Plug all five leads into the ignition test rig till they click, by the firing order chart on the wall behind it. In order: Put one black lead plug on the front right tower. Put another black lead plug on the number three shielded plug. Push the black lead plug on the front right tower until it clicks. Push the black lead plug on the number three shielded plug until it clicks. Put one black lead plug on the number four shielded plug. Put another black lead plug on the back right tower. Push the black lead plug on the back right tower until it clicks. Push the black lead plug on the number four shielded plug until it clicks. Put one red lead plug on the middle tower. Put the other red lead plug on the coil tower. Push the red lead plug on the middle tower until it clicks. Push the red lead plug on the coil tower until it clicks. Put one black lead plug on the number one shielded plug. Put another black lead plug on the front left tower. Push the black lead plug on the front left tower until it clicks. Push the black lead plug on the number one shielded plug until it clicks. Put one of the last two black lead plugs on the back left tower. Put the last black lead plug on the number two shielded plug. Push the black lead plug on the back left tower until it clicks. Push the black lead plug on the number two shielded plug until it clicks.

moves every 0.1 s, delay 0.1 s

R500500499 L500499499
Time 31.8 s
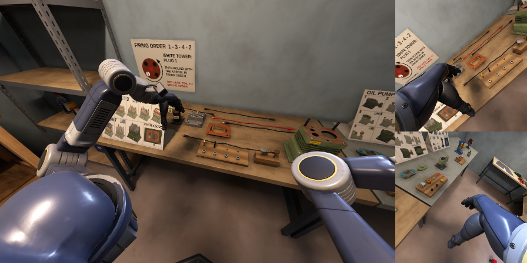C539 R653569281502599516598501481096t515488623i521606624m504606625r487607622l472604602e568566291 L477574362517599504453512413096t515512623i521394624m504394625r487393622l472396602e403579313 E528540

E490504
E465513
E434524
E411533
E407534
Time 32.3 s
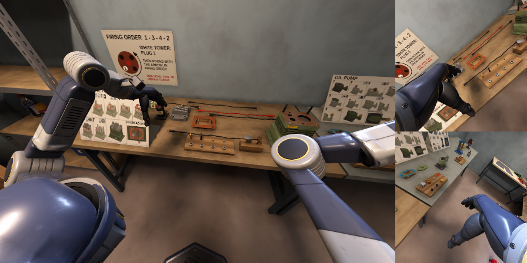C544 R638567315498599516600501504096t515488623i521606624m504606625r487607622l472604602e552565305 L448572354515599508474512404096t515512623i521394624m504394625r487393622l472396602e387577289 E515544

E425528
hold
hold
hold
hold
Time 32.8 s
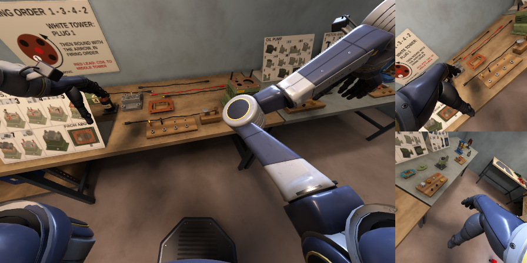C550 R612566349494599515596501529096t515488623i521606624m504606625r487607622l472604602e532563317 L418571338513599512499512401096t515512623i521394624m504394625r487393622l472396602e376576259 E500550

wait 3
R501499498
R501496498e500496500 L501495499e500496501
R501490499e500491500 L501490498e500491501
R501485499e500486500 L501485498e500486501
R501481499e501483500 L501481499e500482502
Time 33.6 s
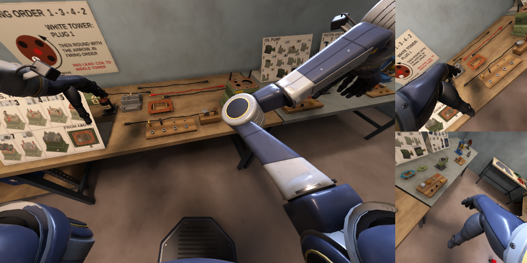C550 R612565349494599515596501529096t515488623i521606624m504606625r487607622l472604602e532562317 L418570337513599512500512401096t515512623i521394624m504394625r487393622l472396602e376575259 E500550

R501477499e502479501 L501476499e500478503
R501478499e501479500 L501477499e500478502
R501479498e501480500 L501478499e500479501
R501480498e500480500 L501479499e500480501
R501480499e500480500 L501480499e500480501
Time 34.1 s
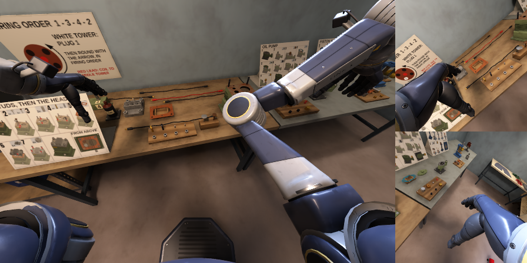C550 R612564349494599515596501529096t515488623i521606624m504606625r487607622l472604602e532562317 L418569337513599512500512401096t515512623i521394624m504394625r487393622l472396602e376574260 E500550

R501481499e500482500 L501481499e500482501
R501482499e500483500 L501481498e500482501
R501483499e501484500 L501482498e500483501
R501484499e500484500 L501483499e500484501
R501483498e500484500 L501483499e501484501
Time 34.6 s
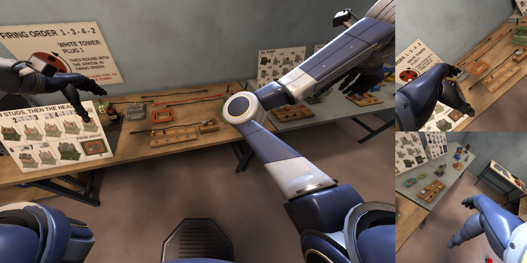C550 R612564349494599515596501529096t515488623i521606624m504606625r487607622l472604602e532561317 L418569337512599512500512401096t515512623i521394624m504394625r487393622l472396602e376574260 E500550

R501481498e500482500 L501481499e501481501
R501479499e500480500 L501479499e500479500
R501479499e500479500 L501478498e500479501
R501480499e500480500 L501479498e500480501
R501480499e500481500 L501480499e500480501
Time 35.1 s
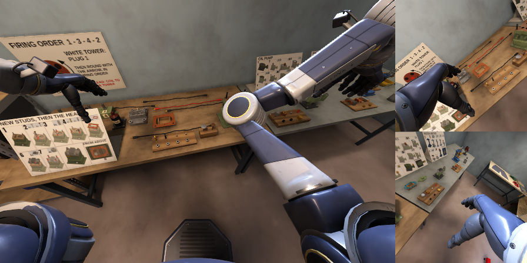C550 R612564349494599515596501529096t515488623i521606624m504606625r487607622l472604602e532562317 L418569337513599512500512401096t515512623i521394624m504394625r487393622l472396602e376574260 E500550

R501481499e500482500 L501481499e500481501
R501482498e500483500 L501482499e500483501
R501483498e500483500 L501481499e500483501
R501481499e500482500 L501480499e500481501
R501481499e500482500 L501480498e500481501
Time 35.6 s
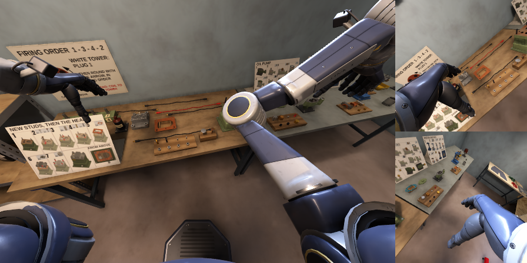C550 R612564349494599515596501529096t515488623i521606624m504606625r487607622l472604602e532561317 L418569337513599512500512401096t515512623i521394624m504394625r487393622l472396602e376574259 E500550

R501483498e500484500 L501483498e501484500
R501488498e498487499 L501488499e501487499
R501494499 L501494499
hold
hold
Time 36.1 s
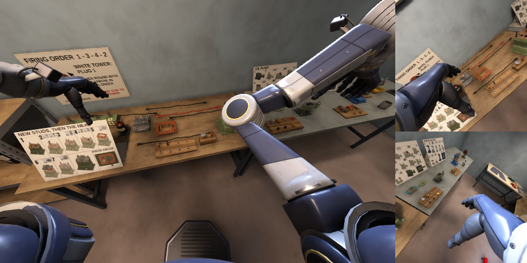C550 R612566349494599515596501529096t515488623i521606624m504606625r487607622l472604602e532563317 L418571337513599512500512401096t515512623i521394624m504394625r487393622l472396602e376576259 E500550

hold
hold
L501498498
Lm500501500
Li498500500m500515500r500508501l500501501
Li496500500m500547485r500538496l502520507
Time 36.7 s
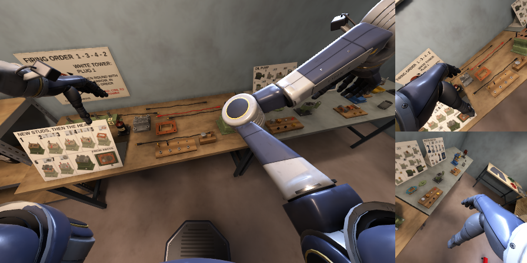C550 R612566349494599515596501529096t515488623i521606624m504606625r487607622l472604602e532563317 L418570337513599512500512401096t515512623i521394624m504395625r487393622l472396602e376576259 E500550

Li495500500m501554465r502562471l505552498
Lm502540454r503552451l507562471
Li498500500m502516466r503524452l505539452
Ll502512464
Lm501501495l500499484
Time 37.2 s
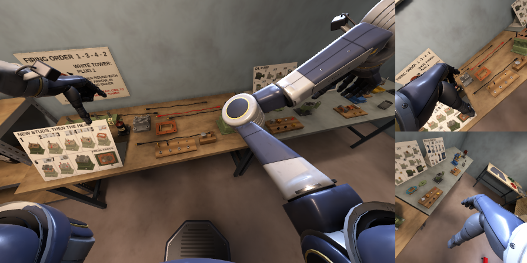C550 R612566349494599515596501529096t515488623i521606624m504606625r487607622l472604602e532563317 L418571337513599512500512401072t515512623i516395624m506456577r490460571l479462569e376576259 E500550

hold
Rm500499500 Lm500500499r500500499l500499497
Ri498500500m500485500r500492501l500499501
Ri496500500m500453485r500462496l502480507
Ri495500500m501446465r502438471l505448498
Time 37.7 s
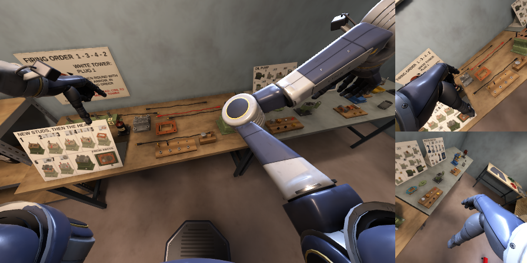C550 R612565349494599515596501529092t515488623i519605624m504584623r487592623l472598605e532563317 L418571337513599512500512401072t515512623i515394624m506456574r490460566l478461560e376576259 E500550

Rm502460454r502448450l507438471
Ri498500500m502484466r503476452l505461452
Rl502488465
Rm501499495l500501484
Rr500500498
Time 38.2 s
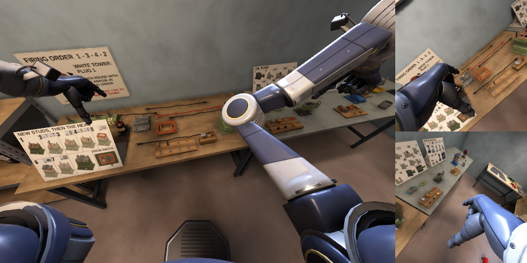C550 R612565349494599515596501529072t515488623i515605624m506544575r490540567l479538563e532563317 L418570337513599512500512401072t515512623i515394624m506456574r490460566l478461560e376576259 E500550

R505501500501500497500t500508501i500492501l500501497 L507496498501500500500t500492502i500508502
R512502503501500492500t500512501i500489501 L518492498503501500500t500488501i500511501
R517504507501499488500t500513501i500488501 L527489499505501501500t500488501i500512501
R520506509502499484500t500510497i500487491 L530488500507501501500t500491498i500511493
R520507509503499482500t500511491i500486486 L528489500507501501500t500491493i500512487
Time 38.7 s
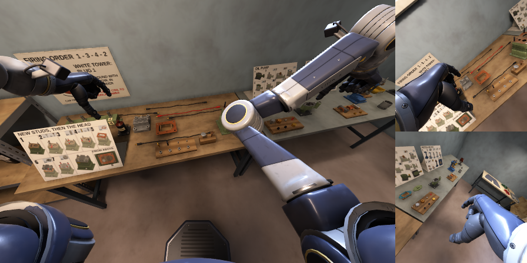C550 R619567352512598517594484530049t515503624i515589624m507544575r490540566l478539560e533571317 L428566338512598518498519402050t515498624i515410624m506456574r490460566l478461560e377573264 E500550

R517508508503498482500t501513483i501489484 L524491501507501501500t500488485i501512483e502492510
R515508508503498482500i501490491 L520493502507501501500t501489485i501511489
R513508508504498482500t500511491i501490496 L516495502507501501500t501489489i501510495
R512509508504497482500t501510497i501493499 L514497503507502502500t501488495i501510499
R511510508504497482500t501510499i501495500 L512498504507502502500t501493498i501505500
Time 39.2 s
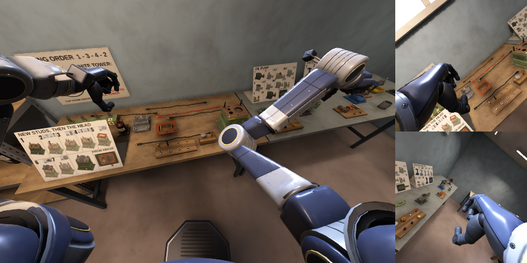C550 R628572358543587524581451532021t517521607i517570608m507544575r490540566l478539560e533591311 L438564340510595531495532405022t517480607i517430608m506456574r490460566l478461560e378572268 E500550

R510511508504497482500t500502500i500497500e502536481 L510500505507501502500t500497499i500503500
R510511507505496482500e503535479 L509501506508501503500
R509512507505495483500t500499500 L507503506507501503500
R507514507505495483500t500503500i500499500 L505504506507500504500t500497500i500501500
R506515507505494483500t500503498i501495498m500500499r500500499l501500499 L503506507507500505500t500499500i500502499
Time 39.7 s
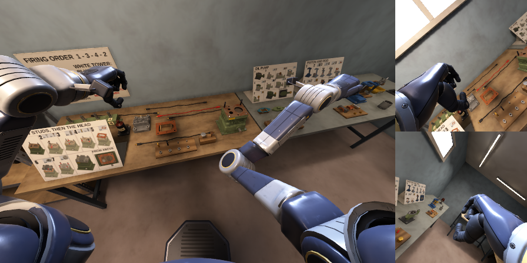C550 R633577363567566535557425532016t517525607i517567608m507544575r490540566l478539560e535610298 L442565345505590543492544410016t517476606i517432608m506456574r490460566l478461560e379575270 E500550

R505515507504493484500t500502500i500499500 L502507508507500505500t501494498i502508497m500500498r500500498l501500498
R502516507504492484500 L501510509507500506500t500499500i500502500m500501500r499500500l501500500
R499518507504490485500 L498513510507499507500t501494499i501505499m500500498r500500499l500500499e502511496
R495519506502488486500i500501500r500500501 L496517510507497508500t500501502i499496502m500500501r500500501l500500501e501512495
R490521504500487487500 L494521511507496509500t500502501i499496501
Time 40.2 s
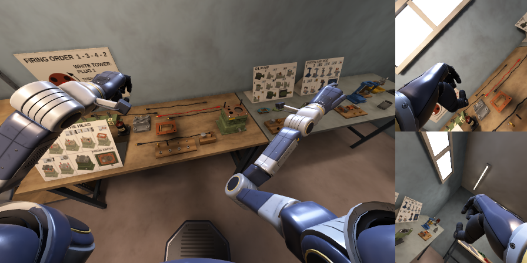C550 R633586368575542551527410534014t517527607i517566608m507544574r490540566l479539559e541625282 L441571351493584555487553416008t517470606i518438607m506456573r490460565l479461559e380581268 E500550

R484521502497487489500 L492523511506494510500t500503501
R478520500494487493500 L492525510504493510500
R471520497492488496500 L492527507503492510500
R464520494489489498500 L492528505503491510500e507512503
R458517491487490499500 L493528503502490509500
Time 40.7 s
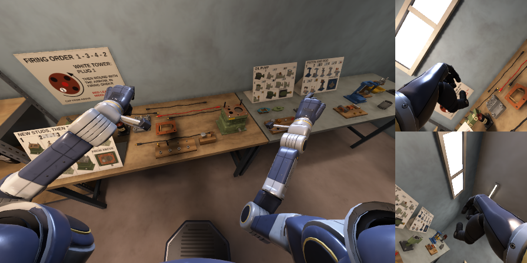C550 R619598369567540563505413549014t517527607i517567607m507544574r490540566l479539559e552634261 L435586357470576558488557419013t517473606i517433608m506456574r490460566l479461559e383590268 E500550

R454516488485492500500 L495528500501490508500
R451514487485494501500 L497526498501490507500
R450512486486495502500 L498524496501491506500
R452510484487497502500 L499523494500492505500e508510506
R453508482488498501500 L502521492500493504500e508509506
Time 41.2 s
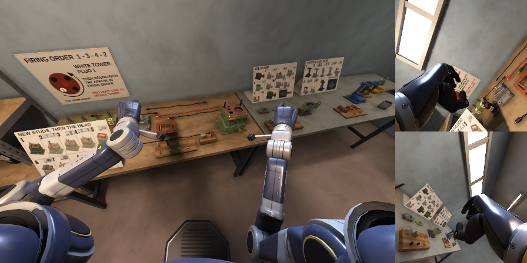C550 R592606361559557557500430571014t517527607i517567607m507544574r490540566l479539559e552635248 L433600356451570552495557418013t517473606i517433608m506456574r490460566l479461559e388597271 E500550

R453507482490498501500 L503519491500494504500e510509506
R454506482491499501500 L504517490500494503500e509510505
R459505484492500501500 L505515491500495502500
R467504486494500501500 L505512492500497502500
R478503491 L503507494500498501500
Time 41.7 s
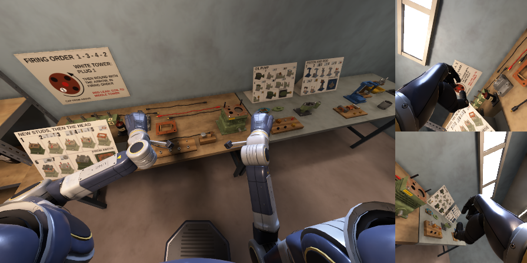C550 R568610352557566548500442581014t517527607i517567607m507544574r490540566l479539559e554636244 L434609351443567547500558418013t517473606i517433608m506456574r490460566l479461559e393602273 E500550

R491500496
R499500498
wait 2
R501499499
hold
L501499498
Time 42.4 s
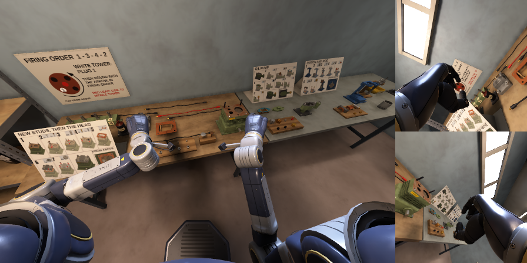C550 R566610351557567548500442582014t517527607i517567607m507544574r490540566l479539559e554636243 L434610351442567547500557418013t517473606i517433608m506456574r490460566l479461559e393603273 E500550

R501499498
hold
R501499499499500500500
hold
L500500499
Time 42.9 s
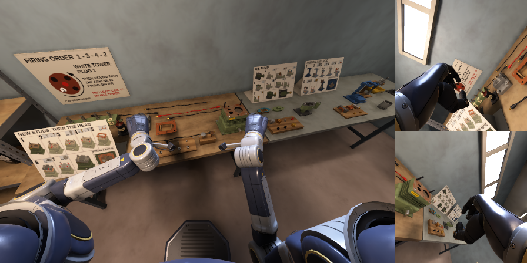C550 R566610351557567547500443582014t517527607i517567607m507544574r490540566l479539559e554636244 L435610350442567547500557418013t517473606i517433608m506456574r490460566l479461559e393603274 E500550

B503503501
B508507502
B514512504
B519518506
B525523507
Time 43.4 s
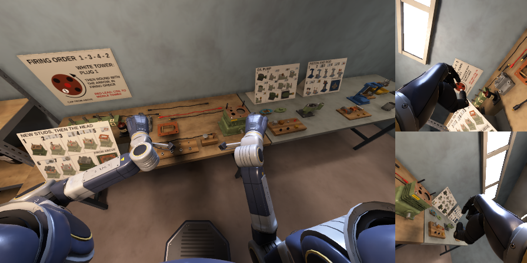C550 R566610352557567547500443582014t517527607i517567607m507544574r490540566l479539559e553636245 L434610351442567547500557418013t517473606i517433608m506456574r490460566l479461559e392603274 E500550

B530527508
B534531510
B537535511
B541538512
B544541513
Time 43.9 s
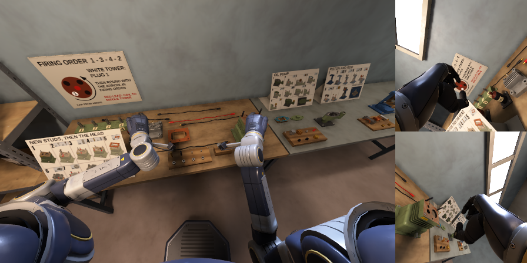C550 R566610351557567547500443582014t517527607i517567607m507544574r490540566l479539559e553636245 L434610351442567547500557418013t517473606i517433608m506456574r490460566l479461559e392603274 E500550

B547543514
B549545515
B550547515
B551548515
B552547515
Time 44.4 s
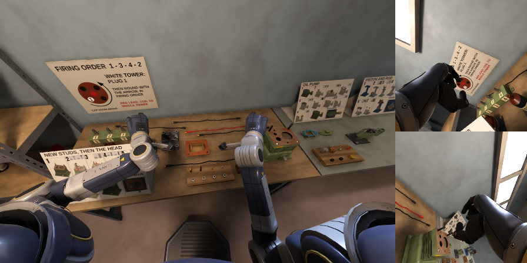C550 R566610351557567547500443582014t517527607i517567607m507544574r490540566l479539559e554636244 L434610350442567547500557418013t517473606i517433608m506456574r490460566l479461559e393603273 E500550

B551546515
B549546514
B548545514
B546542514
B543539513
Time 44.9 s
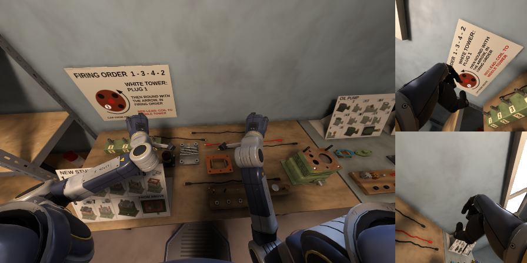C550 R566610351557567547500443582014t517527607i517567607m507544574r490540566l479539559e554635244 L435610350442567547500557418013t517473606i517433608m506456574r490460566l479461559e393603273 E500550

B539536511
B535533510
B531529509
B527524508
B522520506
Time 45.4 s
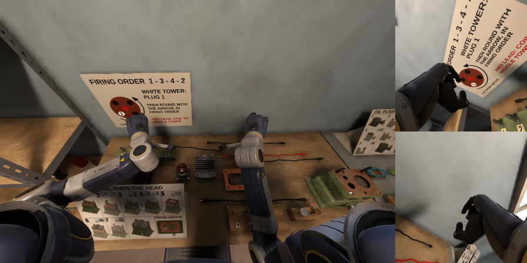C550 R566610350557567547500443582014t517527607i517567607m507544574r490540566l479539559e555635243 L435610350443567547501557418013t517473606i517433608m506456574r490460566l479461559e394603273 E500550

B516515505
B510510503
L502498497 B505504501
hold
hold
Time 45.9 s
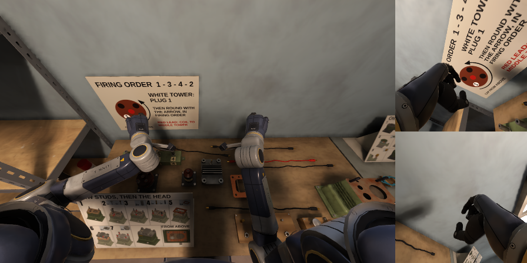C550 R566610350557567547500443582014t517527607i517567607m507544574r490540566l479539559e555635243 L435610350442567547500557418013t517473606i517433608m506456574r490460566l479461559e394603273 E500550

hold
hold
hold
hold
hold
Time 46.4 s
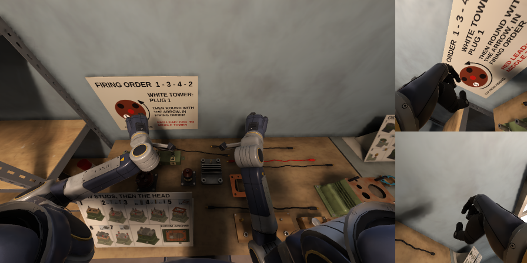C550 R566610351557567547500443582014t517527607i517567607m507544574r490540566l479539559e554636244 L435610350442567547501557418013t517473606i517433608m506456574r490460566l479461559e393603273 E500550

hold
R511505506 L499500500
R522512515 L496503503499501501500
R527519522 L494511508495502502500
R526524524500499501500 L492518511492504503500
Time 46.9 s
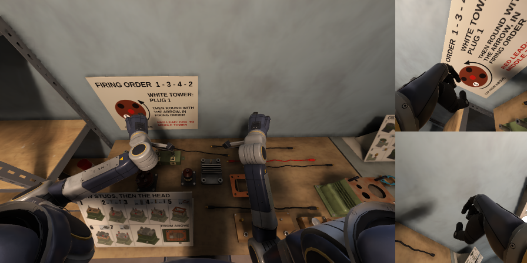C550 R573615357557567547500443582014t517527607i517567607m507544574r490540566l479539559e553636246 L433612353442568545498554416013t517473606i517433608m506456574r490460566l479461559e392602273 E500550

R517523519498497504500 L493521512492504502500
R507518511495494507500 L494521510493504502500
R501514506493492510500 L496520509494504502500e497495500
R498511504492492512500 L497519508495503501500e497495502
R496511503491492513500 L497519509495503500500
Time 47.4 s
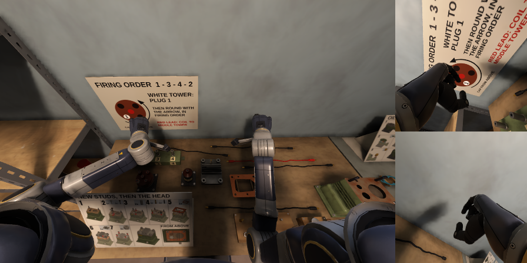C550 R577625364541579544498452588014t517527607i517567607m507544574r490540566l479539559e552635251 L429624359442571540490543410013t517473606i517433608m506456574r490460566l479461559e390599272 E500550

R493513502491493513500 L497522510494504500500
R490514501490495513500 L496525511493504501500
R487516501489496512500 L496528511492504501500
R482520500487500509500 L495533513491505500500e501497507
R478525498485504506500 L494537515490505499500e502496509
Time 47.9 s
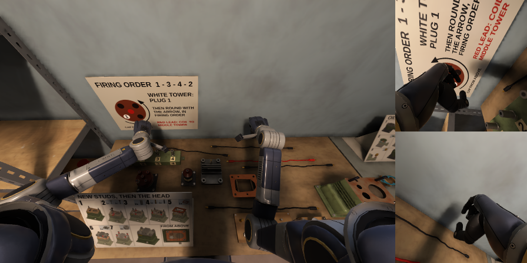C550 R569635365519594528500471596014t517527607i517567607m507544574r490540566l479539559e552634260 L427640365444576533483529406013t517473606i517433608m506456574r490460566l479461559e390598273 E500550

R476527498486507501500 L494537515491505499500e504497510
R476527498488509495500 L495534514492505499500
R478526497489509491500 L495531512492504499500
R480525497490509489500 L495528510493503498500
R482526497492509488500 L495526509494503498500
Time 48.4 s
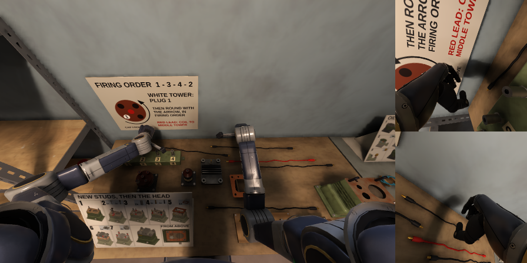C550 R557651363530595502515493599014t517527607i517567607m507544574r490540566l479539559e549633264 L424660373448582524476513404013t517473606i517433608m506456574r490460566l479461559e393598279 E500550

R483528497493508487500 L495525509494502499500
R483532497493507488500 L495526509494502499500e508498514
R484536497494505489500 L494528509494502498500e508498514
R487541497497503493500 L493527508495502498500e509501513
R490542498 L494525507495502498500
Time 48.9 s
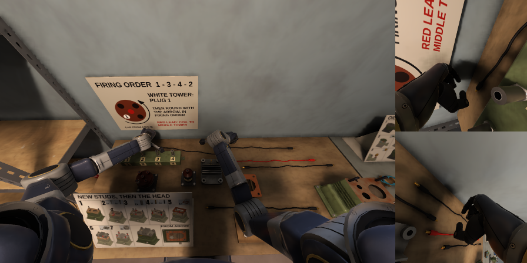C550 R549669361549586487526500597014t517527607i517567607m507544574r490540566l479539559e546631269 L420675378451586517472503404013t517473606i517433608m506456574r490460566l479461559e397598285 E500550

R494537497 L495520504
R497528497 L496513502
R500515498 L498506500500500500500
R501504499
hold
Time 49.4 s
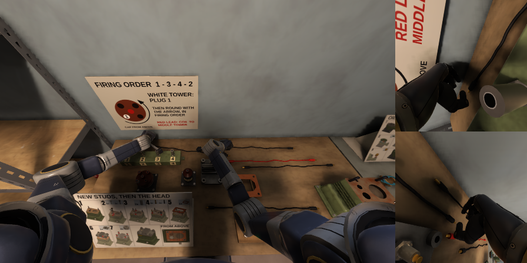C550 R547682361549586487526500597014t517527607i517567607m507544574r490540566l479539559e545631268 L418682380452587514471500404013t517473606i517433608m506456574r490460566l479461559e400600287 E500550

L501499499
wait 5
R502510498500501500500 L502509499
R503521497499502501500 L502520500
R503523498 L501523500
R503520499500501500500 L501520499
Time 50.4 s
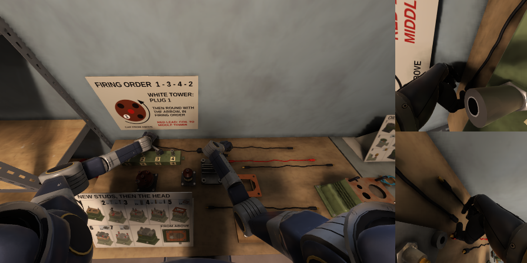C550 R548688360548587486527501596014t517527607i517567607m507544574r490540566l479539559e545631270 L419688380452587514471500404013t517473606i517433608m506456574r490460566l479461559e404603288 E500550

R502512498 L501511498
hold
Rt501500500
Ri500500501 L500501499
hold
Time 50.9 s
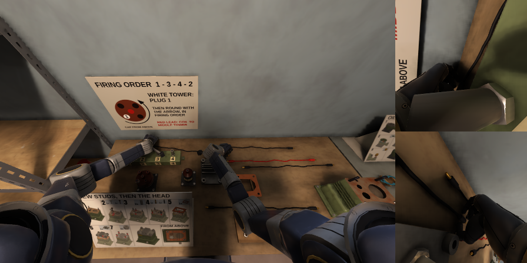C550 R548692361548587486528500596014t517527606i517567607m507544574r490540566l479539559e545631270 L418692380452587515471500404013t517473606i517433607m506456574r490460566l479461559e406605288 E500550

Rt501504500i500497501 Lt500496500i500503501
Rt501505500i501496501 Lt500495500i500504501
Ri501495500 Li501504500
Ri501495500 Li501505500
Ri501495500 L500501498i500505500
Rt500501500i500495500 Lt500499500i500504501
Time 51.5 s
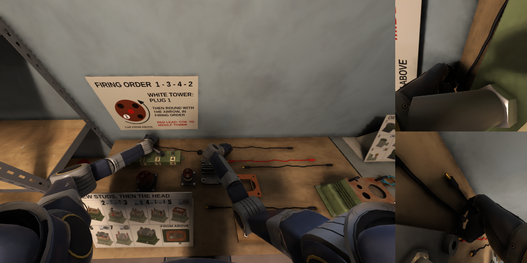C550 R548692361548587486528500596006t518532606i518561607m507544574r490540566l479539559e545631270 L418692380452587515471501404005t517468606i518438607m506456574r490460566l479461559e406605288 E500550

Rt500502500i500496501 Lt500498500i500504501
Rt500500499i500499500r500500499 Lt501497500i501504500
R501502498t501504498i501496498m500500498r500500498l500500499 Lt500500499i500501499
Rt501508496i502493496m500500497r500500497l500500497 Lt501496497i501505497m500500498r500500498l500500498
Rt501508496i502492496m500500497r500500497 Lt501492496i501508496m500500497r500500497
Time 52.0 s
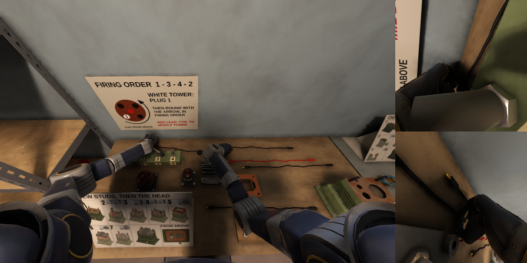C550 R548692361548587486528500596003t518533605i519559607m507544572r490540565l479539558e545631270 L418692380452587515471500404004t517467606i518440607m506456574r490460565l479461559e406605288 E500550

Rt500509497i501491496m500500497r500500497l501500497 Lt501491496m500500497r500500497l501500497
Ri501490496m500500497r500500497 Lt501491496i501509497m500500497r500500497
Rm500500497r500500497l500501498 Lm500500497r500500497l501499498
Rm500500497r500500497l500500498 Li502509496m500500497r500500497l500500498
Rm500500497r500500497l500500498 Lm500500497r500500497l500500498
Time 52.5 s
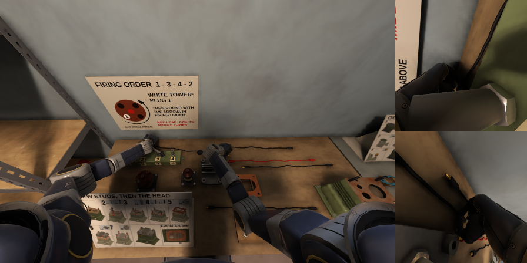C550 R548692361548587486528500596002t518534606i518559607m507544567r490540560l479540554e545631270 L419692380452587515471500404003t517466606i518441607m507456568r490460561l479460555e406605288 E500550

hold
Ri502490495m500500497r500501498l500501498 Lm500500497r500499497l500499498
R501501498 L501500498
R501497498500500502500 L501496498499500498500m500500497l500499498
R502492498500500505500m500501499r499501499l500501499 L502491499499500496500e493490503
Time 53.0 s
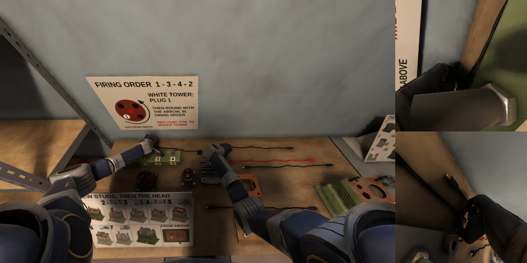C550 R548692360547587486528500596002t518534606i518559608m507544563r491540557l479541552e545631270 L419692380454587514471500404002t517466606i519441607m507456564r490459557l478459552e405605288 E500550

R503488498501500508500t501506497i502491495 L502486500499500493500t501492497i500508497m500499498r499499499l500499499
R504487498502500511500t500503499i501494497r499501499 L502486499498500489500t501496498i500505498l500499499
R504487498502500514500t500502499i500495497r500502499 L502486498498500486500i500504499r500498499
R504487498502500515500 L503487498498500486500i501504498
R505489499502500513500 L503489499498500487500
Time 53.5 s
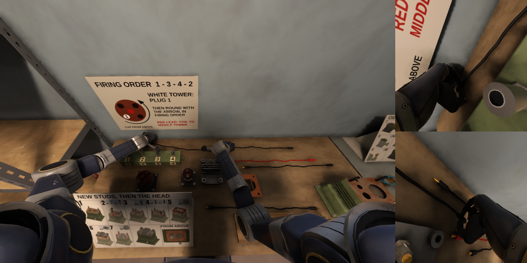C550 R549685360527596489527504596003t518534606i518559608m507545563r490543556l478542551e548633264 L420685380473596511472503404003t518466606i518441608m507455562r490457556l478458551e398596288 E500550

R504491500502500511500 L504490499498500488500
R504492499502500510500 L504491499498499489500
R503492498502499510500 L504492498498499490500t500497498
R503493499502499510500 L504492498498499491500
R503493499502499510500 L505492498498499490500e498497499
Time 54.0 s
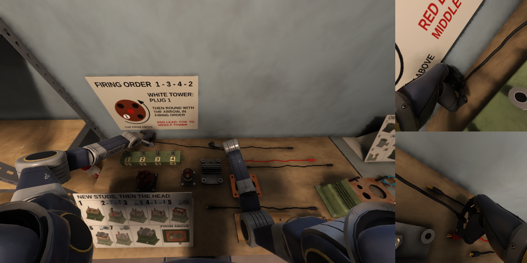C550 R549681360507599493526505597003t518534606i518559608m507545563r490543556l478542551e550634260 L423681379492599507474505404003t518466606i519441608m507455562r490457556l478458551e395587291 E500550

R503493498502499511500 L507492498498499489500
R502492498502498511500 L507491497498499489500
R501492499502498511500 L508491497497499489500
R501492499503498512500 L508491498497499488500
R500492499503498512500 L509491498497499488500
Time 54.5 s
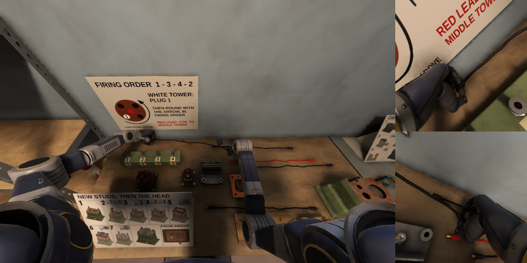C550 R549677360486599497521506598003t518534606i518559608m507545563r490543556l478542551e551634258 L427677379513599503477506403003t517466606i519441607m507455562r490457556l478458551e394593285 E500550

R500491499503498513500 L510491497497500487500
R498490498503497515500 L513490496496500485500
R496489498503496517500 L517488496496500483500
R494488499503496518500 L519487496496501483500e507509501
R491488499502496518500 L522488496496502483500e508508503
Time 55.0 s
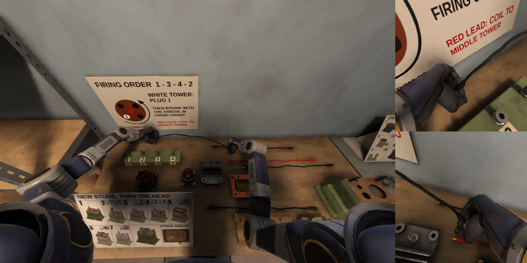C550 R546671360458591500513506599003t518534606i518559608m507545563r490543556l478542551e552634258 L436671377541591496478505403003t517466606i519441607m507455562r490457556l478458551e396599283 E500550

R488488499501496518500 L524488495497503483500e510510503
R485488499501496518500 L527487494497503482500
R482488499501496518500 L530486493496503483500
R478488499501495517500 L533487492496504483500
R475487500500494517500 L536486492496504483500
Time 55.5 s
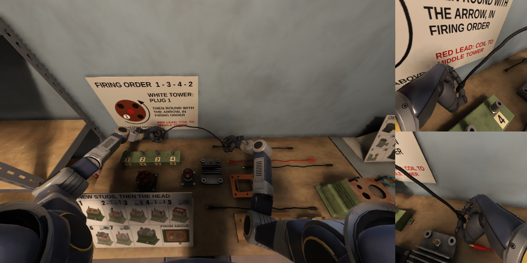C550 R535664360431572497503506600003t518534606i518559608m507545563r490543556l478542551e552634260 L452664374568572487474507404003t517466606i519441607m507455562r490457556l478458551e402605283 E500550

R471486500499493517500 L539486490495504483500e512508505
R468485499499492517500 L541485488495505484500e511506506
R469484497499490515500 L538483487496506486500
R481479492499487509500 L523477487498509492500
R491475486500484503500 L507473486499511498500
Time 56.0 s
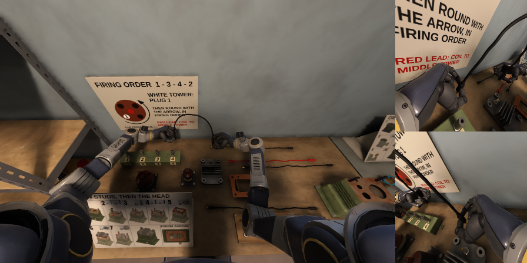C550 R519654358416551481482507598003t518534606i518559608m507545563r490543556l478542551e552632266 L471653368582551473465507407003t517466606i519441607m507455562r490457556l478458551e406608285 E500550

R492475482500482500500i501494496 L495473485500512500500t501496499
R488477479500481500500t500504499i502493496 L488476483500512500500t501495498i501506497
R482480477500482500500t500505498i502492495 L482478482500512500500t501494498
R475482476500482500500t500506498 L477481479500513500500t501493496i501507496e489484503
R467484474500482500500t500507497i501491494 L469483477500512500500t501492496i501508496e487484501
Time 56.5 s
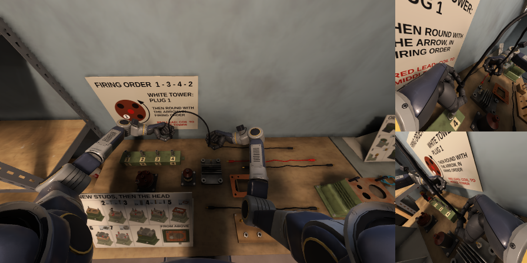C550 R511643346427551454450507587004t518533606i519559608m507545563r490543556l478542551e552631272 L463641358573551455444507417003t518467606i518441607m507455562r490457556l478458551e400601286 E500550

R461486472500483500500t500508497i501490494 L463485476500512499500t501491495i501509495
R458490471500484500500 L459488475500511499500i502509495
R456493472500486500500 L458491475500509500500t501490495i502510495
R455495474500489501500t500506498i502491495 L457494476500508500500e491489497
R456496475500491501500t500503500i501494497 L457496477500507500500e492488499
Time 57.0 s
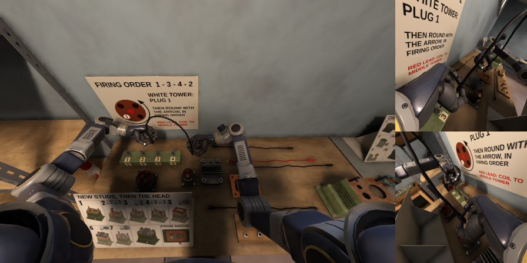C550 R488638330443551435428507569003t518534606i518559607m507545563r490543556l478542551e547630272 L441635344564551442430507429003t517466606i519441607m507455562r490457556l478458551e394595282 E500550

R461498478500492500500 L461497480499506501500
R469499483500494500500 L470498484499505500500
R484499491t500505498i501494496 L484499491
Rt500504498
Ri501494497 Lt501491496i501508496
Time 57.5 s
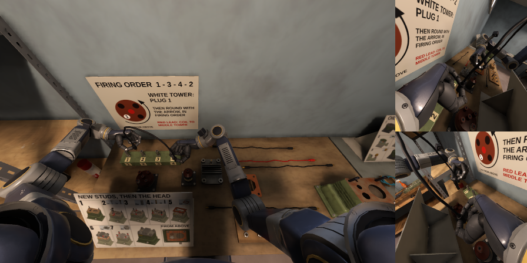C550 R475637323449551430422507562004t517533607i518558607m507545563r490543556l478542551e545630272 L427635338560550438426507433003t517466606i518441607m507455562r490457556l478458551e392593282 E500550

Lt501495498i501505498
Lt501496498
hold
hold
L501500498
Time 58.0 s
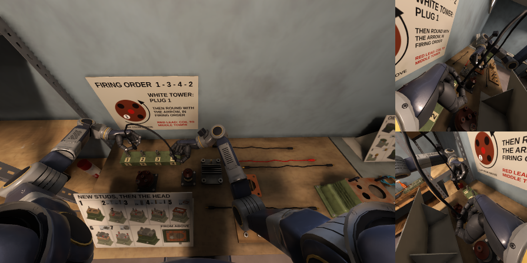C550 R475637323449551431422507563004t517533607i518558608m507545563r490543556l478542551e545630272 L427635338560550438426507434003t518467606i519441608m507455562r490457556l478458551e392593282 E500550

hold
hold
hold
hold
hold
Re493499500
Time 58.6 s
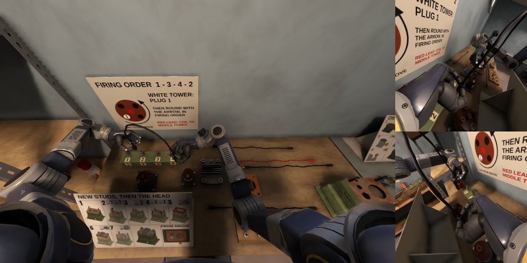C550 R475637323449551431422507563004t517533607i518558608m507545563r490543556l478542551e545630272 L427635338560550438426507434003t518467606i519441608m507455562r490457556l478458551e392593282 E500550

Re486499498 L501499499501500501500
Re484498498
Re484498498
Re484497499
Re483496499
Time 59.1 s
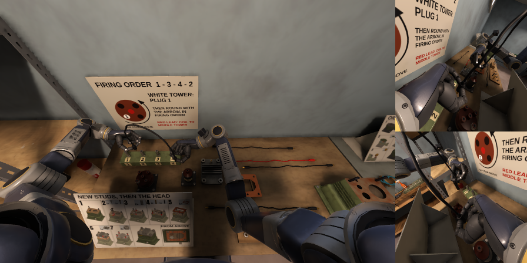C550 R475637323449551431422507563004t517533607i518558608m507545563r490543556l478542551e537629270 L427635338560551438426507434003t518467606i519441608m507455562r490457556l478458551e392593282 E500550

Re483495499
Re483495499
Re482494500
Re483494500
hold
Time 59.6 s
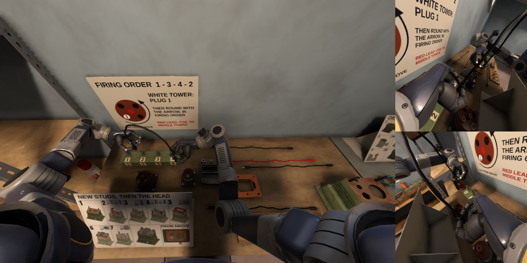C550 R475637323449550431422507563004t517533607i518558608m507545563r490543556l478542551e528627268 L427635338560551438426507434003t518467606i519441608m507455562r490457556l478458551e392593282 E500550

hold
hold
R490505495500503501500 L500502501500497500500
R477512490499506502500 L498506503500494500500
R466516486499508503500t500505498i501494496 L495509505500492500500
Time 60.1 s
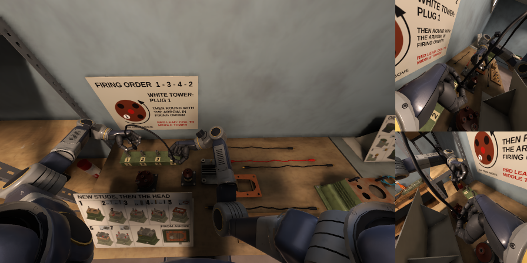C550 R469640321445549433425506566004t517533607i518558608m507545563r490543556l478542551e527628264 L426637339563551441429507430003t518467606i519441608m507455562r490457556l478458551e392594281 E500550

R459519485499508504500 L494511507500492500500
R457521484499508504500t500506498i501493496 L495512507500493500500
R457521485499509503500t501507497i502492495e499503480 L496513508500493500500
R459521485499509503500t501508497i502491495 L496513508500493500500
R461520485500508503500t501509496i502490494 L496512507500493500500
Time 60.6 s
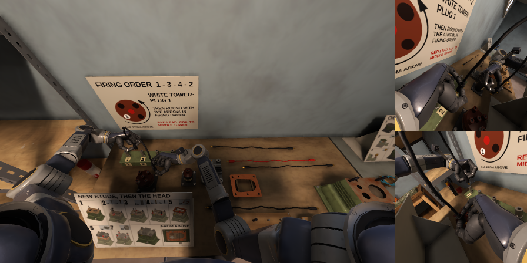C550 R445651314433544441435504576004t518533607i519558608m507545563r490543556l478542551e528630253 L423644344571550450439507421003t518467606i519441608m507455562r490457556l478458551e395596283 E500550

R468519487500508503500t501510496 L497510505500493500500
R477516490499507503500 L498508503500494501500
R489509495 L499505501
R497502498500502500500t500508497i502491495 L501501500500499500500
Rt500505498i501494496
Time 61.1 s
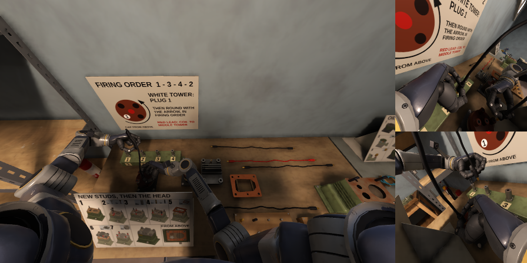C550 R434658311426541447443502582003t518533606i518558608m507545563r490543556l478542551e528631250 L422648347575550456446507416003t518467606i519441608m507455562r490457556l478458551e396598283 E500550

Rt500504499i501495497
hold
hold
L501498498
L502497498
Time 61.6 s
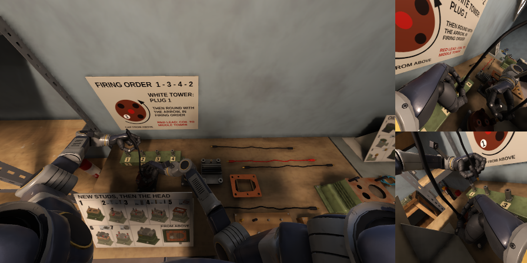C550 R434658310426541447443502582004t518533607i518558608m507545563r490543556l478542551e528631250 L422648347575550456446507416003t518467606i519441608m507455562r490457556l478458551e396598283 E500550

L502498498
hold
hold
hold
hold
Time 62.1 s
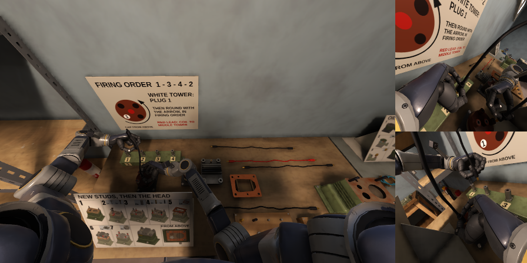C550 R434658310426541447443502582004t518533607i518558608m507545563r490543556l478542551e528631250 L422648347575550456446507416003t518467606i519441608m507455562r490457556l478458551e396598282 E500550

hold
hold
hold
hold
hold
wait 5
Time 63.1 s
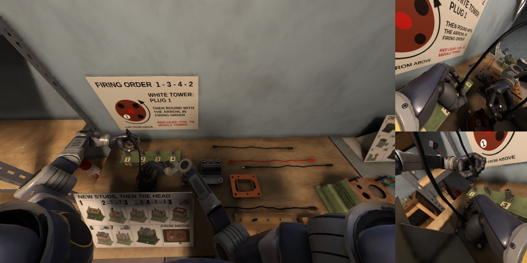C550 R434658310426541447443502582004t518533607i518558608m507545563r490543556l478542551e528631250 L422648347575550456446507416003t518467606i519441608m507455562r490457556l478458551e396598282 E500550

hold
hold
hold
hold
hold
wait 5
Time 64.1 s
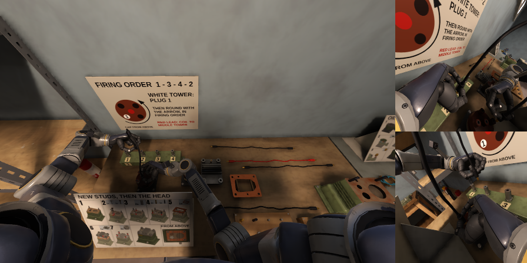C550 R434658310426541447443502582004t518533607i518558608m507545563r490543556l478542551e528631250 L422648347575550456446507416003t518467606i519441608m507455562r490457556l478458551e396598282 E500550

hold
hold
hold
hold
hold
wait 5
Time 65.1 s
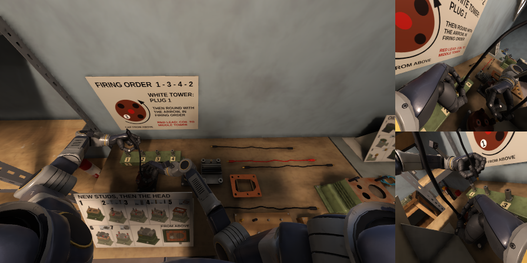C550 R434658310426541447443502582004t518533607i518558608m507545563r490543556l478542551e528631250 L422648347575550456446507416003t518467606i519441608m507455562r490457556l478458551e396598282 E500550

hold
hold
hold
hold
hold
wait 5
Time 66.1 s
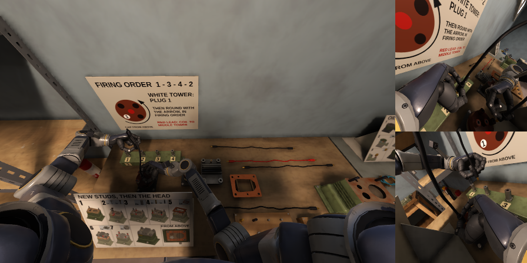C550 R434658310426541447443502582004t518533607i518558608m507545563r490543556l478542551e528631250 L422648347575550456446507416003t518467606i519441608m507455562r490457556l478458551e396598282 E500550

hold
hold
hold
hold
hold
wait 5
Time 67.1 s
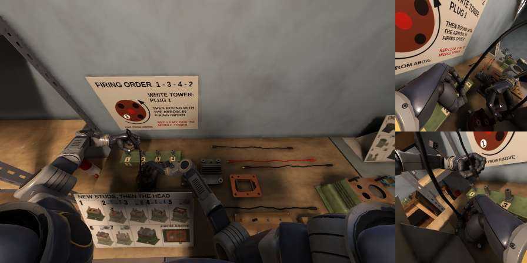C550 R434658310426541447443502582004t518533607i518558608m507545563r490543556l478542551e528631250 L422648347575550456446507416003t518467606i519441608m507455562r490457556l478458551e396598282 E500550

hold
hold
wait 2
Rt500505497i501495498
hold
hold
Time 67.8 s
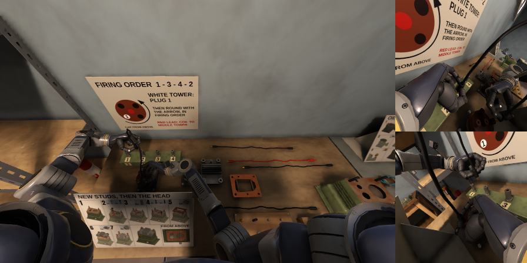C550 R434658310426541447443502582004t517533607i518559608m507545563r490543556l478542551e528631250 L422648347575550456446507416003t518467606i519441608m507455562r490457556l478458551e396598282 E500550

hold
hold
hold
hold
hold
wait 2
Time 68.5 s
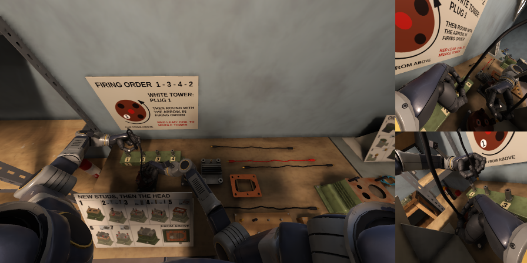C550 R434658310426541447443502582004t517533606i518559608m507545563r490543556l478542551e528631250 L422648347575550456446507416003t518467606i519441608m507455562r490457556l478458551e396598282 E500550

hold
hold
hold
hold
hold
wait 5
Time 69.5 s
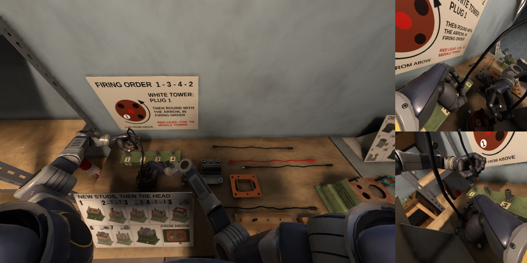C550 R434658310426541447443502582004t517533606i518559608m507545563r490543556l478542551e528631250 L422648347575550456446507416003t518467606i519441608m507455562r490457556l478458551e396598282 E500550

R502501499504500498500
R502502499508500497500
R502501499506500498500
R501500499502500499500
hold
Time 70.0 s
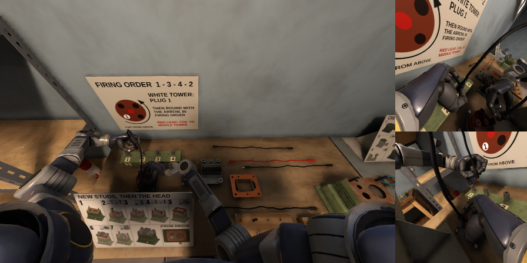C550 R435659311427548450443498582004t517533606i518559608m507545563r490543556l478542551e529631250 L422648347575550456446507416003t518467606i519441608m507455562r490457556l478458551e396598283 E500550

R501499499
hold
hold
hold
hold
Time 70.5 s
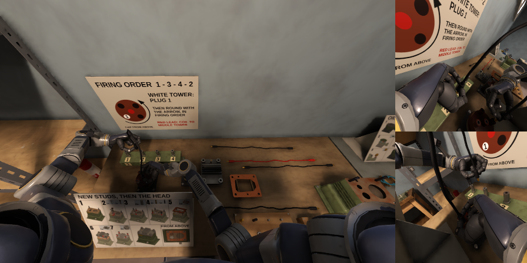C550 R435659311427548450443498582004t517533606i518559608m507545563r490543556l478542551e529631249 L422648347575550456446507416003t518467606i519441608m507455562r490457556l478458551e396598282 E500550

hold
Rt501504499i501495497 Lt501496499i501505497
hold
hold
hold
hold
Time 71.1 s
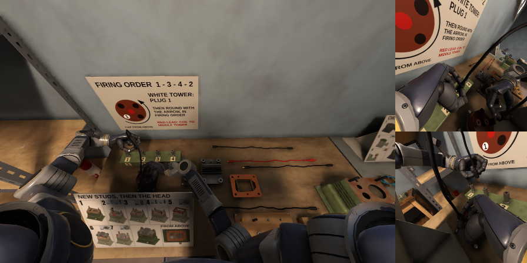C550 R435659311427548450443498582004t518533607i519559608m507545563r490543556l478542551e529631249 L422648347575550456446507416003t518467607i519442607m507455562r490457556l478458551e396598282 E500550

hold
hold
hold
hold
hold
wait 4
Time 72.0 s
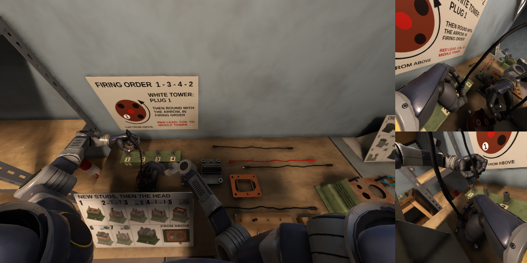C550 R435659311427548450443498582004t518533607i519558608m507545563r490543556l478542551e529631249 L422648347575550456446507416003t518467607i519442607m507455562r490457556l478458551e396598282 E500550

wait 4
R501501499501500499500
R501503499502500497500
R501506499
R501506499
R501504499
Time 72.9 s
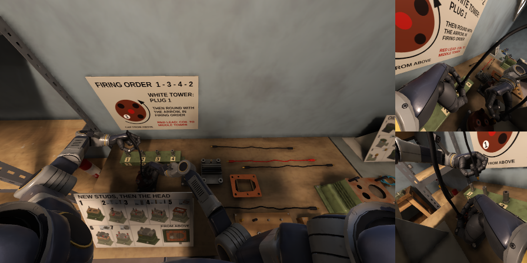C550 R435661311429550451443498582004t518533607i519558608m507545563r490543556l478542551e529631250 L422648347575550456446507416004t518467607i519442607m507455562r490457556l478458551e396598283 E500550

hold
Rt500506498i501494497
Rt500507497i501493496
Rt500508497i501492496
Rt500509496i501491495
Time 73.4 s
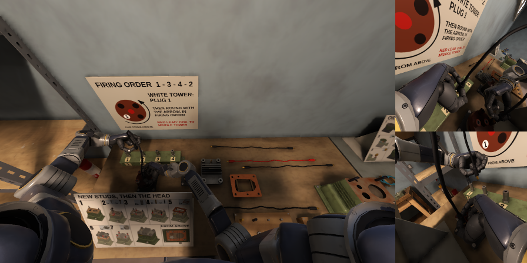C550 R435662311429550451443498582004t518533607i518558608m507545563r490543556l478542551e529631250 L422648347575550456446507416004t518467607i519442607m507455562r490457556l478458551e396598283 E500550

Rt500507497i501493496
Rt500504498i501495497
Rt500504499
hold
hold
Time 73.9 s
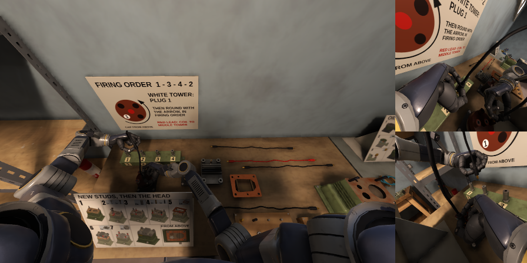C550 R435662311429550451443498582004t518533607i518558608m507545563r490543556l478542551e529631250 L422648347575550456446507416004t518467607i519442607m507455562r490457556l478458551e396598283 E500550

R501494499
R501490499
hold
R501497499
hold
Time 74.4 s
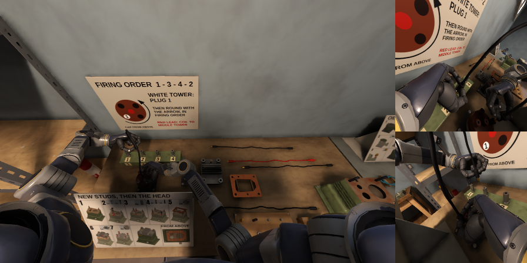C550 R435659311429550451443498582004t518533607i518558608m507545563r490543556l478542551e529631249 L422648347575550456446507416004t518467607i519442607m507455562r490457556l478458551e396598283 E500550

R501499499
hold
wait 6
R501501499501500500500 Lt500495498i500504499
R501502500502500500500
R501505499
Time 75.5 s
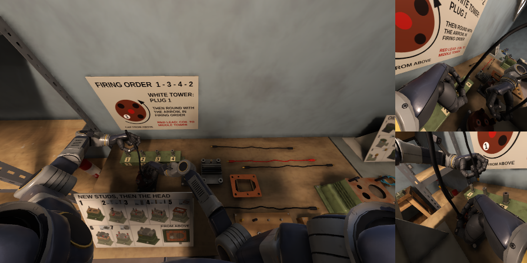C550 R435660311429551452443497582004t518533607i518558608m507545563r490543556l478542551e529631249 L422648347575550456446507416003t517467607i518441608m507455562r490457556l478458551e396598282 E500550

R501506499
R501504499
hold
hold
R500501499t499506497
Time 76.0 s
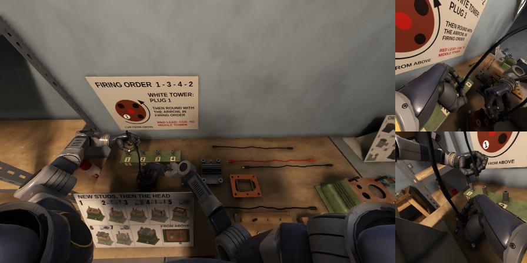C550 R435662311429551452443497582004t518533607i518558607m507545563r490543556l478542551e529631250 L422648347575550456446507416003t517467607i518441608m507455562r490457556l478458551e396598283 E500550

R500502499t500508496i502493496
R500504499
R500506499t500509496i502491495
Rt499511495i501489494
R501503498t499513495i501488494
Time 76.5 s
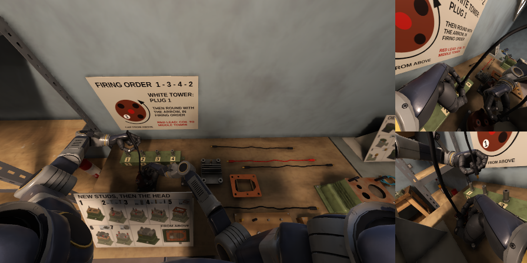C550 R434664311429551452443497582003t519533606i519558607m507545563r490543556l478542551e529631250 L422648347575550456446507416003t517467607i518441608m507455562r490457556l478458551e395598283 E500550

Rt500514493i502487492
Rt500516492i503485491
Rt500513494i502488493
Rt500504498i500495498
Rt500499500i499501500
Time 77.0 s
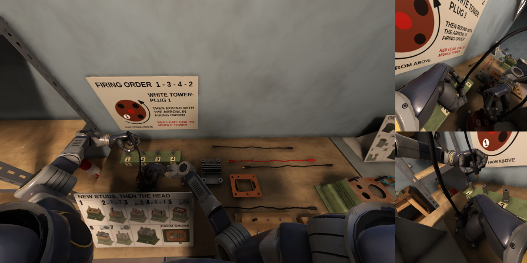C550 R434664311429551452443497582003t518534606i518558607m507545563r490543556l478542551e529631250 L422648347575550456446507416003t517467607i518441608m507455562r490457556l478458551e396598283 E500550

Rt500497501i500502500
Rt500496501i500503500
Ri500503500
Rt500498499
R501499499t499500499i499502500m500499502r500499502l500499501
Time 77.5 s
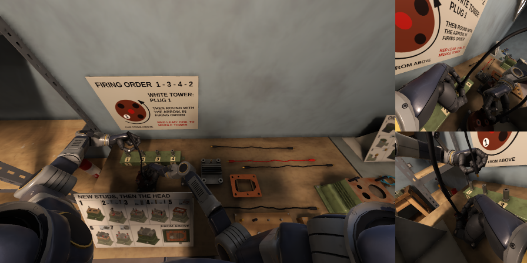C550 R434664311429551452443497582010t519529607i518562608m507545563r490543556l478542551e529631250 L422648347575550456446507416003t517467607i518441608m507455562r490457556l478458551e396598282 E500550

R501498499m500499506r500499504l500499504
R501492499l500499503
R501486499i500501500m500500506r500499506l501499505
R501484499m500500505l500500503
R501485499r500499505l500500503
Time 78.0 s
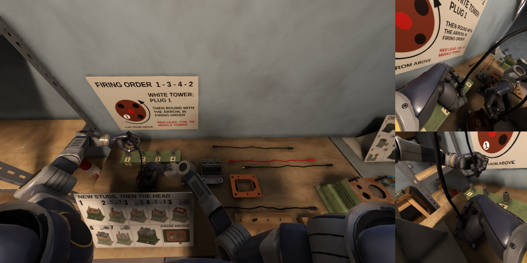C550 R434659311429551452443497582009t518530606i518564608m507544571r490541563l478540556e530631249 L422648347575550456446507416003t517467607i518441608m507455562r490457556l478458551e396598282 E500550

R501491499m499500502r500500502
R501497499m499500502r500500502
Rl501500501
Rm500500501
Rt500504500i501496500l501499502
Rt500505500i501495500
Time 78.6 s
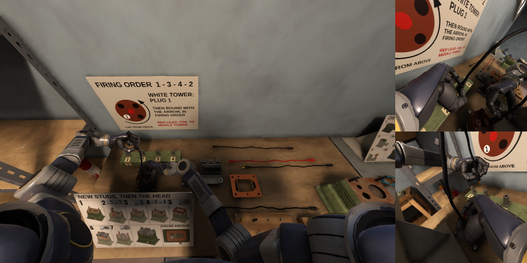C550 R434657311429551452443497582008t518530606i518563608m506543574r490541566l479540559e530631249 L422648347575550456446507416003t517467607i518441608m507455562r490457556l478458551e396598282 E500550

Ri500495500l500499501
Ri500496500
Ri500497500
Rt500502500
Rt500503500
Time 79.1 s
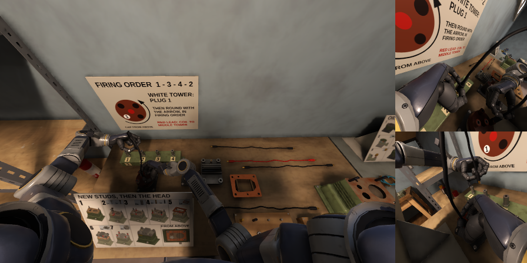C550 R434657311429551452443497582001t518535606i519557608m506543574r490541566l479539560e530631249 L422648347575550456446507416003t517467607i518441608m507455562r490457556l478458551e396598283 E500550

Rt500502499i501496498r500500499l500500499
Rt500501500i500499500r500499500l501500500
R501499499t500503498i500496498m500500499r500500499l500500499
Rt500507496i501493496m500500497r500500497l500500497
Rt501508496i502492496l501500497
Rt500506497i501494497m500500497r500500497
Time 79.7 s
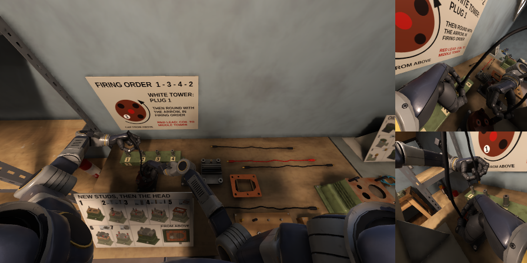C550 R434657311429551452443497582000t518537605i519555607m506543572r490540564l479539557e530631249 L422648347575550456446507416003t517467607i518441608m507455562r490457556l478458551e396598283 E500550

R502502498t500505498i501495498m500500497r500500497l501501498
R502506498t500504498i500496498m500500497l500500498
R501509497t499503499i500497499m500500497r500500497l500500498e496499499
R500511496t499502500i500498500m500500497l500501498
R499514495m500501498r499501499
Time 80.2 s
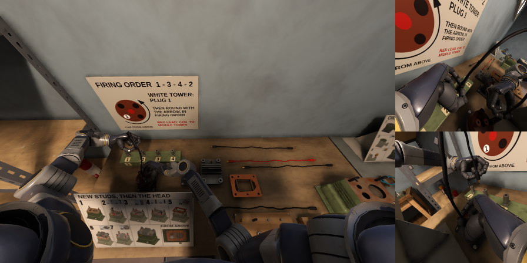C550 R434659311428551452443496582000t518537605i519554607m506544567r491540560l479539554e529631249 L422648347575550456446507416003t517467607i518441608m507455562r490457556l478458551e395598283 E500550

R499515496
R500512496r500501500
Rm500500501r500501500
Rt499502500
R501508497
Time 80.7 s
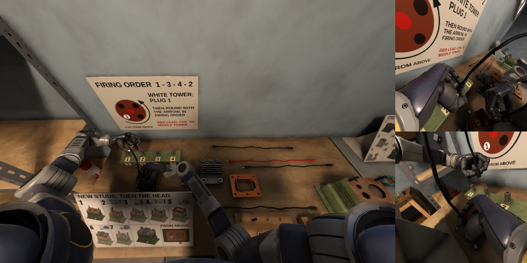C550 R433661310428551453443496582000t519537605i519554607m506544566r490541559l479541553e528631249 L422648347575550456446507416003t517467607i518441608m507455562r490457556l478458551e395598283 E500550

Rm500500499r500501499
Ri500497500
Rt498503500
Rm500500499l500501499
Rr499500499
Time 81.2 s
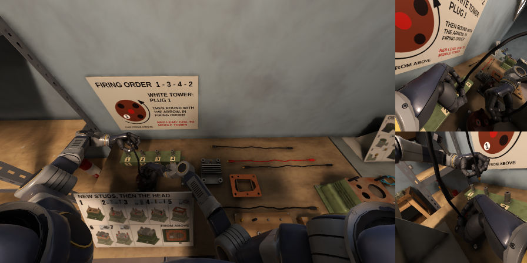C550 R433661310428551453443496582000t519537605i519554606m506544565r490542558l479541552e528631249 L422648347575550456446507416003t517467607i518441608m507455562r490457556l478458551e395598283 E500550

hold
R501506497t498502500i500498500
R501502498t498498501i499503501m500500502r500500502l501499502
R505498501t498492501i499510501m500499507r501497504l500499503
R513495510t498490502i498512501m500500505r500498506l501498506 L502499499500499500500
R521490520500500500500t499492501i499509500m500500503r500500504 L504500500500498500500
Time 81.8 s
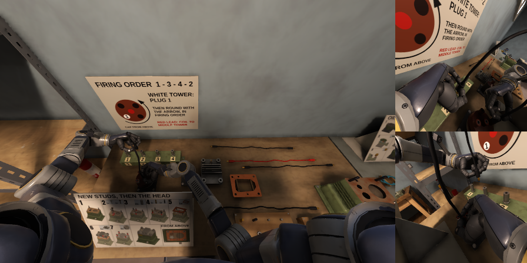C550 R436660312429551452443497582008t518530606i518563607m506543570r490540562l479540556e529631250 L422648347575550456447507416003t517467607i518441608m507455562r490457556l478458551e396598282 E500550

R526490530500501499500m500500502r500501503l500499504 L508502500500498500500
R527493537500503498500m500500504r500500502 L512504501500497501500e498502496
R524497541500505496500r500500502l500500501 L515506503500497501500
R520500542499506494500 L517508504500496500500
R516502543499508493500 L519509506500496500500
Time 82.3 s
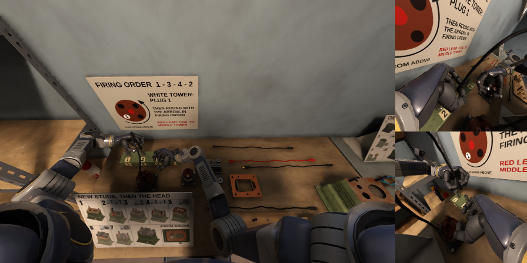C550 R449657333429555457449501586014t517527606i517567607m506544574r490540566l478539560e524628260 L429651349577550460451506413003t517467607i518441608m507455562r490457556l478458551e395601279 E500550

R513503540500509492500 L521510506501496500500
R510503532500508492500 L523510506501496500500
R506502522500507494500 L523510506500496500500
R503501510500504496500 L523510506500496501500
R501500501500502498500 L520509505500497501500
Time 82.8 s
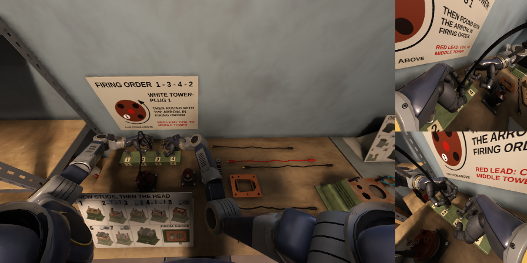C550 R453660349431563465460508592014t517527606i517567607m506544574r490541566l479539560e521624268 L440657353579550466458506410003t517467607i518441608m507455562r490457556l478458551e399606277 E500550

L511504502
hold
hold
hold
Lt502495498i501505497
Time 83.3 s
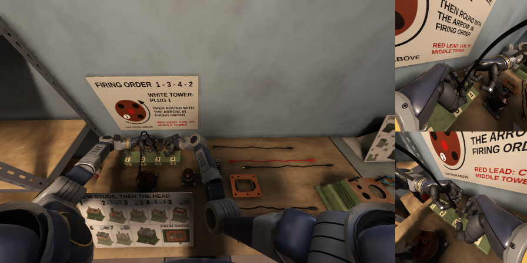C550 R453660349431564466461508592014t517527606i517567607m506544574r490541566l479539560e521624268 L443659354580551467459506409003t517467607i518441608m507455562r490457556l478458551e400607278 E500550

hold
hold
L501501498501500501500
L501503498502500503500e497497500
L501504498
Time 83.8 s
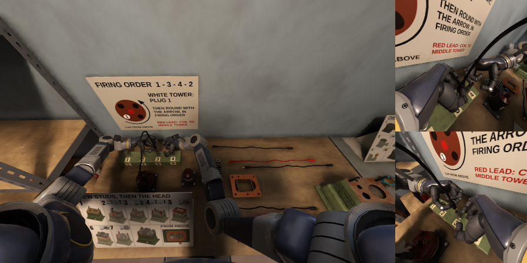C550 R453660349431564466461508592014t517527606i517567607m506544574r490541566l479539560e521624268 L443660354579553468458506409003t518467607i518442608m507455562r490457556l478458551e399607277 E500550

R501499499 L501504499
L502505499
L502505499
L501503498
hold
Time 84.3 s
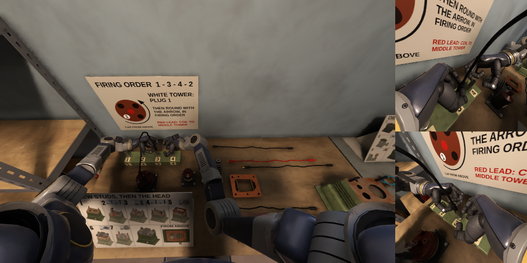C550 R453659349431564466461508592014t517527606i517567607m506544574r490541566l479539560e521624268 L443662354578553468458506409003t518467607i518442608m507455562r490457556l478458551e400607278 E500550

hold
hold
hold
hold
L501501499
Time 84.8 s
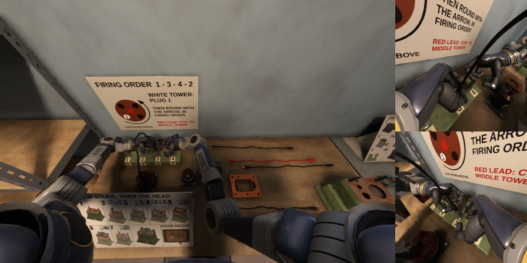C550 R453659349431564466461508592014t517527606i517567607m506544574r490541566l479539560e521624268 L443662354578553468458506409003t518467607i518442608m507455562r490457556l478458551e400607278 E500550

L502502499t500493497i501506497m500500501
L502503499t500492496i501507496
L502504498t501490496i502509495
L502504498t501489495i502510494
Lt501487494i502512493m500500499
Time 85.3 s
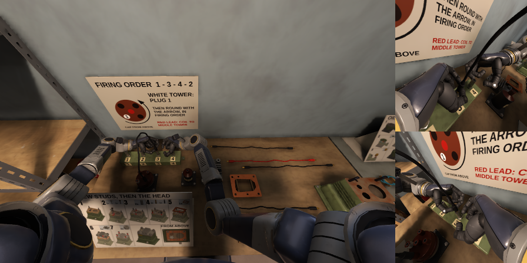C550 R453659349431564466461508592014t517527606i517567607m506544574r490541566l479539560e521624268 L443664354578553468458506409003t518466606i519441607m507455563r490457556l478458551e401608279 E500550

L501501499t501485493i503514492
Lt501484492i503515491
R501499499 Lt501483491
Lt500489494i502511494
Lt500497499i500503499
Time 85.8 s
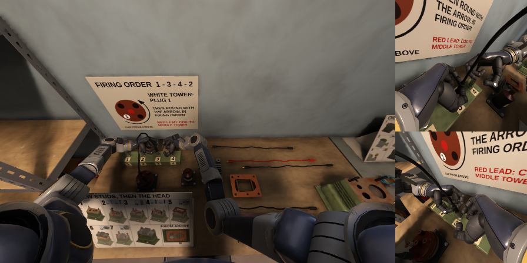C550 R453659349431564466461508592014t517527606i517567607m506544574r490541566l479539560e521624268 L443664354578553468458506409003t518466606i519441607m507455562r490457556l478458551e401608279 E500550

Lt500501500i499499500
Lt500503500i499498500
Lt500504501i499497500
hold
Lt500501500i500497500m500500502r500501501l500501501
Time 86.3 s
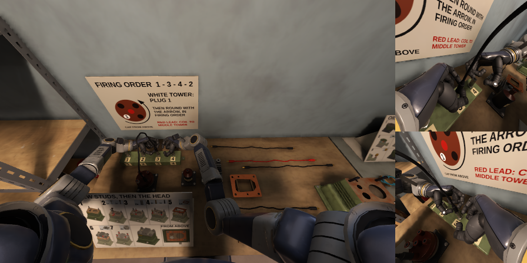C550 R453659349431564466461508592014t517527606i517567607m506544574r490541566l479539560e521624268 L443664354578553468458506409008t518470607i518438608m507455562r490457556l478458551e401608279 E500550

Lm500501506r500501502
L501497499t499499499m500502507r500502506l501502505
L501492499m500501507r500501504l501501503
L501487499t499500500m500500506r500502504l501501506
L501485498r500502503
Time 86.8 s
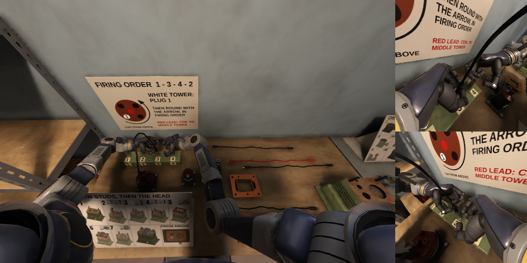C550 R453659349431564466461508592014t517527606i517567607m506544574r490541566l479539560e521624268 L443662354578553468458506409008t518470606i518436608m507457572r490460561l479460556e400607278 E500550

L501487498r500501503l500501504
L501492499
L501497499r500500502
Lr500499502
hold
hold
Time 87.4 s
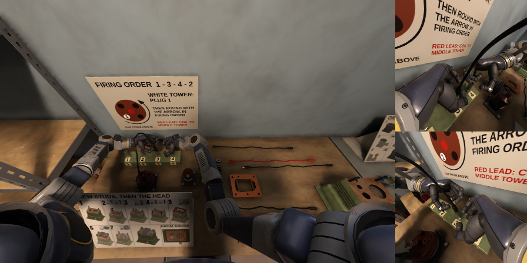C550 R453659349431564466461508592014t517527606i517567607m506544574r490541566l479539560e521624268 L443658354578553468458506409009t517470607i518436608m507457574r491460566l479461560e398607276 E500550

Lt500498500i500502500
Lt500495500i500505500
hold
Li500505500
Lt500498500
Li500502500
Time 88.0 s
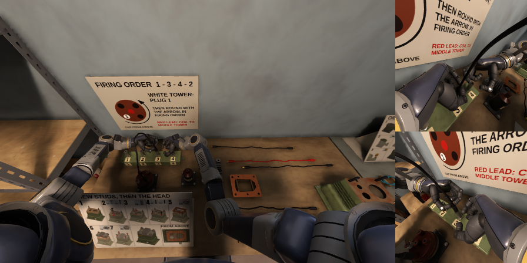C550 R453659349431564466461508592014t517527606i517567607m506544574r490541566l479539560e521624268 L443658354578553468458506409000t517465607i518443608m507457574r491460566l479461560e398607276 E500550

Lt500498500
Lt501500499i501503499
Lt500501500i500501500
L501501499t500499499i500502499
L501505499t501495497i501505497m500500498r500500497l501499498
L502507498t500493496i501506496m500500497
L502508497t500495498i501505498m500500497r500500497l501500497
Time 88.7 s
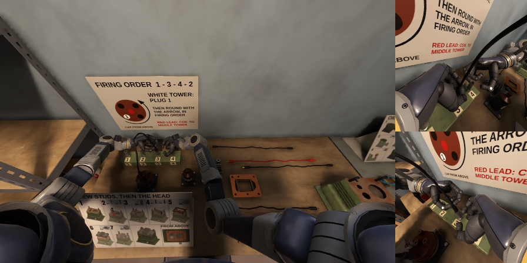C550 R453659349431564466461508592014t517527606i517567607m506544574r490541566l479539560e521624268 L443660354579553468458507409000t518463604i519446606m507457572r491460564l479460558e399607277 E500550

L503511496m500500497r500500497l500500498
L504513496t500494498i501506498m500500497l500500498
L503512497m500500497r499500497l500500498
Lm500500497r499500497l500499498
Lm500500497l500499498
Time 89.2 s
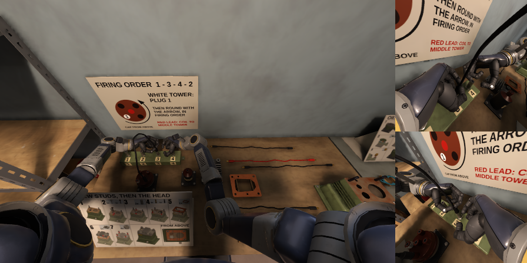C550 R453659350431564466461508592014t517527606i517567607m506544574r490541566l479539560e520624269 L444662354579553468458507409000t519462604i519446605m507457567r490460560l479460555e400608278 E500550

Lm500500497r500499497l500499498
Ll500499498
Lm500500498
L501505498t500496499i501503499m500499500r500500501
L501500498t499503502i499496502m500500505l500500502
R508494505500500499500e497496504 L496492500500500504500t499508502i498489502m499499508r500501506l500501504e491493497
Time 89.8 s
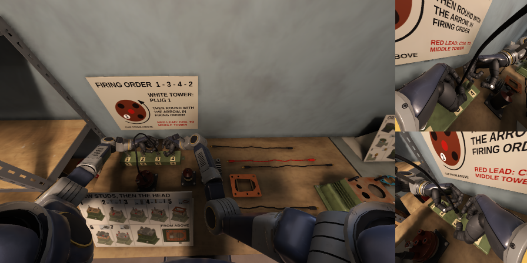C550 R453659350431564466461508592014t517527606i517567607m506544574r490541566l479539560e520624269 L444661354578553468458507409000t519463604i520446605m507456564r490459558l478459552e400608277 E500550

R519486513500499497500 L490484502502500508500t499511504i498488502m499499507l501502507e485486495
R529482517500498492500 L487476505505500511500t499509503i498491501m500500505e482482494
R536482518499497486500 L488475506506500515500t499504500i499496500m500501503r500500502l501501503
R539483518499497483500 L490478507506500517500i500499500r500500502
R540486517499497482500 L492482508505500518500m500500501r500500502
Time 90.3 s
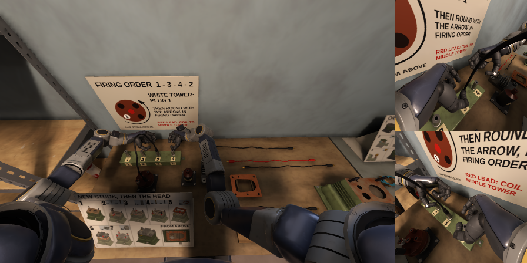C550 R467652357443573463460515591014t517527606i517567607m506544574r490541566l479539560e521619278 L437652356565570472457504410014t517474607i517433607m506457574r490460564l479461559e391599273 E500550

R540490514499498482500 L495485508505499518500
R539493512499498481500 L497488508505499518500e488475504
R539494511499499481500 L499490508504499518500e491474508
R540495510500500482500 L500491508504498518500e493472510
R540497508501500482500 L501493507504498518500
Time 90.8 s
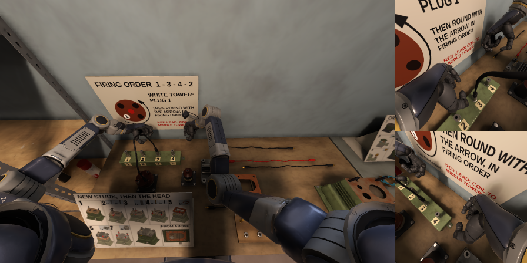C550 R489648365472587460466530589014t517527606i517567607m506544574r490541566l479539560e524614288 L434647362538590480459497409014t517473606i517433607m506456574r490460565l479461559e384584275 E500550

R539499507501501482500 L502495507504498518500
R539500507502502482500 L503496507503497518500
R539501506503502482500 L504497507503496518500
R539502505504502483500 L505499507503495518500e509467524
R538503505504502483500 L505500506504495517500e512470524
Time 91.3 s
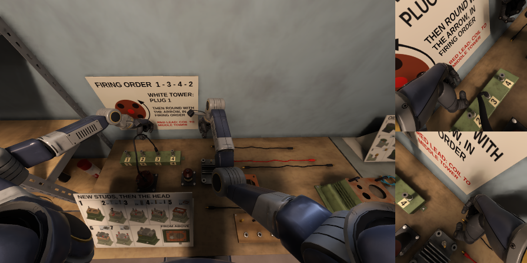C550 R512649370502593464480536591014t517527606i517567607m506544574r490541566l479539560e528614291 L433645367505599487466489406014t517473606i517433607m506456574r490460565l479461559e385567285 E500550

R536504504505503484500 L505501506504495517500e516477525
R535505503507503485500 L506502506504494517500
R535506502508502485500 L506503505504494517500
R534506502509502485500 L506503505505493517500
R533508502510501485500e508511485 L507505505505492516500
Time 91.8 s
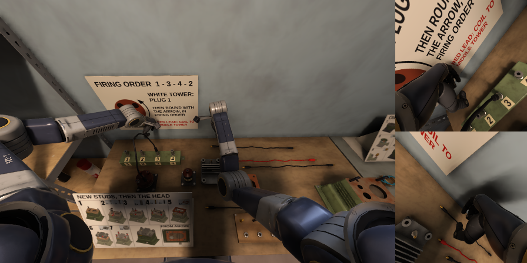C550 R533651372529592474495528596014t517527606i517567607m506544574r490541566l479539560e534619287 L434646371474596493480488403014t517473606i517433607m506456574r490460565l479461559e395559297 E500550

R531509501511501485500 L507506504506492516500
R526511500512500486500 L505507502507492516500
R521512499513499487500 L506508499507493515500
R512511499511498489500 L505508497506494512500
R504509498509497492500 L503507496505495509500e519507512
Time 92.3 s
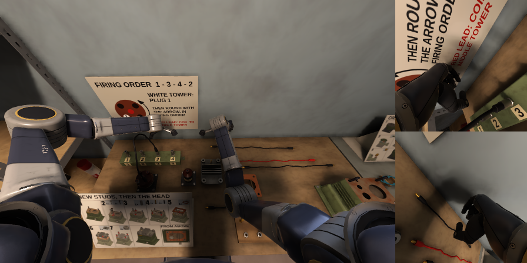C550 R547657374552585494500507600014t517527606i517567607m506544574r490541566l479539560e539627276 L436650373449586498497496400014t517473606i517433607m506456574r490460565l479461559e407564308 E500550

R500506498506498495500 L501504496504497506500
hold
hold
R500500499 L500500499
hold
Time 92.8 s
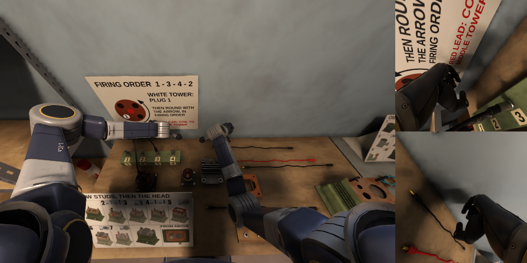C550 R548659374557582501498500600014t517527606i517567607m506544574r490541566l479539560e540629273 L436651372443582500501501400014t517473606i517433607m506456574r490460565l479461559e410564310 E500550

L501500499
R501500499 L500501499
hold
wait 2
B500499500
B500493500
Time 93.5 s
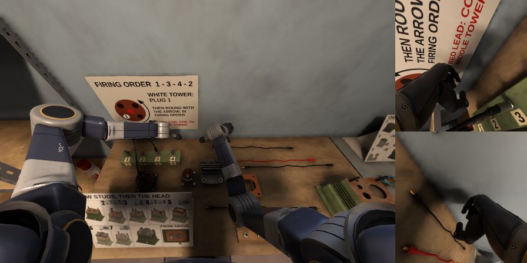C550 R548659374557582501498500600014t517527606i517567607m506544574r490541566l479539560e540629273 L436652372443582500501500400014t517473606i517433607m506456574r490460565l479461559e411565310 E500550

B500484500
B501473500
B501464500
B501455501
B501448501
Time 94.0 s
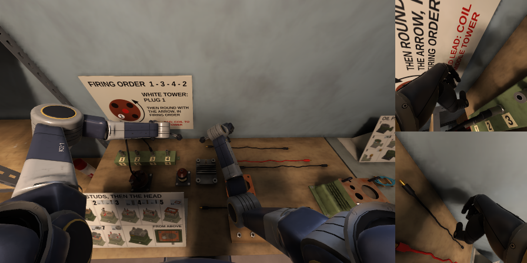C550 R549659374558582501498500600014t517527606i517567607m506544574r490541566l479539560e544629273 L437652372443582500501500400014t517473606i517433607m506456574r490460565l479461559e415565310 E500550

B501442501
B501438500
B502435500
B502434501
B501434501
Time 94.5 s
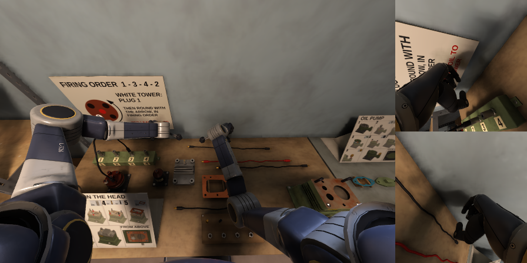C550 R548659374557582501498500600014t517527606i517567607m506544574r490541566l479539560e544629273 L436652372443582500501501400014t517473606i517433607m506456574r490460565l479461559e414565310 E500550

B501436500
B502440500
B502445501
B501451501
B500458500
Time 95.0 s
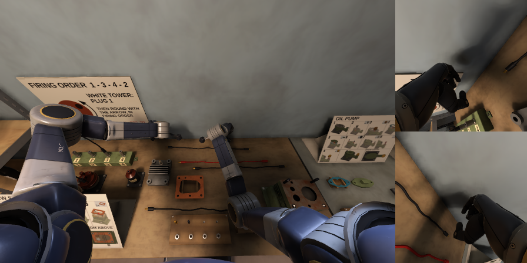C550 R547659374557582501498500600014t517527606i517567607m506544574r490541566l479539560e541629273 L435652372442582500501501400014t517473606i517433607m506456574r490460565l479461559e412565310 E500550

B500467500
B501477500
B501487500
hold
hold
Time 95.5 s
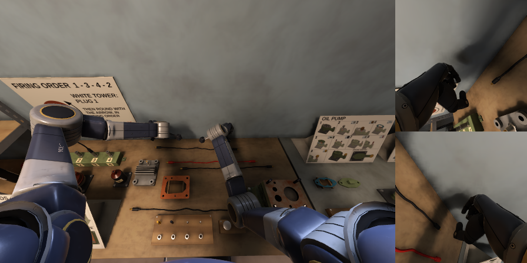C550 R547659374557582501498500600014t517527606i517567607m506544574r490541566l479539560e538629273 L435652372442582500501501400014t517473606i517433607m506456574r490460565l479461559e409565310 E500550

hold
hold
hold
hold
hold
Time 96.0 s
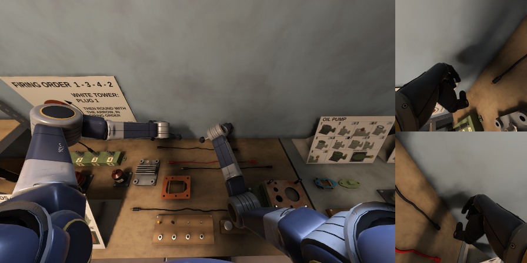C550 R548659374557582501498500600014t517527606i517567607m506544574r490541566l479539560e540629273 L436652372443582500501501400014t517473606i517433607m506456574r490460565l479461559e410565310 E500550

hold
hold
R509506497 L499509500
R520515495 L499520502
R528524493 L500531503500501500500
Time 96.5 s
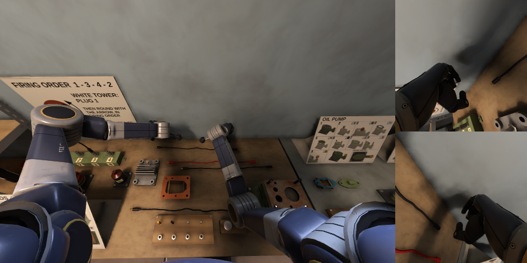C550 R551661374558582501498500600014t517527606i517567607m506544574r490541566l479539560e542630271 L436655372443582500501500400014t517473606i517433607m506456574r490460565l479461559e412568310 E500550

R531529493 L499538504
R528530494501501500500 L499540504500501500500e510537497
R522529495 L499539503e511534496
R514525495 L498533501e512525498
R507518497 L499525500e511518499
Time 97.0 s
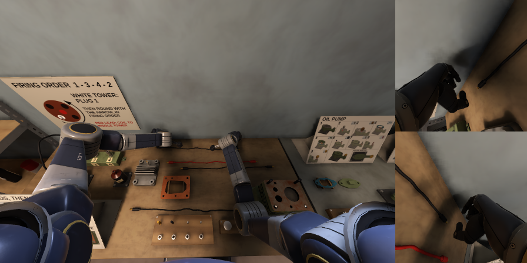C550 R564677371557582501499500600014t517527606i517567607m506544574r490541566l479539560e546632266 L435676375443582500500499400014t517473606i517433607m506456574r490460565l479461559e417584309 E500550

R503510498 L500513499
L501504498
hold
hold
hold
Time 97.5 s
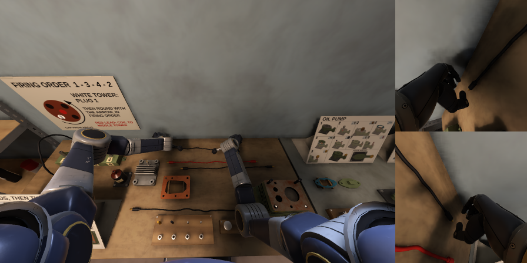C550 R566681371558582501499500600014t517527606i517567607m506544574r490541566l479539560e546632266 L435681375443582500500500400014t517473606i517433607m506456574r490460565l479461559e418587309 E500550

hold
L500498500
hold
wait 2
R499509500500502500500 L500509500500502500500
R497520500500503500500 L500520500500503500500
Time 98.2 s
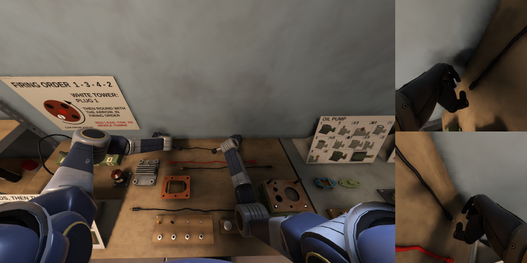C550 R565681371557582501499500600014t517527606i517567607m506544574r490541566l479539560e546632267 L435681375443582500499500400014t517473606i517433607m506456574r490460565l479461559e419588309 E500550

R497523500500503500500 L500524500e508523492
R499520500500502501500 L499521500500501500500
R500512499 L499512499
R500504498500500500500 L501502499501501500500
L501499498
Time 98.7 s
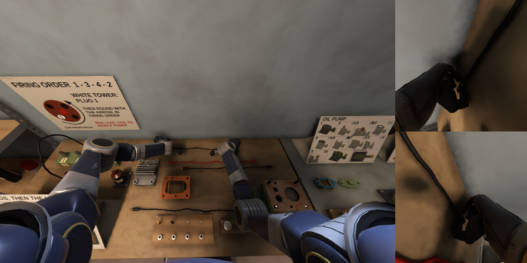C550 R565691371557582498503500600014t517527606i517567607m506544574r490541566l479539560e545631269 L434691376443582502497500400014t517473606i517433607m506456574r490460565l479461559e422595306 E500550

R500499499
Rt500504500i500496500 Lt500496500i500504500
Rt500505500 Lt501495500
Ri500495500 Li501505500
Ri500495500 Li500505500
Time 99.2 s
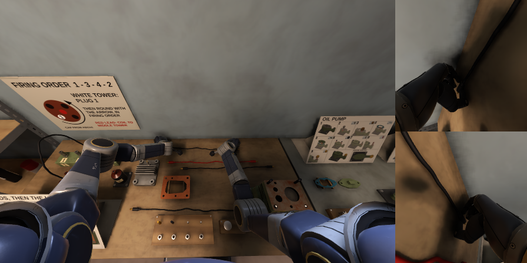C550 R564691371557582498503500600009t517530606i518564607m506544574r490541566l479539560e545631270 L434691375443582502496500400009t517470606i518436607m506456574r490460565l479461559e421595306 E500550

Rt500502500 Lt500499500i500505500
Ri500495500 Lt500498500i501505500
Rt501503500i501495500 Lt500497500i501505500
Rt500500499i500498499 Lt500500499i500501499
Rt501504497i501496497m500500498r500500498l500500498 Lt500496497i500504497m500500498r500499499l500500499
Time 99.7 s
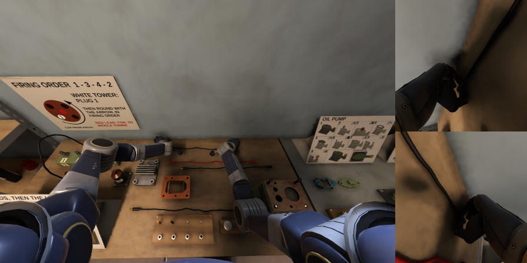C550 R564691371557582498503500600004t517532607i518559608m506544574r490541566l479539560e545631270 L434691376443582502496500400004t518468607i519441608m506456574r490460565l479461559e421595306 E500550

Rt501508495i502493495m500500497r500500497l501500497 Lt501492495i501507495m500500497r500500497l500500497
Ri501494496m500500497r500500497 Lt501494498i501505498m500500497l501500497
Rt500503498i500496498m500500497r500500497l501501497 Lt500498499i500503499m500500497r500500497
Rt500502499i500497499m500500497r500500497 Lm500500497r500500497l501499498
Rm500500497r500500497l500500498 Lm500500497l500500498
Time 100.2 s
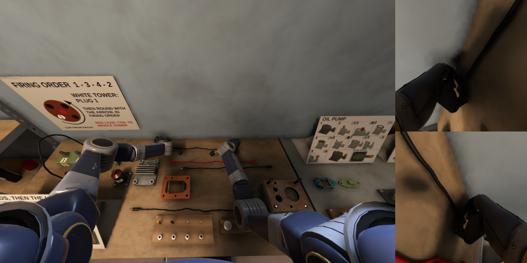C550 R564691371557582498503500600003t518533606i518559607m506544570r490540562l479540556e545631270 L434691375443582502496500400003t518467606i518441607m506456570r490460562l479461556e421595306 E500550

Rm500500497r500500497l500500498 Li501504498m500500497r500500497l500500498
R500499499m500500497l500500498 Lm500500497l500500498
R500495500500500502500m500500497r500501497l500501498 L500495500500500498500
R500491500500500505500t500503499i501494498m500500497l500501498 L499490500500500495500m500500497r500499498l500499498
R500487500500500508500 L498486500500500492500
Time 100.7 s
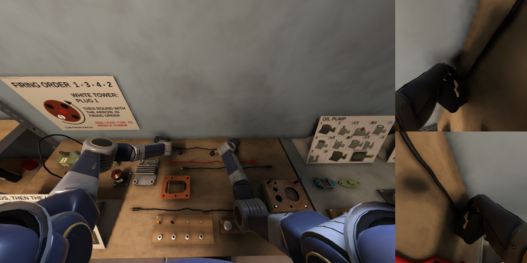C550 R564690371555583498503500600003t518533606i518559608m506544565r490541558l479540552e545631269 L434690376445583502496500400003t518467606i519441607m507456566r491460558l479460553e419594305 E500550

R499484500501500511500m500501498r499501499l500501499 L497485500500500489500
R498481500501501514500 L496482501499500486500m500499499r499499499l500499499
R497479501500501517500 L495479501499501483500
R495479502500500518500 L494478502500501482500r499498499l500499499e473482489
R494479502501500517500t500505498i501495497r500501499 L494479502500501482500e476482489
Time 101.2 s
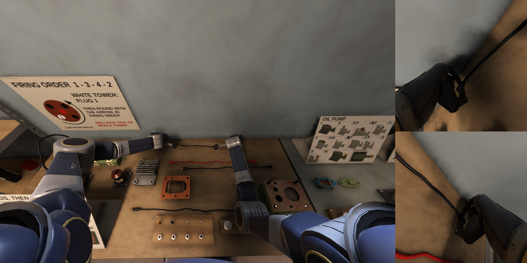C550 R562681372532595498504501600004t518533606i518558608m506545563r490542556l478542551e546631269 L433681377468595502495500400003t518466606i519441607m506455563r490459556l478459551e404586300 E500550

R493480502501500517500t500504498 L495479501499501483500t500499499
R492481502500500517500 L495479501499500483500
R491483501500499516500 L496479501499500483500
R491486501501499515500 L498480500500500485500
R492489500500499513500 L498482499500501488500
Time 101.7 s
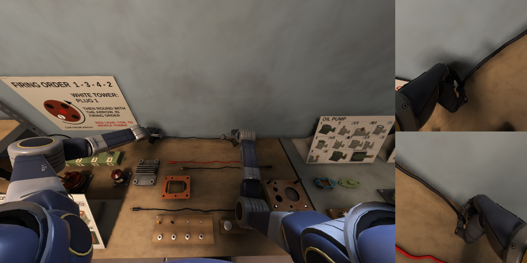C550 R556671373502600499502501600004t518533606i518558608m506545563r490543556l478542551e547631271 L431670378499600501495501400003t518466606i519441607m506455563r490457556l478458551e394577294 E500550

R493491499500498511500 L499485499499501489500
R493493500500498510500 L500486499499500490500e495489496
R492494500500498510500 L500486498499500490500e494496493
R491494499500498510500 L501485498500501490500
R489494498500498510500 L501484497500501490500
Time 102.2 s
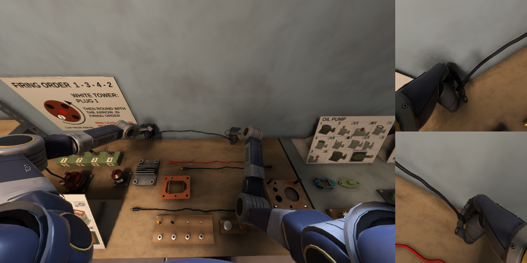C550 R550667374481598499499501600004t518533606i518558608m506545563r490543556l478542551e547630273 L431662378519598500494501400003t518466606i519441607m506455563r490457556l478458551e389574290 E500550

R485494498500497513500 L503480496499501487500
R481494498499495515500 L505477495498502485500
R477494497499494516500 L506474495499503483500
R475495496499495517500 L508473494499503483500
R472497494498494517500 L509474492499502483500e498512489
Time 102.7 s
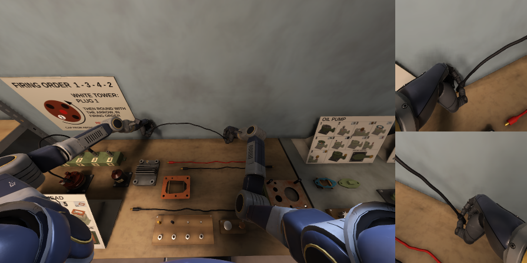C550 R539664373456590495491500600004t518533606i518558608m506545563r490543556l478542551e547629275 L434650376545589497491502400003t518466606i519441607m506455563r490457556l478458551e386584279 E500550

R468498492498493517500 L511474491498502483500
R464500491497494516500 L514475489498503484500t500498499i501505497
R461502489497494516500 L516476486498503484500
R459504486497493516500 L518477483498503484500t500499499i500504498
R458506483497493515500 L518479481498503485500
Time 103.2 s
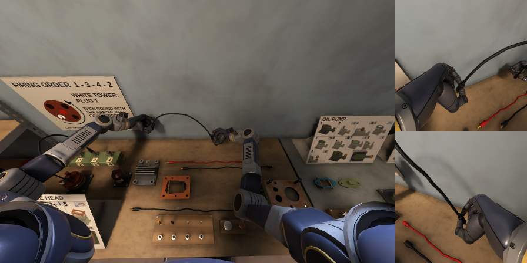C550 R518663368432571484478501598004t518533606i518558608m506545563r490543556l478542551e545629275 L442636370570571492487502401003t518466606i519441607m506455563r490457556l478458551e385590272 E500550

R463506483497494512500 L516484481498502488500
R471506484497496509500 L513488483498502491500
R484503490499498505500 L508493490499501494500e500503496
R496501496
R501499499500500500500 L501500499
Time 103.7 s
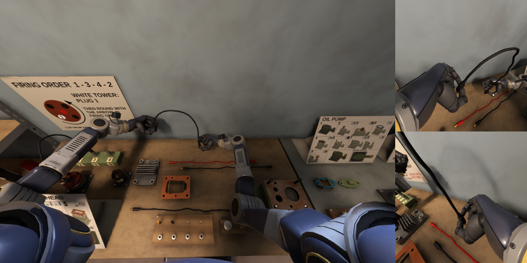C550 R502666361423558475470500595004t518533606i518558608m506545563r490543556l478542551e543630273 L449629363581557488484502401003t518467606i518441607m506455563r490457556l478458551e385593268 E500550

hold
hold
hold
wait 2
L502499498
hold
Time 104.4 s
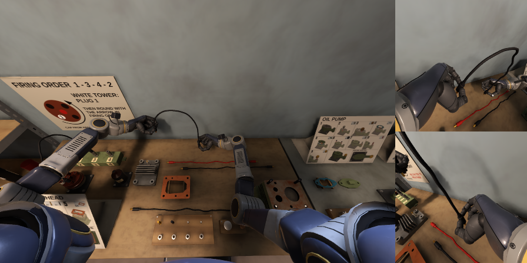C550 R502666361423559475470501595004t518533606i518558608m506545563r490543556l478542551e543630272 L449629363581557488484502401003t518467606i518441607m506455563r490457556l478458551e385593268 E500550

hold
hold
R501497499e496496503 L501497499
R501491499e496489503 L501491499e501491502
R501483499e499482503 L501482499e501483502
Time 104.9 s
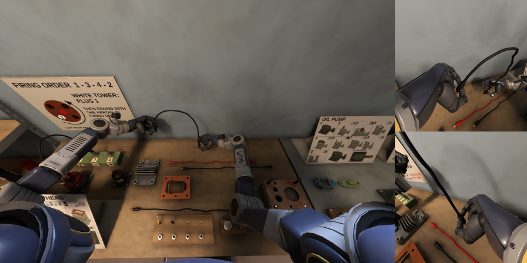C550 R502666361423558475470501595004t518533606i518558608m506545563r490543556l478542551e542629273 L449629363581557488484502401003t518467606i518441607m506455563r490457556l478458551e385593268 E500550

R501477499e500479502 L501476498e500478502
R501473498e500479501 L501473498e499477502
R501475498e500479501 L501475499e500478502
R501479499e500479502 L501478499e501480502
R501483499e500479503 L501483499e502482502
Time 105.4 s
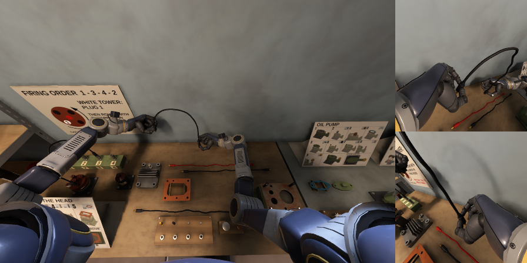C550 R502664361423559475470501595004t518533606i518558608m506545563r490543556l478542551e542629273 L449627363581557488484502401003t518467606i518441607m506455563r490457556l478458551e384592268 E500550

R501490499e500482503 L501490499e503487502
Re500491503
R501499499
hold
hold
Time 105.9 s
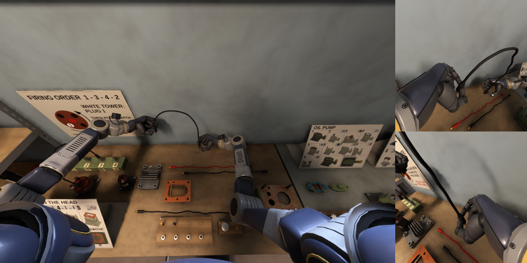C550 R502666361423559475470501595004t518533606i518558608m506545563r490543556l478542551e542629273 L449629363581557488484502401003t518467606i518441607m506455563r490457556l478458551e385593268 E500550

hold
B500502500
B499507500
R500499499 B499515500
B498522500
B498529499
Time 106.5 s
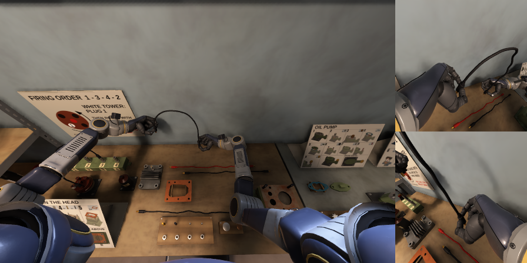C550 R501666361422558475470500595004t518533606i518558608m506545563r490543556l478542551e539629272 L448629363581557488484502401003t518467606i518441607m506455563r490457556l478458551e382593267 E500550

B497535499
B497541500
B497546500
B496551500
B496555500
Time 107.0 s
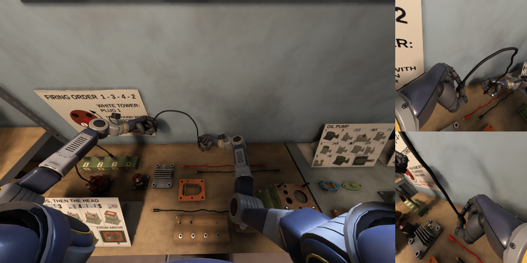C550 R502666361423558475470501595004t518533606i518558608m506545563r490543556l478542551e538629272 L449629363581557488484502401003t518467606i518441607m506455563r490457556l478458551e381593267 E500550

B496558499
B495560499
B495561500
B495561500
B495561500
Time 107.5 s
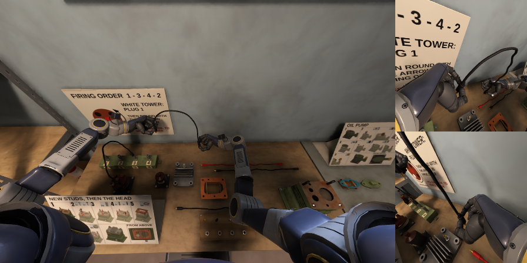C550 R502666361423559475470501595004t518533606i518558608m506545563r490543556l478542551e539629272 L449629363581557488484502401003t518467606i518441607m506455563r490457556l478458551e382593267 E500550

Rt499503499 B495560499
B496558499
B496555500
B496551500
Lt499500500 B496547499
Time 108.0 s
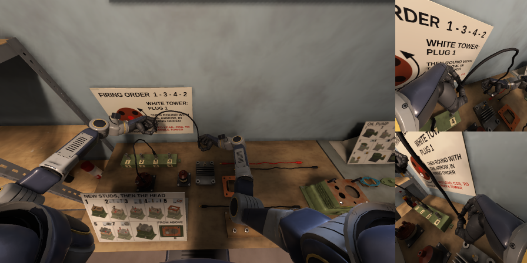C550 R502666361423559475470501595004t517533607i518558608m506545563r490543556l478542551e540629273 L449629363581557488484502401003t518467606i518441607m506455563r490457556l478458551e383593267 E500550

B497542499
B497536500
Lt500497499i501506497 B498529500
L503499499 B498523500
B499516500
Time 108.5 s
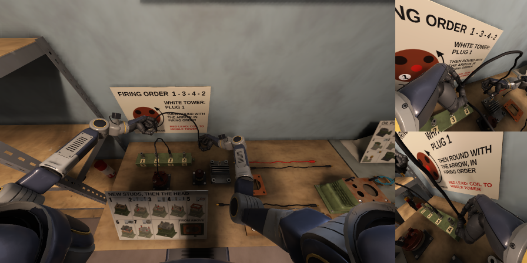C550 R503666361423559475470501595004t517533607i518558608m506545563r490543556l478542551e542629273 L450629363581557488484502401004t518467606i518442607m506455563r490457556l478458551e385593268 E500550

B500509500
hold
hold
hold
hold
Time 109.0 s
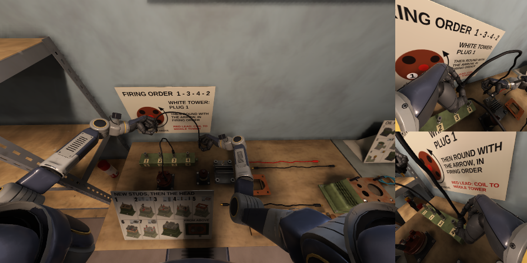C550 R502666361423558475470501595004t517533607i518558608m506545563r490543556l478542551e542629273 L449629363581557488484502401004t518467607i518442607m506455563r490457556l478458551e385593268 E500550

hold
hold
hold
hold
hold
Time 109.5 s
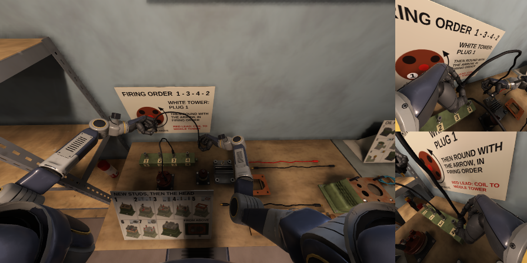C550 R502666361423559475470501595004t517533607i518558608m506545563r490543556l478542551e542629273 L449629363581557488484502401004t518467607i518442607m506455563r490457556l478458551e385593268 E500550

R499500498 L503503494500505499500
R495501497500499500500 L504508488499509499500
R491504496500498500500 L506515481499513498500
R488506496500498500500 L508522474499515497500
R486507495500498500500 L510527469499516497500e509513503
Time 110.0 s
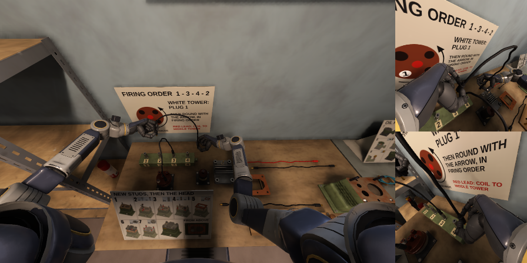C550 R499668360423558474468501595004t517533607i518558608m506545563r490543556l478542551e541629273 L451634356580555475469501405004t518467607i518442607m506455563r490457556l478458551e388598269 E500550

R485507495 L511530467499516498500e509511504
R486508495501499500500t501503499 L511532467499516498500e511512505
R487509495501498500500 L511534468499516498500t500496498i501505498e513513507
R487510495500498500500 L510536470499515498500e514513510
R488510496 L509538473499514498500e516513512
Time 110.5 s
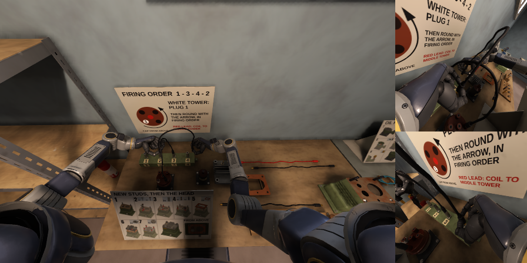C550 R491673358424559471465500594004t517533607i518558608m506545563r490543556l478542551e540629273 L456652338571550451442502418004t518467606i518442607m506455563r490457556l478458551e394605271 E500550

R490509496500499500500 L508538477499513499500e519512516
R492509496 L507537482499511499500e522510520
R496508498501499500500 L505533488499509499500e523508523
R499507498 L503526493500506499500t500495498i501506497e522505522
L502514497500503500500t500494497i501507496e514502513
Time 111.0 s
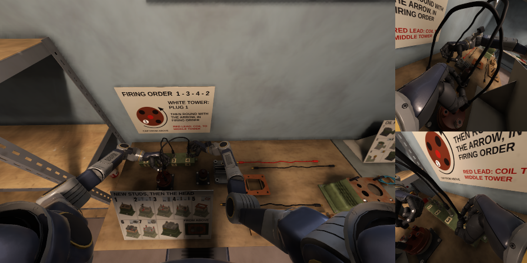C550 R486678357425559470463500593004t517533607i518558608m506545563r490543556l478542551e539628274 L458672328561547436427503432004t518467606i518442608m506455563r490457556l478458551e405611280 E500550

Lt500495498i501506497
Lt500496498i501505497m500500499
R500499498 Li501505498
Lt500497498
hold
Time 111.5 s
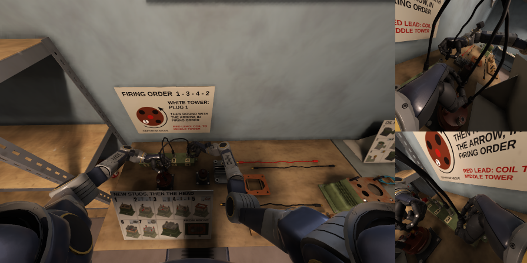C550 R486679356425559470463500593004t517533607i518558608m506545563r490543556l478542551e539628274 L458675327560547435426503433003t518467606i518442608m507455562r490457556l478458551e406611281 E500550

L501499500
hold
hold
R501499499
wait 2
L501500499502500501500
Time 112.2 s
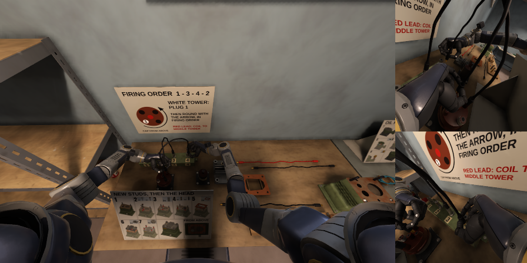C550 R486679356425559470463500593004t517533607i518558608m506545563r490543556l478542551e539628274 L458675328560547435426502433003t518467606i518442608m507455562r490457556l478458551e406611282 E500550

L501502499504500502500
L501504498
L502505498
L502505499
L501505499
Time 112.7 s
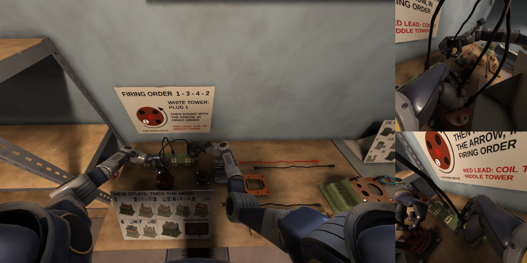C550 R486679356425559470463500593004t517533607i518558608m506545563r490543556l478542551e539628274 L458677328559550437426504433003t518467606i518442608m507455562r490457556l478458551e407611281 E500550

L501503498
hold
hold
hold
hold
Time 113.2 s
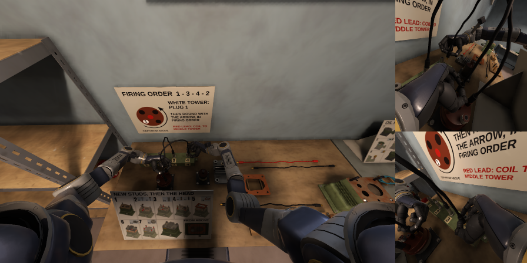C550 R486679356425559470463500593004t517533607i518558608m506545563r490543556l478542551e539628274 L458678328559550437426504433003t518467606i518442608m507455562r490457556l478458551e408612282 E500550

L501501499t500494497i501507496m500500501
L501502498i501508496
L502503498t500493497
L501505498t500492496i502509495
Lt500490495i502511494
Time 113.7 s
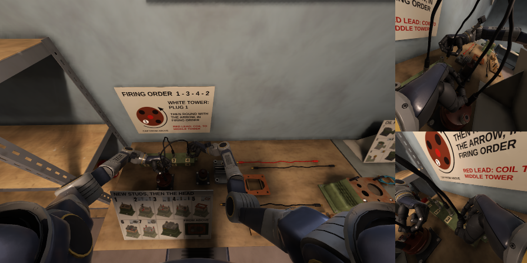C550 R486679357425559470463500593004t517533607i518558608m506545563r490543556l478542551e539628274 L458680328559550437426504433003t518467606i518442608m506455563r490457556l478458551e409612283 E500550

Lt500488494i502512493
Lt501487493i503514491
Lt501485492i503515490
Lt501488494i503512493
Lt500496498i500504498
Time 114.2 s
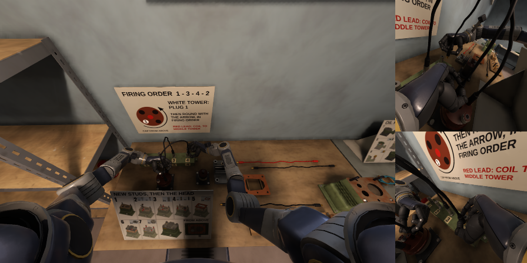C550 R486679357425559470463500593004t517533607i518558608m506545563r490543556l478542551e539628274 L458680327559550437426503433003t519467606i521443607m506455563r490457556l478458551e409612283 E500550

Lt500501500i497499500
L502499499t499503500i495497500
Lt499504501i498497500
Lt499503501i499497500
Lt500502500
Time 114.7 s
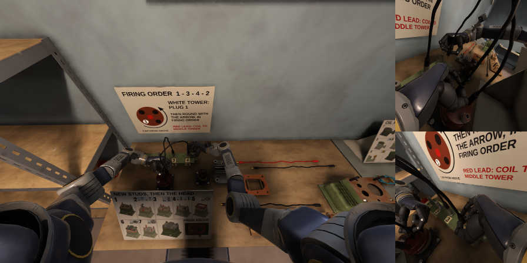C550 R486679356425559470463500593004t517533607i518558608m506545563r490543556l478542551e538628274 L458680327559550437426503433009t518471607i518439608m506455563r490457556l478458551e409612283 E500550

Lt500499499i500498500m500501503r500501502l500501502
L501498499m500501507r500501504l500501503
L501493499m500501507r501503505l501503504
L501488499i500499500m500500506r500501506l501501505
L501486499t499500500l501501504
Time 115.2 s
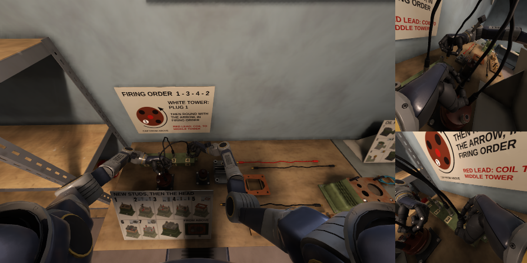C550 R486679356425559470463500593004t517533607i518558608m506545563r490543556l478542551e539628274 L458678328559550437426503433008t518470606i518436608m507457571r490460562l479461556e407612281 E500550

L501486498r500500502
L501491498r500500501l500500501
Lm500500501r500500502l500500501
Ll500500501
Lm500500502
Lt500496500i500504500l500500501
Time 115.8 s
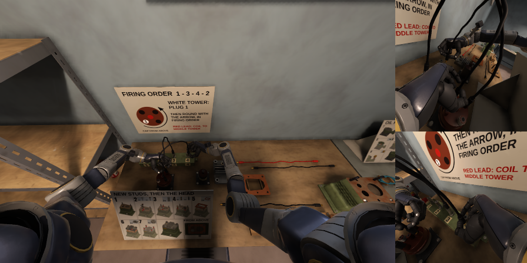C550 R486679356425559470463500593004t517533607i518558608m506545563r490543556l478542551e539628274 L458674328559550437426503433009t517470606i518436608m507457573r490460566l478461559e405611279 E500550

Lt500495500i500505500
Li500505500
Li500504500
Li500503500
Lt500499500
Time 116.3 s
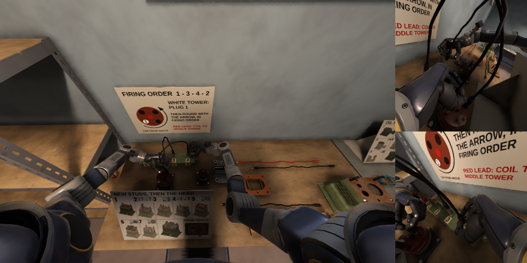C550 R486679356425559470463500593004t517533607i518558608m506545563r490543556l478542551e539628274 L458674328559550437426503433000t517465606i518442608m507457574r490460566l478461559e405611279 E500550

Lt500502500l501500500
Lt501498499i501505498m500500499r500500499l501500499
L501500499t500498500i500501500m499500500r500500501l501500500
L500503499t501496498i501504498m500500499r500500499
L500506498t500498501i500498501m500500501r500500501
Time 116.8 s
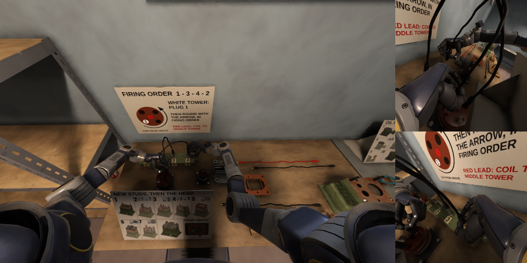C550 R486679356425559470463500593004t517533607i518558608m506545563r490543556l478542551e539628274 L458675328559550437426504433000t518463606i519445607m506457574r490460566l479461559e406611280 E500550

L501508497t499499501
L502510496i499497501
L502511495i499498501
L501512495
Lt498500500i500501500m500500499r500500499
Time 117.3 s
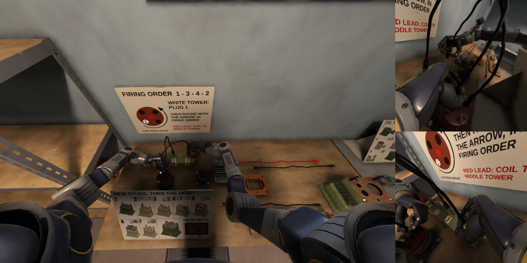C550 R486679357425559470463500593004t517533607i518558608m506545563r490543556l478542551e538628275 L459678327560550437426505433000t519462606i519443606m506457575r490460566l479461560e408613281 E500550

L501508497t499496498i501504499m500500497r500500497l500500498
Rt501504498 Lt499493496i501507498l500500497
Lt499490495i501509497m500500497r500500497
Lt499489495m500500497r500500497l501500497
L499508497m500500497r500500497
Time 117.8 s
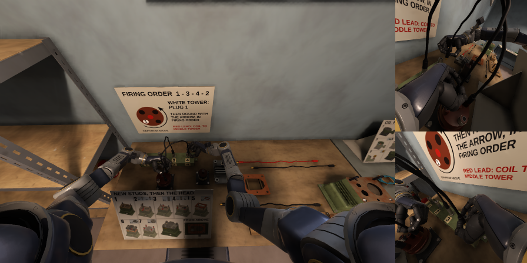C550 R485679357425559470463500593004t518533607i518558608m506545563r490543556l478542551e538628275 L459678328560550437426505433000t520462605i519445605m506456571r490460562l479461556e408613282 E500550

L498508498m500500497r500500497l501499498
L497509498t499490495m500500497r500500497l500500498
L497510498m500500497l500500498
L497510498m500500497r500499497l500499498
hold
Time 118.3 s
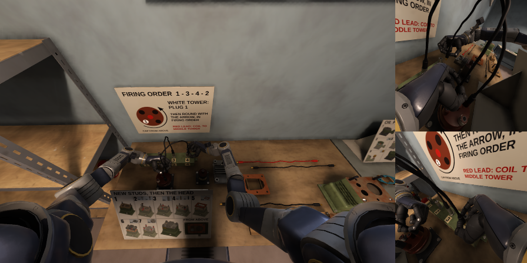C550 R485679357425559470463500593004t518533607i518558608m506545563r490543556l478542551e538628276 L458678328560550437426505433000t520462604i519445604m507456566r490460558l479460553e408613283 E500550

Lm500499498l500499499
hold
L497509498m500499499r500499499l500499499
L499505499t499495498i501503500m500500502r500500501l500500501
L500500500t498504502i499494502m500500506r500501504l501501505e496497500
R499500500500499500500 L495495506t498509501i498488503m500499507r500501508l500501505
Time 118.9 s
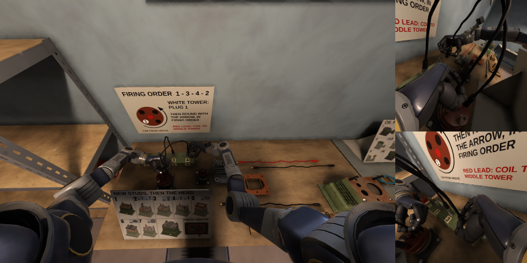C550 R486679357425559470463500593004t518533607i518558608m506545563r490543556l478542551e538628275 L459678328559550437426504433000t520462605i520445605m507456566r490459558l479460553e407612282 E500550

R499499500500499501500 L489491514t497510501i497487503m500500506r500501505l500501503
R499496502500499501500 L488490521501499501500t498509501m500501505l500502503
R499494504500498501500 L491491524502498503500t499504501i500498501r500500502l501501503
R497493507500498502500 L498496520504497506500l500500502
R495493509500498502500 L505502513505495508500i500501500l500500501
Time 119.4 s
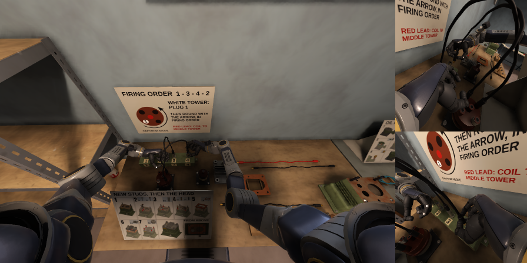C550 R484677359424557468460499592004t518533607i518558608m506545563r490543556l478542551e538626278 L454675338558555440428502431014t517474607i517433608m507456574r491460565l479461559e410608288 E500550

R495494507 L508505506505495507500r500500501l500500501
R497496504500499501500 L507504502504496505500
L505502500502497503500
L503500499501499501500
hold
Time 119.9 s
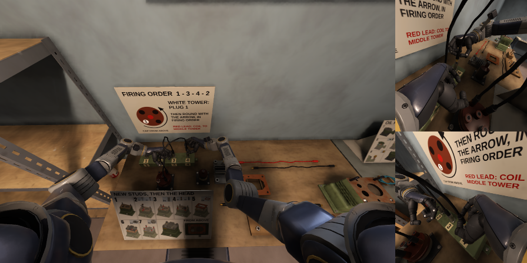C550 R483675362424556466458499591004t518533607i518558608m506545563r490543556l478542551e538623283 L457677341557563447432500427014t517474607i517433608m507456574r491460566l479461560e406608284 E500550

R501499499
hold
R501500498501500499500
R501502498501500498500
R501504498
R501505499500500499500
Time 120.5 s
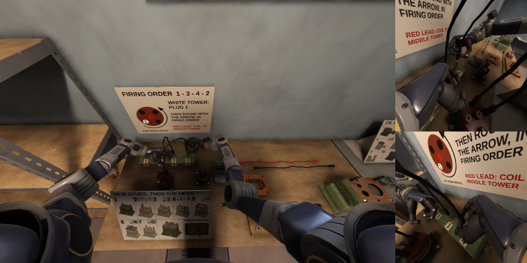C550 R483676361425557467458499591004t518533607i518558608m506545563r490543556l478542551e538623283 L457677341557563447432501427014t517474607i517433608m507456574r491460566l479461560e406608284 E500550

R501506499
R501506499
R501503499
hold
hold
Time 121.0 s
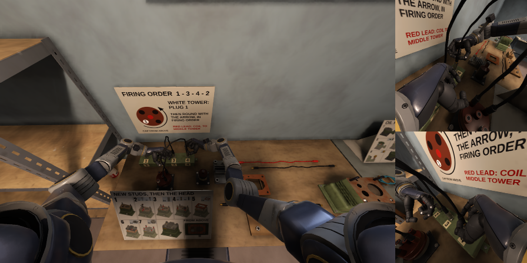C550 R483679362426558466458499591004t518533607i518558608m506545563r490543556l478542551e538623284 L457677341557563447432501427014t517474607i517433608m507456574r491460566l479461560e406608284 E500550

R501501498t499506497i501493496
R502502498t500507497i502492496
R502504498t500508496i502491495
R501506498t500510495i502490494
Rt500512494i502488493
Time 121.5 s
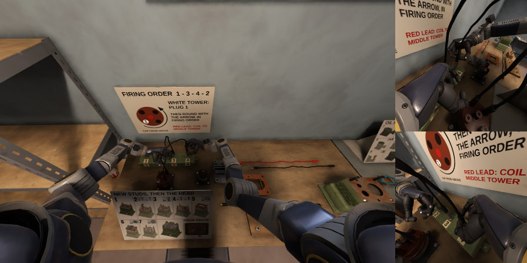C550 R483680362425558467459499591004t519533606i519558607m506545563r490543556l478542551e538622285 L457677341557563447432501427014t517474607i517433608m507456574r491460566l479461560e406608284 E500550

Rt500513494i502487492
Rt500515493i502486491
Rt500517491i500485490
hold
hold
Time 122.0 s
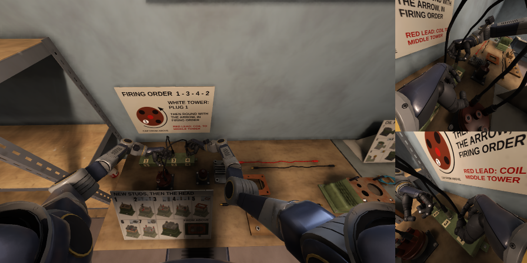C550 R483680362426558467459499591004t518533607i518558607m506545563r490543556l478542551e538622285 L457677341557563447432501427014t517474607i517433608m507456574r491460566l479461560e406608284 E500550

hold
Rt501514493i503487492
Rt500505498i501495498
Rt500499500i500501500
Rt500498500i500502500
Rt500496501i500503500
Rt500496501i500503500
Rt500497500
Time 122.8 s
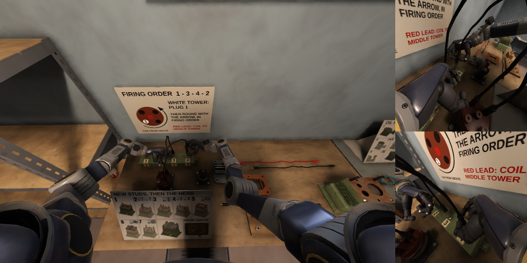C550 R483681361426558467459499591008t519530607i518560608m506545563r490543556l478542551e538622285 L457677341557563447432500427014t517474607i517433608m507456574r491460566l479461560e406608284 E500550

Rt499500499i499503500m500499503r500499502l500499502
Rt499502499m500499506r500499504l501498503
R501494498m500500506r500497505l501498505
R501489499m500500506r500499506l500499503
R501486499m500500505l500500502
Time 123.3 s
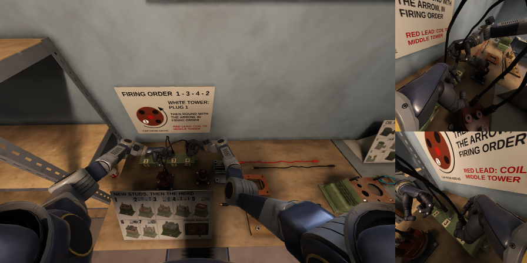C550 R483679361426558466458499591010t518530607i518564608m506544569r490540561l479539555e538623283 L457677341557563447432501427014t517474607i517433608m507456574r491460566l479461560e406608284 E500550

R501486499m500499504r500501503l500500502
R501491498m500500502r500500502
Rm500500501r500500502l501500502
hold
Rm500500501l501500502
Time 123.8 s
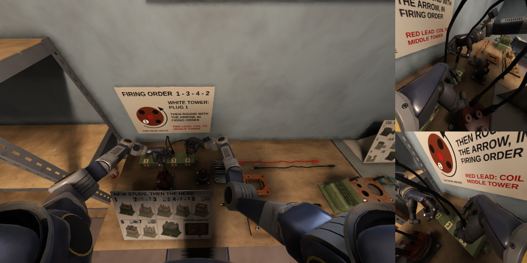C550 R483675361426558466458499591009t518530607i518564608m507543574r490540566l479539558e538624282 L457677341557563447432501427014t517474607i517433608m507456574r491460566l479461560e406608284 E500550

Rt500503500i501497500
Rt500505500i501495500
hold
Ri500495500
Ri500497500
Rt500502500
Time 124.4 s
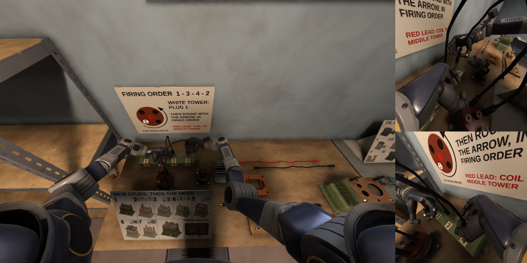C550 R483675361426558467458499591001t518535607i518558608m507543574r490541566l479539560e538624282 L457677341557563447432501427014t517474607i517433608m507456574r491460566l479461560e406608284 E500550

Rt500502500
Rt500501498i501496498m500500499l500500499
R500500499t500501500i500499500m499500500l500499500
R500503499t500502498i500497498l500500499
R500506498t500506497i501494497m500500497r500500497l500500498
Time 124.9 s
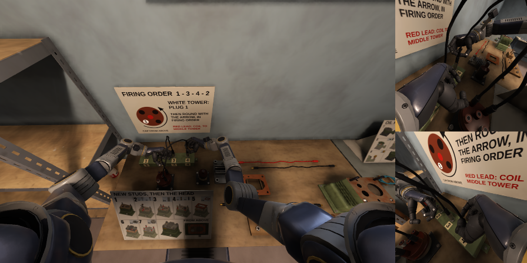C550 R483675361426558467458499591000t518536606i519556607m506543574r490540566l479539559e538624282 L457677341557563447432501427014t517474607i517433608m507456574r491460566l479461560e406608284 E500550

R499508497t500507497l501500497
R498510496m500500497r500500497l501501497
R498512495t500505498m500500497r500500497
R499513495m500500497l501500498
R499513495m500500497r500500497l500500498
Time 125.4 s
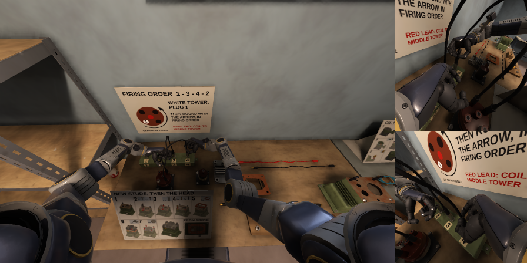C550 R482678362425558467459498591000t519538604i519554605m506543569r490540561l479540556e537623284 L457677341557563447432501427014t517474607i517433608m507456574r491460566l479461560e406609285 E500550

Rm500500497l500500498
Rt499506499m500500497r500501497l500500498
Rm500500497l500501498
Rr500501498
R499507496m500501499
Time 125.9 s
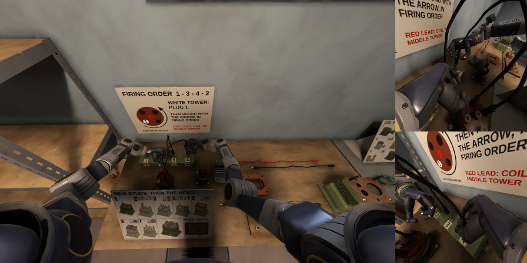C550 R481679362425558467459498591000t519537604i519553605m506544564r490541557l478541552e537623285 L457677342557563447432501427014t517474607i517433608m507456574r491460566l479461560e406608286 E500550

R499503499t499501501i500501501m500500502r500500502l500500502
R501496500t498494502i498509502m500500507r500499504l500499503 L499499497500500501500
R506484501t498490503i498513503m500500506r500499508l500499507 L494496490500499503500e484495487
R513472502500500500500t498490502i498512502m500500504l501499505 L489493482499498506500
R522464502501500499500i499506501m500500502l501499504 L488487476499496508500
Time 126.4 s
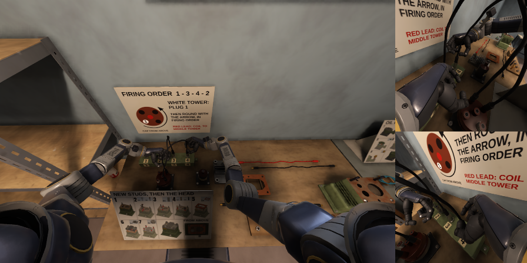C550 R485672362426558467459499591012t517528607i518565608m506544570r490540565l479539558e538624281 L454676337555565447433497426014t517474607i517433608m507456574r491460566l479461560e400607278 E500550

R530464502501501496500t500498500m500500504 L489482474500495510500
R538470504503502491500r500500501l500500501 L491478476500495512500
R543476507504503487500t500501500 L495476479500495513500e473473477
R546484508504504485500 L497474483500494513500e475467483
R546490508505504483500 L499473486501493513500
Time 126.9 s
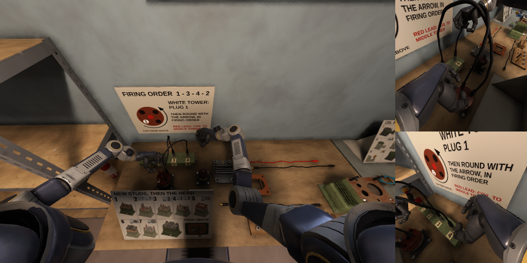C550 R506658367437573475464501593014t517527607i517567608m506544574r490540566l479539560e543627279 L449665326544577453444482419014t517474607i517433608m507456574r491460566l479461560e384595262 E500550

R546494507505504482500 L501473488502493513500
R545497506504503483500 L502473490502494513500
R544500505504503483500 L503474492502494513500e488456507
R542502505505503483500 L504475493502494513500
R541505505504504484500 L505476495503494512500
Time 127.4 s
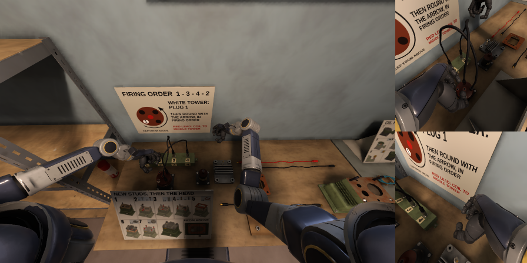C550 R531658371463592486471504596014t517527607i517567608m506544574r490540566l479539560e547627279 L448651321528588461460474412014t517474607i517433608m507456574r491460566l479461560e376572262 E500550

R540506505504504484500 L506477497504494511500
R540507503503503484500 L506478498504494511500
R540507503503503484500 L507478498504494512500
R541508503504503483500 L507478499505494513500e509473521
R543510503503504482500 L508478501505494514500
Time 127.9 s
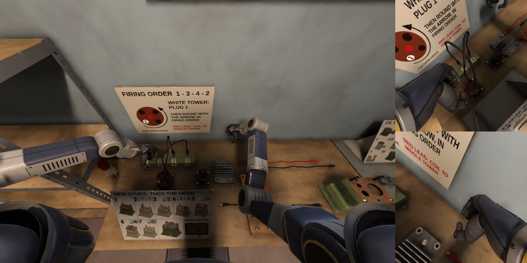C550 R554662374493600493479505598014t517527607i517567608m506544574r490540566l479539560e551628279 L451639321511595471476474406014t517474607i517433608m507456574r491460566l479461560e378554270 E500550

R544511503503504482500 L509478503506494515500
R544510502503504482500 L509479504506495515500
R544510501503505482500 L510480505506495515500
R543510500503505482500 L510481507507495516500e526491539
R542510499503505483500 L511483509507496517500
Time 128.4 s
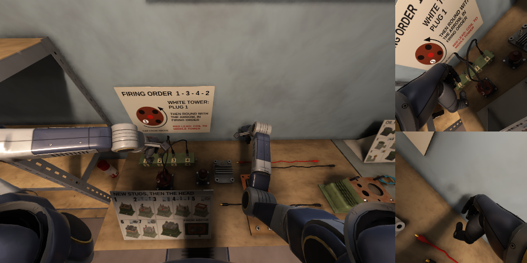C550 R580668375526596497490505599014t517527607i517567608m506544574r490540566l479539560e554629277 L454627325485597483493482402014t517474607i517433608m507456574r491460566l479461560e388545288 E500550

R541508498503505483500 L511485510507497517500
R539505496502505483500 L511489513507497517500
R536501494502505484500 L511493515507497517500
R532497490503505485500 L511497518507498517500
R527493488502505486500 L509502520506498516500
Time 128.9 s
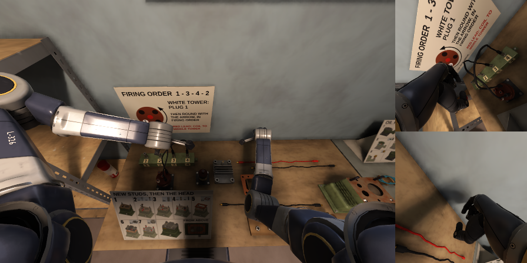C550 R602670373554584497501503600014t517527607i517567608m506544574r490540566l479539560e555630273 L459622334455589494502495400014t517474607i517433608m507456574r491460566l479461560e410542307 E500550

R519488487502504488500 L508507520505499513500e536504520
R512487487501503492500 L505508517503500510500
R505492492500502496500 L502505508502500505500
hold
hold
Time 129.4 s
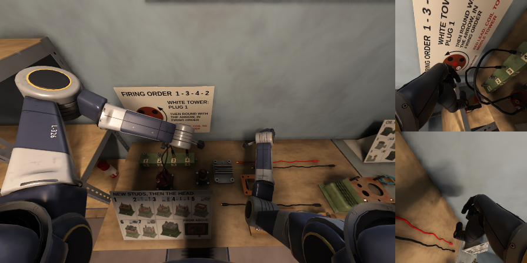C550 R608665368564577496506501600014t517527607i517567608m506544574r490540566l479539560e555631270 L461624341442582498504500400014t517474607i517433608m507456574r491460566l479461560e422544314 E500550

hold
R499499499
hold
L499500499
R499499499
L499500498
hold
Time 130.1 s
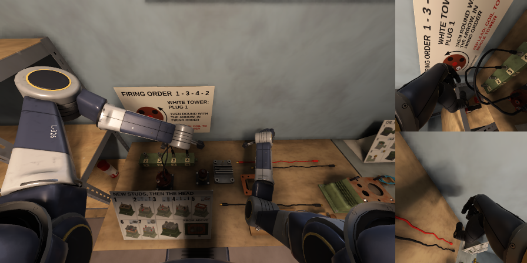C550 R608665369564577496506501600014t517527607i517567608m506544574r490540566l479539560e555631270 L461624341442582498504500400014t517474607i517433608m507456574r491460566l479461560e422544314 E500550

hold
hold
B500497500
B500490500
B500480500
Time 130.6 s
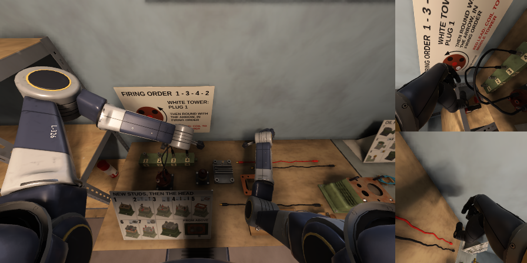C550 R609664369564576496506501600014t517527607i517567608m506544574r490540566l479539560e556631270 L461625341443582498504500400014t517474607i517433608m507456574r491460566l479461560e424544314 E500550

B500471501
B499463501
B499456500
B499450500
B500445501
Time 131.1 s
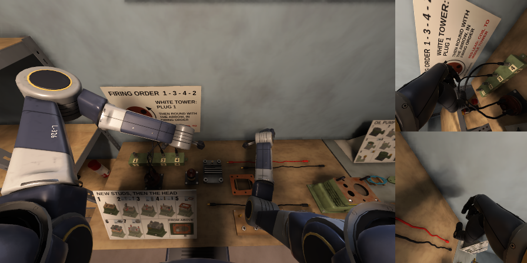C550 R608665369564577496506501600014t517527607i517567608m506544574r490540566l479539560e555631270 L461625341442582498504500400014t517474607i517433608m507456574r491460566l479461560e423544314 E500550

B500441501
B499439501
B499438501
R501500498 B499438500
B500440500
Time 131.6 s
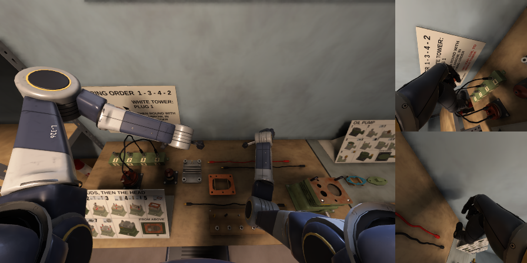C550 R608665368564577496506501600014t517527607i517567608m506544574r490540566l479539560e554631270 L461625341442582498504500400014t517474607i517433608m507456574r491460566l479461560e422544314 E500550

B500443501
B499447501
B499453500
B500460500
B500468500
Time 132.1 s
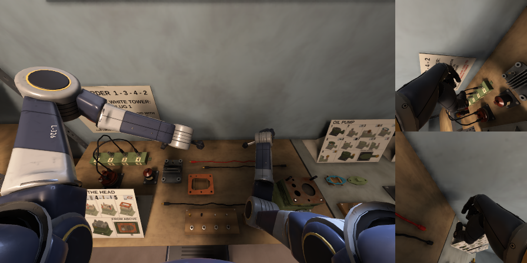C550 R607665369564577496506501600014t517527607i517567608m506544574r490540566l479539560e553631270 L460624341442582498504500400014t517474607i517433608m507456574r491460566l479461560e421544314 E500550

B499477501
B500486501
B500494500
hold
hold
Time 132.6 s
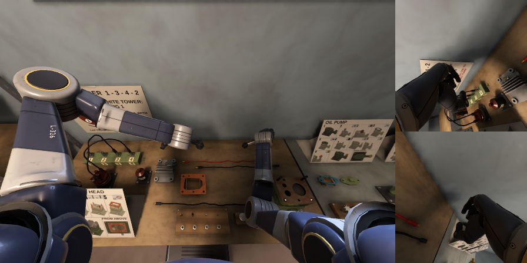C550 R607665368564577496506501600014t517527607i517567608m506544574r490540566l479539560e554631270 L460625341442582498504500400014t517474607i517433608m507456574r491460566l479461560e421544314 E500550

hold
hold
hold
R501502499 L501501499
R499507499e500507502 L499507499e500508500
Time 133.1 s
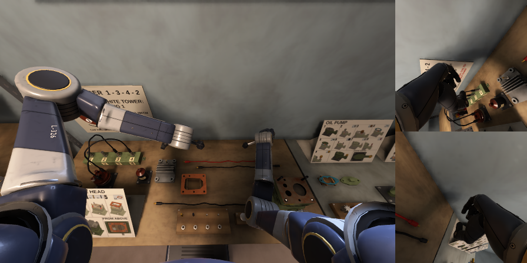C550 R608665369564577496506501600014t517527607i517567608m506544574r490540566l479539560e554631270 L461625341442582498504500400014t517474607i517433608m507456574r491460566l479461560e422545314 E500550

R499515499e500516502 L498516499e500517500
R499521499e500521501 L499522499e500523500
R499525499e500521501 L500525499e501525501
R500524499e500520501 L500524498e501523501
R500520499e500519501 L500520498e500521500
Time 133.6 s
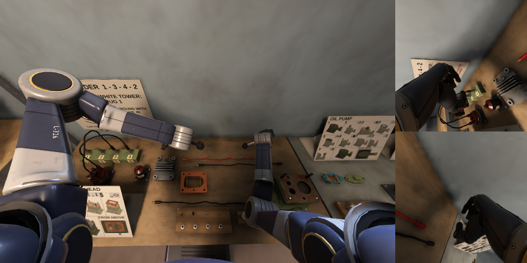C550 R608667368564577495506501600014t517527607i517567608m506544574r490540566l479539560e555631270 L461626341442582498504500400014t517474607i517433608m507456574r491460566l479461560e423546314 E500550

R500517499e501519501 L500518498e500520500
R499517499e500519501 L499518499e500520500
R500515499e500519502 L499515499e499517499
R500508499e500514502 L500508499e499510499
hold
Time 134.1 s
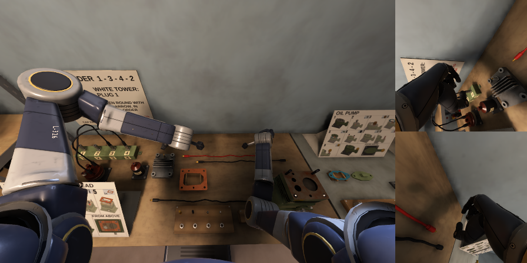C550 R608665368564577496506501600014t517527607i517567608m506544574r490540566l479539560e555631270 L461625341442582498504500400014t517474607i517433608m507456574r491460566l479461560e422544314 E500550

hold
hold
hold
R501502495 L507512505
R503505492 L514524510
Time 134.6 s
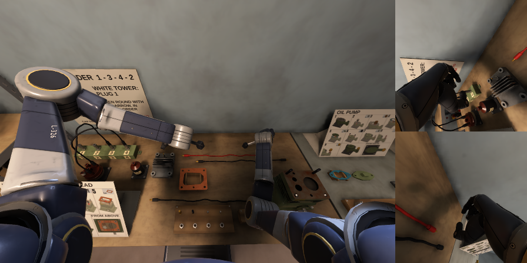C550 R608665368564577496506501600014t517527607i517567608m506544574r490540566l479539560e555631270 L462627342442582498504500400014t517474607i517433608m507456574r491460566l479461560e424546315 E500550

R505508489 L520533513
R506509488 L523539516e530528511
R506510487e500503491 L523543515
R506510488 L522545514
R505510488 L520546513500501499500
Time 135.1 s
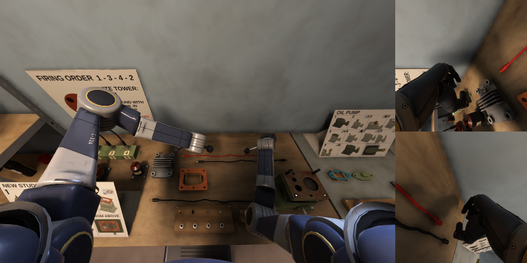C550 R611671362564577495506501600014t517527607i517567608m506544574r490540566l479539560e554633264 L474649351442581498504500400014t517474607i517433608m507456574r491460566l479461560e439563320 E500550

R504508490 L518546513e527533499
R503510491 L515546511e528531497
R502510493501500500500 L512544508e524532494
R501509495 L508538505e519528493
R501506497 L504530502
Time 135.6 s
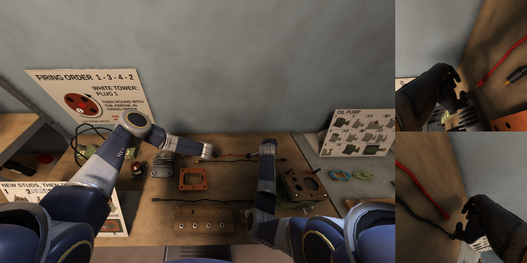C550 R613676358564577496506500600014t517527607i517567608m506544574r490540566l479539560e554634261 L481673356442581498503499400014t517474607i517433608m507456574r491460566l479461560e452580317 E500550

R500503498 L501517500
hold
hold
hold
hold
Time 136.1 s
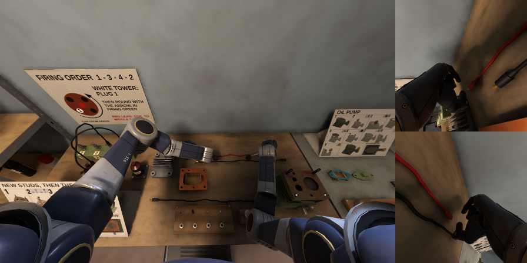C550 R613677358564577496506500600014t517527607i517567608m506544574r490540566l479539560e554634260 L482678357443582498503500400014t517474607i517433608m507456574r491460566l479461560e454584316 E500550

hold
hold
L499499499
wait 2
R497509500 L498510500500501500500e499511496
R495520500500500499500 L496520500500502500500e498521493
R496523500 L496524500
R497520500 L498521500501501500500
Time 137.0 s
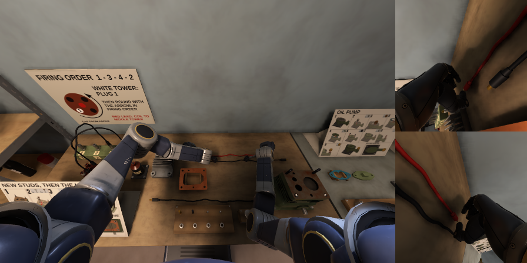C550 R612684358565576496506500600014t517527607i517567608m506544574r490540566l479539560e554634261 L481685357442582499502500400014t517474607i517433608m507456574r491460566l479461560e454590314 E500550

R498511499 L499512499
R499503499
hold
hold
R500500499
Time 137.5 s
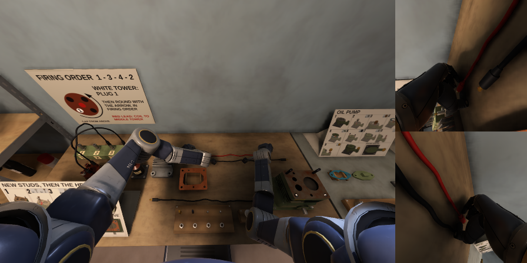C550 R612687359565576496506500600014t517527607i517567608m506544574r490540566l479539560e554634262 L481688358442582500501501400014t517474607i517433608m507456574r491460566l479461560e455592313 E500550

Rt501504500i501495500 Lt501496500i501504500
Lt501495500i501505500
Rt501504500i501495500 Li501505500
Ri500495500 Li500505500
Rt500503500i500495500 Lt500498500i500505500
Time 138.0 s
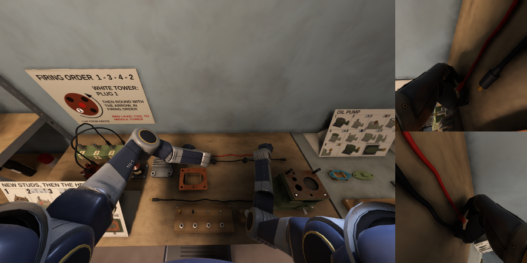C550 R612687359565576496506500600008t517530607i518562608m506544574r490540566l479539560e554634262 L481688358442582500501501400006t517469607i518438608m507456574r491460566l479461560e455592313 E500550

Ri500495500 Lt500498500i500505500
Rt501503500i501495500 Lt500497500i501505500
Rt501501499i501497499 Lt501498498i501503498l500500499
Rt501506497i501494497m500500498r500500498l500500498 Lt501495496i501506496m500500497r500500497l501500498
Rt501510494i502490494m500500497r500500497 Lt501491495i501509495l501500497
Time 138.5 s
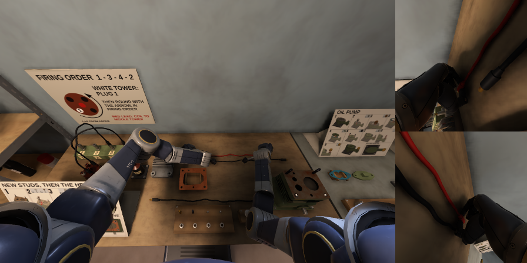C550 R612687359565576496506500600004t517532607i519558608m506544574r490540566l479539559e554634262 L481688358442582500501501400003t518467606i518441607m507456573r491460565l479461559e455592313 E500550

Rt501511494i502489494m500500497r500500497l501500497 Lt501492496m500500497r500500497
Rt501510495m500500497r500500497 Lt501491496i502510495m500500497r500500497l501500497
Rm500500497r500500497l501501497 Lm500500497
Rt501510495m500500497r500500497 Lm500500497r499500497l500500498
Rm500500497r500500497l500500498 Lm500500497r499500497l500500498
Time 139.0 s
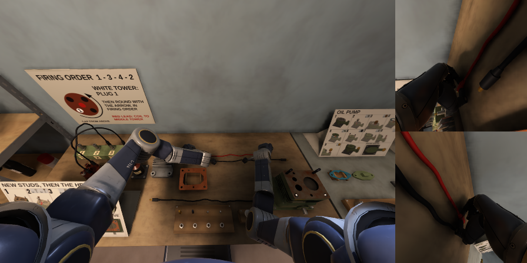C550 R612687359565576496506500600003t518533606i519558608m506544569r490540561l479540555e554634262 L481688357442582500501500400003t518467606i518441607m507456568r491460560l479461555e455592313 E500550

R499499498m500500497r500500497l500500498 L500499499
R499493498500500502500 L499492499500500498500m500500497r500499498l500499498
R498484499500500504500t501509496i502490495m500500497r500501498l500501498 L497484499500500495500t500493497i501509496m500500497
R496474500500500508500t500505497i501493496m500500497l500501498 L494475500500500492500t500496498i501506497r500499498
R493468500500501511500t500504498i500494497m500501498 L491469500500500488500t500497498i501505498m500499498r500499499l500499499e463474508
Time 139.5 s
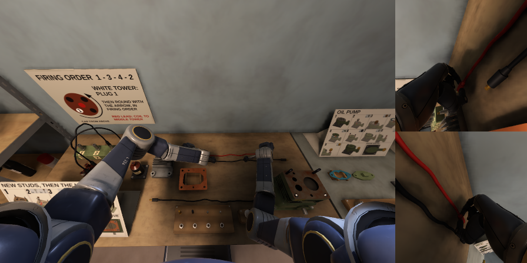C550 R610681358559581496506501600003t518533606i519558609m507544564r491541557l479541552e554634261 L480681357448586500501500400003t518467606i518442608m507456564r490460557l479460552e447587315 E500550

R488463501500501514500t500505498i500493497m500501499r499501499l500501499 L486464501500500485500t500496498r500499499e452469505
R484461501499501517500t500504498i501494497 L482462501500500483500t500495498i501506497r500498499l500499499e445469499
R481461501499501519500t500505497i501493496r499501499 L480462501500500481500t500494497i501508496l500499499e441472491
R479462501500500519500t501507497i502492496r500502499 L479463500500500481500t501493497e442474484
R477464500500500518500t501508496i502491495 L480464500500500482500t501492496i502509495r499499500e447478479
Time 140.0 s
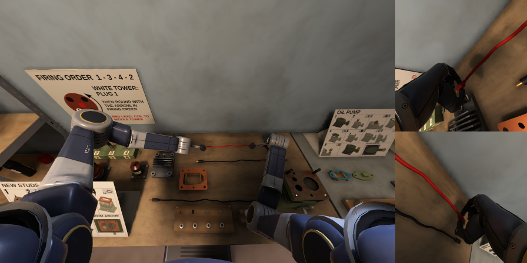C550 R601662359531595495506503600004t517533606i518558609m506545563r490542556l478542551e556632267 L472662358479598501500501400003t518467606i518442608m507455562r490458556l478458551e417571313 E500550

R476467500499500518500i502490494 L481465501500500482500t501491495i502510494e452480475
R475470499499500519500t501510495i502489494 L481465502500500481500t500493496i502509495e455480471
R473472499499499519500 L482465502500500481500t500494497i502508496e460481469
R471475498499498518500i502489493e501495510 L483464503500500482500t500495497i501507496e466481469
R469478497499498518500e499496513 L485464503500501482500t500496498i501506497e472480470
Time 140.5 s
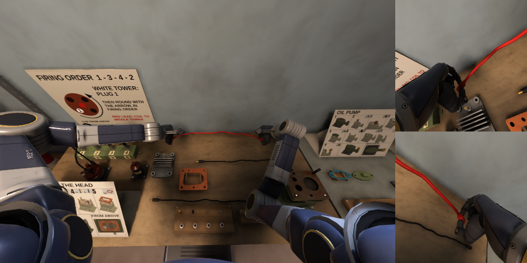C550 R585646359497600495503506600003t518533606i520558609m506545563r490543556l478542551e557629275 L464643360514599501501501400003t518467606i519442608m507455562r490457556l478458551e394560297 E500550

R467481496499498519500 L488464502500501481500t500495497i501507496e477479471
R465482496499497518500 L490464503500500481500t500496498i501506497
R466485495499497516500t501509496i500490494 L493467503500500483500t500495497i501507496
R468488495499497515500t501508496 L496471501500500485500t500497498i501505497
R469491496498497514500t501505498i500493497m500500499 L499473501500500486500
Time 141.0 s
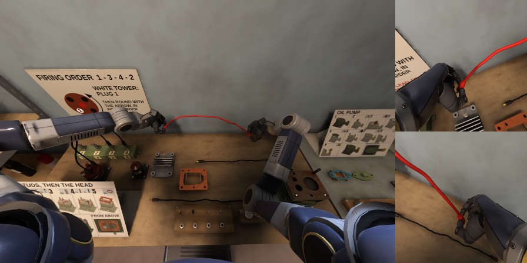C550 R565637357466594492496507600003t518533607i518558609m506545563r490543556l478542551e555628278 L460624361545589501500501400003t518467606i518442608m507455562r490457556l478458551e384549283 E500550

R467492496498497514500t500504498i501494497 L501473500500500486500
R462494495498497515500 L504472499499501485500
R456495494498496516500 L508471498499501483500e489527484
R452497493498495517500 L512471496500501482500e493528488
R452500492498496517500 L516473494500501483500e496527492
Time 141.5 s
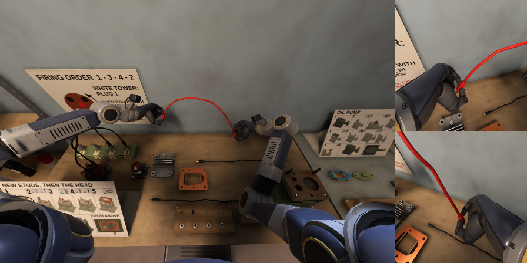C550 R541633354442580485486509599004t518533607i518558609m507545562r490543556l478542551e550629275 L464607362570572500499501400003t518467606i518441608m507455562r490457556l478458551e379558274 E500550

R458504493498497515500 L519478492500500485500
R466505493498497512500m500500501 L519484492500500488500
R481504495t500505497i501493496 L513491495500500493500
R495501498500499502500t500504498
hold
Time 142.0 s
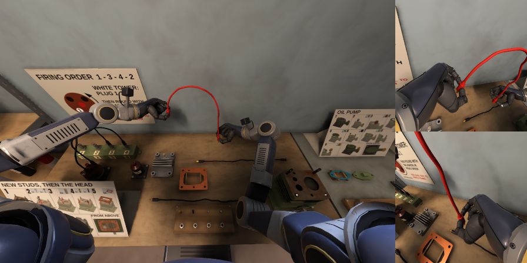C550 R525634352430568480480509598004t518533607i518558609m506545563r490543556l478542551e547631270 L471599359581558500499501400003t518467606i518441608m507455562r490457556l478458551e379564273 E500550

hold
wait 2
L502499498
R502500499 L502500498
L502500498
hold
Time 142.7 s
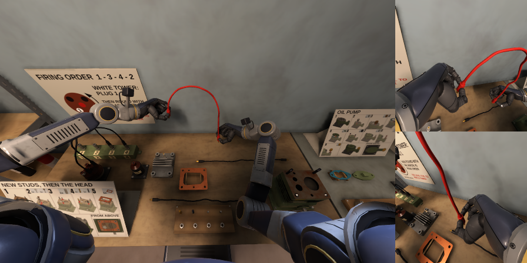C550 R526634352430568480480508598004t518533607i518558609m506545563r490543556l478542551e547631270 L471599359581558500499501400003t518467606i518441608m507455562r490457556l478458551e379564273 E500550

hold
hold
B500502500
B498507500
B496514500
B495522500
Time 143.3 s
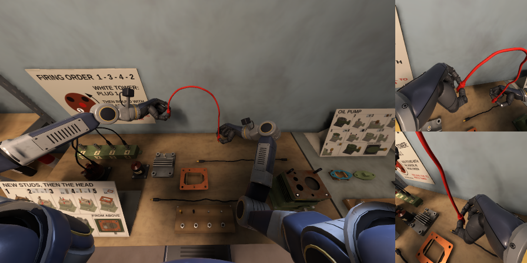C550 R525635352430568479480508598004t518533607i518558609m506545563r490543556l478542551e546631270 L471599359581559500499501400003t518467606i518441608m507455562r490457556l478458551e377564272 E500550

B494530500
B492537500
B490542500
Lt499498499 B488547500
R500499498 B487552500
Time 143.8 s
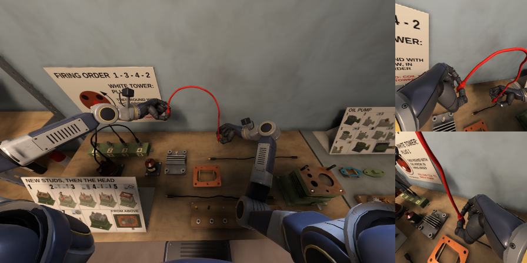C550 R526634352430568479480508598004t518533607i518558609m506545563r490543556l478542551e547631270 L471599359581558500499501400003t518467606i518441608m507455562r490457556l478458551e378564273 E500550

B487557500
B486560500
B486562500
B485563500
B485564500
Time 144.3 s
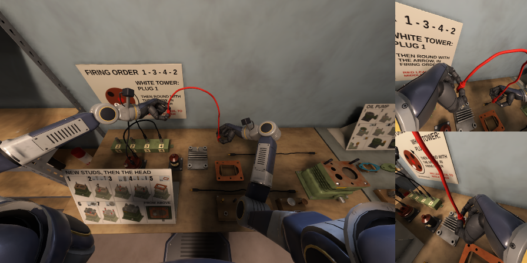C550 R526634352430568480480508598004t518533607i518558609m506545563r490543556l478542551e548631270 L471599359581558500499501400003t517467606i518442608m507455562r490457556l478458551e379564273 E500550

B485563500
B486562500
B486560499
B487557499
B488552500
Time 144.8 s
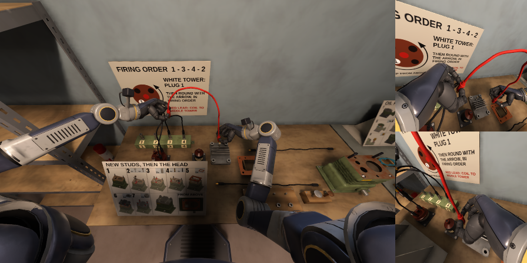C550 R526634352430568480480508598004t518533607i518558609m506545563r490543556l478542551e548631270 L471599359581558500499501400003t517467606i518442608m507455562r490457556l478458551e379564273 E500550

B489547500
B490542500
B491536500
B493530500
B495523500
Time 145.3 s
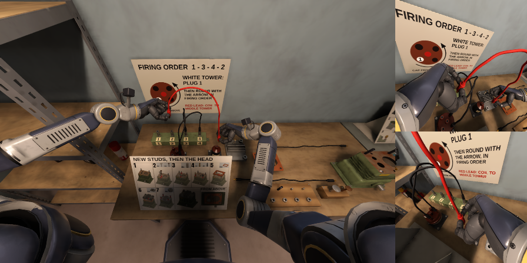C550 R527634352430568480480508598004t518533607i518558609m506545563r490543556l478542551e548631271 L472599359581558500499501400003t517467606i518442608m507455562r490457556l478458551e380563274 E500550

B497515500
B498507500
hold
hold
hold
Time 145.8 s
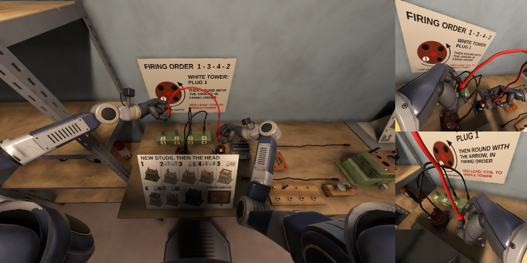C550 R526634352430568480480508598004t518533607i518558609m506545563r490543556l478542551e547631270 L472599359581559500499501400003t517467606i518442608m507455562r490457556l478458551e379563273 E500550

hold
hold
hold
Rt499504497
hold
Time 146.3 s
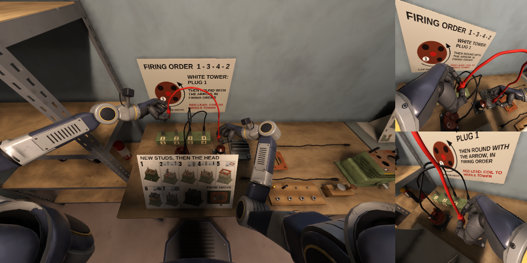C550 R526634352430568480480508598004t517533607i518558609m506545563r490543556l478542551e548631270 L471599359581558500499501400003t517467606i518442608m507455562r490457556l478458551e379564273 E500550

hold
hold
hold
Lt501498499
R500500500 L502504498500502500500
R500502501500501500500 L504514496499506499500
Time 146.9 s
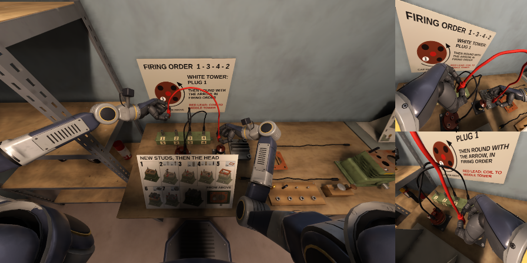C550 R526634352430568480480508598004t517533606i518558609m506545563r490543556l478542551e547631270 L471600359581558500499501400003t518467606i518442608m507455562r490457556l478458551e379565273 E500550

R499504503 L507526495498509497500
R498506505500501500500 L510538493497511497500
R498506506500501500500 L511546492497511497500e516547502
R499507505500502500500 L510548492498510497500t500497499i501506497e518542501
R500507504 L509548492498509498500t500496498i501507496e519538501
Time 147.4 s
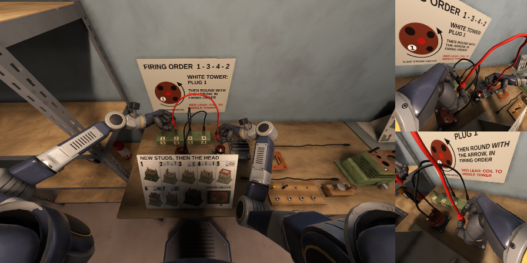C550 R525637355429568481482509598004t517533606i518558609m506545563r490543556l478542551e547631270 L476619355583553482481497402003t518467606i518442608m507455562r490457556l478458551e386591273 E500550

R500507503 L508548492498508499500t500494498i501508496e520534502
R499506503501501500500 L507547494499507499500t501493497i502509495e521530503
R499506502 L505546496499506499500t501492496e521526504
R500506501500501500500 L503542497499505499500t501491496i502510494e520521504
R500505500 L502534498e517516504
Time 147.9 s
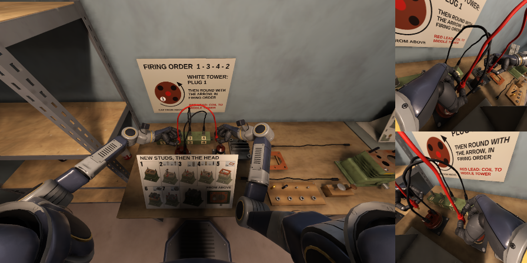C550 R524641357429568482483508598004t517533606i518558609m506545563r490543556l478542551e547631270 L479645352581550469467495406003t518467607i519442608m507455562r490457556l478458551e397607274 E500550

R500503499 L501523499500502500500e512510504
R501501498 L500510499t500493497i502509495e505504504
Lt499496498i501506496r500500499
Lt500497499i501505497
hold
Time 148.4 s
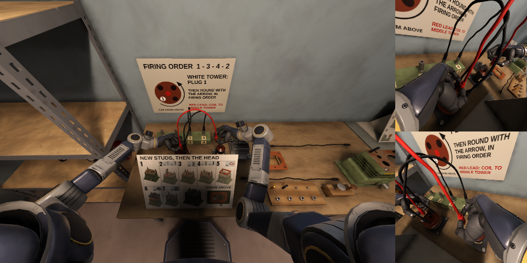C550 R524643357429568482484508598004t517533606i518558609m506545563r490543556l478542551e547631269 L479653352580549467465495407003t518467607i518442608m507455562r490457556l478458551e400610275 E500550

hold
L501502500503500500500
L502504501506499499500
R500499499 L502505500
L500504500502500500500
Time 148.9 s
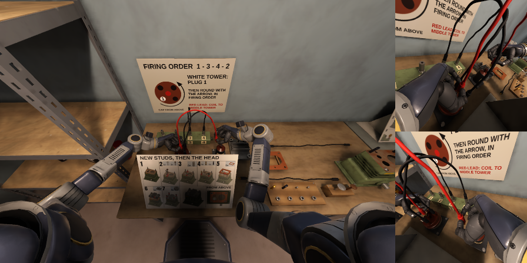C550 R524643357429568482484508598004t517533606i518558609m506545563r490543556l478542551e547631269 L479655352581550470465500406004t518467607i518442608m507455562r490457556l478458550e401612273 E500550

L501505499
L501506499
hold
L500502498500500500500t499496498
Lt499495498i501506497
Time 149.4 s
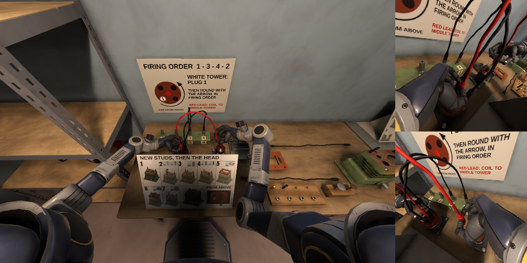C550 R524642357429568483484508598004t517533606i518558609m506545563r490543556l478542551e547631270 L479657353581550470465501406004t519467607i518442607m507455562r490457556l478458550e403613274 E500550

Lt499494497i501507496
L501501499t499493497i502508496
Lt499492496i502509495
L501500498t499491496i502510495
L501496498
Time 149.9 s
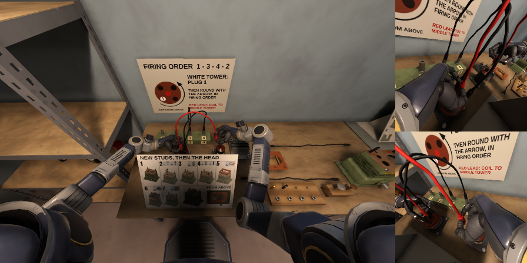C550 R524642357429568483484508598004t517533606i518558609m506545563r490543556l478542551e547631270 L479657353581550470465501406004t519467606i519442607m507455562r490457556l478458550e403613273 E500550

L501493499
Lt500494497i501507496
Lt500497498i500505497
hold
hold
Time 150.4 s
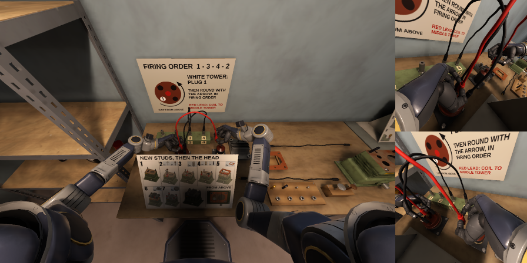C550 R524642357429568482484508598004t517533606i518558609m506545563r490543556l478542551e547631269 L479655353581550470465500406004t518467607i518442608m507455562r490457556l478458550e402612273 E500550

hold
hold
L500499498501500502500
L500499498502500504500
L500503499502500503500
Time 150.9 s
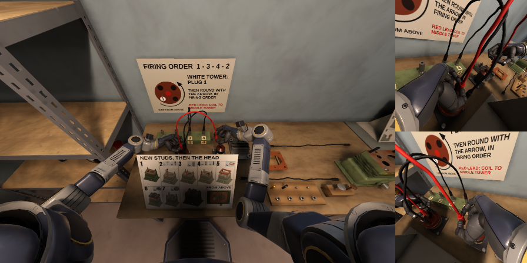C550 R524642357429568482484508598004t517533606i518558609m506545563r490543556l478542551e547631269 L479655352580552470465501406004t518467607i518442608m507455562r490457556l478458550e401612273 E500550

L500506499
Rt500503499 L501504498
hold
hold
hold
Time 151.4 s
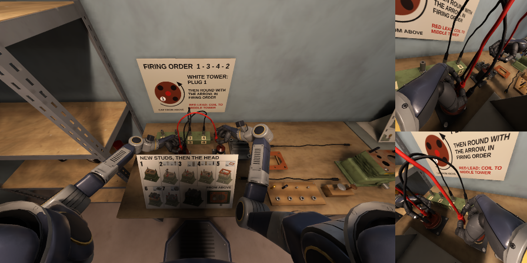C550 R524642357429568482484508598004t517533607i518558609m506545563r490543556l478542551e547631269 L479657352579554471465501406004t518467606i518442608m507455562r490457556l478458550e402613273 E500550

hold
L501501499t500496498i501506496m500500501r500500501
L501502499t500494497i502508495
L501504499
L501505499t500492496i502510495
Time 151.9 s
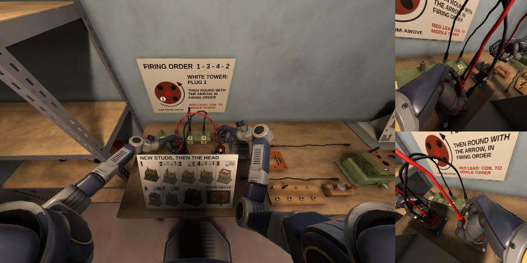C550 R524642357429568483484508598004t517533607i518558609m506545563r490543556l478542551e547631270 L479658353579554471465501406003t518467606i519442607m507455563r490457556l478458551e402613273 E500550

L501504498t500490495i502511494m500500499r500500499
Lt500488495i502513493
Lt500487494i502514492
Lt500485492i502515490
Lt501484491i503516489
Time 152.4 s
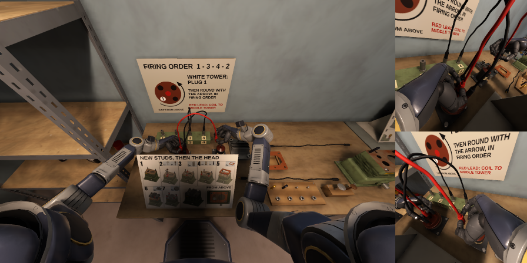C550 R524643357429568482484508598004t517533607i518558609m506545563r490543556l478542551e547631270 L479659352579554471465501406003t518467606i518442608m507455562r490457556l478458550e403613273 E500550

Lr500499500
Lt500489495i502511494
Lt500497499i500503499r500501500
L501501499t500501500i499499500r500501500
Lt500503501i499498500
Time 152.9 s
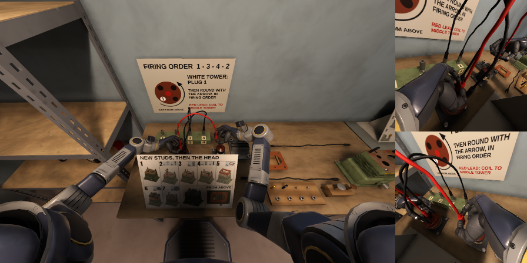C550 R524642357429568483484508598004t517533607i518558609m506545563r490543556l478542551e547631270 L479659353579554471465501406004t518467607i519441608m507455562r490458556l478458550e403613273 E500550

Lt500504500i499496499
hold
Li500498500
Lt500499500
L501499498t500499500r500499500e499497503
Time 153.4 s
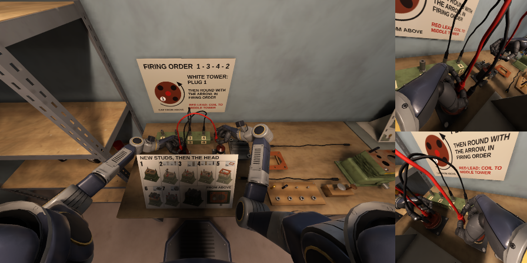C550 R524642357429568483484508598004t517533607i518558609m506545563r490543556l478542551e547631270 L479659353579554471465502406010t518471607i518437608m507455562r490458556l478458550e403613273 E500550

L501493498
L500487499
L500484499
L500486499i500499500m500501504r500502503l500501503
L501492499m500501506r500501503
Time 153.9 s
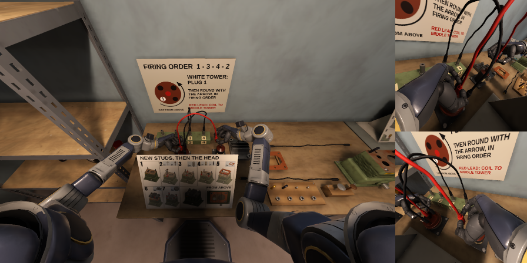C550 R524643357429568482484508598004t517533607i518558609m506545563r490543556l478542551e547631269 L479653352579554471465501406009t518470607i518437608m507456563r490458557l478459551e400611273 E500550

Lt499500500m500500507r500502506l501502506
Lm499500506r500500504l501501503
L500499499m499500505r500500502
Lm500500504r500500502l500500502
Lm500500502
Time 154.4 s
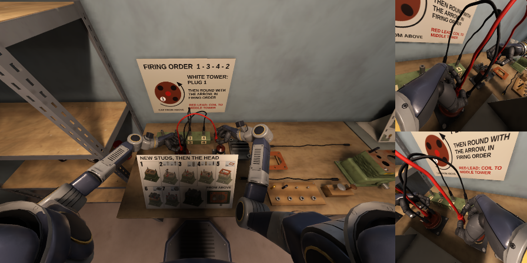C550 R524643357429568482484508598004t517533607i518558609m506545563r490543556l478542551e547631269 L479653352579554471465501406009t517470607i518436608m506456574r490459563l478461557e400611273 E500550

L500499499m500500501r500500502
Lr500500502l500500502
L500499499
Ll501500501
Lr500501501
Lt500498500i500502500
Lt500495500i500505500
hold
Rt500504498 Li500505500
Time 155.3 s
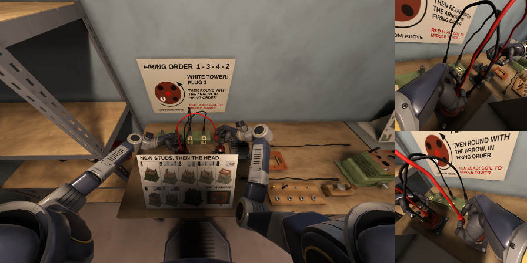C550 R524643357429568482484508598004t517533607i518558609m506545563r490543556l478542551e547631269 L479653352579554471465501406003t517466607i518440608m506456574r490460566l479461559e400611273 E500550

Lt500498500
Li500502500
Lt500498500
Lt501500498i501504498
Lt500501500i500501500
L500502499t500499499i500502499
L500505498t501494498i501505498m500500498r500500498l500500498
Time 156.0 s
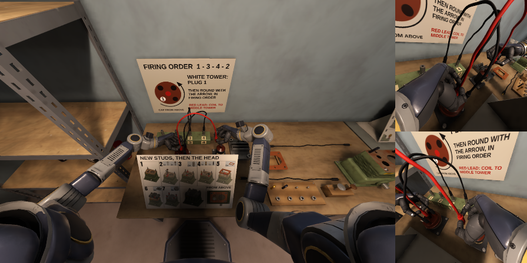C550 R524643357429568482484508598004t517533607i518558609m506545563r490543556l478542551e547631269 L479653352579554471465501406000t518465606i519444608m506456574r490460566l479461559e400611273 E500550

L501507497t501492496i502507496m500500497r500500497
L502509497t500494497i501506497m500500497r500500497l501500497
L503511497t500495498i500505498m500500497r500500497
L503513497m500500497r500500497l501499498
L502512497t500494498m500500497r500500497l500500498
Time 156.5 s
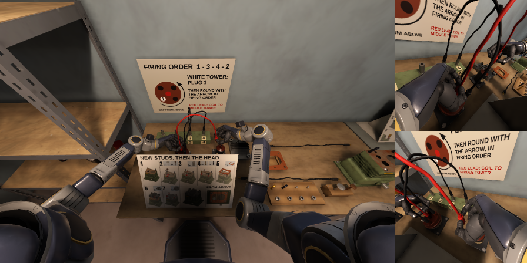C550 R524643357429568483484508598004t517533607i518558609m506545563r490543556l478542551e547631270 L480656352579554471465502406000t519463604i519446606m506456570r490460562l479461556e402613273 E500550

Lm500500497r500500497l500500498
Li501505498m500500497l500500498
Li501506498m500500497r500499497l500499498
hold
L501505498t499496499i500503499r500499500e499498502
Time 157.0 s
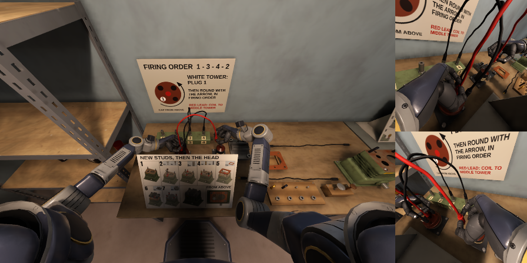C550 R524643357429568483484508598004t517533607i518558609m506545563r490543556l478542551e547631270 L480656352579554472465502406000t519462604i519445605m506456565r490460558l479460553e402613273 E500550

L500500499t499503501i499496501m500499503r500500504l500500503
R501500500500500501500 L494495504t499509503i499489502m500500504r500500507l500501504
R502500500501499501500 L485491510t499511504i498488502m500500509
R505502500501498502500 L485489518501500504500t499509503r500500504l501502503
R508505500501497503500 L492491524503500509500t499503500m500500505l501501503
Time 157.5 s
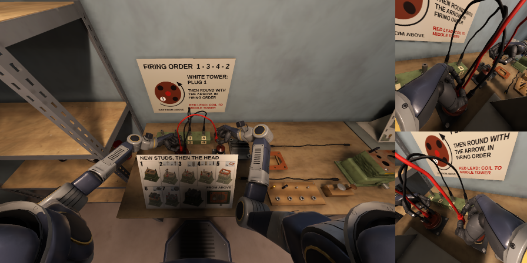C550 R525643357429568482483507598004t517533607i518558609m506545563r490543556l478542551e547631270 L476654355579555471465501406011t518472607i518434607m506456571r490460564l479460556e400609276 E500550

R509507500502496503500 L501495524505500513500r500500502l500500502
R509506500502497503500 L509498521506500515500l500500501e500477527
R509505501501498503500 L514501517506500516500l500500501
R509506501501497503500 L515502515506499516500
R509506500501497502500 L514502512505499515500
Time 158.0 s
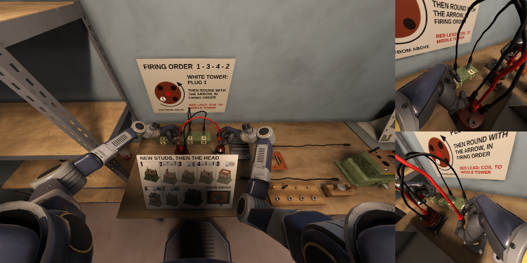C550 R529647358426564479477504597004t517533607i518558609m506545563r490543556l478542551e549630273 L478654368561576477464500407014t517473607i517433607m506456574r491460566l479461559e400597290 E500550

R508506500501498502500 L513502509505499514500
R507505501501498502500 L511502506505500512500
R507504501 L507501503504500509500e506480516
R505503500 Le504486511
L501499499
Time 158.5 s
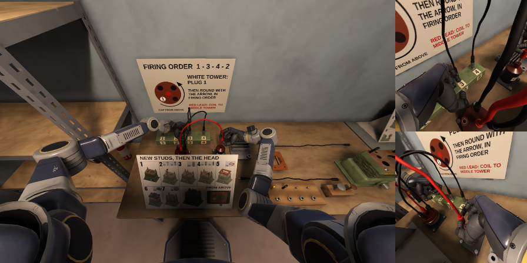C550 R533650359425562478473502596004t517533607i518558609m506545563r490543556l478542551e550629275 L482655372543589484465500406014t517473607i517433607m506456574r491460566l479461559e403585299 E500550

hold
hold
hold
L500499499500500501500
R500500498500500501500
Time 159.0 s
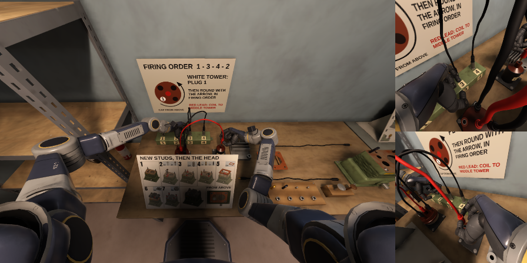C550 R533650359425562478473502596004t517533607i518558609m506545563r490543556l478542551e550629275 L483655372543589484465500406014t517473607i517433607m506456574r491460566l479461559e403584300 E500550

R500501497500500503500
R500503497500500504500
R500504498
R500505499
R501506499
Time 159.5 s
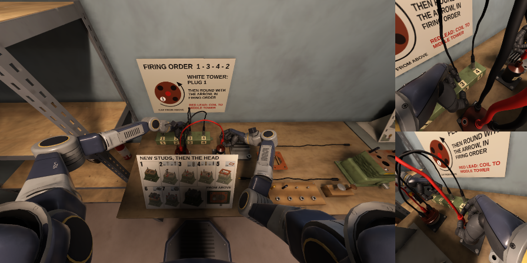C550 R533651358422559477473501596004t517533607i518558609m506545563r490543556l478542551e550629275 L482655372543589484465500406014t517473607i517433607m506456574r491460566l479461559e403584300 E500550

R501506499
hold
hold
hold
R499501499
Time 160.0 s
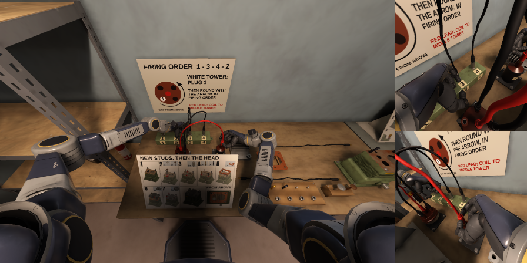C550 R533653358422559478473501596004t517533607i518558609m506545563r490543556l478542551e550629275 L482655372543589484465500406014t517473607i517433607m506456574r491460566l479461559e403584300 E500550

R499503499t500507496i502492495
R499505498t500509495i502490494
R499506498t500511494i502489493
R500506498t500512494i502487493
R500503499t501514493i503485491
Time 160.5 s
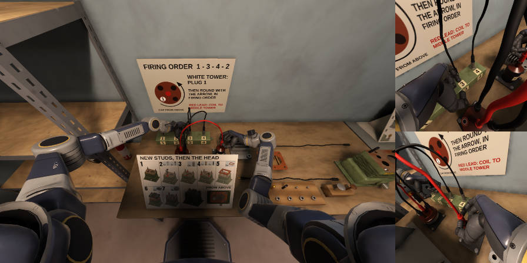C550 R533655358422559478473501596004t517533606i518558608m506545563r490543556l478542551e550629275 L482655373543589484465500406014t517473607i517433607m506456574r491460566l479461559e403584300 E500550

Rt501515492i503484490
Rt501517491i503483489
Rt500513493i501487492
Rt500505498i500495498
Rt500499500i497502500
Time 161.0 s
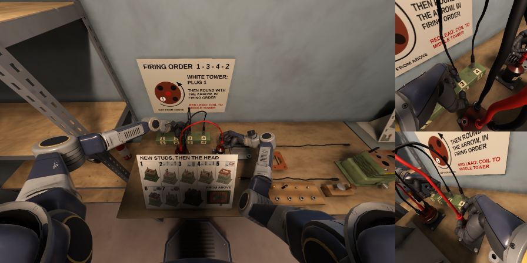C550 R533655358422559477473501596003t518533606i525556608m506545563r490543556l478542551e550629275 L482655373543589484465500406014t517473607i517433607m506456574r491460566l479461559e403584300 E500550

Rt499497500i494504500
Rt499495502i498503500
Rt499496501i499503500
Rt500498500i500503500
Rt500501499i499503500m500499505r500500503l500499501
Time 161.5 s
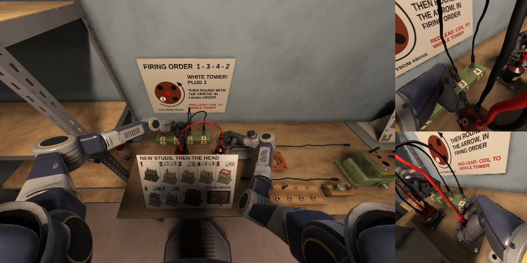C550 R533656358422559477473501596010t517528607i519562609m506545563r490543556l478542551e550629274 L483655372543589484465500406014t517473607i517433607m506456574r491460566l479461559e403584300 E500550

R500498499i499502499m500500506r500498506l501498505
R500493499m500500506r500499504l500499504
R500488499m500500506r500498505l500499503
R500486499m500499505r500499504l501498503
R500487499r500498503
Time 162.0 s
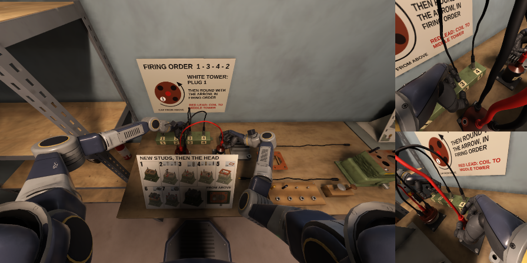C550 R533652358422559478473501596010t517529607i518564608m507544572r490541563l478540556e550629275 L482655372543589484465500406014t517473607i517433607m506456574r491460566l479461559e403584300 E500550

R500492499r500500502l500500502
Rr500500502l500500501
hold
Rl500500501
Rt500504500i500496500m500500501l500501501
Rt500505500i501495500
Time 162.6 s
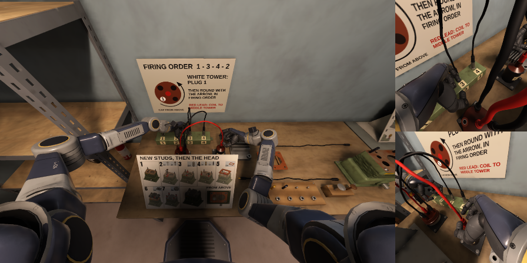C550 R533650358422559477473501596008t517530607i518564608m507543574r490540566l479539559e550629275 L482655372543589484465500406014t517473607i517433607m506456574r491460566l479461559e403584300 E500550

Ri501495500
Ri500495500
Rt500501500i500497500
Rt500502500
Rt500503500
Rt501502498i501496498m500500499r500500499
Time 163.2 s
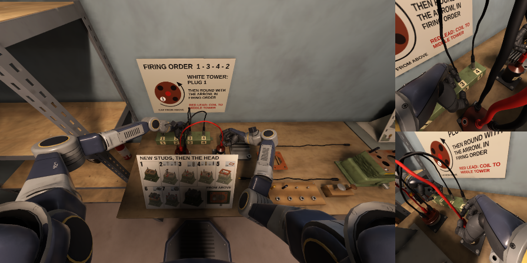C550 R533650358422559478473501596000t517535607i518557608m507543574r490540566l479539559e550629275 L482655372543589484465500406014t517473607i517433607m506456574r491460566l479461559e403584300 E500550

Rt500501500i500499500m499500500r499500500
R501503498t500503498i500496498m500500499r500500499
R501506497t500507497i501494497m500500497r500500497l501500497
R500509497i501493497
R498511497i501495498m500500497r500500497
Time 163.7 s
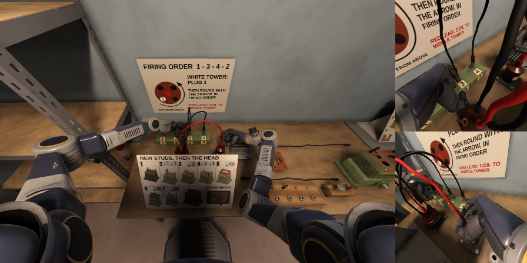C550 R533651358422559478473501596000t518538605i519554606m506543572r490540564l479539558e550629275 L482655372543589484465500406014t517473607i517433607m506456574r491460566l479461559e403584300 E500550

R497512497t500504498m500500497r500500497l501500498
R498514496i500497500m500500497l501500498
R498513497t500504499i500497500m500500497r500500497l500500498
Ri501496500m500500497l500500498 L501500500
Rt500505499m500500497r500501497l500500498
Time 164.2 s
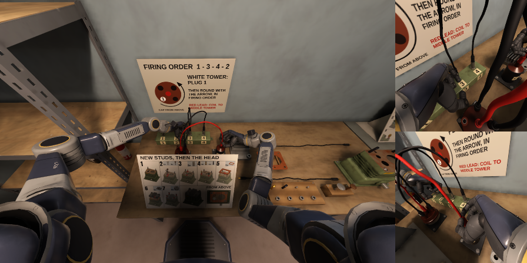C550 R532653358422559478473500596000t519538604i519554605m507543567r490540560l479539554e550630275 L483655373543589484465500406014t517473607i517433607m506456574r491460566l479461559e403585301 E500550

Rm500500497l500501498
Ri500496499m500501498r500501498
Rm500501498l500501499
Rr499501499l500501499
Rt499506499m500501499
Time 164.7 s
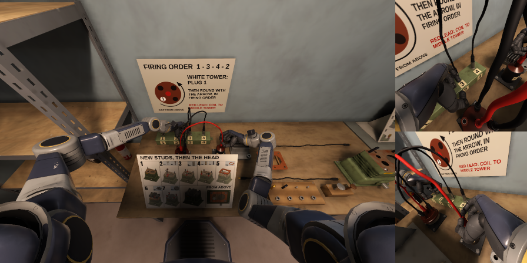C550 R532653358422559478473500596000t519538604i520553605m507544563r490541557l478541552e550630275 L483655373543589484465500406014t517473607i517433607m506456574r491460566l479461559e403585301 E500550

Ri501495499r500501499l500501499
R499508497t500506499
R499504498t499502501i499500501m500499503r500500502l500499501
R501498499t499495503i498508503m500499506r500499507l501498506 L500501499
R504485499499501499500t499491503i498513503m500499510r500499505l501498505 L498505498
R510471499499503497500t499489503i498513502 L495509495
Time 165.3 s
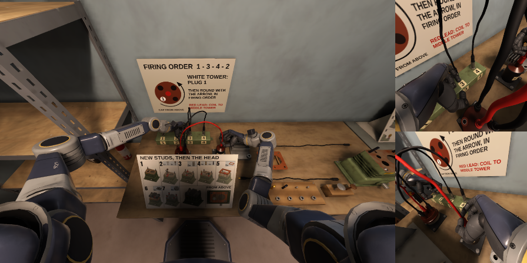C550 R533652358422559478473502596001t518535605i519558607m507544567r490541561l479540555e550630274 L482656372543589484465500406014t517473607i517433607m506456574r491460566l479461559e403585300 E500550

R517459499498506493500i499507501m500500505r500500502l500500502 L492508492
R524456498498508490500t499497500i499502500l500500502 L491506488
R530462497497509488500t500500499r500500502 L491501485
R533470497496510486500r500500502l500500502 L492495484
R533480496496510485500 L493490485
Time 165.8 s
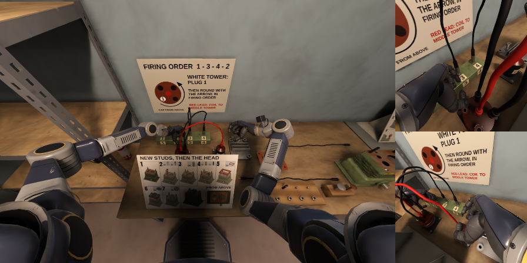C550 R545632358431571485488509599014t517527607i517568608m507544574r490541564l478539558e553627279 L478659367543589484465500406014t517473607i517433607m506456574r491460566l479461559e398586295 E500550

R533487496497510486500 L495486485
R532493495496510486500r500499501 L496483485501500500500
R531496494496510485500 L497481485502500501500
R529500494496509485500 L497480485504500503500e490474498
R528502495496509485500 L498480485507501504500e492469500
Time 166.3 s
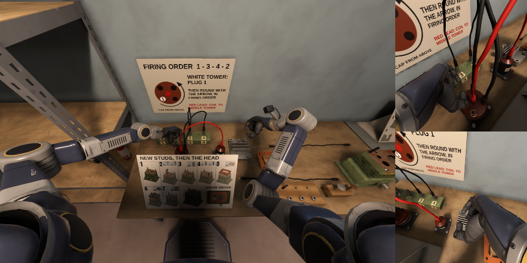C550 R564627356451587491512516598014t517527606i517568608m507544574r490540566l478539559e556626282 L475650359541590487466502406014t517473607i517433607m506456574r491460566l479461559e391576291 E500550

R524503496496508487500 L500482487507501504500e494475499
R520504496496506489500 L501484489506501505500e495485497
R520505496496507489500 L501483489506501506500e494496493
R522506495496508487500 L501481489507501507500e495502492
R523508495495508486500 L502478488507500509500e494502492
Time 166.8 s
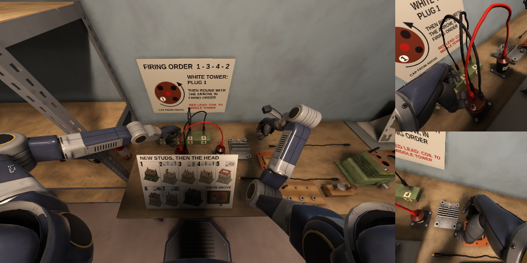C550 R577630354472595490531519593014t517527606i517568608m507544574r490540566l478539559e558626282 L474641354532595498463511408014t517473607i517433607m506456574r491460566l479461559e387569287 E500550

R524510495494509486500 L502476489507499510500e498500497
R525512494494509485500 L503476490506499512500e501493504
R524512495494509485500 L504476492505498513500e507488512
R523512496494509485500 L505476493504497514500e513483519
R522512496494509485500 L505477494503496515500e517476524
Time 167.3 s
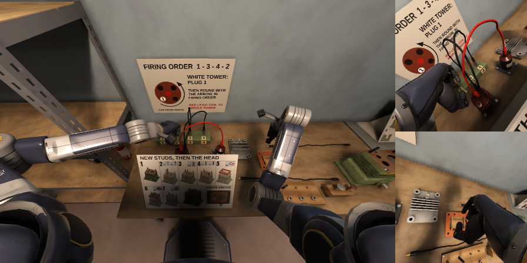C550 R592636351497598481551518584014t517527606i517568608m507544574r490540566l478539559e559627280 L475628349511599510463513408014t517473607i517433607m506456574r491460566l479461559e389565291 E500550

R521512495493510486500 L506477496502494516500
R520512495493510486500 L507477498501493516500
R518511497494509486500 L508478499500491516500
R516510497494509487500 L509480501500490516500
R514509497495508488500 L509481503499489515500
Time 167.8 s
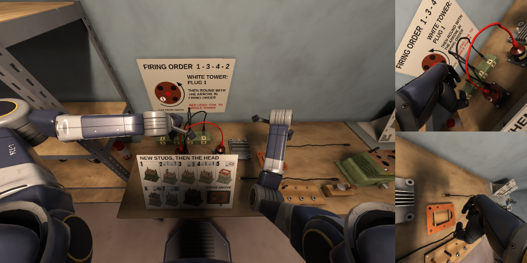C550 R603643349518593468570512571014t517527606i517568608m507544574r490540566l478539559e559627280 L477615349480597512473506404014t517473607i517433607m506456574r491460566l479461559e405551306 E500550

R512508497495508489500 L509482506499488514500e543481522
R509506497495508489500 L510484509499488513500e545484519
R507504498495507490500 L511486511499488513500
R504503498496506492500 L510489512500490510500
R502501498497505494500 L508492511500493507500
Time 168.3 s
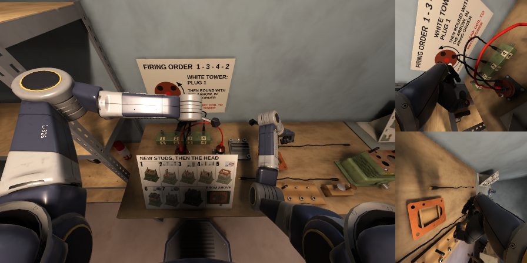C550 R610647348530584455581503559014t517527606i517568608m507544574r490540566l478539559e559626282 L482607353455589503494500400014t517473607i517433607m506456574r491460566l479461559e428544316 E500550

L503496506500496504500
hold
R498499499500500500500
L499499498
R499499499
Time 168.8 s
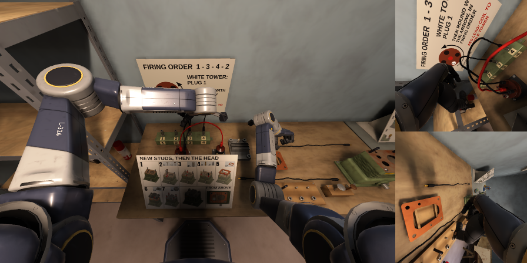C550 R610647347532582453583501556014t517527606i517568608m507544574r490540566l478539559e560625282 L483605356450587500500500400014t517473607i517433607m506456574r491460566l479461559e432544317 E500550

hold
hold
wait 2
B500499500
R499499499 B498494500
B495485500
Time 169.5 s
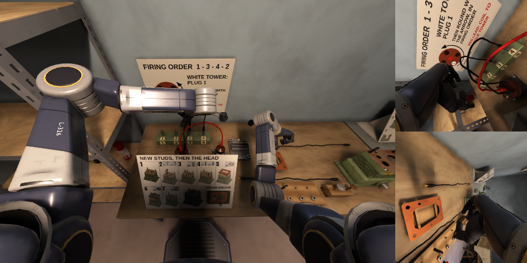C550 R610646347532582453583501556014t517527606i517568608m507544574r490540566l478539559e560625282 L483605356450587500500500400014t517473607i517433607m506456574r491460566l479461559e433544316 E500550

B492475500
B489465500
B486457500
B484450499
B482445499
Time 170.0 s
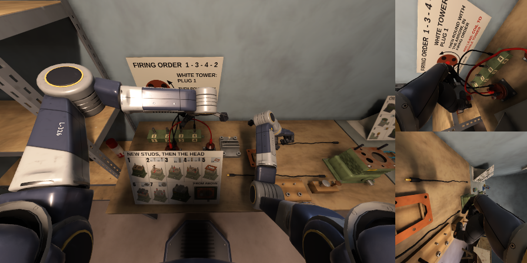C550 R610647347532582453583501556014t517527606i517568608m507544574r490540566l478539559e560625282 L483605355450587500500500400014t517473607i517433607m506456574r491460566l479461559e433544317 E500550

B481442500
B481440500
B481440499
B481441499
B482444500
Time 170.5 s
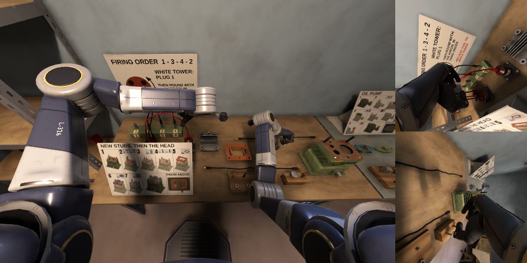C550 R610647348531582453583501556014t517527606i517568608m507544574r490540566l478539559e559625282 L483605356450587500500500400014t517473607i517433607m506456574r491460566l479461559e432544317 E500550

B483449500
B485456500
B488464500
B491473500
B494482499
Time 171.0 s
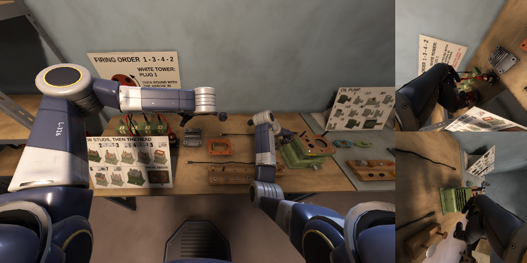C550 R609647348531582453583501556014t517527606i517568608m507544574r490540566l478539559e558625283 L482605356450587500500500400014t517473607i517433607m506456574r491460566l479461559e430544317 E500550

B498492500
hold
hold
hold
hold
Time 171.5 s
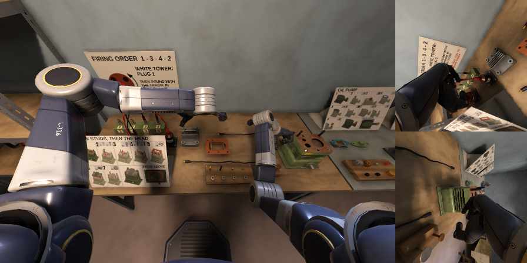C550 R610646348532582453583501556014t517527606i517568608m507544574r490540566l478539559e560625282 L483605356450587500500500400014t517473607i517433607m506456574r491460566l479461559e433544316 E500550

hold
hold
hold
R498499499
hold
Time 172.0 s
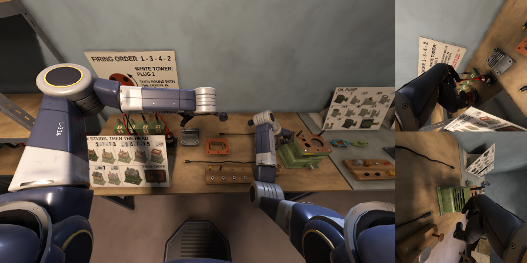C550 R610647347531582453583501556014t517527606i517568608m507544574r490540566l478539559e559625282 L483605356450587500500500400014t517473607i517433607m506456574r491460566l479461559e432544317 E500550

L499500498
R502504497 L500511496
R505511495 L501526493
R508517494 L501539491e506522505
R509519494 L500547490e505524504
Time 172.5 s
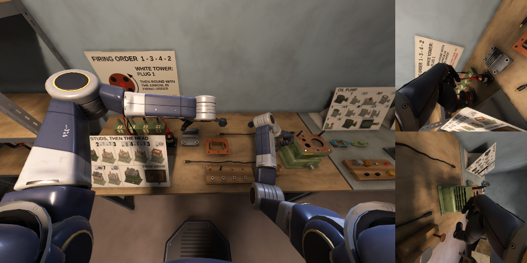C550 R612651346532582452583501556014t517527606i517568608m507544574r490540566l478539559e560626280 L483616354450587500500500400014t517473607i517433607m506456574r491460566l479461559e433550318 E500550

R508521493 L500551489e508528504
R507521493500499499500 L501552489e508530504
R507521493e500501495 L500552490e510530502
R507523493e501504493 L500553490e510531500
R506521494 L500552492e511531499
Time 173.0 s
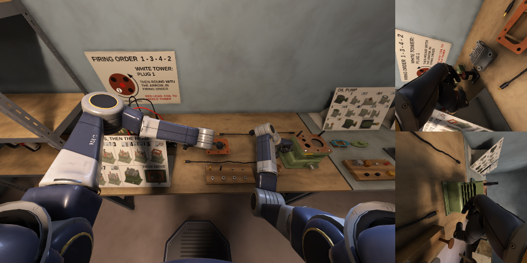C550 R616664343532582453582500557014t517527606i517568608m507544574r490540566l478539559e560629276 L484645349450587500500500400014t517473607i517433607m506456574r491460566l479461559e438566319 E500550

R505522495 L500552493e511532497
R504521496 L500550494e513530496
R503520496 L500549495
R502517497 L500542496
R501514498 L500533497
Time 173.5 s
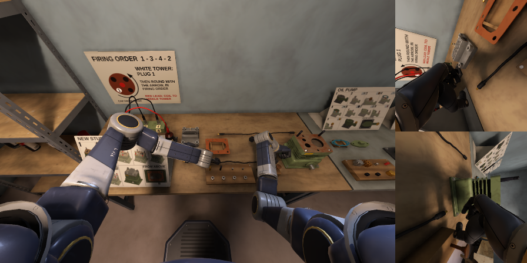C550 R619675341532582452582500557014t517527606i517568608m507544574r490540566l478539559e560629274 L484672346450586500500500400014t517473607i517433607m506456574r491460566l479461559e444583317 E500550

R499508499 L499519499
L499506499
R499499499
L499499499
hold
hold
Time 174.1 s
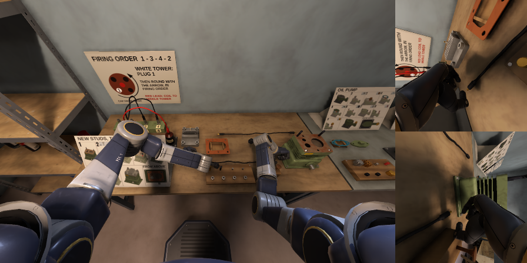C550 R619678341533582453582500557014t517527606i517568608m507544574r490540566l478539559e560629274 L484677346450587500500500400014t517473607i517433607m506456574r491460566l479461559e445586316 E500550

hold
L499499500
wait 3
R501507501
R502516503
R502519502 L500500499
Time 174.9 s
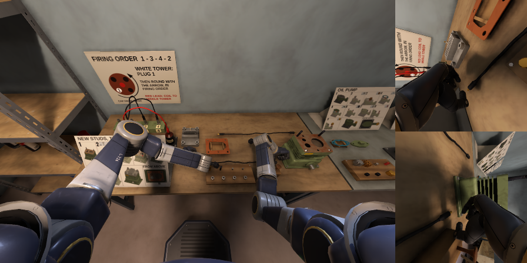C550 R619680342533582453582500557014t518527606i517568608m507544574r490540566l478539559e561629275 L484677346450587500500500400014t517473607i517433607m506456574r491460566l479461559e445586316 E500550

R501517501
R500512500
R499506500501499499500
R498502503501492499500
R496500507500485500500
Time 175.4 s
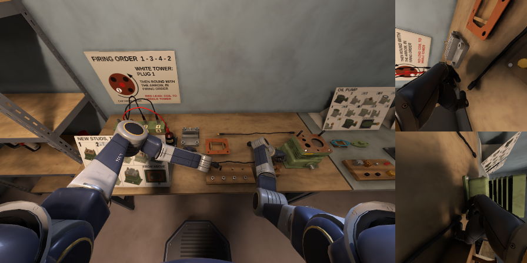C550 R620687343534582454581499559014t517527606i517568608m507544574r490540566l478539559e561629275 L484677346450587500500500400014t517473607i517433607m506456574r491460566l479461559e445586316 E500550

R495499510500482500500
R495499512500481500500
R494499512500481500500
R494499512501481500500
R494499513501481500500
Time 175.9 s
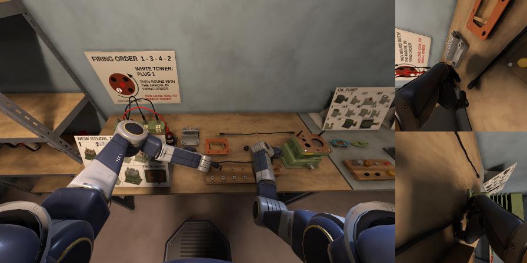C550 R618687350548582468556500583014t517527606i517568608m507544574r490540566l478539559e561631268 L484678346450587500500500400014t517473607i517433607m506456574r491460566l479461559e445586316 E500550

R494499513500481500500
R493499512500481500500
R493499511501481500500
R494499511501481500500
R494499510500481501500
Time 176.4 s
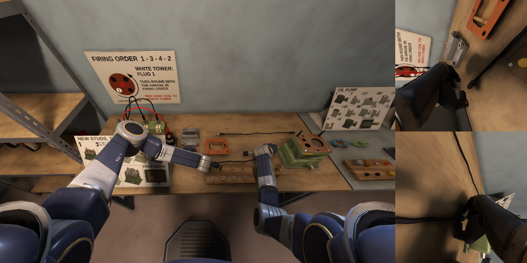C550 R615687358556582488522499597014t517527606i517568608m507544574r490540566l478539559e561633264 L484677346450587500500500400014t517473607i517433607m506456574r491460566l479461559e446586316 E500550

R495500508500481501500
R495499507501482500500
R497499504500489499500
hold
hold
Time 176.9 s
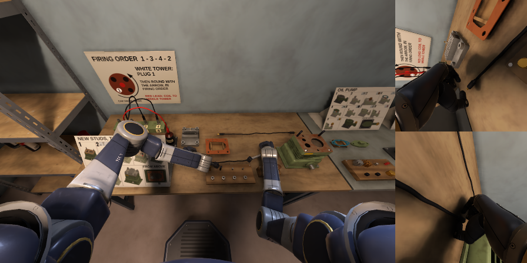C550 R613687363558582503494500600014t517527606i517567608m507544574r490540566l478539559e562633262 L484677346450587500500500400014t517473607i517433607m506456574r491460566l479461559e445586316 E500550

hold
R497499497500496501500i500499500 L499508501e505502499
R496499495500492501500 L499518502500501500500
R497500495500492500500 L499523502
R497500497501495500500 L499523501501501500500
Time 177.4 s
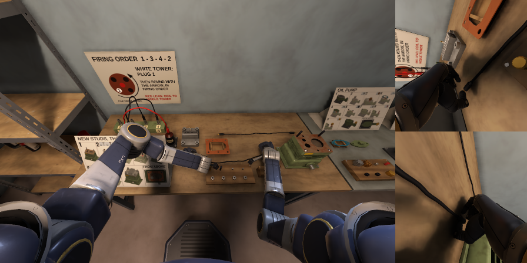C550 R612688362557582508486500599013t517527606i517567608m507544574r490540566l478539559e563633260 L484684347450587500499500400014t517473607i517433607m506456574r491460566l479461559e448590314 E500550

R498500498 L499514500
R499500498500499500500
L499500499t501500500
Li500500501
Rt500504500i500496500 Lt501496500i500504501
Ri500495500 Lt501495500
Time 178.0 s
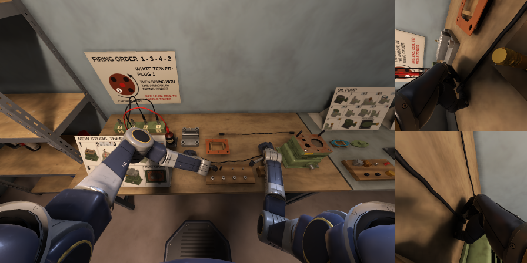C550 R611688362556582510483499599013t517527606i517567608m507544574r490540566l478539559e563634259 L484688348450587501498501400013t517473606i517433607m506456574r491460566l479461559e449592313 E500550

Rt500504500 Li501505500
Ri500495500 Li501505500
Rt500502500i500495500 Li501505500
Rt500502500i500495500 Lt500499500i500505500
Rt500499500i500499500 Lt500498500i500505500
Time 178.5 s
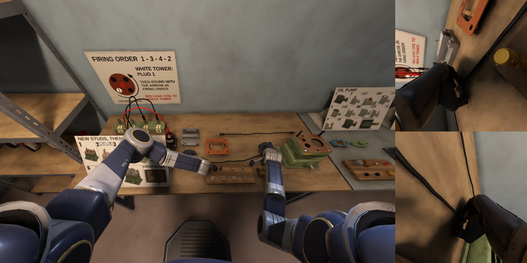C550 R611688362556582510483499599005t517532606i518560608m507544574r490540566l478539559e563634259 L484688348450587502498501400005t518468606i518440608m506456574r491460566l479461559e449592313 E500550

Rt501502498i501497498m500500499r500500499 Lt500500499i500501499
Rt501506496i501493496m500500497r500500497l501500497 Lt501496498i501504498m500500498r500500498l500499498
Rt501509495i502491495 Lt501492496i502507496m500500497r500500497
Rt501507497m500500497r500500497 Lt501491496i502508496m500500497l501500497
Rt501508497i502490495m500500497r500500497l501501498 Lt501491496i502510496m500500497r499500497l501500498
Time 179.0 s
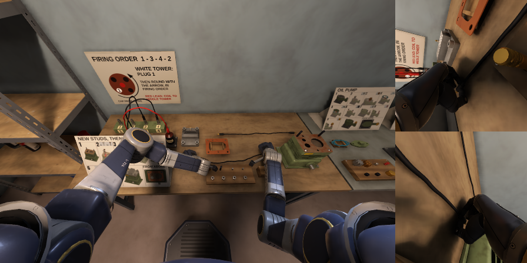C550 R611688362556582510483499599003t518534605i518559607m507544571r490540563l479539557e563634259 L484688348450587502498501400003t518466605i519441607m506456572r491460564l479460558e449592313 E500550

Rt500508497m500500497r500500497l501501498 Lm500500497r499500497l501500498
Rm500500497r500500497l500500498 Lm500500497r500500497l500500498
Rm500500497r500500497l500500498 Li500510495m500500497r500500497l500500498
R500499500 L500500498
R500495499499500502500m500500497r500501498l500501498 L500496498499500498500m500500497r500499497l500499498
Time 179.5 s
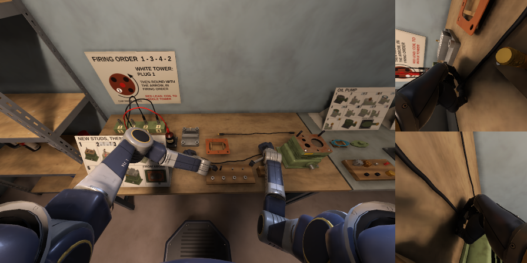C550 R611688362556582510483499599003t518534605i518559607m507544566r490540559l479540553e563634259 L484688348450587502498501400002t518466606i518441608m506456567r490460560l479460554e449592314 E500550

R499489498499500504500 L499490498500500496500t501493497i502508496m500500497l500499498
R499484498500500507500t500505498i501492496m500501498l500501498 L498485497501500492500t500496498i501505497m500500497r500499498l500499498e483488505
R498483497499500511500t500502499i501495497m500501498r499501499 L496484496501500489500t500497499i501504498m500499498r500499498e477485505
R498481496499500514500l500501499 L495483496502500486500l500499499
R497481494498500517500t499502499r499501499 L495482495502500483500r499499499
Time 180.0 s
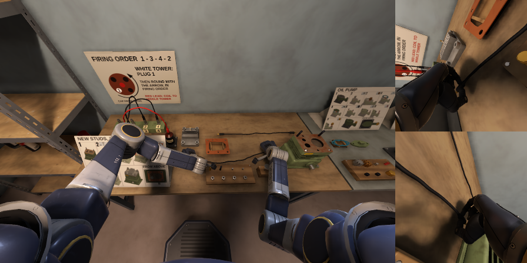C550 R610681361544589508484499599003t518534606i518559608m507545563r490541557l478541551e565633260 L483682346463593503498502400003t518466606i518441608m506456563r490458557l478459551e437586315 E500550

R496481493498501518500r500502499 L495482493502499482500r499499499
R495481493498501517500t499503499i501494497 L495482492501498482500t500496498i501505497
R494482493497502517500t500502499 L496483492501498483500r500499500e464492490
R493482493496503518500 L497483492500497483500e467493488
R492483493496503517500 L498484491499497482500e466496484
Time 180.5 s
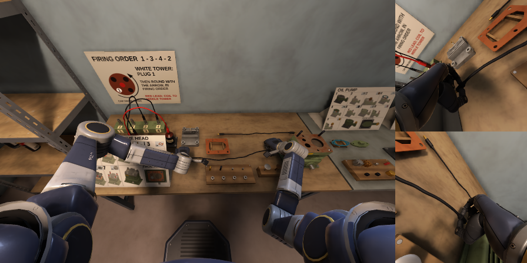C550 R607672357513599503486498599004t518534606i518559608m507545562r490543556l478542551e569631264 L483672343495600505502505400003t518467606i519441608m506455563r490457556l478458551e416581310 E500550

R491483493496503517500t500503499 L498484490499497482500e467498482
R488483493496502517500 L499484488499498482500e470500480
R486482494496502517500 L501484488499499482500e470500478
R484483494496502517500i501495497 L504484487499500482500
R482483494496501517500t499503499 L506484487499502482500
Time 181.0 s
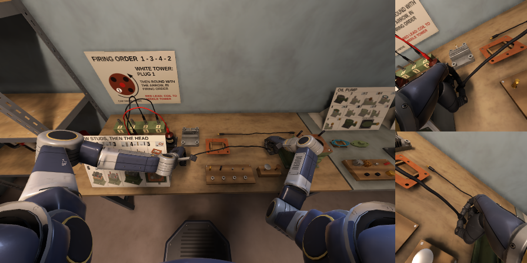C550 R599663354480598496491502600004t518533606i518559608m507545562r490543556l478542551e573629268 L484663337529596503507501400003t518467606i519441608m506455563r490457556l478458551e399582298 E500550

R480483494496500517500 L508483487499503482500
R477483493497500518500i501494497 L509483486500504483500
R474483492498499518500 L512483486500504483500t500497499
R471482491498499517500 L515482487500505482500e488510477
R468482491498499516500t500503499 L518482488500506482500e492510481
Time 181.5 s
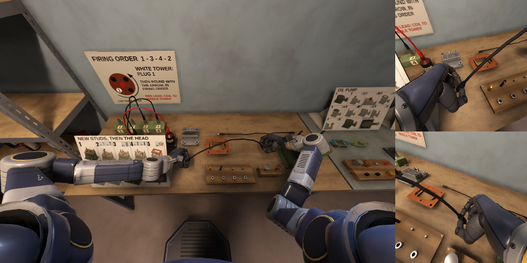C550 R585653350449586491490505599004t517533606i518559608m507545562r490543556l478542551e572629269 L491653330559581499501499400003t518467606i519441608m506455563r490457556l478458551e389586284 E500550

R465481490498499516500 L520482488499506483500
R462480489497499517500 L522481489499507484500
R459480487497499516500 L524480489499508484500
R458480485498499515500i501495497 L525480491498508485500
R459478484498499513500t500504498i501494496 L523479491498509487500
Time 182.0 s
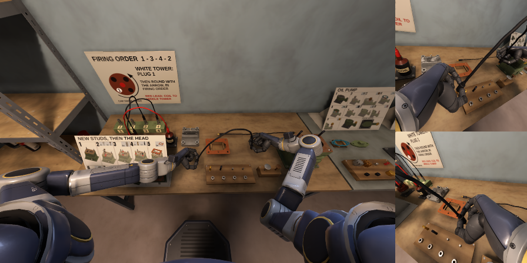C550 R563642344426566486486506599004t517533606i518559608m507545562r490543556l478542551e565632264 L504642324580558489487499401003t518467606i519441608m506455563r490457556l478458551e389592279 E500550

R466473487499498508500t500505498i501493496 L512473484499512492500
R474467490500497503500t501506497i502492495 L501467477499516497500
R479466493500497501500t501507497i502491495 L496467475500517499500
R481468495500497501500t501508496i502490494 L497469477500518500500t500495497i501506497
R482470498500498501500 L499471480500518500500t500494497
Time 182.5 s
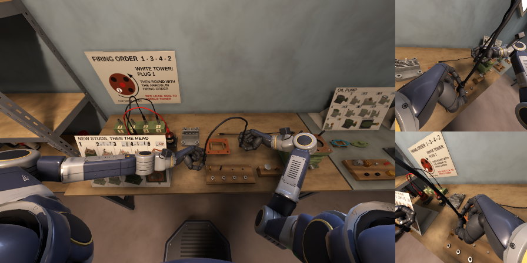C550 R547625339421559482482505598003t518534606i519559608m507545562r490543556l478542551e562633263 L508626313579550465460499408003t518467606i519442608m506455563r490457556l478458551e387570288 E500550

R483472500500498500500 L501473483500518500500t500493497i501507496
R484475502500497500500t500507497i502491495 L503475487500518500500t500492496i501508495e514460516
R485476505500497501500t500503499i501494497 L504477491500518500500t501491496i502509495
R487479508500497501500t500502499i501495497 L506480495500518500500i502510495
R489482511 L509483500500518499500
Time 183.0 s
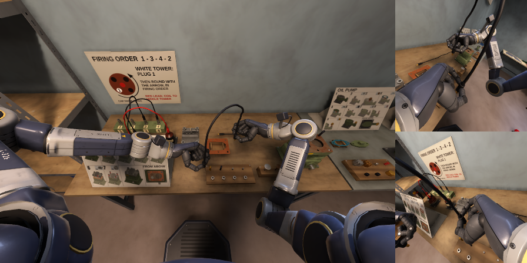C550 R538611340421558478477505597003t518534606i518559608m507545562r490543556l478542551e564630272 L508612305562551440431499427003t518466606i519442608m506455563r490457556l478458551e395548297 E500550

R491484516500498500500 L513486506499518499500t501492496i501508495
R493487521500498500500 L515488511500517500500t500496498i500505497
R497492523500498500500 L516492516500515500500t500497498
R500495522 L515496517500513500500
R500497513 L509498510500507500500
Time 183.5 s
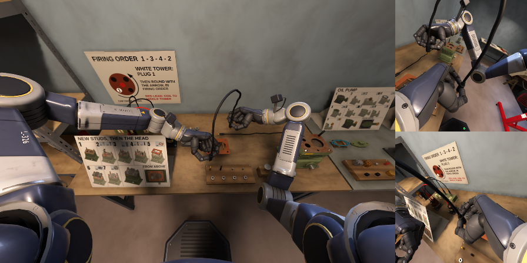C550 R534604351423558475473506596003t518534606i518559608m507545562r490543556l478542551e567624283 L515606310541550423412499452003t518467606i518441608m506455563r490457556l478458551e412544309 E500550

R500499503501500500500 L503499501500502500500
Ri501494497
hold
hold
hold
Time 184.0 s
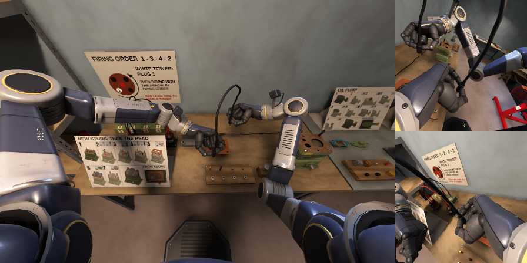C550 R534604353423558475473505596003t518534606i518559608m507545562r490543556l478542551e567624284 L516605312537550422410499456003t518467606i518441608m506455563r490457556l478458551e414544310 E500550

L500500501
R501500500 L500500500
hold
L500500498
hold
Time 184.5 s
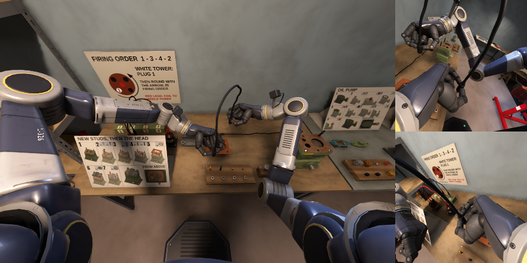C550 R535604353422558475473505596003t518534606i518559608m507545562r490543556l478542551e567623284 L516606312538550422410499456003t518467606i518441608m506455563r490457556l478458551e414544310 E500550

hold
Re510499499
Re522498495
Re527496493
R500499498e528494493
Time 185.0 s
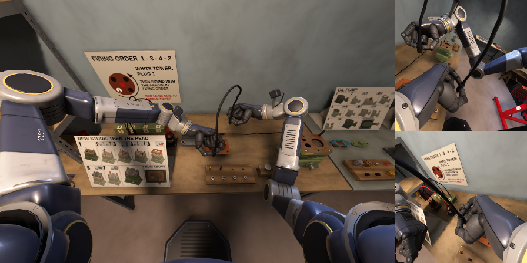C550 R535604354423558475473505596003t518534606i518559608m507545562r490543556l478542551e575623281 L516605312538550422410499456003t518467606i518441608m506455563r490457556l478458551e414544310 E500550

Re529492493
R500499499500500500500e529490493
Re530488493
Re530486493
Re530483493
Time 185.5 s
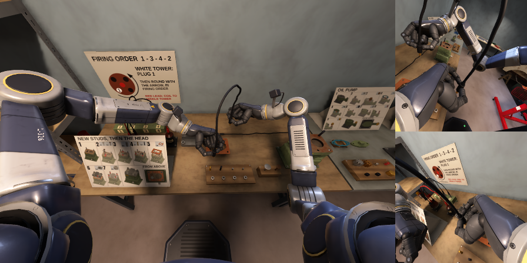C550 R535604354423558475473505596003t518534606i518559608m507545562r490543556l478542551e591617277 L516606312538550422410499456003t518467606i518441608m506455563r490457556l478458551e414544310 E500550

R499499498e531480494
Re530477494
Re529474495
Re528471496
Re526469498
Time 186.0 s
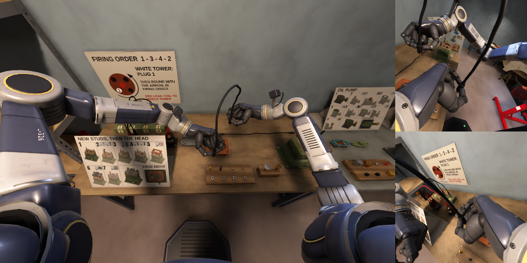C550 R534604353423558474472505596003t518534606i518559608m507545562r490543556l478542551e607604273 L516606312538550422410499456003t518467606i518441608m506455563r490457556l478458551e414544310 E500550

Re524466499
Re522464499
Re519461501
Re515462502
Re511464503
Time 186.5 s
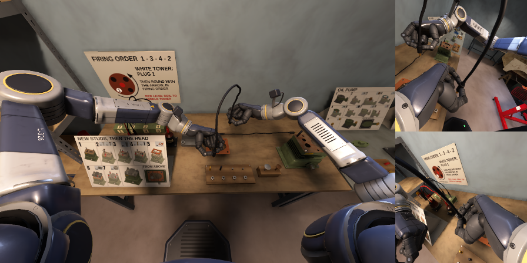C550 R534604353423558475472505596003t518534606i518559608m507545562r490543556l478542551e619583273 L516606312538550422410499456003t518467606i518441608m506455563r490457556l478458551e413544310 E500550

Re508463505
Re506463505
Re503464506
Re500466507
Re498468507 Le502499501
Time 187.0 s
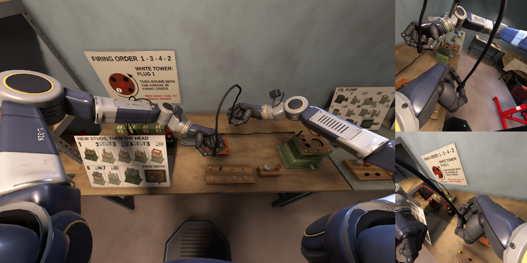C550 R534604353423558475473505596003t518534606i518559608m507545562r490543556l478542551e622564275 L516606312538550422410499456003t518467606i518441608m506455563r490457556l478458551e413545310 E500550

Re498480505
hold
R500499499
hold
hold
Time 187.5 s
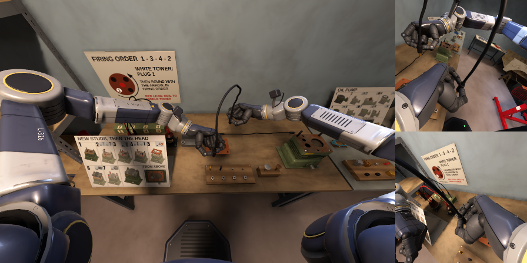C550 R535604354423558475472505596003t518534606i518559608m507545562r490543556l478542551e622558276 L516606312538550422410499456003t518467606i518441608m506455563r490457556l478458551e414544310 E500550

hold
hold
B505502506
B512506515
B519510524
B526514532
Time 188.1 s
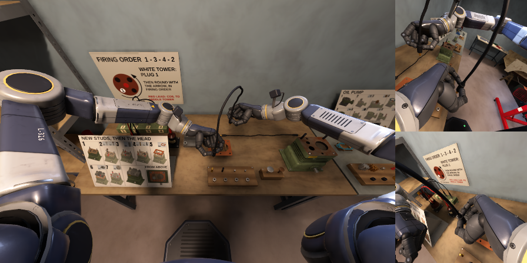C550 R534604354422558475473505596003t518534606i518559608m507545562r490543556l478542551e620558278 L516606313537550422410499456003t518467606i518441608m506455563r490457556l478458551e412544312 E500550

B533517541
B539520549
B543523555
B547526559
B549528562
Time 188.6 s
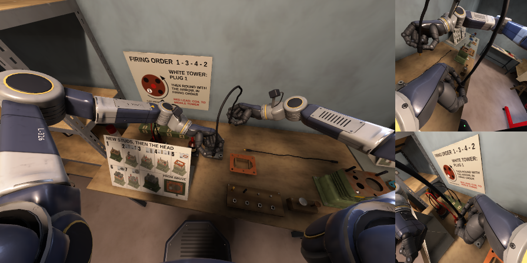C550 R534604354423558475472505596003t518534606i518559608m507545562r490543556l478542551e621558276 L516606312537550422410499456003t518467606i518441608m506455563r490457556l478458551e413544310 E500550

R497499498 B551528564
B551528566
B551528565
B549527562
B546526558
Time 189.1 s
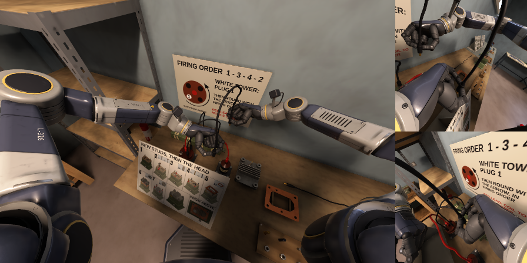C550 R534604353423558474472506596003t518534606i518559608m507545562r490543556l478542551e621558275 L516606312538550422410499456003t518467606i518441608m506455563r490457556l478458551e413544309 E500550

B542523554
B537520547
B531517540
B525513532
Lt499497499 B518509523
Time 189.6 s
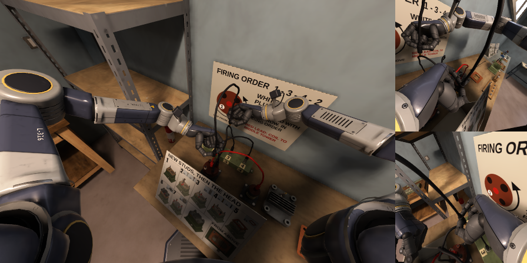C550 R535604353423558474472506596003t518534606i518559608m507545562r490543556l478542551e623558274 L517606311538550422410499456003t518467606i518441608m506455563r490457556l478458551e414544309 E500550

B511505513
hold
hold
B500500500
hold
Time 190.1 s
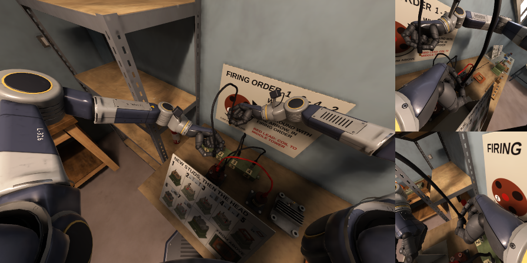C550 R535604353423558475472505596003t518534606i518559608m507545562r490543556l478542551e621558276 L516605312537550422410499456004t517467607i518442608m506455563r490457556l478458551e413544310 E500550

R498502501 L498502501
R497508501e499509503 L497508501e501509501
R498516499e499517502 L498516500e501517501
R499521498e499522502 L500521499e501522501
R500522498e499523502 L500522498e501523501
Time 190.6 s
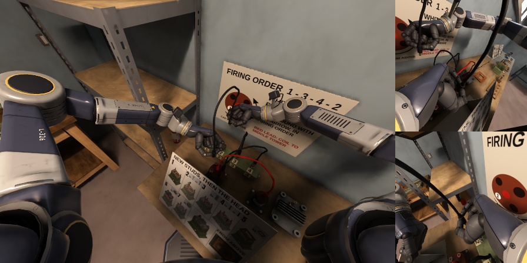C550 R534605353423558475472505596003t518534606i518559608m507545562r490543556l478542551e622559276 L516607312538550422410499456004t517467607i518442608m506455563r490457556l478458551e414545310 E500550

R500520498e499521502 L500520498e501521500
R499514499e499516502 L499514499e500517499
Re499508502 L499505499
hold
hold
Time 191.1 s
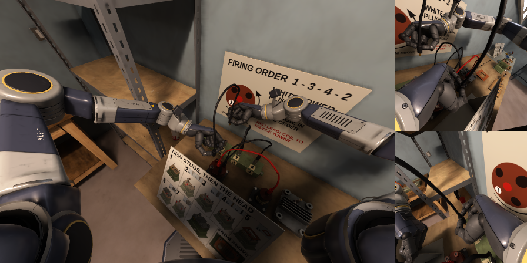C550 R534604353423558475472505596003t518534606i518559608m507545562r490543556l478542551e622558276 L516605312538550422410499456004t517467607i518442608m506455563r490457556l478458551e414544310 E500550

hold
hold
hold
hold
hold
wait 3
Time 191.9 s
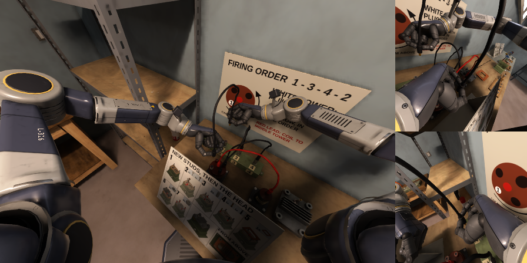C550 R534604353423558475472505596003t518534606i518559608m507545562r490543556l478542551e622558276 L516606312538550422410499456004t517467607i518442608m506455563r490457556l478458551e414544310 E500550

hold
hold
hold
hold
hold
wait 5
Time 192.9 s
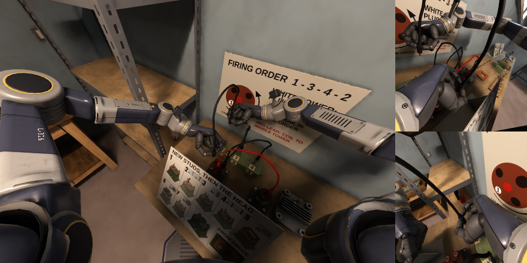C550 R534604353423558475472505596003t518534606i518559608m507545562r490543556l478542551e622558276 L516606312537550422410499456004t517467607i518442608m506455563r490457556l478458551e414544310 E500550

hold
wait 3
Lt501496498
hold
hold
hold
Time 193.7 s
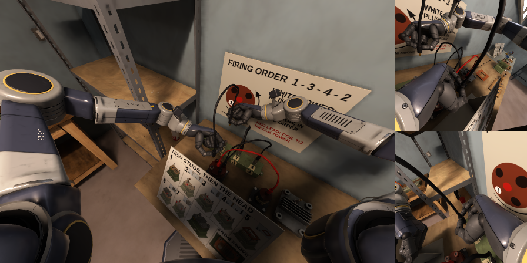C550 R534604353423558475472505596003t518534606i518559608m507545562r490543556l478542551e622558276 L516606312537550422410499456004t518467607i518442608m506455563r490457556l478458551e414544310 E500550

hold
hold
hold
hold
hold
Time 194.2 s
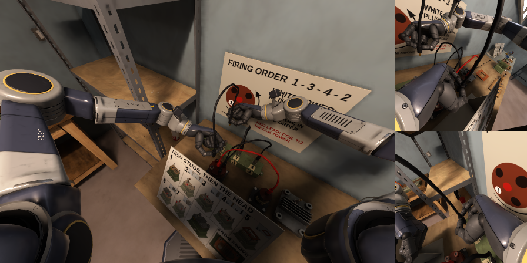C550 R534604353423558475472505596003t518534606i518559608m507545562r490543556l478542551e622558276 L516606312537550422410499456004t518467607i518442607m506455563r490457556l478458551e414544310 E500550

hold
hold
hold
hold
hold
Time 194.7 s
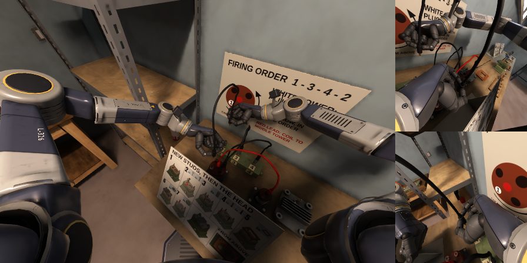C550 R534604353423558475472505596003t518534606i518559608m507545562r490543556l478542551e622558276 L516606312538550422410499456004t518467607i518442607m506455563r490457556l478458551e414544310 E500550

hold
hold
hold
hold
hold
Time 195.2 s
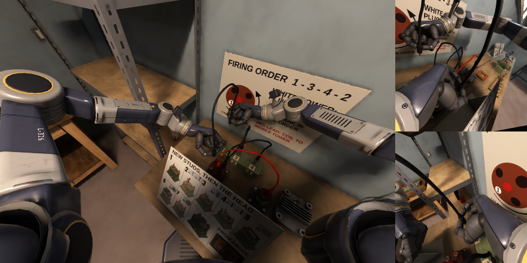C550 R534604353423558475472505596003t518534606i518559608m507545562r490543556l478542551e622558276 L516606312538550422410499456004t518467607i518442607m506455563r490457556l478458551e414544310 E500550

hold
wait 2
Li501504498
hold
R500503501500499500500 L500506502500498500500
R501510504500498500500e497518506 L502517508501494501500e501506502
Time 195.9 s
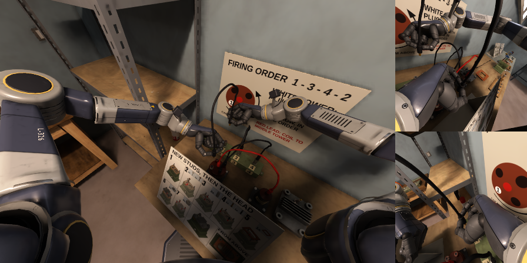C550 R535605354423558474472505596003t518534606i518559608m507545562r490543556l478542551e621559277 L517607313538550422411499455004t518467607i519442607m506455563r490457556l478458551e414545310 E500550

R501518507500498500500e495530507 L503530513502491502500e501519504
R501525509500498499500e493535508 L503541514502491502500e502532506
R501530508500498499500e492531508 L503547512501492501500t500495497e503536506
R501530505e492524507 L502549508501494501500t501494497i501505498
R500527501500499500500t499502500i501493496e493518506 L500545504501496501500t501493496i501506497
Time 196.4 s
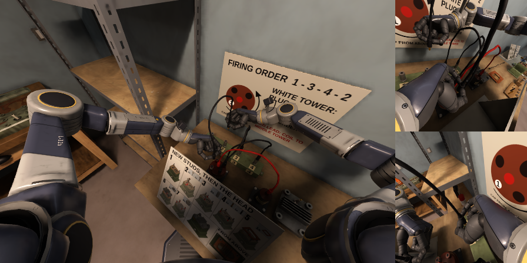C550 R536619358424558471468506595003t518534606i518559608m507545562r490543556l478542551e618575279 L519629320548552430418497442003t518467606i519442607m506455563r490457556l478458551e415561313 E500550

R500522500t500503499i502492495 L500536501501497501500t501492496i501507496
R499514499t499502499i501494496 L500523499t501491496i501508496
Rt500502499 L499510499t500493496
Lt500494497i501507497
R500499499 Lt500496498i501504498
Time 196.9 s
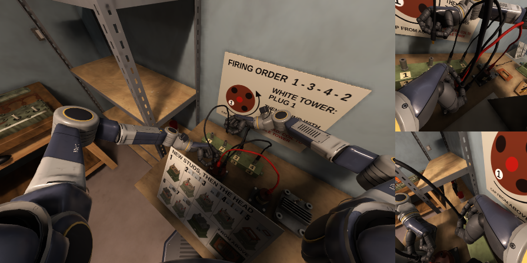C550 R536625358424558471468506595004t518533606i518559608m507545562r490543556l478542551e617579280 L519641321549553431420497440003t518467606i518442608m506455563r490457556l478458551e416569313 E500550

hold
hold
R499499499
R498499498 L499498498
R498498498
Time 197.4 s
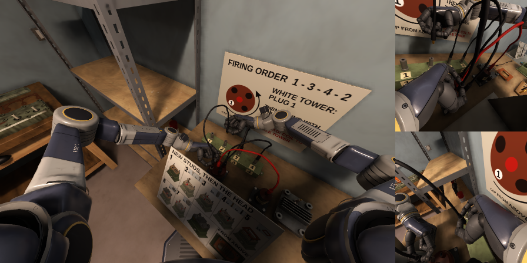C550 R536626358424558471468506595004t518533606i518559608m507545562r490543556l478542551e617579280 L519640320549553431420497440003t518467606i519441608m506455563r490457556l478458551e416569313 E500550

hold
hold
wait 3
L500500500504500501500
L500502501507500501500
L500503500505500501500
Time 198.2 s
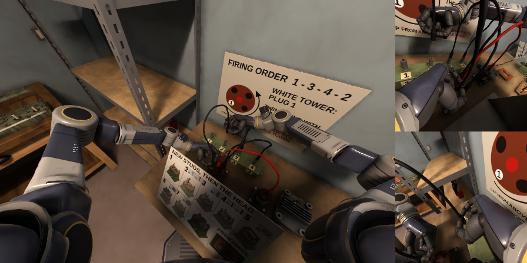C550 R536625358424558471468506595004t518533606i518559608m507545562r490543556l478542551e617579280 L519641321549556433420499440003t518467606i519441608m506455563r490457556l478458551e416568313 E500550

L500505499
L500506499
L499506499
hold
L499501499
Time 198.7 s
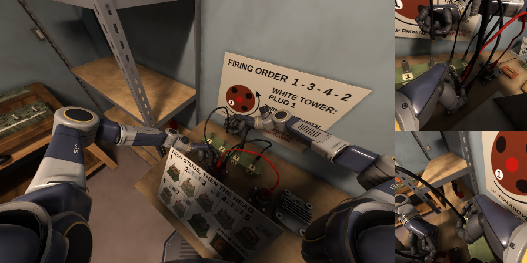C550 R536625358424558471468506595004t518533606i518559608m507545562r490543556l478542551e617579280 L519644321549558435420500440003t518467606i519441608m506455563r490457556l478458551e417570313 E500550

hold
hold
hold
L499493499
L499489499
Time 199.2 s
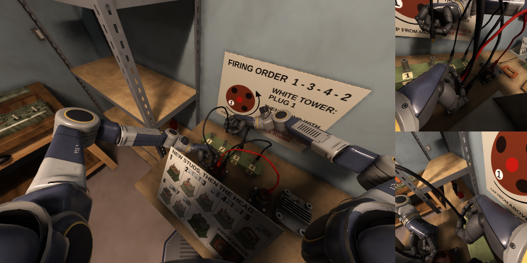C550 R536625358424558471468506595004t518533606i518559608m507545562r490543556l478542551e617579280 L519643321549558435420500440003t518467606i519441608m506455563r490457556l478458551e416569313 E500550

L500492499
hold
hold
hold
hold
hold
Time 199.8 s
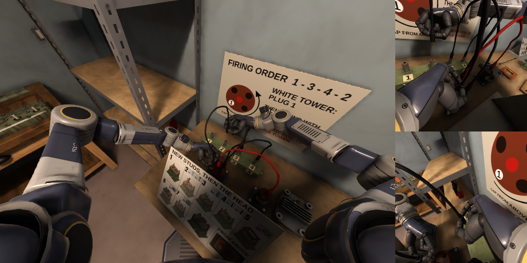C550 R536625358424558471468506595004t518533606i518559608m507545562r490543556l478542551e617579280 L519641321549558435420500440003t518467606i519441608m506455563r490457556l478458551e416568313 E500550

L499499499
hold
hold
hold
hold
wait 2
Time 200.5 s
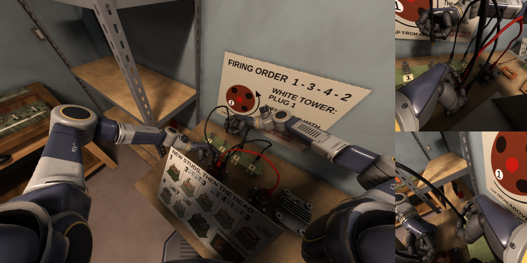C550 R536625358424558471468506595004t518533606i518559608m507545562r490543556l478542551e617579280 L519641321549558435420500440003t518467606i519441608m506455563r490457556l478458551e416568313 E500550

hold
hold
hold
hold
hold
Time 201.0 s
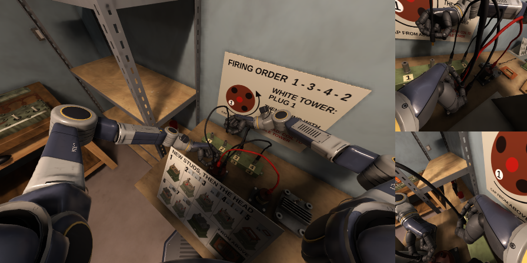C550 R536625358424558471468506595004t518533606i518559608m507545562r490543556l478542551e617579280 L519641321549558435420500440003t518467606i519441608m506455563r490457556l478458551e416568313 E500550

hold
L498500498500500501500
L497502498
L498504498
L499506499
L499504499
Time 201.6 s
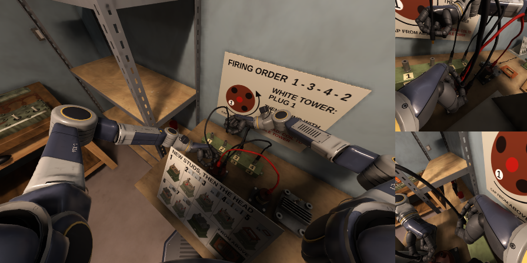C550 R536625358424558471468506595004t518533606i518559608m507545562r490543556l478542551e617579280 L518643321548559435420499440003t518467606i519441608m506455563r490457556l478458551e416569313 E500550

L499501498500500501500
hold
hold
L500500499
hold
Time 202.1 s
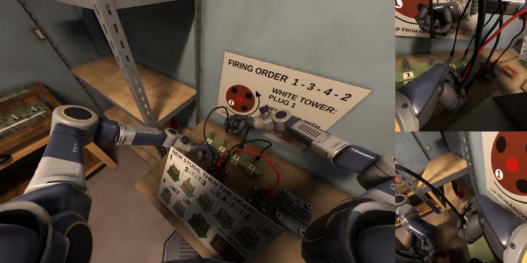C550 R536625358424558471468506595004t518533606i518559608m507545562r490543556l478542551e617579280 L519644321548559435420498440003t518467606i519441608m506455563r490457556l478458551e417569313 E500550

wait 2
L500501499t501494497i501507496
L500503499i501508496
L500504499t501493497
L499504498t501491496i502509495
Lt500490495i502511494
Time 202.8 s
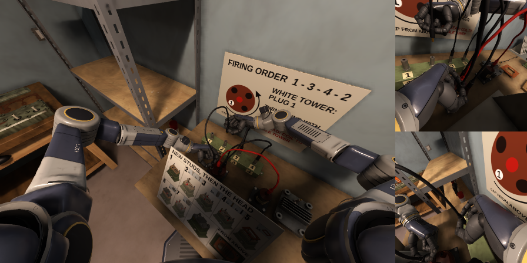C550 R536625358424558471468506595004t518533606i518559608m507545562r490543556l478542551e617579280 L519644321548559435420498440003t519467606i518441607m506455563r490457556l478458551e417570313 E500550

L498503499t500488494i503512493
Lt500487493i503514492
Lt499485492i501515491
hold
Lt501486493i501514491
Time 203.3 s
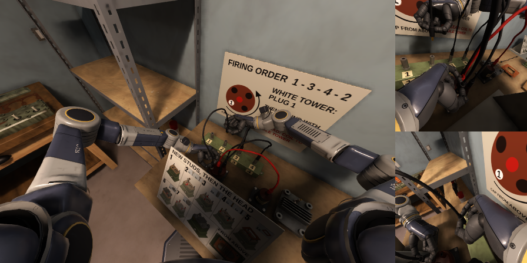C550 R536625358424558471468506595004t518533606i518559608m507545562r490543556l478542551e617579280 L519645321548559435420498440003t518466606i520442608m506455563r490457556l478458551e417570313 E500550

Lt502484492i502516490
hold
hold
Li503516489
hold
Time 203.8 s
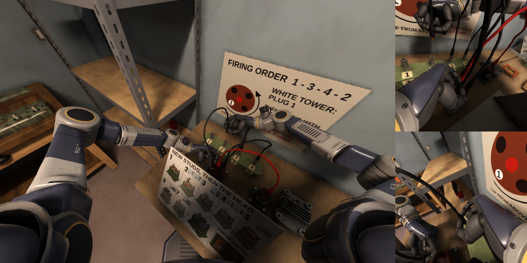C550 R535625358424558471468506595004t518533606i518559608m507545562r490543556l478542551e617579280 L519645321548559435420498440003t518466606i518441608m506455563r490457556l478458551e417570313 E500550

hold
hold
hold
hold
L498501499
hold
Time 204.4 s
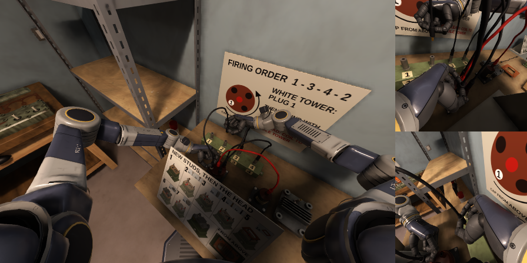C550 R535625358424558471468506595004t518533606i518559608m507545562r490543556l478542551e617579280 L519645321548559435420498440003t518466606i519441608m506455563r490457556l478458551e417570313 E500550

hold
L498502498
L498502497
L498503497
L498504497
hold
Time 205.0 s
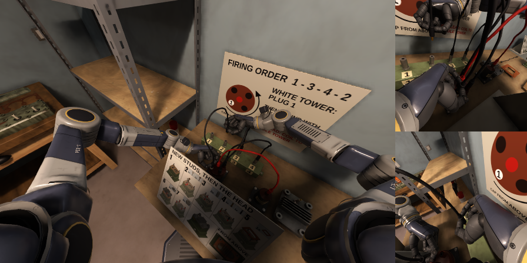C550 R535625358424558471468506595004t518533606i518559608m507545562r490543556l478542551e617579280 L519645321548559435420499440003t518466606i519441608m506455563r490457556l478458551e417571313 E500550

hold
hold
L498501499
L498501500
hold
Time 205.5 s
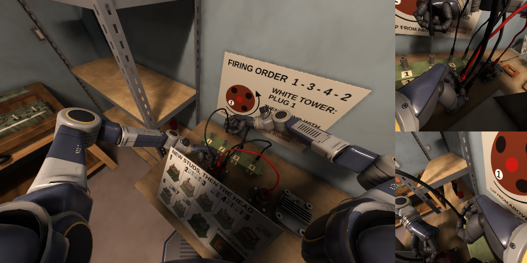C550 R535625358424558471468506595004t518533606i518559608m507545562r490543556l478542551e617579280 L519646321548559435420499440003t518466606i519441608m506455563r490457556l478458551e417571313 E500550

L498502499
hold
L498502499
hold
L498502499
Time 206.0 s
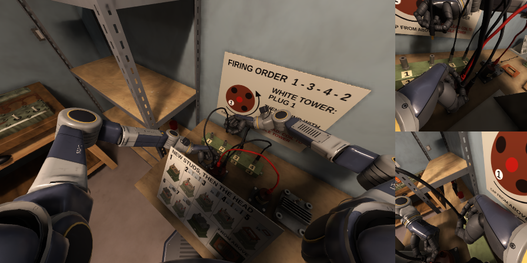C550 R535625358424558471468506595004t518533606i518559608m507545562r490543556l478542551e617579280 L519646321548559435420499440003t519466606i519442608m506455563r490457556l478458551e417571313 E500550

Lt501488494i502513492
Lt500496498i501505498
Lt499501500i498499500
Lt499502500i497497500
Lt500504500i499497500
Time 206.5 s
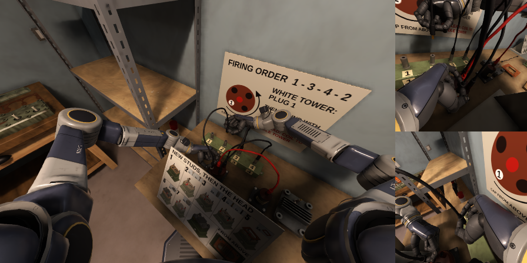C550 R536625358424558471468506595004t518533606i518559608m507545562r490543556l478542551e617579280 L519647321548559435420498440004t519467606i519441608m506455563r490457556l478458551e418571313 E500550

Lt500504501i500497500
Lt500503500
Lt499500500i499498500m500501504r500502503l500501503
L499498499m500502507r500503504
L499493499m500502507r500502506l501502506
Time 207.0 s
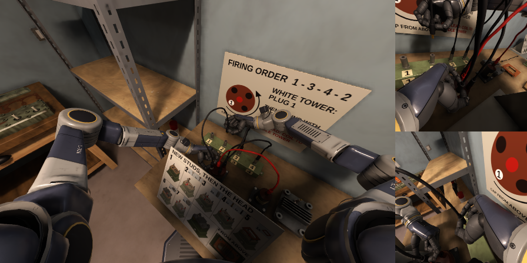C550 R536625358424558471468506595004t518533606i518559608m507545562r490543556l478542551e617579280 L519647321548559435420498440010t519471606i518437608m506456565r490458558l478459553e417571313 E500550

L500487499m500500506
L500485499m500499504l500500503
L499486499m500499503r500500502l500500502
L499491499t499500500r500500502
Lr500500502
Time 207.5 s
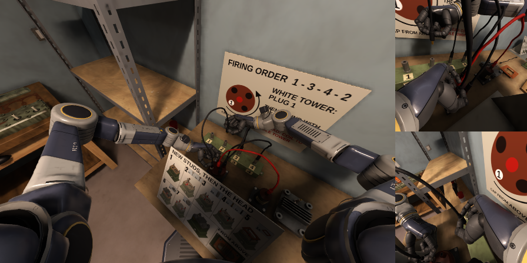C550 R536625358424558471468506595004t518533606i518559608m507545562r490543556l478542551e617579280 L519641321548559435420498440009t518470606i518436608m506457574r490460564l478461558e416566313 E500550

Lr500500502l501500501
hold
Lt500496500i500505500
Lt500495500
Li501505500
Li500504500
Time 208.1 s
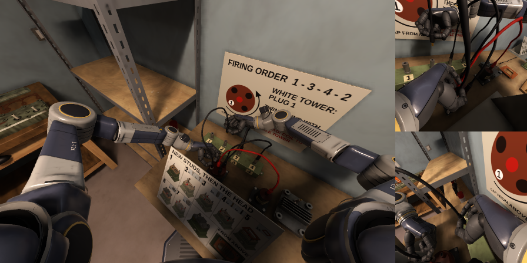C550 R536625358424558471468506595004t518533606i518559608m507545562r490543556l478542551e617579280 L519640321548559435420498440002t517466606i518441608m506457574r490460566l479461559e416566313 E500550

Lt500498500
Lt500498500
Lt500502500i500501499
Lt501498498i501505497m500500499r500500499l500500499
Lt500498500i500500499m500500501r500500501l500501500
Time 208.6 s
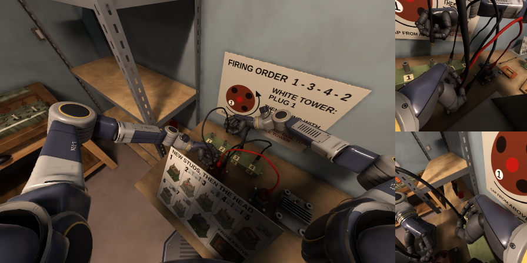C550 R536625358424558471468506595004t518533606i518559608m507545562r490543556l478542551e617579280 L519640321548559435420498440000t518465606i519445607m507457574r490460566l479461559e416566313 E500550

L499503498t500497499i500503499m499500500r500500499l500500499
L499506498t500494497i501506497m500500497r500500497l500500498
L499508497t501493496i502508496l501500497
L500510496t500494497i501506497m500500497r500500497l501499497
L500512496t500495498i500505498m500500497r500500497
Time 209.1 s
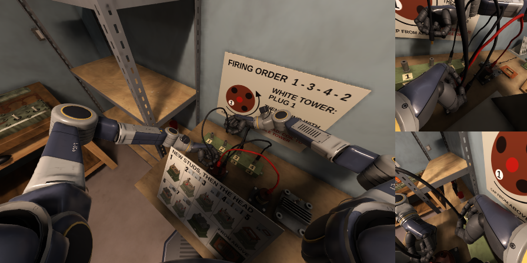C550 R536625358424558471468506595004t518533606i518559608m507545562r490543556l478542551e617579280 L519642320548559435420499440000t518463604i520446606m506457571r490460563l479461556e417568313 E500550

L500513496i500506499m500500497l500500498
L499511497t500493498i501507498m500500497r500500497l500500498
Lm500500497l500500498
Lm500500497r500499497l500499498
Lm500500497l500499498
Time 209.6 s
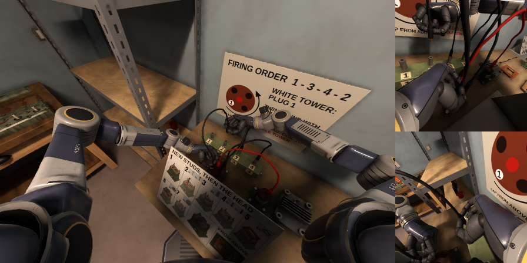C550 R536625358424558471468506595004t518533606i518559608m507545562r490543556l478542551e617579281 L520644320548559435420499440000t518463604i519446605m506456566r490460559l479460553e417569314 E500550

Lm500499498r500499498
L498507497i501506499
L499503498t500498501i500500501m500500502r500500502l500500502
R499500500 L498499501500500500500t499505502i499492502m500501507r500501506l500501503
R498501501 L493495510t499510503i498487503m500499508r500501505l501502506
R495504503500500501500 L490492518499500499500t499510503i498487502m500500507
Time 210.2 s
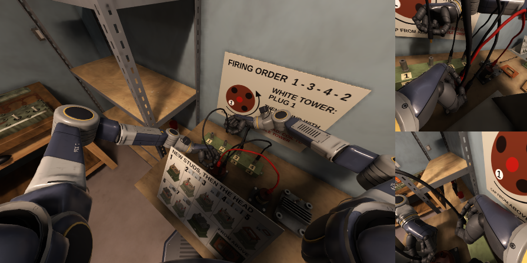C550 R535625359424558471468506595004t518533606i518559608m507545562r490543556l478542551e617579281 L519643321548559435420499440001t518466605i519442606m507457568r490460561l478460554e417568313 E500550

R489510509501501503500 L494492521496502497500t499506501i499494501m500500504r500500502l500500504
R483515515501502504500e483526511 L502495518493504495500r500500502l500500502
R480518518500502504500e478529514 L511501511490505493500r500500502
R480520518500502504500e476525516 L516505503488505492500r500500502
R481518517501502504500t499503499e477519515 L516507498488505493500
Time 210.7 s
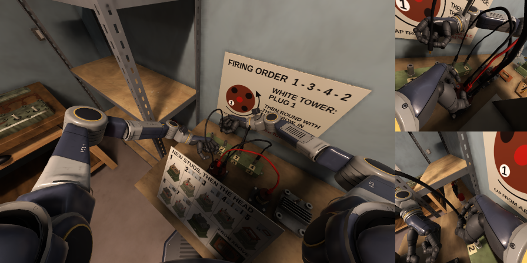C550 R528633366420553472469504595004t518533606i518559608m507545562r490543556l478542551e607591287 L520641330548546426416498445014t517474607i517433608m507456574r490460565l479461559e426575315 E500550

R483515514501502503500t499504499i501493496 L514506496491504494500
R486512510t500505498i502492495 L509504496493503495500
R489508507500501501500t500504499i502493496 L504502497495502497500
R494504504t500502499i501494496 L501500498498501498500
L500500498
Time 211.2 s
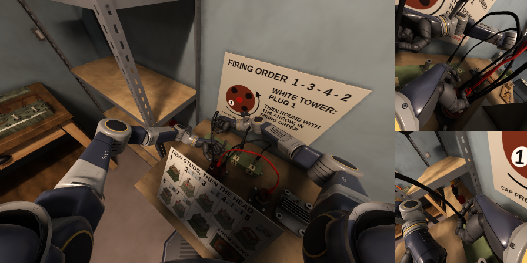C550 R520640373417550474471502596004t517533606i519559608m507545562r490543556l478542551e599597292 L526643328546531417413498451014t517474607i517433608m507456574r490460566l479461559e435584315 E500550

hold
hold
hold
hold
hold
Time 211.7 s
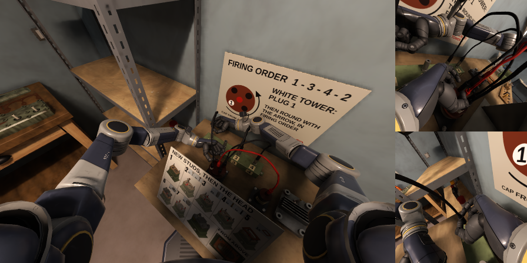C550 R520640373417550474472502596004t517533606i518559608m507545562r490543556l478542551e599597292 L526643328546531417413499451014t517474607i517433608m507456574r490460566l479461559e435584315 E500550

R500500499500500499500
R500502498
R499503498500500499500
R499505499
R499506499
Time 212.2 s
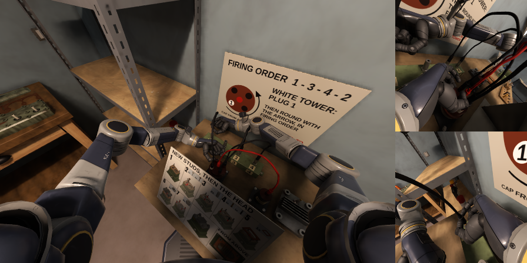C550 R520642373418551474472502596004t517533606i518559608m507545562r490543556l478542551e599597292 L526643328547531417413499451014t517474607i517433608m507456574r490460566l479461559e435584315 E500550

R499506498
hold
hold
hold
hold
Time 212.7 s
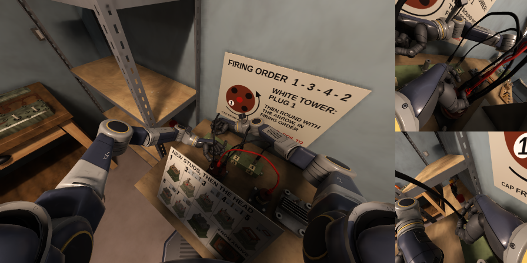C550 R520644373418551474472502596004t517533606i518559608m507545562r490543556l478542551e598598291 L526643328547531417413499451014t517474607i517433608m507456574r490460566l479461559e435584315 E500550

R499501499
R499502499t500505498i501493496m500500501
R499504499t501506498i502492496
R499506499t501508497i502490495
R499505498t500510496i502489494
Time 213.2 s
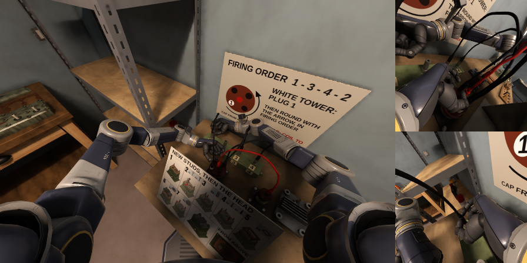C550 R520645373418551474472502596004t518533606i519558607m507545563r490543556l478542551e598599292 L526643328547531417413499451014t517474607i517433608m507456574r490460566l479461559e435584315 E500550

R499503498t500512494i502488492
Rt501513494i503486491
Rt501515493i503485490m500500499
Rt501515492i503484489
Rt501511495i502488493
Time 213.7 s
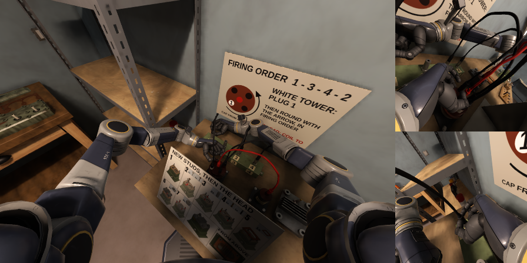C550 R520646373418551474471502596003t518534606i520558608m507545563r490543556l478542551e597599292 L526643328547531417413499451014t517474607i517433608m507456574r490460566l479461559e435584315 E500550

Rt500503499i500496498m500500501
Rt500499500i499501500m500500501
Rt500497500i500502500
Rt500496501i499504500
hold
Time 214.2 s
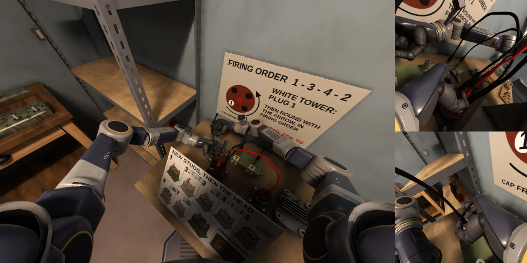C550 R520646373418551474472502596007t518531606i518561608m507545563r490543556l478542551e597599292 L526643328547531417413499451014t517474607i517433608m507456574r490460566l479461559e435584315 E500550

Rt500499500i500503500m500500501r500500501l500500501
Rm500499505r500498504l500498504
R499498499i500501500m500500506r500499503l500499503
R499494499m500500506r500498506l501498505
R500489499m500500506r500500504l500500503
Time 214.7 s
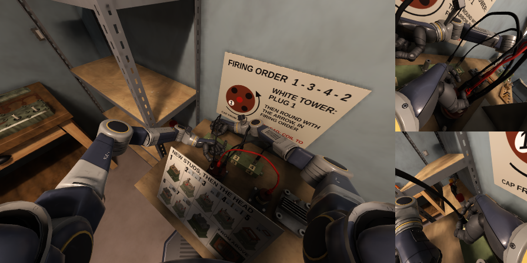C550 R520645373418551474472502596010t518530607i518564608m507544569r490541560l478540555e598599292 L526643328547531417413499451014t517474607i517433608m507456574r490460566l479461559e435584315 E500550

R500488498r500500504l500500503
R499489498r500500502l500500502e504492503
R499493499r500500502
hold
Rr500499501l501500501
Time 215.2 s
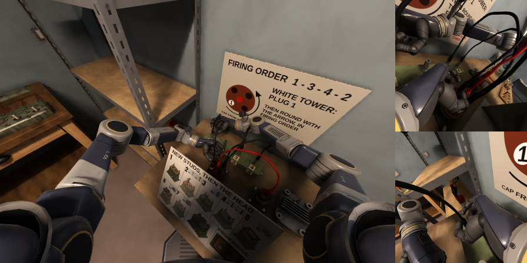C550 R520641373418551474472502596010t518530607i518564608m507544574r490541565l479540559e600596292 L526643328547531417413499451014t517474607i517433608m507456574r490460566l479461559e435584315 E500550

Rm499500501r500499501
Rt500505500i501495500l501499501
Rl500499501
Ri500495500
Rt500502500i500496500
hold
Rt500502500
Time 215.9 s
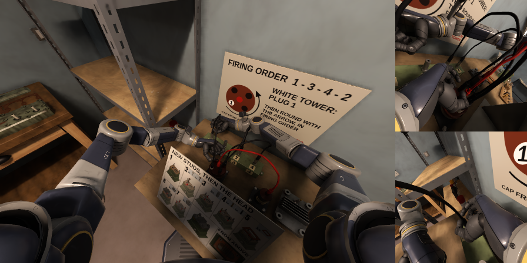C550 R520641373418551474472502596001t518535607i518558608m506544574r490540566l479539560e600596292 L526643328547531417413499451014t517474607i517433608m507456574r490460566l479461559e435584315 E500550

Rt500499499i500499499
Rt500503497i501495497m500500499r500500499l500500499
R499500499t500502500i500500499m501500500r500500501l501500500
R499503498t500503499i500497499m500500499r500500499l500500499
R499506497t501506497i501493497m500500497r500500497l501500498
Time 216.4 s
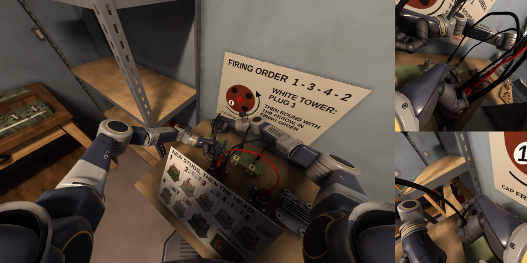C550 R520641373418551474472502596000t518537606i519556607m506544574r490540566l479539559e600596292 L526643328547531417413499451014t517474607i517433608m507456574r490460566l479461559e435584315 E500550

R498508497t501508496i502491496
R497510497t500507497i501493497m500500497r500500497l501501497
R497511497t500506498i501495498m500500497r500500497
R497512497t499504499m500500497r500500497l500500498
R497511497t499502500i500497500m500500497r500500497l500500498
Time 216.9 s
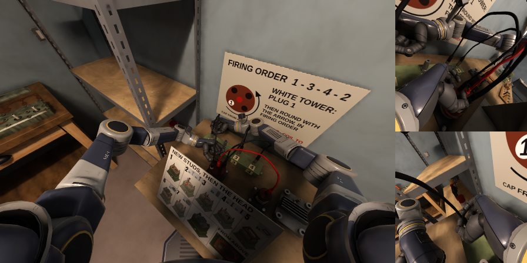C550 R519644373418551475472502596000t519537605i520554606m506544569r490540561l479540556e598599292 L526643329547531417413499451014t517474607i517433608m507456574r490460566l479461559e435584316 E500550

Rm500500497r500500497l500500498
Rt499503500m500500497l500501498
Rm500500497r500501498l500501498
hold
Rm500501498l500501499
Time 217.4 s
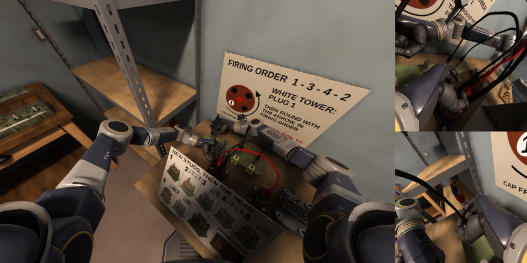C550 R519644373418551475472502596000t519537604i519554606m506544564r491541557l479541552e598599292 L526643329547531417413499451014t517474607i517433608m507456574r490460566l479461559e435584316 E500550

R499507497i500498500m500501499
R499503498t499499501i499503501m500500502r500500502l500500502
R502495498t499493503i499510502m500499508r500499504l501498506 L498497500
R509485495500501500500t498490502i498513502m500499506r500499507l500499504 L494490500
R516472492500502501500t499491501e520485490 L490483499
R522462488500502501500m500500505r499501503l500500502e525478487 L486477498500498501500
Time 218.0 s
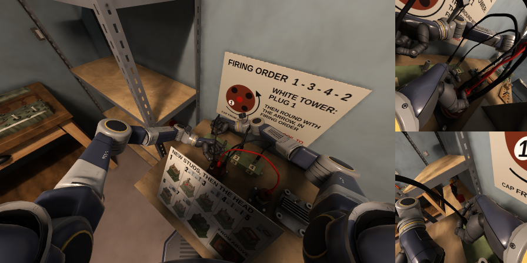C550 R522640371418551476473502596010t517529606i518565608m506544569r491540563l478540556e604595288 L524640328547530417413499451014t517474607i517433608m507456574r490460566l479461559e431581315 E500550

R524458484500502501500t500499500r500500502e526477483 L484472497501496502500
R523457482501502501500r500500502e526478478 L484470497502494503500
R521457481501502501500l500500501e523478479 L484469496503492504500
R519457480502502500500l500500501e521477477 L484468496504490504500
R518458478503501500500e519478475 L484467495505488504500
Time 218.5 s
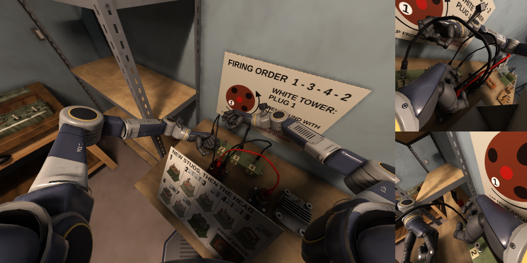C550 R535617363416550480478501597013t517527606i517567608m506543574r490540566l478540559e618582276 L516625328554536424419496441014t517474607i517433608m507456574r490460566l479461559e414564312 E500550

R518458476504500500500e517479473 L485466493506487503500
R516458474506499499500 L486466491508486501500
R514460474507498498500 L486467491509486500500
R512464474508498497500 L487468491510487499500
R511468475508497497500e507488475 L488471491512488497500
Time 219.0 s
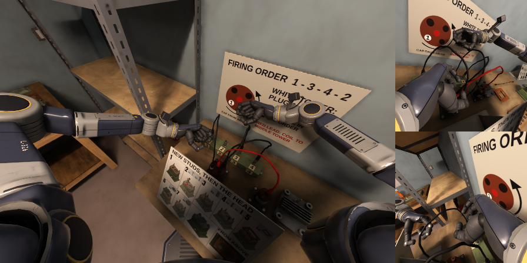C550 R544594350417554486477491597014t517527606i517567608m506543574r490540566l478540559e626572260 L509607325570548447438504422014t517474607i517433608m507456574r490460566l479461559e395549298 E500550

R509472476508495497500e505489479 L490474492513488496500
R508475478509495496500e503495481 L492477492513489496500
R507478479510495495500e502498482 L493479492513491496500
R506482480510494495500e501499486 L494482492514492496500
R505485481510494495500e500500489 L495484492515492496500
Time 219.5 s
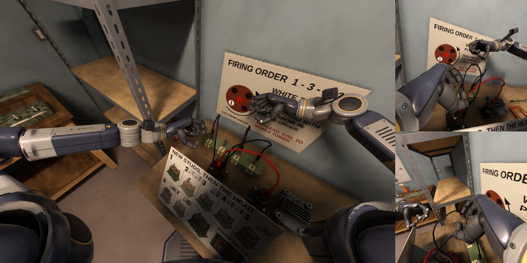C550 R550581338423563490468476592014t517527606i517567608m506543574r490540566l478540559e628568249 L505594323581553475456528415014t517474607i517433608m507456574r490460566l479461559e382558282 E500550

R504488482510494495500e500502488 L495486492516492496500
R503491482509494494500 L496489493516493497500
R503495484509494494500 L497492493515494497500
R503500486509494495500 L499495494514495498500
R502504488507495496500 L500498495512496499500
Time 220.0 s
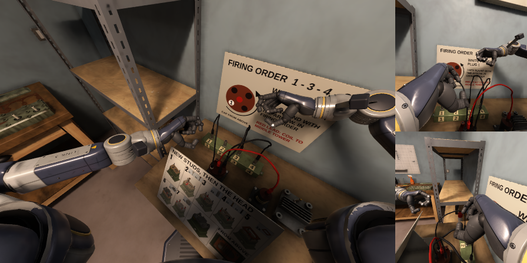C550 R552576330432573494455464582014t517527606i517567608m506543574r490540566l478540559e628570242 L503588320586551503470555422014t517474607i517433608m507456574r490460566l479461559e379579270 E500550

R501504492505497497500 L501500496509497499500
R500502496
R500501498501499499500
hold
hold
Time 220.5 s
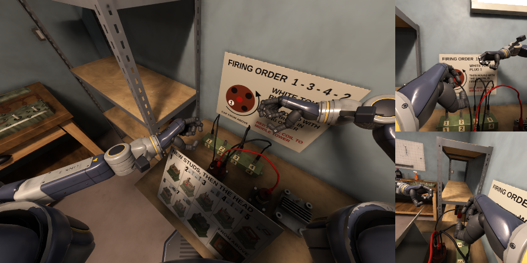C550 R553578327435576496450461577014t517527606i517567608m506543574r490540566l478540559e627572241 L503588320586550511473563427014t517474607i517433608m507456574r490460566l479461559e380585267 E500550

R499499499
hold
L499500498
hold
hold
hold
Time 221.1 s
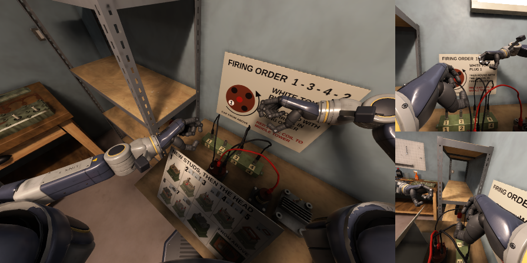C550 R553578327435576496450461577014t517527606i517567608m506543574r490540566l478540559e627572241 L503588320586550511473563427014t517474607i517433608m507456574r490460566l479461559e380585266 E500550

B498497497
B494491490
B490484482
L504499496 B485478474
B480471467
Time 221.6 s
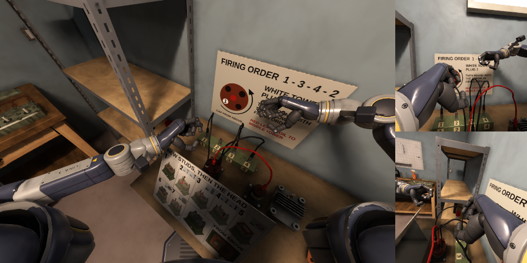C550 R553578327435576496450461577014t517527606i517567608m506543574r490540566l478540559e628572240 L504588319586549511473563427014t517474607i517433608m507456574r490460566l479461559e382585265 E500550

B476465460
B472460454
B469455449
B466451444
B463449440
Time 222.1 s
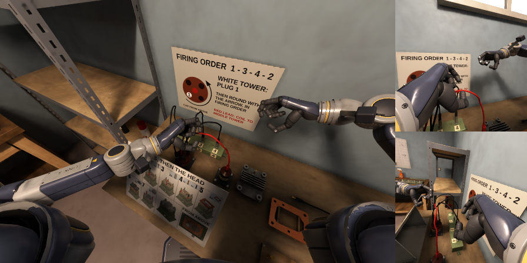C550 R553578327435576496450461577014t517527606i517567608m506543574r490540566l478540559e628572240 L504588319586549511473563427014t517474607i517433608m507456574r490460566l479461559e381585265 E500550

B461447437
B460445436
B460444435
B460445435
B460446436
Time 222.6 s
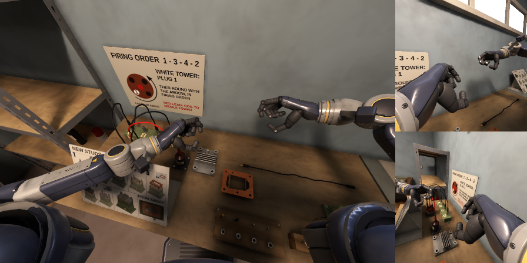C550 R553578327435576496450461577014t517527606i517567608m506543574r490540566l478540559e627572240 L503588319586550511473563427014t517474607i517433608m507456574r490460566l479461559e380585266 E500550

B462448439
B465451443
R497499499500500500500 B468454447
B471458452
B474463458
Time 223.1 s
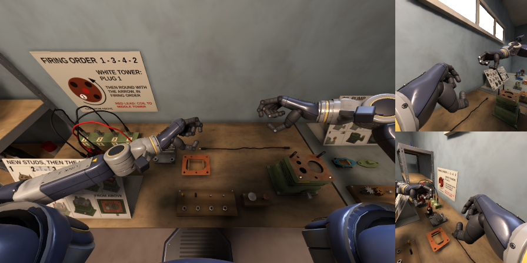C550 R552578327435576496450461577014t517527606i517567608m506543574r490540566l478540559e626572241 L503588320586550511473563427014t517474607i517433608m507456574r490460566l479461559e379585266 E500550

B479469464
B483475471
B488482479
B493489487
hold
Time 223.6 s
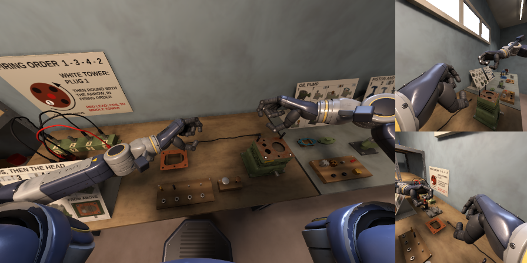C550 R552578328434575496450461577014t517527606i517567608m506543574r490540566l478540559e626572242 L503588320586550511473563427014t517474607i517433608m507456574r490460566l479461559e379586267 E500550

hold
hold
hold
hold
hold
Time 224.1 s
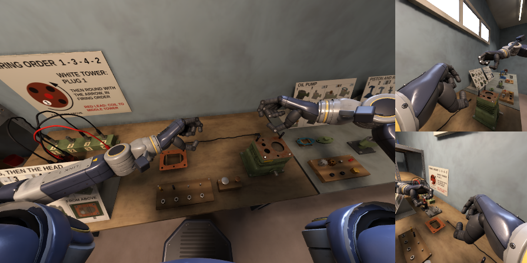C550 R553578327435576496450461577014t517527606i517567608m506543574r490540566l478540559e628572241 L504588319586550511473563427014t517474607i517433608m507456574r490460566l479461559e381585266 E500550

hold
hold
hold
R513499503500502497500 L500512496499498503500
R528500508500503494500 L502525492498496507500
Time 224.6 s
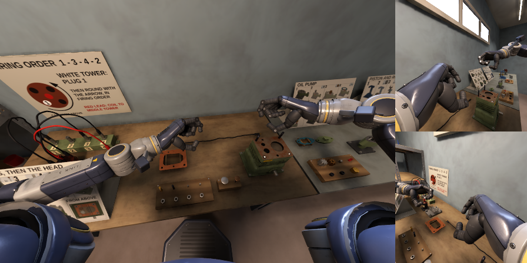C550 R555578328436577497450462578014t517527606i517567608m506543574r490540566l478540559e628572240 L504590319585551512473562426014t517474607i517433608m507456574r490460566l479461559e381586266 E500550

R535505514500505491500e502487501 L501534494498494511500
R535511520501506489500e502484505 L498539500497492514500
R529517523500507487500 L495539506496491515500
R522522524500508486500 L492537511496491516500
R515524524501508486500 L490534514496491517500e507483532
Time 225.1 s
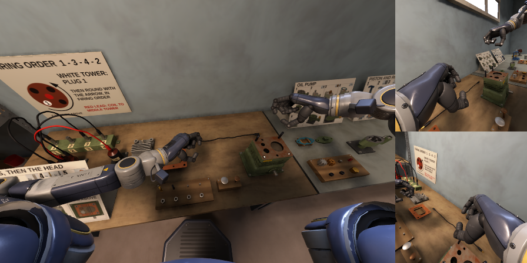C550 R573586340454589504453472584014t517527606i517567608m506543574r490540566l478540559e628565244 L501612321567572519470550419014t517474607i517433608m507456574r490460566l479461559e382586272 E500550

R510526524501507486500 L490531516496491516500e510481535
R507527524500507487500 L489528518496491516500e513483534
R505528524500508487500 L488527520496491516500e516485532
R502529523501508486500 L488526521496491516500e518485532
R499530523501508486500 L488525522496491516500e521487531
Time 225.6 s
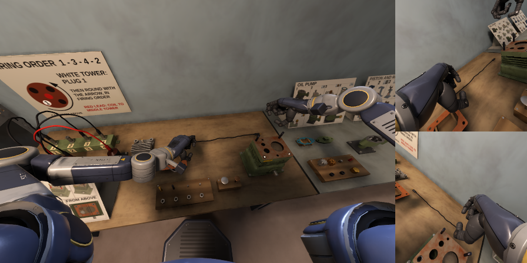C550 R578602354478597508459483590014t517527606i517567608m506543574r490540566l478540559e628557254 L494628332539590522472534410014t517474607i517433608m507456574r490460566l479461559e390577290 E500550

R497531523501508487500 L487524523496491516500e522488529
R496531523501507487500 L487523523497491515500e523491526
R495529521501507487500 L488521522497491515500
R495528519501507488500 L488519521497492514500
R494527518501507489500e483491538 L489518520497492513500
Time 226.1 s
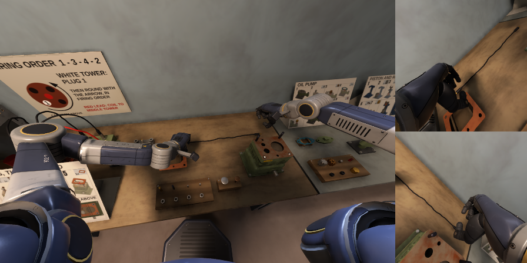C550 R578620366504599510469492595014t517527606i517567608m506543574r490540566l478540559e622546272 L486641345508598519480520404014t517474607i517433608m507456574r490460566l479461559e402572303 E500550

R493526518500506489500e482500538 L489518520497492513500
R492528520500506488500 L489518522496492514500
R492531521501507487500 L488519523496491515500
R491532520501508487500 L488519524497491516500e531502516
R490532520501508487500 L488519524497491516500e534502515
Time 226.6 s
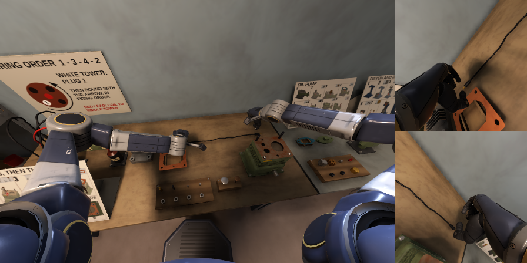C550 R575636378527596508480497598014t517527606i517567608m506543574r490540566l478540559e611553292 L479652357478597511492509401014t517474607i517433608m507456574r490460566l479461559e417572312 E500550

R490531519501508486500 L488519524496491516500e536505513
R490530517500508486500 L488518522496491515500
R490528515500507487500 L490516520497491515500
R491525512501507487500e461523526 L492515516497492515500
R494519508501506489500e466516519 L495511510497493512500
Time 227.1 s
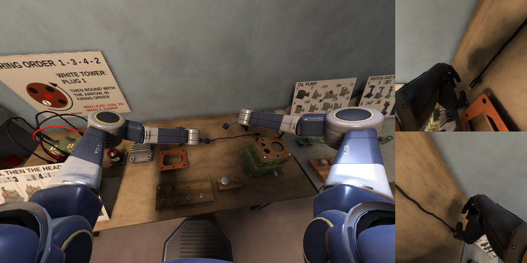C550 R571651388551586503494500600014t517527606i517567608m506543574r490540566l478540559e592566309 L472662369450587497508501400014t517474607i517433608m507456574r490460566l479461559e436577317 E500550

R496512504500504492500 L497507505498495509500
R498505501500502495500 L498503502500497505500
R498502498
hold
L500499499500501500500
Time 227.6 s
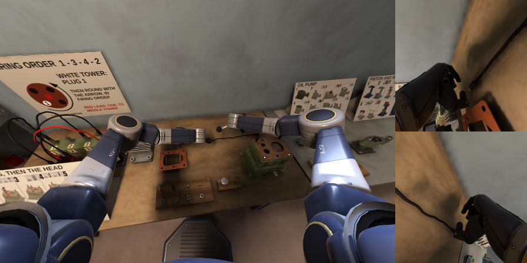C550 R570656389558582501498500600014t517527606i517567608m506543574r490540566l478540559e586570312 L471665370443582493513500401014t517474607i517433608m507456574r490460566l479461559e443581317 E500550

hold
hold
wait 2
L499499500
hold
hold
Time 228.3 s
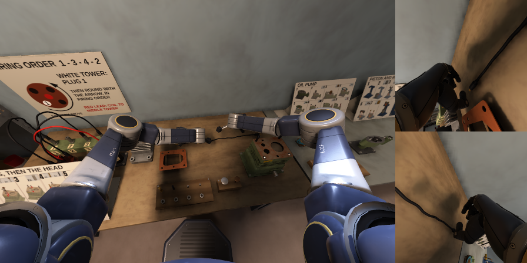C550 R570656389558582501497500600014t517527606i517567608m506543574r490540566l478540559e586570312 L471665371443582493513500401014t517474607i517433608m507456574r490460566l479461559e443580317 E500550

hold
L500510500500499500500
L500521502
R500499499 L500524501500499500500
L499520500
L499511499
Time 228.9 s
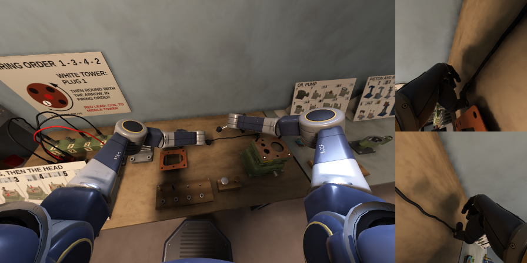C550 R570656389558582501497500600014t517527606i517567608m506543574r490540566l478540559e586570312 L471673372443582491514500401014t517474607i517433608m507456574r490460566l479461559e448587315 E500550

L500503499
hold
hold
Lt501496500i501504500
Lt501495500i501505500
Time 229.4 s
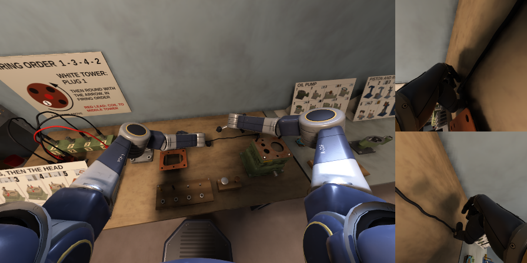C550 R570656389558582501497500600014t517527606i517567608m506543574r490540566l478540559e586570312 L471675372443582492514500401014t517474607i517433608m507456574r490460566l479461559e448588315 E500550

hold
Li500505500
Lt500498500i500505500
Lt500498500i500505500
Lt500497500i501505500
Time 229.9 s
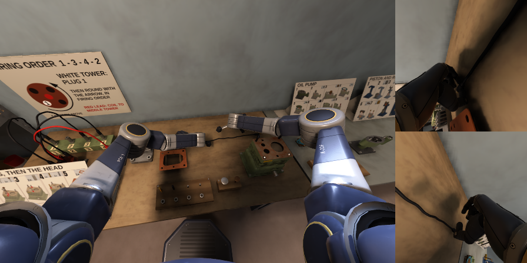C550 R570656389558582501497500600014t517527606i517567608m506543574r490540566l478540559e586570312 L471675372443582492514500401005t517468607i518440608m507456574r490460566l479461559e448588315 E500550

Lt500500499i500502499
Lt501496497i501505497m500500498r500499498l500499498
Lt501492495i501508495m500500497r500500497l501500497
Lt501491496m500500497l501500497
Lt501491496i502510495m500500497r500500497l501500498
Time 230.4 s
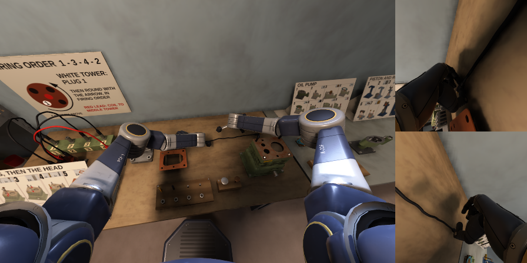C550 R570656389558582501497500600014t517527606i517567608m506543574r490540566l478540559e586570312 L472675372443582492514500401003t518467606i518441607m507456572r490460563l479461557e448588315 E500550

Lm500500497r500500497l500500498
Lm500500497r500500497l500500498
Li502510495m500500497r500500497l500500498
L497500499
R499503497 L486497502500501500500t500491496m500500497r499499498l500499498e491495503
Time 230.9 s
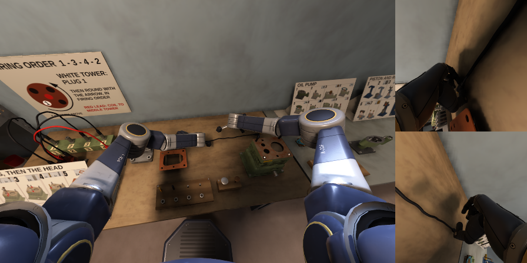C550 R570656389558582501497500600014t517527606i517567608m506543574r490540566l478540559e586570312 L471675372443582492514500401003t518467606i519441607m507456567r491460559l479461554e448588315 E500550

R499506494 L473495506500503500500e479490504
R498509492 L461494511500504500500t500493497i501509496m500500497r500499498
R498510491 L454495512500504500500t500496498i501506497m500499498l500499499
R498511490 L453497512500503500500t500497499i501505498r500499499
R498511491 L456499511500503500500i501505497r499498499l500499499e473494495
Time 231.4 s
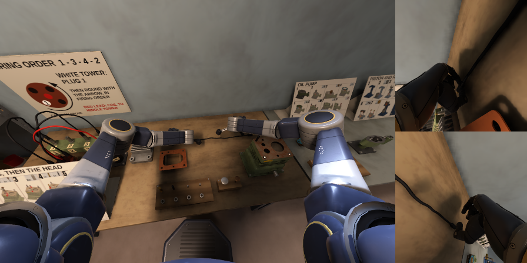C550 R570660386558582501498500600014t517527606i517567608m506543574r490540566l478540559e586572311 L453673377443582495508500400003t518467606i518441608m507456563r490459557l478459552e431583315 E500550

R499509493 L464500510501504500500
R499507494501500501500 L473501507501504500500
L485501503t500496498
Lt500497498
L500499499
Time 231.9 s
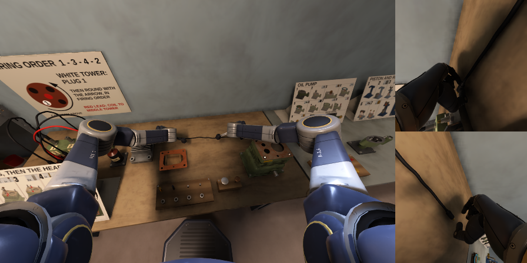C550 R569664383557582502498500600014t517527606i517567608m506543574r490540566l478540559e587575311 L439673381443582498503500400003t518467606i518441608m507455563r490457556l478458551e424581313 E500550

hold
R500501499
R499510501
R498520503499499499500
R499523503
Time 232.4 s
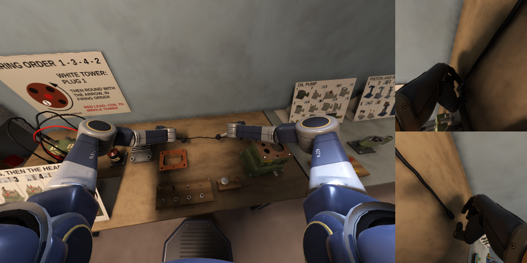C550 R569668384557582502497500600014t517527606i517567608m506543574r490540566l478540559e584578311 L439673381443582498503500400003t518467606i518441608m507455563r490457556l478458551e424581313 E500550

R500520502500499500500e493521497
R500511500e498515496
hold
R500500498
hold
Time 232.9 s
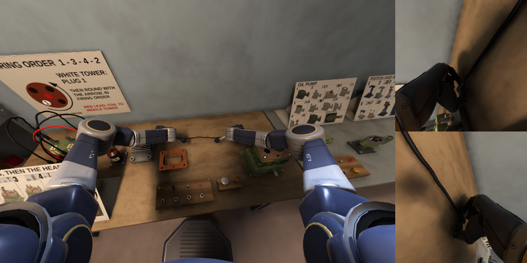C550 R569674385557582502496500600013t517527606i517567608m506543574r490540566l478540559e583584310 L439673381443582499503500400003t518467606i518441608m507455563r490457556l478458551e423581313 E500550

hold
hold
Rt500505500i500495500
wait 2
Ri500495500
Rt500501500
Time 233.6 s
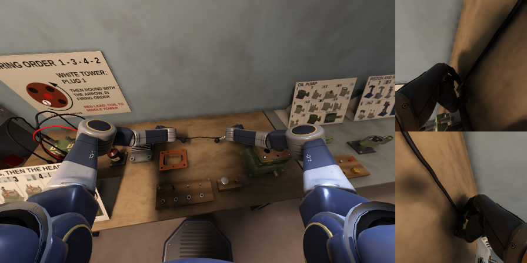C550 R569674385557582502496500600007t517532606i518563608m506543574r490540566l478540559e583584310 L439673381443582498503500400003t518467606i518441608m507455563r490457556l478458551e424581313 E500550

Rt500501500i500495500
Rt500503500i500495500
Rt500499500i500499500
Rt501503498i501497498m500500499r500501499
Rt501507496i501493496m500500497r500500497l501500498
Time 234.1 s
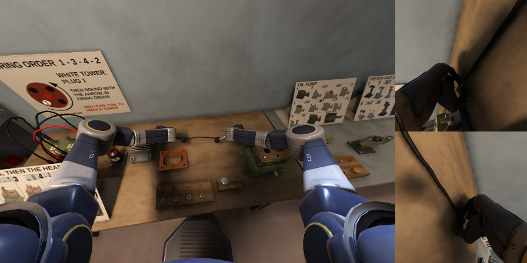C550 R569674385557582502496500600005t517532607i518560608m506543574r490540566l478540559e583584310 L439673381443582498503500400003t518467606i518441608m507455563r490457556l478458551e424581313 E500550

Rt502510495i502491495
Rt501508496m500500497r500500497l501500497
Rt501509496i502490496m500500497r500500497
Rm500500497r500500497l500500498
Rm500500497r500500497l500500498
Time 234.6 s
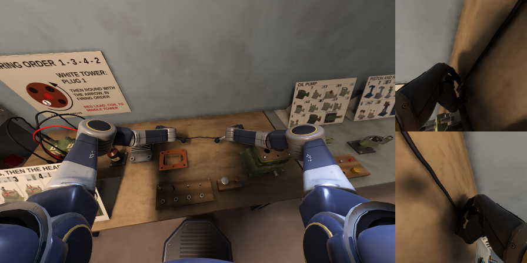C550 R569674385557582502496500600003t518534606i519559607m506544569r491540562l479540556e583583310 L439673381443582498503500400003t518467606i518441608m507455563r490457556l478458551e424581313 E500550

Rm500500497r500500497l500500498
hold
R500498498500500501500m500500497r500501498l500501498 L500496499500500499500
R500492498500500503500 L499491499500500497500
R499484498500500505500t500508496i501492495m500501498r499501498l500501498 L498484498500500494500
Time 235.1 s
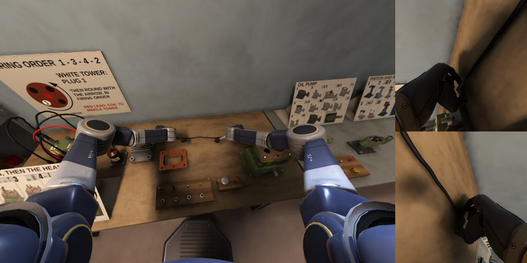C550 R569673384556583502496500600003t518534606i519559608m506544564r491541558l479541552e584583309 L439671381444583498503500400003t518467606i518441608m507455563r490457556l478458551e422580312 E500550

R498478497500500509500t500505498i500495497m500501498r499501498 L497479496500500491500e479482495
R497473495500500513500t500503498l500501499 L495474494500500487500e473479492
R495469494500501515500t500504498r500502499 L493469493501500484500e465479485
R493467492499501517500 L491466492501501483500t499497499i501506496e461478479
R492466491499501517500t500505498i501494497 L491466491500501482500t500496499i502507496e463480476
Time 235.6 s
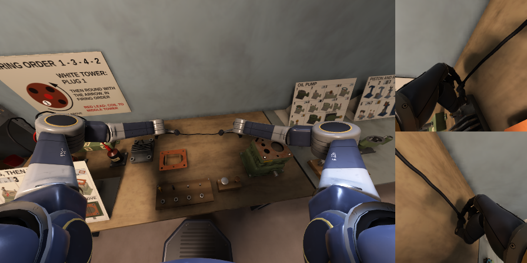C550 R566659382534594501497500600003t518533606i518559608m506545562r490543556l478542551e598573304 L437657379467594500502501400003t518467606i518441608m507455563r490457556l478458551e404568305 E500550

R491465491499501517500t500506497i501493496e522483485 L491466490500500482500t500495498i502508495e467482473
R490466492499501518500t501507497i502492496e519484485 L492466489501500482500t500494497i502509495e470483472
R489467493499500518500t501508496i502491495 L492467486501501482500i501508496
R488469496499499517500t501509496 L493467482500501482500i501508495
R486469499499499517500 L495466478500501482500t500493497i501509494
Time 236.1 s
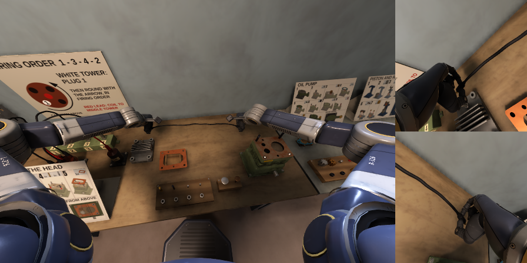C550 R559641379501600499497501600003t518534606i519559608m506545562r490543556l478542551e609566295 L434639372501600501502501400003t518467606i519442608m507455563r490457556l478458551e387559288 E500550

R484470502499498518500t501508496i501492495 L496467474500502483500t501492497i502510494e479485463
R482470504499498518500t500505498i500495497e504500495 L498468471499503483500t501492496
R480471505499498517500t500503499i500496498e501502498 L501468469499503482500
R477473506499497517500i501496498e497506503 L504468468499503482500i500510494
R473475506499497517500 L506469466499503482500
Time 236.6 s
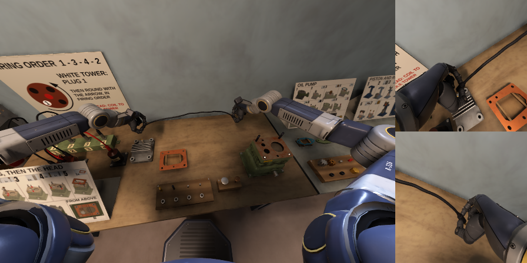C550 R546625382469595497493501600004t518533606i518559608m506545562r490543556l478542551e611567293 L434621357533594500497501400003t518466606i520442608m507455563r490457556l478458551e376554265 E500550

R470475505498497517500 L510470466499503482500
R467477504498496517500 L513471466499504482500
R463478503498496517500 L517472466498505482500
R460480500498496517500e486514511 L521473467498505482500
R458483496498496517500e486513510 L524475470497505483500
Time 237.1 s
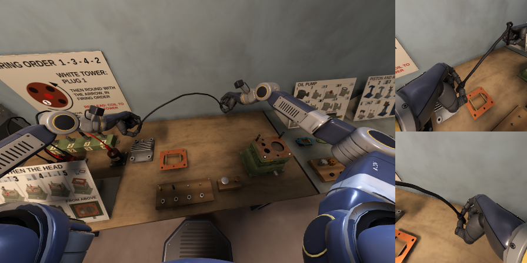C550 R526611384441580490485502599004t517533606i519559608m506545562r490543556l478542551e605574298 L443604338562578496491502400003t518466606i518442608m507455563r490457556l478458551e373565244 E500550

R457485492498496516500e486515508 L527477473497505483500
R456488487497495515500e486518506 L529481476497505484500
R457492482497495514500e486520505 L528485479498505485500
R463498482498496511500e489517503 L525490480498505489500t500494497i502509494
R472503485499496507500e490512503 L519495476499505494500t499497499i501506496
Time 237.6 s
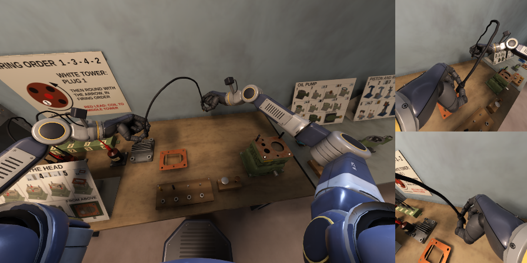C550 R502606377423561480476501597004t517533606i519559608m506545562r490543556l478542551e598583301 L459594326580558486482501402003t518467606i518442608m507455563r490457556l478458551e375575239 E500550

R483504490 L512498479499504497500t499498499i501505497
R493501495500499501500 L506499489
hold
hold
hold
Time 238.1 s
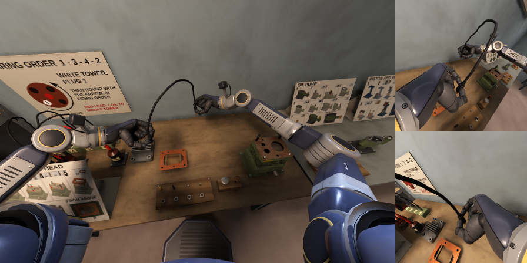C550 R497607374422558478474501596004t517533606i519559608m506545562r490543556l478542551e596585302 L462593320581556483479501402003t518467607i518442608m507455563r490457556l478458551e376577236 E500550

hold
hold
R502499498 L501500498
hold
hold
hold
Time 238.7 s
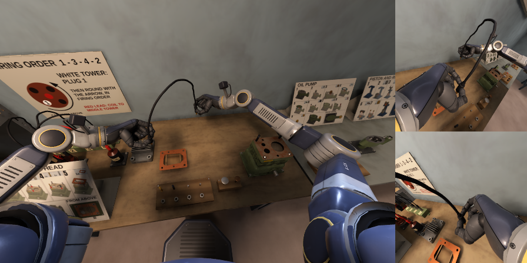C550 R497607374422558478474501596004t517533606i519559608m506545562r490543556l478542551e597585302 L462594320581556483479501402003t518467607i518442608m507455563r490457556l478458551e376577236 E500550

B501502501
B503507504
B506515508
B509524512
B511532516
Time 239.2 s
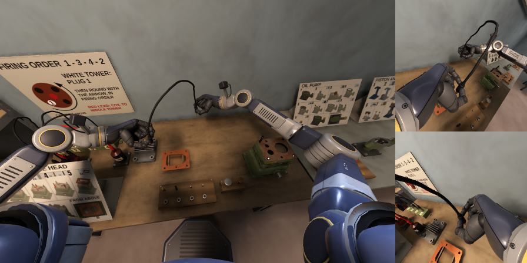C550 R497607374422558478474501596004t517533606i519559608m506545562r490543556l478542551e595585302 L461593321581557483479501402003t518467607i518442608m507455563r490457556l478458551e374577237 E500550

B514539520
B516546523
B518551526
B519555528
B521559530
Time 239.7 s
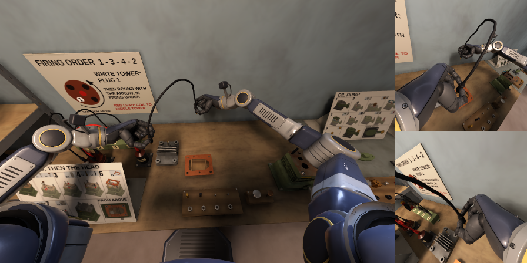C550 R497607374422558478474501596004t517533606i519559608m506545562r490543556l478542551e596585302 L462594320581556483479501402003t518467607i518442608m507455563r490457556l478458551e375577236 E500550

B522562532
B522564533
B522565533
R500499498 B522565533
B522563532
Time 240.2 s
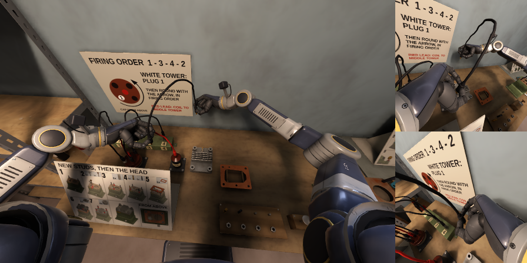C550 R497607374422558478474501596004t517533606i519559608m506545562r490543556l478542551e597585301 L462594320581556483479501402003t518467607i518442608m507455563r490457556l478458551e376577235 E500550

B521560531
B519556529
L503499498 B518552526
B517546523
B514540521
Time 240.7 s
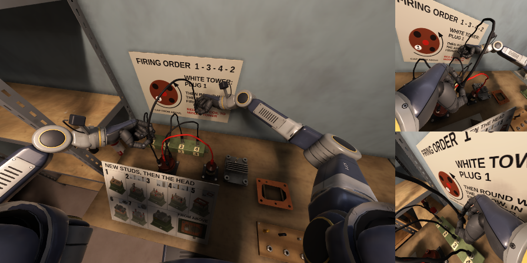C550 R498607374422559478474501596004t517533606i519559608m506545562r490543556l478542551e598585301 L462594320581556483479501402003t518467607i518442608m507455563r490457556l478458551e377577236 E500550

B512533518
B510526513
B507518509
B503510505
hold
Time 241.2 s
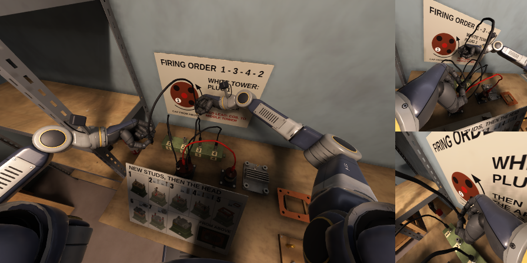C550 R498607374422559478474501596004t517533606i519559608m506545562r490543556l478542551e598585301 L463594320581556483479501402003t518467607i518442608m507455563r490457556l478458551e377577235 E500550

hold
hold
hold
hold
hold
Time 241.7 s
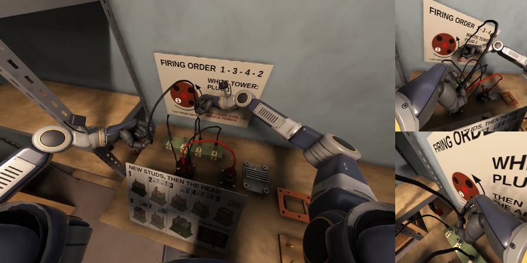C550 R497607374422558478474501596004t517533606i519559608m506545562r490543556l478542551e596585302 L462594320581556483479501402003t518467607i518442608m507455563r490457556l478458551e376577236 E500550

hold
hold
hold
hold
hold
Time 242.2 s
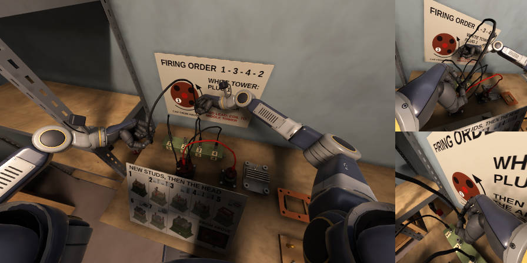C550 R497607374422558478474501596004t517533606i519559608m506545562r490543556l478542551e597585302 L462594320581556483479501402003t518467607i518442608m507455563r490457556l478458551e376577236 E500550

hold
R500506499500499500500 L505508502500504500500
R500514499 L510518505499509500500
R500522500500498500500 L516529509499511499500
R500527500500498500500 L519537511499512499500t500497499i501506497e507523535
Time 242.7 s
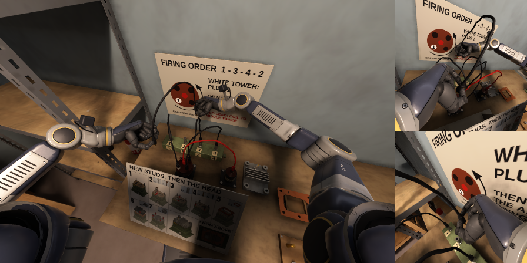C550 R497613375422559476472501596004t517533606i519559608m506545562r490543556l478542551e595589301 L466601323579555474468500405003t518467607i518442608m507455563r490457556l478458551e377583245 E500550

R499530499500498500500 L520540511499512500500e510522536
R499531499500498500500 L520540511499511500500t500496498i501507496e513522535
R500531499500498500500t501504499i501495497 L520541510499510500500t500494497e516523533
R500530499500498500500 L520541510499510500500t501493496i502508495e518522532
R500529499 L518540510499510500500t501492496i502509494e520520531
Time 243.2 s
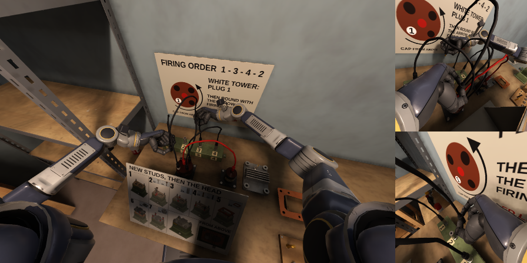C550 R497630374423558473468501595004t518533607i519559608m506545562r490543556l478542551e589599299 L476624328572553455448498414003t518467607i518442607m507455563r490457556l478458551e385596263 E500550

R500528499501499500500t501503499 L516538509500510500500t500491496i502510494e520517528
R500524499500498500500 L512532506500508500500t500491496e518513522
R500519499 L508524503499506500500e514510516
R500510498 L504513501500504500500e508505510
Lt500493497i502509495
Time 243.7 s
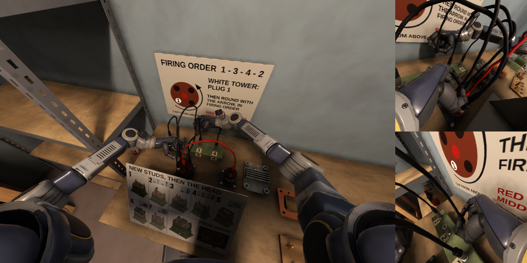C550 R496642374424558471466502594004t518533607i519559608m506545562r490543556l478542551e584605297 L482640331565552445437497423003t518467606i518442607m507455563r490457556l478458551e393603273 E500550

R501498499501500500500 Lt500494497i502508496
Lt500497499i501505498
hold
Li500505497
hold
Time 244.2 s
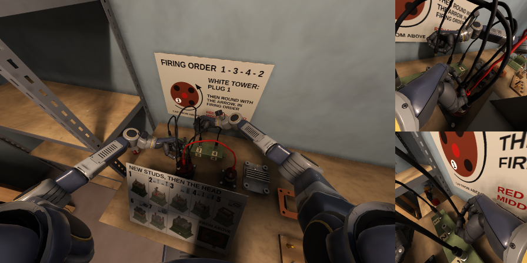C550 R497642374424558472466501594004t518533607i519559608m506545562r490543556l478542551e584605297 L482640331565552445437497423004t518467607i518442608m507455563r490457556l478458551e393602273 E500550

R500499499 L500499499
hold
hold
R500499499 L500499500
hold
hold
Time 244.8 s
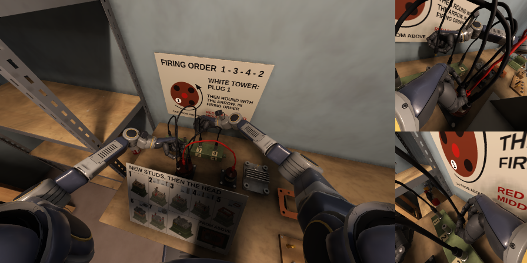C550 R496642374424558472466501594004t518533607i519559608m506545562r490543556l478542551e584605298 L482640332565552445437497423004t518467607i518442608m507455563r490457556l478458551e393602274 E500550

hold
hold
hold
hold
hold
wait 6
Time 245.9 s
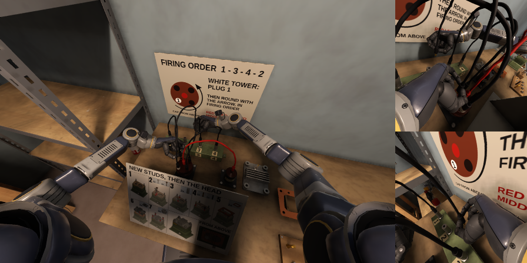C550 R496642374424558472466501594004t518533607i519559608m506545562r490543556l478542551e584605298 L482640332565552445437497423004t518468607i518442607m507455563r490457556l478458551e393602273 E500550

hold
L501503499502500500500
L501505499503500500500
L501506499
L501506499
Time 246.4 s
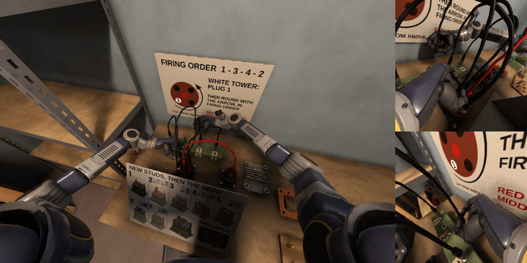C550 R496642375424558472466501594004t518533607i519559608m506545562r490543556l478542551e584605298 L482642332565553446437499423004t518468607i518442607m507455563r490457556l478458551e394604273 E500550

L501506499
L500506499
Lt499496497
hold
hold
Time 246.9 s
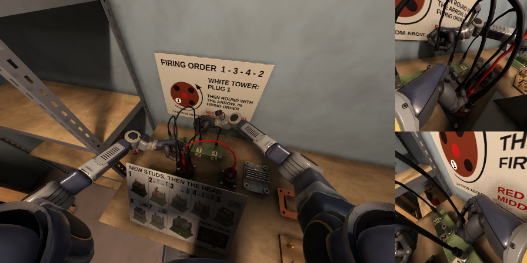C550 R496642375424558472466501594004t518533607i519559608m506545562r490543556l478542551e584605298 L482644332565553446437500423004t518467607i518442607m507455563r490457556l478458551e395605273 E500550

hold
hold
hold
L501501498t500496498
L501502498t500494497i501507497
L501504498t500492496i502508496
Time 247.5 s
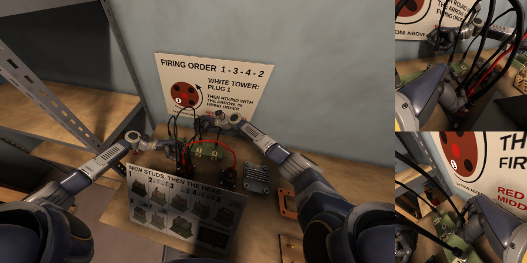C550 R496642375424558472466501594004t518533607i519559608m506545562r490543556l478542551e584605298 L482644332565553446437500423003t518467606i518442607m507455563r490457556l478458551e395605273 E500550

L500505498t500491495i502510495
Lt500489495i502511494
Lt500488494i502513493
L501501499t501486493i503515492
Lt501484491i503516490
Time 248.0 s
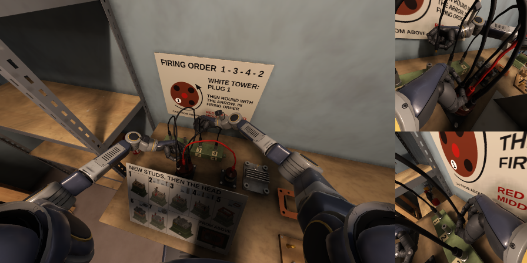C550 R496642375424558472466501594004t518533607i519559608m506545562r490543556l478542551e584605298 L482646332565553446437500423003t518467606i518442608m507455563r490457556l478458551e395606272 E500550

hold
hold
hold
hold
hold
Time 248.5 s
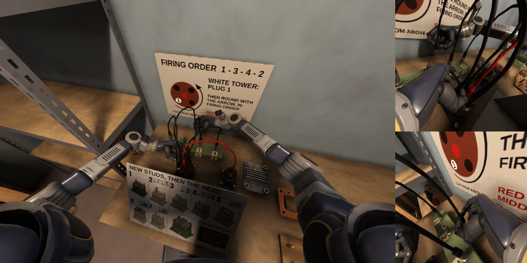C550 R496642375424558472466501594004t518533607i519559608m506545562r490543556l478542551e584605298 L482646332565553446437499423003t518466606i520442608m507455563r490457556l478458551e395606273 E500550

Lt500492496i500509495
Lt500501500i500501500
Lt500502500i500499500
Lt500503500i501497500
Lt500504500i501496500
Li500497500
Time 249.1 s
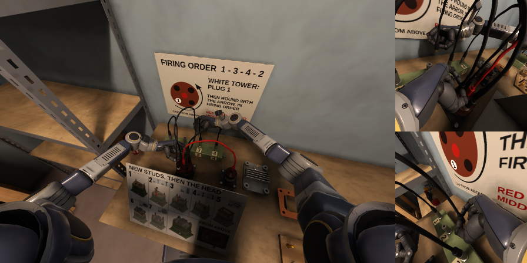C550 R496642375424558472466501594004t518533607i519559608m506545562r490543556l478542551e584605298 L482646331565553446437499423007t518469606i520440608m507455563r490457556l478458551e395606272 E500550

hold
Lt500499500i499498500m500501505r500500503l500502504
L500496499i499499500m500501506r500501504l500501503
L500491499i499499500m500500506r500502507l501502506
L500488499i499500500m500500506r500501504l501501504
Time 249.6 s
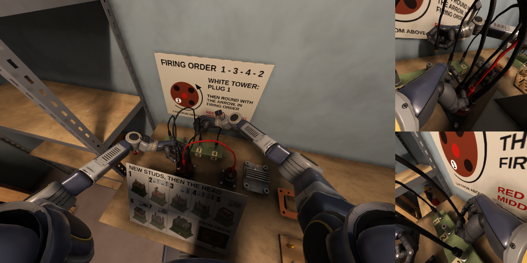C550 R496642374424558472466501594004t518533607i519559608m506545562r490543556l478542551e584605298 L482645331565553446437499423009t518470606i519436608m507456568r490458559l478460554e395605272 E500550

L500487499t499500500m500500505r500499503l500500503e495492503
L500489499r500500502l500500502
Lr500500502
Lm499500501
Lr500501501l501500501
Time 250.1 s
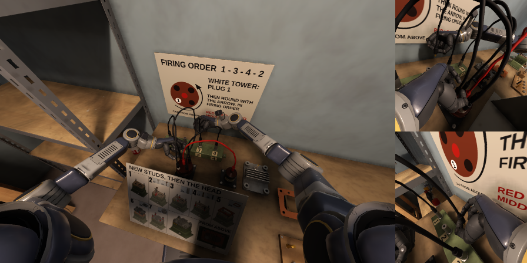C550 R496642374424558472466501594004t518533607i519559608m506545562r490543556l478542551e584605298 L482640331565553446437499423009t517470606i518436608m506456574r490459565l478461559e393603273 E500550

Lm500500501
Lt500495500i500505500r500501501
hold
Rt500504498i500496498 Li500505500
Lt500498500i500503500
hold
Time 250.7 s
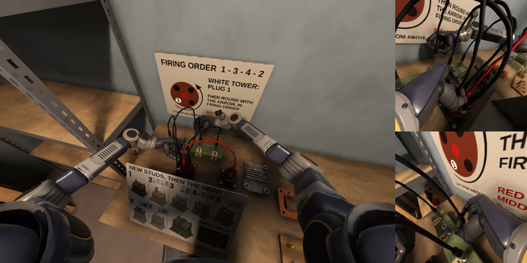C550 R496642375424558472466501594004t518533606i518559608m506545562r490543556l478542551e584605298 L482640331565553446437499423001t517465606i518442608m506456574r490460566l479461560e393603273 E500550

Lt500498500
Lt500501500i500502499
Lt501496497i501507496m500500498r500500499l500500499
Lt500500499i500502499m499500500r500499500l501500500
Lt501494498i501505498m500500498r500500498l500500499
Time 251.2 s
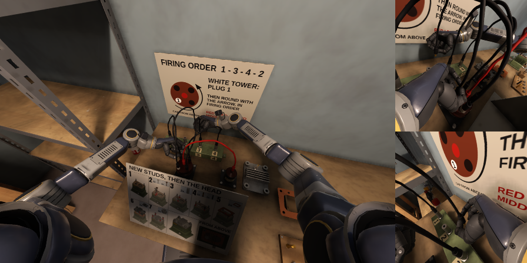C550 R496642375424558472466501594004t518533606i518559608m506545562r490543556l478542551e584605298 L482640331565553446437499423000t518464605i519445607m506456573r490460565l479461559e393603273 E500550

L500501499t501493497i501506497m500500497r500500497l500500497
L499504498r500500497l501500497
L499507498t501495498i501505498m500500497r500500497
L501509497t500496499i500504499m500500497r500500497l501499498
L502511496m500500497l500500498
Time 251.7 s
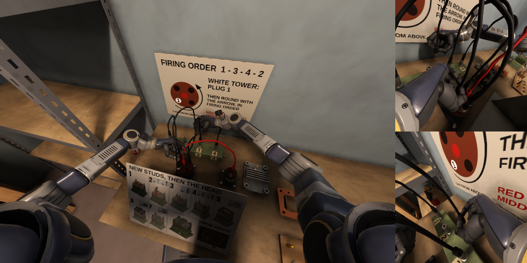C550 R496642375424558472466501594004t518533606i518559608m506545562r490543556l478542551e584605298 L482642332566553446437500422000t518463605i519446606m506456569r490460561l479461556e394604273 E500550

L502513496m500500497r500500497l500500498
L501513497500500501500m500500497l500500498
R500499500 L501509497m500500497r500499497l500499498
Lt500495499i501504499m500500497l500499498
Lm500499498
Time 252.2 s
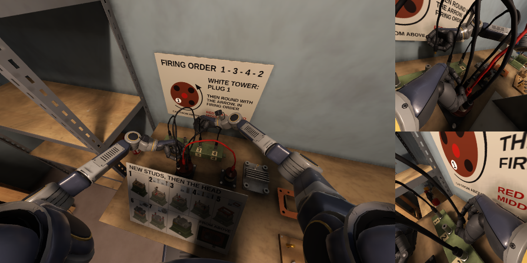C550 R496642375424558472466501594004t518533606i518559608m506545562r490543556l478542551e584605298 L482644331566553447437500422000t518463604i519446605m507456564r490459557l479460552e394605272 E500550

Lt500494499i501505499r500499499l500499499
L500506498t500496500i500503500r500499500
L500502499t499502502i499497501m500501504r500501502l500500503
R500499499500499500500 L496497503t499508502i498490502m500500506r500501506l500501504
R499499499500498500500 L487493510t499511503i498488502m500502508l501502506
R497499498500496500500 L479490517501498501500t499509502i498490501m500500504r500500504e495488507
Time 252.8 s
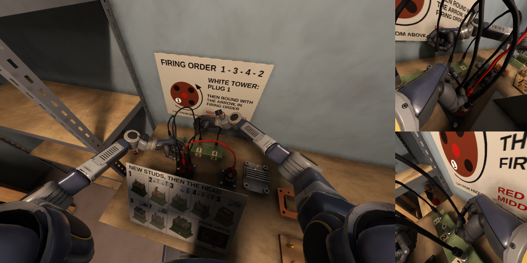C550 R496642375424558470464501593004t518533606i518559608m506545562r490543556l478542551e583604298 L480642333565554447437499422008t518470606i518437607m507456569r490460562l478460556e394604273 E500550

R495499495501493501500 L475491519503495505500t499504500m500500505l501501504
R493499494501492501500 L477494515505492508500i500499500r500500502l500500502
R491499493501493501500 L484498509507491510500r500500502
R491498493501493501500 L491501504507490511500r500500502
R491499493500492501500 L495503502507489512500
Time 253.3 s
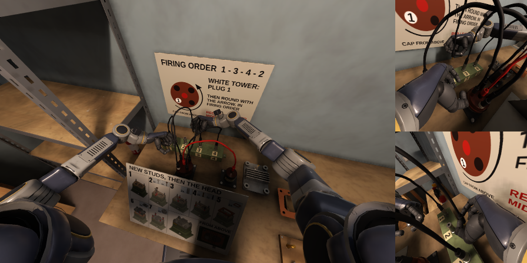C550 R492642372428558461452499588004t518533606i518559608m506545562r490543556l478542551e579604301 L469641341562568462449498414014t517474606i517433608m507456574r490460565l479461559e388597270 E500550

R491499493500492501500 L497504500507490511500
R491498493501493501500 L498503499506492509500e490483497
R489498492501493501500 L500501499504494506500
R486498490501491501500 L501500498503496504500
R485498489501490501500
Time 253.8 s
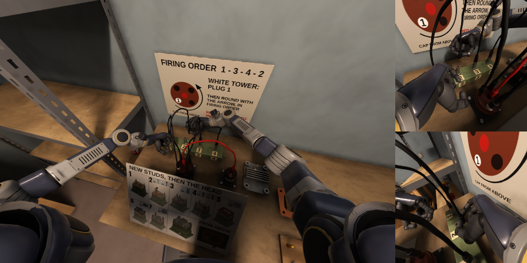C550 R486641368434557451439497579004t518533606i518559608m506545562r490543556l478542551e572602305 L468643342556580477462500408014t517474606i517433608m507456574r490460566l479461559e383589268 E500550

R484499489501491500500
R488499491500494500500
R495498495
R500499498
hold
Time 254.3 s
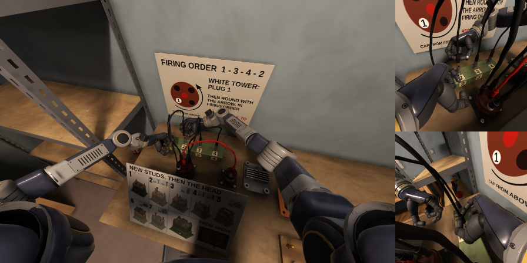C550 R481641364439557445432497573004t518533606i518559608m506545562r490543556l478542551e567601307 L468643342556580478462501408014t517474606i517433608m507456574r490460566l479461559e383589268 E500550

hold
hold
R502501498501500500500
R502503498
R502504498
R501504498e497497503
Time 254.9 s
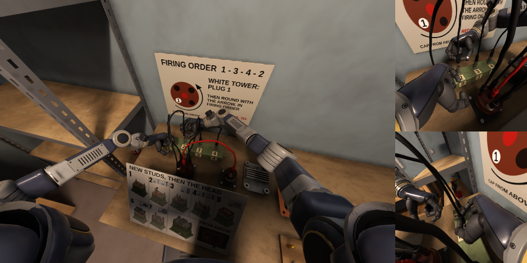C550 R481642364439557445432496573004t518533606i518559608m506545562r490543556l478542551e567602306 L468643342556580478462500408014t517474606i517433608m507456574r490460566l479461559e383589268 E500550

R501505499
R501506499
R501504498
hold
hold
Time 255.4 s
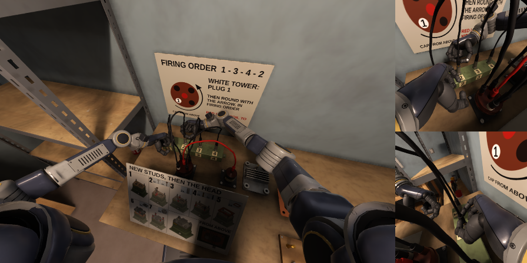C550 R482645364438557445432496573004t518533606i518559608m506545562r490543556l478542551e566602307 L468643342556580478462500408014t517474606i517433608m507456574r490460566l479461559e383589268 E500550

R501500498500500499500
Ri501495497
Rt500506498i502493496m500500501
R500501499t500507497i502492495
R500503498
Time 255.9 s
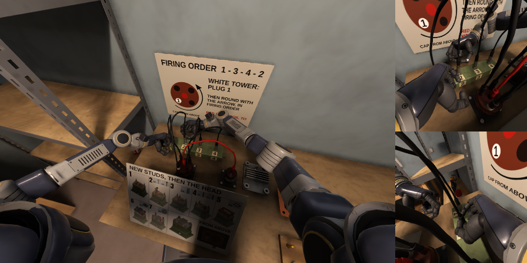C550 R482645364439557445432497573004t518533606i519559607m506545563r490543556l478542551e566601307 L468643342556580478462500408014t517474606i517433608m507456574r490460566l479461559e383589268 E500550

R500505498t500508497i501491495
R501505498t500510496i501490494m500500499
R501504498t501512495i502488493
Rt501513494i503487492
Rt501515493i503485491
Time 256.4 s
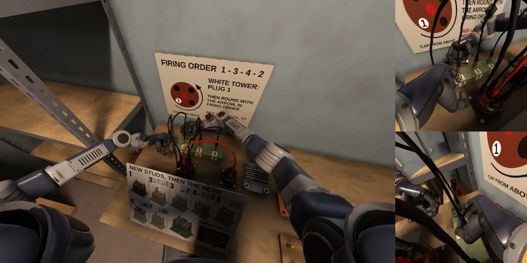C550 R482647364439557445432497573003t519533606i520558607m506545562r490543556l478542551e566602307 L468643342556580478462500408014t517474606i517433608m507456574r490460566l479461559e383589268 E500550

Rt501516492i502485490
hold
hold
Rt500513494i502487493
Rt500505498i501495498
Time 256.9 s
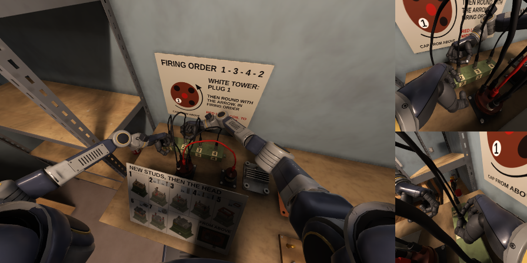C550 R481647364439557445432497573003t518534606i519558607m506545562r490543556l478542551e566602307 L468643342556580478462500408014t517474606i517433608m507456574r490460566l479461559e383589268 E500550

Rt500499500i500501500
Rt500498500i499502500
Rt500496502i499503500
Rt500497501i499503500
Rt500498500
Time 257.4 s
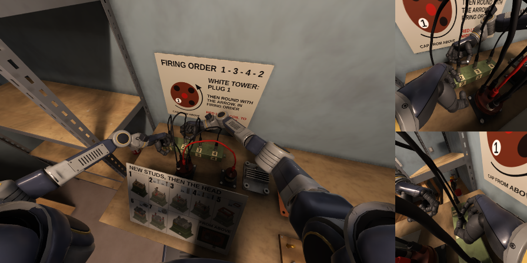C550 R482647364439558445432497573008t519530607i519561608m506545562r490543556l478542551e566602307 L468643342556580478462500408014t517474606i517433608m507456574r490460566l479461559e383589268 E500550

Rt499500499i499502500m500499505r500500503l500498504
Rm500499506r500499504l500499503
R501494499m500500506r500498507l501498506
R501488499m500500506r500499504
R501486499m500500506r500501503l500500503
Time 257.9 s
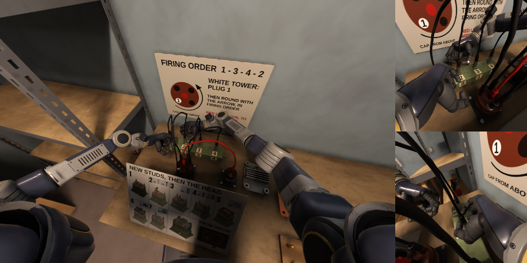C550 R481646364439557445432497573009t518530607i518564608m506544569r490541562l479539556e567602307 L468643342556580478462500408014t517474606i517433608m507456574r490460566l479461559e383589268 E500550

R501486498r500500502l500500502
R501491498l500500502
hold
Rr500499501
Rr500499501
Rt500504500i500497500r500499501
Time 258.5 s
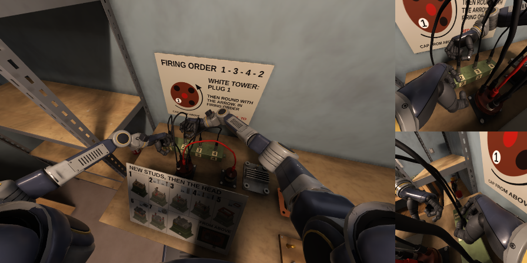C550 R481641364439557445432497573009t518530607i518564608m506544574r490540565l478539559e568601307 L468643342556580478462500408014t517474606i517433608m507456574r490460566l479461559e383589268 E500550

Rt500505500i500495500r500500501
hold
Ri501496500
R501499499t500502500
Ri500498500
Rt500498499
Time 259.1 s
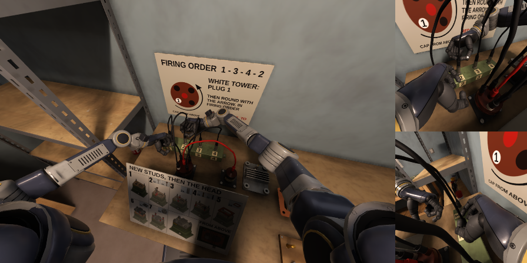C550 R482641364439557445432497573000t518535607i519558608m506544574r490540566l478539559e568601307 L468643342556580478462500408014t517474606i517433608m507456574r490460566l479461559e383589268 E500550

Rt501503497i501494497m500500499r500500499l500500499
Rt500500499i500498499m499500500r499500500l501500500
R501502498t500506498i501495498m500500498r500500498l501500499
R501506498t501509496i502492496m500500497r500500497l501500497
R500508497i501493496m500500497
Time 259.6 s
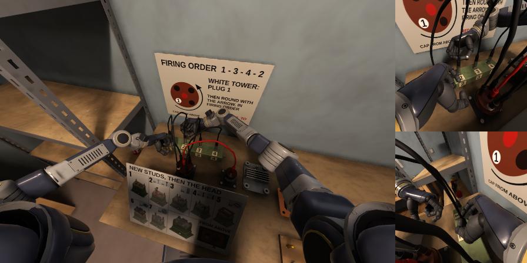C550 R481642364439557445432497573000t518537605i519554607m506544573r490540565l479539559e568601307 L468643342556580478462500408014t517474606i517433608m507456574r490460566l479461559e383589268 E500550

R500510496t500506498i500494498m500500497r500500497
R499513496t500505499i500495499m500500497r500500497l500500498
R499514496t500504499i501496499m500500497l500500498
R500513496t499503500i500498500m500500497r500500497l500501498
Rt499502500m500500497l500501498
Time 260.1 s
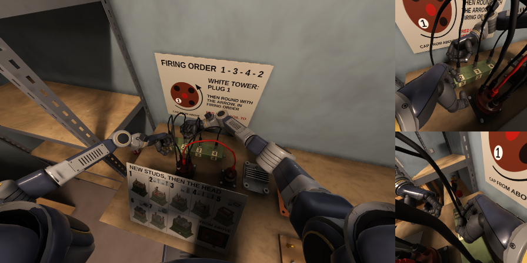C550 R481644364438557446432496573000t519537604i520554606m506544568r490540560l479539555e566602307 L468643342555580478462501408014t517474606i517433608m507456574r490460566l479461559e383589269 E500550

Rt499503500i500497500m500500497r500501498l500501498
Rt500504499i501496499m500501498r500501498l500501498
Rm500501498
hold
R501505497t499501501i500500501m500500501r500500501l500500501
R501502498t498495502i498507502m500500506r500499502l501498503
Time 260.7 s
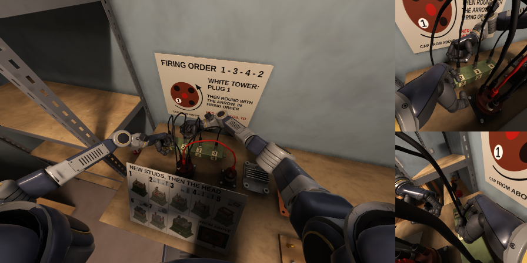C550 R480644364439557446432496573000t519538603i520554605m506545563r490541557l478541552e567602307 L468643342556580478462501408014t517474606i517433608m507456574r490460566l479461559e383589269 E500550

R500501498t498490503i497512502r500500505l500499504 Le503510497
Rt498490504i498512502m500499508r500500505l500499503 Le509524491
Rt499492502m500498504r500500503 Le513530489
Rt500497500m500499504r500500502l500500502 Le516531489
Rr500500502 Le519531491
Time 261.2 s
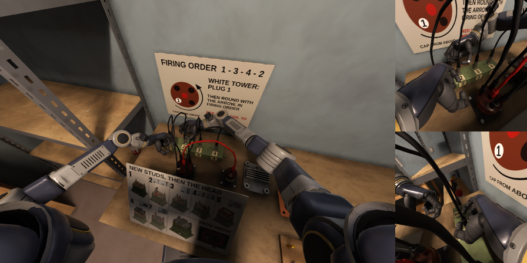C550 R480645363439558445432497573014t517526607i517567608m506543573r491540563l478540556e567602306 L468643342556580478462501408014t517474606i517433608m507456574r490460566l479461559e388601263 E500550

Rt500501499l500500502 L501500499500500501500e521530492
R501499499r500500502 Le522528494
R502490500l500500501 L501492498e518521496
R504476500l501499502e509490504 L501482497e506508500
R505464500e515486505 L501472496
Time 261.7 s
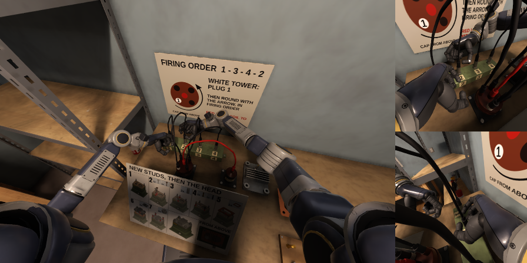C550 R481641363439557445432497573014t517527606i517568608m506543574r490540566l478540559e569601306 L468640342555580478462500407014t517474606i517433608m507456574r490460566l479461559e397613259 E500550

R506456499e516485505 L500464495
R506452498e515483505 L498459496
R506451498e514481506 L497457497
R506452496501500500500e515480505 L496455498500500500500
R506452495501500499500 L494454499500499501500
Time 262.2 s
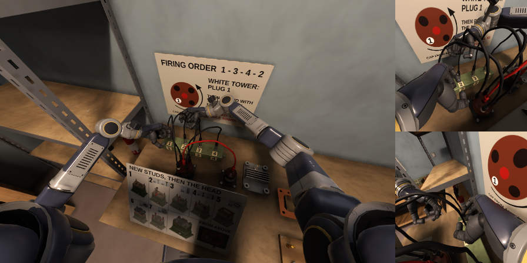C550 R484617363439558446432497573013t517527606i517568608m506543574r491540566l479539560e579591309 L467619340555581478462500407014t517474606i517433608m507456574r490460566l479461559e390604264 E500550

R507452493501501498500 L493452499500498501500
R506453492502502498500 L493452499501497502500
R506454492503503498500e514474502 L492452500501496503500e487468514
R506456492503503497500e514470502 L492452501501496503500e488464514
R505458491503503496500 L492453502501496503500e491465514
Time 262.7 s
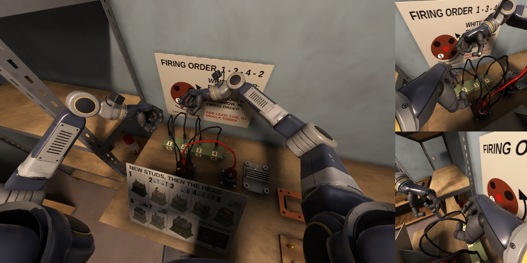C550 R487591360440563451435497576013t517527606i517568608m506543574r491540566l479539560e588577310 L462593341552583482468500405014t517474606i517433608m507456574r490460566l479461559e383587272 E500550

R503460492503503496500 L493455502501496503500e494467513
R503465494503503497500 L495461500501496502500e496470510
R502471495502502498500 L498469500501497502500
R501481497501501499500 L499481500
L500492499
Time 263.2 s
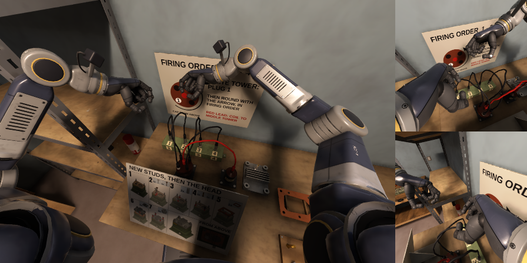C550 R488572357441569457439497579013t517527606i517568608m506543574r491540566l479539560e591565311 L459572342549586487474501403014t517474606i517433608m507456574r490460566l479461559e381573277 E500550

hold
hold
hold
hold
L501500498
R502500498
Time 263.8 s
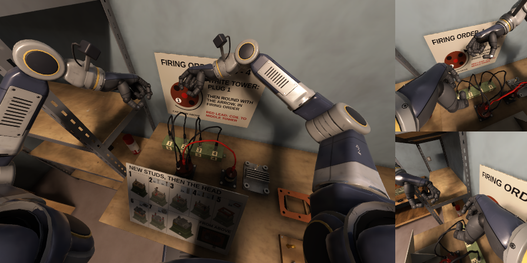C550 R488572357441569457438497579013t517527606i517568608m506543574r491540566l479539560e591565310 L459571342549586487474500403014t517474606i517433608m507456574r490460566l479461559e381573276 E500550

hold
hold
hold
hold
hold
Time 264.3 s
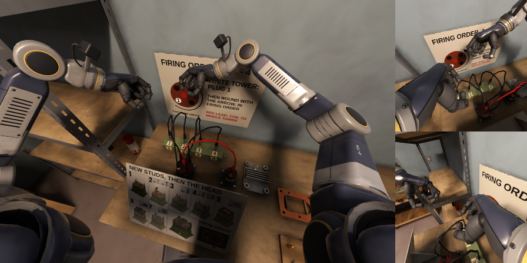C550 R488572357441569457438497579013t517527606i517568608m506543574r491540566l479539560e591565310 L459572342549586487474500403014t517474606i517433608m507456574r490460566l479461559e381573276 E500550

hold
hold
hold
hold
hold
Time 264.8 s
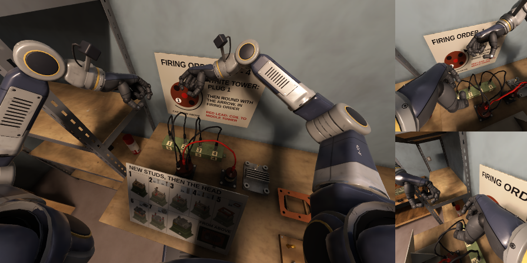C550 R488572357441569457438497579013t517527606i517568608m506543574r491540566l479539560e591565310 L459572342549586487474500403014t517474606i517433608m507456574r490460566l479461559e381573276 E500550

done
